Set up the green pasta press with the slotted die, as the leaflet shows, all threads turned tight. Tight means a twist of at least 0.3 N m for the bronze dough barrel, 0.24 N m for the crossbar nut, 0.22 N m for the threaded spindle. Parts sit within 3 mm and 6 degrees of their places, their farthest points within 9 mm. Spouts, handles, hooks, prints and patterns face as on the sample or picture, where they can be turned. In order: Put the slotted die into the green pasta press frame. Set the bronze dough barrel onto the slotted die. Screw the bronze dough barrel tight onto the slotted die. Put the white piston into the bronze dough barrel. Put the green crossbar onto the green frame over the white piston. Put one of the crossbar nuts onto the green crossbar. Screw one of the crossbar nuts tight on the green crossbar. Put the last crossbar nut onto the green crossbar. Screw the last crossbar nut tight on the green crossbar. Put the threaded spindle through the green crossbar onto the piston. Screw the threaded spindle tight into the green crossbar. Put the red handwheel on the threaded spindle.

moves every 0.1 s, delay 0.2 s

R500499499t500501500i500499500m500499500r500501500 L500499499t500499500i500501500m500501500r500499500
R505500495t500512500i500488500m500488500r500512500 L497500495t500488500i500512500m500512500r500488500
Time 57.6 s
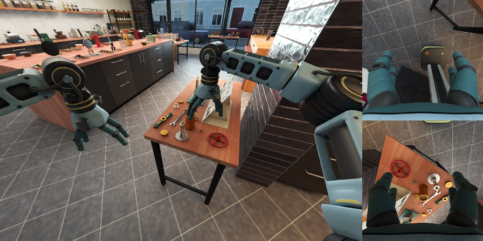C540 R525575353500600500402500483112t519434631i519566631m481566631r481434631e581531303 L436577317500600500599500517112t519566631i519434631m481434631r481566631e388534259

R512501489 L492501489
R523503480t500511500i500489500m500489500r500511500 L482502478t500489500i500511500m500511500r500489500
R535504470t500510499i500490499m500490499r500510499 L473503467t500489500i500511500m500511500r500489500
R545506461t500511500i500490500m500490500r500510500 L465505458t500489500i500511500m500511500r500489500
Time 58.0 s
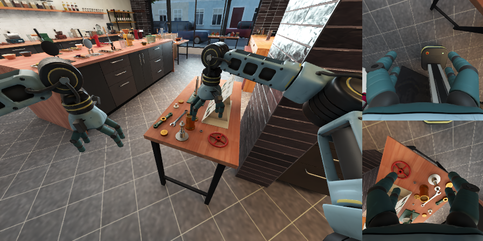C540 R528575351500600500402500483093t519446631i519555632m481555632r481445632e586532301 L433578314500600500598500517093t519554631i519445631m481445631r481555631e385535255

R551507456t500511500i500489500m500489500r500511500 L460506453t500489500i500511500m500511500r500489500
R553508454t500505500i500489500m500489500r500511500 L458506450t500490500i500511500m500511500r500489500
R554508453t500505500i500496500m500496500r500504500 L456506449t500496500i500504500m500504500r500496500
R555508453499500500500t500504500i500496500m500496500r500504500 L456506449t500496500i500504500m500504500r500496500
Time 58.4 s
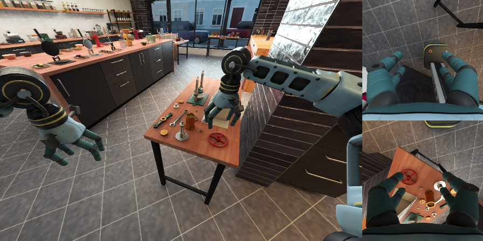C540 R543577339500600501402500483070t519458631i519543631m481543631r481457631e603535291 L421580301501600501599499517069t519542631i519457631m481457631r481543631e377541240

R555508453t500504500i500494500m500494500r500506500 L456507449t500497500i500505500m500505500r500495500
R555508453t500515498i500476496m500476496r500524496 L457506450t500486498i500521497m500521497r500479497
R555508453t500507499i500490499m500490499r500510499 L459506452t500495499i500508499m500508499r500492499
R554508454t500498500i500503500m500503500r500497500 L465505458t500503500i500498500m500498500r500502500
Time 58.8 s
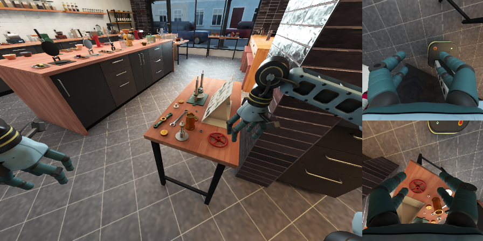C540 R561580324499600501402499483055t519464631i519535631m481535631r481465631e618544275 L407582285501600501598499517055t519535631i519464631m481464631r481536631e373551220

R552508456 L473504467
R545507462 L482503479
R535506470 L490501489
R523504480
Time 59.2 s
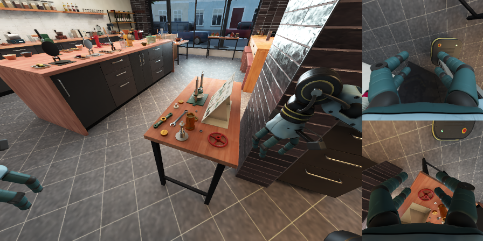C539 R579583309499600501402499483058t519462631i519537631m481537631r481463631e625555257 L397583273501600501598499517058t519538631i519463631m481463631r481537631e375557207

R512502489
hold
L500500499
hold
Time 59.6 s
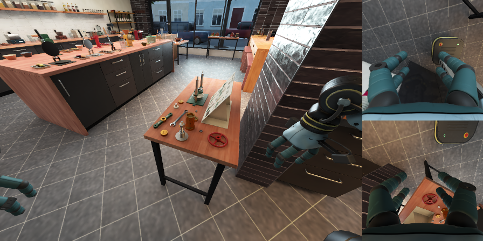C540 R583583306499600500402499483059t519462631i519537631m481537631r481463631e626558250 L396583273500600500598500517059t519538631i519463631m481463631r481537631e375558205

hold
hold
hold
R501499499
R501499498 L500499498
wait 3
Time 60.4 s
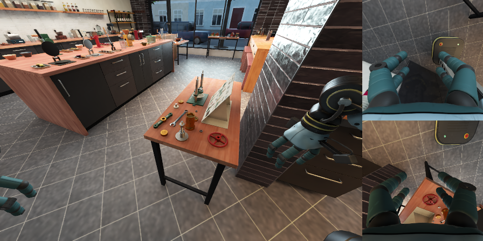C540 R583583305500600500402500483059t519462631i519537631m481537631r481463631e626559250 L396583273500600500598500517059t519538631i519463631m481463631r481537631e375558205

hold
B500501499
B501503497
L500500499 B502507494
B503511491
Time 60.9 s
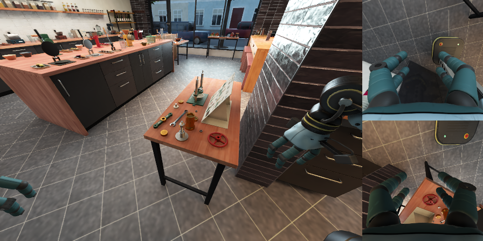C540 R583583305500600500402500483059t519462631i519537631m481537631r481463631e626559250 L396583272500600500598500517059t519538631i519463631m481463631r481537631e375558205

B504515487
B505518484
B506522482
B507525479
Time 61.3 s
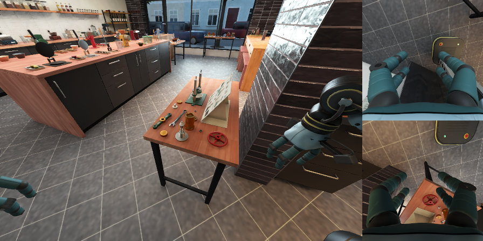C540 R583583305500600500402500483059t519462631i519537631m481537631r481463631e626559250 L396583273500600500598500517059t519538631i519463631m481463631r481537631e375558205

B508529475
B509532472
B510535470
B511538468
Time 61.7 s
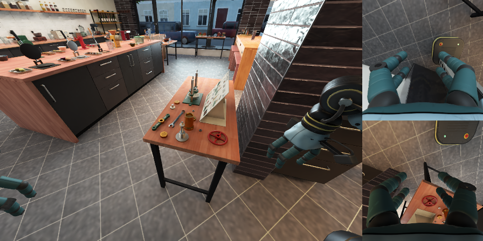C540 R583583305500600500402500483059t519462631i519537631m481537631r481463631e628559251 L396583273500600500598500517059t519538631i519463631m481463631r481537631e377558204

B512541465
B513544462
B514547459
B514550457
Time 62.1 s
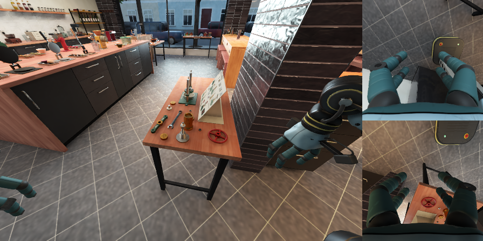C540 R583583305500600500402500483059t519462631i519537631m481537631r481463631e628559252 L396583273500600500598500517059t519538631i519463631m481463631r481537631e378558203

B515553455
B516555452
B518557450
B518559449
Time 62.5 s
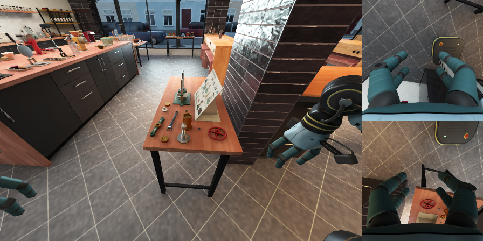C539 R583583305500600500402500483059t519462631i519537631m481537631r481463631e626559250 L396583273500600500598500517059t519538631i519463631m481463631r481537631e375558206

B519562447
B520564445
B520565443
B521566442
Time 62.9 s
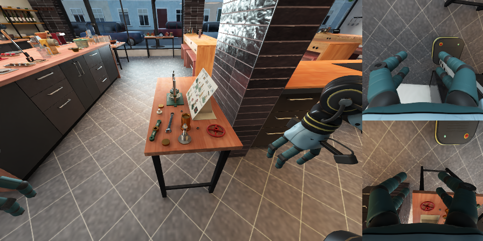C539 R583583305500600500402500483059t519462631i519537631m481537631r481463631e629559253 L396583273500600500598500517059t519538631i519463631m481463631r481537631e379558203

B521568441
B522570440
B522571439
B523571438
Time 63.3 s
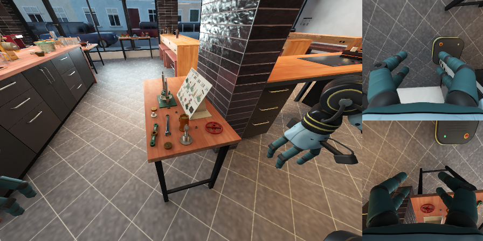C539 R583583305500600500402500483059t519462631i519537631m481537631r481463631e626559250 L396583273500600500598500517059t519538631i519463631m481463631r481537631e375558206

B523572437
B523573436
B523574436
B523574436
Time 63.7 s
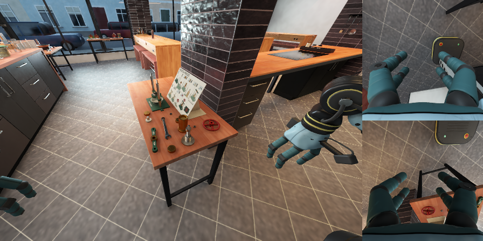C539 R583583305500600500402500483059t519462631i519537631m481537631r481463631e626559250 L396583273500600500598500517059t519538631i519463631m481463631r481537631e375558206

B524574436
B524573436
B523573437
B523573437
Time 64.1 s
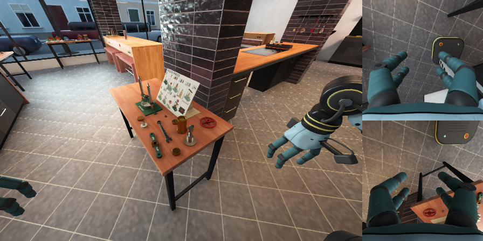C539 R583583305500600500402500483059t519462631i519537631m481537631r481463631e627559250 L396583273500600500598500517059t519538631i519463631m481463631r481537631e375558206

B523573437
B523572438
B522570439
B522569439
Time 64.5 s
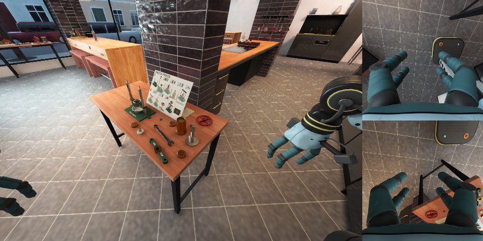C539 R583583305500600500402500483059t519462631i519537631m481537631r481463631e626559250 L396583273500600500598500517059t519538631i519463631m481463631r481537631e375558206

B521568440
B521567442
B520565444
B520563445
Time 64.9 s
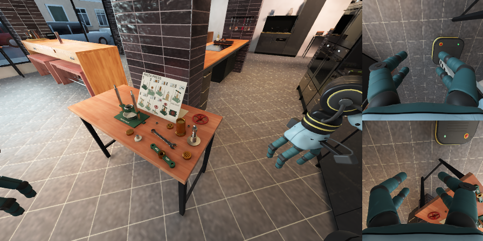C539 R583583305500600500402500483059t519462631i519537631m481537631r481463631e626559250 L396583273500600500598500517059t519538631i519463631m481463631r481537631e375558206

B519562447
B518560449
B517557451
B517555452
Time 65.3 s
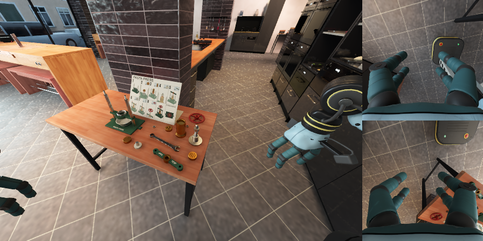C540 R583583305500600500402500483059t519462631i519537631m481537631r481463631e627559250 L396583273500600500598500517059t519538631i519463631m481463631r481537631e375558205

B516552454
B515550457
B513547460
B512544462
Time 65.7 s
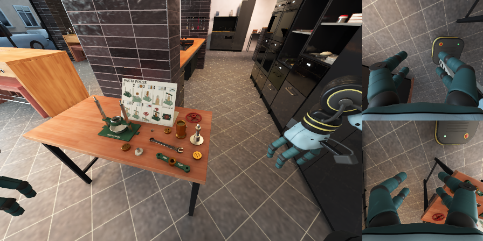C540 R583583305500600500402500483059t519462631i519537631m481537631r481463631e627559250 L396583273500600500598500517059t519538631i519463631m481463631r481537631e376558205

B512541464
B511539467
B510535470
B509532472
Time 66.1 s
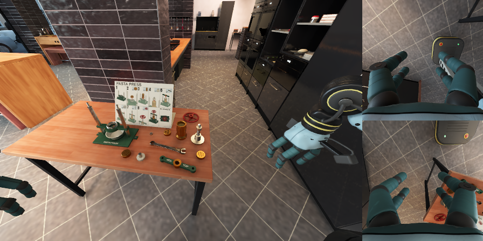C540 R583583305500600500402500483059t519462631i519537631m481537631r481463631e626559250 L396583273500600500598500517059t519538631i519463631m481463631r481537631e375558205

B508529475
B507525478
B506521482
B505518485
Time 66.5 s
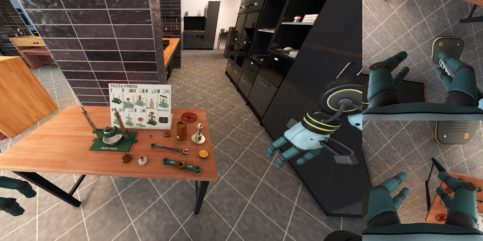C540 R583583305500600500402500483059t519462631i519537631m481537631r481463631e628559251 L396583273500600500598500517059t519538631i519463631m481463631r481537631e377558204

B504515487
B503511490
B502507494
B501504497
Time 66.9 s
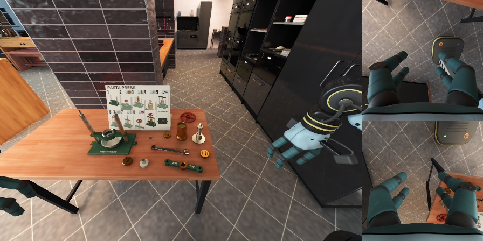C540 R583583305500600500402500483059t519462631i519537631m481537631r481463631e627559250 L396583272500600500598500517059t519538631i519463631m481463631r481537631e376558205

B502504498
B505509497
B511518494
B516529491
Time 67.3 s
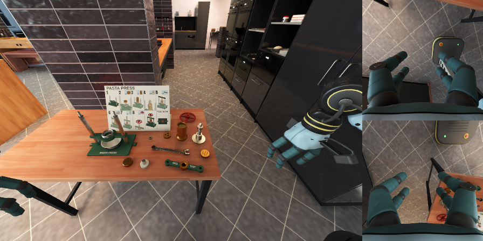C539 R583584305499600500402499483059t519462631i519537631m481537631r481463631e626559250 L396583273500600500598500517059t519538631i519463631m481463631r481537631e375558205

B521537488
B525544485
B529550483
B532555482
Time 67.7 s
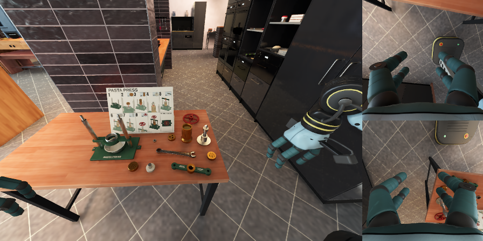C539 R583583305500600500402500483059t519462631i519537631m481537631r481463631e626558250 L396583273500600500598500517059t519538631i519463631m481463631r481537631e375558205

B534557481
B535558480
B534558480
B533557481
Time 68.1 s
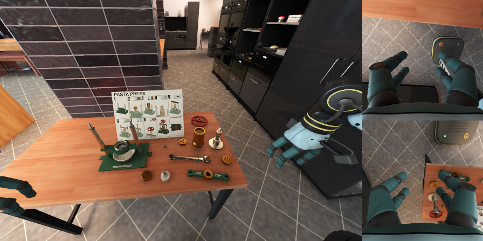C540 R583583305500600500402500483059t519462631i519537631m481537631r481463631e630559250 L396583273500600500598500517059t519538631i519463631m481463631r481537631e379558203

B531554482
B528549483
B525542485
B521534488
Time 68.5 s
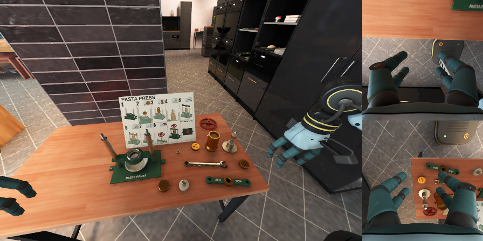C540 R584583305500600500402500483059t519462631i519537631m481537631r481463631e630558249 L396584272500600500598500517059t519538631i519463631m481463631r481537631e379558203

B515526491
B510518494
B505509498
hold
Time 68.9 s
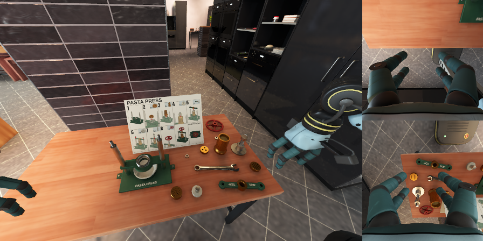C540 R584583305500600500402500483059t519462631i519537631m481537631r481463631e627559249 L397583272500600500599500517059t519538631i519463631m481463631r481537631e376558205

hold
hold
hold
hold
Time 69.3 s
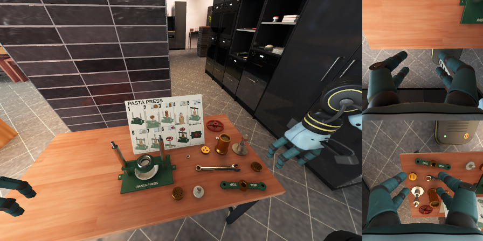C540 R583583305500600500402500483059t519462631i519537631m481537631r481463631e626559250 L396583272500600500598500517059t519538631i519463631m481463631r481537631e375558205

hold
hold
hold
R503507504500497500500t500501500i500499500m500499500r500501500
R505515510500494500500t500509499i500486498m500486498r500514498
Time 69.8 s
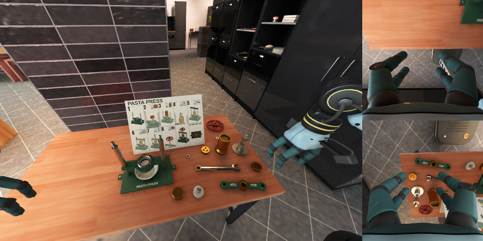C540 R583583305500600500402500483059t519462631i519537631m481537631r481463631e626559250 L396583273500600500598500517059t519538631i519463631m481463631r481537631e375558205

R509529519500489500500t500505500i500495500m500495500r500505500
R513540527501485500500t500511498i500484497m500484497r500516497
R516548533501482500500t500500501i500503501m500503501r500497501
R517553536501480500500
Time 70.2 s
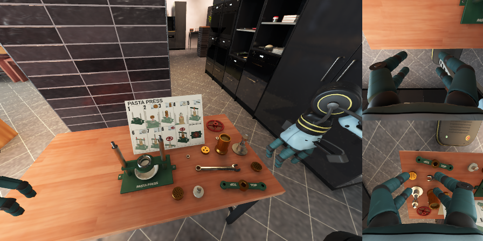C540 R586591311499600499404499473044t519469631i519529631m481529631r481471631e626558250 L396583273500600500598500517059t519538631i519463631m481463631r481537631e375558205

R518555537501479500500t500496501i500507501m500507501r500493501
R517557536501479499500
R516558531502480499500
R513556524502481499500
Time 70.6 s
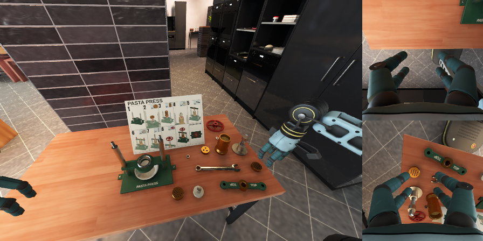C540 R591611324499600499414499450049t519467631i519533631m481533631r481467631e626557255 L396583272500600500598500517059t519538631i519463631m481463631r481537631e375558205

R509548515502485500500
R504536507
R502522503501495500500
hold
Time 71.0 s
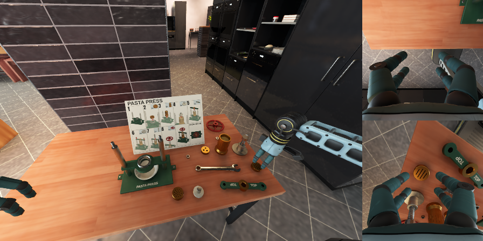C540 R594625329499600499422499437049t519467631i519533631m481533631r481467631e624556260 L396583272500600500598500517059t519538631i519463631m481463631r481537631e375558205

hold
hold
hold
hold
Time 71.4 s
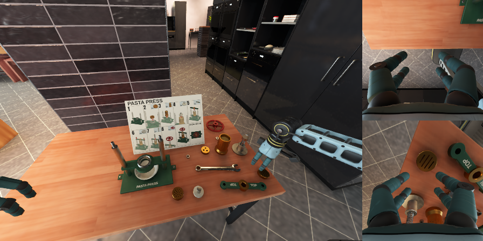C540 R594628330500600500423499436049t519467631i519533631m481533631r481467631e624556261 L396583272500600500598500517059t519538631i519463631m481463631r481537631e375558205

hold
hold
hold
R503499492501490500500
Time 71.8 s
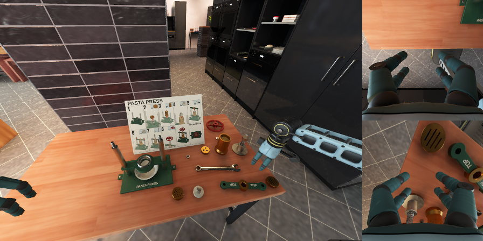C540 R594628330500600500423500436049t519467631i519533631m481533631r481467631e624556261 L396583272500600500598500517059t519538631i519463631m481463631r481537631e375558205

R506499485501479500500
R511499475501464500500
R514500469500453499500e505509464
R516500464500446499500e504511460
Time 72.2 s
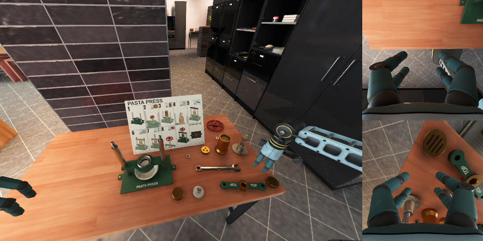C540 R596627326500600501437500423049t519467631i519533631m481533631r481467631e625557256 L396583272500600500598500517059t519538631i519463631m481463631r481537631e375558205

R516500464500445500500e502511460
R514500468500451500500e500508465
R512500474500461500500e499506471
R507500484500475500500
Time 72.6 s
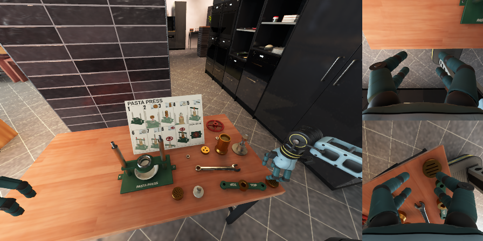C540 R602627314500600501496501400049t519467631i519533631m481533631r481467631e626560244 L396583273500600500598500517059t519538631i519463631m481463631r481537631e375558205

hold
R501499497
hold
hold
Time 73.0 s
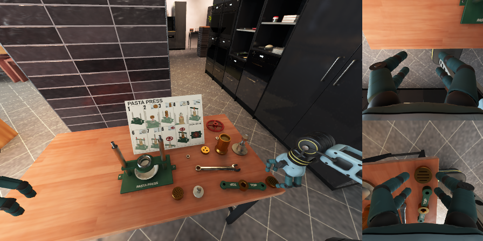C540 R603627311499600501512501401049t519467631i519533631m481533631r481467631e626561239 L396583273500600500598500517059t519538631i519463631m481463631r481537631e375558205

hold
R500507499
R501515499499500499500
R501521499
R501524499
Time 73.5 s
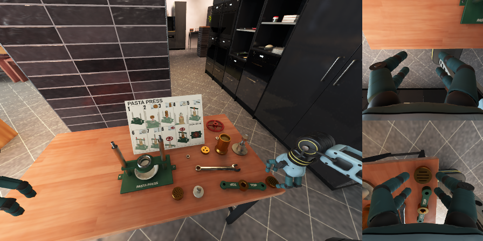C540 R603629311500600500512500401049t519467631i519533631m481533631r481467631e626561239 L396583273500600500598500517059t519538631i519463631m481463631r481537631e375558205

R500521499
R500516499
R500509499
hold
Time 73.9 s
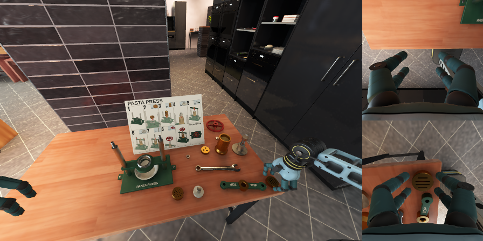C540 R603636311500600499512499401049t519467631i519533631m481533631r481467631e626560242 L396583272500600500598500517059t519538631i519463631m481463631r481537631e375558205

hold
R500500499t500506500i500494500m500494500r500506500
Rt500512500i500488500m500488500r500512500
Rt500512500i500488500m500488500r500512500
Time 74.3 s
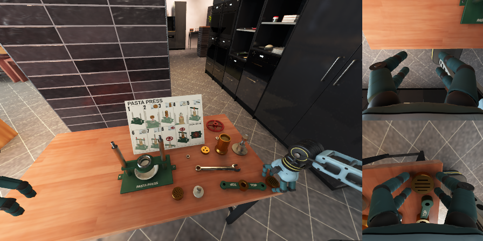C540 R603637311500600500512500401048t519468631i519532631m481532631r481468631e626560242 L396583272500600500598500517059t519538631i519463631m481463631r481537631e375558205

Ri500492500r500508500
Rt500503499i500494499m500494499r500506499
Rt500507497i500488496m500486496r500513496
Rt500512496i500481493m500480493r500520493
Rt500512496
Rt500511496i500483494
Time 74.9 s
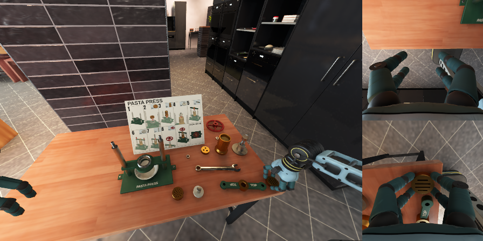C540 R603638311500600500512500401027t519479631i519522631m481523631r481477631e626560242 L396583272500600500598500517059t519538631i519463631m481463631r481537631e375558205

hold
hold
R499490499500499500500
R497480500500497500500
R488467502500494500500
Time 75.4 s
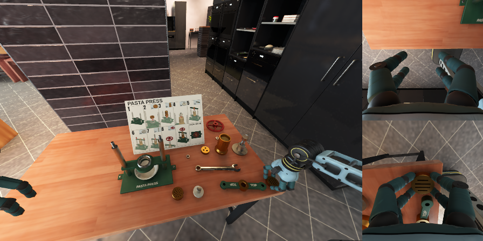C540 R603637311500600500513499401027t519479630i519522631m481523631r481477631e626560242 L396583272500600500598500517059t519538631i519463631m481463631r481537631e375558205

R476457504500490500500e500501505
R462455507500486500500e500500517
R451457510500484500500
R444461511500484500500
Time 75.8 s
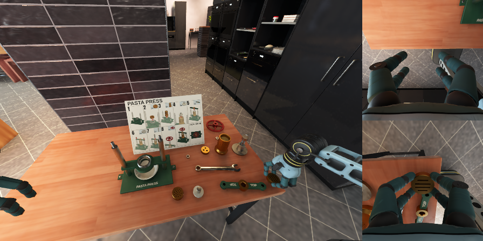C540 R598627312500600500520500402027t519479630i519522631m481523631r481477631e626560243 L396583273500600500598500517059t519538631i519463631m481463631r481537631e375558205

R441463512500484500500
R440464512500484500500
R439464512500483501500
R439464511500483501500
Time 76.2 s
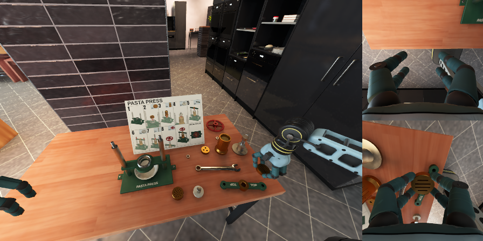C540 R581614316501600500537500407027t519479630i519522631m481523631r481477631e625557256 L396583272500600500598500517059t519538631i519463631m481463631r481537631e375558205

R439464512500483501500
R439464512500484501500e474472553
R439464512500484501500e468470552
R439464512500484501500
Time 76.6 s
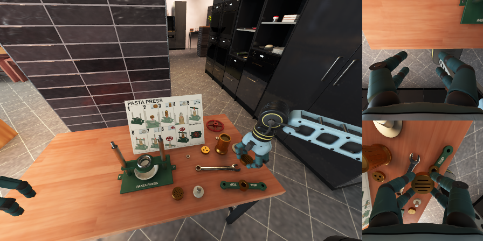C540 R562603320501600500554499416027t519479630i519522631m481523631r481477631e619550274 L396583272500600500598500517059t519538631i519463631m481463631r481537631e375558205

R439464511500483501500
R439464511500483501500
R439464511500483501500
R439464511500484501500
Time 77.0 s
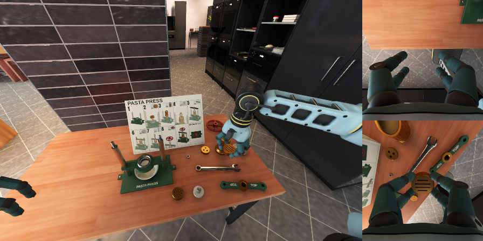C540 R542592324501600499568499427027t519479630i519522631m481523631r481477631e607541289 L396583272500600500598500517059t519538631i519463631m481463631r481537631e375558205

R439464509501484501500
R439464508501484501500
R439464506501483501500t499509497m501481493
R439464504500483501500e441479517
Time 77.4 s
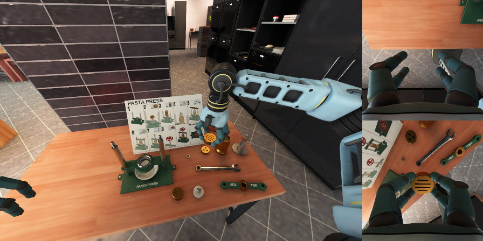C540 R523580327501600499580499441027t519479630i519522631m481523631r481477631e590533300 L396583272500600500598500517059t519538631i519463631m481463631r481537631e376558205

R439464501500484501500e441479511
R439464499500484501500
R439465496501484501500
R439466493501483501500
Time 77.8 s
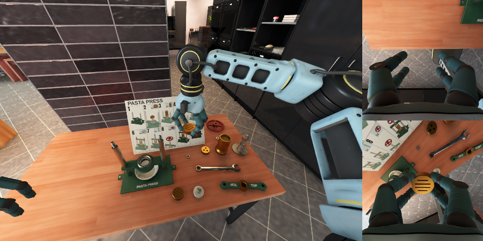C540 R503569329501600499590499457027t519479630i519522631m481523631r481477631e571527304 L396583272500600500598500517059t519538631i519463631m481463631r481537631e376558205

R439469491501484501500
R439482489501484501500
R440499488501484501500
R449524489501483501500
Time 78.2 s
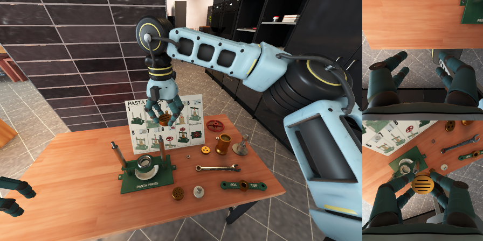C540 R480558327501600500597499476027t518479630i519522631m481523631r481477631e550523303 L396583272500600500598500517059t519538631i519463631m481463631r481537631e376558205

R460543491500483501500
R472558494500484501500
R481565496500484501500
R488568497501484501500
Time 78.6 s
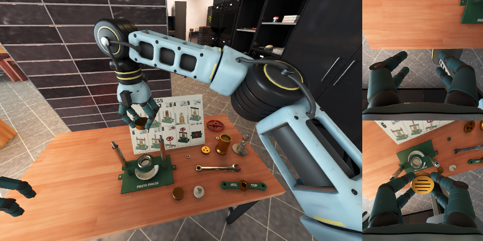C540 R466566324501600500600499492027t518479630i519522631m481523631r481477631e537528302 L397583272500600500598500517059t519538631i519463631m481463631r481537631e376558205

R493569498501484501500
R496568498501484501500
R498564499500485501500
R500552499500488501500
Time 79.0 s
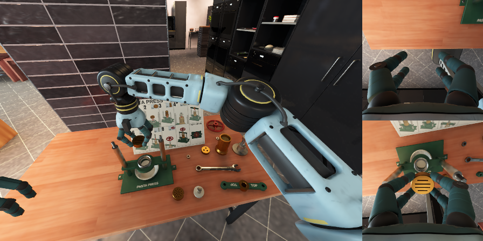C540 R462588323501600500599499510027t518479630i519522631m481523631r481477631e536538305 L397583272500600500598500517059t519538631i519463631m481463631r481537631e376558205

R501538499500492501500
R502522499
hold
R501503499500499500500
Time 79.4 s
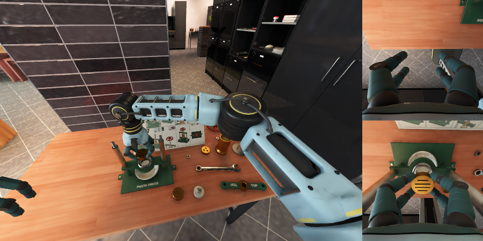C540 R461605323500600500597500523027t518479630i519522631m481523631r481477631e536545307 L397583272500600500598500517059t519538631i519463631m481463631r481537631e376558205

hold
R501499499
hold
R502501499
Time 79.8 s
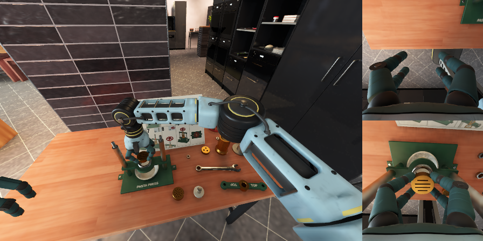C540 R461607323500600500597500524027t518479630i519522631m481523631r481477631e536545307 L397583272500600500598500517059t519538631i519463631m481463631r481537631e376558205

R502507500
R502511500501500500500
R502513500
R502511499
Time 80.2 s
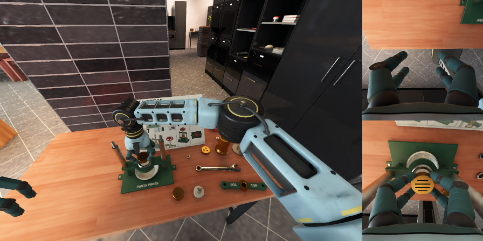C540 R461609323500600500597500525027t518479630i519522631m481523631r481477631e536546307 L397583272500600500598500517059t519538631i519463631m481463631r481537631e376558205

R501510499
R501507499
hold
hold
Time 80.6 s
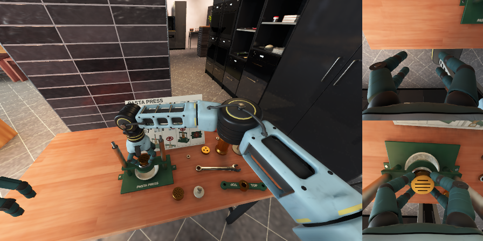C540 R461612323500600500597499525027t518479630i519522631m481523631r481477631e536548307 L397583272500600500598500517059t519538631i519463631m481463631r481537631e376558205

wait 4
R502498499
hold
hold
R502499499
hold
hold
Rt500505499i500492498m500490497r500510497
Rt500501500i500501500m500501500r500501500
Rt500498500i500502500m500502500r500498500
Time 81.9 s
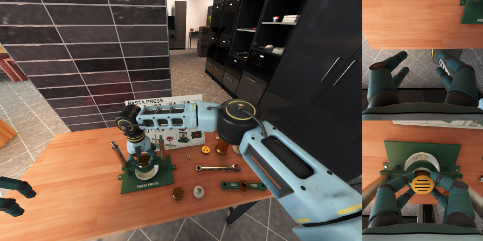C540 R461613323500600501597500525027t518478630i519522631m481523631r481477631e536548307 L397583272500600500598500517059t519538631i519463631m481463631r481537631e376558205

Rt500496500i500504500m500504500r500496500
Rt500493500i500507500m500507500r500494500
Rt500493500i500507500r500494500
Ri500505500m500504500r500496500
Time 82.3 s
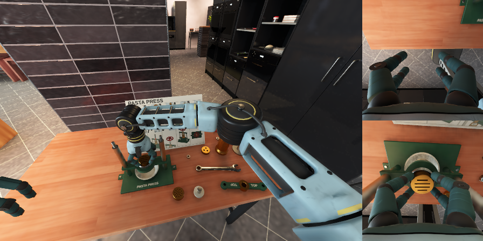C540 R461613323500600501597499525034t519475631i519525631m481526631r481474631e536548307 L397583272500600500598500517059t519538631i519463631m481463631r481537631e376558205

Rt500498500r500498500
R501495499
R501487499
R501473499t500492500i500508500m500508500r500492500
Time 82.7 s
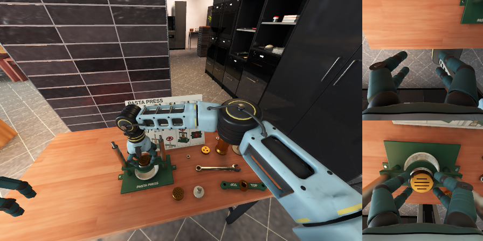C540 R461612323500600500597499525045t519469631i519530631m481530631r481469631e536548307 L397583272500600500598500517059t519538631i519463631m481463631r481537631e376558205

R502458499
R503445499
R505436499e502469494
R508432499m500502500
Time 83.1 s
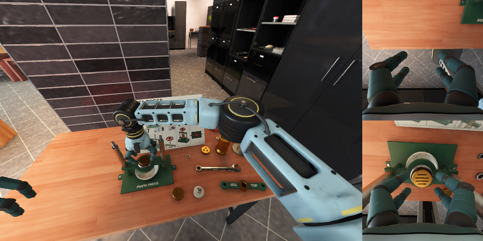C540 R462601323500600501597500525058t519462631i519537631m481537631r481463631e537543307 L397583272500600500598500517059t519538631i519463631m481463631r481537631e376558205

R513432498
R522436497500495500500
R533443497500487500500
R545459497500475500500
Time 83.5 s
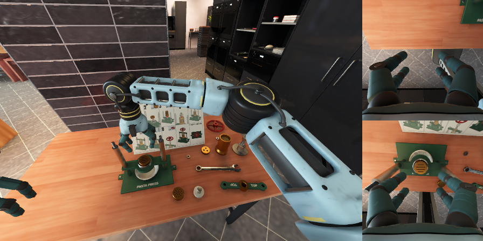C540 R464582323500600501597500525060t519461631i519538631m481538631r481462631e540533305 L397584272500600500598500517059t519538631i519463631m481463631r481537631e376558205

R556480498500464500500
R563499501499456499500
R567512505499452499500
R567519511499450499500
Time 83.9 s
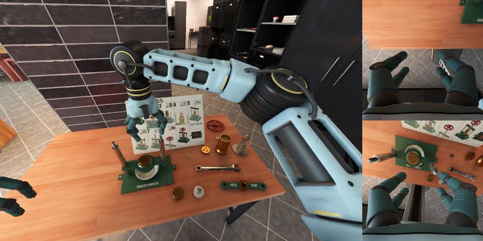C540 R480570323499600501583500556060t519461631i519538631m481538631r481462631e555530307 L397584272500600500598500517059t519538631i519463631m481463631r481537631e376558205

R566521515500449499500
R565522519500449499500
R564522522500449499500e551520491
R563522525500449499500e547519488
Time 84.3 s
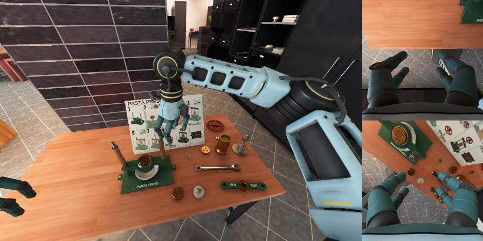C540 R499575326499600501547500588060t519461631i519538631m481538631r481462631e574537307 L396584272500600500598500517059t519538631i519463631m481463631r481537631e376558205

R562522527500450499500e543518486
R561521529500457499500
R561521530500469499500
R560521531500482499500
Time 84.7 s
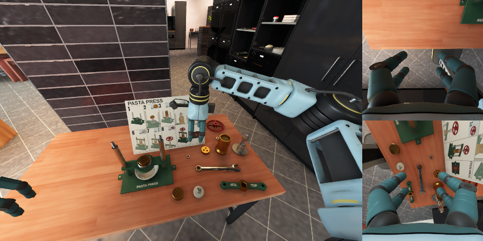C540 R518582335499600500492500600060t519461631i519538631m481538631r481462631e589543303 L396583272500600500598500517059t519538631i519463631m481463631r481537631e376558205

R560521531500491499500
R559521530
R559522530
R555526528
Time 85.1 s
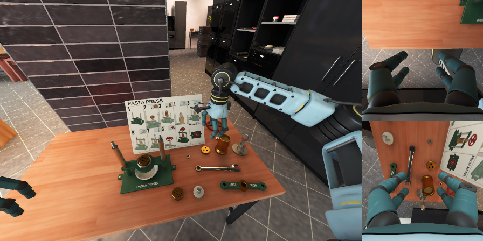C540 R540590346499600499470500595060t519461631i519538631m481538631r481462631e598548298 L396583272500600500598500517059t519538631i519463631m481463631r481537631e376558205

R547533524
R535536518
R520534510
R510525504
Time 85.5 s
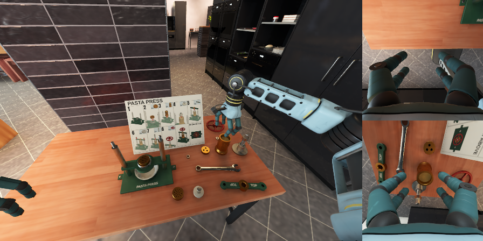C540 R555599355499600499470501595060t519461631i519538631m481538631r481462631e603552295 L396583272500600500598500517059t519538631i519463631m481463631r481537631e375558205

R503514501
R501506499
hold
hold
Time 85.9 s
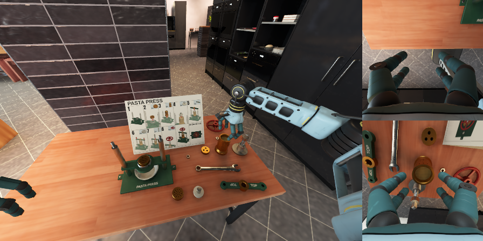C540 R558606356500600500470500595060t519461631i519538631m481538631r481462631e604554294 L396583272500600500598500517059t519538631i519463631m481463631r481537631e376558205

hold
hold
hold
R499500499
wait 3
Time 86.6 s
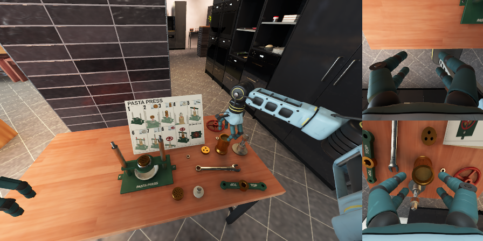C540 R558606356500600500470500595060t519461631i519538631m481538631r481462631e604554294 L396583272500600500598500517059t519538631i519463631m481463631r481537631e376558205

hold
R500506500
R500514500
R500521500e500504501
R500524499e500504500
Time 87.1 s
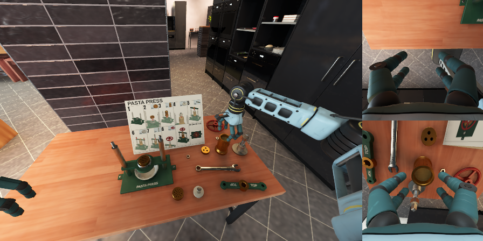C540 R557608356500600500470500595060t519461631i519538631m481538631r481462631e603554295 L396583272500600500598500517059t519538631i519463631m481463631r481537631e376558205

R500521499
R500517499
R500510499
hold
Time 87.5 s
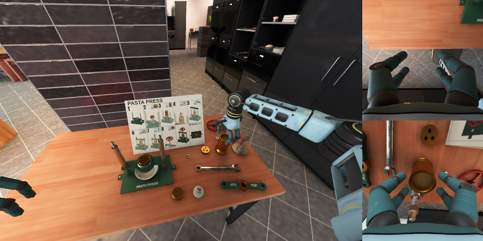C540 R557615356500600500470500595060t519461631i519538631m481538631r481462631e603556295 L396583272500600500598500517059t519538631i519463631m481463631r481537631e375558205

hold
Rt500507500i500494500m500494500r500506500
Rt500513500i500488500m500488500r500512500
Ri500488500m500488500r500512500
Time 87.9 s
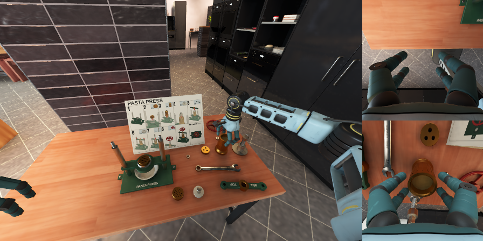C540 R557616356500600500470500595059t519462631i519537631m481538631r481462631e603556295 L396583272500600500598500517059t519538631i519463631m481463631r481537631e375558205

Rt500501500i500498500m500498500r500502500
Rt500506499i500490498m500490498r500510498
Rt500515496i500476493m500477493r500523493
Rt500524492i500465486m500465486r500535486
Rm500467487
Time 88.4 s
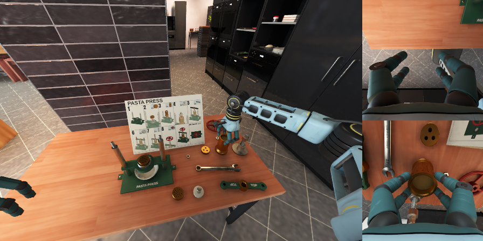C540 R557616356500600500470500595041t519471631i519528631m481528631r481471631e603556295 L396583272500600500598500517059t519538631i519463631m481463631r481537631e375558205

hold
Rt499521493
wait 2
R500489499
R497478499
R486464499
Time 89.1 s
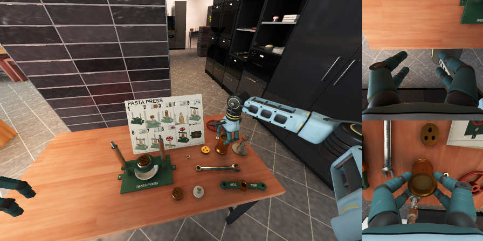C540 R557616356500600500470500595039t519473630i519528630m481528631r481472631e603556295 L396583272500600500598500517059t519538631i519463631m481463631r481537631e375558205

R471454499501499501500
R455449498501498501500
R444452499500497500500
R438457499500497500500
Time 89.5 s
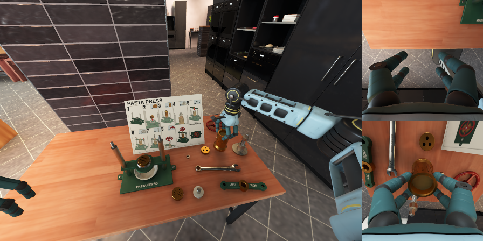C540 R550604356499600500470500595039t519473630i519528630m481528631r481472631e600552297 L396583272500600500598500517059t519538631i519463631m481463631r481537631e375558204

R435462499500497500500
R435463499
R434464498500497500500
R435464498
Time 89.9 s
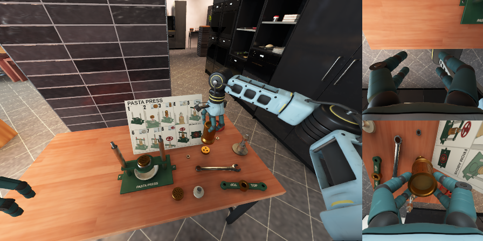C540 R530592356500600500467500594039t519473630i519528630m481528631r481472631e586547305 L396583272500600500598500517059t519538631i519463631m481463631r481537631e376558204

R435464497500497500500
R435463496501497501500
R435463493501497501500
R437463489
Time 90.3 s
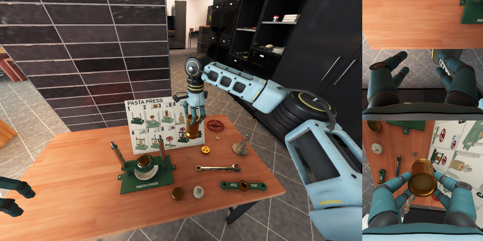C540 R506579356500600499463501593039t519473630i519528630m481528631r481472631e567542309 L396583272500600500598500517059t519538631i519463631m481463631r481537631e376558204

R438463484501498501500
R440463477501497500500
R443463471
R448464462500497500500
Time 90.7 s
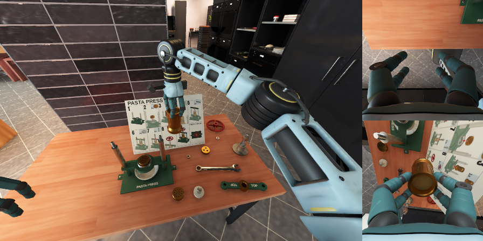C540 R488570352500600500461500592039t519473630i519528630m481528631r481472631e547536307 L396583272500600500598500517059t519538631i519463631m481463631r481537631e376558204

R454467455500497501500
R459476447
R463488444500498501500e487490489
R470512449500498500500e496497496
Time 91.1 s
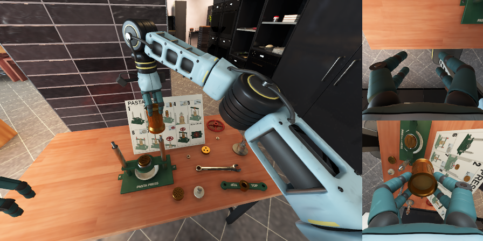C540 R471560339500600500459500591039t519473630i519528630m481528631r481472631e534530302 L397583272500600500598500517059t519538631i519463631m481463631r481537631e376558205

R477535458500497500500e503506503
R485553471e506517509
R492559482499497501500e506524512
R497552490e506522510
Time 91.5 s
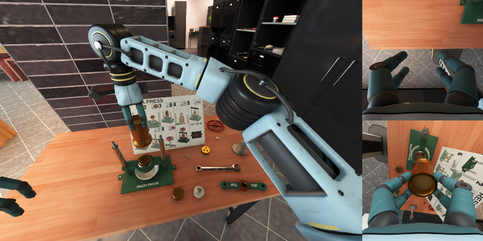C540 R462568325500600501456500590039t519473630i519528630m481528631r481472631e533531302 L397583272500600500598500517059t519538631i519463631m481463631r481537631e376558205

R501539495
R502522497
R502508498
hold
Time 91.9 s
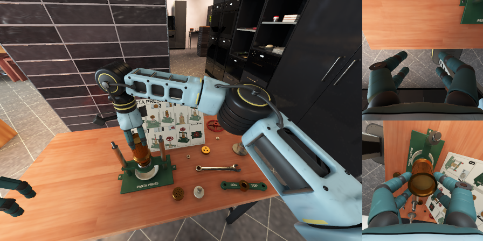C540 R461583323500600500455500589039t519473630i519528630m481528631r481472631e536537305 L397583272500600500598500517059t519538631i519463631m481463631r481537631e376558204

hold
hold
hold
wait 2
R503496498
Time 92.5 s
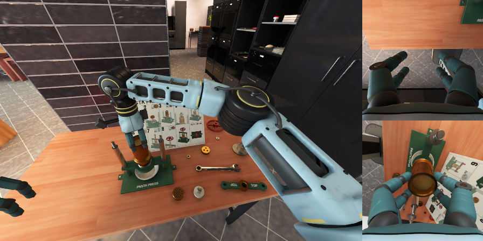C540 R461584323499600500454500589039t519473630i519528630m481528631r481472631e536538305 L397583272500600500598500517059t519538631i519463631m481463631r481537631e376558205

hold
hold
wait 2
R501502498501500499500
R500508498
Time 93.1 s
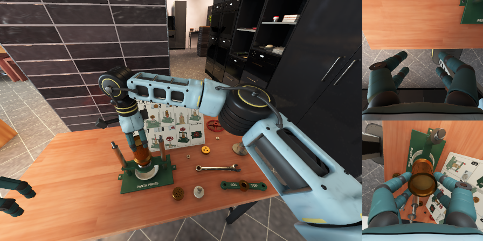C540 R461584323499600500455500589039t519473630i519528630m481528631r481472631e536538305 L397583272500600500598500517059t519538631i519463631m481463631r481537631e376558205

R500511498
R500510499
R501508499
R501507498
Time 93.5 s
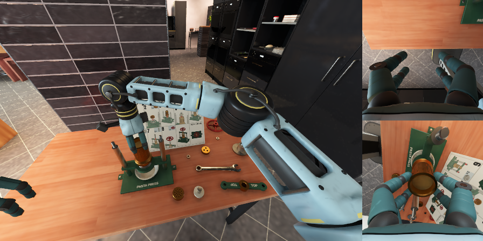C540 R461588323500600500455500589039t519473630i519528630m481528631r481472631e536539305 L397583272500600500598500517059t519538631i519463631m481463631r481537631e376558205

R502506498
R502506498
R502503499
hold
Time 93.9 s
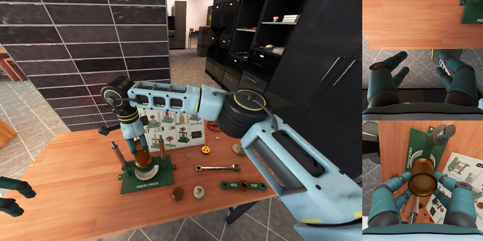C540 R461591323500600500455500589039t519473630i519528630m481528631r481472631e536541306 L397583272500600500598500517059t519538631i519463631m481463631r481537631e376558205

Rt499520494i501467486m501468487r501532487
hold
hold
R501500499500521500500
R501500499500543500500
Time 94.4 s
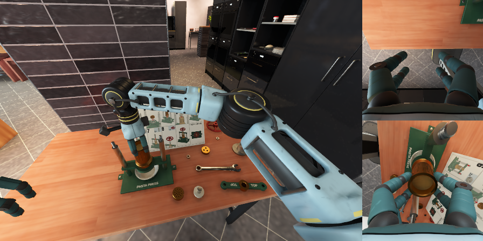C540 R461591323500600500455500589039t519473630i519528630m481528631r481472631e536541306 L397583272500600500598500517059t519538631i519463631m481463631r481537631e376558205

R501500499500560500500
R501500499500567500500
R501500499500569500500
R501500498500570500500
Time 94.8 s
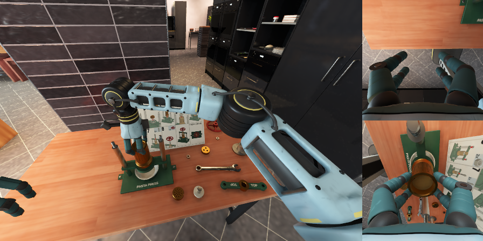C540 R461591323500600500508500600039t519473630i519528630m481528631r481472631e535540306 L396583272500600500598500517059t519538631i519463631m481463631r481537631e376558205

R501500498500570500500
R501500498500570500500
R502499498500570500500
R502499498500570500500
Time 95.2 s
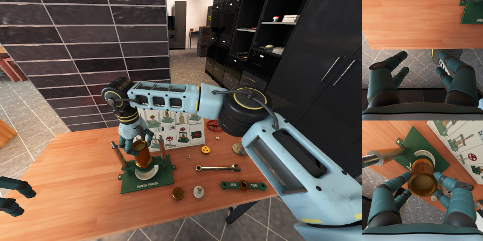C540 R461591323501600500576499565039t519473630i519528630m481528631r481472631e535538305 L396583272500600500598500517059t519538631i519463631m481463631r481537631e376558205

R502499498500570500500e499493498
R502499498500569500500
R502499498500569500500i501467486m501468487r501532487
R501499498500570500500
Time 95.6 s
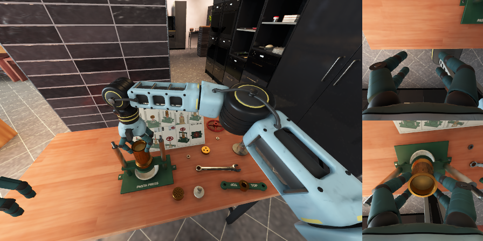C540 R461592323501600500599499483039t519473630i519528630m481528631r481472631e536537305 L397583272500600500598500517059t519538631i519463631m481463631r481537631e376558205

R502499498500570500500i501467486m501468487r501532487
R502499498500570500500i501467486m501468487r501532487e498491496
R502498498500570500500i501467486m501468487r501532487
R502498498500570500500i501467486m501468487r501532487
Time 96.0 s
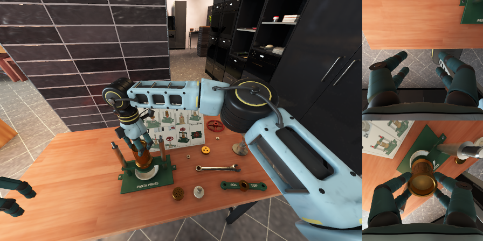C540 R461592323500600500566500425039t519472630i519527630m481528631r481472631e536534304 L397583272500600500598500517059t519538631i519463631m481463631r481537631e376558205

R502498498500570500500i501467486m501468487r501532487
R502498498500570500500i501467486m501468487r501532487
R502498498500570500500i501467486m501468487r501532487
R502498498500570500500i501467486m501468487r501532487
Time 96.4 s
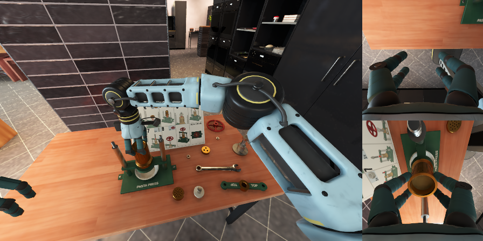C540 R461592322500600500493500400039t519472630i519527630m481528631r481472631e535531302 L397583272500600500598500517059t519538631i519463631m481463631r481537631e376558205

R502498498500569500500i501467486m501468487r501532487
R502498498500569500500i501467486m501468487r501532487
R502497498500570500500i501467486m501468487r501532487
R502497498500566500500i501467486m501468487r501532487e495488492
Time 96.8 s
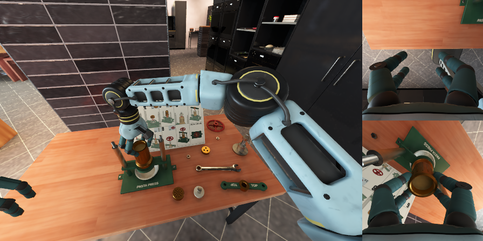C540 R461592323500600500425500434039t519473630i519527630m481528631r481472631e535528301 L397583272500600500598500517059t519538631i519463631m481463631r481537631e376558205

R502497498500548500500i501467486m501468487r501532487
R502497498500527500500i501467486m501468487r501532487
Ri501467486m501468487r501532487
Ri501467486m501468487r501532487
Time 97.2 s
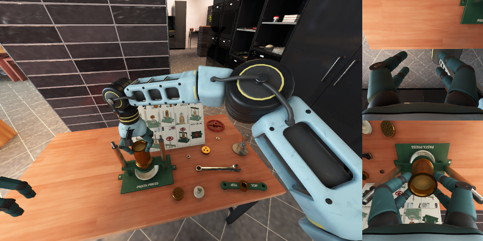C540 R461592323500600500401500489039t519473630i519528630m481528631r481472631e534525299 L397583272500600500598500517059t519538631i519463631m481463631r481537631e376558205

Ri501467486m501468487r501532488
Ri501467486m501468487r501532488
R502499498t500510498i501482495m501483496r501517496
Rt500501500i500501500m500501500r500500499
Rt500498500i500502500m500502500r500498500
Rt500496500i500504500m500504500r500496500
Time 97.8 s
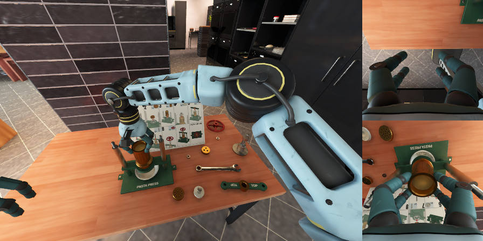C540 R461592323500600500400500490040t519472630i519529631m481529631r481472631e534525299 L397583272500600500598500517059t519538631i519463631m481463631r481537631e376558205

R501500498500487500500t500493500i500506500m500506500r500493500
R501500499500463501500t500493500i500507500m500506500r500492500
R501500499500441501500t500495501i500505500m500506500r500495500
R502499500500428501500i500502500m500502500
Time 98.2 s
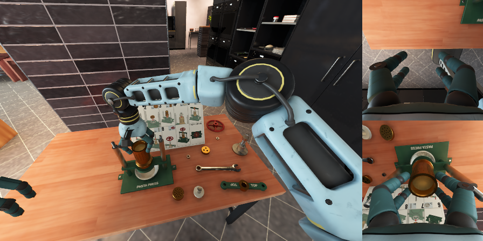C540 R461592323500600500405500469054t519465630i519535631m481535631r481465631e534525300 L397583272500600500598500517059t519538631i519463631m481463631r481537631e376558205

R502499500501423500500
R501499500501421500500
R501500499501421500500
R501500499500421500500
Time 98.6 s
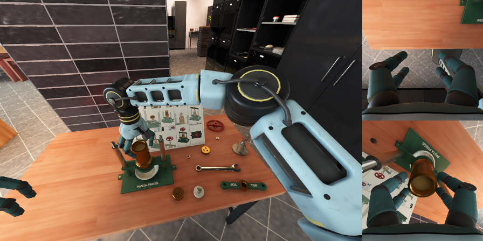C540 R461592323500600500461500408057t519463631i519536631m481537631r481464631e535529302 L397583272500600500598500517059t519538631i519463631m481463631r481537631e376558205

R502500499500421500500
R501499499500421500500
R502499499500421500500
R501499499500421501500
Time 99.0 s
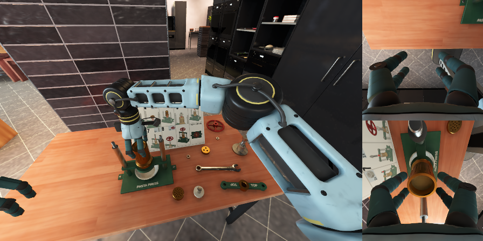C540 R461592323500600499536499407057t519463631i519536631m481537631r481464631e536533304 L397583272500600500598500517059t519538631i519463631m481463631r481537631e376558205

R501499499500421501500
R501500499500421501500
R501500499501421501500e499506502
R501500499501421501500
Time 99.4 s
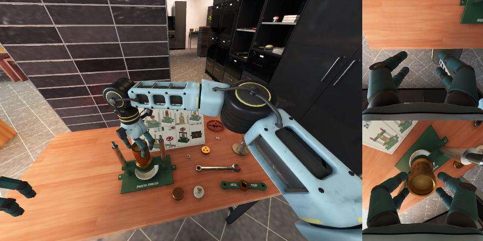C540 R461592323500600499595499469057t519463631i519536631m481537631r481464631e536536305 L397583272500600500598500517059t519538631i519463631m481463631r481537631e376558205

R501499499501421500500
R502499499500421500500
R502499499500421500500
R501500499500421500500
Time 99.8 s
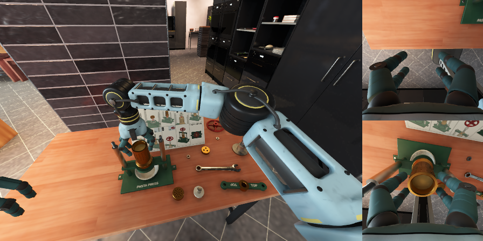C540 R461592323501600500584500554057t519463631i519536631m481537631r481464631e536538306 L397583272500600500598500517059t519538631i519463631m481463631r481537631e376558205

R501500500500421501500
R501499499500421500500
R502499499500421500500
R501499499500421500500
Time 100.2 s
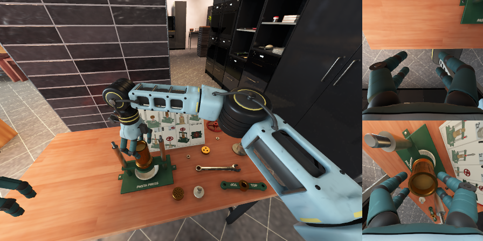C540 R461592323501600500500500600057t519463631i519536631m481537631r481464631e536541306 L397583272500600500598500517059t519538631i519463631m481463631r481537631e376558205

R501500499500421501500
R501500499500421500500
R502500499500434500500t500512500i500488500m500488500r500512500
R501499500500457500500
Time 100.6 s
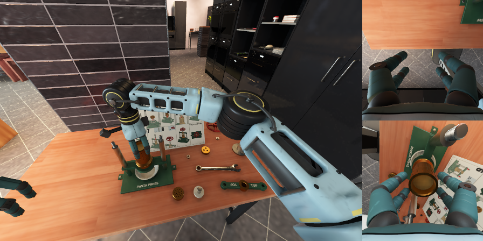C540 R461592323500600500430500572057t519463631i519536631m481537631r481464631e536543307 L397583272500600500598500517059t519538631i519463631m481463631r481537631e376558205

Rt500502500i500498500m500498500r500502500
R501499499t500501499i500494499m500494499r500504499
Rt499506498i500487497m500487497r500511497
Rt499511497i500481495m500482495r500518495
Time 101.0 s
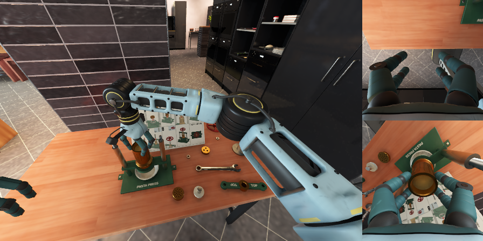C540 R461592323500600500409500541046t519469631i519531631m481531631r481470631e536543307 L397583272500600500598500517059t519538631i519463631m481463631r481537631e376558205

R502499498500513500500i500483496r500516496
R502499498500535500500m500484496
R502499498500556500500t500509498e498495499
R502499499500568500500
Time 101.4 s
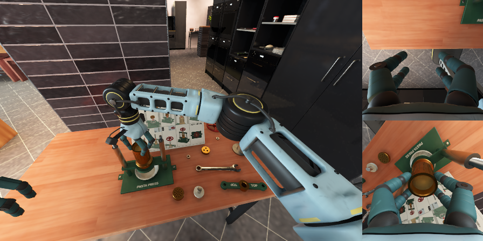C540 R461592323500600500415500552042t519471630i519529631m481529631r481472630e536543306 L397583272500600500598500517059t519538631i519463631m481463631r481537631e376558205

R502499499500573500500
R502499499500575500500
R502499499500575500500
R502499499500576500500
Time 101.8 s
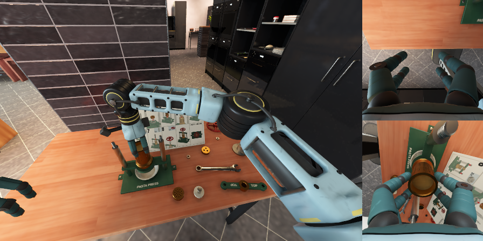C540 R461592323500600500486500599042t519471630i519529631m481529631r481472630e536542306 L397584272500600500598500517059t519538631i519463631m481463631r481537631e376558205

R502499499500576500500
R502499499500576500500e499491497
R502499499500575500500
R502499499500575500500
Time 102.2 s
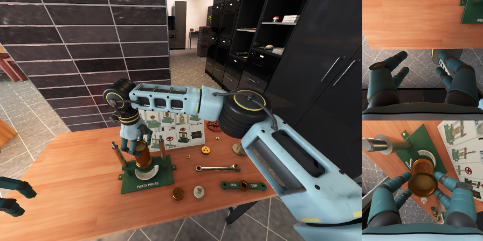C540 R461592323500600500565500576042t519471630i519529631m481529631r481472630e536540306 L397583272500600500598500517059t519538631i519463631m481463631r481537631e376558205

R502499499500575500500
R502499499500575500500
R502499499500575500500
R502499498500575500500
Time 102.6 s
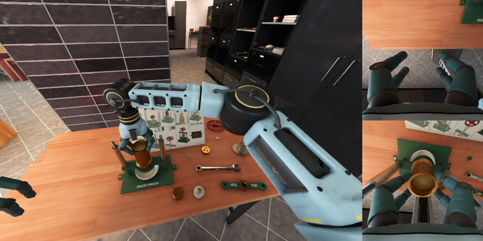C540 R461592323500600500600500503041t519471630i519529631m481529631r481471630e536537305 L397583272500600500598500517059t519538631i519463631m481463631r481537631e376558205

R502499498500575500500
R502499498500575500500
R502499498500575500500
R502499499499575500500
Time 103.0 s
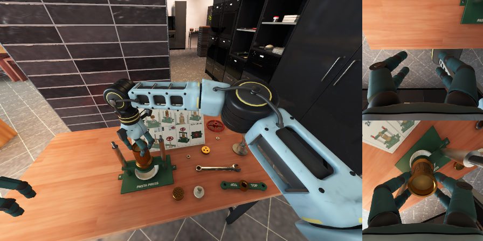C540 R461592323500600500569500427041t519471630i519529631m481529631r481471630e536535304 L397583272500600500598500517059t519538631i519463631m481463631r481537631e376558205

R502499499499575500500
R502499499500575500500
R502499498500575500500e496488494
R502499498500575500500
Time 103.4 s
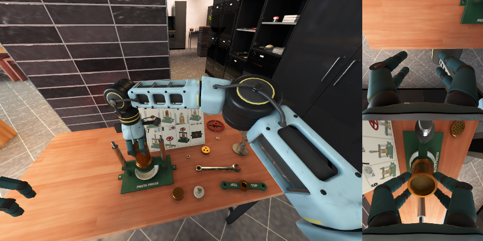C540 R461592323500600500492500400041t519471630i519528631m481529631r481471630e536532303 L397583272500600500598500517059t519538631i519463631m481463631r481537631e376558205

R502499498499575500500
R502499498499575500500
R502499498499575500500
R502499498500575500500
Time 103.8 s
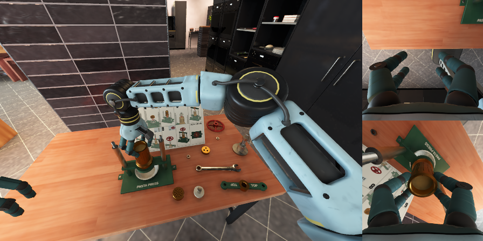C540 R461593323500600500420500440041t519471630i519528631m481529631r481471630e535528301 L397583272500600500598500517059t519538631i519463631m481463631r481537631e376558205

R502499498500563500500
R502499498500540500500
hold
hold
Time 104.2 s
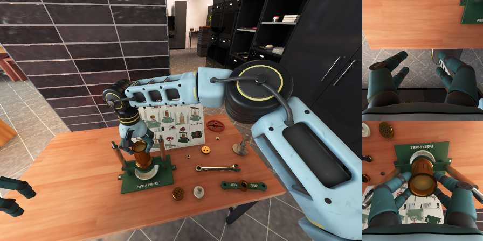C540 R461593323500600500400500499041t519471630i519529631m481529631r481471630e534525299 L397583272500600500598500517059t519538631i519463631m481463631r481537631e376558205

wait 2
R502498498500500500500t500507499i500488498m500488498r500512498
Rt500502499i500496499m500496499r500504499
Rt500499500i500501500m500501500r500499500
R502499498500496500500t500497500i500503500m500503500r500497500
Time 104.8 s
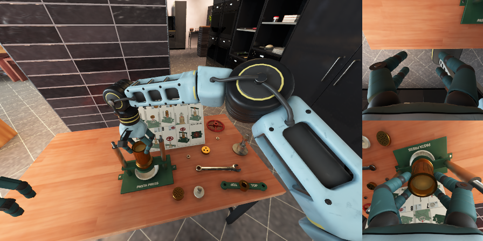C540 R461592323500600500400500503043t519471630i519530631m481530631r481471631e534525299 L397583272500600500598500517059t519538631i519463631m481463631r481537631e376558205

R502499498500476500500t500495500i500504500m500504500r500495500
R501500498500453500500t500494500i500506500m500505500r500493500
R501500499500436501500m500505500r500495500
R501500500500429501500i500503500m500503500
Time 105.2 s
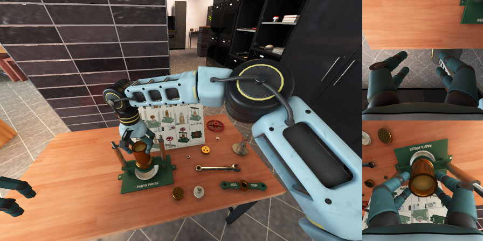C540 R461592322500600500402500482051t519466630i519533631m481534631r481467631e534526300 L397583272500600500598500517059t519538631i519463631m481463631r481537631e376558205

R501500500500426500500
R501499499500425500500
R501499499501425500500
R501499499500425501500
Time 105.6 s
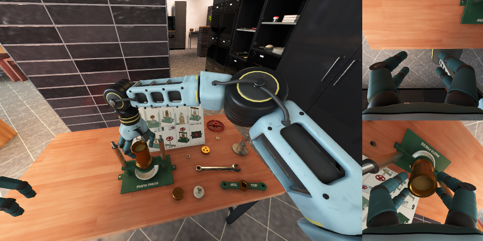C540 R461592323500600500445500416056t519464630i519536631m481536631r481464631e535530302 L397583272500600500598500517059t519538631i519463631m481463631r481537631e376558205

R502499499501425501500
R502500500500425500500
R502500500501425500500
R501500499500425500500
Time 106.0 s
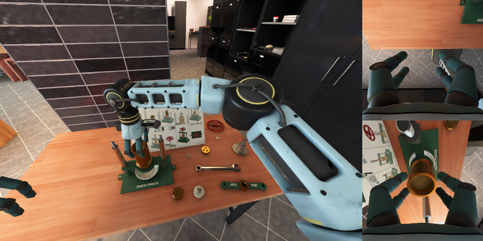C540 R461592323500600500526500403056t519464630i519536631m481536631r481464631e536533304 L397583272500600500598500517059t519538631i519463631m481463631r481537631e376558205

R501499499500425500500e500506501
R501500499500425500500
R501499499500425501500
R501499499500425501500
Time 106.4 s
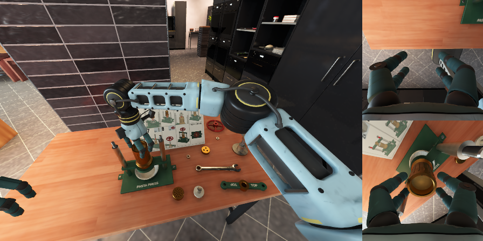C540 R461593323501600499589499455056t519464630i519536631m481536631r481464631e536536305 L397583272500600500598500517059t519538631i519463631m481463631r481537631e376558205

R502500499500425501500
R501500499501425501500
R501500499501425501500
R501499499501425500500
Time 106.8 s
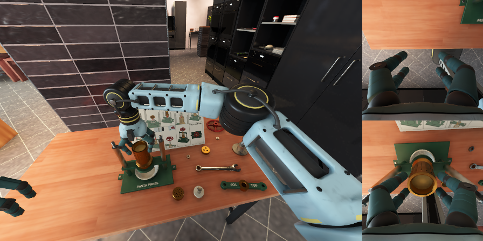C540 R461593323500600500589500546056t519464630i519536631m481536631r481464631e536538306 L397583272500600500598500517059t519538631i519463631m481463631r481537631e376558205

R501499499500425500500
R501499499500425500500
R501500499500425500500
R502500499500425500500
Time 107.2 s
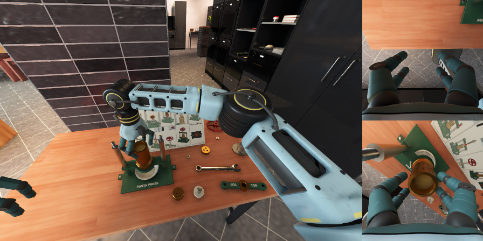C540 R461593323500600500535500594056t519464630i519536631m481536631r481464631e536541306 L397583272500600500598500517059t519538631i519463631m481463631r481537631e376558205

R502499499500425500500
R501499499500425500500
R501500499500425500500
R501500500500429500500t500506500i500494500m500494500r500506500
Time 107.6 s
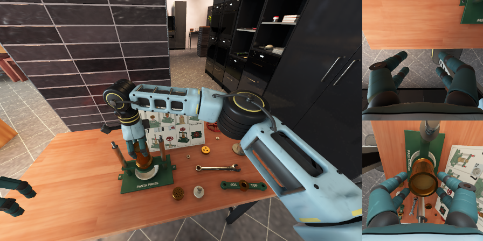C540 R461593323500600500453500588056t519464630i519536631m481536631r481464631e536542307 L397583272500600500598500517059t519538631i519463631m481463631r481537631e376558205

R501499499500449500500t500503501i500498500m500498500r500502500
R501499499500471500500t500505500i500493499m500493499r500507499
Rt500504500i500496500m500496500r500504500
Rt500505500i500495500m500495500r500504500
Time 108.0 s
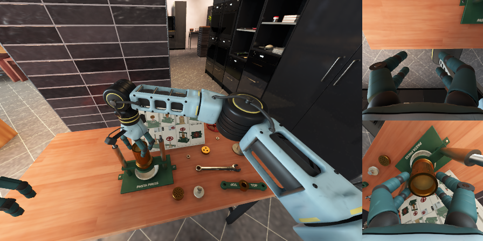C540 R461593323500600500410500543049t519468631i519533631m481533631r481467630e536544307 L397583272500600500598500517059t519538631i519463631m481463631r481537631e376558205

Rt500504501i500500501m500501501r500504501
Rt500501500i500498500m500497500r500502500
Rt500505499i500490498m500490498r500509499
Rt500510498i500482496m500481496r500515497
Rt500511497i500480495m500480495r500518496
R502500499500504501500
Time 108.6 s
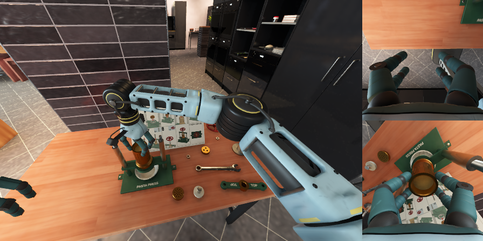C540 R461592323500600500409500541043t519472631i519530631m481531631r481471631e536544307 L396583272500600500598500517059t519538631i519463631m481463631r481537631e376558205

R502500499500523501500r500517495
R502500499500546500500e499496499
R502500499500563500500
R502500499500571500500
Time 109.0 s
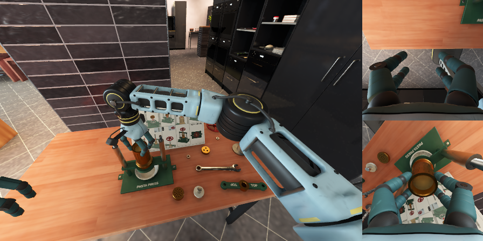C540 R461593323500600500414500552040t519473630i519529631m481530631r481472631e536543307 L397583272500600500598500517059t519538631i519463631m481463631r481537631e376558205

R502500499500574500500
R502500499500575500500
R502500499500575500500
R502500499500575500500
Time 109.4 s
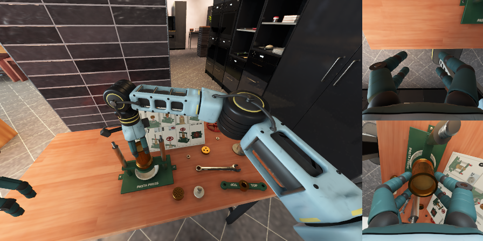C540 R461593323501600500486500599040t519473630i519529631m481530631r481472631e536542306 L397584272500600500598500517059t519538631i519463631m481463631r481537631e376558205

R502500499500575500500
R502500499500575500500e499491497
R502500499500575500500
R502500499500575500500
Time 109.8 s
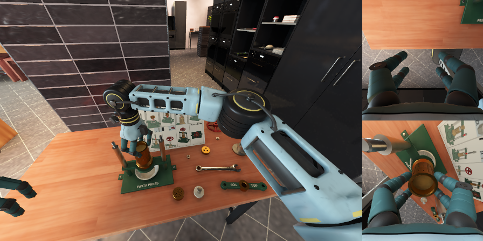C540 R461593323501600500556500583040t519472630i519529631m481529631r481472631e536540306 L397583272500600500598500517059t519538631i519463631m481463631r481537631e376558205

R502499499500575500500
R502500498500575500500
R502500498500575500500
R502500498500575500500
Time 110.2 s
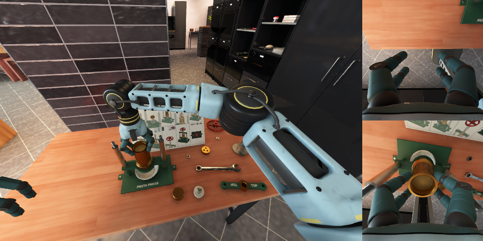C540 R461593323500600500599500514040t519472630i519529631m481529631r481472631e536537305 L397583272500600500598500517059t519538631i519463631m481463631r481537631e376558205

R502500498500575500500
R502500498500575500500
R502500498500575500500
R502500498500575500500i500484496m500484496
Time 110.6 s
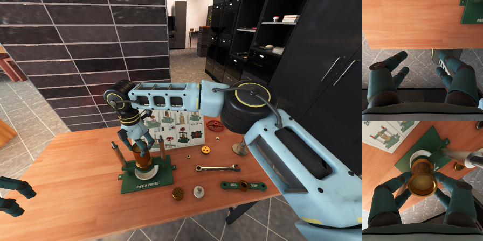C540 R461593323500600500569500428040t519472630i519528631m481529631r481471631e536535304 L397583272500600500598500517059t519538631i519463631m481463631r481537631e376558205

R502500498499575500500
R502500498499575500500
R502500498499575500500
R502500498500575500500
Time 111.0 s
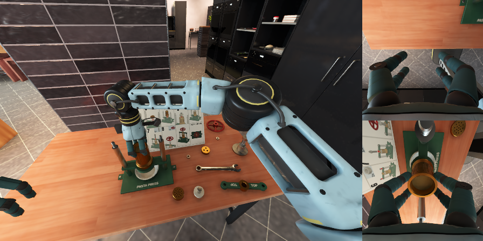C540 R461593323500600500502500400040t519472630i519528631m481529631r481471631e536532304 L397583272500600500598500517059t519538631i519463631m481463631r481537631e376558205

R502500498500575500500e495488493
R502500498500575500500
R502500498499575500500
R502500499499571500500
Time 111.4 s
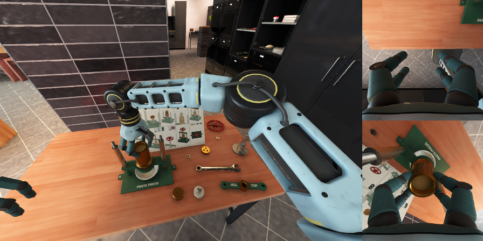C540 R461593323500600501427500431040t519472630i519528631m481529631r481471630e535529302 L397583272500600500598500517059t519538631i519463631m481463631r481537631e376558205

R502499499499552500500
R502499498500529500500
hold
hold
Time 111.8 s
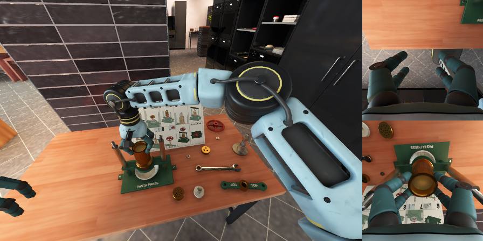C540 R461593323500600500400500496040t519472630i519529631m481529631r481472630e534526300 L397583272500600500598500517059t519538631i519463631m481463631r481537631e376558205

hold
hold
Rt500505499i500491498m500491498r500509498
R502498498t500499500i500499500m500499500r500499500
Rt500498500i500502500m500502500r500498500
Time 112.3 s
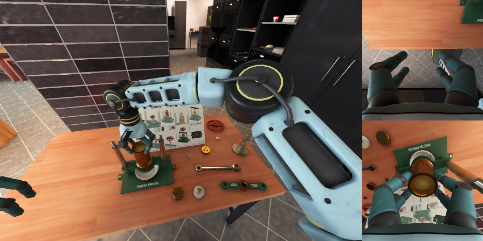C540 R461593323500600500400500502043t519471630i519530631m481531631r481471630e534526300 L397583272500600500598500517059t519538631i519463631m481463631r481537631e376558205

R501499499500496500500t500496500i500504500m500504500r500496500
R501500499500476500500t500493500i500506500m500506500r500494500
R501500499500454500500i500506500m500506500r500493500
R501500499500436500500i500504500m500503500r500496500
R501500499500429500500t499498501r500498501
R502499500500426500500
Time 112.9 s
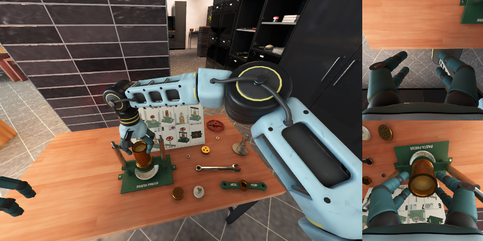C540 R461593323500600500404500473055t519465630i519536631m481536631r481465630e534528301 L397583272500600500598500517059t519538631i519463631m481463631r481537631e376558205

R501499499500425501500
R501499499500425501500
R501500499500425500500
R502500499501425500500
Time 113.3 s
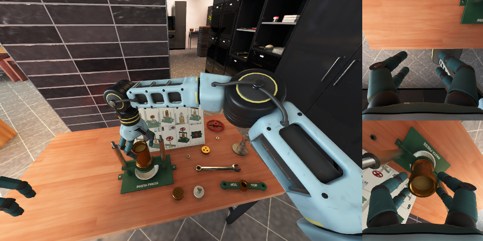C540 R461593323500600500455500411057t519463631i519536631m481537631r481464631e535531303 L397583272500600500598500517059t519538631i519463631m481463631r481537631e376558205

R501500499501425500500
R502500499500425500500
R501499499500425500500
R501499499500425501500
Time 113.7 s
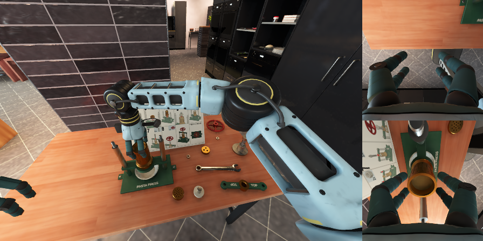C540 R461593323500600500546500411057t518463631i519536631m481537631r481464631e536535304 L397583272500600500598500517059t519538631i519463631m481463631r481537631e376558205

R501499500500425501500e500504501
R501499499500425501500
R502500499501425500500
R501500499501425500500
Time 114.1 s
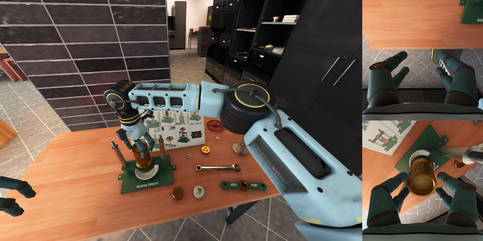C540 R461593323500600499597500475057t518463631i519536631m481537631r481464631e536537305 L397583272500600500598500517059t519538631i519463631m481463631r481537631e376558205

R501500499500425500500
R501499500500425500500
R502500499500425500500
R502499499500425501500
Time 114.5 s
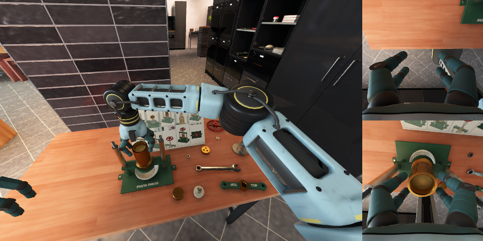C540 R461593323501600500588499547057t518463631i519536631m481537631r481464631e536539306 L397583272500600500598500517059t519538631i519463631m481463631r481537631e376558205

R501499499500425501500
R501499499500425501500
R501500499500425500500
R501500499500425500500
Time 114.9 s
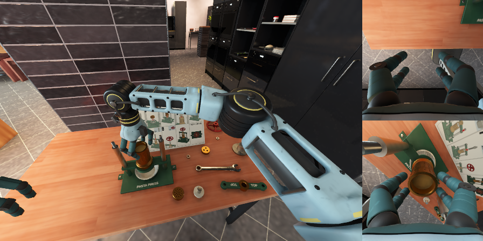C540 R461593323500600500514500599057t518463631i519536631m481537631r481464631e536541306 L397583272500600500598500517059t519538631i519463631m481463631r481537631e376558205

R501500499500425500500
R501499499500425500500
R502499500500429500500t500506500i500494500m500494500r500506500
R502499499500448500500t500512500i500488500m500488500r500512500
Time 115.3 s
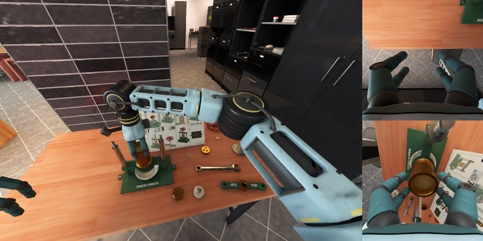C540 R461593323500600500444500583057t518463631i519536631m481537631r481464631e536543307 L397583272500600500598500517059t519538631i519463631m481463631r481537631e376558205

Rt500509500i500492500m500491500r500508500
R501500499500488500500t500504499i500494499m500494499r500506499
Rt500505498i500488497m500488497r500510497
Rt500510497i500481495m500482495r500517495
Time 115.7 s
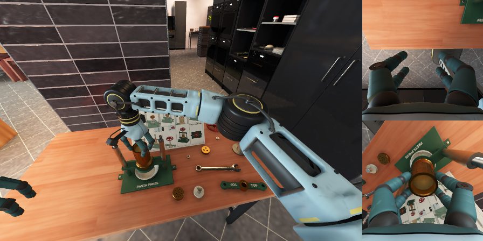C540 R461593323500600500409500542044t519471632i519531631m481531631r481471632e536544307 L397583272500600500598500517059t519538631i519463631m481463631r481537631e376558205

R501500499500504500500
R502499499500523500500i500483496
R502499499500546500500
R502499499500563500500
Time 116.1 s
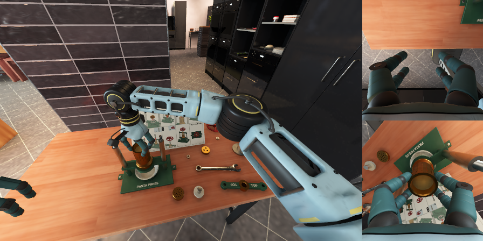C540 R461593323500600500409500542041t519472631i519529631m481529630r481472631e536544307 L397583272500600500598500517059t519538631i519463631m481463631r481537631e376558205

R501499499500571500500
R502499499500574500500e500492498
R502499499500575500500
R502499499501575500500
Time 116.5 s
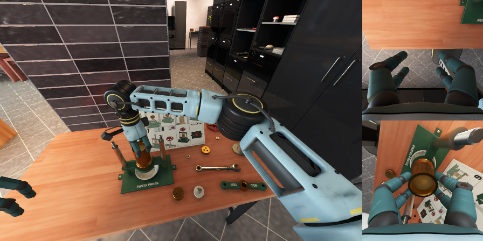C540 R461593323500600500455500589041t519472631i519529631m481529630r481472631e536543307 L397583272500600500598500517059t519538631i519463631m481463631r481537631e376558205

R502499499500575500500
R502499499500575500500
R502499499500575500500
R502499499500575500500
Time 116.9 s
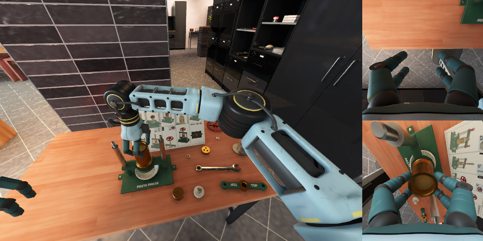C540 R461593323500600500537500593041t519472631i519529631m481529630r481472631e536540306 L397583272500600500598500517059t519538631i519463631m481463631r481537631e376558205

R502499499500575500500
R502499499500575500500
R502499499500575500500
R502500499500575500500
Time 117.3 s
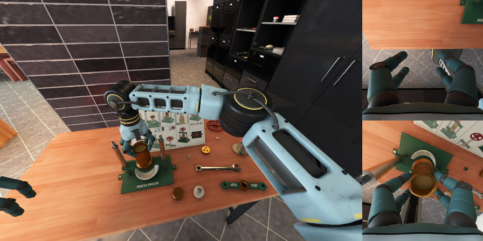C540 R461594323500600500597500525041t519472631i519529631m481529630r481472631e536539306 L397583272500600500598500517059t519538631i519463631m481463631r481537631e376558205

R502500498500575500500
R502499498500575500500
R502499498500575500500
R502499498499575500500e497490496
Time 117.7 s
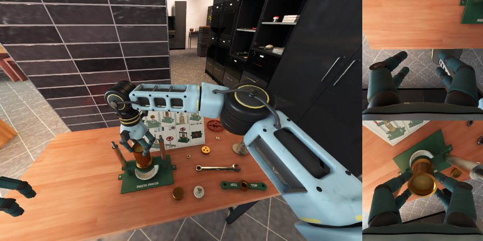C540 R461594323500600500589500453041t519471631i519529631m481528630r481472631e536537305 L397583272500600500598500517059t519538631i519463631m481463631r481537631e376558205

R502499498499575500500
R502499498499575500500
R502499498500575500500
R502500498500575500500
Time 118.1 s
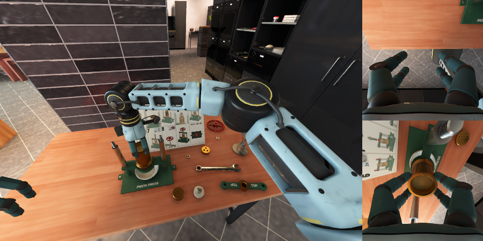C540 R461594323500600500514500401041t519471631i519528631m481528630r481472631e536533304 L397583272500600500598500517059t519538631i519463631m481463631r481537631e376558205

R502499498500575500500
R502499498499575500500
R502499498499575500500
R502499498499575500500
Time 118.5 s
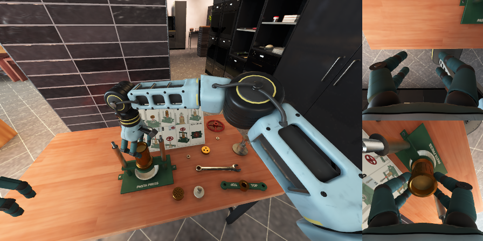C540 R461594323500600500444500417041t519471631i519528631m481528630r481472631e535530302 L397583272500600500598500517059t519538631i519463631m481463631r481537631e376558205

R502499498500571500500
R502499498500552500500
hold
hold
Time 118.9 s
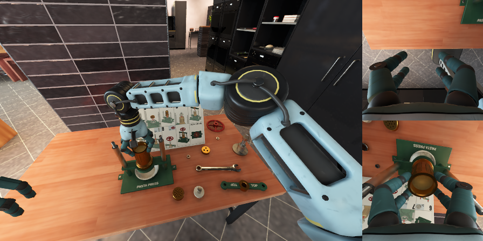C540 R461594323500600500401500484041t519472631i519528631m481529630r481472631e534527300 L397583272500600500598500517059t519538631i519463631m481463631r481537631e376558205

hold
hold
hold
Rt500505499i500492498m500492498r500508498
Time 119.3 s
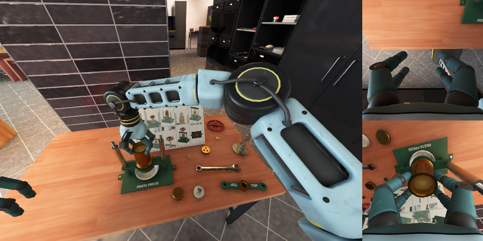C540 R461594323500600500400500500041t519471631i519529631m481529630r481472631e534527300 L397583272500600500598500517059t519538631i519463631m481463631r481537631e376558205

R502498498t500501500i500501500m500501500r500501500
Rt500498500i500502500m500502500r500498500
R501499498500497500500t500496500i500504500m500503500r500496500
R501500498500479500500t500493500i500505500m500505500r500492500
R501500499500459500500i500506500m500506500r500492500
R501500499500443501500i500504500r500495500
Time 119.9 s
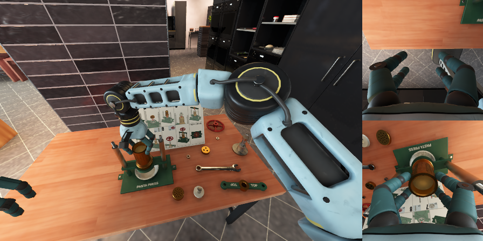C540 R461594323500600500400500495049t519468631i519533631m481533630r481468631e534527301 L397583272500600500598500517059t519538631i519463631m481463631r481537631e376558205

R502499500500436501500m500502500r500498500
R502500500500434500500
R501500499501433500500
R501500499500433500500
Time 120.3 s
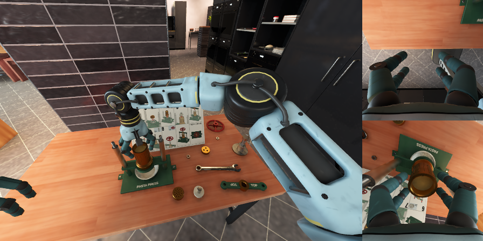C540 R461594323500600500425500434056t519464631i519536631m481537631r481464631e535530302 L397583272500600500598500517059t519538631i519463631m481463631r481537631e376558205

R501499499500432500500
R501499499500432500500
R501499499500433501500
R501500499500433501500
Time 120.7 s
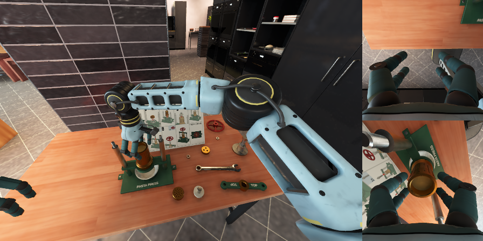C540 R461594323500600499500499400056t519464631i519536631m481537631r481464631e535533304 L397583272500600500598500517059t519538631i519463631m481463631r481537631e376558205

R502499499501436501500e501504502
R501500499501453500500
R501499499
hold
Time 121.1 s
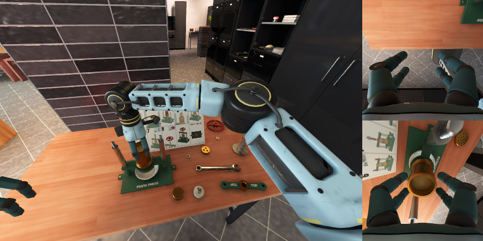C540 R461594323500600500557500418056t519464631i519536631m481537631r481464631e536535305 L397583272500600500598500517059t519538631i519463631m481463631r481537631e376558205

Rt500506500i500494500m500494500r500506500
Rt500512500i500488500m500488500r500512500
Rt500508500i500492500m500491500r500508500
Rt500502500
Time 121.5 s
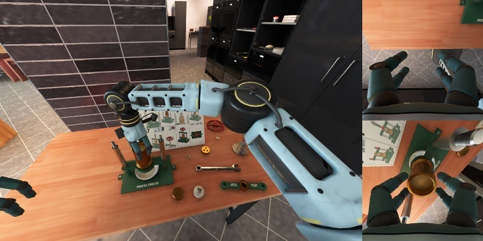C540 R461594323500600500564500423048t519469631i519532631m481533631r481468631e536535305 L397583272500600500598500517059t519538631i519463631m481463631r481537631e376558205

Rt500506498i500491498m500491498r500510497
Rt500511497i500484496m500484496r500517496
R502500499500501500500m500485496
R502499499500508500500t500510498
R502499499500515500500
R502499499500521500500r500515496
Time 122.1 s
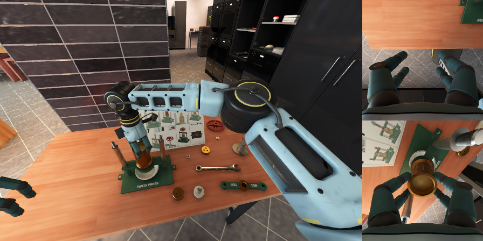C540 R461594323500600500563500423041t519471630i519528630m481528630r481471631e536535304 L397583272500600500598500517059t519538631i519463631m481463631r481537631e376558205

R502499499500524500500
R502499499500526501500
R502499499500527501500
R503499500500528500500
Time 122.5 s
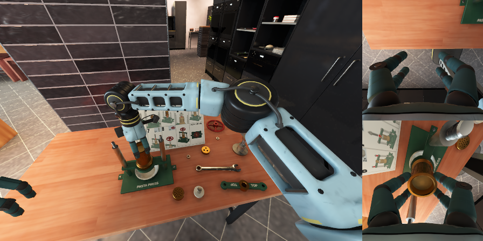C540 R461594323500600500546500411041t519470630i519528630m481528630r481471631e536535304 L397583272500600500598500517059t519538631i519463631m481463631r481537631e376558205

R504499500500528500500m500490498r500511497
R504499500500528500500
R503499499500527500500
R502499499500520500500i500487497m500486497r500514497
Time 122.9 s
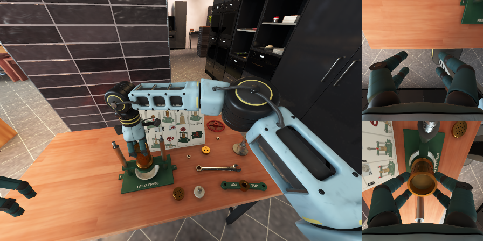C540 R461594323500600500521500402041t519470630i519528630m481527630r481472630e536534304 L397583272500600500598500517059t519538631i519463631m481463631r481537631e376558205

hold
R500500499500507500500t500508498i500488497m500483496r500516496
R500500499
hold
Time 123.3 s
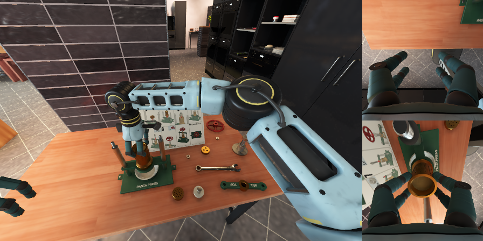C540 R461594323500600500503500400037t519473630i519526630m481530631r481470631e536533304 L396583272500600500598500517059t519538631i519463631m481463631r481537631e376558205

hold
Rt500504499i500495498m500491498r500508498
Rt500499500i500501500m500499500r500500501
Rt500498500i500502500m500502500r500498500
Rt500496500i500504500m500504500r500496500
Rt500493500i500509500m500506500r500494499
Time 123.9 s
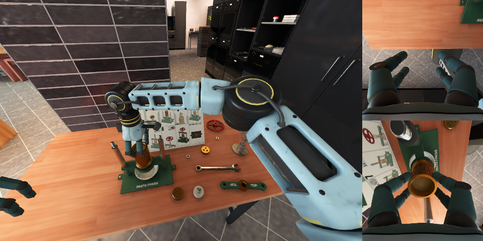C540 R461594323500600500502500400039t519472630i519526630m481531631r481468631e535533304 L396583272500600500598500517059t519538631i519463631m481463631r481537631e376558205

Rt500492501i500510500r500494500
Rm500503500r500498500
Rt500498500i500503500
R502494499t499500500
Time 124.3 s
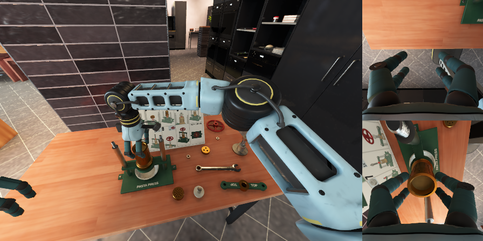C540 R461594323500600500500500400057t519463631i519536630m481536631r481463631e536533304 L397583272500600500598500517059t519538631i519463631m481463631r481537631e376558205

R501486499
R502472497t500512500i500488500m500488500r500512500
R504457495
R510455485t500505500i500495500m500496500r500505500
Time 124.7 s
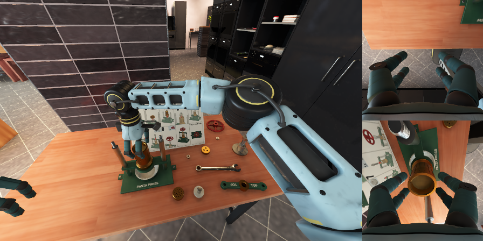C540 R461592323500600500500500400057t518463631i519537630m481536631r481463631e536532303 L397583272500600500598500517059t519538631i519463631m481463631r481537631e376558205

R520467470t500504499i500493499m500493499r500507499
R531488459t500503500i500496500m500497500r500504500
R541508457i500494499m500493499r500506499
R549523462t500508498i500489497m500488497r500512497
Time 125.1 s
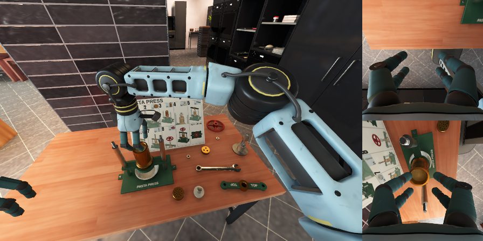C540 R466579316499600500500500400035t519474630i519526630m481526631r481474631e542525303 L397583272500600500598500517059t519538631i519463631m481463631r481537631e376558205

R555531469t500501500i500498500m500497500r500503500
R559534477t500499501i500502501m500503501r500498501
R561534483i500505502m500506502e555506501
R563535487
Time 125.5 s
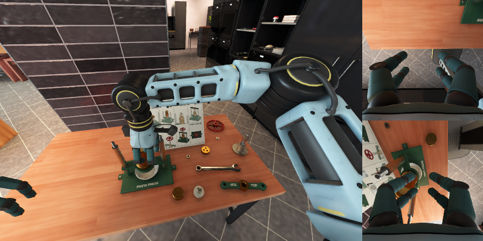C540 R482588305499600501500501400027t519478630i519521630m481520630r481480630e559524305 L396583272500600500598500517059t519538631i519463631m481463631r481537631e376558205

R563535490
R561538492
R556544493
R546550494
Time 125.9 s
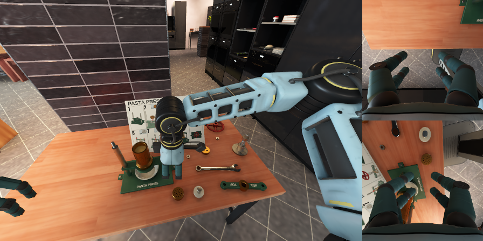C540 R499597302499600501500501400032t519476631i519524631m481524631r481477631e577528303 L396583272500600500598500517059t519538631i519463631m481463631r481537631e376558205

R533555494
R521552496
R511543497e500516505
R505529498
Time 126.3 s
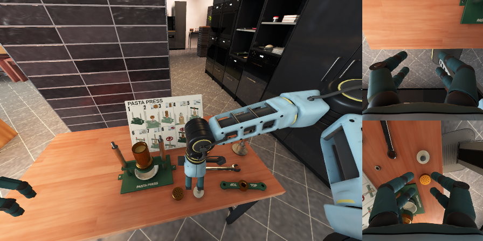C540 R513614301499600500500500400032t519476631i519524631m481524631r481476631e586536303 L396583272500600500598500517059t519538631i519463631m481463631r481537631e375558205

hold
R502506499
hold
hold
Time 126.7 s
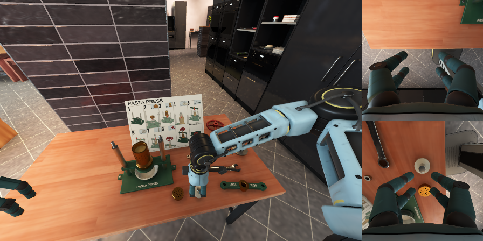C540 R515623301500600500500500400032t519476631i519524631m481524631r481476631e586538304 L396583272500600500598500517059t519538631i519463631m481463631r481537631e376558205

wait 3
R500500499
R499500500
hold
R500500500
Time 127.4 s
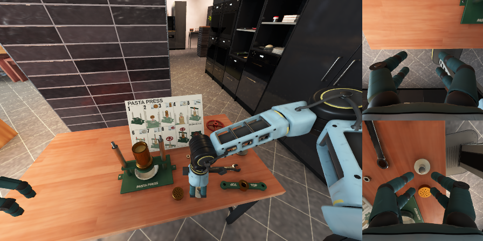C540 R515623301500600500500500400032t519476631i519524631m481524631r481476631e585539304 L396583272500600500598500517059t519538631i519463631m481463631r481537631e376558205

hold
hold
R501507499
R501515499
R501522499
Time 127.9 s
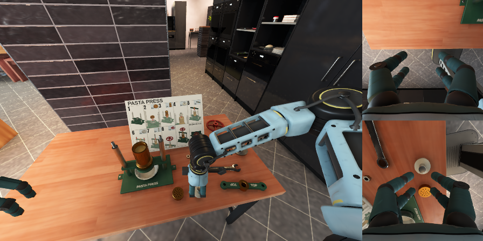C540 R515624301500600500500500400032t519476631i519524631m481524631r481476631e585539304 L396583272500600500598500517059t519538631i519463631m481463631r481537631e376558205

R502524499
R502521499
R501516499
R501510499
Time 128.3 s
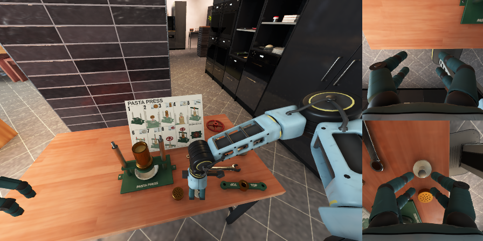C540 R515631301500600500500500400032t519476631i519524631m481524631r481476631e584542306 L396583272500600500598500517059t519538631i519463631m481463631r481537631e376558205

hold
hold
Rt500507500i500495500m500494500r500506500
Rt500513500i500489500m500488500r500512500
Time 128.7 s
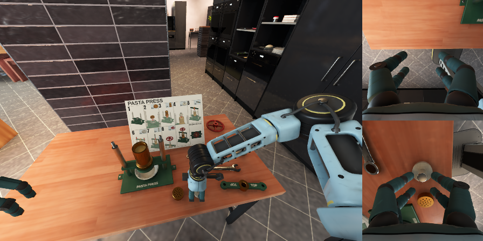C540 R515634301500600500500500400032t519476631i519524631m481524631r481476631e583544306 L396583272500600500598500517059t519538631i519463631m481463631r481537631e376558205

Ri500489500m500488500
Rt500506500i500493500m500494500r500505500
Rt500502499i500499499
Rt500507497i500492497m500494497r500506497
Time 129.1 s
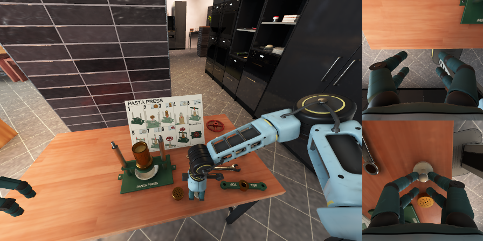C540 R515634301500600500500500400015t519486632i519517632m481513631r481487631e583544306 L396583272500600500598500517059t519538631i519463631m481463631r481537631e376558205

Rt500511495i500484494m500486494r500514494
Rt500514494i500479491m500482491r500518491
Rm500487493r500513493
Ri500479491m500489495r500511495
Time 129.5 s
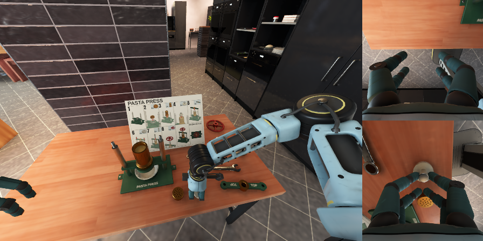C540 R515634301500600500500500400013t519487631i519516631m481506628r481494628e583544306 L396583272500600500598500517059t519538631i519463631m481463631r481537631e376558205

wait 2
R501490500
R500479500
R497463500
R493450500e502475493
R485442500
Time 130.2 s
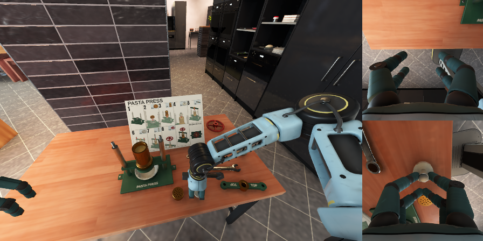C540 R515630301500600500500500400013t519487631i519516631m481506628r481494628e584541305 L396583272500600500598500517059t519538631i519463631m481463631r481537631e376558205

R476439501
R465442502
R457446503
R449453503500500500500
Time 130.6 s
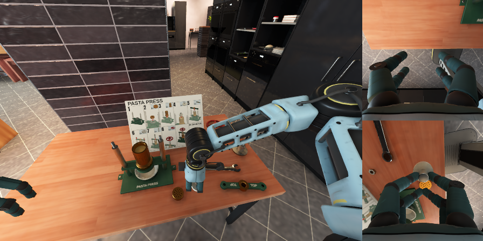C540 R508610302500600500500500400013t519487631i519516631m481506628r481494628e581533304 L396583272500600500598500517059t519538631i519463631m481463631r481537631e376558205

R444458504
R441462505
R440464508
R440465511
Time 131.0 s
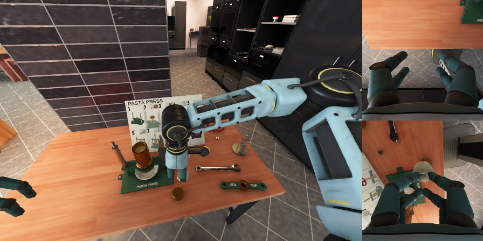C540 R490595303501600500499500400013t519487631i519516631m481506628r481494628e566527305 L396584272500600500598500517059t519538631i519463631m481463631r481537631e376558205

R442465516
R445465524
R450468532
R456476540
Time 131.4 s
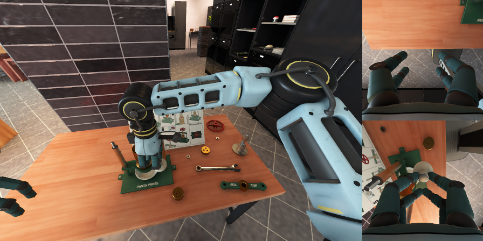C540 R473585307501600500500500400013t519487631i519516631m481506628r481494628e547525304 L396584272500600500598500517059t519538631i519463631m481463631r481537631e376558205

R464486542
R475500533
R487511521
R495513510
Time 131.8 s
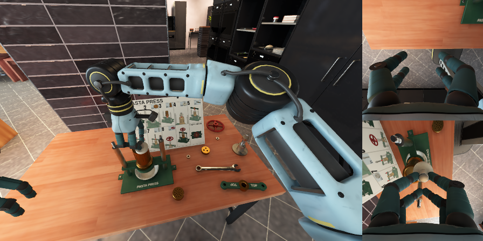C540 R459578319501600499500499400013t519487631i519516631m481506628r481494628e532528300 L397584272500600500598500517059t519538631i519463631m481463631r481537631e376558205

hold
hold
hold
hold
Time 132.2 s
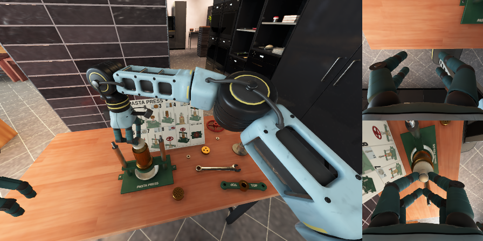C540 R456581323500600500500500400013t519487631i519516631m481506628r481494628e530530300 L397583272500600500598500517059t519538631i519463631m481463631r481537631e376558205

R502506499
R502511499
R502514499
R502513499
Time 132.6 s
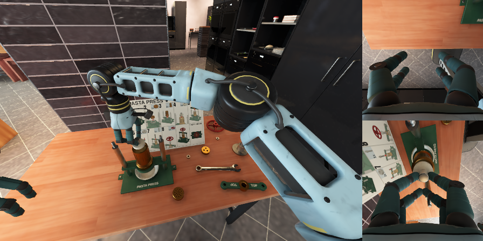C540 R456583323500600500500500400013t519487631i519516631m481506628r481494628e530531301 L397584272500600500598500517059t519538631i519463631m481463631r481537631e376558205

R501512499
R501511499t500512495i500478490
R501511499
R501510499
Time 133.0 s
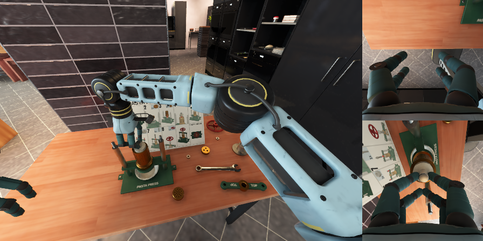C540 R456587323500600500499500400013t519487631i519516631m481506628r481494628e530533301 L397584272500600500598500517059t519538631i519463631m481463631r481537631e376558205

hold
R501503499
hold
hold
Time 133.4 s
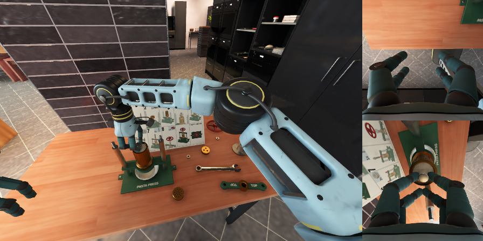C540 R456590323500600500499500400013t519487631i519516631m481506628r481494628e530534302 L397584272500600500598500517059t519538631i519463631m481463631r481537631e376558205

Rt500506498i500489496m500495497r500505497
Rt500501500i500501500m500499500r500499500
Rt500498500i500502500m500502500r500498500
Rt500496500i500504500m500504500r500496500
Rt500490500i500510500m500513501r500488501
R502500499t500490500i500510500m500514502r500487502
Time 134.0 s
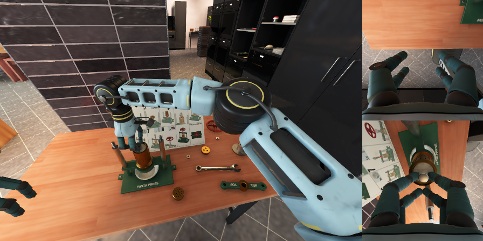C540 R456590323500600500500500400018t519485631i519519631m481508629r481492628e530534302 L397584272500600500598500517059t519538631i519463631m481463631r481537631e376558205

Rt500493500i500505500m500513502r500488502
hold
Rt500495501m500505501r500495501
Rt500495501
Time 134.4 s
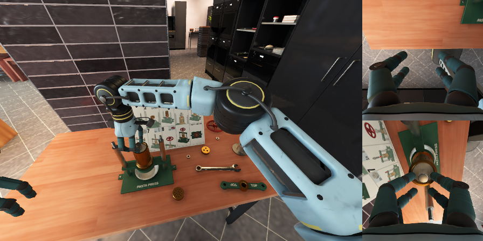C540 R456590323500600500500500400027t519479630i519522630m481522631r481479630e531534302 L397584272500600500598500517059t519538631i519463631m481463631r481537631e376558205

R502495500t500494501i500504502
R502486500i500505501
R507476495t500488500i500510501m500506500r500494500
R515468485t500495500i500506500
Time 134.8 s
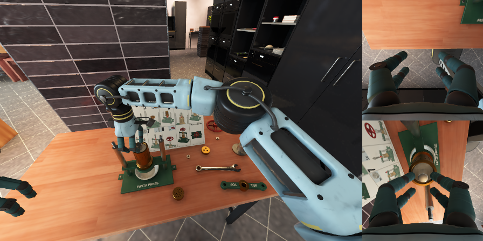C540 R457588323500600500499500400035t519474631i519525631m481524631r481476631e531533302 L397584272500600500598500517059t519538631i519463631m481463631r481537631e376558205

R528473472t500498500i500503500
R539487461m500502500e544478505
R548501455e551482505
R553511454t500501500
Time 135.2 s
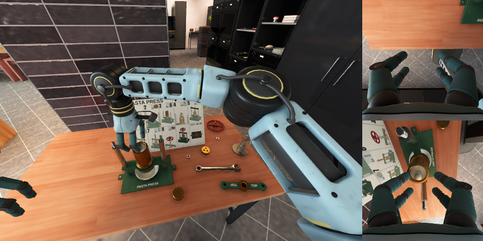C540 R463581317499600501499501400044t519470631i519530631m481529631r481471631e539527303 L397584272500600500598500517059t519538631i519463631m481463631r481537631e376558205

R557516457
R561518462498501499500
R565519470
R569520479
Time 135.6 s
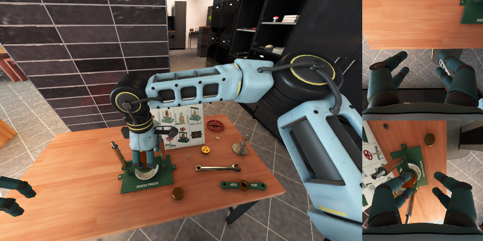C540 R483585302499600501499501400043t519471631i519530631m481529631r481471631e557523304 L396583272500600500598500517059t519538631i519463631m481463631r481537631e376558205

R571521487
R572521493
R571520498
R571520502e567520475
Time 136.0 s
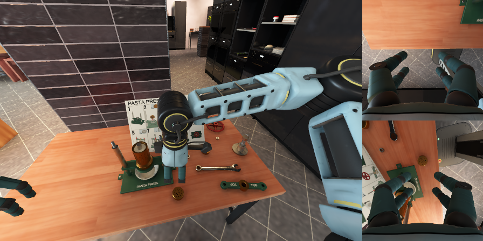C540 R502591298499600500499500400043t519471631i519530631m481529631r481471631e579526302 L396583272500600500598500517059t519538631i519463631m481463631r481537631e376558205

R571520505500501499500e566523468
R571520508
R571520509
R571520509
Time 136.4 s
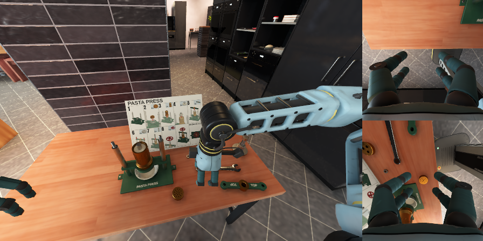C540 R527598301499600500498500400043t519471631i519530631m481529631r481471631e601533292 L396583272500600500598500517059t519538631i519463631m481463631r481537631e376558205

R571520509
R570520509
R568524509
R565531508
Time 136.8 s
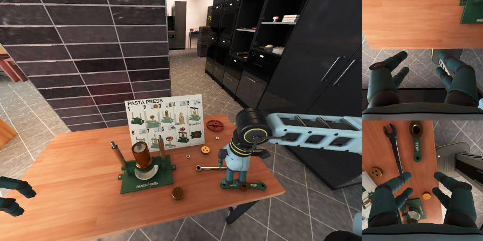C540 R547604304499600500498500400043t519471631i519530631m481529631r481471631e618546275 L396583272500600500598500517059t519538631i519463631m481463631r481537631e375558205

R556540507
R543550505
R528551502
R516544500
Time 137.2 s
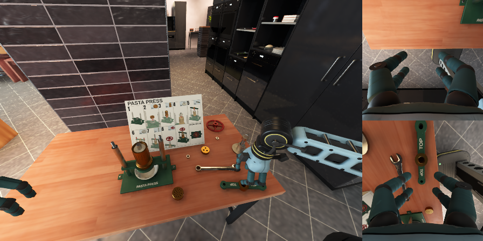C540 R566618307499600500498500400043t519471631i519530631m481529631r481471631e625557259 L396583273500600500598500517059t519538631i519463631m481463631r481537631e375558205

R507531499
R503517499
hold
hold
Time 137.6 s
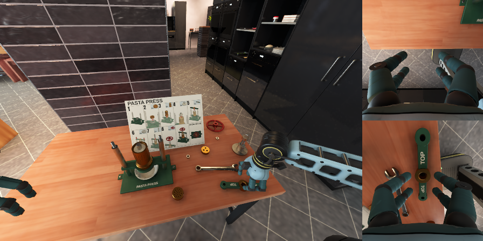C540 R569628307500600500498500400043t519471631i519530631m481529631r481471631e625558257 L396583272500600500598500517059t519538631i519463631m481463631r481537631e375558205

R500500499500501500500
hold
hold
R500507500
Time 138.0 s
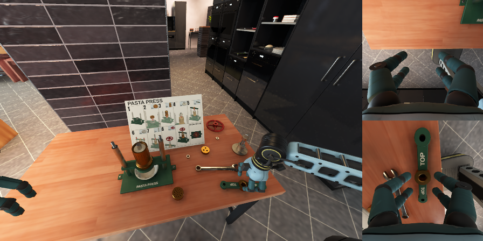C540 R569628307500600500497500400043t519471631i519530631m481529631r481471631e625558257 L396583272500600500598500517059t519538631i519463631m481463631r481537631e375558205

R500514500
R500521499
R500523499
R500521499
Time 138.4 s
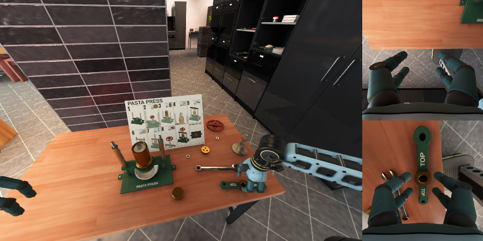C540 R569631307500600500497500400043t519471631i519530631m481529631r481471631e625558259 L396583272500600500598500517059t519538631i519463631m481463631r481537631e375558205

R499516499501501500500
R500510499
hold
hold
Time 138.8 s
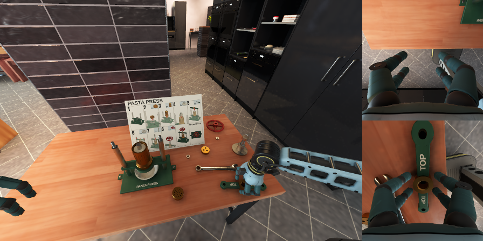C540 R569637307500600500496500400043t519471631i519530631m481529631r481471631e624558261 L396583272500600500598500517059t519538631i519463631m481463631r481537631e375558205

Rt500506500i500493500m500494500r500505500
Rt500512500i500487500m500488500r500511500
Rt500512500i500487500m500488500r500511500
Ri500489500m500489500r500511500
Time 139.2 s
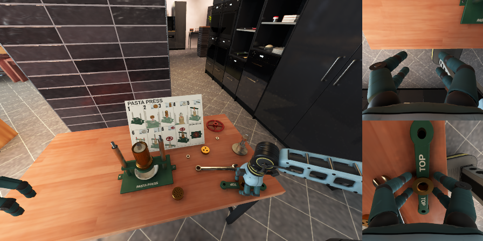C540 R569638307500600500496500400033t519476631i519525632m481525631r481474631e624558261 L396583272500600500598500517059t519538631i519463631m481463631r481537631e375558205

Rt500506500m500500499r500504501
Rt500505498i500493497m500493497r500505498
Rt500513494i500481491m500481492r500517493
Rt500519491i500471485m500470486r500527487
Rm500472487r500525488
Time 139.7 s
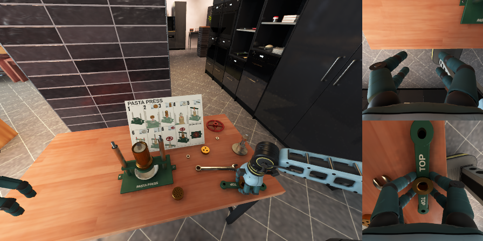C540 R569638307500600500496500400019t519483631i519518631m481519631r481482631e624558261 L396583272500600500598500517059t519538631i519463631m481463631r481537631e375558205

Ri500472486r500525488
Rm500473487
Rt499519491i500471485r500526487
Rm500472486
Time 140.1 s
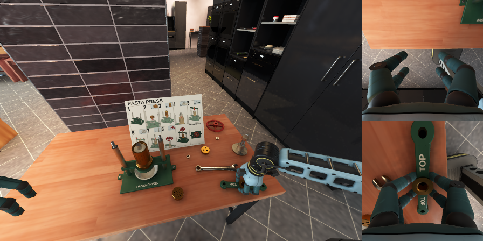C540 R569638307500600500496500400017t519484630i519517631m481517630r481483630e624558261 L396583272500600500598500517059t519538631i519463631m481463631r481537631e375558205

Ri500470484r500527486
Rm500471485
Rt500520491i500469483r500528485
hold
R499498499
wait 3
R500489499500499500500
R497478499
R486464499500498500500
R473453499500498500500
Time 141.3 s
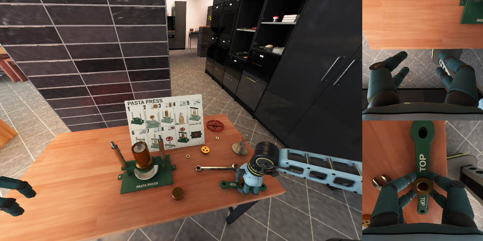C540 R568636307500600500497500400017t519484630i519517631m481517630r481483630e624558260 L396583272500600500598500517059t519538631i519463631m481463631r481537631e375558205

R458451499500497500500
R447454499500496500500
R440459498500496500500
R436461498500496500500
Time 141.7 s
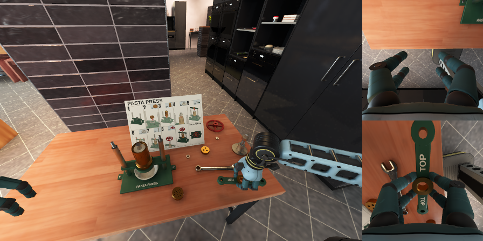C540 R557621307500600500500500400017t519484630i519517631m481517630r481483630e622554268 L396583272500600500598500517059t519538631i519463631m481463631r481537631e375558205

R435463497500496500500
R435463497500496500500e452470555
R435463497500496501500e449469548
R435463497500496501500e446470542
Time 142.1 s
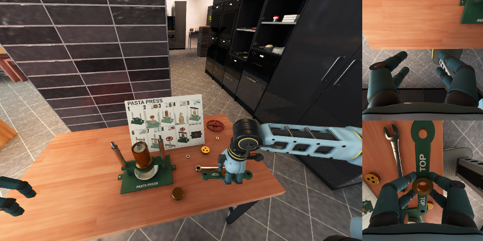C540 R539611307501600500504500400017t519484630i519517631m481517630r481483630e610546287 L396583272500600500598500517059t519538631i519463631m481463631r481537631e375558205

R435462498500496501500e443471536
R435462499500496501500e440474531
R435462501500496501500e438476525
R435462503500496501500e438479520
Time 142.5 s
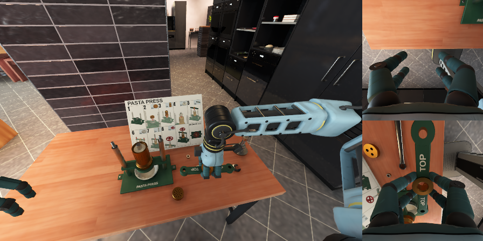C540 R519600306501600500508500400017t519484630i519517631m481517630r481483630e592536300 L396583272500600500598500517059t519538631i519463631m481463631r481537631e376558205

R435462506500496501500e438481514
R436462509500496501500e438483509
R437462512500497501500e438486505
R438462516500497502500e438488500
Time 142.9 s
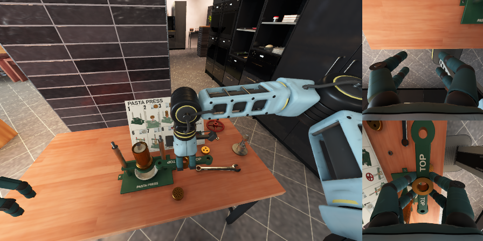C540 R496587308501600500513500401017t519484630i519517631m481517630r481483630e571530305 L396583272500600500598500517059t519538631i519463631m481463631r481537631e376558205

R440463521501496502500e438490496
R442465525501496501500
R444471528501496501500
R448480528501497501500
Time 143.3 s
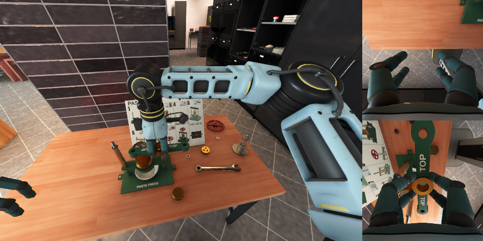C540 R476575314501600499517499402017t519484630i519517631m481517630r481483630e551526305 L396583272500600500598500517059t519538631i519463631m481463631r481537631e376558205

R462495521
R477508513501498501500
R491510507
R498506503
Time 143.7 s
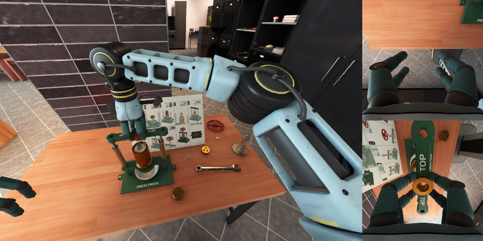C540 R462572322501600499521499402017t519484630i519517631m481517630r481483630e535528301 L397583272500600500598500517059t519538631i519463631m481463631r481537631e376558205

Rt499519491i501469483m501471485r501528485
hold
R501498499i501469483m501471485r501528485
Ri501469483m501471485r501528485
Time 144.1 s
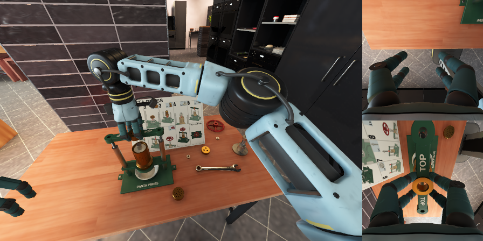C540 R461574323501600500521500402017t519484630i519517631m481517630r481483630e534529301 L397583272500600500598500517059t519538631i519463631m481463631r481537631e376558205

Ri501469483m501471485r501528485
Ri501469483m501471485r501528485
R503498499i501469483m501471485r501528485
Ri501469483m501471485r501528485
R503498499i501469483m501471485r501528485
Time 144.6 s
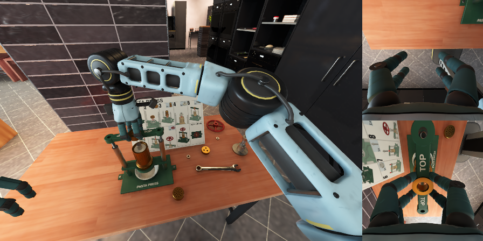C540 R461575323501600500521500402017t519484630i519517631m481517630r481483630e534529301 L397583272500600500598500517059t519538631i519463631m481463631r481537631e376558205

Ri501469483m502471485r501528485
Ri502469483m502471485r502528485
Ri502469483m502471485r502528485
Ri502469483m502471485r502528485
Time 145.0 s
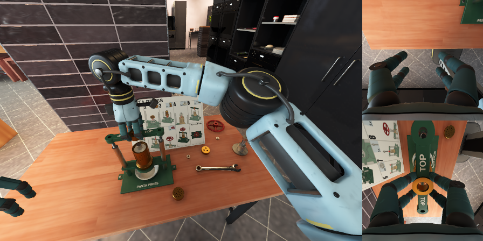C540 R461575323501600500521500402017t519484630i519517631m481517630r481483630e534529301 L397583272500600500598500517059t519538631i519463631m481463631r481537631e376558205

R502500498500501501500i502469483m502471485r502528485
R502504497i502469483m502471485r502528485
R502508497i502469483m502471485r502528485
R502509498i502469483m502471485r502528485
R501509499t499519492i502469483m502471485r502528485
R501508499i502469483m502471485r502528485
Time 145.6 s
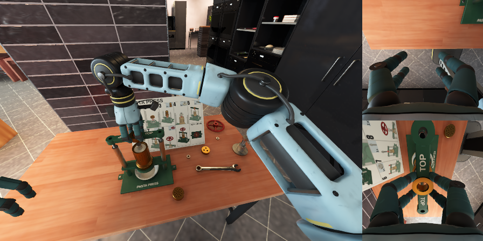C540 R461577322500600500520500402017t519484630i519517631m481517630r481483630e535530302 L397583272500600500598500517059t519538631i519463631m481463631r481537631e376558205

R502508499i502469483m502471485r502528485
R502508499i502469483m502471485r502528485
R502508499i502469483m502471485r502528485
R501508498i502469483m502471485r502528485
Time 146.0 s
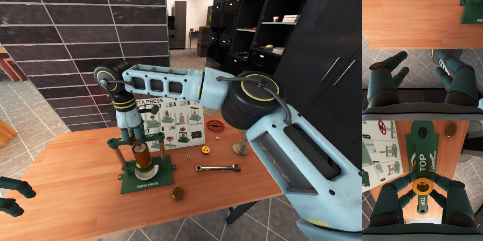C540 R461581323500600500520500402017t519484630i519517631m481517630r481483630e536531303 L397583272500600500598500517059t519538631i519463631m481463631r481537631e376558205

R501506498i502469483m502471485r502528485
Ri502469483m502471485r502528485
Ri502469483m502471485r502528485
Ri502469483m502471485r502528485
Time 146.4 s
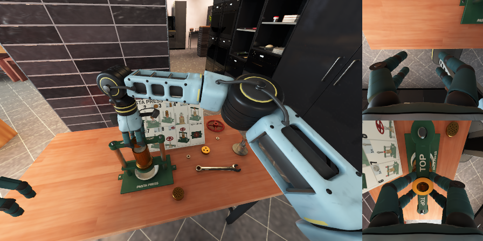C540 R461584322500600500520500402017t519484630i519517631m481517630r481483630e536532303 L397583272500600500598500517059t519538631i519463631m481463631r481537631e376558205

R502498499i502469483m502471485r502528485
Ri502469483m502471485r502528485
R502499499t499514494i502476488m502477489r502522489
Rt500505498i501491497m501492497r501508497
Rt500499500i500501500m500501500r500499500
R501499499t500497500i500503500m500503500r500497500
Rt500495500i500505500m500505500r500496500
Rt499491500i500509500m500509500r500492500
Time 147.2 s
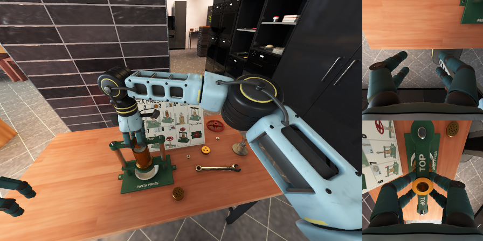C540 R461584323500600500520500402020t519482631i519518631m481518631r481481630e536533304 L397583272500600500598500517059t519538631i519463631m481463631r481537631e376558205

Rt499491500i500509499m500509500r500491500
Rt499495500i500505499m500505500r500495500
R501498499i500501500
R502490499t500501500
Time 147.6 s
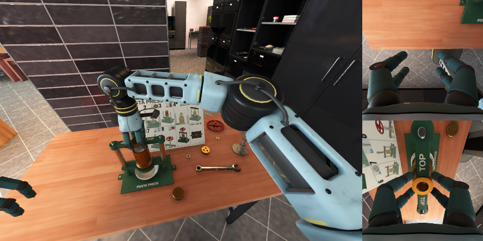C540 R461584323500600500520500402037t518473631i519527631m481527631r481474631e536533304 L397583272500600500598500517059t519538631i519463631m481463631r481537631e376558205

R502481499m500499500
R502475499
R501474498
R501481499
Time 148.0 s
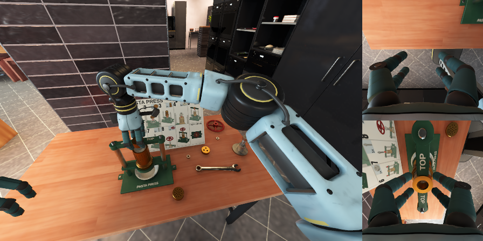C540 R461581323500600500520500402037t518473631i519527631m481527631r481473631e535531303 L397583272500600500598500517059t519538631i519463631m481463631r481537631e376558205

R501490499500501500500
hold
hold
hold
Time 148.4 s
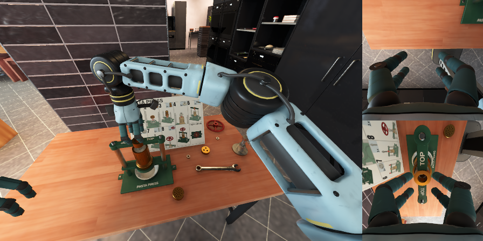C540 R461575323500600500520500402037t518473631i519526631m481527631r481473631e535529302 L397583272500600500598500517059t519538631i519463631m481463631r481537631e376558205

hold
Rt500494502i500506502m500506502r500495502
Rt500481503i500519503m500519503r500482503
Rt500471502i500531502m500531502r500469502
Rt500467499i500534499m500534499r500466499
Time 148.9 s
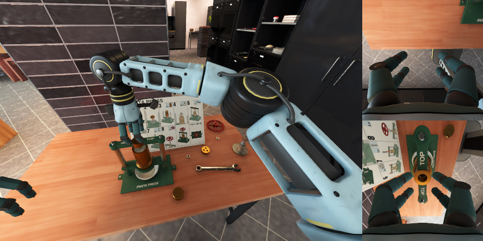C540 R461575323500600500519500402048t518467633i519532633m481532632r481468632e535529302 L397583272500600500598500517059t519538631i519463631m481463631r481537631e376558205

Rt500477497i500525497m500525497
hold
hold
hold
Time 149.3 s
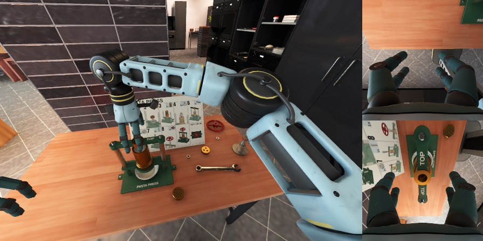C540 R461575323500600500519500402112t518435631i519565632m481565631r481436632e535529302 L397583272500600500598500517059t519538631i519463631m481463631r481537631e376558205

R510499498500499500500t500506500i500495500m500494500r500505500
R521498498t500513500i500489500m500488500r500511500
R537497499501497500500i500489500m500488500r500511500
R550496500500496500500t500511499i500490499m500489499r500510499
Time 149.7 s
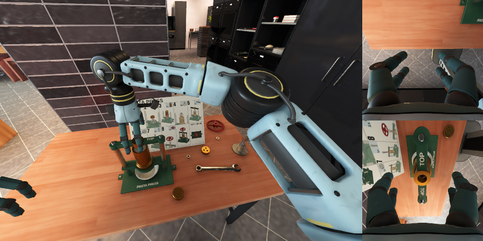C540 R465575322500600500520500402100t518443631i519559632m481558632r481441632e538529303 L397583272500600500598500517059t519538631i519463631m481463631r481537631e376558205

R560496504500496500500t500512498i500490499m500489499r500510499
R564496508500496500500t500512493i500489499m500489496r500510499
R565496516500496500500t500515486i500488493m500488489r500511492
R562498523499495500500t500516483i500487487m500483483r500513487
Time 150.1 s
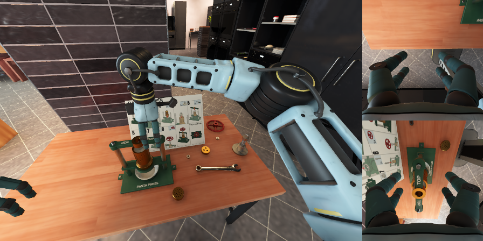C540 R480574324499600501524501403077t518456629i519549631m481547630r481452631e555528306 L396583272500600500598500517059t519538631i519463631m481463631r481537631e376558205

R555506531499495499500t500513486i500484482m500485484r500517482
R546519535499495499500t500510490i500487485m500488487r500514485
R534535532500495499500t500508495i500490489m500491492r500511489
R524549525500496499500t500503498i500491493m500492495r500509493e515521504
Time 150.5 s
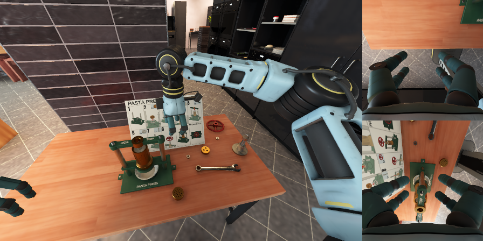C540 R499577334499600500530500405039t518474610i519530614m481528612r481471614e569531306 L396583272500600500598500517059t519538631i519463631m481463631r481537631e376558205

R517559517501496499500t500503500i500493496m500497498r500503497e510523505
R512564511501496500500i500497498m500497499r500503498e508525505
R509566507501495500500r500500499e506527505
R506566505500495500500t500503498i500498498m500495498r500504498e502528505
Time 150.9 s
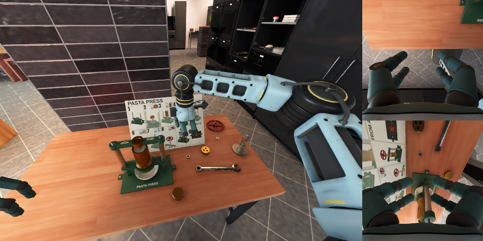C540 R504596340500600500535500406029t518478609i519523609m481523609r481476609e574538308 L396583272500600500598500517059t519538631i519463631m481463631r481537631e376558205

R505567503500495500500t500501500i500499500m500499500r500502500e499528505
R504566502500495501500
R503564501501496501500t500499501
R502560500501496501500
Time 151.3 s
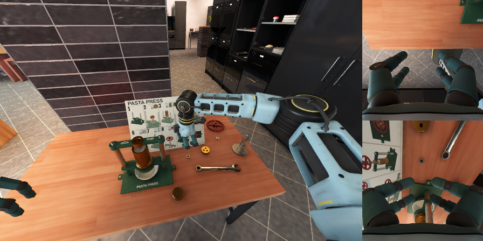C540 R506615342500600499539499408027t518479609i519522609m481521609r481478609e574547309 L396583272500600500598500517059t519538631i519463631m481463631r481537631e376558205

R501550499
R501537499501498500500
R501521499
hold
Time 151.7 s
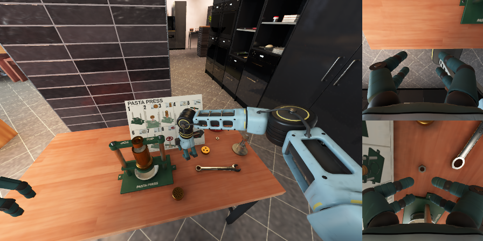C540 R506632342500600500543500410027t518479609i519522609m481521609r481478609e572555310 L396583272500600500598500517059t519538631i519463631m481463631r481537631e376558205

hold
R501500499
R501500499
hold
hold
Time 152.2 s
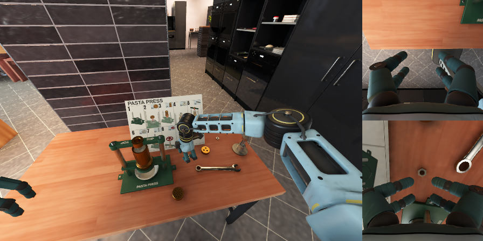C540 R506635342500600500543500410027t518479609i519522609m481521609r481478609e572556310 L396583272500600500598500517059t519538631i519463631m481463631r481537631e376558205

hold
hold
R500499499
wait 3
R501507500
R501515500
R501522500
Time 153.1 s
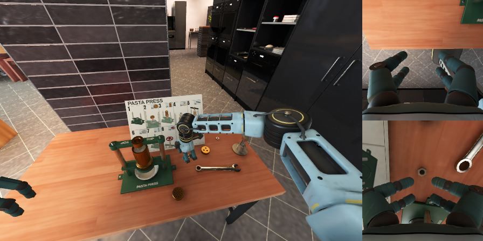C540 R506635342500600500543500410027t518479609i519522609m481521609r481478609e572556310 L396583272500600500598500517059t519538631i519463631m481463631r481537631e376558205

R501524500
R501521500
R501516500
R501509500
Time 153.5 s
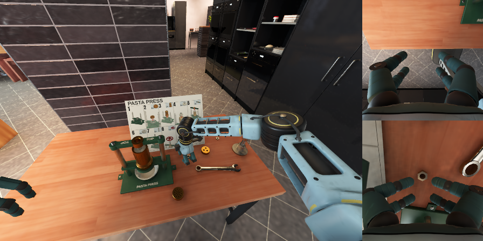C540 R506641342500600500543500410027t518479609i519522609m481521609r481478609e570560310 L396583272500600500598500517059t519538631i519463631m481463631r481537631e376558205

hold
R501504499
hold
Ri500499501
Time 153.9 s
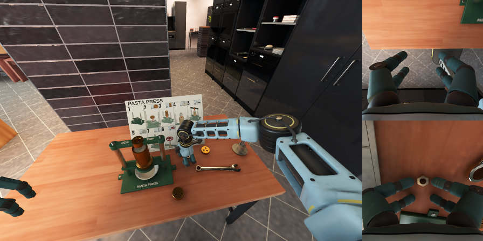C539 R506644343500600500543500410027t518479609i519522609m481521609r481478609e570561311 L396583272500600500598500517059t519538631i519463631m481463631r481537631e376558205

hold
R501503499t500499501
R501501499
Rt500504501i500495501m500496501r500505501
Rr500505500
R501501499t500505500i500495500m500495500r500505500
Rt500505500i500495500m500495500r500505500
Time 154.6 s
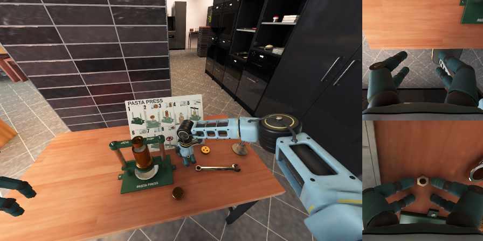C540 R506644343500600500543500410023t518480609i519519609m481520609r481480609e570561310 L396583272500600500598500517059t519538631i519463631m481463631r481537631e376558205

Rt500505500i500495500m500495500r500505500
Rt501500500i500500501m500495500r500505500
Rt500499500i500501500m500495500r500505500
Rm500495500r500505500
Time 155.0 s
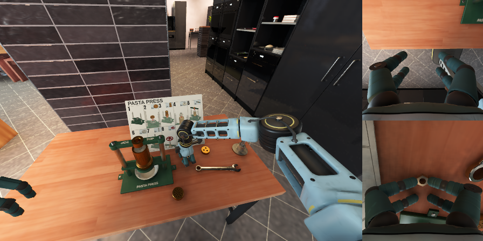C540 R506644342500600500543500410014t518485609i519515609m481514609r481486609e570561310 L396583272500600500598500517059t519538631i519463631m481463631r481537631e376558205

Rm500495500r500505500
Rm500495500r500505500
Rm500495500r500505500
Ri500499500m500500499r500500499
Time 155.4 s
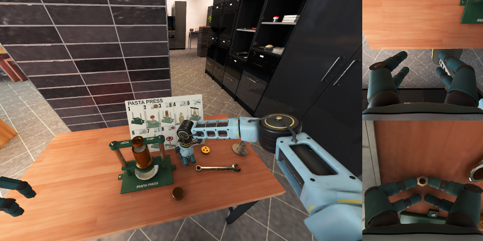C540 R506644342500600500543500410015t518484609i519516609m481509609r481491609e570561310 L396583272500600500598500517059t519538631i519463631m481463631r481537631e376558205

Rt500501499i500498499m500499498r500501498
hold
Rt500502499i500497499
Rt500502500
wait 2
R501496499
R501492499
R501488500
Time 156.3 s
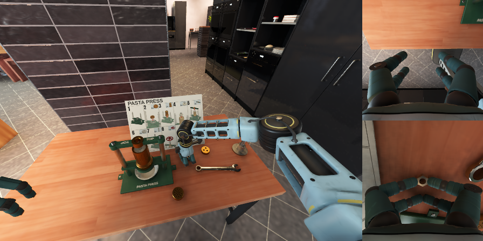C540 R506644342500600500543500410014t518485608i519515608m481507608r481493608e570561310 L396583272500600500598500517059t519538631i519463631m481463631r481537631e376558205

R501485500
R501477499
R501468499
R500455498
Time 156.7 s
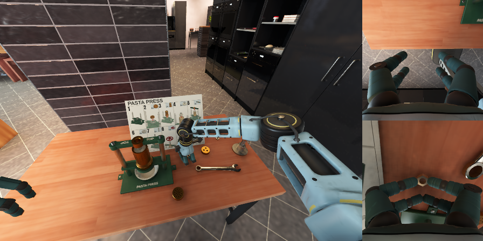C540 R506640342500600500543500410014t518485609i519515609m481507608r481493608e571559310 L396583272500600500598500517059t519538631i519463631m481463631r481537631e376558205

R499443498
R497434497e503468498
R496430496
R494428495
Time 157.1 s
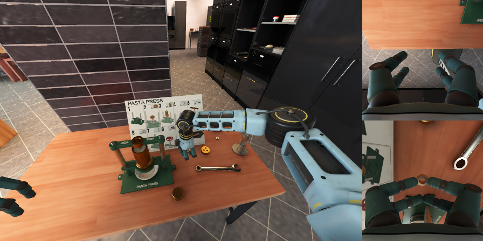C540 R505625342500600501543501410014t518485609i519515609m481507608r481493608e573551310 L396583272500600500598500517059t519538631i519463631m481463631r481537631e376558205

R491427493
R488428491
R483430488
R476434484
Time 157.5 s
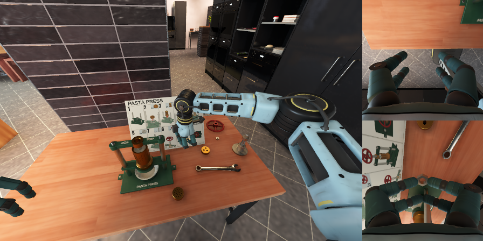C540 R502599340500600501543501410014t518485609i519515609m481507608r481493608e573541309 L396583272500600500598500517059t519538631i519463631m481463631r481537631e376558205

R468440479
R459449474
R453460470
R453476470
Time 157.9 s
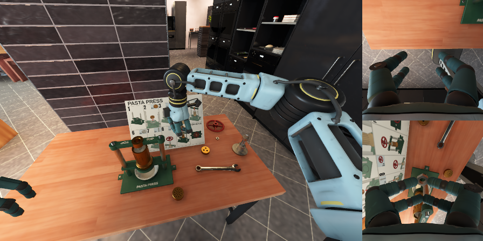C540 R494581336500600501543501410014t518485609i519515609m481507608r481493608e564532307 L396583272500600500598500517059t519538631i519463631m481463631r481537631e376558205

R458491472
R471505480
R484512489
R494512495
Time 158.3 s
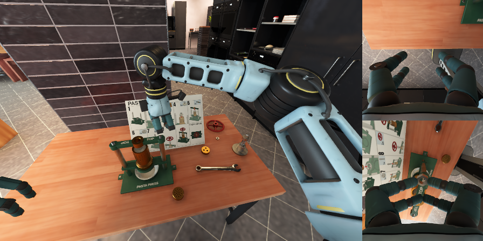C540 R479574326500600500543500410014t518485609i519515609m481507608r481493608e552529306 L396583272500600500598500517059t519538631i519463631m481463631r481537631e376558205

hold
hold
hold
hold
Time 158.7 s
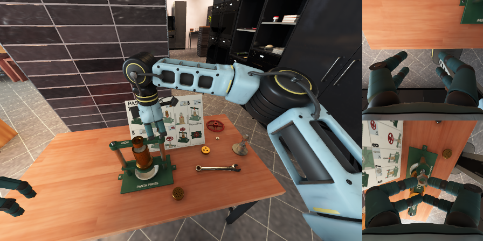C540 R477577325500600500543500410014t518485609i519515609m481507608r481493608e551530307 L396583272500600500598500517059t519538631i519463631m481463631r481537631e376558205

R501506499
R501513499499499500500
R501516499
R502514499
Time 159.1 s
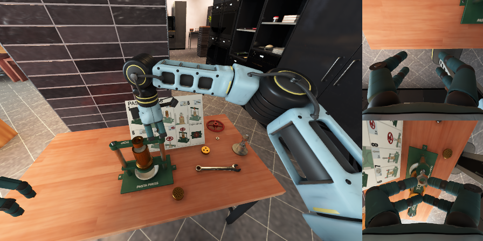C540 R477580325500600500543500410014t518485609i519515609m481507608r481493608e551531307 L396583272500600500598500517059t519538631i519463631m481463631r481537631e376558205

R502510499
R502508499
R501506499
R501506499
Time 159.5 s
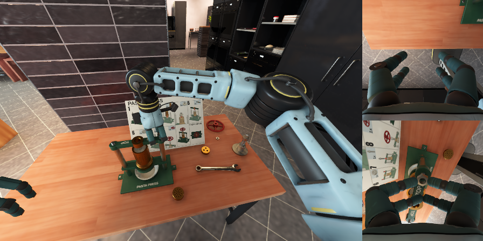C540 R477583325500600499544499410014t518485609i519515609m481507608r481493608e552533308 L396583272500600500598500517059t519538631i519463631m481463631r481537631e376558205

R501504499
hold
hold
R500501503500523500500t500502499i500497499m500498499r500502499e498495498
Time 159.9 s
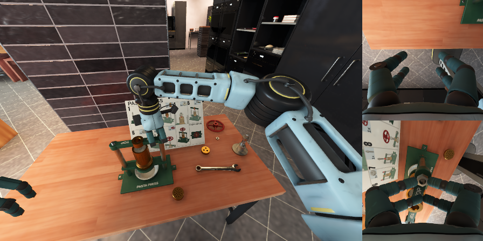C540 R477584325500600499544500410014t518485609i519515608m481507608r481493608e552533308 L396583272500600500598500517059t519538631i519463631m481463631r481537631e376558205

R500501507500546500500t500503498i500495498m500496498r500504498
R501501510500563500500t500504498i500494497m500495497r500505497
R502501510500570500500
R504501511500572500500
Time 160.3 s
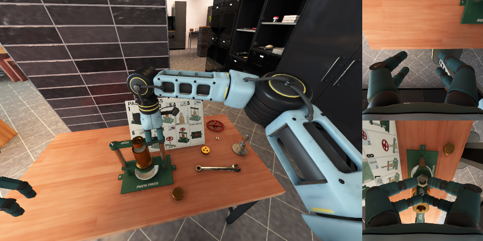C540 R476585327500600500508500400013t518486608i519515608m481506607r481494607e551532307 L396584272500600500598500517059t519538631i519463631m481463631r481537631e376558205

R507501510501573500500
R509501509501574500500
R510501507501570500500
R508500504500551501500
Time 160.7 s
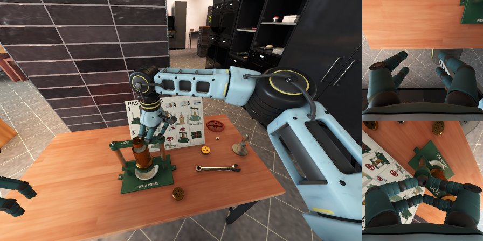C540 R478585330500600500433500425013t518486608i519515608m481506607r481494607e551529306 L396584272500600500598500517059t519538631i519463631m481463631r481537631e376558205

R505500502500529501500
hold
hold
hold
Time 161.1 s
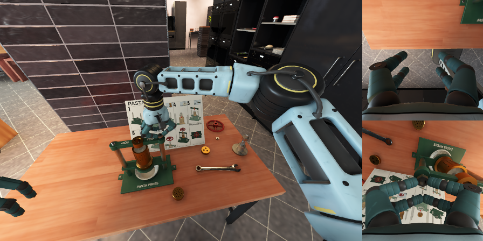C540 R479585331500600500408500461013t518486608i519515608m481506607r481494607e552528306 L396584272500600500598500517059t519538631i519463631m481463631r481537631e376558205

R502501499
Rt500503499i500495498m500497498r500503498
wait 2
R502500499t500501499i500498499m500498499r500502499
R502499499t500500499i500500499m500500499r500500499
R501497499t500498500i500502500m500502500r500498500
R501496499500496500500t500496500i500504500m500504500r500496500
R498496497500475500500t500492500i500507500m500512500r500488500
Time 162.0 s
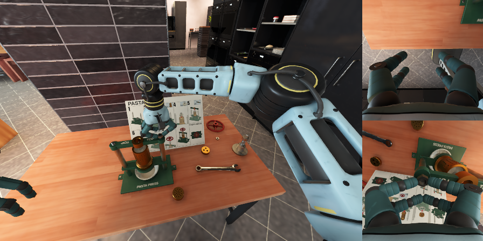C540 R479585331500600500407500462015t518485608i519516608m481507608r481493608e552528306 L396584272500600500598500517059t519538631i519463631m481463631r481537631e376558205

R495497494500452500500t500493501i500507501m500512501r500488501
R493498491500434500500t500498501i500502501r500490501
R494499489501426500500m500505501
R496500488501423501500
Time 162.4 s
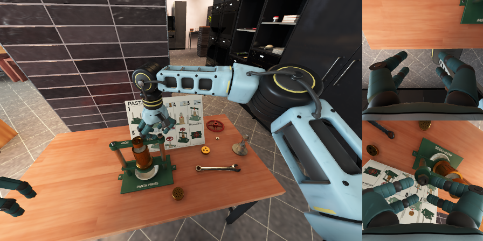C540 R478584330500600500438500421028t518478609i519522609m481519608r481481609e551529306 L396584272500600500598500517059t519538631i519463631m481463631r481537631e376558205

R498500488500422501500i500499500
R501500487500421500500e502507502
R503499487500421500500e504506502
R506500488500421500500
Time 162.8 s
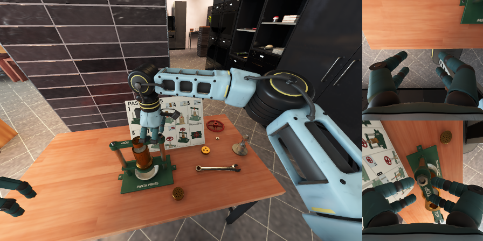C540 R477584326500600500510500400025t518479609i519521609m481520609r481480609e551532307 L396583272500600500598500517059t519538631i519463631m481463631r481537631e376558205

R509499489500422500500
R511500492500422500500
R512499493500422500500
R513500496500422500500
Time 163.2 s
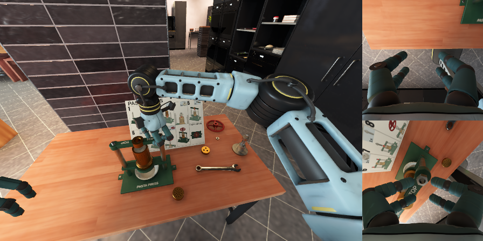C540 R479583323500600500583500444025t518479609i519521609m481520609r481480609e554534308 L396583272500600500598500517059t519538631i519463631m481463631r481537631e376558205

R514499498500422500500
R513500501500422500500
R513500504500421500500
R511500506500421500500
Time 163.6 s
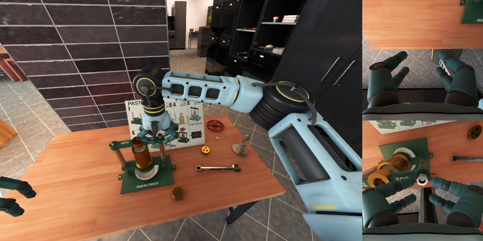C540 R483583322501600500596500528025t518479609i519521609m481520609r481480609e558538309 L396583272500600500598500517059t519538631i519463631m481463631r481537631e376558205

R510499509500421500500e505505501
R507499510500422500500
R505499511500422500500
R502500511500422500500
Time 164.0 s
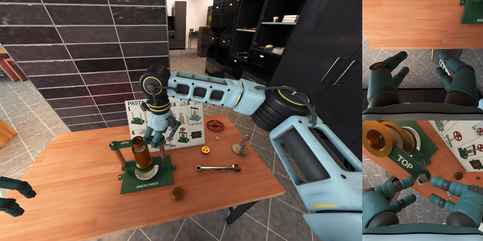C540 R485583325501600500539500592025t518479609i519521609m481520609r481480609e559540310 L396583272500600500598500517059t519538631i519463631m481463631r481537631e376558205

R500500511500421500500
R497500510500421500500
R495500509500425501500t500505500i500495500m500495500r500505500
R496501506500446500500
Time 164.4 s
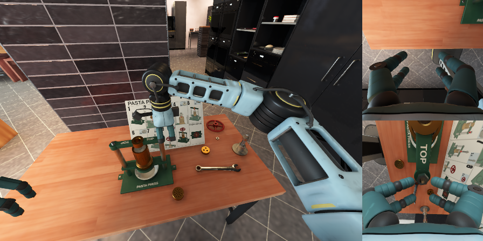C540 R485583329501600500445500584025t518480609i519521609m481520609r481480609e558542310 L396583272500600500598500517059t519538631i519463631m481463631r481537631e376558205

R498503503500469500500t500505500i500495500
Rt500505500i500495500m500495500r500505500
R501502499500500500500t500501500i500499500m500499500r500501500
R504501496501524500500t500501498i500496497m500497498r500503498
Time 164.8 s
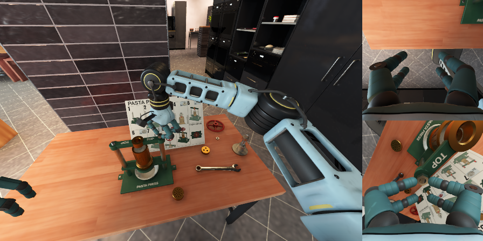C540 R484584331501600500419501558014t518485609i519516609m481514609r481486609e556543311 L396583272500600500598500517059t519538631i519463631m481463631r481537631e376558205

R506501493501549500500t500503497i500494495m500496496r500504496
R507501490500568500500i500493495m500495496r500505496
R506500488500576500500t500504498m500495497r500505497e507494499
R504500487500579500500t500504498i500493497r500503499e507491498
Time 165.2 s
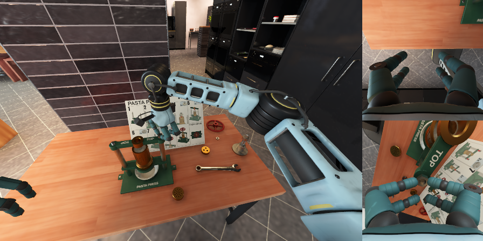C540 R485584329501600500449500586013t518485608i519515608m481511606r481489606e558543310 L396583272500600500598500517059t519538631i519463631m481463631r481537631e376558205

R501500486500580500500m500498500e503490498
R498499487500580500500t500504498e501492498
R495500488500580500500
R493500490500580500500
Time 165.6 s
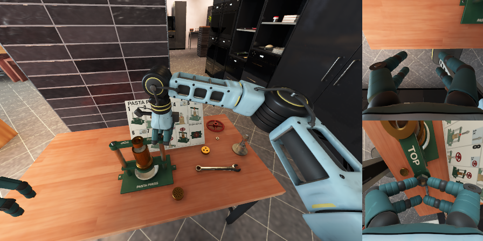C540 R485584325501600500544500590013t518486608i519514608m481508605r481492605e560540310 L396583272500600500598500517059t519538631i519463631m481463631r481537631e376558205

R491500491500580500500
R490500494500580500500
R489500497500581500500
R489500500500581500500
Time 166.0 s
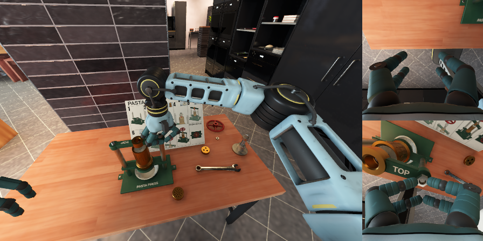C540 R482585322500600500598500522013t518486608i519514608m481508605r481492605e557538310 L396583272500600500598500517059t519538631i519463631m481463631r481537631e376558205

R489500502500580500500
R490500505500580501500
R492500507500580501500
R494500510500580500500e491490496
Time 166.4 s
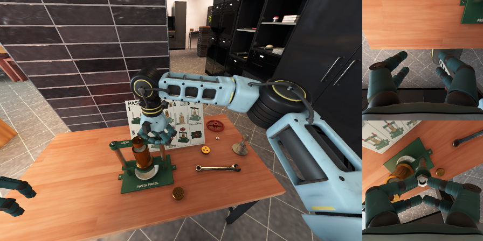C540 R479585323500600500584500446013t518486608i519514608m481508605r481492605e554536309 L396583272500600500598500517059t519538631i519463631m481463631r481537631e376558205

R496500511500580500500e491490496
R499500512500580500500e494488495
R502500512500580500500e496491496
R505500511500580500500
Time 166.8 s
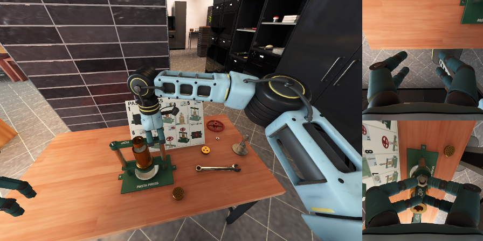C540 R477585326500600500510500401013t518486608i519514608m481508605r481492605e551533308 L397583272500600500598500517059t519538631i519463631m481463631r481537631e376558205

R508500510500580500500
R510500509500580500500
R511500507501576500500
R509499504501555500500
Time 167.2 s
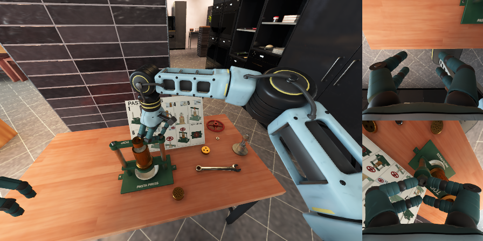C540 R478585330500600500422500438013t518486608i519514608m481508605r481492605e551530306 L397583272500600500598500517059t519538631i519463631m481463631r481537631e376558205

R506500501501531500500
hold
R502500499500504501500
hold
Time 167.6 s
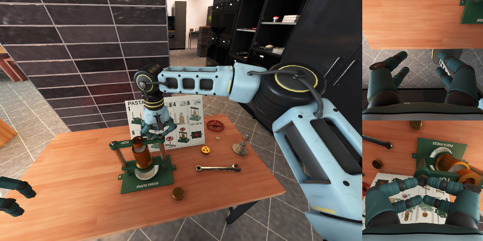C540 R480585331500600501404501471013t518486608i519514608m481508605r481492605e552528306 L396583272500600500598500517059t519538631i519463631m481463631r481537631e376558205

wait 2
R502499499t500502499i500497498
R502498499t500500501i500501500
R502497499t500498500i500502500m500502500r500498500
R501496499500496500500t500496500i500504500m500505500r500495500
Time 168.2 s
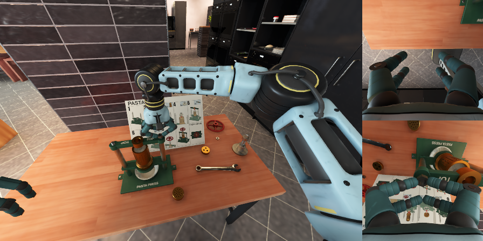C540 R480585331500600500404500472013t518486608i519515609m481508605r481492605e553528306 L396583272500600500598500517059t519538631i519463631m481463631r481537631e376558205

R498497497500475500500t500494500i500505500m500510502r500491502
R494498495500452500500i500505500m500510503r500491503
R492499493500433500500t500498500i500502500r500492503
R492499491500425500500m500505502
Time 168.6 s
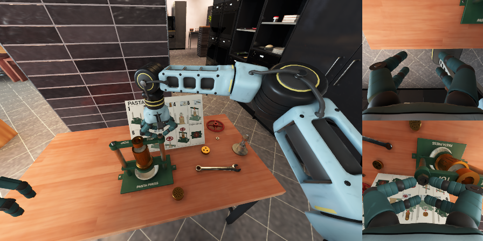C540 R479584331500600500409500459022t518481609i519519609m481514606r481486606e552528306 L396583272500600500598500517059t519538631i519463631m481463631r481537631e376558205

R495500489501422500500r500497502
R497500487501422501500m500502501
R500500486500422501500t500500501
R503499487500421500500
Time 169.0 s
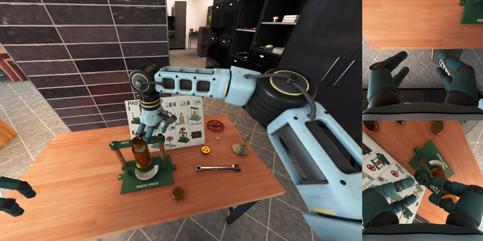C540 R477584328500600500468500405025t518480608i519521609m481520608r481480608e551532307 L396583272500600500598500517059t519538631i519463631m481463631r481537631e376558205

R505500488500421500500
R508499489500421500500
R510500490500422500500e508507503
R512499492500422500500e511505502
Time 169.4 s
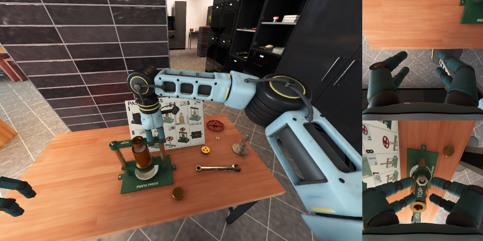C540 R477584324500600500553500415025t518480609i519521609m481520609r481480609e553535308 L396583272500600500598500517059t519538631i519463631m481463631r481537631e376558205

R513500495500421500500
R513500497500421500500
R513500500500421500500
R513499503500421500500
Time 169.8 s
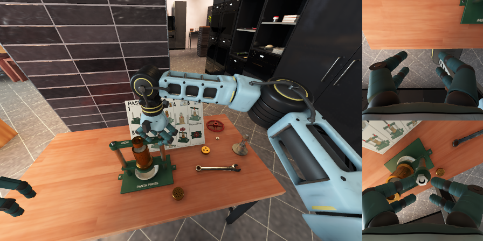C540 R481584322500600500599500487025t518480609i519521609m481520609r481480609e556537309 L396583272500600500598500517059t519538631i519463631m481463631r481537631e376558205

R512499505500421500500
R510499508500421500500
R508500509500421500500
R506500511500421500500
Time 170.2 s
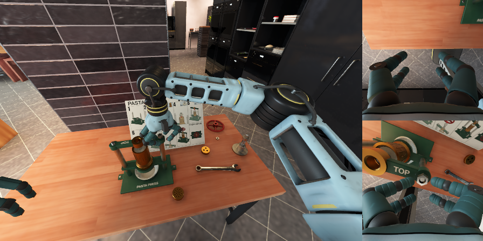C540 R484584323501600500573500568025t518480609i519521609m481520609r481480609e559540310 L396583272500600500598500517059t519538631i519463631m481463631r481537631e376558205

R503500511500422500500
R501500512500422500500
R498499511500421500500
R496500510500425500500t500505500i500495500m500495500r500505500
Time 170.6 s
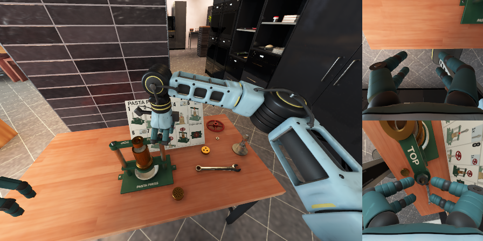C540 R486584327501600500494500600025t518480609i519521609m481520609r481480609e559543310 L396583272500600500598500517059t519538631i519463631m481463631r481537631e376558205

R496501506500445500500
R498503503t500505500i500495500r500505500
Rt500505500i500495500m500495500r500505500
R502502499500500501500t500501499i500499499m500499499r500501499
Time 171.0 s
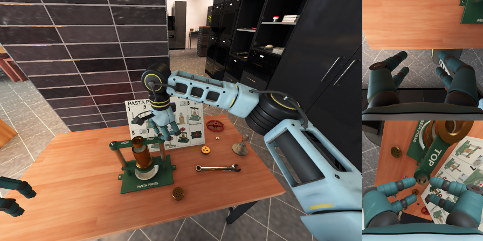C540 R484584330501600500427501569017t518484609i519517609m481517609r481483609e557544311 L396583272500600500598500517059t519538631i519463631m481463631r481537631e376558205

R504501496500524501500t500502498i500497498m500497498r500503498e503496500
R506501493500549500500t500503496i500494495m500496496r500505496
R506500490500568500500t500504497i500493496m500495497
R505500487500576500500t500505497m500495497r500505497
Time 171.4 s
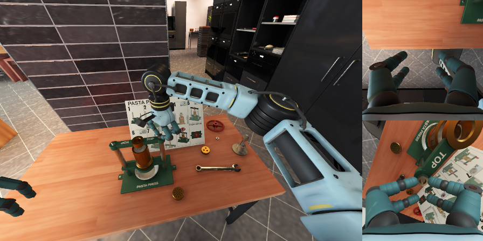C540 R485585330500600500432500574014t518485609i519516608m481514608r481487608e558543311 L396583272500600500598500517059t519538631i519463631m481463631r481537631e376558205

R502500487500579500500t500505498m500497499
R500500486500580500500
R497500487500580500500t500504498
R495500489500580500500
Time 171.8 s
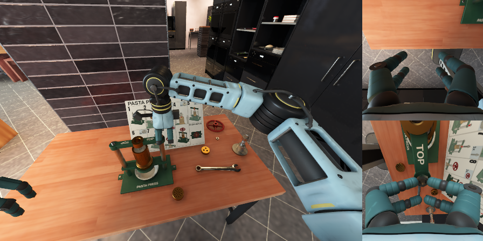C540 R486585326500600500509500600013t518486608i519515608m481509605r481492605e560542310 L396583272500600500598500517059t519538631i519463631m481463631r481537631e376558205

R492500491499580500500e493491498
R491500493499580500500
R490500495500580500500
R489500498500580500500
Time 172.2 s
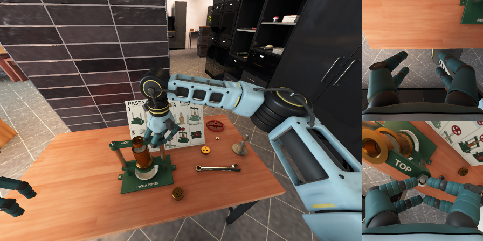C540 R484585323500600500583500555013t518486608i519515608m481509605r481492605e558539310 L396583272500600500598500517059t519538631i519463631m481463631r481537631e376558205

R489500501500580500500
R490500503500580500500
R491500506500580500500
R493500508500580501500
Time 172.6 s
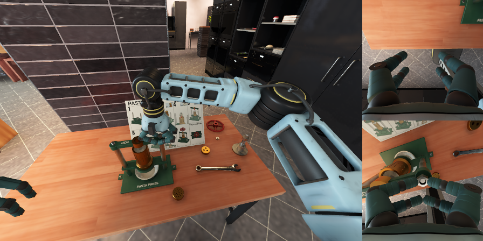C540 R480585323500600500595500470013t518486608i519515608m481509605r481492605e554537309 L396583272500600500598500517059t519538631i519463631m481463631r481537631e376558205

R495500510500581501500
R497500511500581501500e493490496
R500500511500580500500
R503500511500580500500
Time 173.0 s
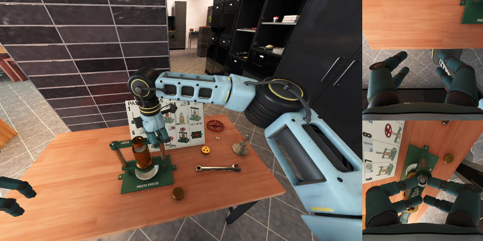C540 R477585325500600500536500407013t518486608i519515608m481509605r481492605e552534308 L397583272500600500598500517059t519538631i519463631m481463631r481537631e376558205

R506500511500580500500
R508500509500580500500
R511500508500580500500
R511499506500576500500
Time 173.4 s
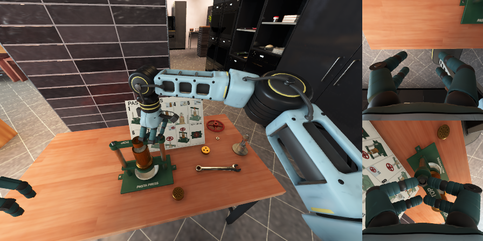C540 R477585329500600500449500414013t518486608i519515608m481509605r481492605e551531307 L397583272500600500598500517059t519538631i519463631m481463631r481537631e376558205

R509500503501555500500
R506500501501531500500
hold
R502500499500504501500
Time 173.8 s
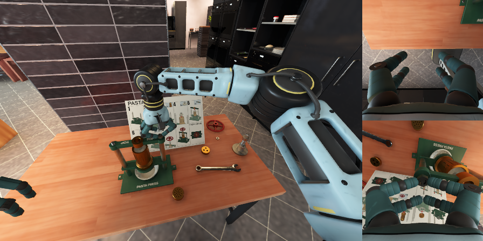C540 R480585331501600500403501476013t518486608i519515608m481509605r481492605e552529306 L396583272500600500598500517059t519538631i519463631m481463631r481537631e376558205

hold
hold
hold
R501499499t500502499i500496498
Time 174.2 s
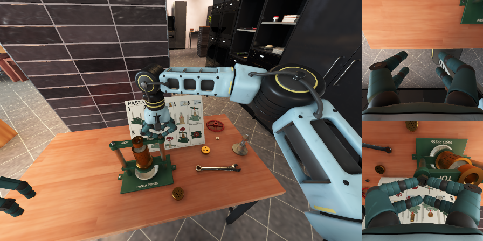C540 R480585331500600500402500479013t518486608i519515608m481509605r481492605e553529306 L396583272500600500598500517059t519538631i519463631m481463631r481537631e376558205

R501498499t500501500i500501500
R501497499t500498500i500502500m500502500r500498500
R501496499500496500500t500496500i500504500m500505500r500495500
R497497497500475500500t500494500i500506500m500509502r500491502
R494498495500452500500t500495500m500509503r500491503
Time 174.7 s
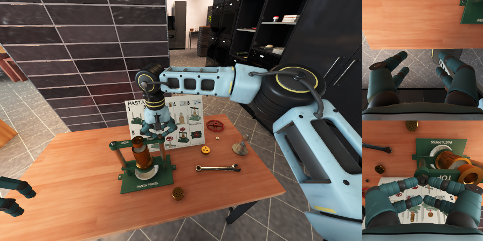C540 R480584331500600500402500478017t518484608i519517609m481510605r481491605e553528306 L396583272500600500598500517059t519538631i519463631m481463631r481537631e376558205

R492499493501434500500i500502500m500507503r500492503
R493499492501425500500
R494499490501422500500m500503502r500497502
R496500488500421500500
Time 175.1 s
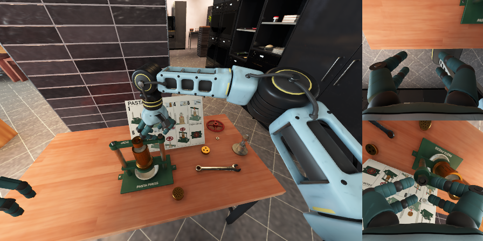C540 R477584330500600500442500419026t518479609i519521609m481519608r481481608e551531307 L396583272500600500598500517059t519538631i519463631m481463631r481537631e376558205

R499500487500422500500r500499501
R502500486500422500500i500500501
R505499487500421500500
R507500488500421500500e508505502
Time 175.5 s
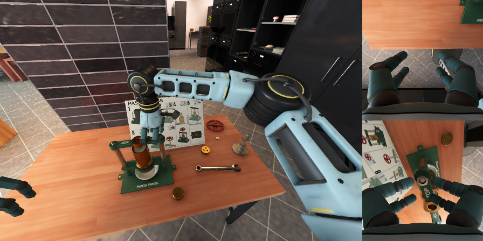C540 R477584326500600500514500401026t518479609i519521609m481520609r481480609e551534308 L396583272500600500598500517059t519538631i519463631m481463631r481537631e376558205

R509499490500421500500r500499500
R511499492500421500500
R512499494500421500500
R513500497500422500500
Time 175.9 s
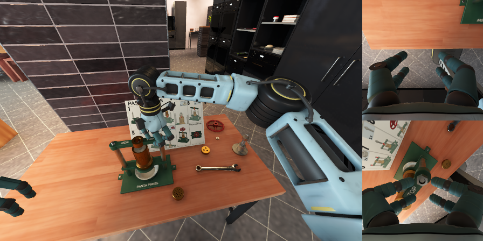C540 R479584323500600500591500458026t518479609i519521609m481520609r481480609e554536309 L396583272500600500598500517059t519538631i519463631m481463631r481537631e376558205

R513500499500422500500
R514500502500422500500
R512500504500421500500
R511499507500421500500
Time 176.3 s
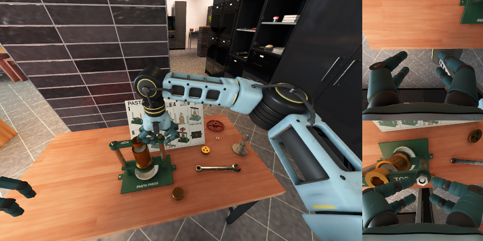C540 R483584322500600500594500533026t518479609i519521609m481520609r481479609e558539310 L396583272500600500598500517059t519538631i519463631m481463631r481537631e376558205

R509500508500421500500
R507499510500421500500
R504500511500421500500
R502499512500421500500
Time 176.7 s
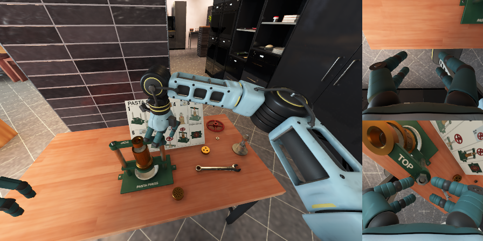C540 R485584325500600500534500594026t518479609i519521609m481520609r481479609e560542310 L396583272500600500598500517059t519538631i519463631m481463631r481537631e376558205

R499500511500421500500
R497500510500425500500t500504500i500495499m500495500r500505500
R497501507501446500500
R498502503501469500500t500504501i500495500m500495500
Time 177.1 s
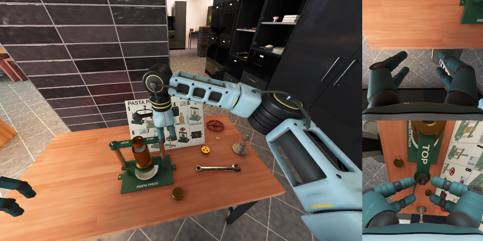C540 R485584329501600500450501586025t518480609i519520609m481520609r481480609e558544311 L396583272500600500598500517059t519538631i519463631m481463631r481537631e376558205

R500503500t500504500i500495500m500495500r500505500
R501502499500500500500t500505500i500495500m500496500r500505500e499499500
R504501496500524500500t500500499i500499499m500499499r500501499e504495499
R506500492500549500500t500501499i500497498m500498498r500502498e507495499
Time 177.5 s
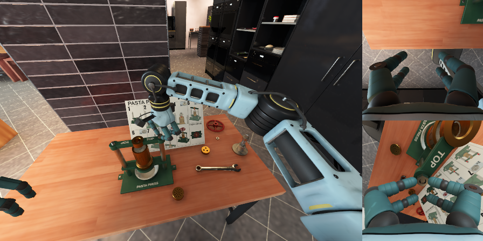C540 R484585330501600500429500570014t518485609i519515609m481514609r481486609e557544311 L396583272500600500598500517059t519538631i519463631m481463631r481537631e376558205

R506500489500568500500t500503497i500494496m500496496r500504497
R504500487500576500500i500493495m500495496r500505496
R502500486500579500500t500505498i500492496m500495497r500505497
R499500486500580500500
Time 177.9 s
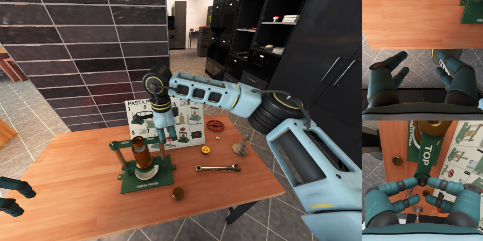C540 R486585327501600500495500600013t518485608i519514608m481510605r481490606e559543310 L396583272500600500598500517059t519538631i519463631m481463631r481537631e376558205

R496500487500580500500m500498500r500502500
R494500489500580500500
R492500491500580500500
R490500493500580500500e491491498
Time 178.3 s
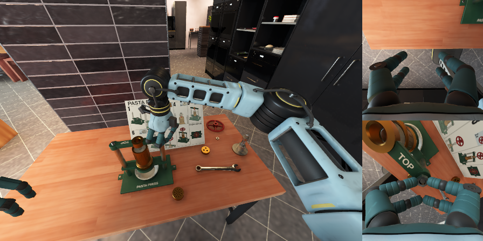C540 R484585324501600500567500575013t518486608i519514608m481507605r481492605e559541310 L396583272500600500598500517059t519538631i519463631m481463631r481537631e376558205

R489500496500580500500e490489497
R489500499500580500500
R489500501500580500500
R490500504500580500500
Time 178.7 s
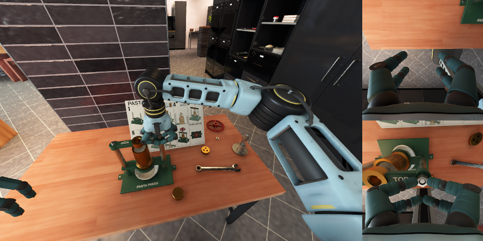C540 R481585322500600499600500495013t518486608i519514608m481507605r481492605e556538310 L396583272500600500598500517059t519538631i519463631m481463631r481537631e376558205

R491500507500580500500
R493500509501580500500
R496500510501580500500
R498500511500580500500
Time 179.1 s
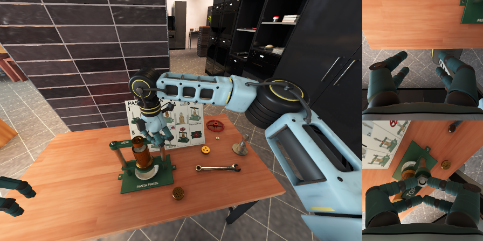C540 R477585324500600500558499419013t518485609i519514609m481507605r481492605e552535309 L396583272500600500598500517059t519538631i519463631m481463631r481537631e376558205

R501500512500580501500
R504500512500580501500
R506500511500580500500
R509500510500580500500
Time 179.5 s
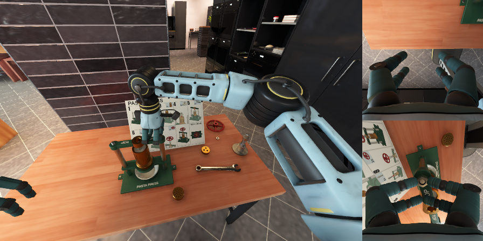C540 R477585329500600500462500407013t518486609i519514609m481507605r481492605e551533308 L397583272500600500598500517059t519538631i519463631m481463631r481537631e376558205

R511500507500580500500
R512500505500576500500e506488496
R510500503500556500500
hold
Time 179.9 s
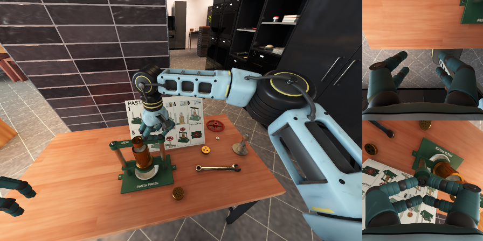C540 R480585331500600500405500469013t518486609i519514609m481507605r481492605e553530307 L397583272500600500598500517059t519538631i519463631m481463631r481537631e376558205

hold
hold
hold
hold
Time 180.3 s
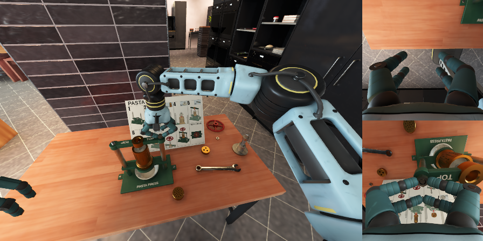C540 R481585332500600500401500487013t518486609i519515609m481507605r481492605e553529306 L396583272500600500598500517059t519538631i519463631m481463631r481537631e376558205

R502499499t500502499i500496498
R502498499t500500499i500500499
R501497499t500498500i500502500m500502500r500498500
R501497499501496500500t500496500i500504500m500505500r500495500
R497497498501476500500t500493500i500506499m500510501r500490501
R494498496500452500500t500495500i500506499m500510502r500490502
R491499494500433500500t500498500i500502500m500508503r500492503
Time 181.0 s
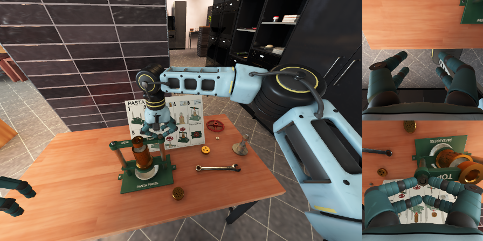C540 R481585331500600500401500484019t518483609i519518609m481510605r481490605e553529306 L396583272500600500598500517059t519538631i519463631m481463631r481537631e376558205

R492499492500425500500m500505503
R493499490500422501500m500503502r500497502
R496499488500421501500
R498500487500421500500
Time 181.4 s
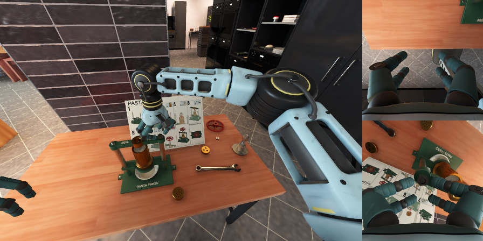C540 R477584329500600500444500417025t518480609i519521609m481519608r481481608e551532307 L396583272500600500598500517059t519538631i519463631m481463631r481537631e376558205

R501500486500421500500
R503499487500421500500
R506500488500421500500
R509499490500421501500
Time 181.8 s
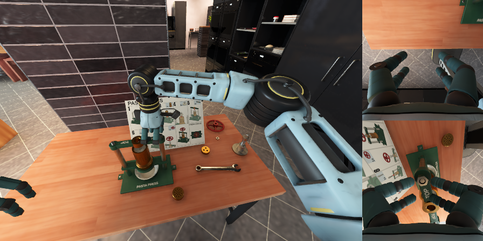C540 R477584325500600500529500404025t518480609i519521609m481520609r481480609e552535308 L396583272500600500598500517059t519538631i519463631m481463631r481537631e376558205

R511500491500420500500
R512500493500420500500
R513499496500421500500
R513500498500421500500e511506502
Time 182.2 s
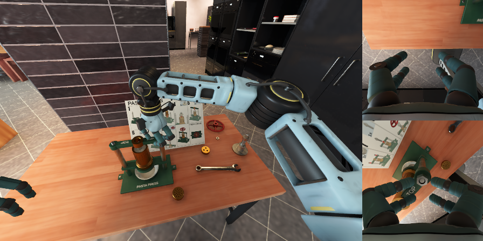C540 R479584323500600500593500463025t518480609i519521609m481520609r481480609e555538309 L396583272500600500598500517059t519538631i519463631m481463631r481537631e376558205

R513499501500421501500e510506502
R513500504500421500500e510505501
R512500506500421500500
R510499509500421500500
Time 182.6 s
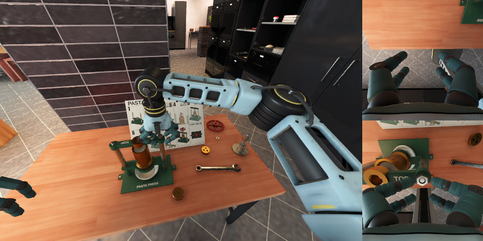C540 R483585323500600500588500548025t518480609i519521609m481520609r481480609e558540310 L396583272500600500598500517059t519538631i519463631m481463631r481537631e376558205

R507499510500420500500
R504500511500420500500
R502500511500421500500
R499500511500421500500
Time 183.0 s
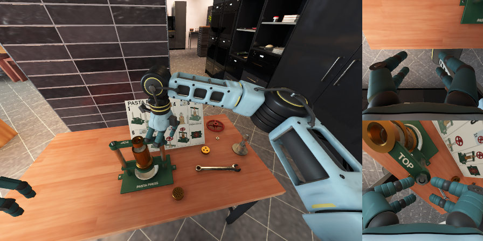C540 R486584326501600500529500596025t518480609i519521609m481520609r481480609e559542310 L396583272500600500598500517059t519538631i519463631m481463631r481537631e376558205

R497500510500425500500t500504500i500495500m500495500r500505500
R498501507500445500500
R499502504501469501500t500505500i500495500
Rt500504500i500495500m500495500r500505500
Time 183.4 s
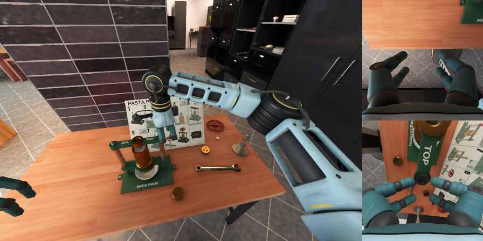C540 R485584329501600500446501584021t518481609i519519609m481518609r481481609e557544311 L396583272500600500598500517059t519538631i519463631m481463631r481537631e376558205

R501502499500500501500t500504500i500496500
R504501495500524500500t500500499i500498499m500498499r500502499
R505501492500549500500t500502498i500495496m500497497r500503497
R505501489500568500500t500503497i500493495m500495496r500505496
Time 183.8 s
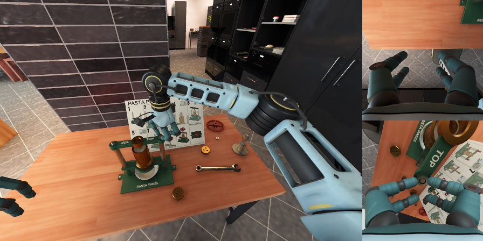C540 R485585330500600500434500575014t518485609i519515609m481513609r481487609e558544311 L396583272500600500598500517059t519538631i519463631m481463631r481537631e376558205

R504500487500576500500m500496497r500504497e505493499
R501500486500579500500t500504498i500493497m500496498r500504498
R498500486500580500500
R496500488499580500500
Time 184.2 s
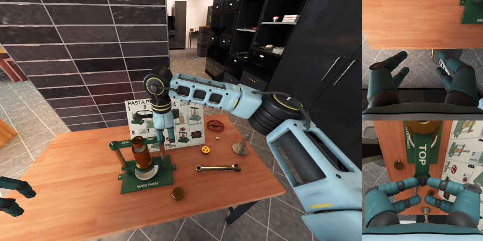C540 R486585326500600500510500599013t518485608i519514608m481509605r481491605e560543310 L396583272500600500598500517059t519538631i519463631m481463631r481537631e376558205

R493500489499580500500i500493496
R491500491500580500500
R490500494500580500500
R489500497500580500500
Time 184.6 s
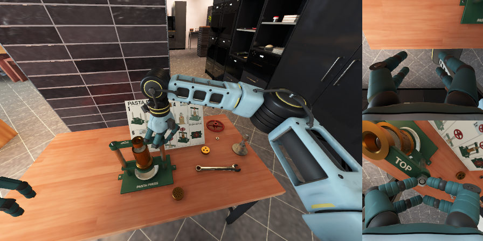C540 R484586323500600500584500554013t518485608i519514608m481508605r481492605e558541310 L396583272500600500598500517059t519538631i519463631m481463631r481537631e376558205

R489500499500580500500
R489500502500580500500e488490497
R490500505500580500500e487491497
R492500508500580500500e489489496
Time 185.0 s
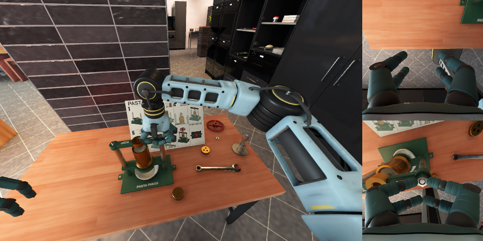C540 R480586322500600500598500479013t518485608i519514608m481508605r481492605e555539310 L396583272500600500598500517059t519538631i519463631m481463631r481537631e376558205

R493500509500580501500e490492497
R496500511500580501500
R499500512500580501500
R502500512500580500500
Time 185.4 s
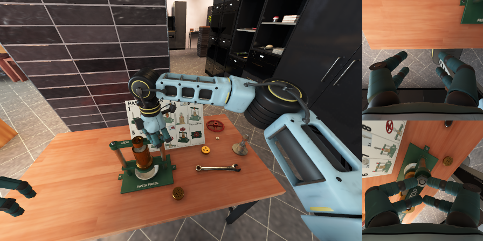C540 R477585325500600500545500411013t518485608i519514608m481508605r481492605e552535309 L396583272500600500598500517059t519538631i519463631m481463631r481537631e376558205

R505500512500580500500
R507500511500580500500
R510500509500580500500
R512500507500580500500
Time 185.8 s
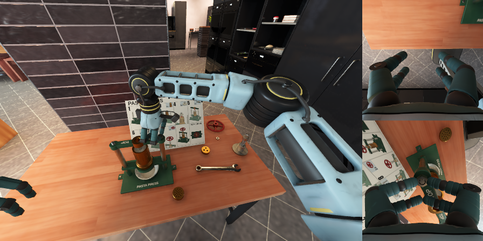C540 R477586329500600500458500409013t518485608i519514608m481508605r481492605e551533308 L397583272500600500598500517059t519538631i519463631m481463631r481537631e376558205

R513500505500576500500
R510500502500555500500
R507500500500531501500
hold
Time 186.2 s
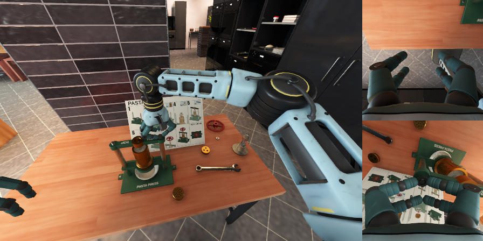C540 R480586331500600500402500481013t518485608i519514608m481508605r481492605e553531307 L397583272500600500598500517059t519538631i519463631m481463631r481537631e376558205

hold
hold
hold
R502499499t500502499i500497498
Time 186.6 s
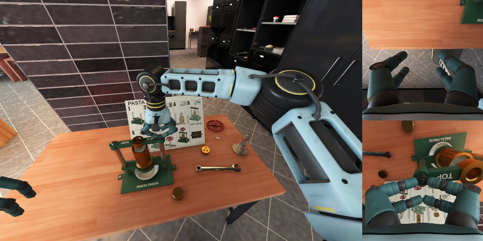C540 R481586331500600500400500492013t518485608i519514608m481508605r481492605e554530307 L397583272500600500598500517059t519538631i519463631m481463631r481537631e376558205

R502498499t500500499i500500499
R502497499t500498500i500502500m500502500r500498500
R501496499500496500500t500496500i500504500m500505500r500495500
R497497498501476500500t500494501i500505500m500510502r500491502
R494498496501452500500t500496501i500505500m500510503r500490503
R491499494501433500500i500503500m500508503r500492503
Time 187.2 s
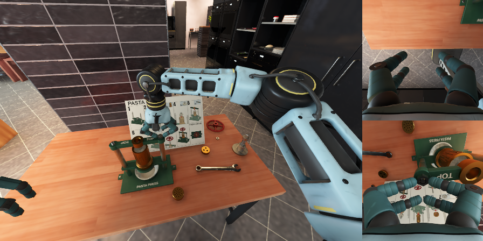C540 R481585331500600500401500485020t518482608i519518609m481512605r481488605e554530307 L396583272500600500598500517059t519538631i519463631m481463631r481537631e376558205

R491500492500425500500i500501500
R493499490500422500500
R495500489500421500500m500502501r500498501
R498500488500421500500
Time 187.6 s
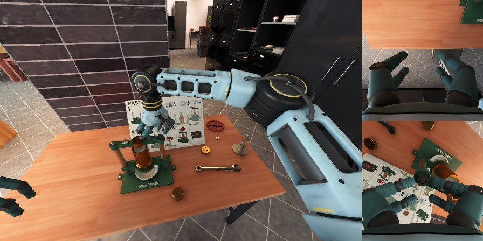C540 R478585329500600500440500420025t518479609i519521609m481519608r481481608e551533308 L396583272500600500598500517059t519538631i519463631m481463631r481537631e376558205

R500500487500421500500r500499501e500506502
R503499487500421500500e504503501
R505499487500421501500e506505502
R508499489500421501500
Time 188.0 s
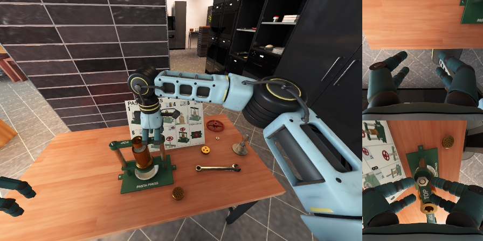C540 R477585325500600500535500406025t518479609i519521609m481520609r481480609e552535308 L396583272500600500598500517059t519538631i519463631m481463631r481537631e376558205

R510500490500422500500
R512500493500422500500
R513500495500422500500
R513500498500421500500
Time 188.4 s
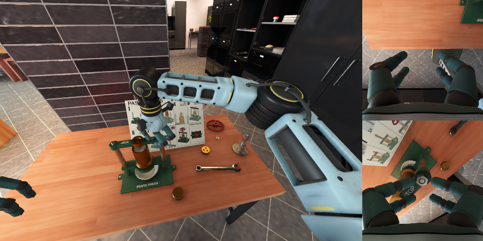C540 R479585323500600500590500457025t518479609i519521609m481520609r481480609e554537309 L396583272500600500598500517059t519538631i519463631m481463631r481537631e376558205

R513499501500421500500
R513499503500421500500
R512499505500421500500
R510499508500421501500
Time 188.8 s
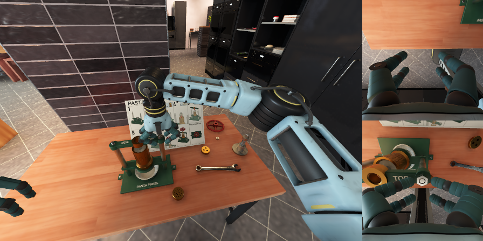C540 R483585323501600499590500543025t518479609i519521609m481520609r481480609e558540310 L396583272500600500598500517059t519538631i519463631m481463631r481537631e376558205

R508500509500421500500
R506500511500421500500
R503500511500421500500
R500500511500421500500e497502500
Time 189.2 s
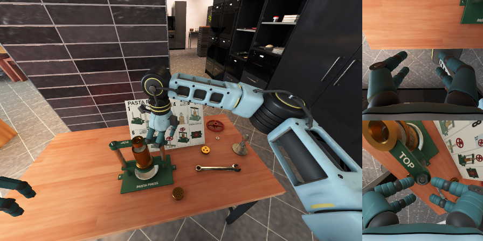C540 R486585326501600500524500597025t518479609i519521609m481520609r481480609e559543311 L396583272500600500598500517059t519538631i519463631m481463631r481537631e376558205

R498500510500425500500t500505500i500495500m500495500r500505500
R498501507501446500500
R499502504501469500500t500505500r500505500
R501502501t500505500i500495500m500495500r500505500
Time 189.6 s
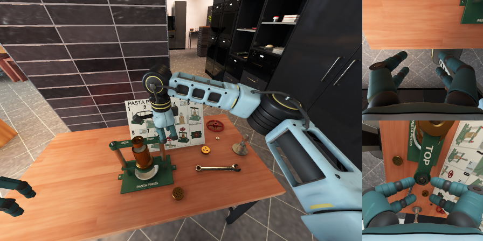C540 R485585329501600500446501584019t518483609i519518609m481517609r481482609e558544311 L396583272500600500598500517059t519538631i519463631m481463631r481537631e376558205

R502502499500500501500i500495500r500504500
R503501496500522501500t500501499i500498499m500499499r500502499
R504501493500546500500t500502498i500496497m500497498r500503497
R504501490500563500500t500503497i500493495m500495496r500505496
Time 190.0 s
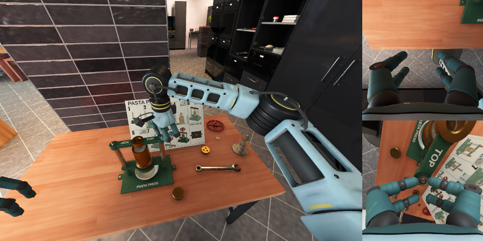C540 R485585329500600500442500582014t518486609i519516609m481513608r481487609e558544311 L396583272500600500598500517059t519538631i519463631m481463631r481537631e376558205

R503500488500571500500
R501500487500574500500t500505498i500493496m500496498r500504498
R499500488500575500500
R496500489499575500500
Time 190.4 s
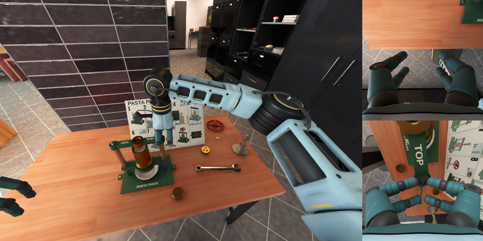C540 R486586326500600500512500599013t518486608i519515608m481509605r481491605e560543311 L396583272500600500598500517059t519538631i519463631m481463631r481537631e376558205

R494500490499575500500
R492500492500574500500
R491500494500575500500e492491498
R490500496500575500500
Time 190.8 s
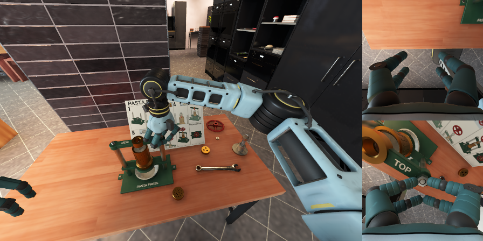C540 R484586323501600500582500558013t518486608i519515608m481508605r481492605e558542311 L396583272500600500598500517059t519538631i519463631m481463631r481537631e376558205

R490500498500575500500
R490500501500575500500
R491500503500574501500
R492500506500574501500
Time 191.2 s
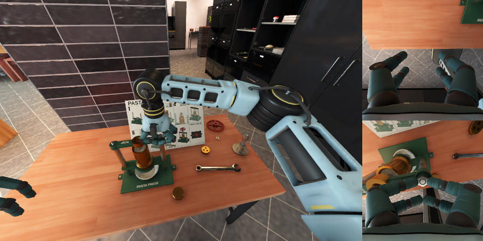C540 R480586322500600500595500468012t518486608i519515608m481508605r481492605e555539310 L396583272500600500598500517059t519538631i519463631m481463631r481537631e376558205

R493500507500574500500
R495500509500575500500
R497500510500575500500
R500500511500575500500
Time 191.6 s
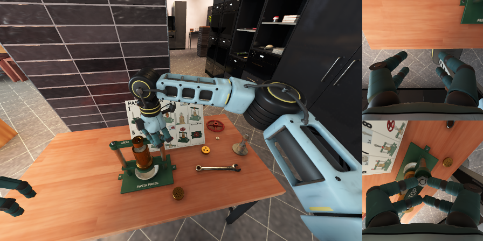C540 R477586325500600500540500409012t518486608i519515608m481508605r481492605e552537309 L397583272500600500598500517059t519538631i519463631m481463631r481537631e376558205

R502500511500575500500
R505500510500575500500
R506500509500571501500e500491498
R506500506500551501500
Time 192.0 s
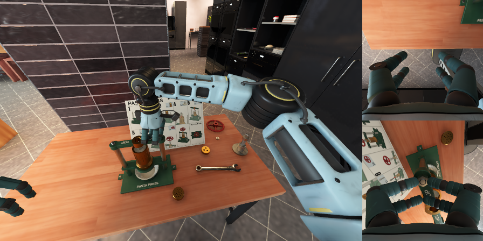C540 R477586329500600500459500409012t518486608i519515608m481508605r481492605e551535308 L397583272500600500598500517059t519538631i519463631m481463631r481537631e376558205

R504499503500529500500
hold
hold
hold
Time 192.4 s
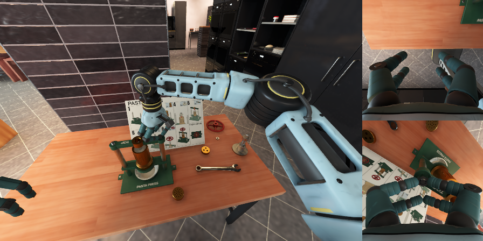C540 R478586330500600500431500428012t518486608i519515608m481508605r481492605e551533308 L396583272500600500598500517059t519538631i519463631m481463631r481537631e376558205

hold
Rt500502499i500496498
R501498499t500500499i500500499
R501496499t500498500i500502500m500502500r500498500
R501493499t500496500i500504500m500505500r500495500
R501487498t500491500i500508500m500512502r500488502
R501482498m500512503r500488503
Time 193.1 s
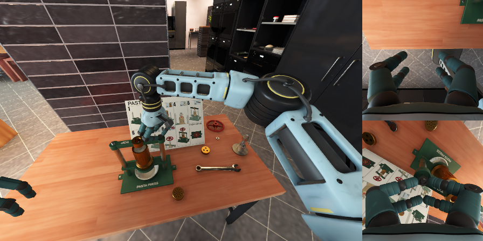C540 R478585330500600500430500428016t518485609i519517609m481509605r481492605e551533307 L396583272500600500598500517059t519538631i519463631m481463631r481537631e376558205

R502476499t500495500i500504500m500510503r500490503
R502473499r500494502
R502479499
R501488499m500502501r500498501
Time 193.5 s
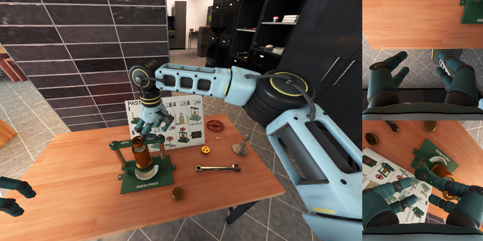C540 R478579330500600500430500428030t518477609i519523609m481520608r481480608e551530306 L396583272500600500598500517059t519538631i519463631m481463631r481537631e376558205

R501495499
hold
hold
hold
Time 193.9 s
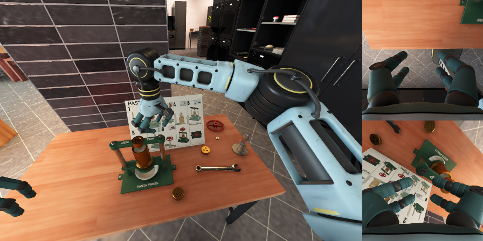C540 R478575330500600500430500428030t518477609i519523609m481523609r481478609e550529306 L396583272500600500598500517059t519538631i519463631m481463631r481537631e376558205

Rt500498503i500502503m500502503r500498503
Rt500489513i500511513m500511513r500489513
Rt500476520i500526521m500527521r500473521
Rt500464518i500535519m500535519r500465519
Rt500469510i500532511m500532511r500467511
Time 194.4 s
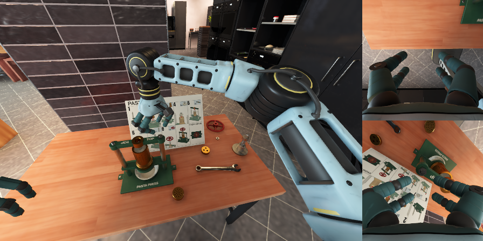C540 R478575330500600500430500428062t519460625i519538625m481538624r481462624e550529306 L396583272500600500598500517059t519538631i519463631m481463631r481537631e376558205

Rt500481503i500519504m500519504r500481504
Rt500492500i500511500m500511500r500489500
hold
hold
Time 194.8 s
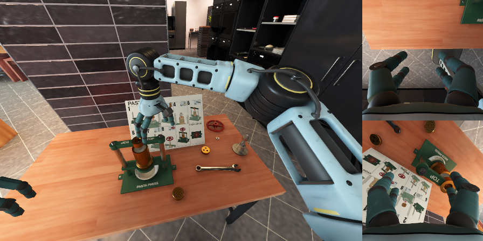C540 R478575330500600500430500428112t519435631i519563631m481563631r481437631e550529306 L396583272500600500598500517059t519538631i519463631m481463631r481537631e376558205

R500500497501485501500t500512500i500488500m500488500r500512500
R499500495501470501500i500488500
R498501493500459500500t500511500i500488500m500488500r500512500
R498501492500455500500t500511499i500490499m500489499r500511499
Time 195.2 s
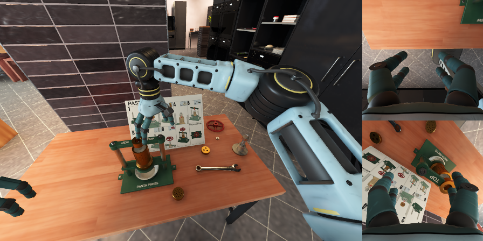C540 R477575329500600500445500417095t519445631i519556632m481555631r481445632e550529306 L396583272500600500598500517059t519538631i519463631m481463631r481537631e376558205

R498501492500453500500t500512500i500489500m500489500r500511500
R499501492500453500500t500512500i500489500m500488500r500511500
R501501492500453500500t500512500i500488500m500488500r500512500
R502501492500453500500t500512500i500489500m500488500r500512500
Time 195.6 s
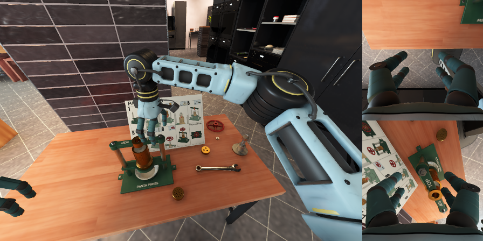C540 R477576327500600500487500401074t519456631i519546631m481545631r481455631e550531307 L396583272500600500598500517059t519538631i519463631m481463631r481537631e376558205

R503501492500453500500t500512500i500488500m500488500r500512500
R503500492500453501500t500512500i500488500m500488500r500512500
R504501492500453501500t500512500i500488500m500488500r500512500
R505501492500453500500t500505500i500488500m500489500r500511500
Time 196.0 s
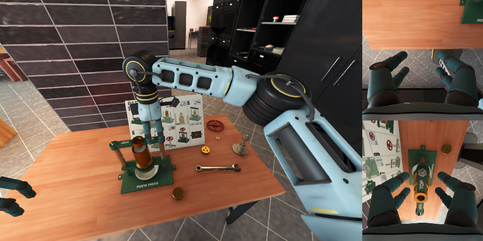C540 R477576325500600500539500408047t519470631i519533631m481532631r481468631e551533308 L396583272500600500598500517059t519538631i519463631m481463631r481537631e376558205

R507501493500453500500t500505500i500494500m500494500r500506500
R508501494500453500500t500503500i500494500m500495500r500505500
R508501495500453500500t500508498i500490497m500490497r500510497
R508501496500452500500t500501500i500498500m500498500r500502500
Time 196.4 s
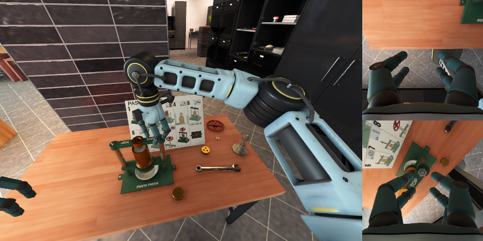C540 R479577323500600499584500446028t519479631i519522631m481522631r481478631e553535308 L396583272500600500598500517059t519538631i519463631m481463631r481537631e376558205

R508501497500452500500
R509500498500453500500
R509500499500453500500i500501500
R509501500500453500500
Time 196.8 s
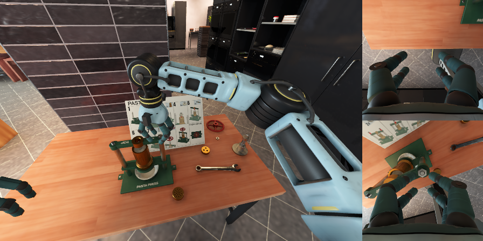C540 R481577322500600499599500490025t519480631i519520631m481519631r481480631e555537309 L396583272500600500598500517059t519538631i519463631m481463631r481537631e376558205

R509501501500453501500
R508501501500453501500
R508501502500453500500
R507501503500455500500
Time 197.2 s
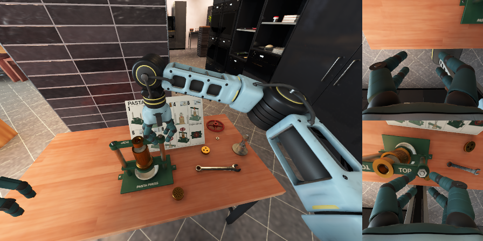C540 R483577323500600499591500541025t519479631i519520631m481520631r481480631e557539310 L396583272500600500598500517059t519538631i519463631m481463631r481537631e376558205

R505504503500467500500
R503506501
R502507500
R502506499t500505500i500496500m500495500r500505500
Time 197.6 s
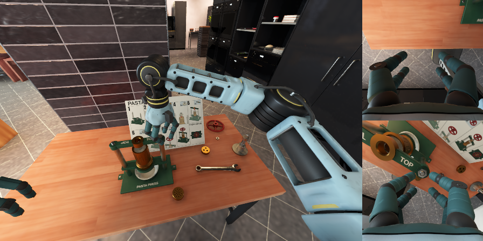C540 R485579324500600499567500574025t519479631i519520631m481520631r481480631e558541310 L396583272500600500598500517059t519538631i519463631m481463631r481537631e376558205

hold
Rt500505500i500496500m500495500r500505500
Rt500505500i500496500m500495500r500505500
Rt500505500i500496500m500495500r500505500
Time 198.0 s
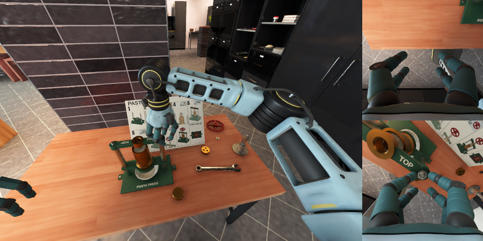C540 R485580324500600499566500575017t519484631i519517631m481516631r481484631e558542310 L396583272500600500598500517059t519538631i519463631m481463631r481537631e376558205

Rt500500499i500499500m500495500r500505500
Rt500499500i500501500m500495500r500505500
Rm500495500r500505500
Rm500495500r500505500
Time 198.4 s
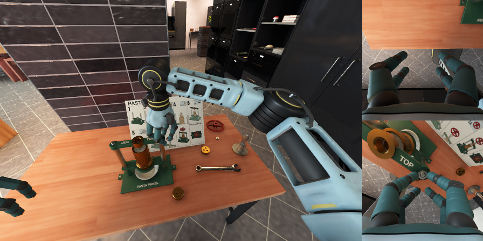C540 R485580324500600499566500575016t519484631i519516631m481511631r481489631e558542310 L396583272500600500598500517059t519538631i519463631m481463631r481537631e376558205

Rt500501500i500499500
Rt500513495i500482493m500484491r500517491
Rt500524488i500466481m500469478r500531478
Rt500531481i500458469m500461465r500539465
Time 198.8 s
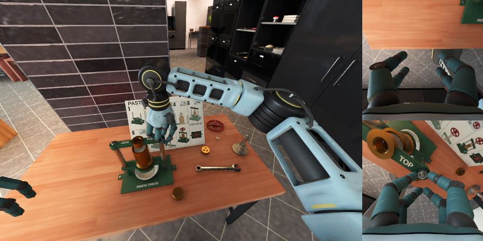C540 R485580324500600499566500575012t519486631i519514631m481506631r481494631e558542310 L396583272500600500598500517059t519538631i519463631m481463631r481537631e376558205

Rt500529482m500462467r500538466
R501502499500503500500t500525485i500462472m500463468r500537468
R499503497500520500500i500465473m500463467r500537467
R496503496500540500500t500524485i500464472e496495499
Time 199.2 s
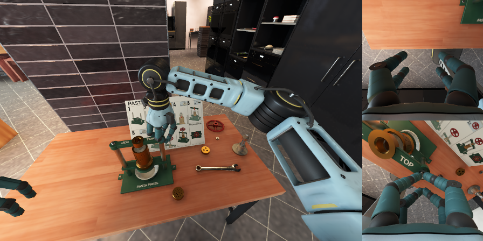C540 R485579324500600500567500574001t519491628i519509628m481505630r481495630e558541310 L396583272500600500598500517059t519538631i519463631m481463631r481537631e376558205

R493502495500556500500e493491498
R492502496499564500500
R491502498499566500500
R491502500499567500500
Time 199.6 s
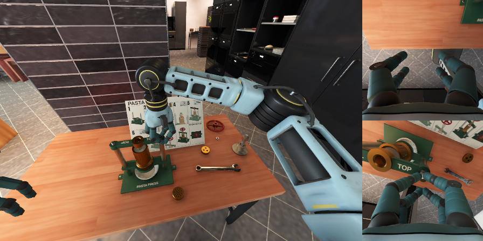C539 R483579323500600500595500532001t519491628i519509628m481505630r481495630e557539310 L396583272500600500598500517059t519538631i519463631m481463631r481537631e376558205

R491502502499567500500
R491502503500567500500
R492502505500567500500
R494502506500564500500
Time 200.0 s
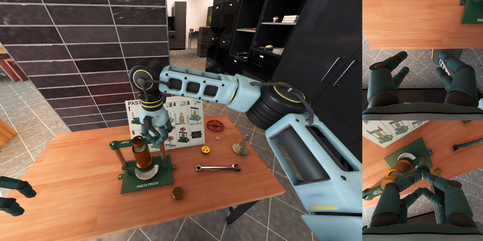C539 R479579323500600500592500460001t518491628i519509628m481505630r481495630e554537309 L396583272500600500598500517059t519538631i519463631m481463631r481537631e376558206

R497502505499547500500
R499502503
hold
hold
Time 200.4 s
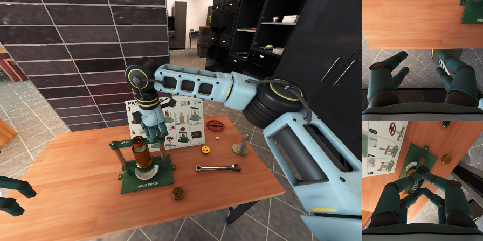C540 R477579324500600500557500418001t518491628i519509629m481505630r481495630e552535309 L397583272500600500598500517059t519538631i519463631m481463631r481537631e376558205

hold
hold
R501502500500509500500
R501502501500517500500
R500502502500523501500
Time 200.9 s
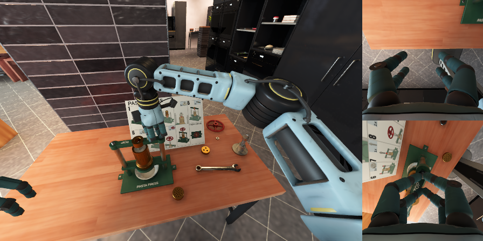C540 R477579324500600500554500416002t518491628i519509629m481505630r481495630e551535309 L396583272500600500598500517059t519538631i519463631m481463631r481537631e376558205

R500502503500524501500
R501502502500518501500
hold
R501503500
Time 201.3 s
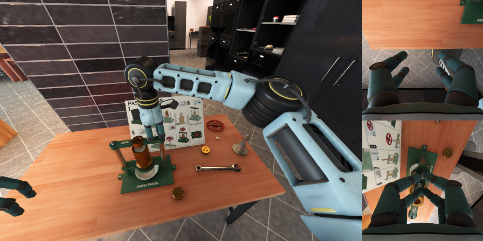C540 R477579325500600500535500406002t517491628i519509629m481505630r481495630e551535308 L396583272500600500598500517059t519538631i519463631m481463631r481537631e376558205

hold
hold
R501503500500507500500
R501503501500511500500
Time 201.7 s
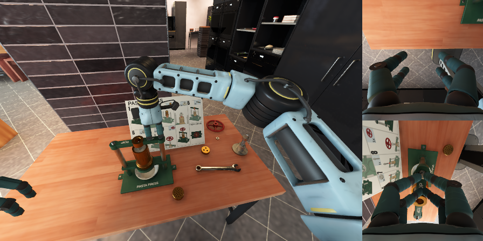C540 R477579326500600500530500405002t517491629i519509629m481505630r481495630e551535308 L396583272500600500598500517059t519538631i519463631m481463631r481537631e376558205

R501503502499515500500
R501503502499516500500
hold
R502503501500508501500
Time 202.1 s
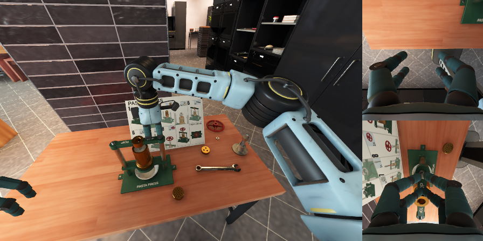C540 R476579326500600500520500402003t516490629i519509629m481505630r481495630e551534308 L396583272500600500598500517059t519538631i519463631m481463631r481537631e376558205

hold
hold
hold
R502503500500501500500
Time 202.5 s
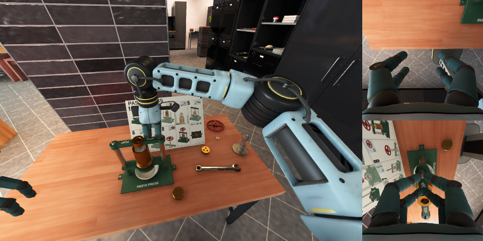C540 R476579326500600500512500401003t516490629i519509629m481505630r481495630e551534308 L397583272500600500598500517059t519538631i519463631m481463631r481537631e376558205

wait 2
Rt502522487i500467476m500466472r500534472
Rt501510495i500482490m500483488r500517488
Rt501494501i500504500m500507499r500493499
Rt501488502i500512502m500517501r500483501
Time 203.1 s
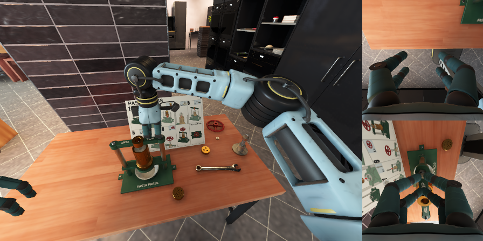C540 R476579326500600500512500401003t516490629i519509629m481505630r481495630e550534308 L397583272500600500598500517059t519538631i519463631m481463631r481537631e376558206

Rt501486503i500515503
Rt502487503i500516504r500488502
Rt502496501i500515503
Rt501501500i500504501
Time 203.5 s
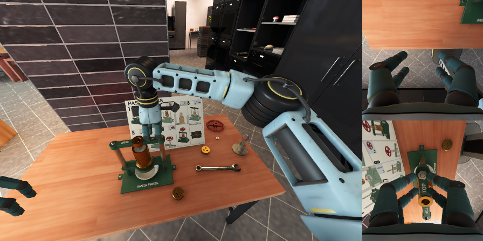C540 R476580326500600500511500401027t517477631i519520631m481519631r481481631e550534308 L396583272500600500598500517059t519538631i519463631m481463631r481537631e376558205

R501494498i500499500
R502486498i500496499
R502478499
R501475499
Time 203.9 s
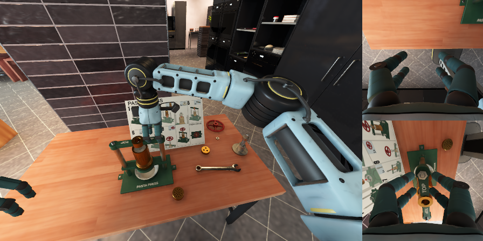C540 R477578326500600500511500401029t518478631i519523631m481521631r481479631e551534308 L396583272500600500598500517059t519538631i519463631m481463631r481537631e376558205

R501478499i500499500
R501486499
hold
hold
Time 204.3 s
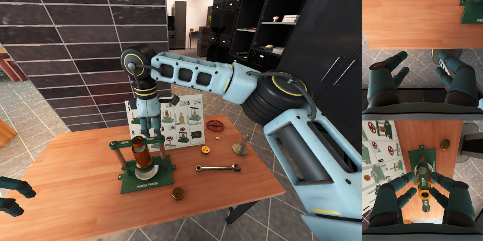C540 R476572326500600500511500401028t518478631i519522631m481521631r481479631e550531307 L396583272500600500598500517059t519538631i519463631m481463631r481537631e376558205

hold
hold
B503501502
B513503506
B526507513
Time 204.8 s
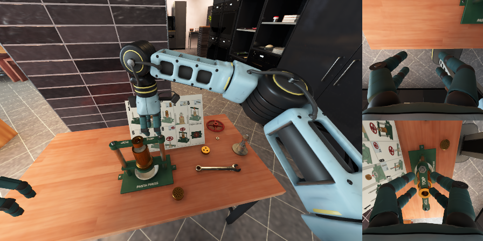C540 R476571326500600500511500401028t518478631i519522631m481521631r481479631e549531307 L396583272500600500598500517059t519538631i519463631m481463631r481537631e376558205

B538511519
B545514522
B547514523
B544513522
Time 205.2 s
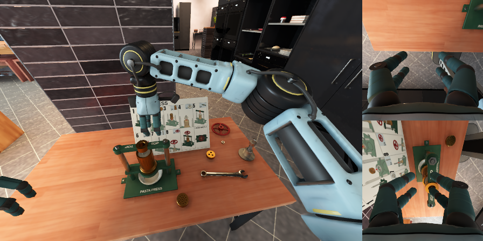C540 R476571327500600500511500401028t518478631i519522631m481521631r481479631e549531307 L396583272500600500598500517059t519538631i519463631m481463631r481537631e375558205

B537511519
B526508513
B512503507
hold
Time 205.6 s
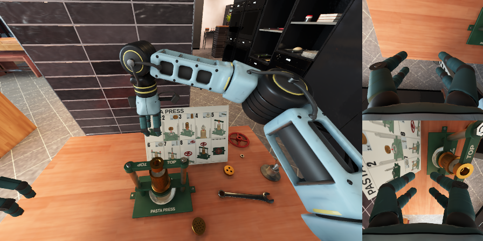C540 R477571326500600500511500401028t518478631i519522631m481521631r481479631e549530306 L397583272500600500599500517059t519538631i519463631m481463631r481537631e376558204

hold
hold
hold
hold
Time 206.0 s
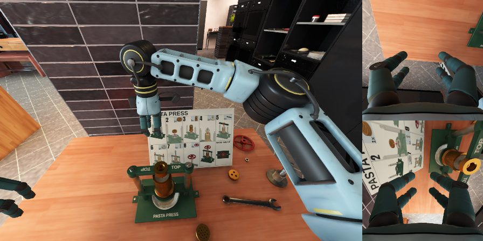C539 R476571326500600500511500401028t518478631i519522631m481521631r481479631e549531307 L396583272500600500598500517059t519538631i519463631m481463631r481537631e375558206

hold
hold
hold
hold
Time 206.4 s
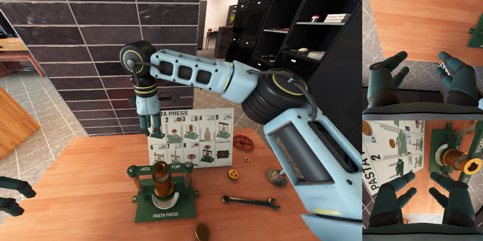C540 R477571326500600500511500401028t518478631i519522631m481521631r481479631e550531306 L396583272500600500598500517059t519538631i519463631m481463631r481537631e376558205

hold
hold
Rt500496501i500504502m500505502r500495502
Rt500483503i500517504m500518504r500482504
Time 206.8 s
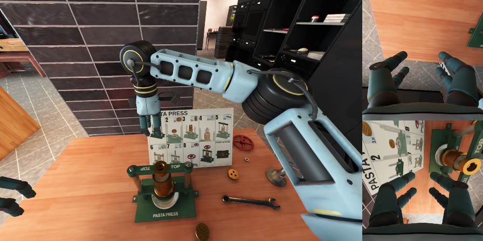C540 R476571326500600500511500401028t518478631i519522631m481521631r481479631e549531307 L396583272500600500598500517059t519538631i519463631m481463631r481537631e376558205

Rt500470503i500532503m500533503r500467503
Rt500463499i500539499m500539499r500461499
Rt500471496i500531496m500531496r500469496
Rt500483496m500518496
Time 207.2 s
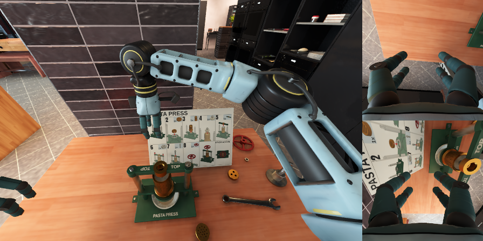C540 R476571326500600500511500401068t518457635i519541635m481542635r481459635e549531307 L396583272500600500598500517059t519538631i519463631m481463631r481537631e376558205

hold
Ri500503499
Rt500503500i500497500m500497500r500503500
R508502500500497500500t500512500i500488500m500488500r500512500
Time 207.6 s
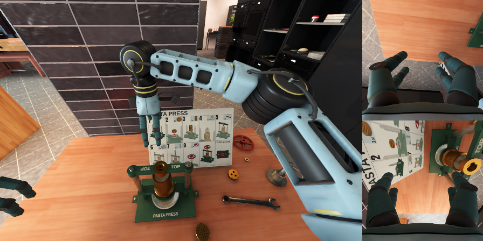C540 R476571326500600500511500401112t518434631i519565631m481565631r481435631e549531307 L396583272500600500598500517059t519538631i519463631m481463631r481537631e376558205

R518506500500494500500t500512500i500488500
R533513502500488500500t500512500i500489500m500489500r500511500
R547518503500482500500t500512500i500489500m500489500r500510500
R558523503500478500500t500512495i500489497m500489498r500511498
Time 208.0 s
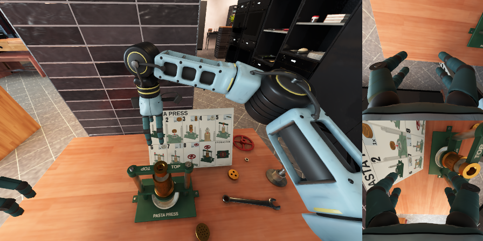C540 R483574327500600500519500402089t518448631i519553631m481553631r481447631e554532307 L397583272500600500598500517059t519538631i519463631m481463631r481537631e376558205

R564525504500476500500t500512490i500489493m500489494r500511494
R566526504500475500500t500517483i500487487m500488488r500512488
R567526504500474499500t500514485i500484483m500484483r500516483
R567527504500474499500t499511488i500486485m500486485r500514485
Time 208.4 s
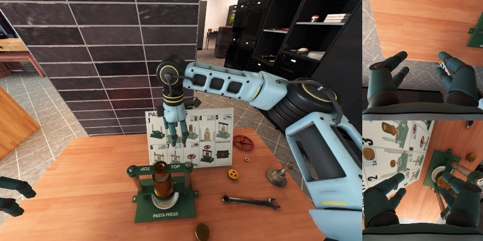C540 R500581328499600500541501409061t519463622i519541626m481541627r481459627e573537308 L396583272500600500598500517059t519538631i519463631m481463631r481537631e376558205

R567527504500474499500t499508493i500490489m500490488r500511488
R567527504500474499500t500506496i500492493m500492492r500508492
R567527504500474499500t500503499i500494497m500493496r500507496
R567527503500475499500t500502499i500497498m500497498r500502498
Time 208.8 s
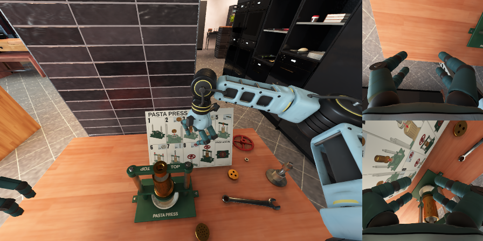C540 R524591330499600500569501427032t518477609i519525610m481525610r481475610e592544302 L396583272500600500598500517059t519538631i519463631m481463631r481537631e376558205

R567527503500475499500i500500499
R567527504500474499500i500498500m500499500r500502500e540512463
R566526504500474499500r500502500
R566526504500474499500i500498500
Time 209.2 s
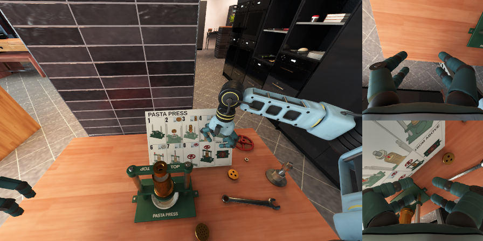C540 R542599332499600500585500447029t518478609i519523609m481523609r481476609e607550291 L396583272500600500598500517059t519538631i519463631m481463631r481537631e376558205

R566526504500474499500m500499500
R566527504500474499500
R566528504500474499500
R563532504500474500500
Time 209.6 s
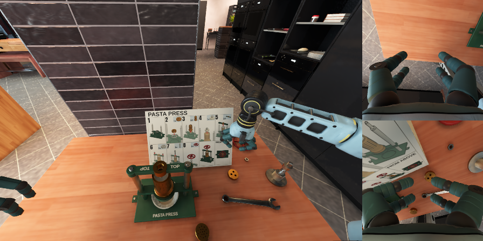C540 R564607334500600500596500473027t518478609i519521609m481522609r481478609e617553279 L396583272500600500598500517059t519538631i519463631m481463631r481537631e375558205

R558538503501474500500
R546546502501475500500
R533553501501476499500
R520549501501481499500
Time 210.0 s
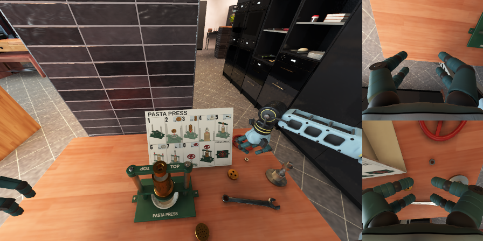C540 R582619335499600499600501502027t518478609i519521609m481522609r481478609e621556270 L396583272500600500598500517059t519538631i519463631m481463631r481537631e375558205

R510540500501487499500
R503525499
R501513499
hold
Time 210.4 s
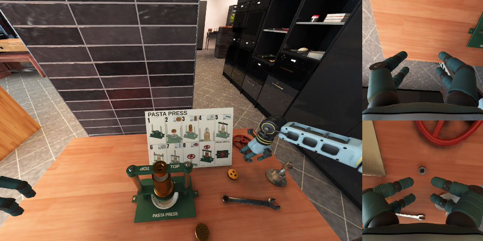C540 R588634335500600500598500520027t518478609i519521609m481522609r481478609e621558270 L396583272500600500598500517059t519538631i519463631m481463631r481537631e375558205

hold
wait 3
R499499499
R498499499
hold
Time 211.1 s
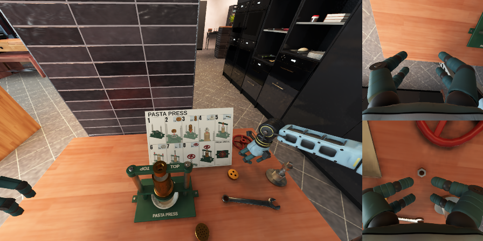C540 R588634336500600500598500520027t518478609i519521609m481522609r481478609e621558270 L396583272500600500598500517059t519538631i519463631m481463631r481537631e375558205

hold
hold
R500507499
R500514498500501500500
R500521498
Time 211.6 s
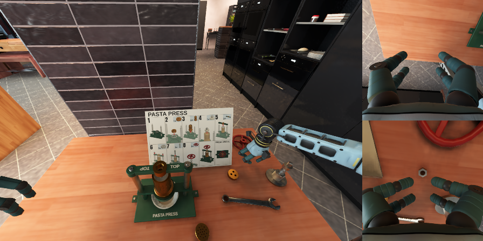C540 R587634336500600500598500520027t518478609i519521609m481522609r481478609e621558270 L396583272500600500598500517059t519538631i519463631m481463631r481537631e375558205

R501523498500502500500
R501521499
R500516499
R500509499
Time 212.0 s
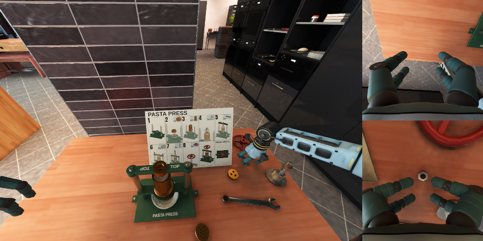C540 R587641335500600500598500518027t518478609i519521609m481522609r481478609e620560272 L396583272500600500598500517059t519538631i519463631m481463631r481537631e375558205

R500504499
hold
hold
R501502499t500500501
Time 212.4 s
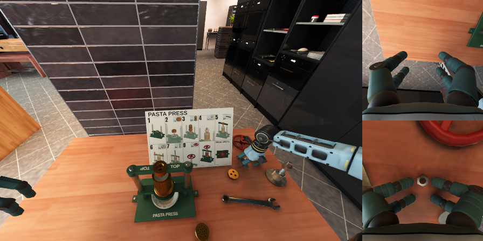C539 R587643336500600500598500518027t518478608i519521609m481522609r481479609e620560273 L396583273500600500598500517059t519538631i519463631m481463631r481537631e375558206

R501500499t500504501i500496501m500495501r500504501
hold
Rt500505500i500495500m500495500r500505500
Rt500505500i500495500m500495500r500505500
Rt500505500i500495500m500495500r500505500
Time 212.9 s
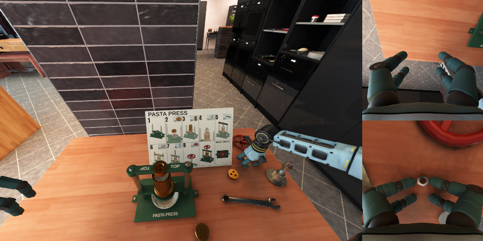C540 R587643335500600500598500518019t518482609i519518609m481517609r481482609e620560272 L396583272500600500598500517059t519538631i519463631m481463631r481537631e375558205

Rt500505500i500495500m500495500r500505500
Rt500499500i500501500m500495500r500505500
Rm500495500r500505500
Rm500495500r500505500
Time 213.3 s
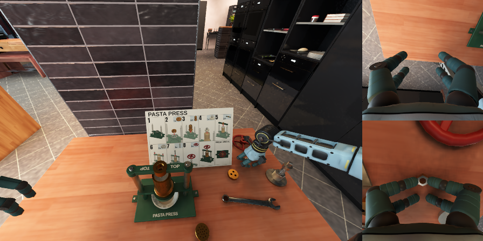C540 R587643335500600500598500518014t518486610i519515610m481512609r481488609e620560272 L396583272500600500598500517059t519538631i519463631m481463631r481537631e375558205

Rm500495500r500505500
Rm500495500r500505500
Rt500501500i500498499m500499499r500501499
Rt500502499
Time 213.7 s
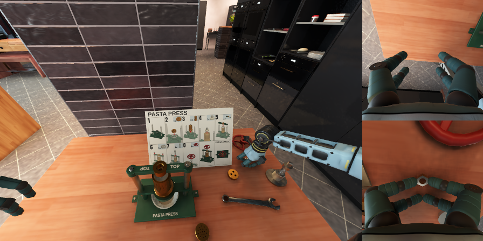C540 R587643335500600500598500518016t518484609i519516609m481507609r481493609e620560272 L396583272500600500598500517059t519538631i519463631m481463631r481537631e375558205

Ri500496498m500499498r500501498
Ri500497499
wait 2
R500496499
R500493499
R500489499
R500486499500499500500
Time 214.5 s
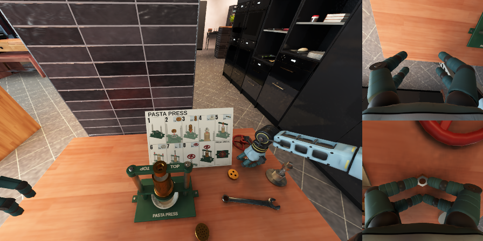C540 R587643335500600500598500518014t518485608i519515609m481507608r481493608e620560272 L396583272500600500598500517059t519538631i519463631m481463631r481537631e375558205

R499479499500496500500
R497471500500492500500
R493459500500486500500
R486450500499482500500
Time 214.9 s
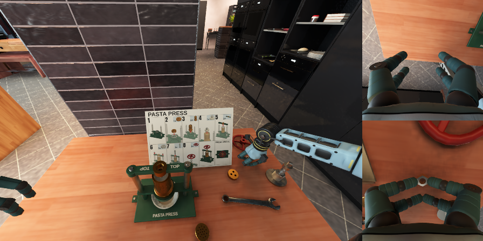C540 R587638335500600500598500520014t518485608i519515609m481507608r481493608e621559270 L396583272500600500598500517059t519538631i519463631m481463631r481537631e375558205

R475444500499478500500e498489506
R464444500499477500500e495489514
R453451500500476500500e490489522 Le499497499
R445459499500475500500
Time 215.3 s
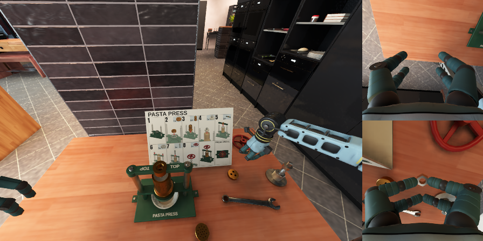C540 R582623335500600500592500539014t518485608i519515609m481507608r481493608e621556271 L396583272500600500598500517059t519538631i519463631m481463631r481537631e375558205

R438466497500475500500
R436470495499475500500
R434472491499475500500
R435473487500475500500
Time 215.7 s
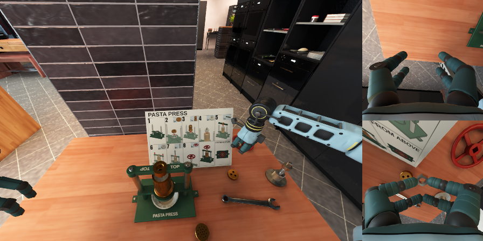C540 R564609335500600500578500563014t518485608i519515609m481507608r481493608e615553281 L396583272500600500598500517059t519538631i519463631m481463631r481537631e375557205

R435474482500475501500e470487533
R436474479500476501500
R438474477500476501500
R438474475500476501500
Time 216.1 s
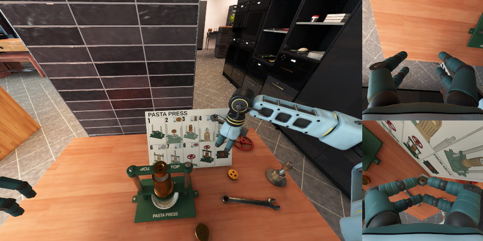C540 R543600331501600500557500582014t518485608i519515609m481507608r481493608e606550292 L396583272500600500598500517059t519538631i519463631m481463631r481537631e376557205

R439474473500475501500
R440474471499475501500
R440474470499475501500e453483523
R440474470499475501500
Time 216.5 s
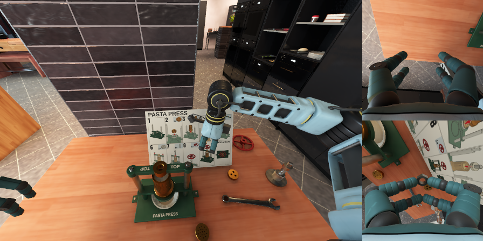C540 R523592323501600500533500595014t518485608i519515609m481507608r481493608e593545301 L396583272500600500598500517059t519538631i519463631m481463631r481537631e376557205

R440474470500475501500
R440474470500475501500
R441474470500476501500
R441473470500476501500
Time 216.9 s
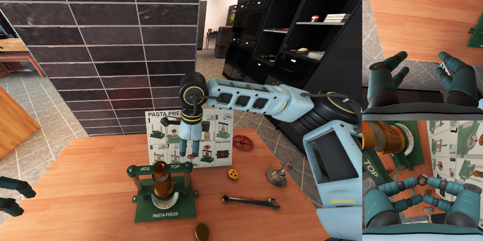C540 R501582313501600500501500600014t518485608i519515609m481507608r481493608e576539308 L396583272500600500598500517059t519538631i519463631m481463631r481537631e376557205

R441474469500476501500
R442477470500476501500
R448487472500478501500
R456498477500481501500
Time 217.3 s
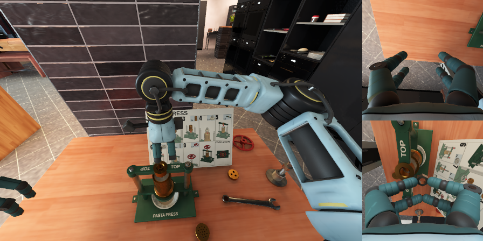C540 R483575304501600500478500597014t518485608i519515609m481507608r481493608e555534308 L396583272500600500598500517059t519538631i519463631m481463631r481537631e376557205

R470508484500485501500
R484514492500490501500
R494512497
R500507499
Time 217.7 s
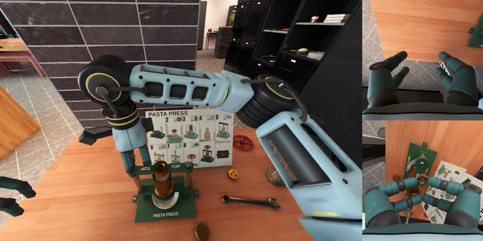C540 R469575297501600500457501590014t518485608i519515609m481507608r481493608e544534307 L397583272500600500598500517059t519538631i519463631m481463631r481537631e376557205

R501502499
hold
hold
hold
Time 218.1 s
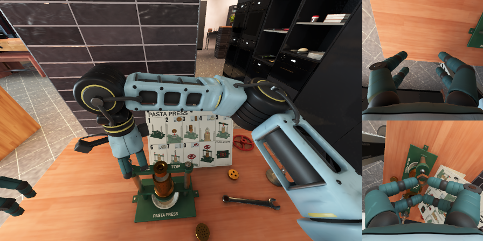C540 R469577297500600500455500589014t518485608i519515609m481507608r481493608e543535307 L396583272500600500598500517059t519538631i519463631m481463631r481537631e376557205

hold
R503500499
hold
hold
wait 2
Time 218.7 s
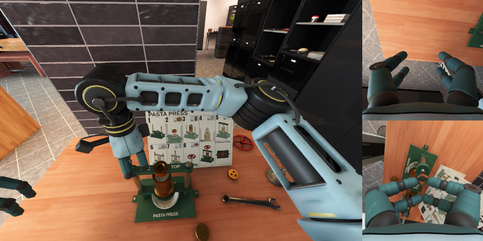C540 R469577297500600500455500589014t518485608i519515609m481507608r481493608e544536307 L396583272500600500598500517059t519538631i519463631m481463631r481537631e376557205

R501506500e501500500
R501513500
R501516500
R501514499
R501510499500500501500
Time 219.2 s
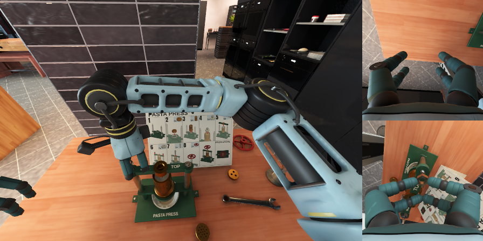C540 R469580297501600500455500589014t518485608i519515609m481507608r481493608e544536307 L396583272500600500598500517059t519538631i519463631m481463631r481537631e376557205

R501508499
R501507499
R501506499
R502504499
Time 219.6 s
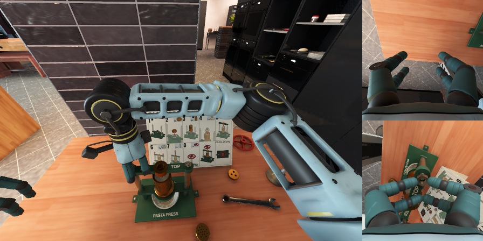C540 R469583297500600500455500589014t518485608i519515609m481507608r481493608e544538308 L396583272500600500598500517059t519538631i519463631m481463631r481537631e376557205

hold
hold
hold
R503501496500524500500t500502500i500495497m500497498r500503498
R503501491500549500500t500503499i500493496m500495497r500505497
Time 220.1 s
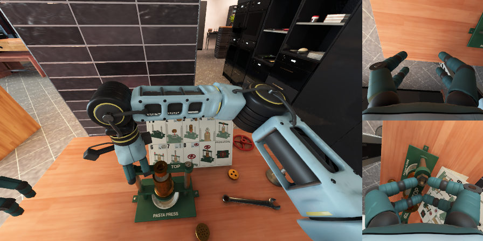C540 R469584297500600500455500589014t518485608i519515608m481507608r481493608e545538308 L397583272500600500598500517059t519538631i519463631m481463631r481537631e376557205

R502501488500568500500t500504499
R501501487500576500500
R498501487500578500500i500494497e495484494
R495500488499579500500t500503499i500495497e493483493
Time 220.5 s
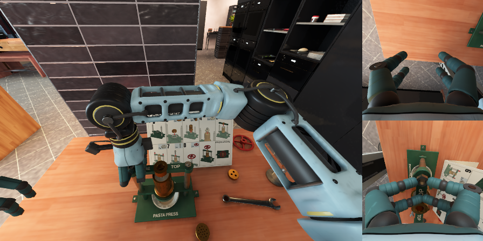C540 R469584295499600500504500600013t518485608i519514608m481506608r481494608e545535307 L396583272500600500598500517059t519538631i519463631m481463631r481537631e376557205

R493500490499579500500m500497498r500503498e491483492
R491501491499580500500t500502499i500496498e489484491
R490501494500580500500m500498498r500502498
R489501497500579500500
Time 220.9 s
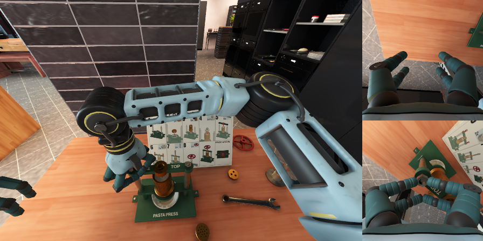C540 R467584291500600500586500551013t518485609i519514608m481506608r481494608e543530305 L396583272500600500598500517059t519538631i519463631m481463631r481537631e376557205

R489501500500579500500
R489501502499579500500t500503499m500497498r500503498
R490501505499579500500i500495497m500496497r500504497
R491500507500579500500t500504498i500494497
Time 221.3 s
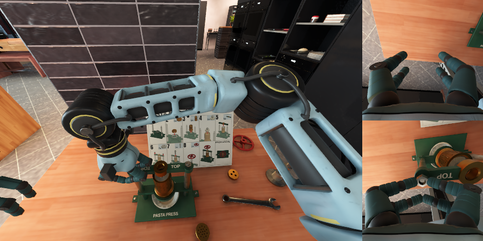C540 R464584291500600501597500477013t518485608i519514608m481506608r481494608e539525302 L396583272500600500598500517059t519538631i519463631m481463631r481537631e376557205

R494501510500579500500e491484488
R496500511500579500500
R499500512500579501500
R501500512500579501500
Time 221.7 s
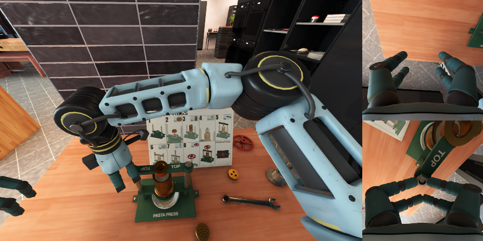C540 R460585293501600500534500406013t518485608i519514608m481506607r481494607e536520298 L397583272500600500598500517059t519538631i519463631m481463631r481537631e376557205

R504500512500579500500
R506500510500575500500
R506500507500554500500
R504500503500531501500
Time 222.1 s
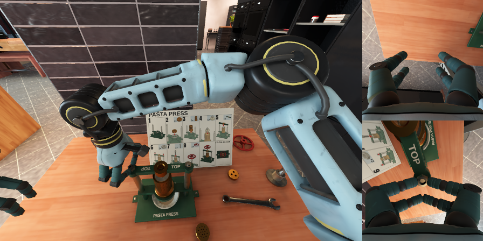C540 R460585297501600500458500409013t518486608i519514608m481506607r481494607e536516295 L397583272500600500598500517059t519538631i519463631m481463631r481537631e376557205

hold
hold
hold
hold
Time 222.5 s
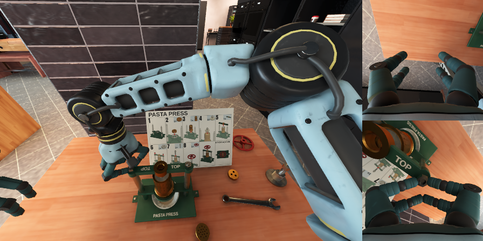C540 R461585299500600499428500431013t518486608i519514608m481506607r481494607e536514294 L397583272500600500598500517059t519538631i519463631m481463631r481537631e376557205

Rt500502500i500497499m500498499r500502499
R501499499t500501500i500501500m500500501r500500501
R501497499t500498500i500502500m500502500r500498500
R501496499501496500500t500496500i500504500m500504500r500496500
R499496496501476500500t500492500i500507500m500512500r500488500
R498497492501453500500t500493500i500507500m500512500r500488500
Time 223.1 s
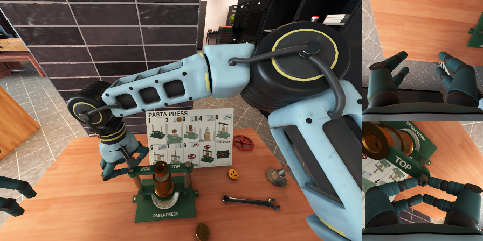C540 R461584298500600500428500430017t518484608i519517608m481508608r481492608e536514293 L397583272500600500598500517059t519538631i519463631m481463631r481537631e376557205

R497499489500436500500t500498501i500502501m500510501r500490501
R498500488500428500500
R500500488500426500500t500502500
R503499488500425500500
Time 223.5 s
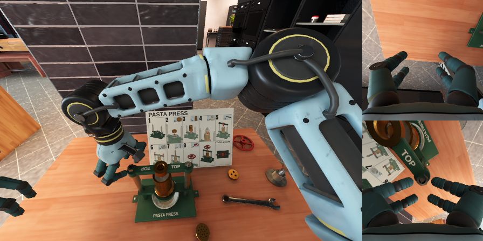C540 R460584296500600500480500402027t518479609i519521609m481519609r481481609e536517296 L397583272500600500598500517059t519538631i519463631m481463631r481537631e376557205

R505499488500425500500
R508499489500424500500m500501500e505512509
R509500491500424500500
R511500493500424500500
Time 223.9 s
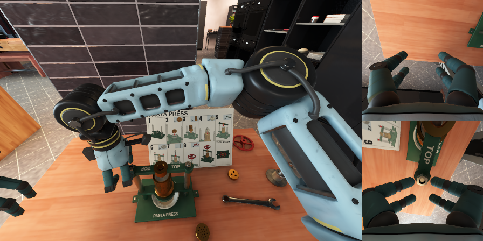C540 R461584292500600500560500420025t518480609i519520609m481520609r481480609e537522299 L397583272500600500598500517059t519538631i519463631m481463631r481537631e376557205

R512500495500425501500
R513500497500425500500
R513499499500425500500
R513499502500425500500
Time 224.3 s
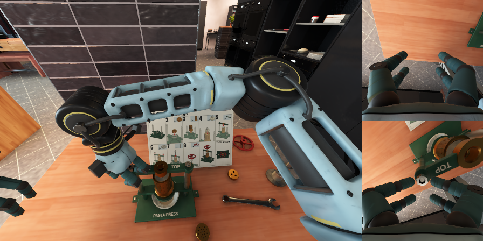C540 R464584291500600500598500482025t518480609i519520609m481521609r481480609e540527303 L397583272500600500598500517059t519538631i519463631m481463631r481537631e376557205

R512500504500424500500
R511500507500424500500
R509500508500424500500
R507500510500425500500e505512505
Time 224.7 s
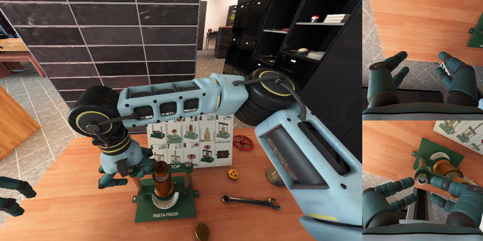C540 R468584291500600500579500561025t518480609i519520609m481521609r481480609e543532306 L396583272500600500598500517059t519538631i519463631m481463631r481537631e376557205

R504500511500425500500
R502500511500428500500t500505500i500495500m500495500r500505500
R501501507500448500500
R501502503500470500500i500495500m500495500r500505500
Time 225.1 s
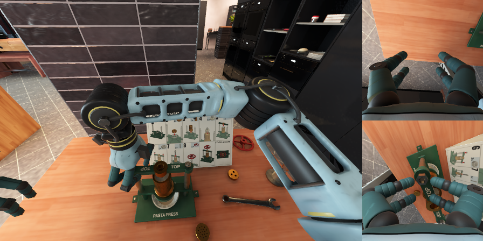C540 R469584295500600500496500600023t518480609i519520609m481520609r481480609e545536308 L396583272500600500598500517059t519538631i519463631m481463631r481537631e376557205

R501503501t500505500i500495500m500495500r500505500
R501502499500500500500t501500500i500499499m500499500r500501500
R501501495500523500500t500502499i500497498m500497498r500503498
R501501492500547500500t500503497i500494495m500496496r500504496
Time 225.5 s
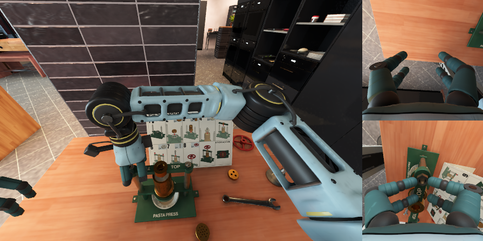C540 R469584296500600500471500596014t518485609i519515609m481514609r481486609e544538308 L396583272500600500598500517059t519538631i519463631m481463631r481537631e376557205

R500500489500565500500t500504497i500493496m500495496r500505496
R499500488501573500500t500505497i500493496m500495497r500505497
R496500488500576500500
R494500489500577500500m500498500r500502500e493482492
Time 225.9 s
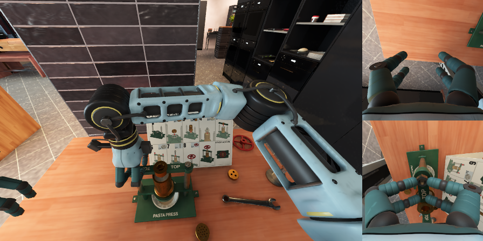C540 R469585294500600500520500598013t519485608i519514608m481511606r481490606e544535307 L396583272500600500598500517059t519538631i519463631m481463631r481537631e376557205

R492500491500577500500i500494497e491482491
R491500494500577500500
R490500496500577500500
R489499499500577500500
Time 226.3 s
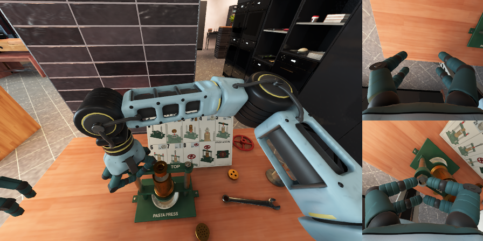C540 R467585291500600500587500549013t519485608i519514608m481509605r481492605e542530305 L396583272500600500598500517059t519538631i519463631m481463631r481537631e376557205

R489500502500576500500
R490500504500576500500
R491500506500576500500
R493500508500577501500
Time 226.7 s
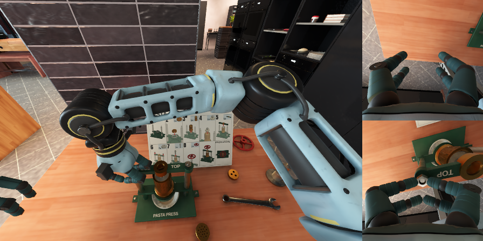C540 R463585291501600500590499456013t519486608i519514608m481508605r481492605e538525302 L397583272500600500598500517059t519538631i519463631m481463631r481537631e376557205

R495500510500577501500
R497500511500577500500
R500500511500576500500e496484488
R503500511500576500500
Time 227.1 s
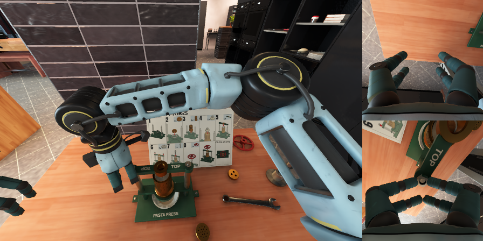C540 R460585294500600500536500407013t519486608i519514608m481508605r481492605e536521299 L397583272500600500598500517059t519538631i519463631m481463631r481537631e376557205

R505500511500576500500
R508499510500577500500
R510499508500577500500
R511500506501573500500
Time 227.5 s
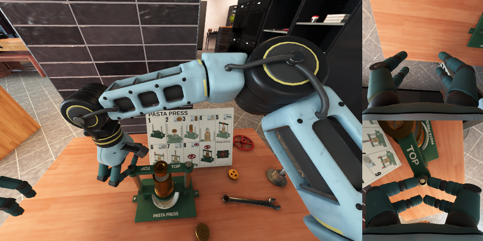C540 R461585297500600499453500412013t519486608i519514608m481508605r481492605e537516295 L397583272500600500598500517059t519538631i519463631m481463631r481537631e376557205

R509500503501553500500
hold
hold
R502500499500503500500
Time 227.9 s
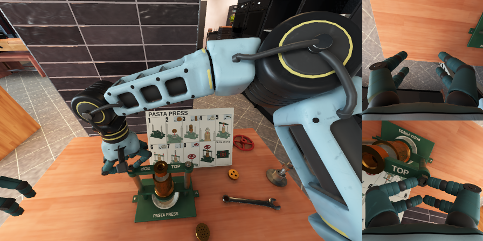C540 R463585300500600500406500466013t519486608i519514608m481508605r481492605e537511291 L397583272500600500598500517059t519538631i519463631m481463631r481537631e376557205

hold
hold
R501499499t500502499i500497498
R501498499t500501500i500501500
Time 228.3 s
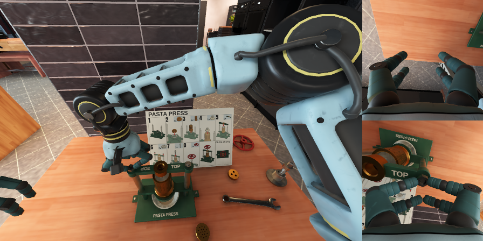C540 R463585300501600500404500472013t519486608i519515608m481508605r481492605e537511291 L397583272500600500598500517059t519538631i519463631m481463631r481537631e376557205

R501497499t500498500i500502500m500502500r500498500
R501496499500496501500t500496500i500504500m500505500r500495500
R498497497500476501500t500494500i500505500m500509502r500490502
R495498495500452500500t500495500i500505500m500509502r500490502
R493499493500433500500t500498501i500502501m500507503r500492503
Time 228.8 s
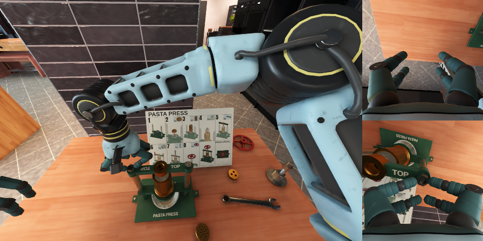C540 R463584299500600500406500465020t518482608i519518609m481512606r481488606e538511292 L397583272500600500598500517059t519538631i519463631m481463631r481537631e376557205

R493499491500425500500i500501500m500505502
R494499489500422501500m500503502
R497500487500421501500
R500500487500421501500r500499501
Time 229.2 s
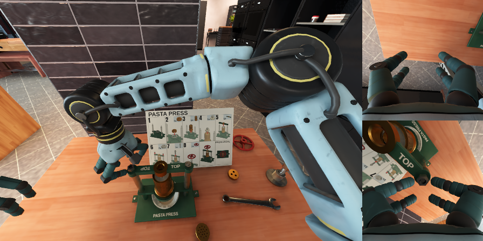C540 R461584297500600500458500409025t519480609i519521609m481519608r481481608e536517295 L397583272500600500598500517059t519538631i519463631m481463631r481537631e376557205

R503500487501421500500
R505499488501421500500
R507499489500421500500
R510499490500421500500e507513510
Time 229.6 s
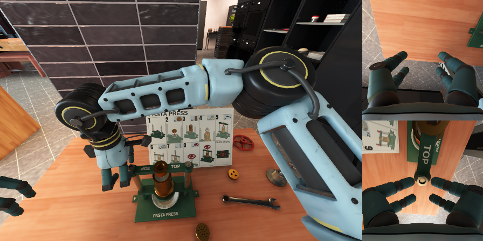C540 R461584293500600500544500410025t519480609i519521609m481520609r481480609e537522299 L397583272500600500598500517059t519538631i519463631m481463631r481537631e376557205

R512500492500421500500e509513510
R513500495500422500500e510513510
R513500498500422500500e510515510
R513500501500421500500e510516510
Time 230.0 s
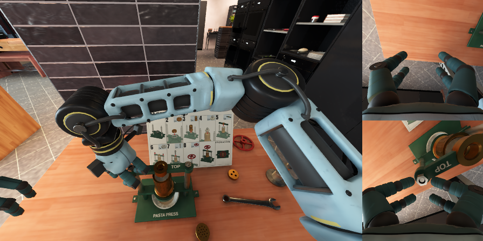C540 R464584290500600500599500488025t519480609i519521609m481520609r481480609e539526303 L397583272500600500598500517059t519538631i519463631m481463631r481537631e376557205

R513500503500421500500e510516509
R512499505500421500500
R511499508500421500500
R508500509500421500500
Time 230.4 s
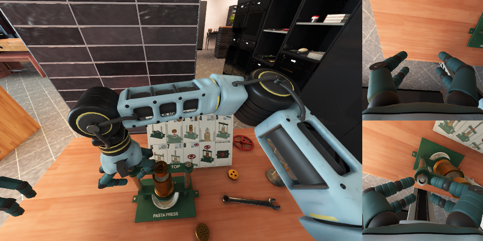C540 R467584291500600500580500561025t519480609i519521609m481520609r481480609e543531306 L396583272500600500598500517059t519538631i519463631m481463631r481537631e376557205

R506500511500421500500
R503500511500421500500
R500500512500421500500
R497500511500421500500
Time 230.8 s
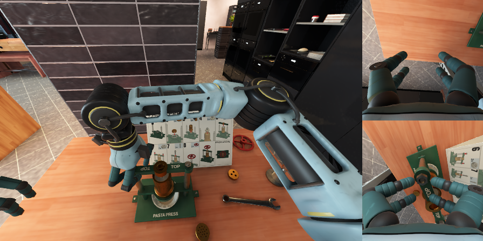C540 R469584295500600500504500600025t519480609i519521609m481520609r481480609e545537308 L396583272500600500598500517059t519538631i519463631m481463631r481537631e376557205

R496500510500425500500t500505500i500495500m500495500r500505500
R497501506500445500500
R499502503t500505500m500495500r500505500
R500503500t500505500i500495500m500495500r500505500
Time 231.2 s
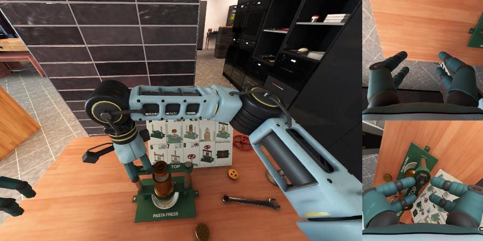C540 R468584298500600499429501571019t519483609i519518609m481517609r481483609e543541308 L396583272500600500598500517059t519538631i519463631m481463631r481537631e376557205

R501502499501500501500t500501500i500497500m500498500r500502500
R503501496501524501500t500501498i500498498m500498498r500502498e504495500
R506501493500549500500t500503497i500495497m500496497r500504497e505490499
R506501490500568500500t500505497i500493496m500495496r500506496e504487498
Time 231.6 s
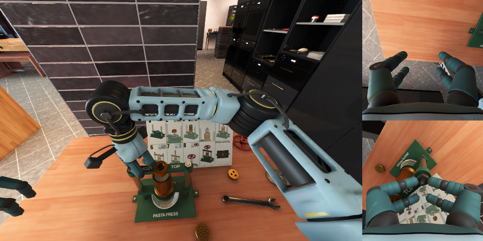C540 R468585298500600500426500568014t519485609i519516609m481514609r481486609e543541309 L396583272500600500598500517059t519538631i519463631m481463631r481537631e376557205

R505500488500576500500i500494497r500505497e503489498
R502500487500578500500i500494497m500496498r500504498e500488497
R500500487500580500500r500502499
R497500487499580500500m500499500
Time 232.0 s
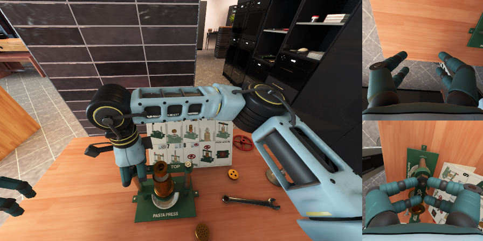C540 R469585295500600500496500600013t519486608i519515608m481509605r481492605e544537308 L396583272500600500598500517059t519538631i519463631m481463631r481537631e376557205

R495500489499580500500
R492500490499580500500
R491500493500580500500
R490500495500580500500
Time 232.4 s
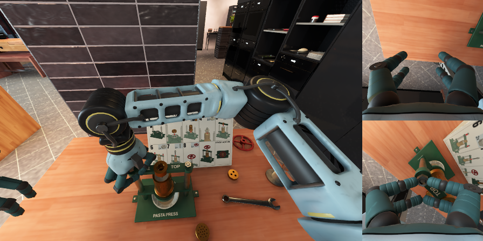C540 R468585292500600500575500566013t519486609i519515608m481508605r481492605e543533306 L396583272500600500598500517059t519538631i519463631m481463631r481537631e376557205

R489500498500580500500
R489500501500580500500e488483489
R490500503500580500500e489483488
R491500506500580500500e490484488
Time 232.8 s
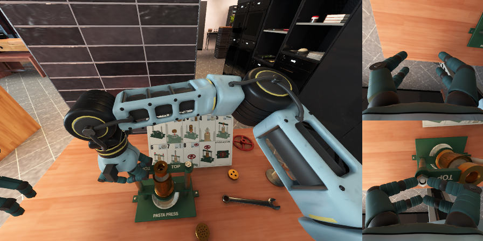C540 R463585291500600500596500472013t519486609i519515608m481508605r481492605e539528304 L397583272500600500598500517059t519538631i519463631m481463631r481537631e376557205

R493500508500580500500e492486489
R495500510500581501500e494486490
R497500511500581501500e495486490
R500500512500580501500
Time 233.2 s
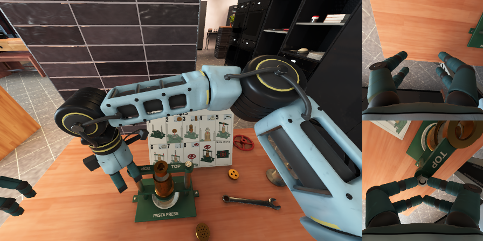C540 R461585293501600500548500412013t519486609i519515608m481508605r481492605e537523300 L397583272500600500598500517059t519538631i519463631m481463631r481537631e376557205

R503500512500580500500
R506500511500580500500
R508500510500580500500
R510500508500580500500
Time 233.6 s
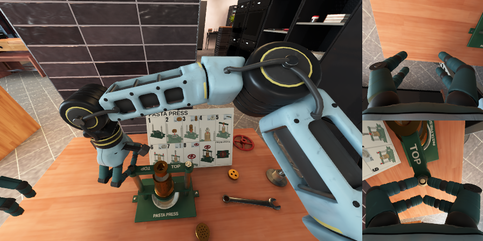C540 R460585297501600500461500408013t519486609i519515608m481508605r481492605e536518296 L397583272500600500598500517059t519538631i519463631m481463631r481537631e376557205

R512500506500576500500
R509500503500555501500
R506500501500531501500
hold
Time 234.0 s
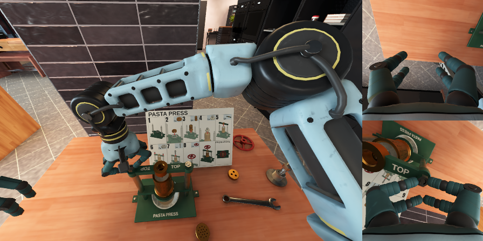C540 R463585300500600500404500471013t519486609i519515608m481508605r481492605e538513293 L397583272500600500598500517059t519538631i519463631m481463631r481537631e376557205

hold
hold
hold
R501499499t500502499i500497498
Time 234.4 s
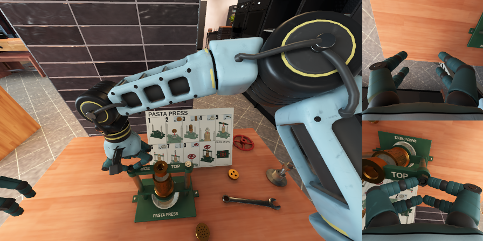C540 R464585300500600499403500477013t519486609i519515608m481508605r481492605e538512292 L397583272500600500598500517059t519538631i519463631m481463631r481537631e376557205

R501498499t500499500i500499500
R501497499t500498500i500502500m500502500r500498500
R501497498501496500500t500496500i500504500m500505500r500495500
R498497497501476500500t500494500i500507500m500509502r500490502
R495498495500452500500t500494500m500510503r500490503
R492499493500434500500t500497500i500502500r500492503
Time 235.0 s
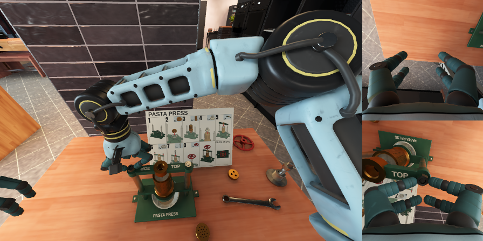C540 R463584299500600500407500464023t519481609i519520609m481513606r481487606e538512293 L397583272500600500598500517059t519538631i519463631m481463631r481537631e376557205

R492500492500425500500m500505502r500495502
R494499490500422500500t500501500i500499500
R497499488501422500500m500502501r500498501
R500499487500422501500
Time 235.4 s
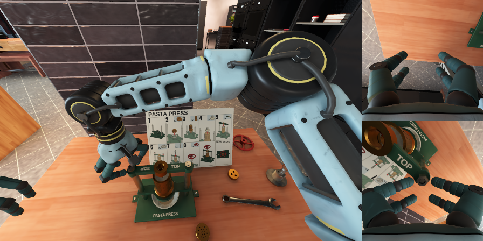C540 R460584297501600500463500407026t518479609i519521609m481519608r481480608e537518296 L397583272500600500598500517059t519538631i519463631m481463631r481537631e376557205

R502500487500421501500
R505500488500421501500
R507500488500421500500e504512508
R509499490500422500500
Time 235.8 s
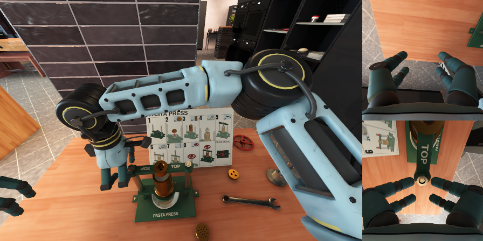C540 R461584293500600500538500408025t518479609i519521609m481520609r481480609e537523300 L397583272500600500598500517059t519538631i519463631m481463631r481537631e376557205

R511499492501422500500
R512500494500422500500
R513500497500421500500
R514500500500421500500
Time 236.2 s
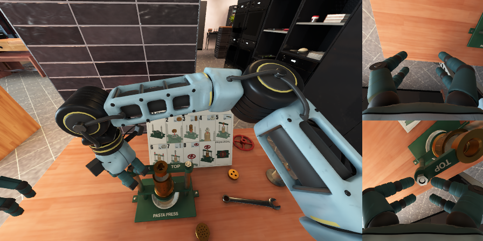C540 R463584291500600500596500470025t518479609i519521609m481520609r481480609e539527303 L397583272500600500598500517059t519538631i519463631m481463631r481537631e376557205

R514500503500421500500
R512500504500421500500
R511499507500421500500
R508499509500421500500e507513506
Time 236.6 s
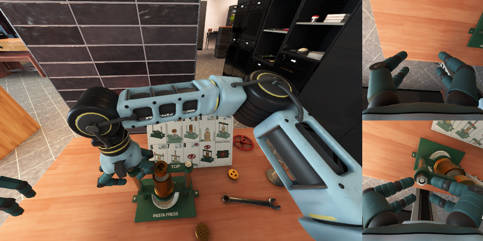C540 R468584292500600500577500564025t518479609i519521609m481520609r481480609e542533306 L396583272500600500598500517059t519538631i519463631m481463631r481537631e376557205

R506499510500422500500e505512505
R504500511500422500500e502512504
R501500511500421500500e500512503
R498500511500421500500
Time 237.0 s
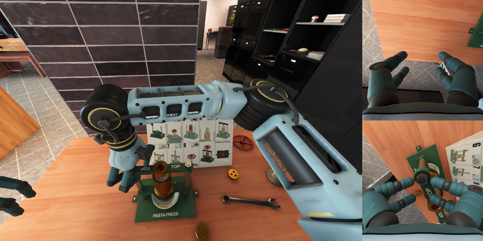C540 R469584295500600500500500600025t518479609i519521609m481520609r481480609e544537308 L396583272500600500598500517059t519538631i519463631m481463631r481537631e376557205

R497500510500425500500t500505500i500495500m500495500r500505500
R497501507500446500500
R499503503500469501500t500505500
Rt500505500i500495500m500495500r500505500
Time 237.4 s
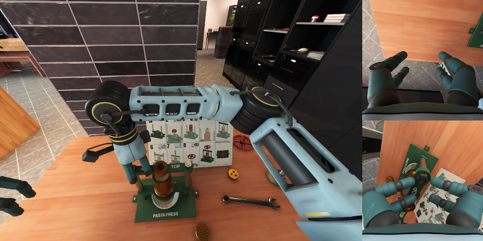C540 R468584298500600500435501576019t519483609i519518609m481517609r481482609e543540308 L396583272500600500598500517059t519538631i519463631m481463631r481537631e376557205

R501502499500500500500t500502500i500497500m500498500r500502500
R503501496501524500500t500501499i500498499m500498499r500502499
R505501493500548500500t500502497i500495496m500497497r500504497
R506501490500567500500t500504497i500493495m500495496r500505496
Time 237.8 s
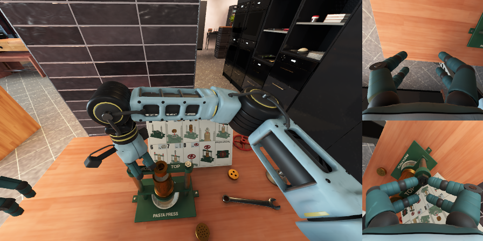C540 R468585298500600500436500577014t519485609i519516609m481514608r481486608e543541308 L396583272500600500598500517059t519538631i519463631m481463631r481537631e376557205

R505500488500575500500
R502500487500578500500t500505498i500494497m500496498r500504498
R500500487500578500500
R497500488500579500500e496485495
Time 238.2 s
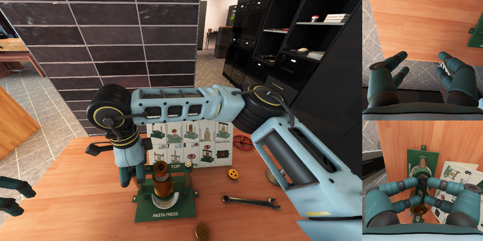C540 R469585295500600500502500600013t519486608i519515608m481509605r481491605e544538308 L396583272500600500598500517059t519538631i519463631m481463631r481537631e376557205

R494500489499579500500e493482493
R492500491499579500500e490482492
R491500493500579500500e489485492
R490500496500579500500e488487492
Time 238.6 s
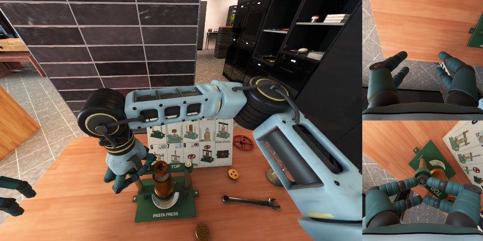C540 R467585291500600500585500553013t519486608i519515608m481508605r481492605e543533306 L396583272500600500598500517059t519538631i519463631m481463631r481537631e376557205

R489500498500579500500e488486491
R489500501500579500500
R490500503500578500500
R491500506500578500500
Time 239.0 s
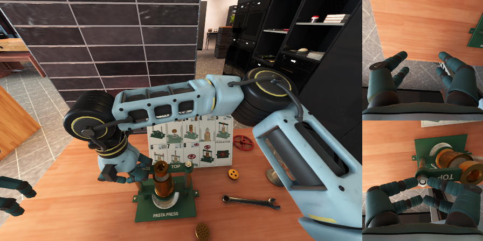C540 R464585291500600500598500479013t519486608i519515608m481508605r481492605e539528303 L397583272500600500598500517059t519538631i519463631m481463631r481537631e376557205

R493500508500579501500
R495500510500579501500
R498500511500579501500
R500500511500578500500
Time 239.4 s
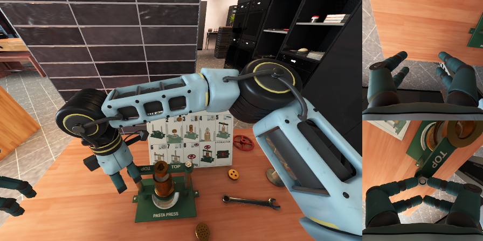C540 R460585293500600500536500407013t519486608i519515608m481508605r481492605e537524300 L397583272500600500598500517059t519538631i519463631m481463631r481537631e376557205

R503500511500579500500
R505500511500579500500
R508500510500579500500
R510500508500578500500e504480487
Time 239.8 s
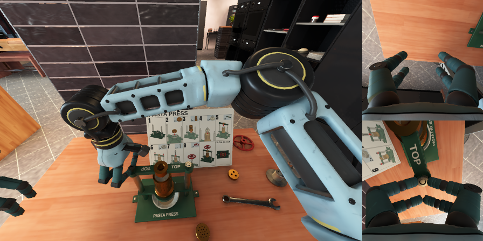C540 R461586297501600500461500408013t519486608i519515608m481508605r481492605e537520298 L397583272500600500598500517059t519538631i519463631m481463631r481537631e376557205

R511500506501574500500e505480487
R509500503501554500500e503485489
R506499501500531500500
hold
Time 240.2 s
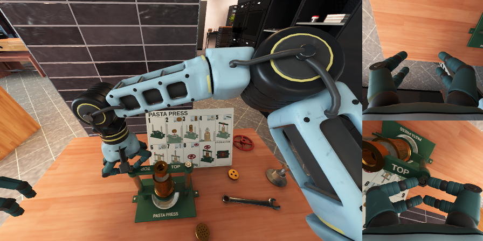C540 R463586299501600500406500465013t519486608i519515608m481508605r481492605e538514294 L397583272500600500598500517059t519538631i519463631m481463631r481537631e376557205

hold
hold
R501500499
Rt500502499i500497498
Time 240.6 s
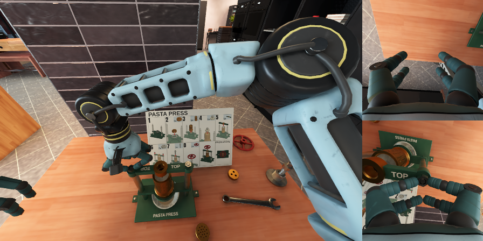C540 R464585300501600499403500475014t519486608i519516608m481508605r481492605e538513293 L396583272500600500598500517059t519538631i519463631m481463631r481537631e376557205

R501499499t500500499i500500499
R501498499t500498500i500502500m500502500r500498500
R501497499t500496500i500504500m500505500r500495500
R499496498501487501500t500494500i500506500m500509501r500491501
R496497496501463501500t500494500m500509503r500490503
R494498494500441501500t500497500i500502500m500508503r500492503
R493500492500428500500i500500501m500505503r500495503
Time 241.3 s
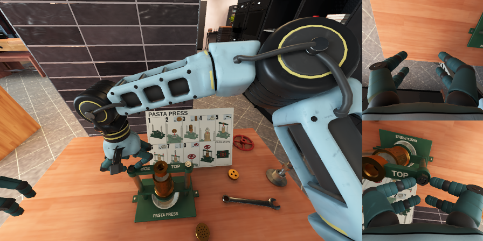C540 R463584299500600500407500463025t518480608i519521608m481515606r481485606e538514294 L396583272500600500598500517059t519538631i519463631m481463631r481537631e376557205

R493500490500424500500t500501501m500503502r500497502
R495500489501422500500
R498499488500421500500m500501501
R501499487500421501500
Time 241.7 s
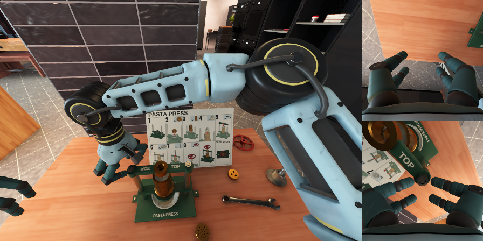C540 R460584297500600500464500407025t519479609i519521609m481520608r481480608e537519297 L397583272500600500598500517059t519538631i519463631m481463631r481537631e376557205

R504499487500421501500
R506500488500422501500
R508500489501421500500
R510500491501421500500
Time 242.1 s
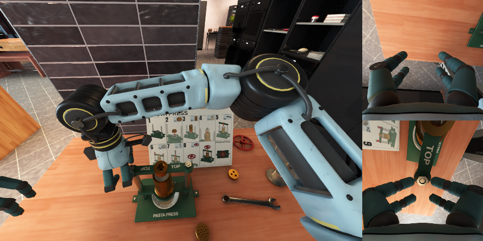C540 R461584293500600500550500413025t519480609i519521609m481520609r481480609e537525301 L397583272500600500598500517059t519538631i519463631m481463631r481537631e376557205

R512499493500421500500
R514500496500421500500
R514500498500421500500e510512508
R513500501500422500500
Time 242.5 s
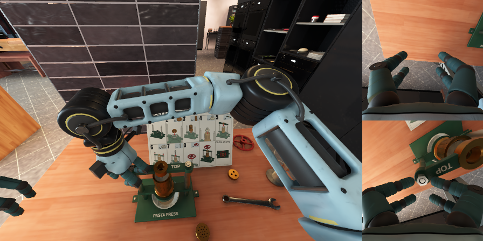C540 R464584290500600500599500484025t519480609i519521609m481520609r481480609e540529304 L397583272500600500598500517059t519538631i519463631m481463631r481537631e376557205

R512500504500422500500
R511499506500421500500
R510499509500421500500
R508500510500421500500
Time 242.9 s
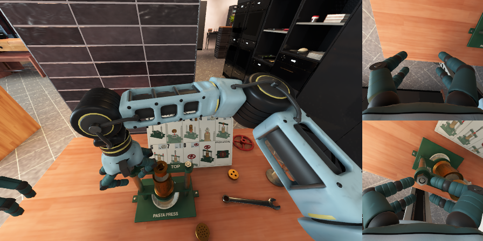C540 R468584292500600500575500566025t519480609i519521609m481520609r481480609e543534306 L396583272500600500598500517059t519538631i519463631m481463631r481537631e376557205

R505500511500421500500
R502500511500421500500
R499500511501421500500
R497500511500421501500
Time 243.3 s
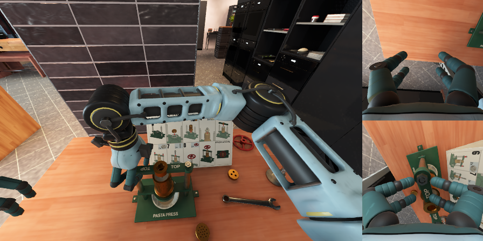C540 R469584295500600500497500600025t519480609i519521609m481520609r481480609e544539308 L396583272500600500598500517059t519538631i519463631m481463631r481537631e376557205

R496500509500434501500t500505500i500495500m500495500r500505500
R498502505500458500500
R500503502t500505500i500495500m500495500
R501502500501493500500t500505500i500495500m500495500r500505500
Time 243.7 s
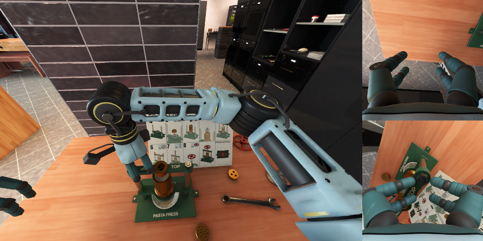C540 R468585298500600499429500571019t519483609i519518609m481517609r481483609e543542309 L396583272500600500598500517059t519538631i519463631m481463631r481537631e376557205

R502501497500511500500t500501499i500499499m500499499r500501499
R505501494500536500500t500502498i500497497m500497498r500503498
R506501491500559500500t500503496i500494495m500496496r500504496e505490499
R505500489500572500500t500504497i500493496m500495497r500505497
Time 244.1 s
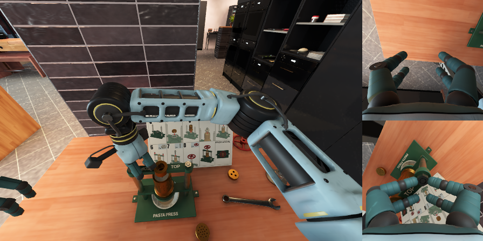C540 R468585298500600500441500581014t518485609i519516608m481513608r481487608e543542309 L396583272500600500598500517059t519538631i519463631m481463631r481537631e376557205

R503499487500577500500t500505498i500493497m500495498r500505498
R501499487500578500500m500497499r500503499
R498500487500578500500
R496500488500579500500
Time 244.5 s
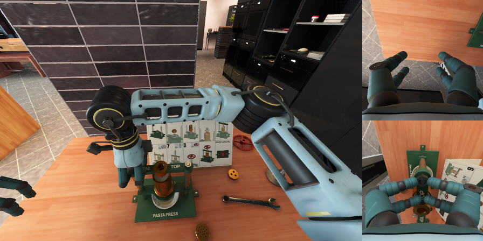C540 R469585294500600500521500598013t519486609i519515608m481509605r481491605e544538308 L396583272500600500598500517059t519538631i519463631m481463631r481537631e376557205

R493500490500579500500
R492500492500579500500
R490500494500579500500
R489500497500579500500
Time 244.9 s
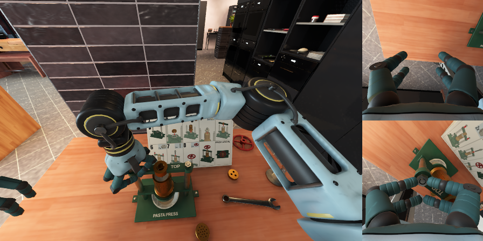C540 R467585291500600500583500555013t519486609i519515609m481508605r481492605e542534307 L396583272500600500598500517059t519538631i519463631m481463631r481537631e376557205

R489500500500579500500e489484491
R489500502500579501500e490483490
R490500505500579501500
R492500507500579501500
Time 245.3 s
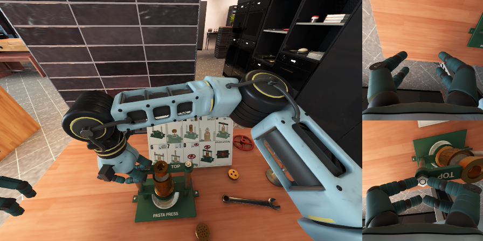C540 R463586291501600500596500471013t519486609i519515609m481508605r481492605e539529304 L397583272500600500598500517059t519538631i519463631m481463631r481537631e376557205

R494500509500579500500
R496500510500579500500
R499500511500579500500
R502500512500579501500
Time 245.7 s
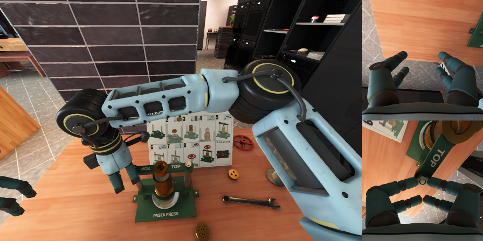C540 R460586293501600500538500407013t519486609i519515609m481508605r481492605e537525301 L397583272500600500598500517059t519538631i519463631m481463631r481537631e376557205

R504500511500579501500
R507500510500579501500
R509500509500579500500
R511500507500578500500
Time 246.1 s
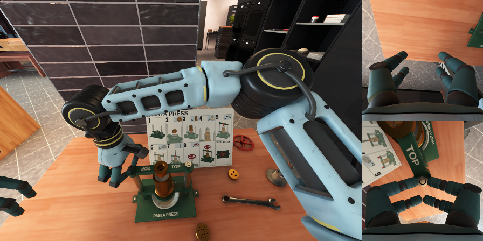C540 R461586298500600500443500418013t519486609i519515609m481508605r481492605e537520298 L397583272500600500598500517059t519538631i519463631m481463631r481537631e376557205

R510500505500565500500
R508500502500542500500
hold
hold
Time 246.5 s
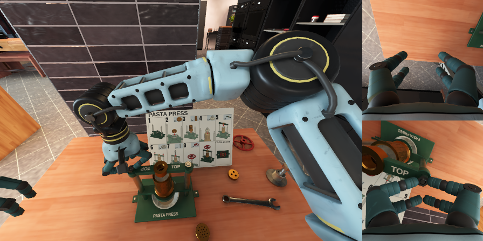C540 R463586300500600500405500468013t519486609i519515609m481508605r481492605e538515295 L397583272500600500598500517059t519538631i519463631m481463631r481537631e376557205

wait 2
R501499499t500503498i500495497
R501498499t500501499i500498499
R501496499t500499500i500501500m500501500r500499500
R501492499t500497500i500503500m500503500r500497500
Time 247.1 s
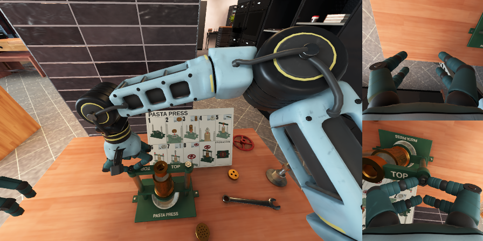C540 R463586300500600500404500474013t519486609i519515609m481508605r481492605e539515295 L397583272500600500598500517059t519538631i519463631m481463631r481537631e376557205

R501487499t500495499i500505499m500506500r500494500
R502482499t500491500i500509500m500512502r500488502
R502477499t500494500i500506500m500511503r500489503
R502474499m500509503r500491503
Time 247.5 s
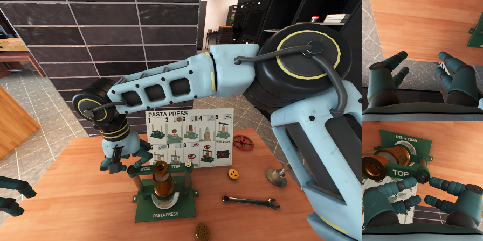C540 R463582300500600500404500473023t519480608i519520609m481514606r481486605e539514295 L397583272500600500598500517059t519538631i519463631m481463631r481537631e376557205

R501479499
hold
Rr500498501
Rm500501501r500499501
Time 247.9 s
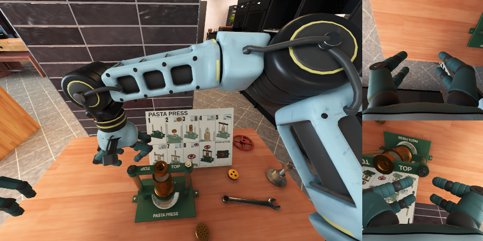C540 R464576300500600500404500474030t518477609i519523609m481522608r481478608e540512293 L396583272500600500598500517059t519538631i519463631m481463631r481537631e376557205

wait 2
Rt500498503i500501503m500502503r500498503
Rt500489513i500510513m500511513r500489513
R501499499t500475521i500526521m500527521r500474521
Rt500463518i500535519m500535519r500465519
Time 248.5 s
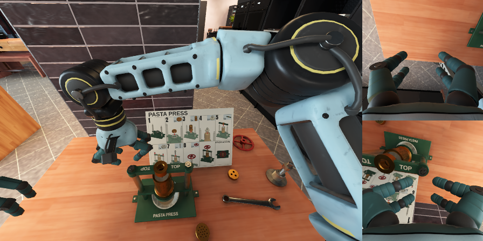C540 R463575300500600500404500473035t519474613i519525612m481525613r481475612e540512293 L397583272500600500598500517059t519538631i519463631m481463631r481537631e376557205

Rt500468510i500532511m500532511r500468511
Ri500519504m500519504r500481504
Ri500511500m500511500r500489500
hold
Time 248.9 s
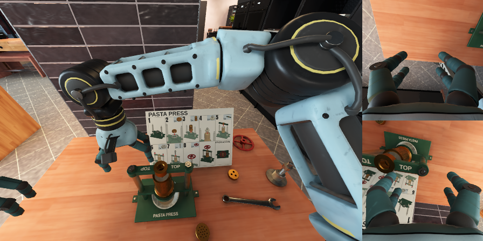C540 R463575300500600500404500473109t519436631i519561631m481561632r481439631e539512293 L397583272500600500598500517059t519538631i519463631m481463631r481537631e376557205

hold
R498500498500476500500t500512500i500488500m500489500r500512500
R495500495500451500500r500512500
R492501493500432501500t500510500m500489500r500512500
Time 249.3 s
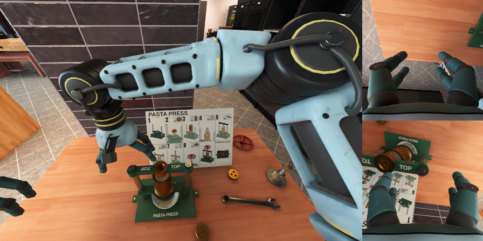C540 R463575299501600500407500462104t519440632i519560632m481561632r481439632e539512293 L396583272500600500598500517059t519538631i519463631m481463631r481537631e376557205

R493501491500424501500t500510499i500490499m500490499r500510499
R495501489500422501500t500510500i500489500m500490500r500511500
R497501487501421500500t500510500i500489500m500490500r500511500
R500501487501421500500t500511500i500488500m500489500r500512500
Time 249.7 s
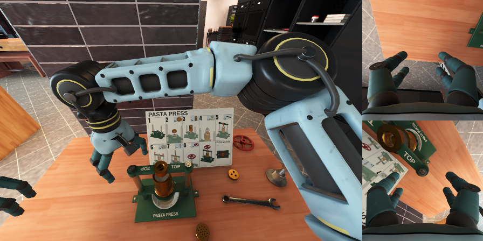C540 R461575297500600499456500410081t519451631i519549631m481550631r481451631e538518297 L397583272500600500598500517059t519538631i519463631m481463631r481537631e376557205

R502501487501421500500t500511500i500489500m500489500r500512500
R505501488500422500500t500511500i500488500m500489500r500512500e501513508
R507501489500422500500t500512500i500488500m500489500r500512500e503512508
R510501490500421500500t500512500i500488500m500489500r500512500
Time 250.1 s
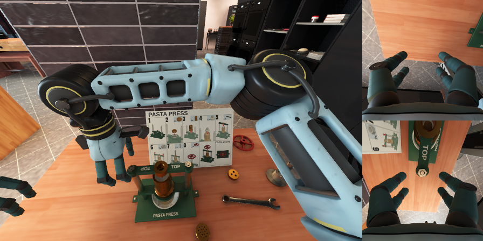C540 R461576293500600500542500409056t519464631i519536631m481538632r481464631e537523300 L397583272500600500598500517059t519538631i519463631m481463631r481537631e376557205

R512501492500421500500t500512500i500488500m500488500r500512500
R513501495500421500500t500506500i500494500m500489500r500506500
R513501497500421500500t500504500i500494500m500494500r500505500
R513501500500421500500t500503499i500496499m500496499r500504499
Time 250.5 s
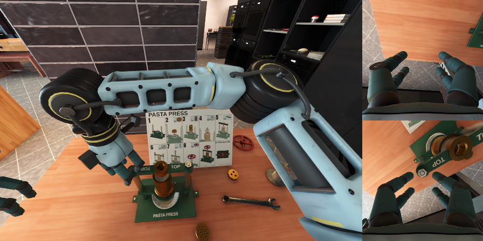C540 R464577291500600501597500474030t519478632i519524631m481525632r481477631e539527303 L397583272500600500598500517059t519538631i519463631m481463631r481537631e376557205

R513501503500421500500t500508498i500489497m500491497r500511497
R512501505500421500500t500501500i500499500m500498500r500501500
R511501507500421500500
R509501509500421500500m500502501
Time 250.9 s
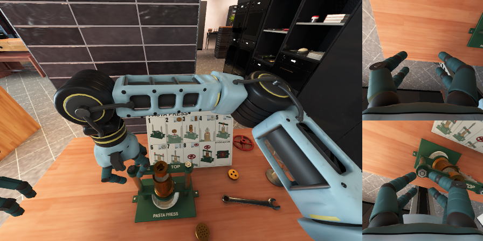C540 R467577291500600500581500559018t519483630i519517630m481518630r481483630e542533306 L396583272500600500598500517059t519538631i519463631m481463631r481537631e376557205

R506501510500421500500t500498500
R503501512500421500500e501510503
R500501512500421500500e501500500
R498501511500421500500e498499499
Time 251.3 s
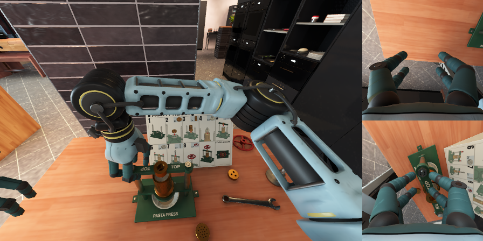C540 R469577295500600500506500600024t519480631i519520631m481520631r481480631e543538308 L396583272500600500598500517059t519538631i519463631m481463631r481537631e376557205

R496501510500425500500
R497503506500446500500
R499506503500469500500
R500507500
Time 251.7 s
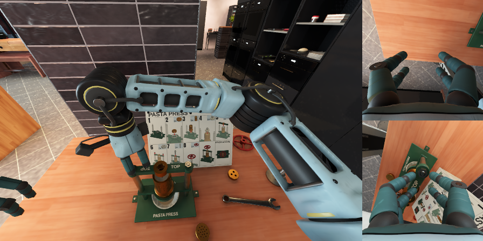C540 R468578298500600499431501573025t519479631i519520631m481520631r481480631e543538308 L396583272500600500598500517059t519538631i519463631m481463631r481537631e376557205

R501506499t500505500i500495500m500495500r500505500
hold
Rt500505500i500495500m500495500r500505500
Rt500505500i500495500m500495500r500505500
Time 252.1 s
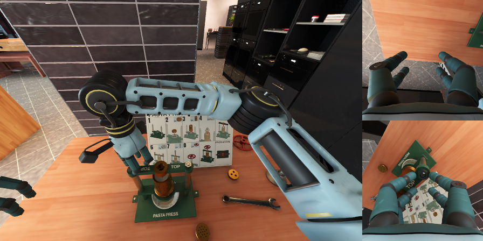C540 R468580298501600499424501565019t519483631i519517631m481517631r481482631e542539308 L396583272500600500598500517059t519538631i519463631m481463631r481537631e376557205

Rt500505500i500499500m500495500r500505500
Rt500499500m500495500r500505500
Rt500499500i500500499m500495500r500505500
R501501500m500495500r500505500
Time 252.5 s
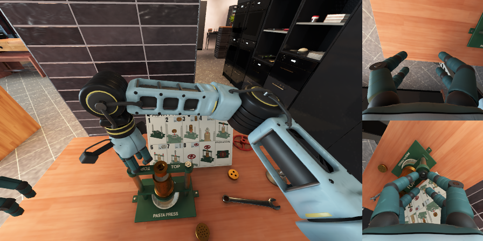C540 R468580298501600499424501565015t519486632i519517632m481512631r481488631e542539308 L396583272500600500598500517059t519538631i519463631m481463631r481537631e376557205

Rm500495500r500505500
Rm500495500r500505500
Rt500507498i500490497m500492496r500509496
Rt500518492i500473487m500476485r500524485
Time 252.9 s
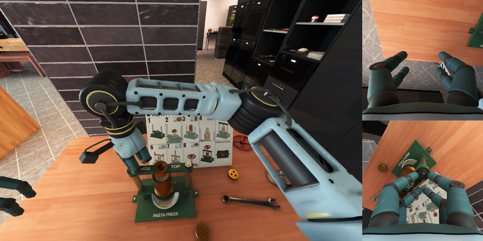C540 R468580299501600499424501565014t519486631i519516631m481506631r481494631e542539308 L396583272500600500598500517059t519538631i519463631m481463631r481537631e376557205

Rt500528484i500460473m500464470r500536470
Rt500529482i500458469m500462466r500538466
R502499499501504501500t500529482i500458469
R503499496501524501500m500462467
R505499493500548500500
R506499490500566500500t500528483
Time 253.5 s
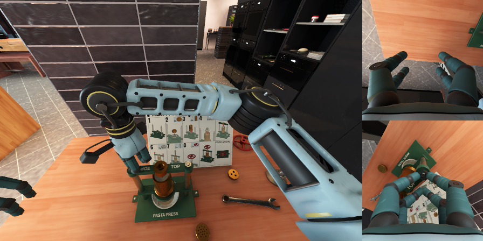C540 R468580298500600500433500574010t519488630i519514630m481504630r481495630e543539308 L396583272500600500598500517059t519538631i519463631m481463631r481537631e376557205

R505499488500575500500
R502500488500577500500
R500500488500578500500
R497500488500578500500e497483494
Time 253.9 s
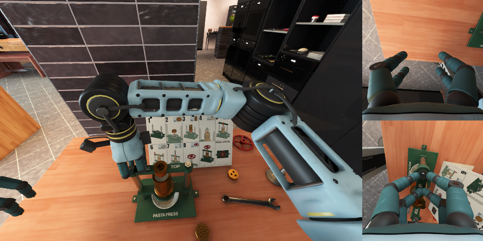C540 R469580295500600500507500600010t518488630i519514630m481504630r481495630e544536308 L396583272500600500598500517059t519538631i519463631m481463631r481537631e376557205

R495500489500579500500
R493500491500579500500
R491500493500579500500
R490500496500578500500
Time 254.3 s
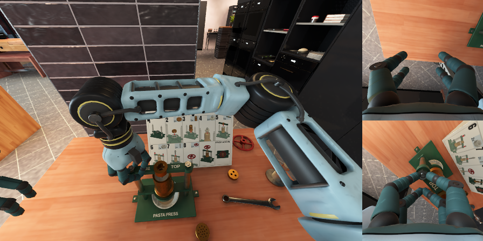C540 R467580291500600500581500558010t518488630i519514630m481504630r481495630e543531306 L396583272500600500598500517059t519538631i519463631m481463631r481537631e376557205

R490500498500578501500
R490500501500578500500
R490500503500579500500
R491503505499579500500t500523486i500465474r500537468e490484488
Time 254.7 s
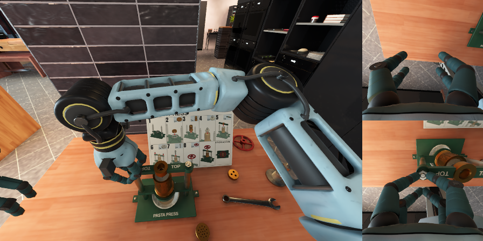C539 R464580291500600500599500486001t518491628i519509628m481504630r481495630e540526303 L397583272500600500598500517059t519538631i519463631m481463631r481537631e376557205

R492503507500578500500t500524485i500465473r500538467
R494503509500578500500
R497503510500578500500
R499503511500578501500
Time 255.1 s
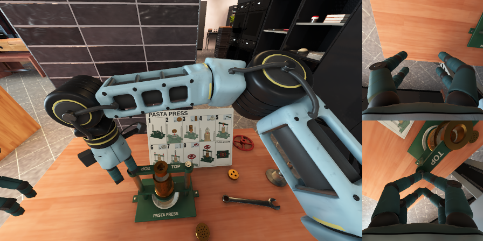C540 R461580293501600500553500415001t518491628i519509628m481504630r481495630e537521299 L397583272500600500598500517059t519538631i519463631m481463631r481537631e376557205

R502503512500578501500
R505502511500578500500
R506503510500575500500
R506502507500555500500
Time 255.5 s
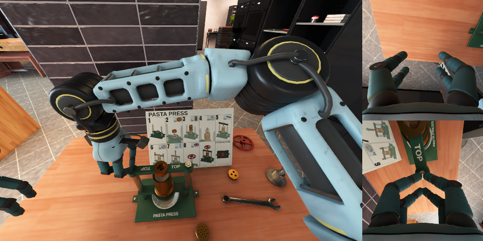C540 R460580297500600500470500405001t518491628i519509628m481504630r481495630e537516296 L397583272500600500598500517059t519538631i519463631m481463631r481537631e376557205

hold
hold
hold
hold
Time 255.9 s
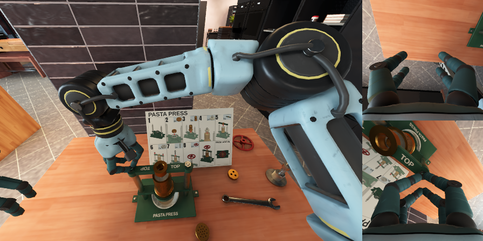C539 R461579298500600499430500428002t516491628i519509629m481504630r481495630e537514294 L396583272500600500598500517059t519538631i519463631m481463631r481537631e376557205

hold
R501503501501507500500
R502503501501512500500
R502503502501516500500
R502503502500516501500
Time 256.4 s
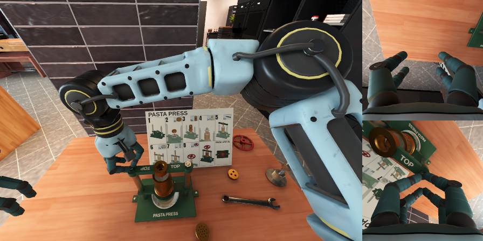C539 R461579299501600499428500431002t516491628i519509629m481504630r481495630e537513294 L396583273500600500598500517059t519538631i519463631m481463631r481537631e376557205

R502503502500512501500
hold
R501503500501504500500
hold
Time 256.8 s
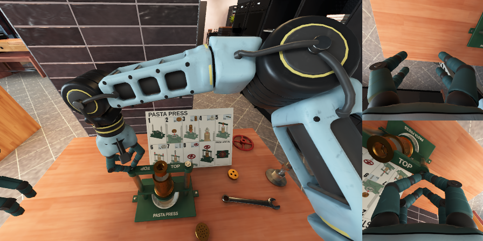C539 R462579299500600499419500442003t516491629i519510629m481504630r481495630e537513293 L396583273500600500598500517059t519538631i519463631m481463631r481537631e376557205

hold
hold
Rt502522487i500467476m500466472r500534472
Rt501510495i500482490m500483488r500517488
Rt501494501i500504500m500507499r500493499
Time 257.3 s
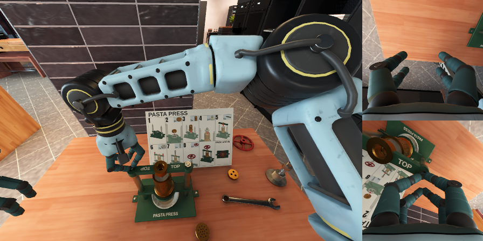C540 R462579299500600500418500443003t516490629i519509629m481505630r481495630e537512293 L396583272500600500598500517059t519538631i519463631m481463631r481537631e376557205

Rt501488502i500512502m500517501r500483501
Rt501486503i500514503
Rt502486503i500516504r500488502
Rt502495501i500513502
R502500499t501499501i500503501
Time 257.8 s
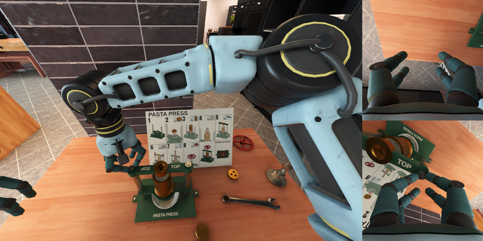C540 R462580299500600500417500444023t517479631i519518630m481518630r481482630e537512293 L396583272500600500598500517059t519538631i519463631m481463631r481537631e376557205

R502495499500499500500t501500500r500498500
R502486499500498500500i500497499
R509477502500490501500t500501500r500499500
R522471508500477501500
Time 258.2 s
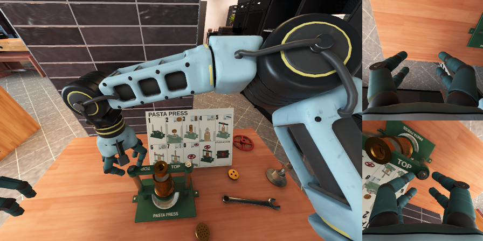C540 R462579299501600500418500443031t519477631i519524632m481521631r481478631e538512292 L397583272500600500598500517059t519538631i519463631m481463631r481537631e376557205

R538476514500464500500i500499500
R553487520500456500500
R561499523500451500500
R566506524500450500500
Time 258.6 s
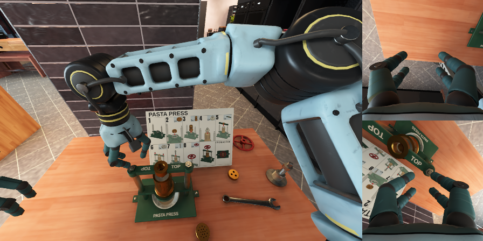C540 R469571302500600500435500424029t519478631i519523631m481521631r481478631e548511295 L397583272500600500598500517059t519538631i519463631m481463631r481537631e376557205

R567509523500449499500e562518510
R568510520501449499500e562520505
R569511517501449499500e562522500
R570512514501449499500e563525495
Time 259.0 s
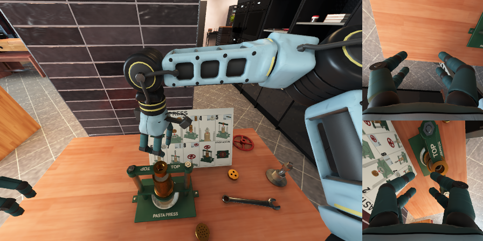C540 R489573310499600500485500401028t519478631i519522631m481521631r481478631e569517299 L396583272500600500598500517059t519538631i519463631m481463631r481537631e376557205

R572512511500449499500e562527490
R572512509500448499500
R572511506500448499500
R572511504501449499500
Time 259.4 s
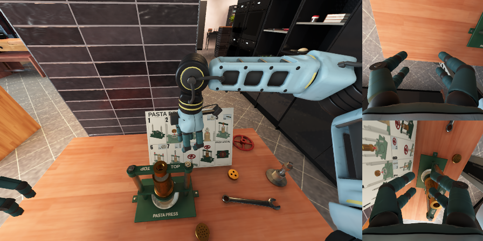C540 R514577315499600500547500412028t519478631i519522631m481521631r481478631e589525297 L396583272500600500598500517059t519538631i519463631m481463631r481537631e376557205

R572511502501449499500
R572511500501449499500
R572512499500449498500
R572512498500449498500
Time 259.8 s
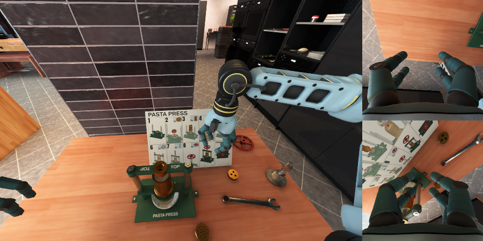C540 R534580317499600500584501445028t519478631i519522631m481521631r481478631e608536287 L396583272500600500598500517059t519538631i519463631m481463631r481537631e376557205

R572511498500449498500
R572511498500448499500
R572511498500448499500
R571511498500448499500
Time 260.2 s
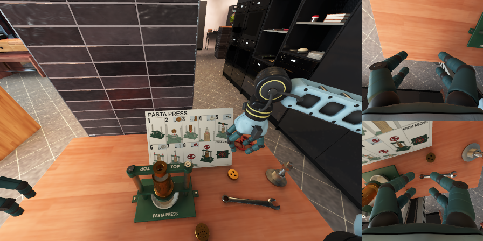C540 R557583317499600500600501499028t519478631i519522631m481521631r481478631e620547272 L396583272500600500598500517059t519538631i519463631m481463631r481537631e375557205

R571511498501449499500
R571511498500449499500e510522459
R572512499500449499500e506521463
R572512499500449498500e504520468
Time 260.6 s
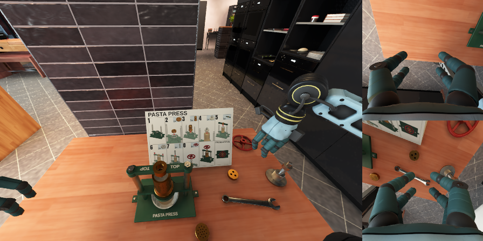C540 R583587317499600500581501559028t519478631i519522631m481521631r481478631e625555257 L396583272500600500598500517059t519538631i519463631m481463631r481537631e375557205

R567517499501450499500e502516472
R559526498501451499500e500514477
R545531498500459499500 Le500501500
R527531498500471498500
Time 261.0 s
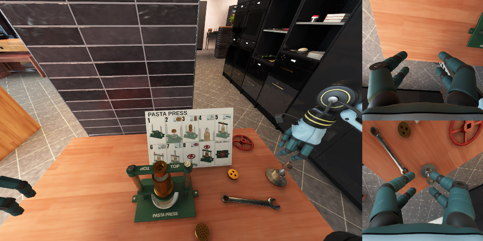C540 R602591317499600500543501590028t519478631i519522631m481521631r481478631e626561247 L396583272500600500598500517059t519538631i519463631m481463631r481537631e375557205

R513525499500484498500
hold
R501506499
R500502499501499500500
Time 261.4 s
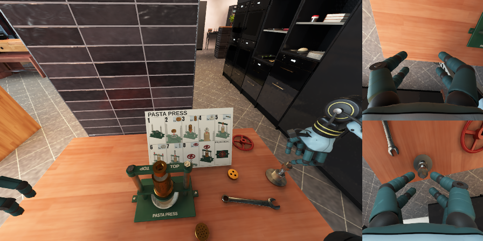C540 R611601317500600500512501599028t519478631i519522631m481521631r481478631e626563244 L396583272500600500598500517059t519538631i519463631m481463631r481537631e375557205

hold
hold
R499509499500500500500
R499519499
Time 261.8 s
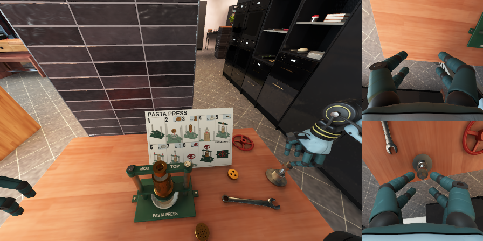C540 R611602317500600500511500599028t519478631i519522631m481521631r481478631e626563244 L396583272500600500598500517059t519538631i519463631m481463631r481537631e375557205

R499529499
R500533499
R500529499
R500522498
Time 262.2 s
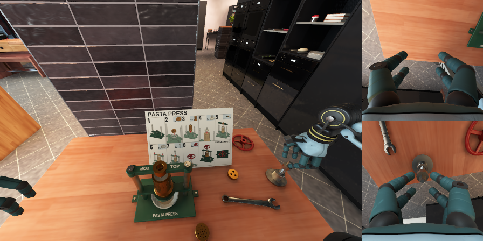C540 R611609317500600500511500599028t519478631i519522631m481521631r481478631e626563243 L396583272500600500598500517059t519538631i519463631m481463631r481537631e375557205

R500513498
hold
R500502499
Rt500506500i500495500m500496500r500505500
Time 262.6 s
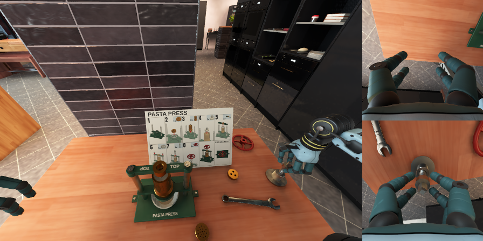C540 R611615317500600500511500599028t519478631i519522631m481521631r481478631e626563242 L396583272500600500598500517059t519538631i519463631m481463631r481537631e375557205

hold
Rt500506500i500495500m500496500
Rt500506500i500495500m500496500r500505500
Rt500506500i500495500m500496500r500505500
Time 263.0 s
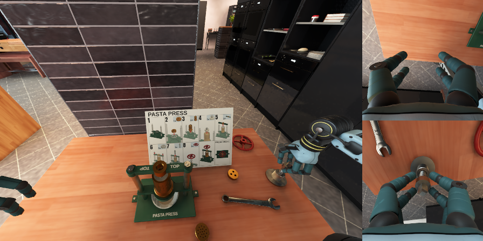C540 R611616317500600500511500599020t519483631i519519631m481519631r481481631e626563242 L396583272500600500598500517059t519538631i519463631m481463631r481537631e375557205

Rt500506499i500495500m500496500
Rt500506499i500495500m500496500r500505500
Rt500501500i500495500m500496500r500505500
Ri500500499m500501500
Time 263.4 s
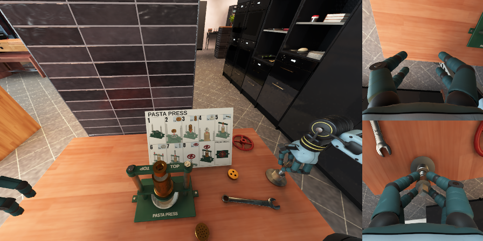C540 R611616317500600500511500599009t519489631i519514631m481515631r481486631e626563242 L396583272500600500598500517059t519538631i519463631m481463631r481537631e375557205

Rt500503499i500496498m500497499r500503499
Rt500510496i500487495m500488495r500512495
Rt500513494i500482492m500482492r500516492
Rt500510495r500516492
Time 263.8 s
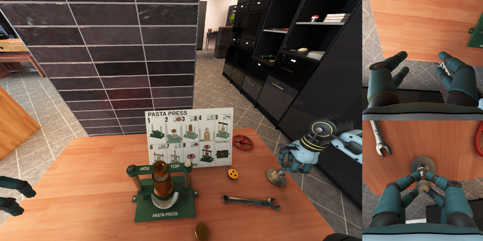C540 R611616317500600500511500599007t519490631i519513631m481514631r481489631e626563242 L396583272500600500598500517059t519538631i519463631m481463631r481537631e375557205

hold
hold
hold
hold
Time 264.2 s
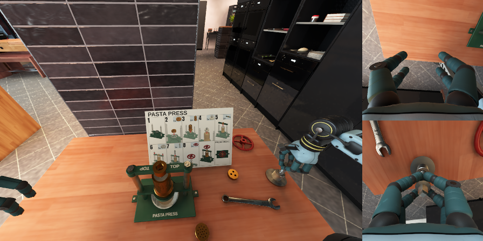C540 R611616317500600500511500599000t519494629i519509630m481512630r481490630e626563242 L396583272500600500598500517059t519538631i519463631m481463631r481537631e375557205

R498498499
hold
hold
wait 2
R500489499
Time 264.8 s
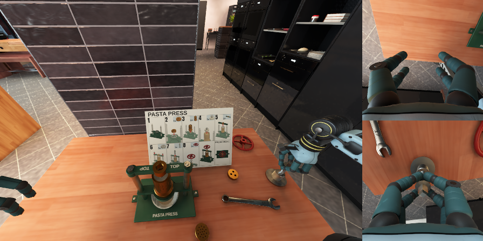C540 R610616317500600500511500599000t519494629i519509630m481511630r481490630e626563242 L396583272500600500598500517059t519538631i519463631m481463631r481537631e375557205

R499478499
R498461499
R493449498
R479444498t499509496i500483492m500483493r500517492
R462447498t499510495i500481490m500481491r500519490
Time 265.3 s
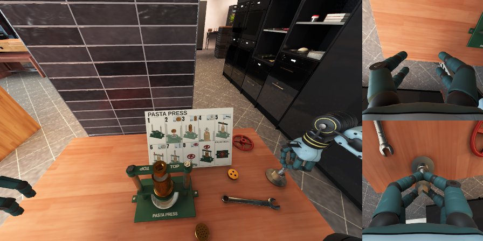C540 R610608317500600500511500599000t519494629i519509630m481511630r481490630e626562243 L396583272500600500598500517059t519538631i519463631m481463631r481537631e375557205

R447456498t499512494i500479489m500479489r500521488
R438465498
R434470498
R433472497
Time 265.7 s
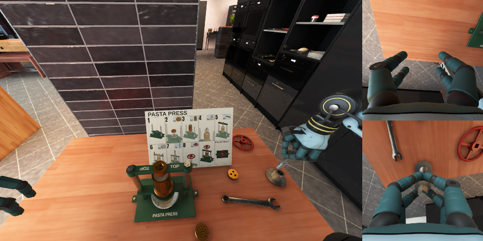C540 R596591317500600500511500599000t519494629i519508630m481510630r481491630e626558250 L396583272500600500598500517059t519538631i519463631m481463631r481537631e375557205

R432473497
R432473497e486473544
R432474497e481467546
R432473497
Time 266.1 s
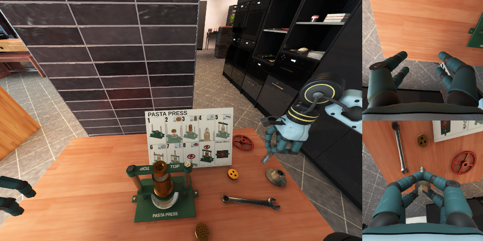C540 R577583316501600500511500599000t519494629i519508630m481510630r481491630e624551263 L396583272500600500598500517059t519538631i519463631m481463631r481537631e375557205

R432473497
R432473496
R432473495
R432473494
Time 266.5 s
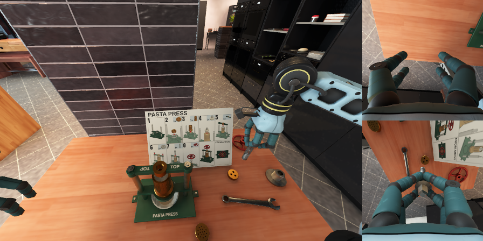C540 R555575316501600500511500599000t519494629i519508630m481510630r481491630e615540278 L396583272500600500598500517059t519538631i519463631m481463631r481537631e375558205

R432473492e453464535
R432473490e450465530
R433473487e447466525
R434473485e445469521
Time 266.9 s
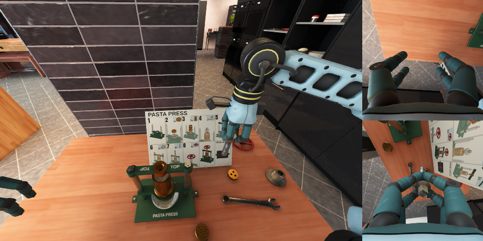C540 R534567314501600500511500599000t519494629i519508630m481510630r481491630e601528290 L396583272500600500598500517059t519538631i519463631m481463631r481537631e376558205

R435473481e444471516
R436473477e443472511
R437474473e442474506
R439475471e442476501
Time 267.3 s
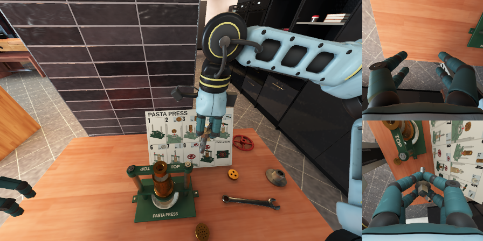C540 R512558309501600500511500599000t519494629i519508630m481510630r481491630e583518296 L396583272500600500598500517059t519538631i519463631m481463631r481537631e376558205

R441482470e444480499
R446491471e449485497
R460504478e463493499
R477513486e479500501
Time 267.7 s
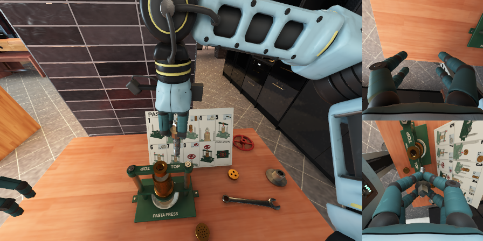C540 R491551300501600500511500599000t519494629i519508630m481510630r481491630e565511296 L396583272500600500598500517059t519538631i519463631m481463631r481537631e376557205

R490513494e492502502
hold
hold
hold
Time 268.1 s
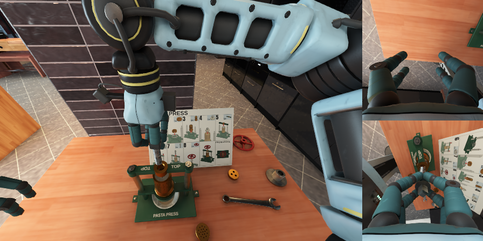C540 R485554296501600500511500599000t519494629i519508630m481510630r481491630e560511296 L396583272500600500598500517059t519538631i519463631m481463631r481537631e376557205

hold
hold
R502499499
R502500499
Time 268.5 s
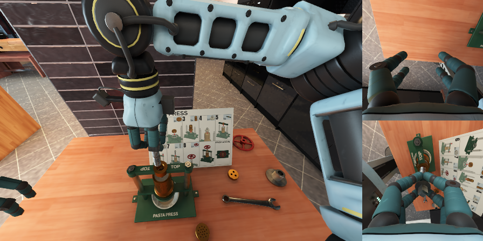C540 R484555296500600500511500599000t519494629i519508630m481510630r481491630e560511296 L396583272500600500598500517059t519538631i519463631m481463631r481537631e376558205

R504505499
R505510499499500500500
R505512500
R504511500
R502510500
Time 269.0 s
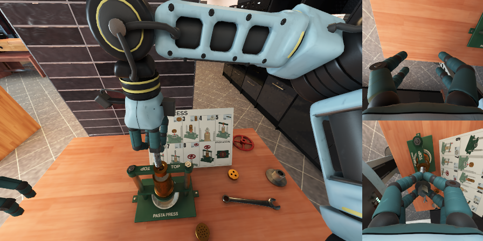C540 R485557296500600500511500599000t519494629i519508630m481510630r481491630e561512297 L396583272500600500598500517059t519538631i519463631m481463631r481537631e376558205

R502509499
R501506499
hold
hold
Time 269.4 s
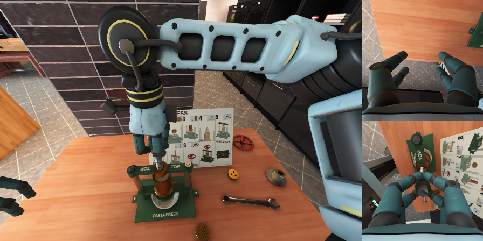C540 R485561297500600499511501599000t519494629i519508630m481510630r481491630e562514298 L396583272500600500598500517059t519538631i519463631m481463631r481537631e376558205

hold
R502500499500522500500
R502500499500545500500e501487490
R502500499500563500500
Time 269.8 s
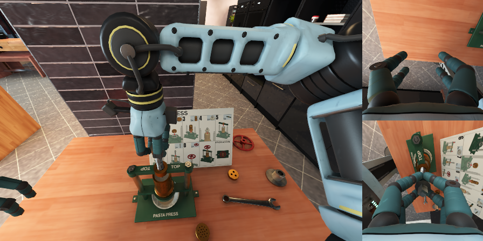C540 R485561297500600499516501599000t520494629i519508630m481510629r481491630e562513298 L396583272500600500598500517059t519538631i519463631m481463631r481537631e376557205

R503500499500570500500
R503500499500572500500e500480481
R502500498500569500500
R502500498501551500500
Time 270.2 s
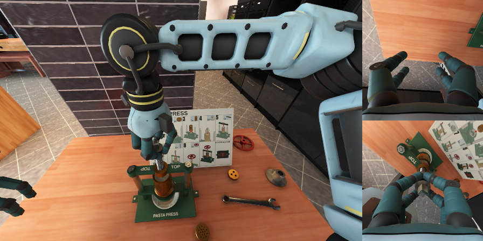C540 R485561297500600499577501563000t520494629i519508630m481510629r481491630e563508293 L397583272500600500598500517059t519538631i519463631m481463631r481537631e376558205

hold
hold
hold
hold
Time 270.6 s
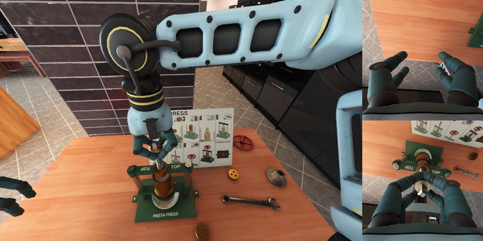C540 R485561297500600500597500524000t520494629i519508630m481510629r481491630e562504289 L396583272500600500598500517059t519538631i519463631m481463631r481537631e376557205

R502499498500500500500
R502500498500512500500
R502500498500533500500
R502500498500552500500e497486483
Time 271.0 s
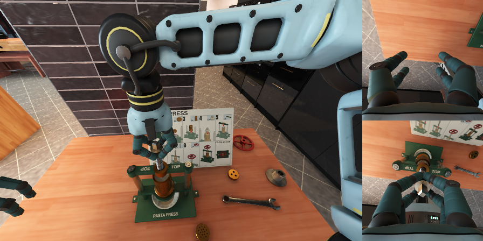C540 R485561297500600500599500517000t520494629i519508630m481510629r481491630e562504289 L396583272500600500598500517059t519538631i519463631m481463631r481537631e376557205

R502500498500564500500
R502500498500569500500
R502500498500571500500e492482474
R502500498500572500500e493486479
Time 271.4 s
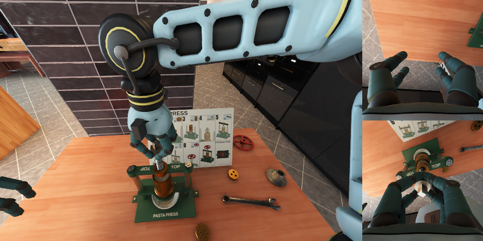C540 R485561297500600500591500459000t520494629i519508630m481510629r481491630e561499283 L396583272500600500598500517059t519538631i519463631m481463631r481537631e376557205

R502500498500572500500e495492488
R502500498500572500500e497497495
R502500498500571500500e497498497
R501500499500571500500e497499499
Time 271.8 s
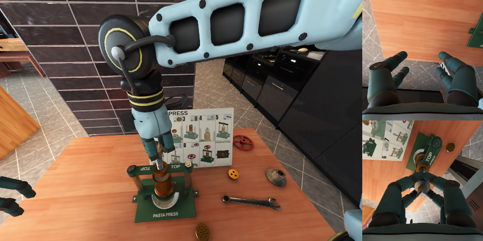C540 R486561297500600500524500403000t520494629i519507630m481509629r481491630e560496278 L396583272500600500598500517059t519538631i519463631m481463631r481537631e376557205

R501500499500571500500e498500501
R502500499500572500500e498501502
R502500499500572500500e498500501
R502500499500572500500e497498497
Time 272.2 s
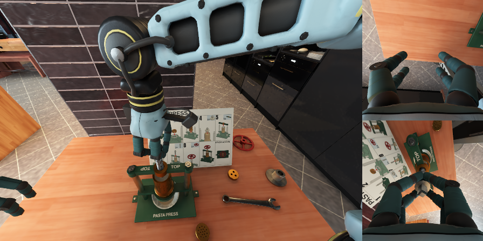C540 R485562297500600501447500415000t520495629i519508630m481510629r481491630e559496278 L396583272500600500598500517059t519538631i519463631m481463631r481537631e376557205

R502500499500571500500
R502500499499559500500
R502500499500538500500
hold
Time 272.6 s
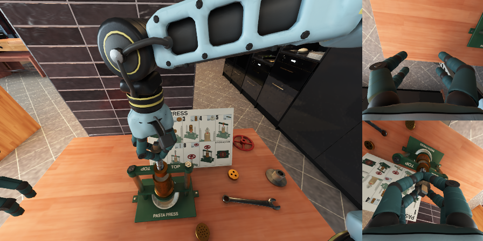C540 R486562297500600500404500472000t520495629i519508630m481510629r481491630e558494275 L396583272500600500598500517059t519538631i519463631m481463631r481537631e376557205

hold
hold
hold
Rm500481490r500520489
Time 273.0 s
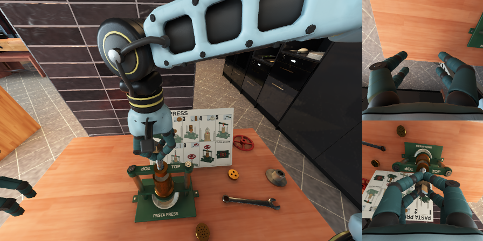C540 R486562297500600501402501482000t520495629i519508630m481510629r481491630e558493273 L397583272500600500598500517059t519538631i519463631m481463631r481537631e376557205

R502499499t499504497i500489494m500489494r500512494
R502500499t499489501i500506500m500505500r500495500
Rt499479502i500518501m500516501r500483501
Rt499478502i500520501m500518502r500481501
Rt499484501i500520501m500518502r500481501
Rt500494501i500509501m500508501r500492501
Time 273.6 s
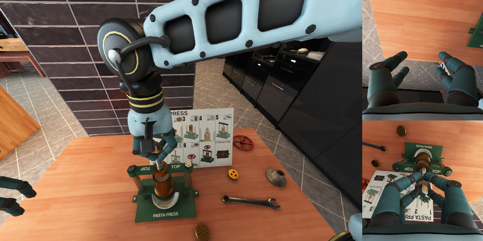C540 R486562297501600500402501482026t519478631i519520631m481521630r481480631e558493273 L396583272500600500598500517059t519538631i519463631m481463631r481537631e376557205

R500500499500496500500t500499500i500502500m500502500r500498500
R500500500500477500500t500501500
R501500500500454500500
R500499501500437500500t500501500i500499500m500499500r500501500
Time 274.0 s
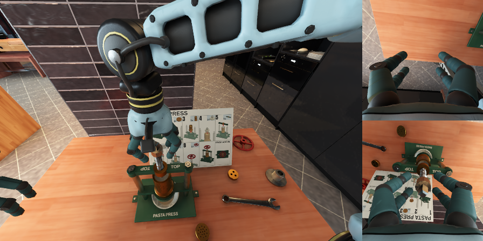C540 R485562297501600500402501479041t519472631i519529631m481529631r481471631e558494274 L396583272500600500598500517059t519538631i519463631m481463631r481537631e376557205

R500499501500429500500
R499500499500426500500
R499500498500425500500
R499500497500425500500e502519523
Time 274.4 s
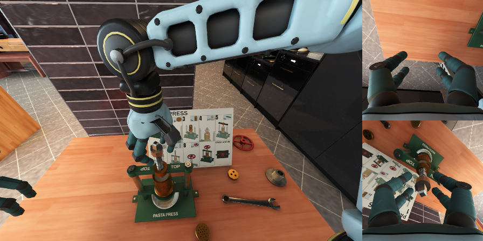C540 R485562297501600500437501423039t519473631i519528631m481528631r481472631e560499283 L396583272500600500598500517059t519538631i519463631m481463631r481537631e376558205

R499499497500425501500
R500499496500425501500
R501500495500425500500
R502500495500425500500e500519518
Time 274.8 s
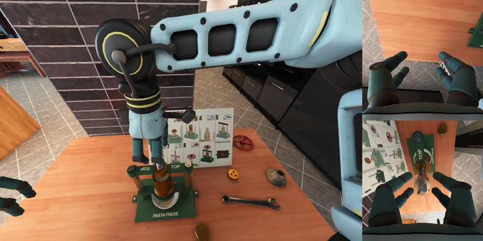C540 R484562296500600500526500403039t519473631i519527631m481527631r481472631e561505291 L396583272500600500598500517059t519538631i519463631m481463631r481537631e376558205

R503500495500425500500e501518516
R504499495500425500500
R506500495500425501500
R507500496500425500500
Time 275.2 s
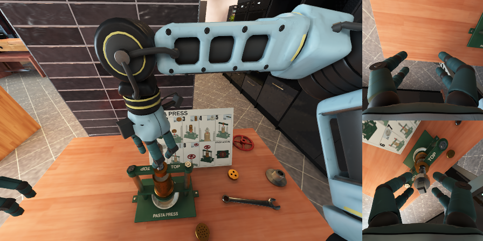C540 R484562295500600500584500446039t519473631i519527631m481527631r481472631e561512296 L396583272500600500598500517059t519538631i519463631m481463631r481537631e376558205

R508500497500425500500
R508500499500425500500e502519512
R509500501500425500500
R509500503500424500500
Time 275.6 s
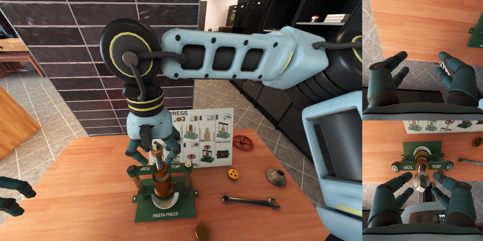C540 R487562294500600500593500537039t519473631i519527631m481527631r481472631e562519301 L396583272500600500598500517059t519538631i519463631m481463631r481537631e376558205

R508500504500424500500
R507500506500424500500e501516508
R505500508500425500500e502509504
R503499509500425500500e503501500
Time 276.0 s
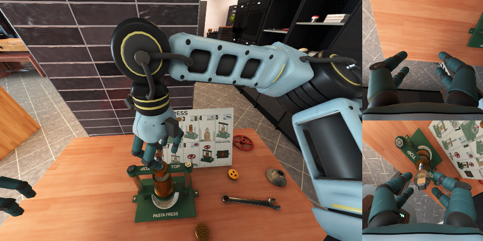C540 R489562295500600500534500594039t519473631i519527631m481527631r481472631e563525305 L396583272500600500598500517059t519538631i519463631m481463631r481537631e376557205

R502499509500425500500e501500500
R499499510500425500500e499497499
R497500509500428500500t500505500i500495500m500495500r500505500e496501501
R497500506500448500500
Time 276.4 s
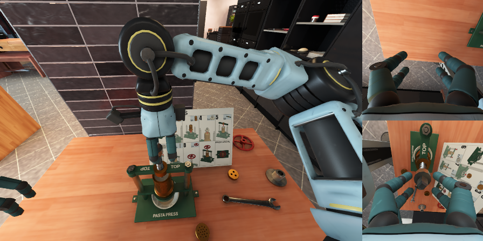C540 R489562299501600500452501588039t519473631i519527631m481527631r481472631e563525305 L396583272500600500598500517059t519538631i519463631m481463631r481537631e376557205

R499500503500470500500t500505500m500495500r500505500
Rt500505500i500495500m500495500r500505500
Rt500503499i500496499m500496499r500504499
Rt500514495i500478492m500479492r500521492
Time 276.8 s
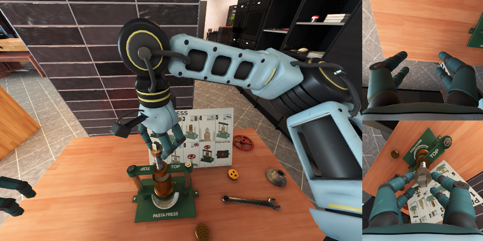C540 R488562300501600500418501558029t519478631i519523631m481522631r481478631e562526305 L396583272500600500598500517059t519538631i519463631m481463631r481537631e376557205

R502500498500504501500t500524488i500463480m500465481r500535481
R504500496500525500500t500526487i500461477m500466479r500534479
R506499493500548500500t500524490i500463481m500480489r500520489
R507499490500566500500t500521492i500468485m500486493r500514493e509482490
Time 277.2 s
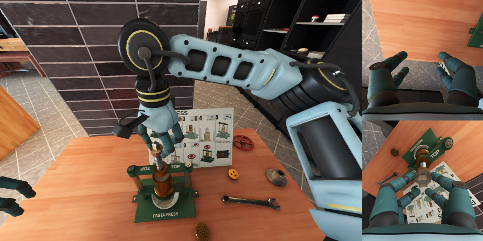C540 R488562300500600500419501559024t519481630i519521630m481505625r481495625e563526305 L396583272500600500598500517059t519538631i519463631m481463631r481537631e376558205

R506499488500574500500t500518493i500471487m500489495r500511495e510479488
R504499487500576500500t500516494i500474489m500491496r500508496e508477486
R501500487500577500500t500514496i500477492m500494498r500505498e504478486
R499500487500578500500t500512497i500480493m500497499r500503499e501478485
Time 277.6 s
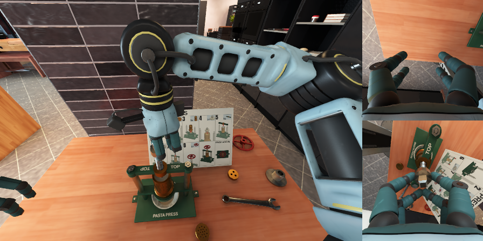C540 R490562297500600500487500599024t518481630i519521631m481506626r481494626e565520302 L396583272500600500598500517059t519538631i519463631m481463631r481537631e376558205

R496500488500578500500t500511497i500482494m500498499r500501500e499477484
R494500490500578500500t500510497i500484495m500501500r500499500e496477483
R492500491500578500500t500508498i500488496m500503501r500496501e493477482
R491500494500578501500t500506498i500490497m500505502r500495502e491477480
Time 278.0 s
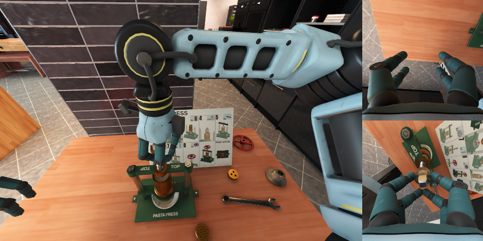C540 R489562294500600500559500581025t518480631i519521631m481506627r481493627e565512297 L396583272500600500598500517059t519538631i519463631m481463631r481537631e376557205

R490500496500578501500t500505499i500491498m500506502r500494502e490477479
R490500499500578500500e488478478
R490500501500578500500t501507498i500489497m500501500r500500501e486479478
R491500504500578500500t501510497i500486496m500496499r500504499e485480477
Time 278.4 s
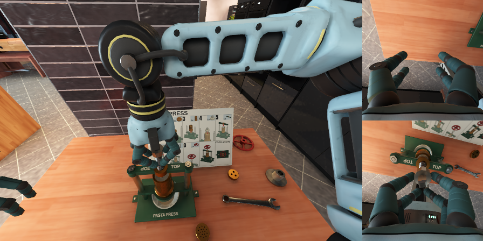C540 R486562292500600500600500507026t518479631i519522631m481511628r481488628e562505290 L396583272500600500598500517059t519538631i519463631m481463631r481537631e376557205

R492500506500578500500i500486495m500495498r500505498e484481477
R494500508500578500500t500510497e484483476
R496500510500578500500t500509497i500488496m500499499r500501499e484484475
R499500511500578500500t500508498i500489497m500502501r500498501e487489482
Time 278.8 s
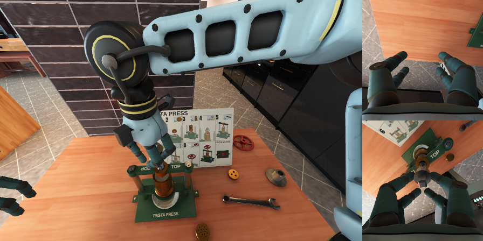C540 R482563294500600500561500421026t519479631i519521631m481509627r481491627e558499283 L397583272500600500598500517059t519538631i519463631m481463631r481537631e376557205

R501500511500577500500i500490497m500503501r500497501e490493488
R504500511500577500500e495497495
R506500510500578500500e498500499
R509500509500578499500i500489497e501501502
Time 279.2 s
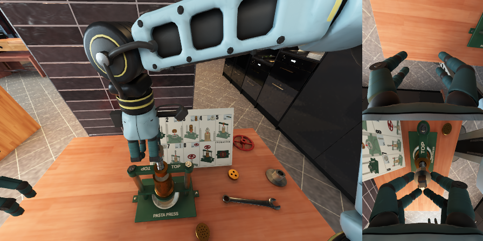C540 R481563298500600500479500402026t518479631i519521631m481510628r481489628e555496277 L397583272500600500598500517059t519538631i519463631m481463631r481537631e376557205

R511501507500578499500t500509498i500488496m500499500r500501500e504501503
R512501505500577500500t500509497i500486495m500498499r500502499e504497496
R513501502500573500500i500486496m500498500
R510500500500553500500t500508498i500488496m500499500r500501500
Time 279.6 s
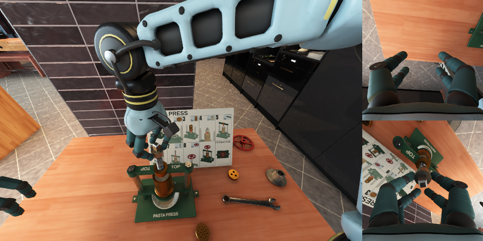C540 R483563301500600500417500444026t518480631i519522631m481511628r481489628e556495277 L397583272500600500598500517059t519538631i519463631m481463631r481537631e376557205

R506500499500530500500t500507499m500501501r500499501
hold
R502500499500504500500t501506498i499490497m500503501r500498501
Rt501505498i499492498m500504501r500496501
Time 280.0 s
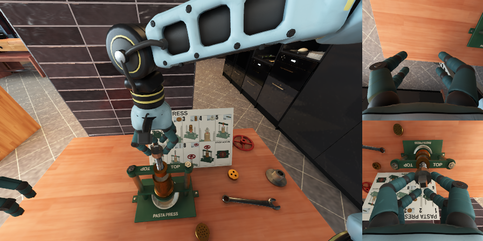C540 R485563301500600500400500497026t518480631i519522631m481510628r481490628e556493274 L396583272500600500598500517059t519538631i519463631m481463631r481537631e376558205

Rt501504499i499493499m500505502r500495502
Rt500503499i499494498m500505501r500495501
Rt500502499i500497499m500501500r500499500
R501499498t500501500i500499500m500497499r500503499
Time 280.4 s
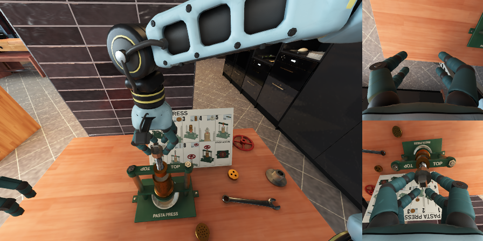C540 R485563302500600500400500499027t519479631i519522631m481514630r481486630e556493274 L396583272500600500598500517059t519538631i519463631m481463631r481537631e376557205

Rt500498500i500502500m500499499r500501499
Rt500496500i500504500m500502500r500498500
R499500498500487500500t500493500i500507500m500510501r500490501
R496501498500464500500i500505500m500511502r500489502
R493500497500443500500t500497500i500502500m500510502r500490502
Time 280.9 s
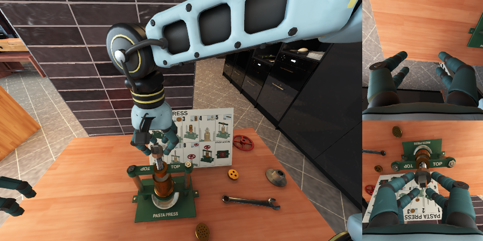C540 R485563301500600500400500492037t518474631i519527631m481518629r481482629e556494274 L396583272500600500598500517059t519538631i519463631m481463631r481537631e376558205

R491500495500430500500i500499500m500507501
R492499493500426500500r500496501
R493499490500424500500
R495499488500424501500
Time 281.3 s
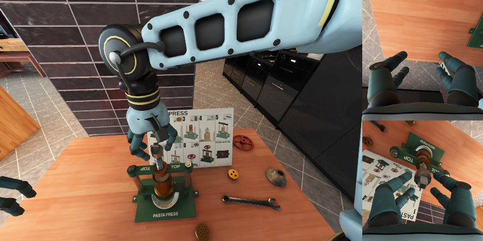C540 R482563300501600500433501426039t518472631i519527631m481526631r481474631e556498282 L396583272500600500598500517059t519538631i519463631m481463631r481537631e376557205

R498500488500424501500r500499500e503516520
R501500488500424501500
R503500488500423500500
R505500488500423500500
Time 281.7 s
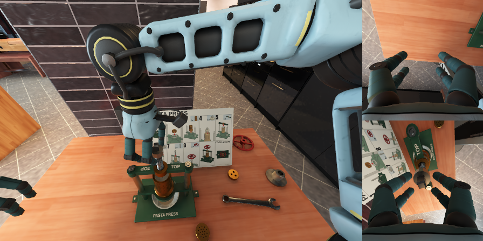C540 R481563297500600500502500400039t518472631i519527631m481527631r481473631e557504289 L396583272500600500598500517059t519538631i519463631m481463631r481537631e376558205

R507499489500423500500
R509500491500424500500e508519516
R512499492500424500500e509519515
R513500494500424500500e509520515
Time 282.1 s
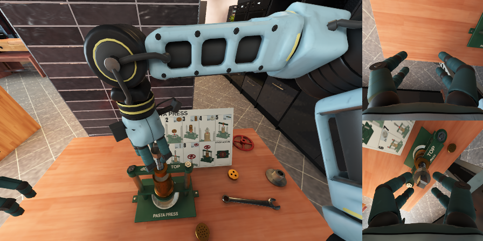C540 R483563293500600500577500436039t518472631i519527631m481527631r481473631e559510295 L396583272500600500598500517059t519538631i519463631m481463631r481537631e376558205

R513499497500424500500e509522516
R513500500500424500500e508523516
R513500503500423500500e507523515
R512500505500423500500e506523514
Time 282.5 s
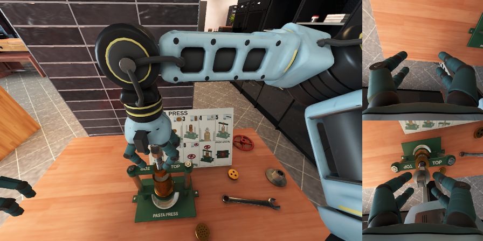C540 R486563292500600500599500516039t518472631i519527631m481527631r481473631e562517300 L396583272500600500598500517059t519538631i519463631m481463631r481537631e376557205

R511500507500423500500e504523513
R508500509500424500500e501523512
R506500510500424500500e500518509
R504500511500423500500e500511505
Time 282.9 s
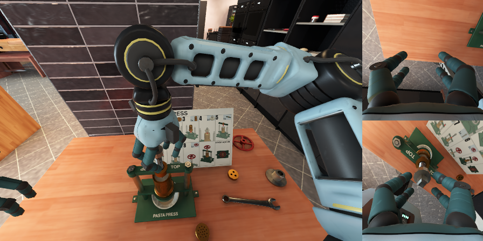C540 R489563294500600500552500586039t519472631i519527631m481527631r481473631e564524304 L396583272500600500598500517059t519538631i519463631m481463631r481537631e376558205

R502500511500423500500e500503501
R499500511500423500500e497501500
R496499510501423500500e495499500
R496499508501436500500t500505500i500494500m500496500r500505500e495497499
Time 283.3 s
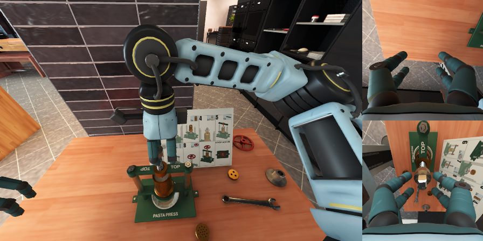C540 R490563299500600499459501591039t518472631i519527631m481527631r481473631e564526305 L396583272500600500598500517059t519538631i519463631m481463631r481537631e376557205

R497499504500459500500
Rt500505500i500494500m500496500r500505500
Rt500505500i500495500m500496501r500505500
R501500499t500504500i500499499m500496500
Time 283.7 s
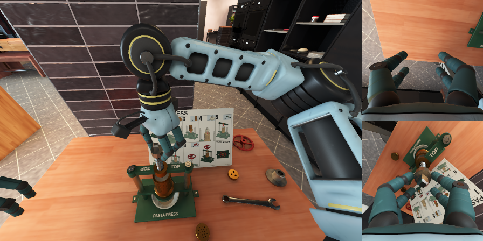C540 R488563300501600500423501564030t518477631i519523632m481524631r481477631e563526305 L396583272500600500598500517059t519538631i519463631m481463631r481537631e376558205

Rt500506498i500489497m500492498r500509497
Rt500516493i500473488m500477490r500524489
Rt500523489i500462480m500468483r500532482
R503500497500513500500t500519492i500467484m500477488r500522488
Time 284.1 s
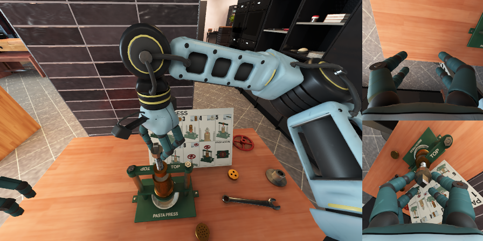C540 R488563300501600499422501563025t518480630i519521631m481510627r481492626e562526305 L396583272500600500598500517059t519538631i519463631m481463631r481537631e376558205

R505499494500536500500t500518493i500470486m500489494r500511495
R507499491500557500500t500516495i500473489m500492497r500507497e509485492
R506499489500570500500t500514495i500475490m500494498r500505498e510481489
R504500487500575500500t500512496i500477492m500496499r500504499e508479487
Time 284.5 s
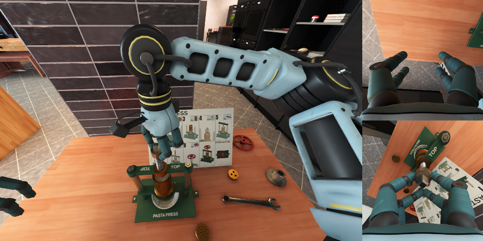C540 R489563299501600499445501583025t518480630i519521631m481507626r481495625e564524304 L396583272500600500598500517059t519538631i519463631m481463631r481537631e376558205

R502500486500577500500t500511497i500480493m500498499r500502500e505478486
R499500487500578500500t500510497i500482494m500499500r500500501e502478485
R497500488500578500500t500508498i500484495m500501501r500499501e499477484
R495500489500578500500t500507498i500486496m500503501r500497501e496477483
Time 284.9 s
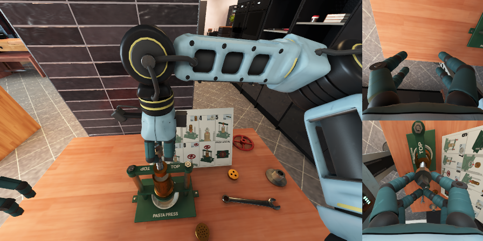C540 R490563295500600499526500597025t518480631i519521631m481507627r481494627e566517300 L396583272500600500598500517059t519538631i519463631m481463631r481537631e376558205

R493500491500578500500t500506498i500487496m500504501r500496501e493477482
R491500493500578500500t500506499i500489498m500505502r500495502e491477481
R490500495500578500500e489477480
R489500498500578500500t501509498i500486496m500499500r500501500e487477479
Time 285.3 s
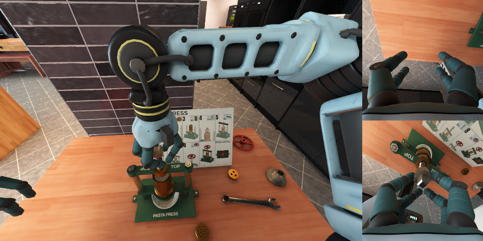C540 R487563292500600499591500542026t518479631i519521631m481511628r481491628e564509294 L396583272500600500598500517059t519538631i519463631m481463631r481537631e376557205

R489500501500578500500
R490501503501578500500t500508498i500488496m500499499r500501499
R492501506501578500500t500506498i500490497m500503500r500498500
R493500508501578500500t500505499i500493498m500505502r500495502e485482475
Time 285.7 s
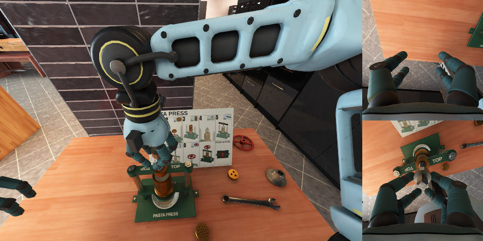C540 R483564292500600500591500458026t519479631i519521632m481511628r481491628e560502287 L396583272500600500598500517059t519538631i519463631m481463631r481537631e376557205

R495500509500577500500t500504499m500505502r500495502e485483474
R498500511500577500500t500507498i500490497m500500501r500499500e486485476
R500501511500578500500t500509497i500488496m500496498r500503498e490491485
R503500512500578500500r500505498e495496494
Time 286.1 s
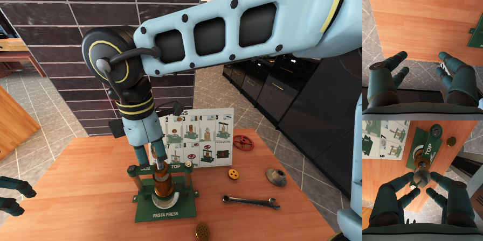C540 R481564296500600500516500401026t518478631i519521632m481515630r481487629e555497279 L397583272500600500598500517059t519538631i519463631m481463631r481537631e376557205

R506501511500578500500t501510498i500486496m500496498e499500500
R508500509500578500500t501511497i500484494m500495498r500505498e503501503
R510500508500578500500e504500500
R512500505500577500500t500509497i499485495m500499500r500501500e505498497
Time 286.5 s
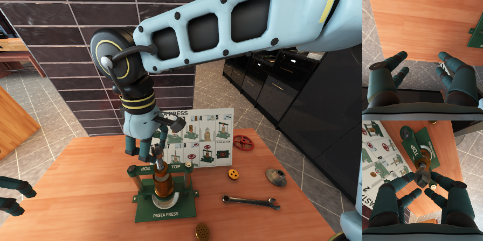C540 R482564300500600500434500425026t519479631i519521632m481510627r481492627e555496278 L397583272500600500598500517059t519538631i519463631m481463631r481537631e376557205

R514500503500577500500t500507498i499488496m500503501r500497501
R512500501500564500500t500506498i499490497m500505502r500495502
R508500499500542500500t500505499i499491497m500506502r500495502
Rr500496502
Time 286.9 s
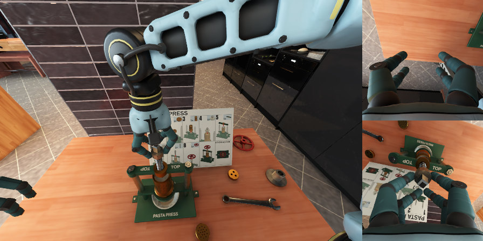C540 R485564301500600500400500494026t518479631i519522632m481511628r481490628e556494275 L396583272500600500598500517059t519538631i519463631m481463631r481537631e376558205

Rt500507498i499487496m500499500r500501500
Rt500508498i499486496m500497499r500503499
Rm500496499
Rt500506498i500489497m500498499r500502499
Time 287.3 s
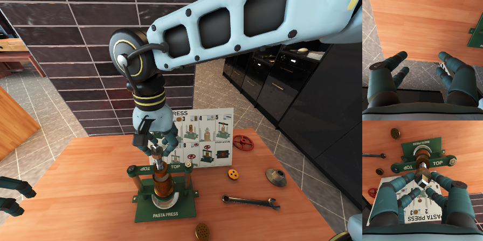C540 R486564301500600500400500506026t518479631i519521632m481512629r481490628e555493273 L396583272500600500598500517059t519538631i519463631m481463631r481537631e376557205

Rt500502499i500497499m500501500r500499500
R502499498t500499500i500501500m500503501r500497501
Rt500497500i500503500m500506501r500494501
R501500499500496500500t500495500i500505500m500507501r500493501
R497500498500476500500t500493500i500506500m500511502r500487502
R494500498500453500500t500496500i500504500m500510502r500488502
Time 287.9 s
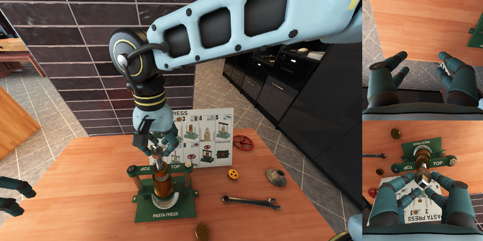C540 R486564301500600500400500505032t518476631i519524632m481515629r481486629e556493273 L396583272500600500598500517059t519538631i519463631m481463631r481537631e376558205

R491500497500435500500i500501499m500509501
R491500495500426500500r500494501
R492500492500424500500m500503500
R494499490500423501500
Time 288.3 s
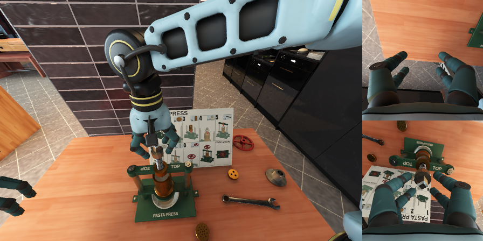C540 R483564300501600500415500447039t518472631i519527631m481526631r481475631e556497280 L396583272500600500598500517059t519538631i519463631m481463631r481537631e376557205

R496499488500423501500
R498499487500423501500e503516520
R501500487501423501500e504516518
R503500487500423500500e505517517
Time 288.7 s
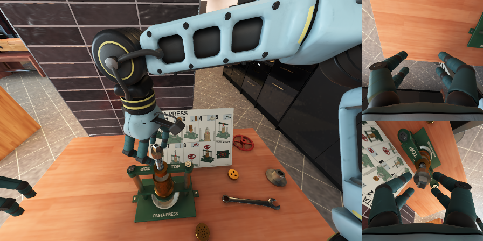C540 R481564298500600500475500403039t518472631i519527631m481526631r481473631e557503288 L396583272500600500598500517059t519538631i519463631m481463631r481537631e376557205

R506500488500423500500e506519518
R508500490500423500500e507520518
R511500492500422500500e508520518
R512499494500422500500
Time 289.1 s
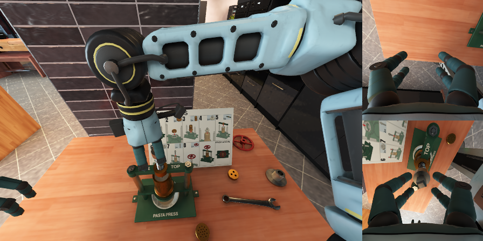C540 R482564294500600500558500418039t518472631i519527631m481526631r481473631e559509294 L396583272500600500598500517059t519538631i519463631m481463631r481537631e376557205

R513499496500422500500
R513500498500423501500
R513500501500423500500
R513500503500423500500e507522513
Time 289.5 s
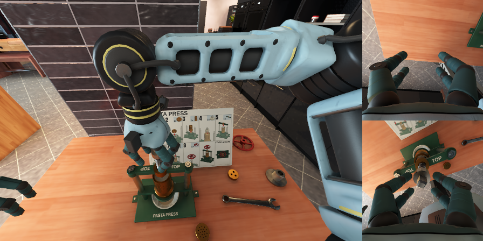C540 R486564292500600500600500503039t518472631i519527631m481527631r481473631e562516300 L396583272500600500598500517059t519538631i519463631m481463631r481537631e376558205

R512500505500423500500e505521511
R510500507500423500500e504521511
R508500510500423500500e501522511
R505500511500423500500e499518509
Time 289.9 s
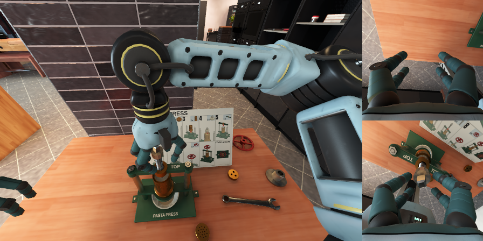C540 R489564293500600500571500570039t518472631i519527631m481527631r481473631e564523304 L396583272500600500598500517059t519538631i519463631m481463631r481537631e376558205

R503500511500422500500e499510505
R500499511500422500500e498503501
R498499510500422500500e496500500
R496499509501427500500t501505500i500496500m500496500r500505500e495500500
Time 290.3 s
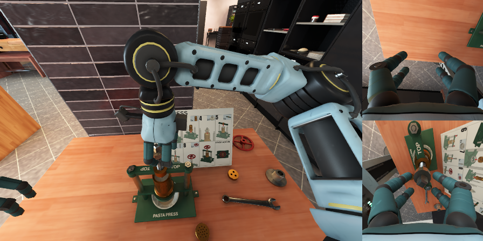C540 R490564297500600499481501598039t518472631i519527631m481527631r481473631e564528306 L396583272500600500598500517059t519538631i519463631m481463631r481537631e376558205

R496500506501447501500e496500500
R498500503500470500500t500505500i500496500
R500500501500488500500t500505500i500496500m500496500r500505500
Rt500504500i500496500m500496500
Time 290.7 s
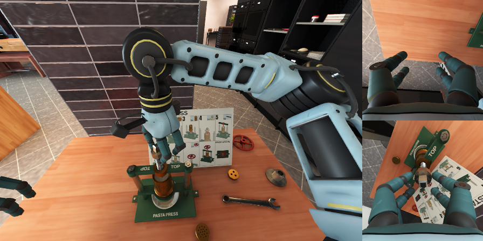C540 R489564300500600500425500566031t519477631i519524631m481523631r481477631e563527306 L396583272500600500598500517059t519538631i519463631m481463631r481537631e376557205

Rt500501500i500499500m500500501r500501500
Rt500511496i500482494m500484495r500517494
Rt500522490i500466483m500469484r500531483
R502500499500504500500t500525487i500461478m500465479r500535479
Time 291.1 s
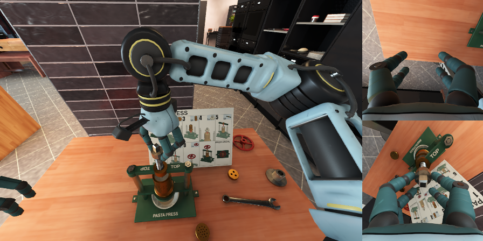C540 R488564300501600500423501564028t519479631i519523631m481521631r481480631e562527306 L396583272500600500598500517059t519538631i519463631m481463631r481537631e376557205

R504499496500524500500t500521490i500466482m500480488r500519488
R506499493500548500500t500520493i500469486m500486494r500513494
R506499490500566500500t500518494i500472488m500489495r500511495e509483491
R505499488500574500500t500517494i500474489m500491496r500509496e509479489
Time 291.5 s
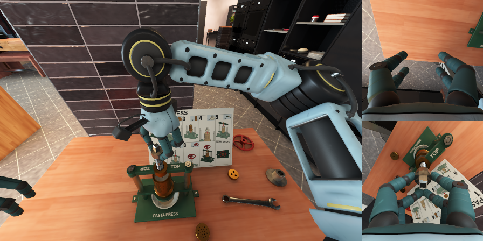C540 R489564300501600500432501573024t519481630i519521630m481506625r481496625e563526305 L396583272500600500598500517059t519538631i519463631m481463631r481537631e376557205

R503500487500577500500t500515495i500476491m500493497r500507497e506478488
R500500487500578500500t500513496i500480493m500496499r500504499e504478487
R498500487500579500500t500511497i500482495m500498500r500502500e501478486
R496500488500579500500t500510497i500484495m500499500r500500501e498477484
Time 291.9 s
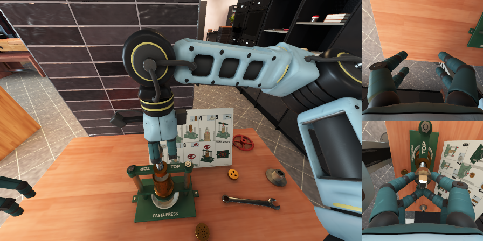C540 R490565296501600500506500600025t519480630i519521631m481507627r481495626e565519301 L396583272500600500598500517059t519538631i519463631m481463631r481537631e376558205

R493500490500579500500t500508498i500487496m500502500r500498501e495476483
R492500492500578500500t500507498i500489497m500504501r500496501e492476482
R490500495500578500500t500505499i500492498m500506502r500494502e490477482
R490500497500578500500t500505499i500493498m500506502r500494502e489477481
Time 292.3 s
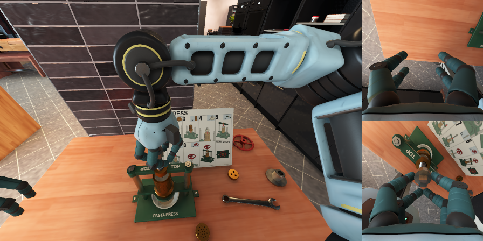C540 R488565293500600499581500559026t518480631i519522631m481508627r481493627e564511296 L396583272500600500598500517059t519538631i519463631m481463631r481537631e376557205

R489500500500579500500t500506499i500492498m500503501r500497501e487478480
R490500502501579500500t500508498i500489497m500498499r500502499e486479478
R491500505501579500500t500509497i500488496m500496498r500504498e486480477
R493501507501578500500i500487496e486481477
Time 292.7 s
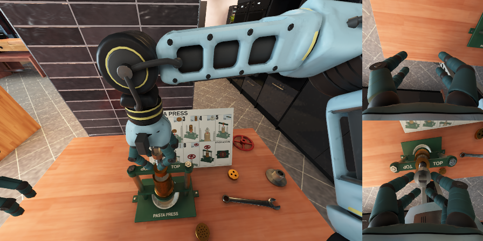C540 R484565292500600499597500475027t518479631i519522631m481514629r481488629e560504290 L396583272500600500598500517059t519538631i519463631m481463631r481537631e376558205

R495500509500578500500i500488496m500498499e486482477
R497500510500578500500r500501500e486483476
R500500511500579500500t500510497i500486495m500498499r500502499
R502500511500575500500t500512497i500485495m500496499r500504499e491490484
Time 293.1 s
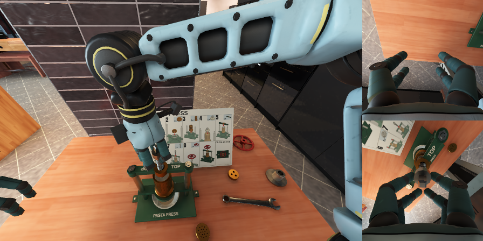C540 R481565295500600500543500410026t518479631i519521631m481510627r481492627e556498282 L397583272500600500598500517059t519538631i519463631m481463631r481537631e376557205

R503500507501555500500i500484495e495496493
Re498499499
R502500500500512500500t501510497i500486495m500500501r500499500
Rt501508498i500489497m500503501r500497501
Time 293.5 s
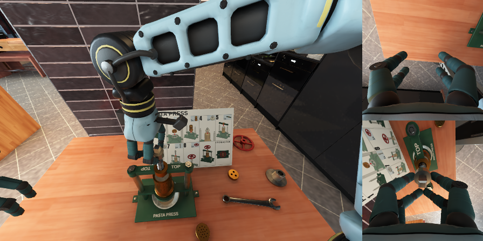C540 R481565298500600500467501406026t518480631i519521631m481508627r481494627e554496278 L397583272500600500598500517059t519538631i519463631m481463631r481537631e376557205

Rt501506499i500492498m500506502r500494502
Rt500505499i499494498m500507502r500494502
Rt500503499i500497499m500502501r500498501
R502499498t500501500i500499500m500496499r500503499
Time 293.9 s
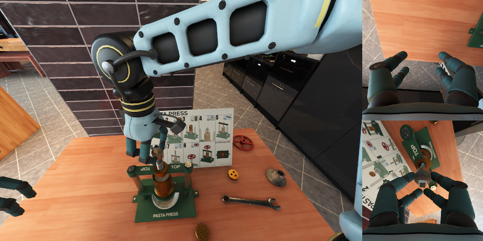C540 R481565298500600500464500407026t519479631i519522631m481511628r481490628e554496278 L396583272500600500598500517059t519538631i519463631m481463631r481537631e376558205

Rt500498500i500502500m500497499r500502499
R502500498t500496500i500504500m500501499r500499499
R501500497500489500500t500493499i500508500m500511501r500488501
R501500494500471500500t500493499i500505500m500513502r500486502
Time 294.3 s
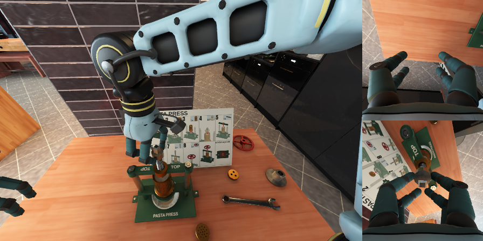C540 R481565298500600500464500407030t518477632i519523631m481510628r481491628e554496278 L396583272500600500598500517059t519538631i519463631m481463631r481537631e376558205

R500500492500453500500t500498500i500502500m500512503r500487503
R501500490500443500500m500509502r500491502
R503500490500439501500e508513517
R505500490500438501500r500496501
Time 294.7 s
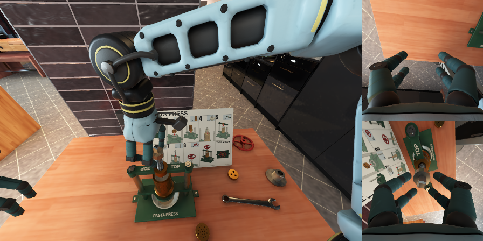C540 R481565296501600500505500400040t518472631i519528631m481524631r481477630e555499283 L396583272500600500598500517059t519538631i519463631m481463631r481537631e376558205

R505500492500448501500t500505500i500494500m500495500r500504501
R504499494500466500500t500505500m500495500
R502499497t500505500m500495500r500505500
Ri500494500m500495500r500506500
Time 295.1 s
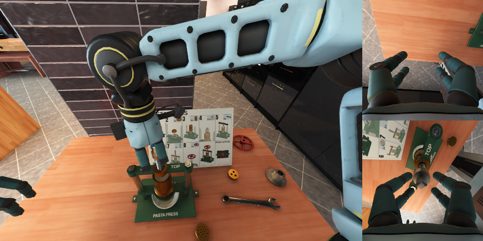C540 R482565294500600500557500418035t518475631i519526631m481524631r481475631e558502287 L396583272500600500598500517059t519538631i519463631m481463631r481537631e376557205

Rt500500499i500494500m500495500r500506500
Ri500499500m500495500r500506500
Rm500495500r500506500
Rm500495500r500506499
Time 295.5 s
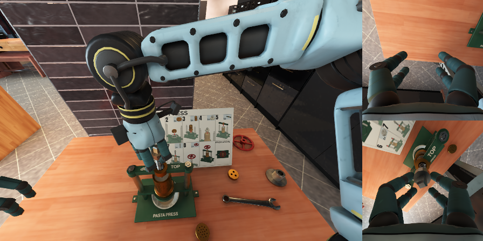C540 R482565294500600500564500423029t518476631i519521632m481518631r481483631e558503288 L396583272500600500598500517059t519538631i519463631m481463631r481537631e376557205

Rt500499500m500495500r500506499
Rm500495500r500506500
Rm500495500
Rm500495500r500504500
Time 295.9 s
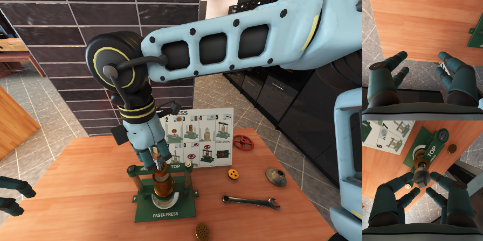C540 R482565294500600500564500423030t518475631i519522632m481512631r481489631e558503288 L396583272500600500598500517059t519538631i519463631m481463631r481537631e376557205

Rm500495500r500505500
Rm500495500
Rt500505499i500490497m500493497r500507497
Rt500517494i500472488m500476485r500524485
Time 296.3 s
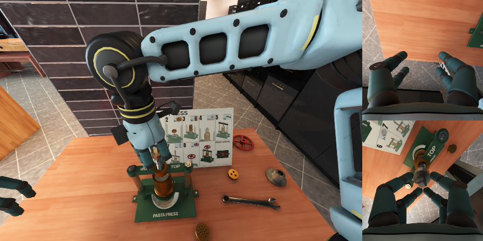C540 R482565294500600500564500423031t518475631i519522632m481508631r481494631e558503288 L396583272500600500598500517059t519538631i519463631m481463631r481537631e376557205

Rt500528488i500459475m500464471r500536470
Rt500529485i500456470m500461466r500539465
R500499501500511500500t500529486
R499499504500529500500
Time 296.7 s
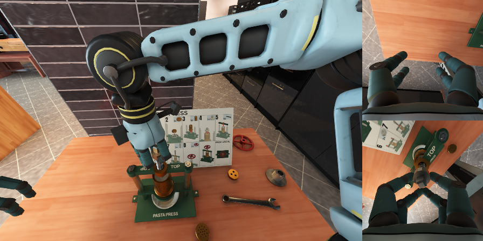C540 R482565294500600500564500423024t518479630i519519631m481505630r481496630e558503288 L396583272500600500598500517059t519538631i519463631m481463631r481537631e376557205

R498499506501547500500i500456469
R498500508501557500500e491486482
R500500509501562500500e491485479
R502500510500563500500e491486479
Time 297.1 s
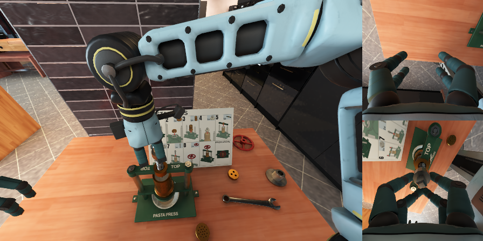C540 R481565295500600500527500404024t518479629i519519631m481505630r481496630e556500285 L396583272500600500598500517059t519538631i519463631m481463631r481537631e376557205

R503499508501553500500
R503499505501534500500
hold
hold
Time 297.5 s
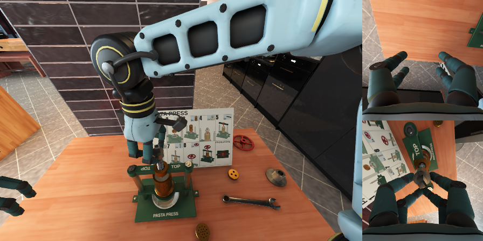C540 R481565298500600500468500405024t517479629i519519631m481505630r481496630e554496279 L397583272500600500598500517059t519538631i519463631m481463631r481537631e376557205

hold
hold
R502499501500508500500
R503499502500515500500
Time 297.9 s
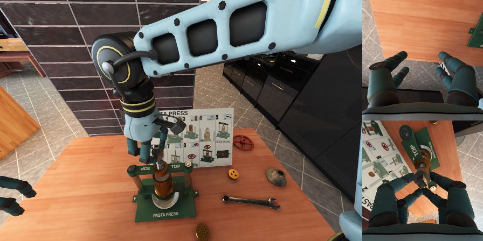C540 R481565298500600500464500407024t517479629i519519631m481505630r481496630e554496278 L397583272500600500598500517059t519538631i519463631m481463631r481537631e376557205

R504499503500521500500e499499498
R504499503501522500500e501501502
R503499502501517500500
hold
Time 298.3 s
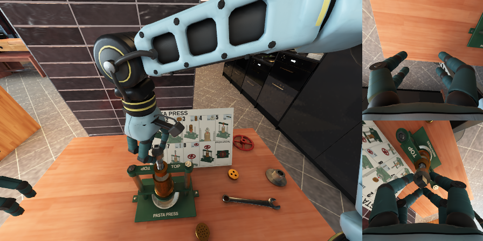C540 R481565299500600500448500415023t516479629i519519631m481505630r481496630e554496278 L397583272500600500598500517059t519538631i519463631m481463631r481537631e376557205

hold
hold
R504499499500502500500
Rt503528487i499456469
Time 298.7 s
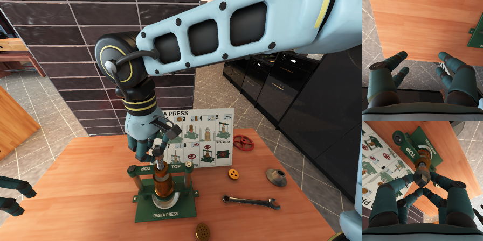C540 R482565299500600500441500419023t516479629i519519631m481505630r481496630e555496278 L397583272500600500598500517059t519538631i519463631m481463631r481537631e376557205

Rt501515495i499474488m500478486r500522486
Rt500499500i500499500m500501500r500501500
Rt500498500i500502500m500502500r500498500
Rt500496500i500504500m500504500r500496500
Rt501490500i500508499m500514500r500485500
Rt502489501i500509499m500519500r500480500
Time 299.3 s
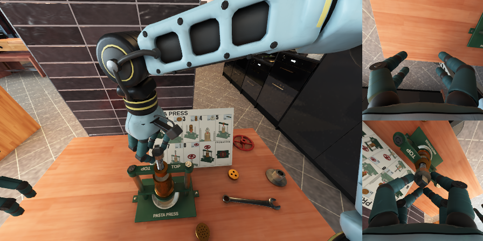C540 R482565300500600500440500420030t516477630i519523631m481508630r481493631e555496278 L397583272500600500598500517059t519538631i519463631m481463631r481537631e376557205

R500500499t502495501r500482500
Rt502502501i500501500m500511500r500488500
R501495499
R501486499
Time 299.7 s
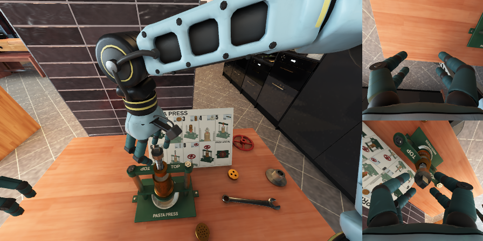C540 R482565299500600500440500420045t518469631i519530631m481526631r481475631e554496278 L396583272500600500598500517059t519538631i519463631m481463631r481537631e376557205

R502471499t500504500i500496500m500497500r500503500
R503455500500499500500t500504500i500496500
R511450503500498500500t500500501i500499500m500499500r500501500e510498498
R526454510500497500500t500508498i500487497m500488497r500512497e522502505
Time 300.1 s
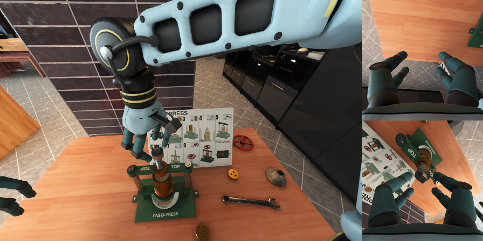C540 R482556300500600500441500420036t519474631i519526631m481525631r481475631e555495277 L396583272500600500598500517059t519538631i519463631m481463631r481537631e376557205

R541473517500496500500t500502500i500498500m500499500r500501500
R552496522500496500500t500510498i500487497m500487497r500513497
R558516525500496500500t500498501i500503501m500504501r500496501
R560527525500495499500
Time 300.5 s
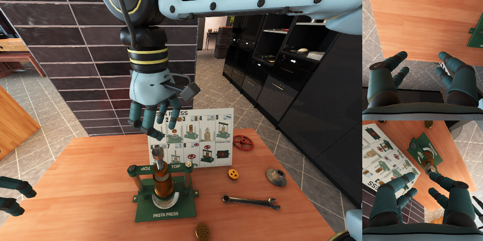C540 R494548305500600500444500417022t519480630i519518629m481518629r481482629e565496279 L396583272500600500598500517059t519538631i519463631m481463631r481537631e376557205

R560532524500495499500i500506502r500493502e550523510
R560534524500495499500e550528511
R559535525500495499500m500501501e549531508
R560535525500496499500e546530504
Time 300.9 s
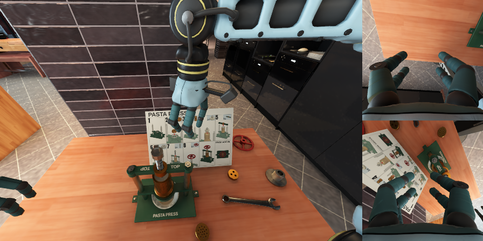C540 R513558314500600500448500414030t519476631i519523631m481523630r481477631e581503282 L396583272500600500598500517059t519538631i519463631m481463631r481537631e376558205

R560534525501496499500e544531500
R559534524501495500500e544537500
R559534525501495500500e541540499
R559535525500495499500e537540497
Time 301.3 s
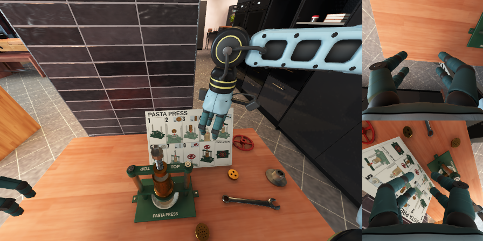C540 R529567321499600500452500412031t519476631i519523631m481523631r481476631e596513283 L396583272500600500598500517059t519538631i519463631m481463631r481537631e376558205

R559535526500496499500e533541496
R558535527500496499500e529539495
R558535529501496499500
R557535531501495499500e519533495
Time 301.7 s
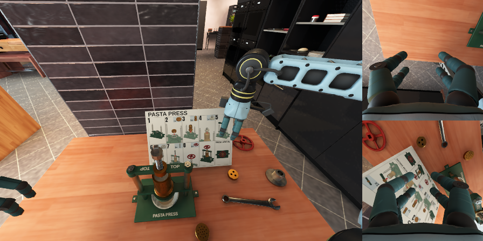C540 R548578330499600500457499410031t519476631i519523631m481523631r481476631e607527282 L396583272500600500598500517059t519538631i519463631m481463631r481537631e376558205

R555535533501495499500e513529498
R553534535501495499500e508523500
R551534538501496499500e503519505
R550534541501496499500e498517510
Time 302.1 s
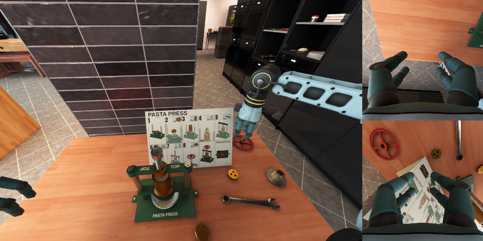C540 R567590342499600500462499407031t519476631i519523631m481523631r481476631e613536280 L396583272500600500598500517059t519538631i519463631m481463631r481537631e375557205

R548534543501496499500
R545534545501495499500
R542537545501495499500
R538543542501495499500
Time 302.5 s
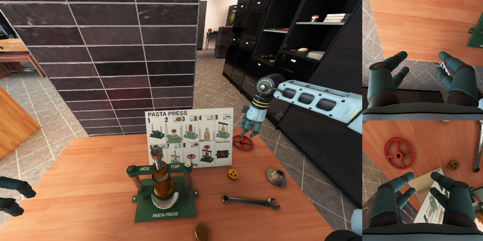C540 R582601356499600499466499406031t519476631i519523631m481523631r481476631e611541284 L396583272500600500598500517059t519538631i519463631m481463631r481537631e375558205

R531549535502496499500
R523555526502496499500
R515553516502496499500
R508545508
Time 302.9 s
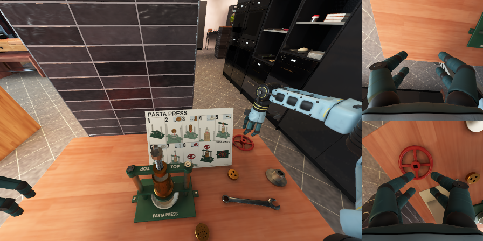C540 R592617367499600499471499404031t519476631i519523631m481523631r481476631e604546293 L396583272500600500598500517059t519538631i519463631m481463631r481537631e375558205

R504531503
R501517500
hold
hold
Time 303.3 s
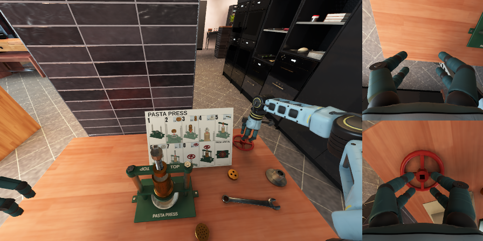C540 R593627369500600500473499404031t519476631i519523631m481523631r481476631e602551295 L396583272500600500598500517059t519538631i519463631m481463631r481537631e375558205

hold
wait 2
R499506499
R499514500
R499521500500501500500
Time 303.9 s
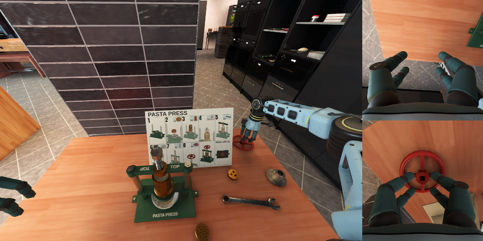C540 R593627369500600500473500404031t519476631i519523631m481523631r481476631e602551295 L396583272500600500598500517059t519538631i519463631m481463631r481537631e375558205

R499523499
R499520499
R500516499
R500510499
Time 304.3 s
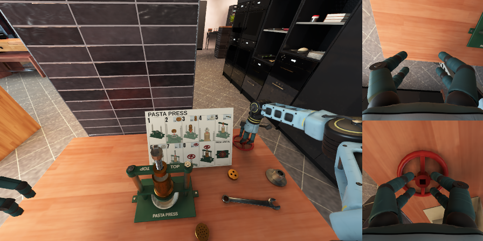C540 R593634369500600500472500404031t519476631i519523631m481523631r481476631e600554297 L396583272500600500598500517059t519538631i519463631m481463631r481537631e375558205

hold
hold
Rt500505500i500495500m500495500r500505500
hold
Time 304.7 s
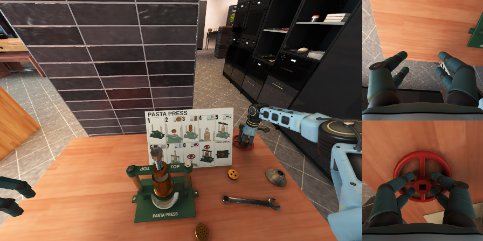C540 R593637369500600500472500404031t519476631i519523631m481523631r481476631e600555297 L396583272500600500598500517059t519538631i519463631m481463631r481537631e375558205

Rt500505500i500495500m500495500r500505500
Rt500505500i500495500m500495500r500505500
Rt500505500i500495500m500495500r500505500
Rt500505500i500495500m500495500r500505500
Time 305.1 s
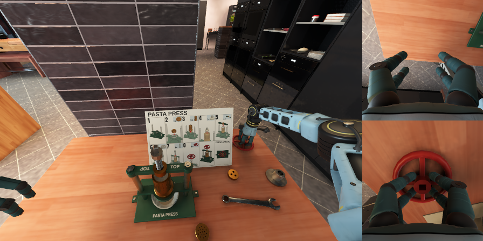C540 R592637369500600500472500404020t519482631i519518631m481518631r481481631e600555297 L396583272500600500598500517059t519538631i519463631m481463631r481537631e375558205

Rt500505500i500495500m500495500r500505500
Rt500499500i500497500m500495500r500505500
Rt500499500i500500499m500497500r500505500
Rt500510496i500486494m500487494r500513494
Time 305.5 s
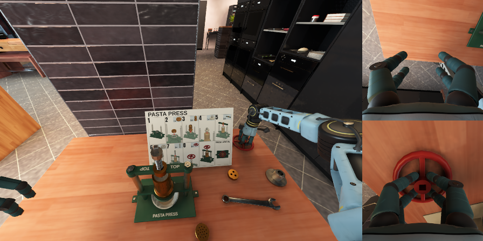C540 R592637369500600500472500404013t519485631i519514632m481513632r481486632e600555297 L396583272500600500598500517059t519538631i519463631m481463631r481537631e375558205

Rt500518492i500475488m500477488r500523488
Rt500519491i500473486m500475486r500525486
hold
Rt499515493i500476487
hold
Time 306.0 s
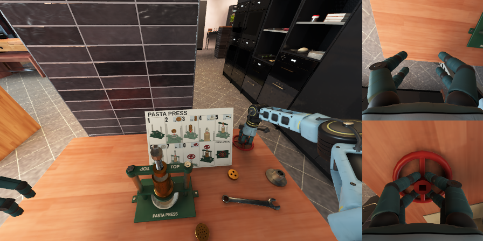C540 R592637369500600500472500404005t519489630i519511630m481510630r481489630e600555297 L396583272500600500598500517059t519538631i519463631m481463631r481537631e375558205

hold
R500489499
R500478498500499499500
R499460495500498500500t499516493i500475486m500475485r500525485e508480493
R497444491501496500500t499515493i500476487m500476486r500524486
R492435482500495500500t499517492i500473485m500473484r500527484
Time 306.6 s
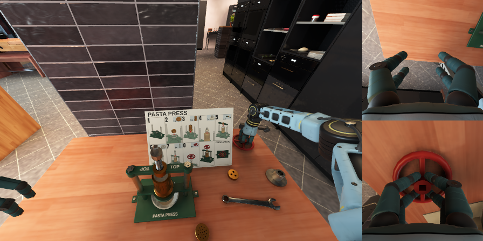C540 R592632368500600500473500404005t519489630i519511630m481510630r481489630e601553296 L396583272500600500598500517059t519538631i519463631m481463631r481537631e375557204

R488434473500495500500t499519490i500470481m500470481r500530481
R484439463500495500500t499521488i500467478m500467478r500532478
R480445455500495500500
R477453448500494500500m500468478
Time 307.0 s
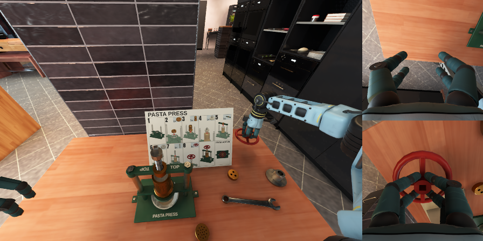C540 R590615363500600500477500403005t519490630i519511630m481510630r481489630e609545288 L396583272500600500598500517059t519538631i519463631m481463631r481537631e375558204

R474459444499494500500t499520489
R470462443499494500500
R466463444499495500500
R461462448499495500500
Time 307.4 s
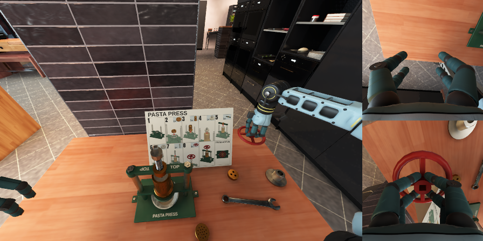C540 R583600347500600501483501401004t519490629i519510630m481510630r481490630e617544276 L396583272500600500598500517059t519538631i519463631m481463631r481537631e375558205

R457462452499495500500
R453462457499494500500e497485501
R450462461499494500500e492478507
R447462466499494500500e486471513
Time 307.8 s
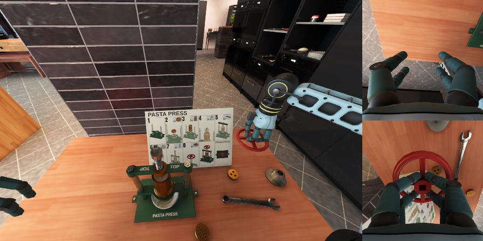C540 R568587330501600501490501401004t519490629i519510630m481510630r481490630e619544273 L396583272500600500598500517059t519538631i519463631m481463631r481537631e375557205

R444462469499495501500
R442461472499495501500
R441461475499495501500
R440462476499494501500
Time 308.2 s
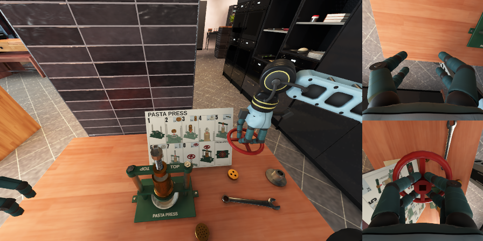C540 R553577321501600501495501400004t519490629i519510630m481510630r481490630e614534278 L396583272500600500598500517059t519538631i519463631m481463631r481537631e375557205

R439462478500494501500
R439462478500494501500e456461518
R439462478500495501500e452461515
R439462478499495501500e450463512
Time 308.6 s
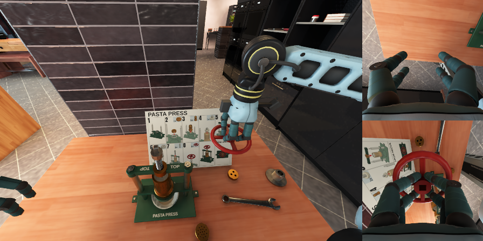C540 R534565313501600501501501400004t519490629i519510630m481510630r481490630e602522285 L396583272500600500598500517059t519538631i519463631m481463631r481537631e375557205

R439463478499495501500
R439463478500494501500
R439463478500494501500
R438464477500494501500
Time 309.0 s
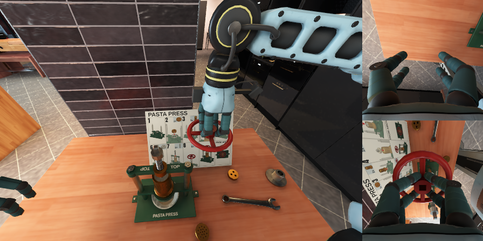C540 R515553307501600500506500400004t519490629i519510630m481510630r481490630e585511288 L396583272500600500598500517059t519538631i519463631m481463631r481537631e376558205

R439469477500495501500
R444489479500495501500
R453510482500495501500
R469524488500496501500e475501504
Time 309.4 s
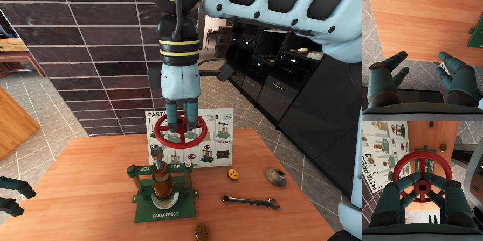C540 R495543300501600501513501401004t519490629i519510630m481510630r481490630e567504288 L396583272500600500598500517059t519538631i519463631m481463631r481537631e376558205

R484526493500497501500e488503504
R495519497t499519490i501468479r501532478e496503503
hold
hold
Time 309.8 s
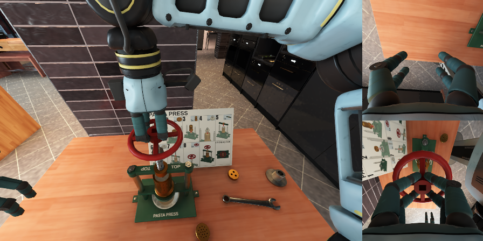C540 R485550297501600501517501401004t519490629i519510630m481510630r481490630e561504290 L397583272500600500598500517059t519538631i519463631m481463631r481537631e376557205

hold
hold
hold
hold
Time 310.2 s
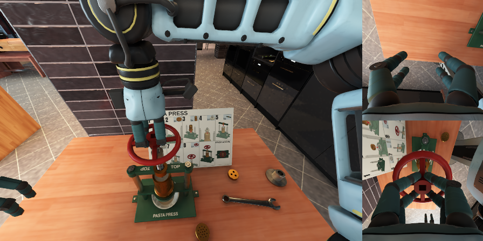C540 R485552297500600501517501402004t519490629i519510630m481510630r481490630e561505290 L396583272500600500598500517059t519538631i519463631m481463631r481537631e376558205

hold
R502499498
Ri501468478m501468477r501532477
hold
R502498499
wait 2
R502503499499500501500
R502507499
R502510499
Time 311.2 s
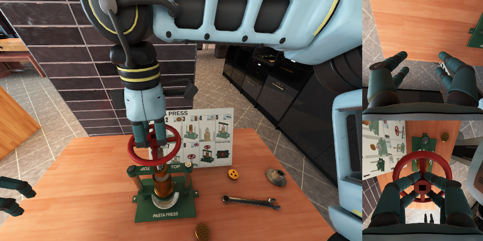C540 R485552297500600500517500402004t519490629i519510630m481510630r481490630e561505290 L396583272500600500598500517059t519538631i519463631m481463631r481537631e376557205

R502510499500501500500
R502510499500503500500
R502509499500504500500
R502509499500504500500
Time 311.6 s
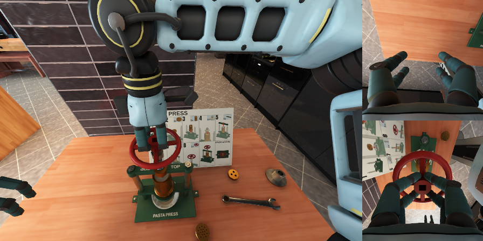C540 R485556297500600500516500401004t519490629i519510630m481510630r481490630e562506291 L396583272500600500598500517059t519538631i519463631m481463631r481537631e376557205

R502510499
R502511499
R502511499
R502511499i501468478m501468477r501533477
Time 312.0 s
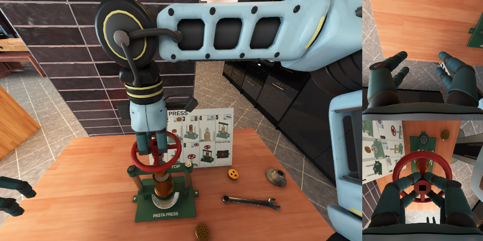C540 R485559297500600500513500401004t519490629i519510630m481510630r481490630e562506292 L396583272500600500598500517059t519538631i519463631m481463631r481537631e376557205

R502510499i501468478m501468477r501533477
R502511499i501468479m501468477r501533477
R502510500t499521488m500469479r500532479
R502505500
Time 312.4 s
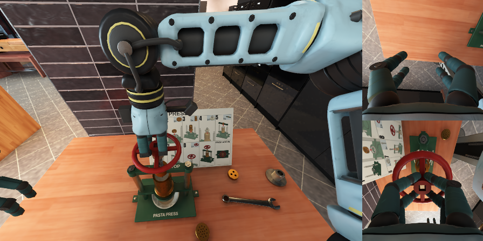C539 R485560297499600500513500401004t519490629i519510630m481509630r481489630e562507293 L396583273500600500598500517059t519538631i519463631m481463631r481537631e376558205

R502500500
R502499500
hold
hold
hold
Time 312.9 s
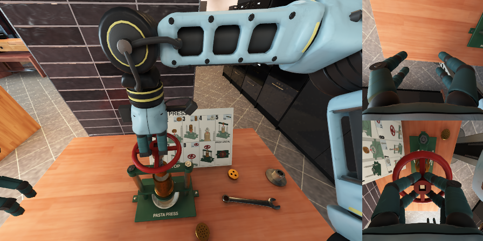C540 R485560297500600500513500401004t519490629i519510630m481510630r481490630e562507292 L396583273500600500598500517059t519538631i519463631m481463631r481537631e376557205

R502501499t500511495i500482491m500483491r500518491
Rt500501500i500501500m500501500r500501500
Rt500498500i500502500m500502500r500498500
Rt500496500i500504500m500504500r500496500
Rt499492500i500507500m500508500r500492500
Rt499490501i500509501m500510501r500490501
Rt499491502i500509501m500510501r500490501
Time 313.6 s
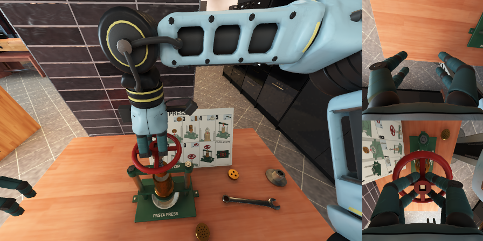C540 R486560297500600500513500401016t519484630i519516630m481516630r481484630e562507292 L396583272500600500598500517059t519538631i519463631m481463631r481537631e376557205

Rt500497502i500504501m500505501r500495501
R501495499m500501500r500499500
R501486499t500501500m500499500r500501500
R505474500
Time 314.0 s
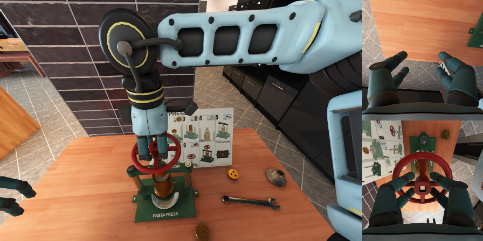C540 R485560297500600500513500401027t519478632i519522631m481522631r481478631e562507292 L396583272500600500598500517059t519538631i519463631m481463631r481537631e376557205

R513463500
R527461501
R544467503e536497489
R558478504e549503489
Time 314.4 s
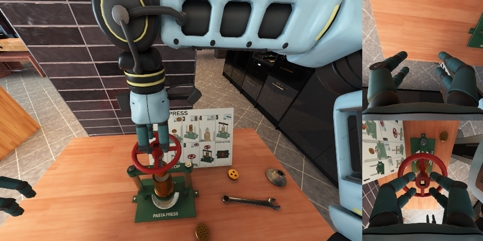C540 R489550297500600500513500401026t519479631i519521631m481521631r481478631e565505290 L396583272500600500598500517059t519538631i519463631m481463631r481537631e376557205

R567487505e556509489
R568492504e556514489
R566494504e553517488
R558495503
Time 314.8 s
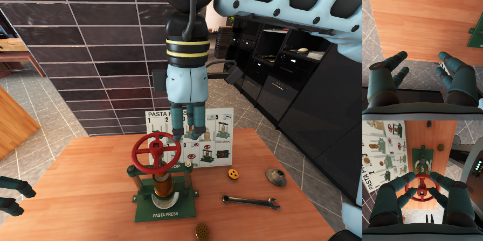C540 R508544299499600500513500401026t519479631i519521631m481521631r481479631e582507286 L396583272500600500598500517059t519538631i519463631m481463631r481537631e376557205

R546497503
R531498502
R517499501
hold
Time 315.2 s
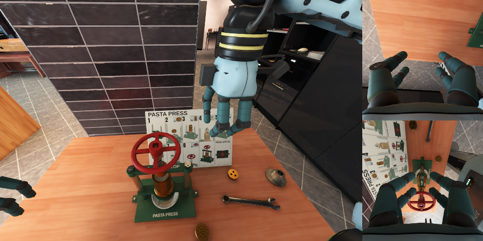C540 R524543300499600500513500401026t519479631i519521631m481521631r481479631e594512283 L396583272500600500598500517059t519538631i519463631m481463631r481537631e375558205

hold
hold
hold
hold
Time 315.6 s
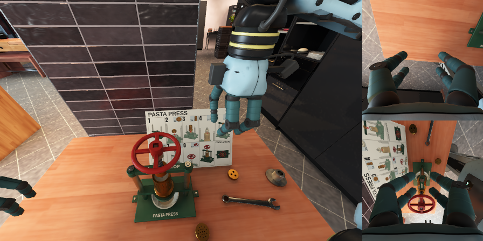C540 R525543300500600500513500401026t519479631i519521631m481521631r481479631e595513283 L396583272500600500598500517059t519538631i519463631m481463631r481537631e376558205

hold
hold
hold
hold
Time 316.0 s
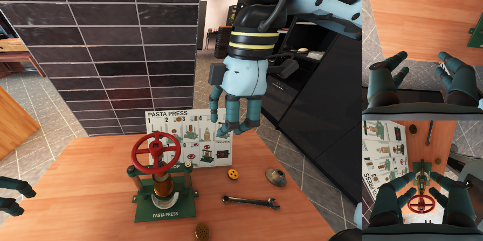C540 R525543300500600500513500401026t519479631i519521631m481521631r481479631e595513283 L396583272500600500598500517059t519538631i519463631m481463631r481537631e376558205

hold
hold
hold
hold
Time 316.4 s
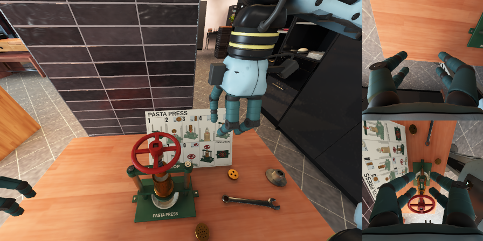C540 R525543300500600500513500401026t519479631i519521631m481521631r481479631e595513283 L396583272500600500598500517059t519538631i519463631m481463631r481537631e376558205

done
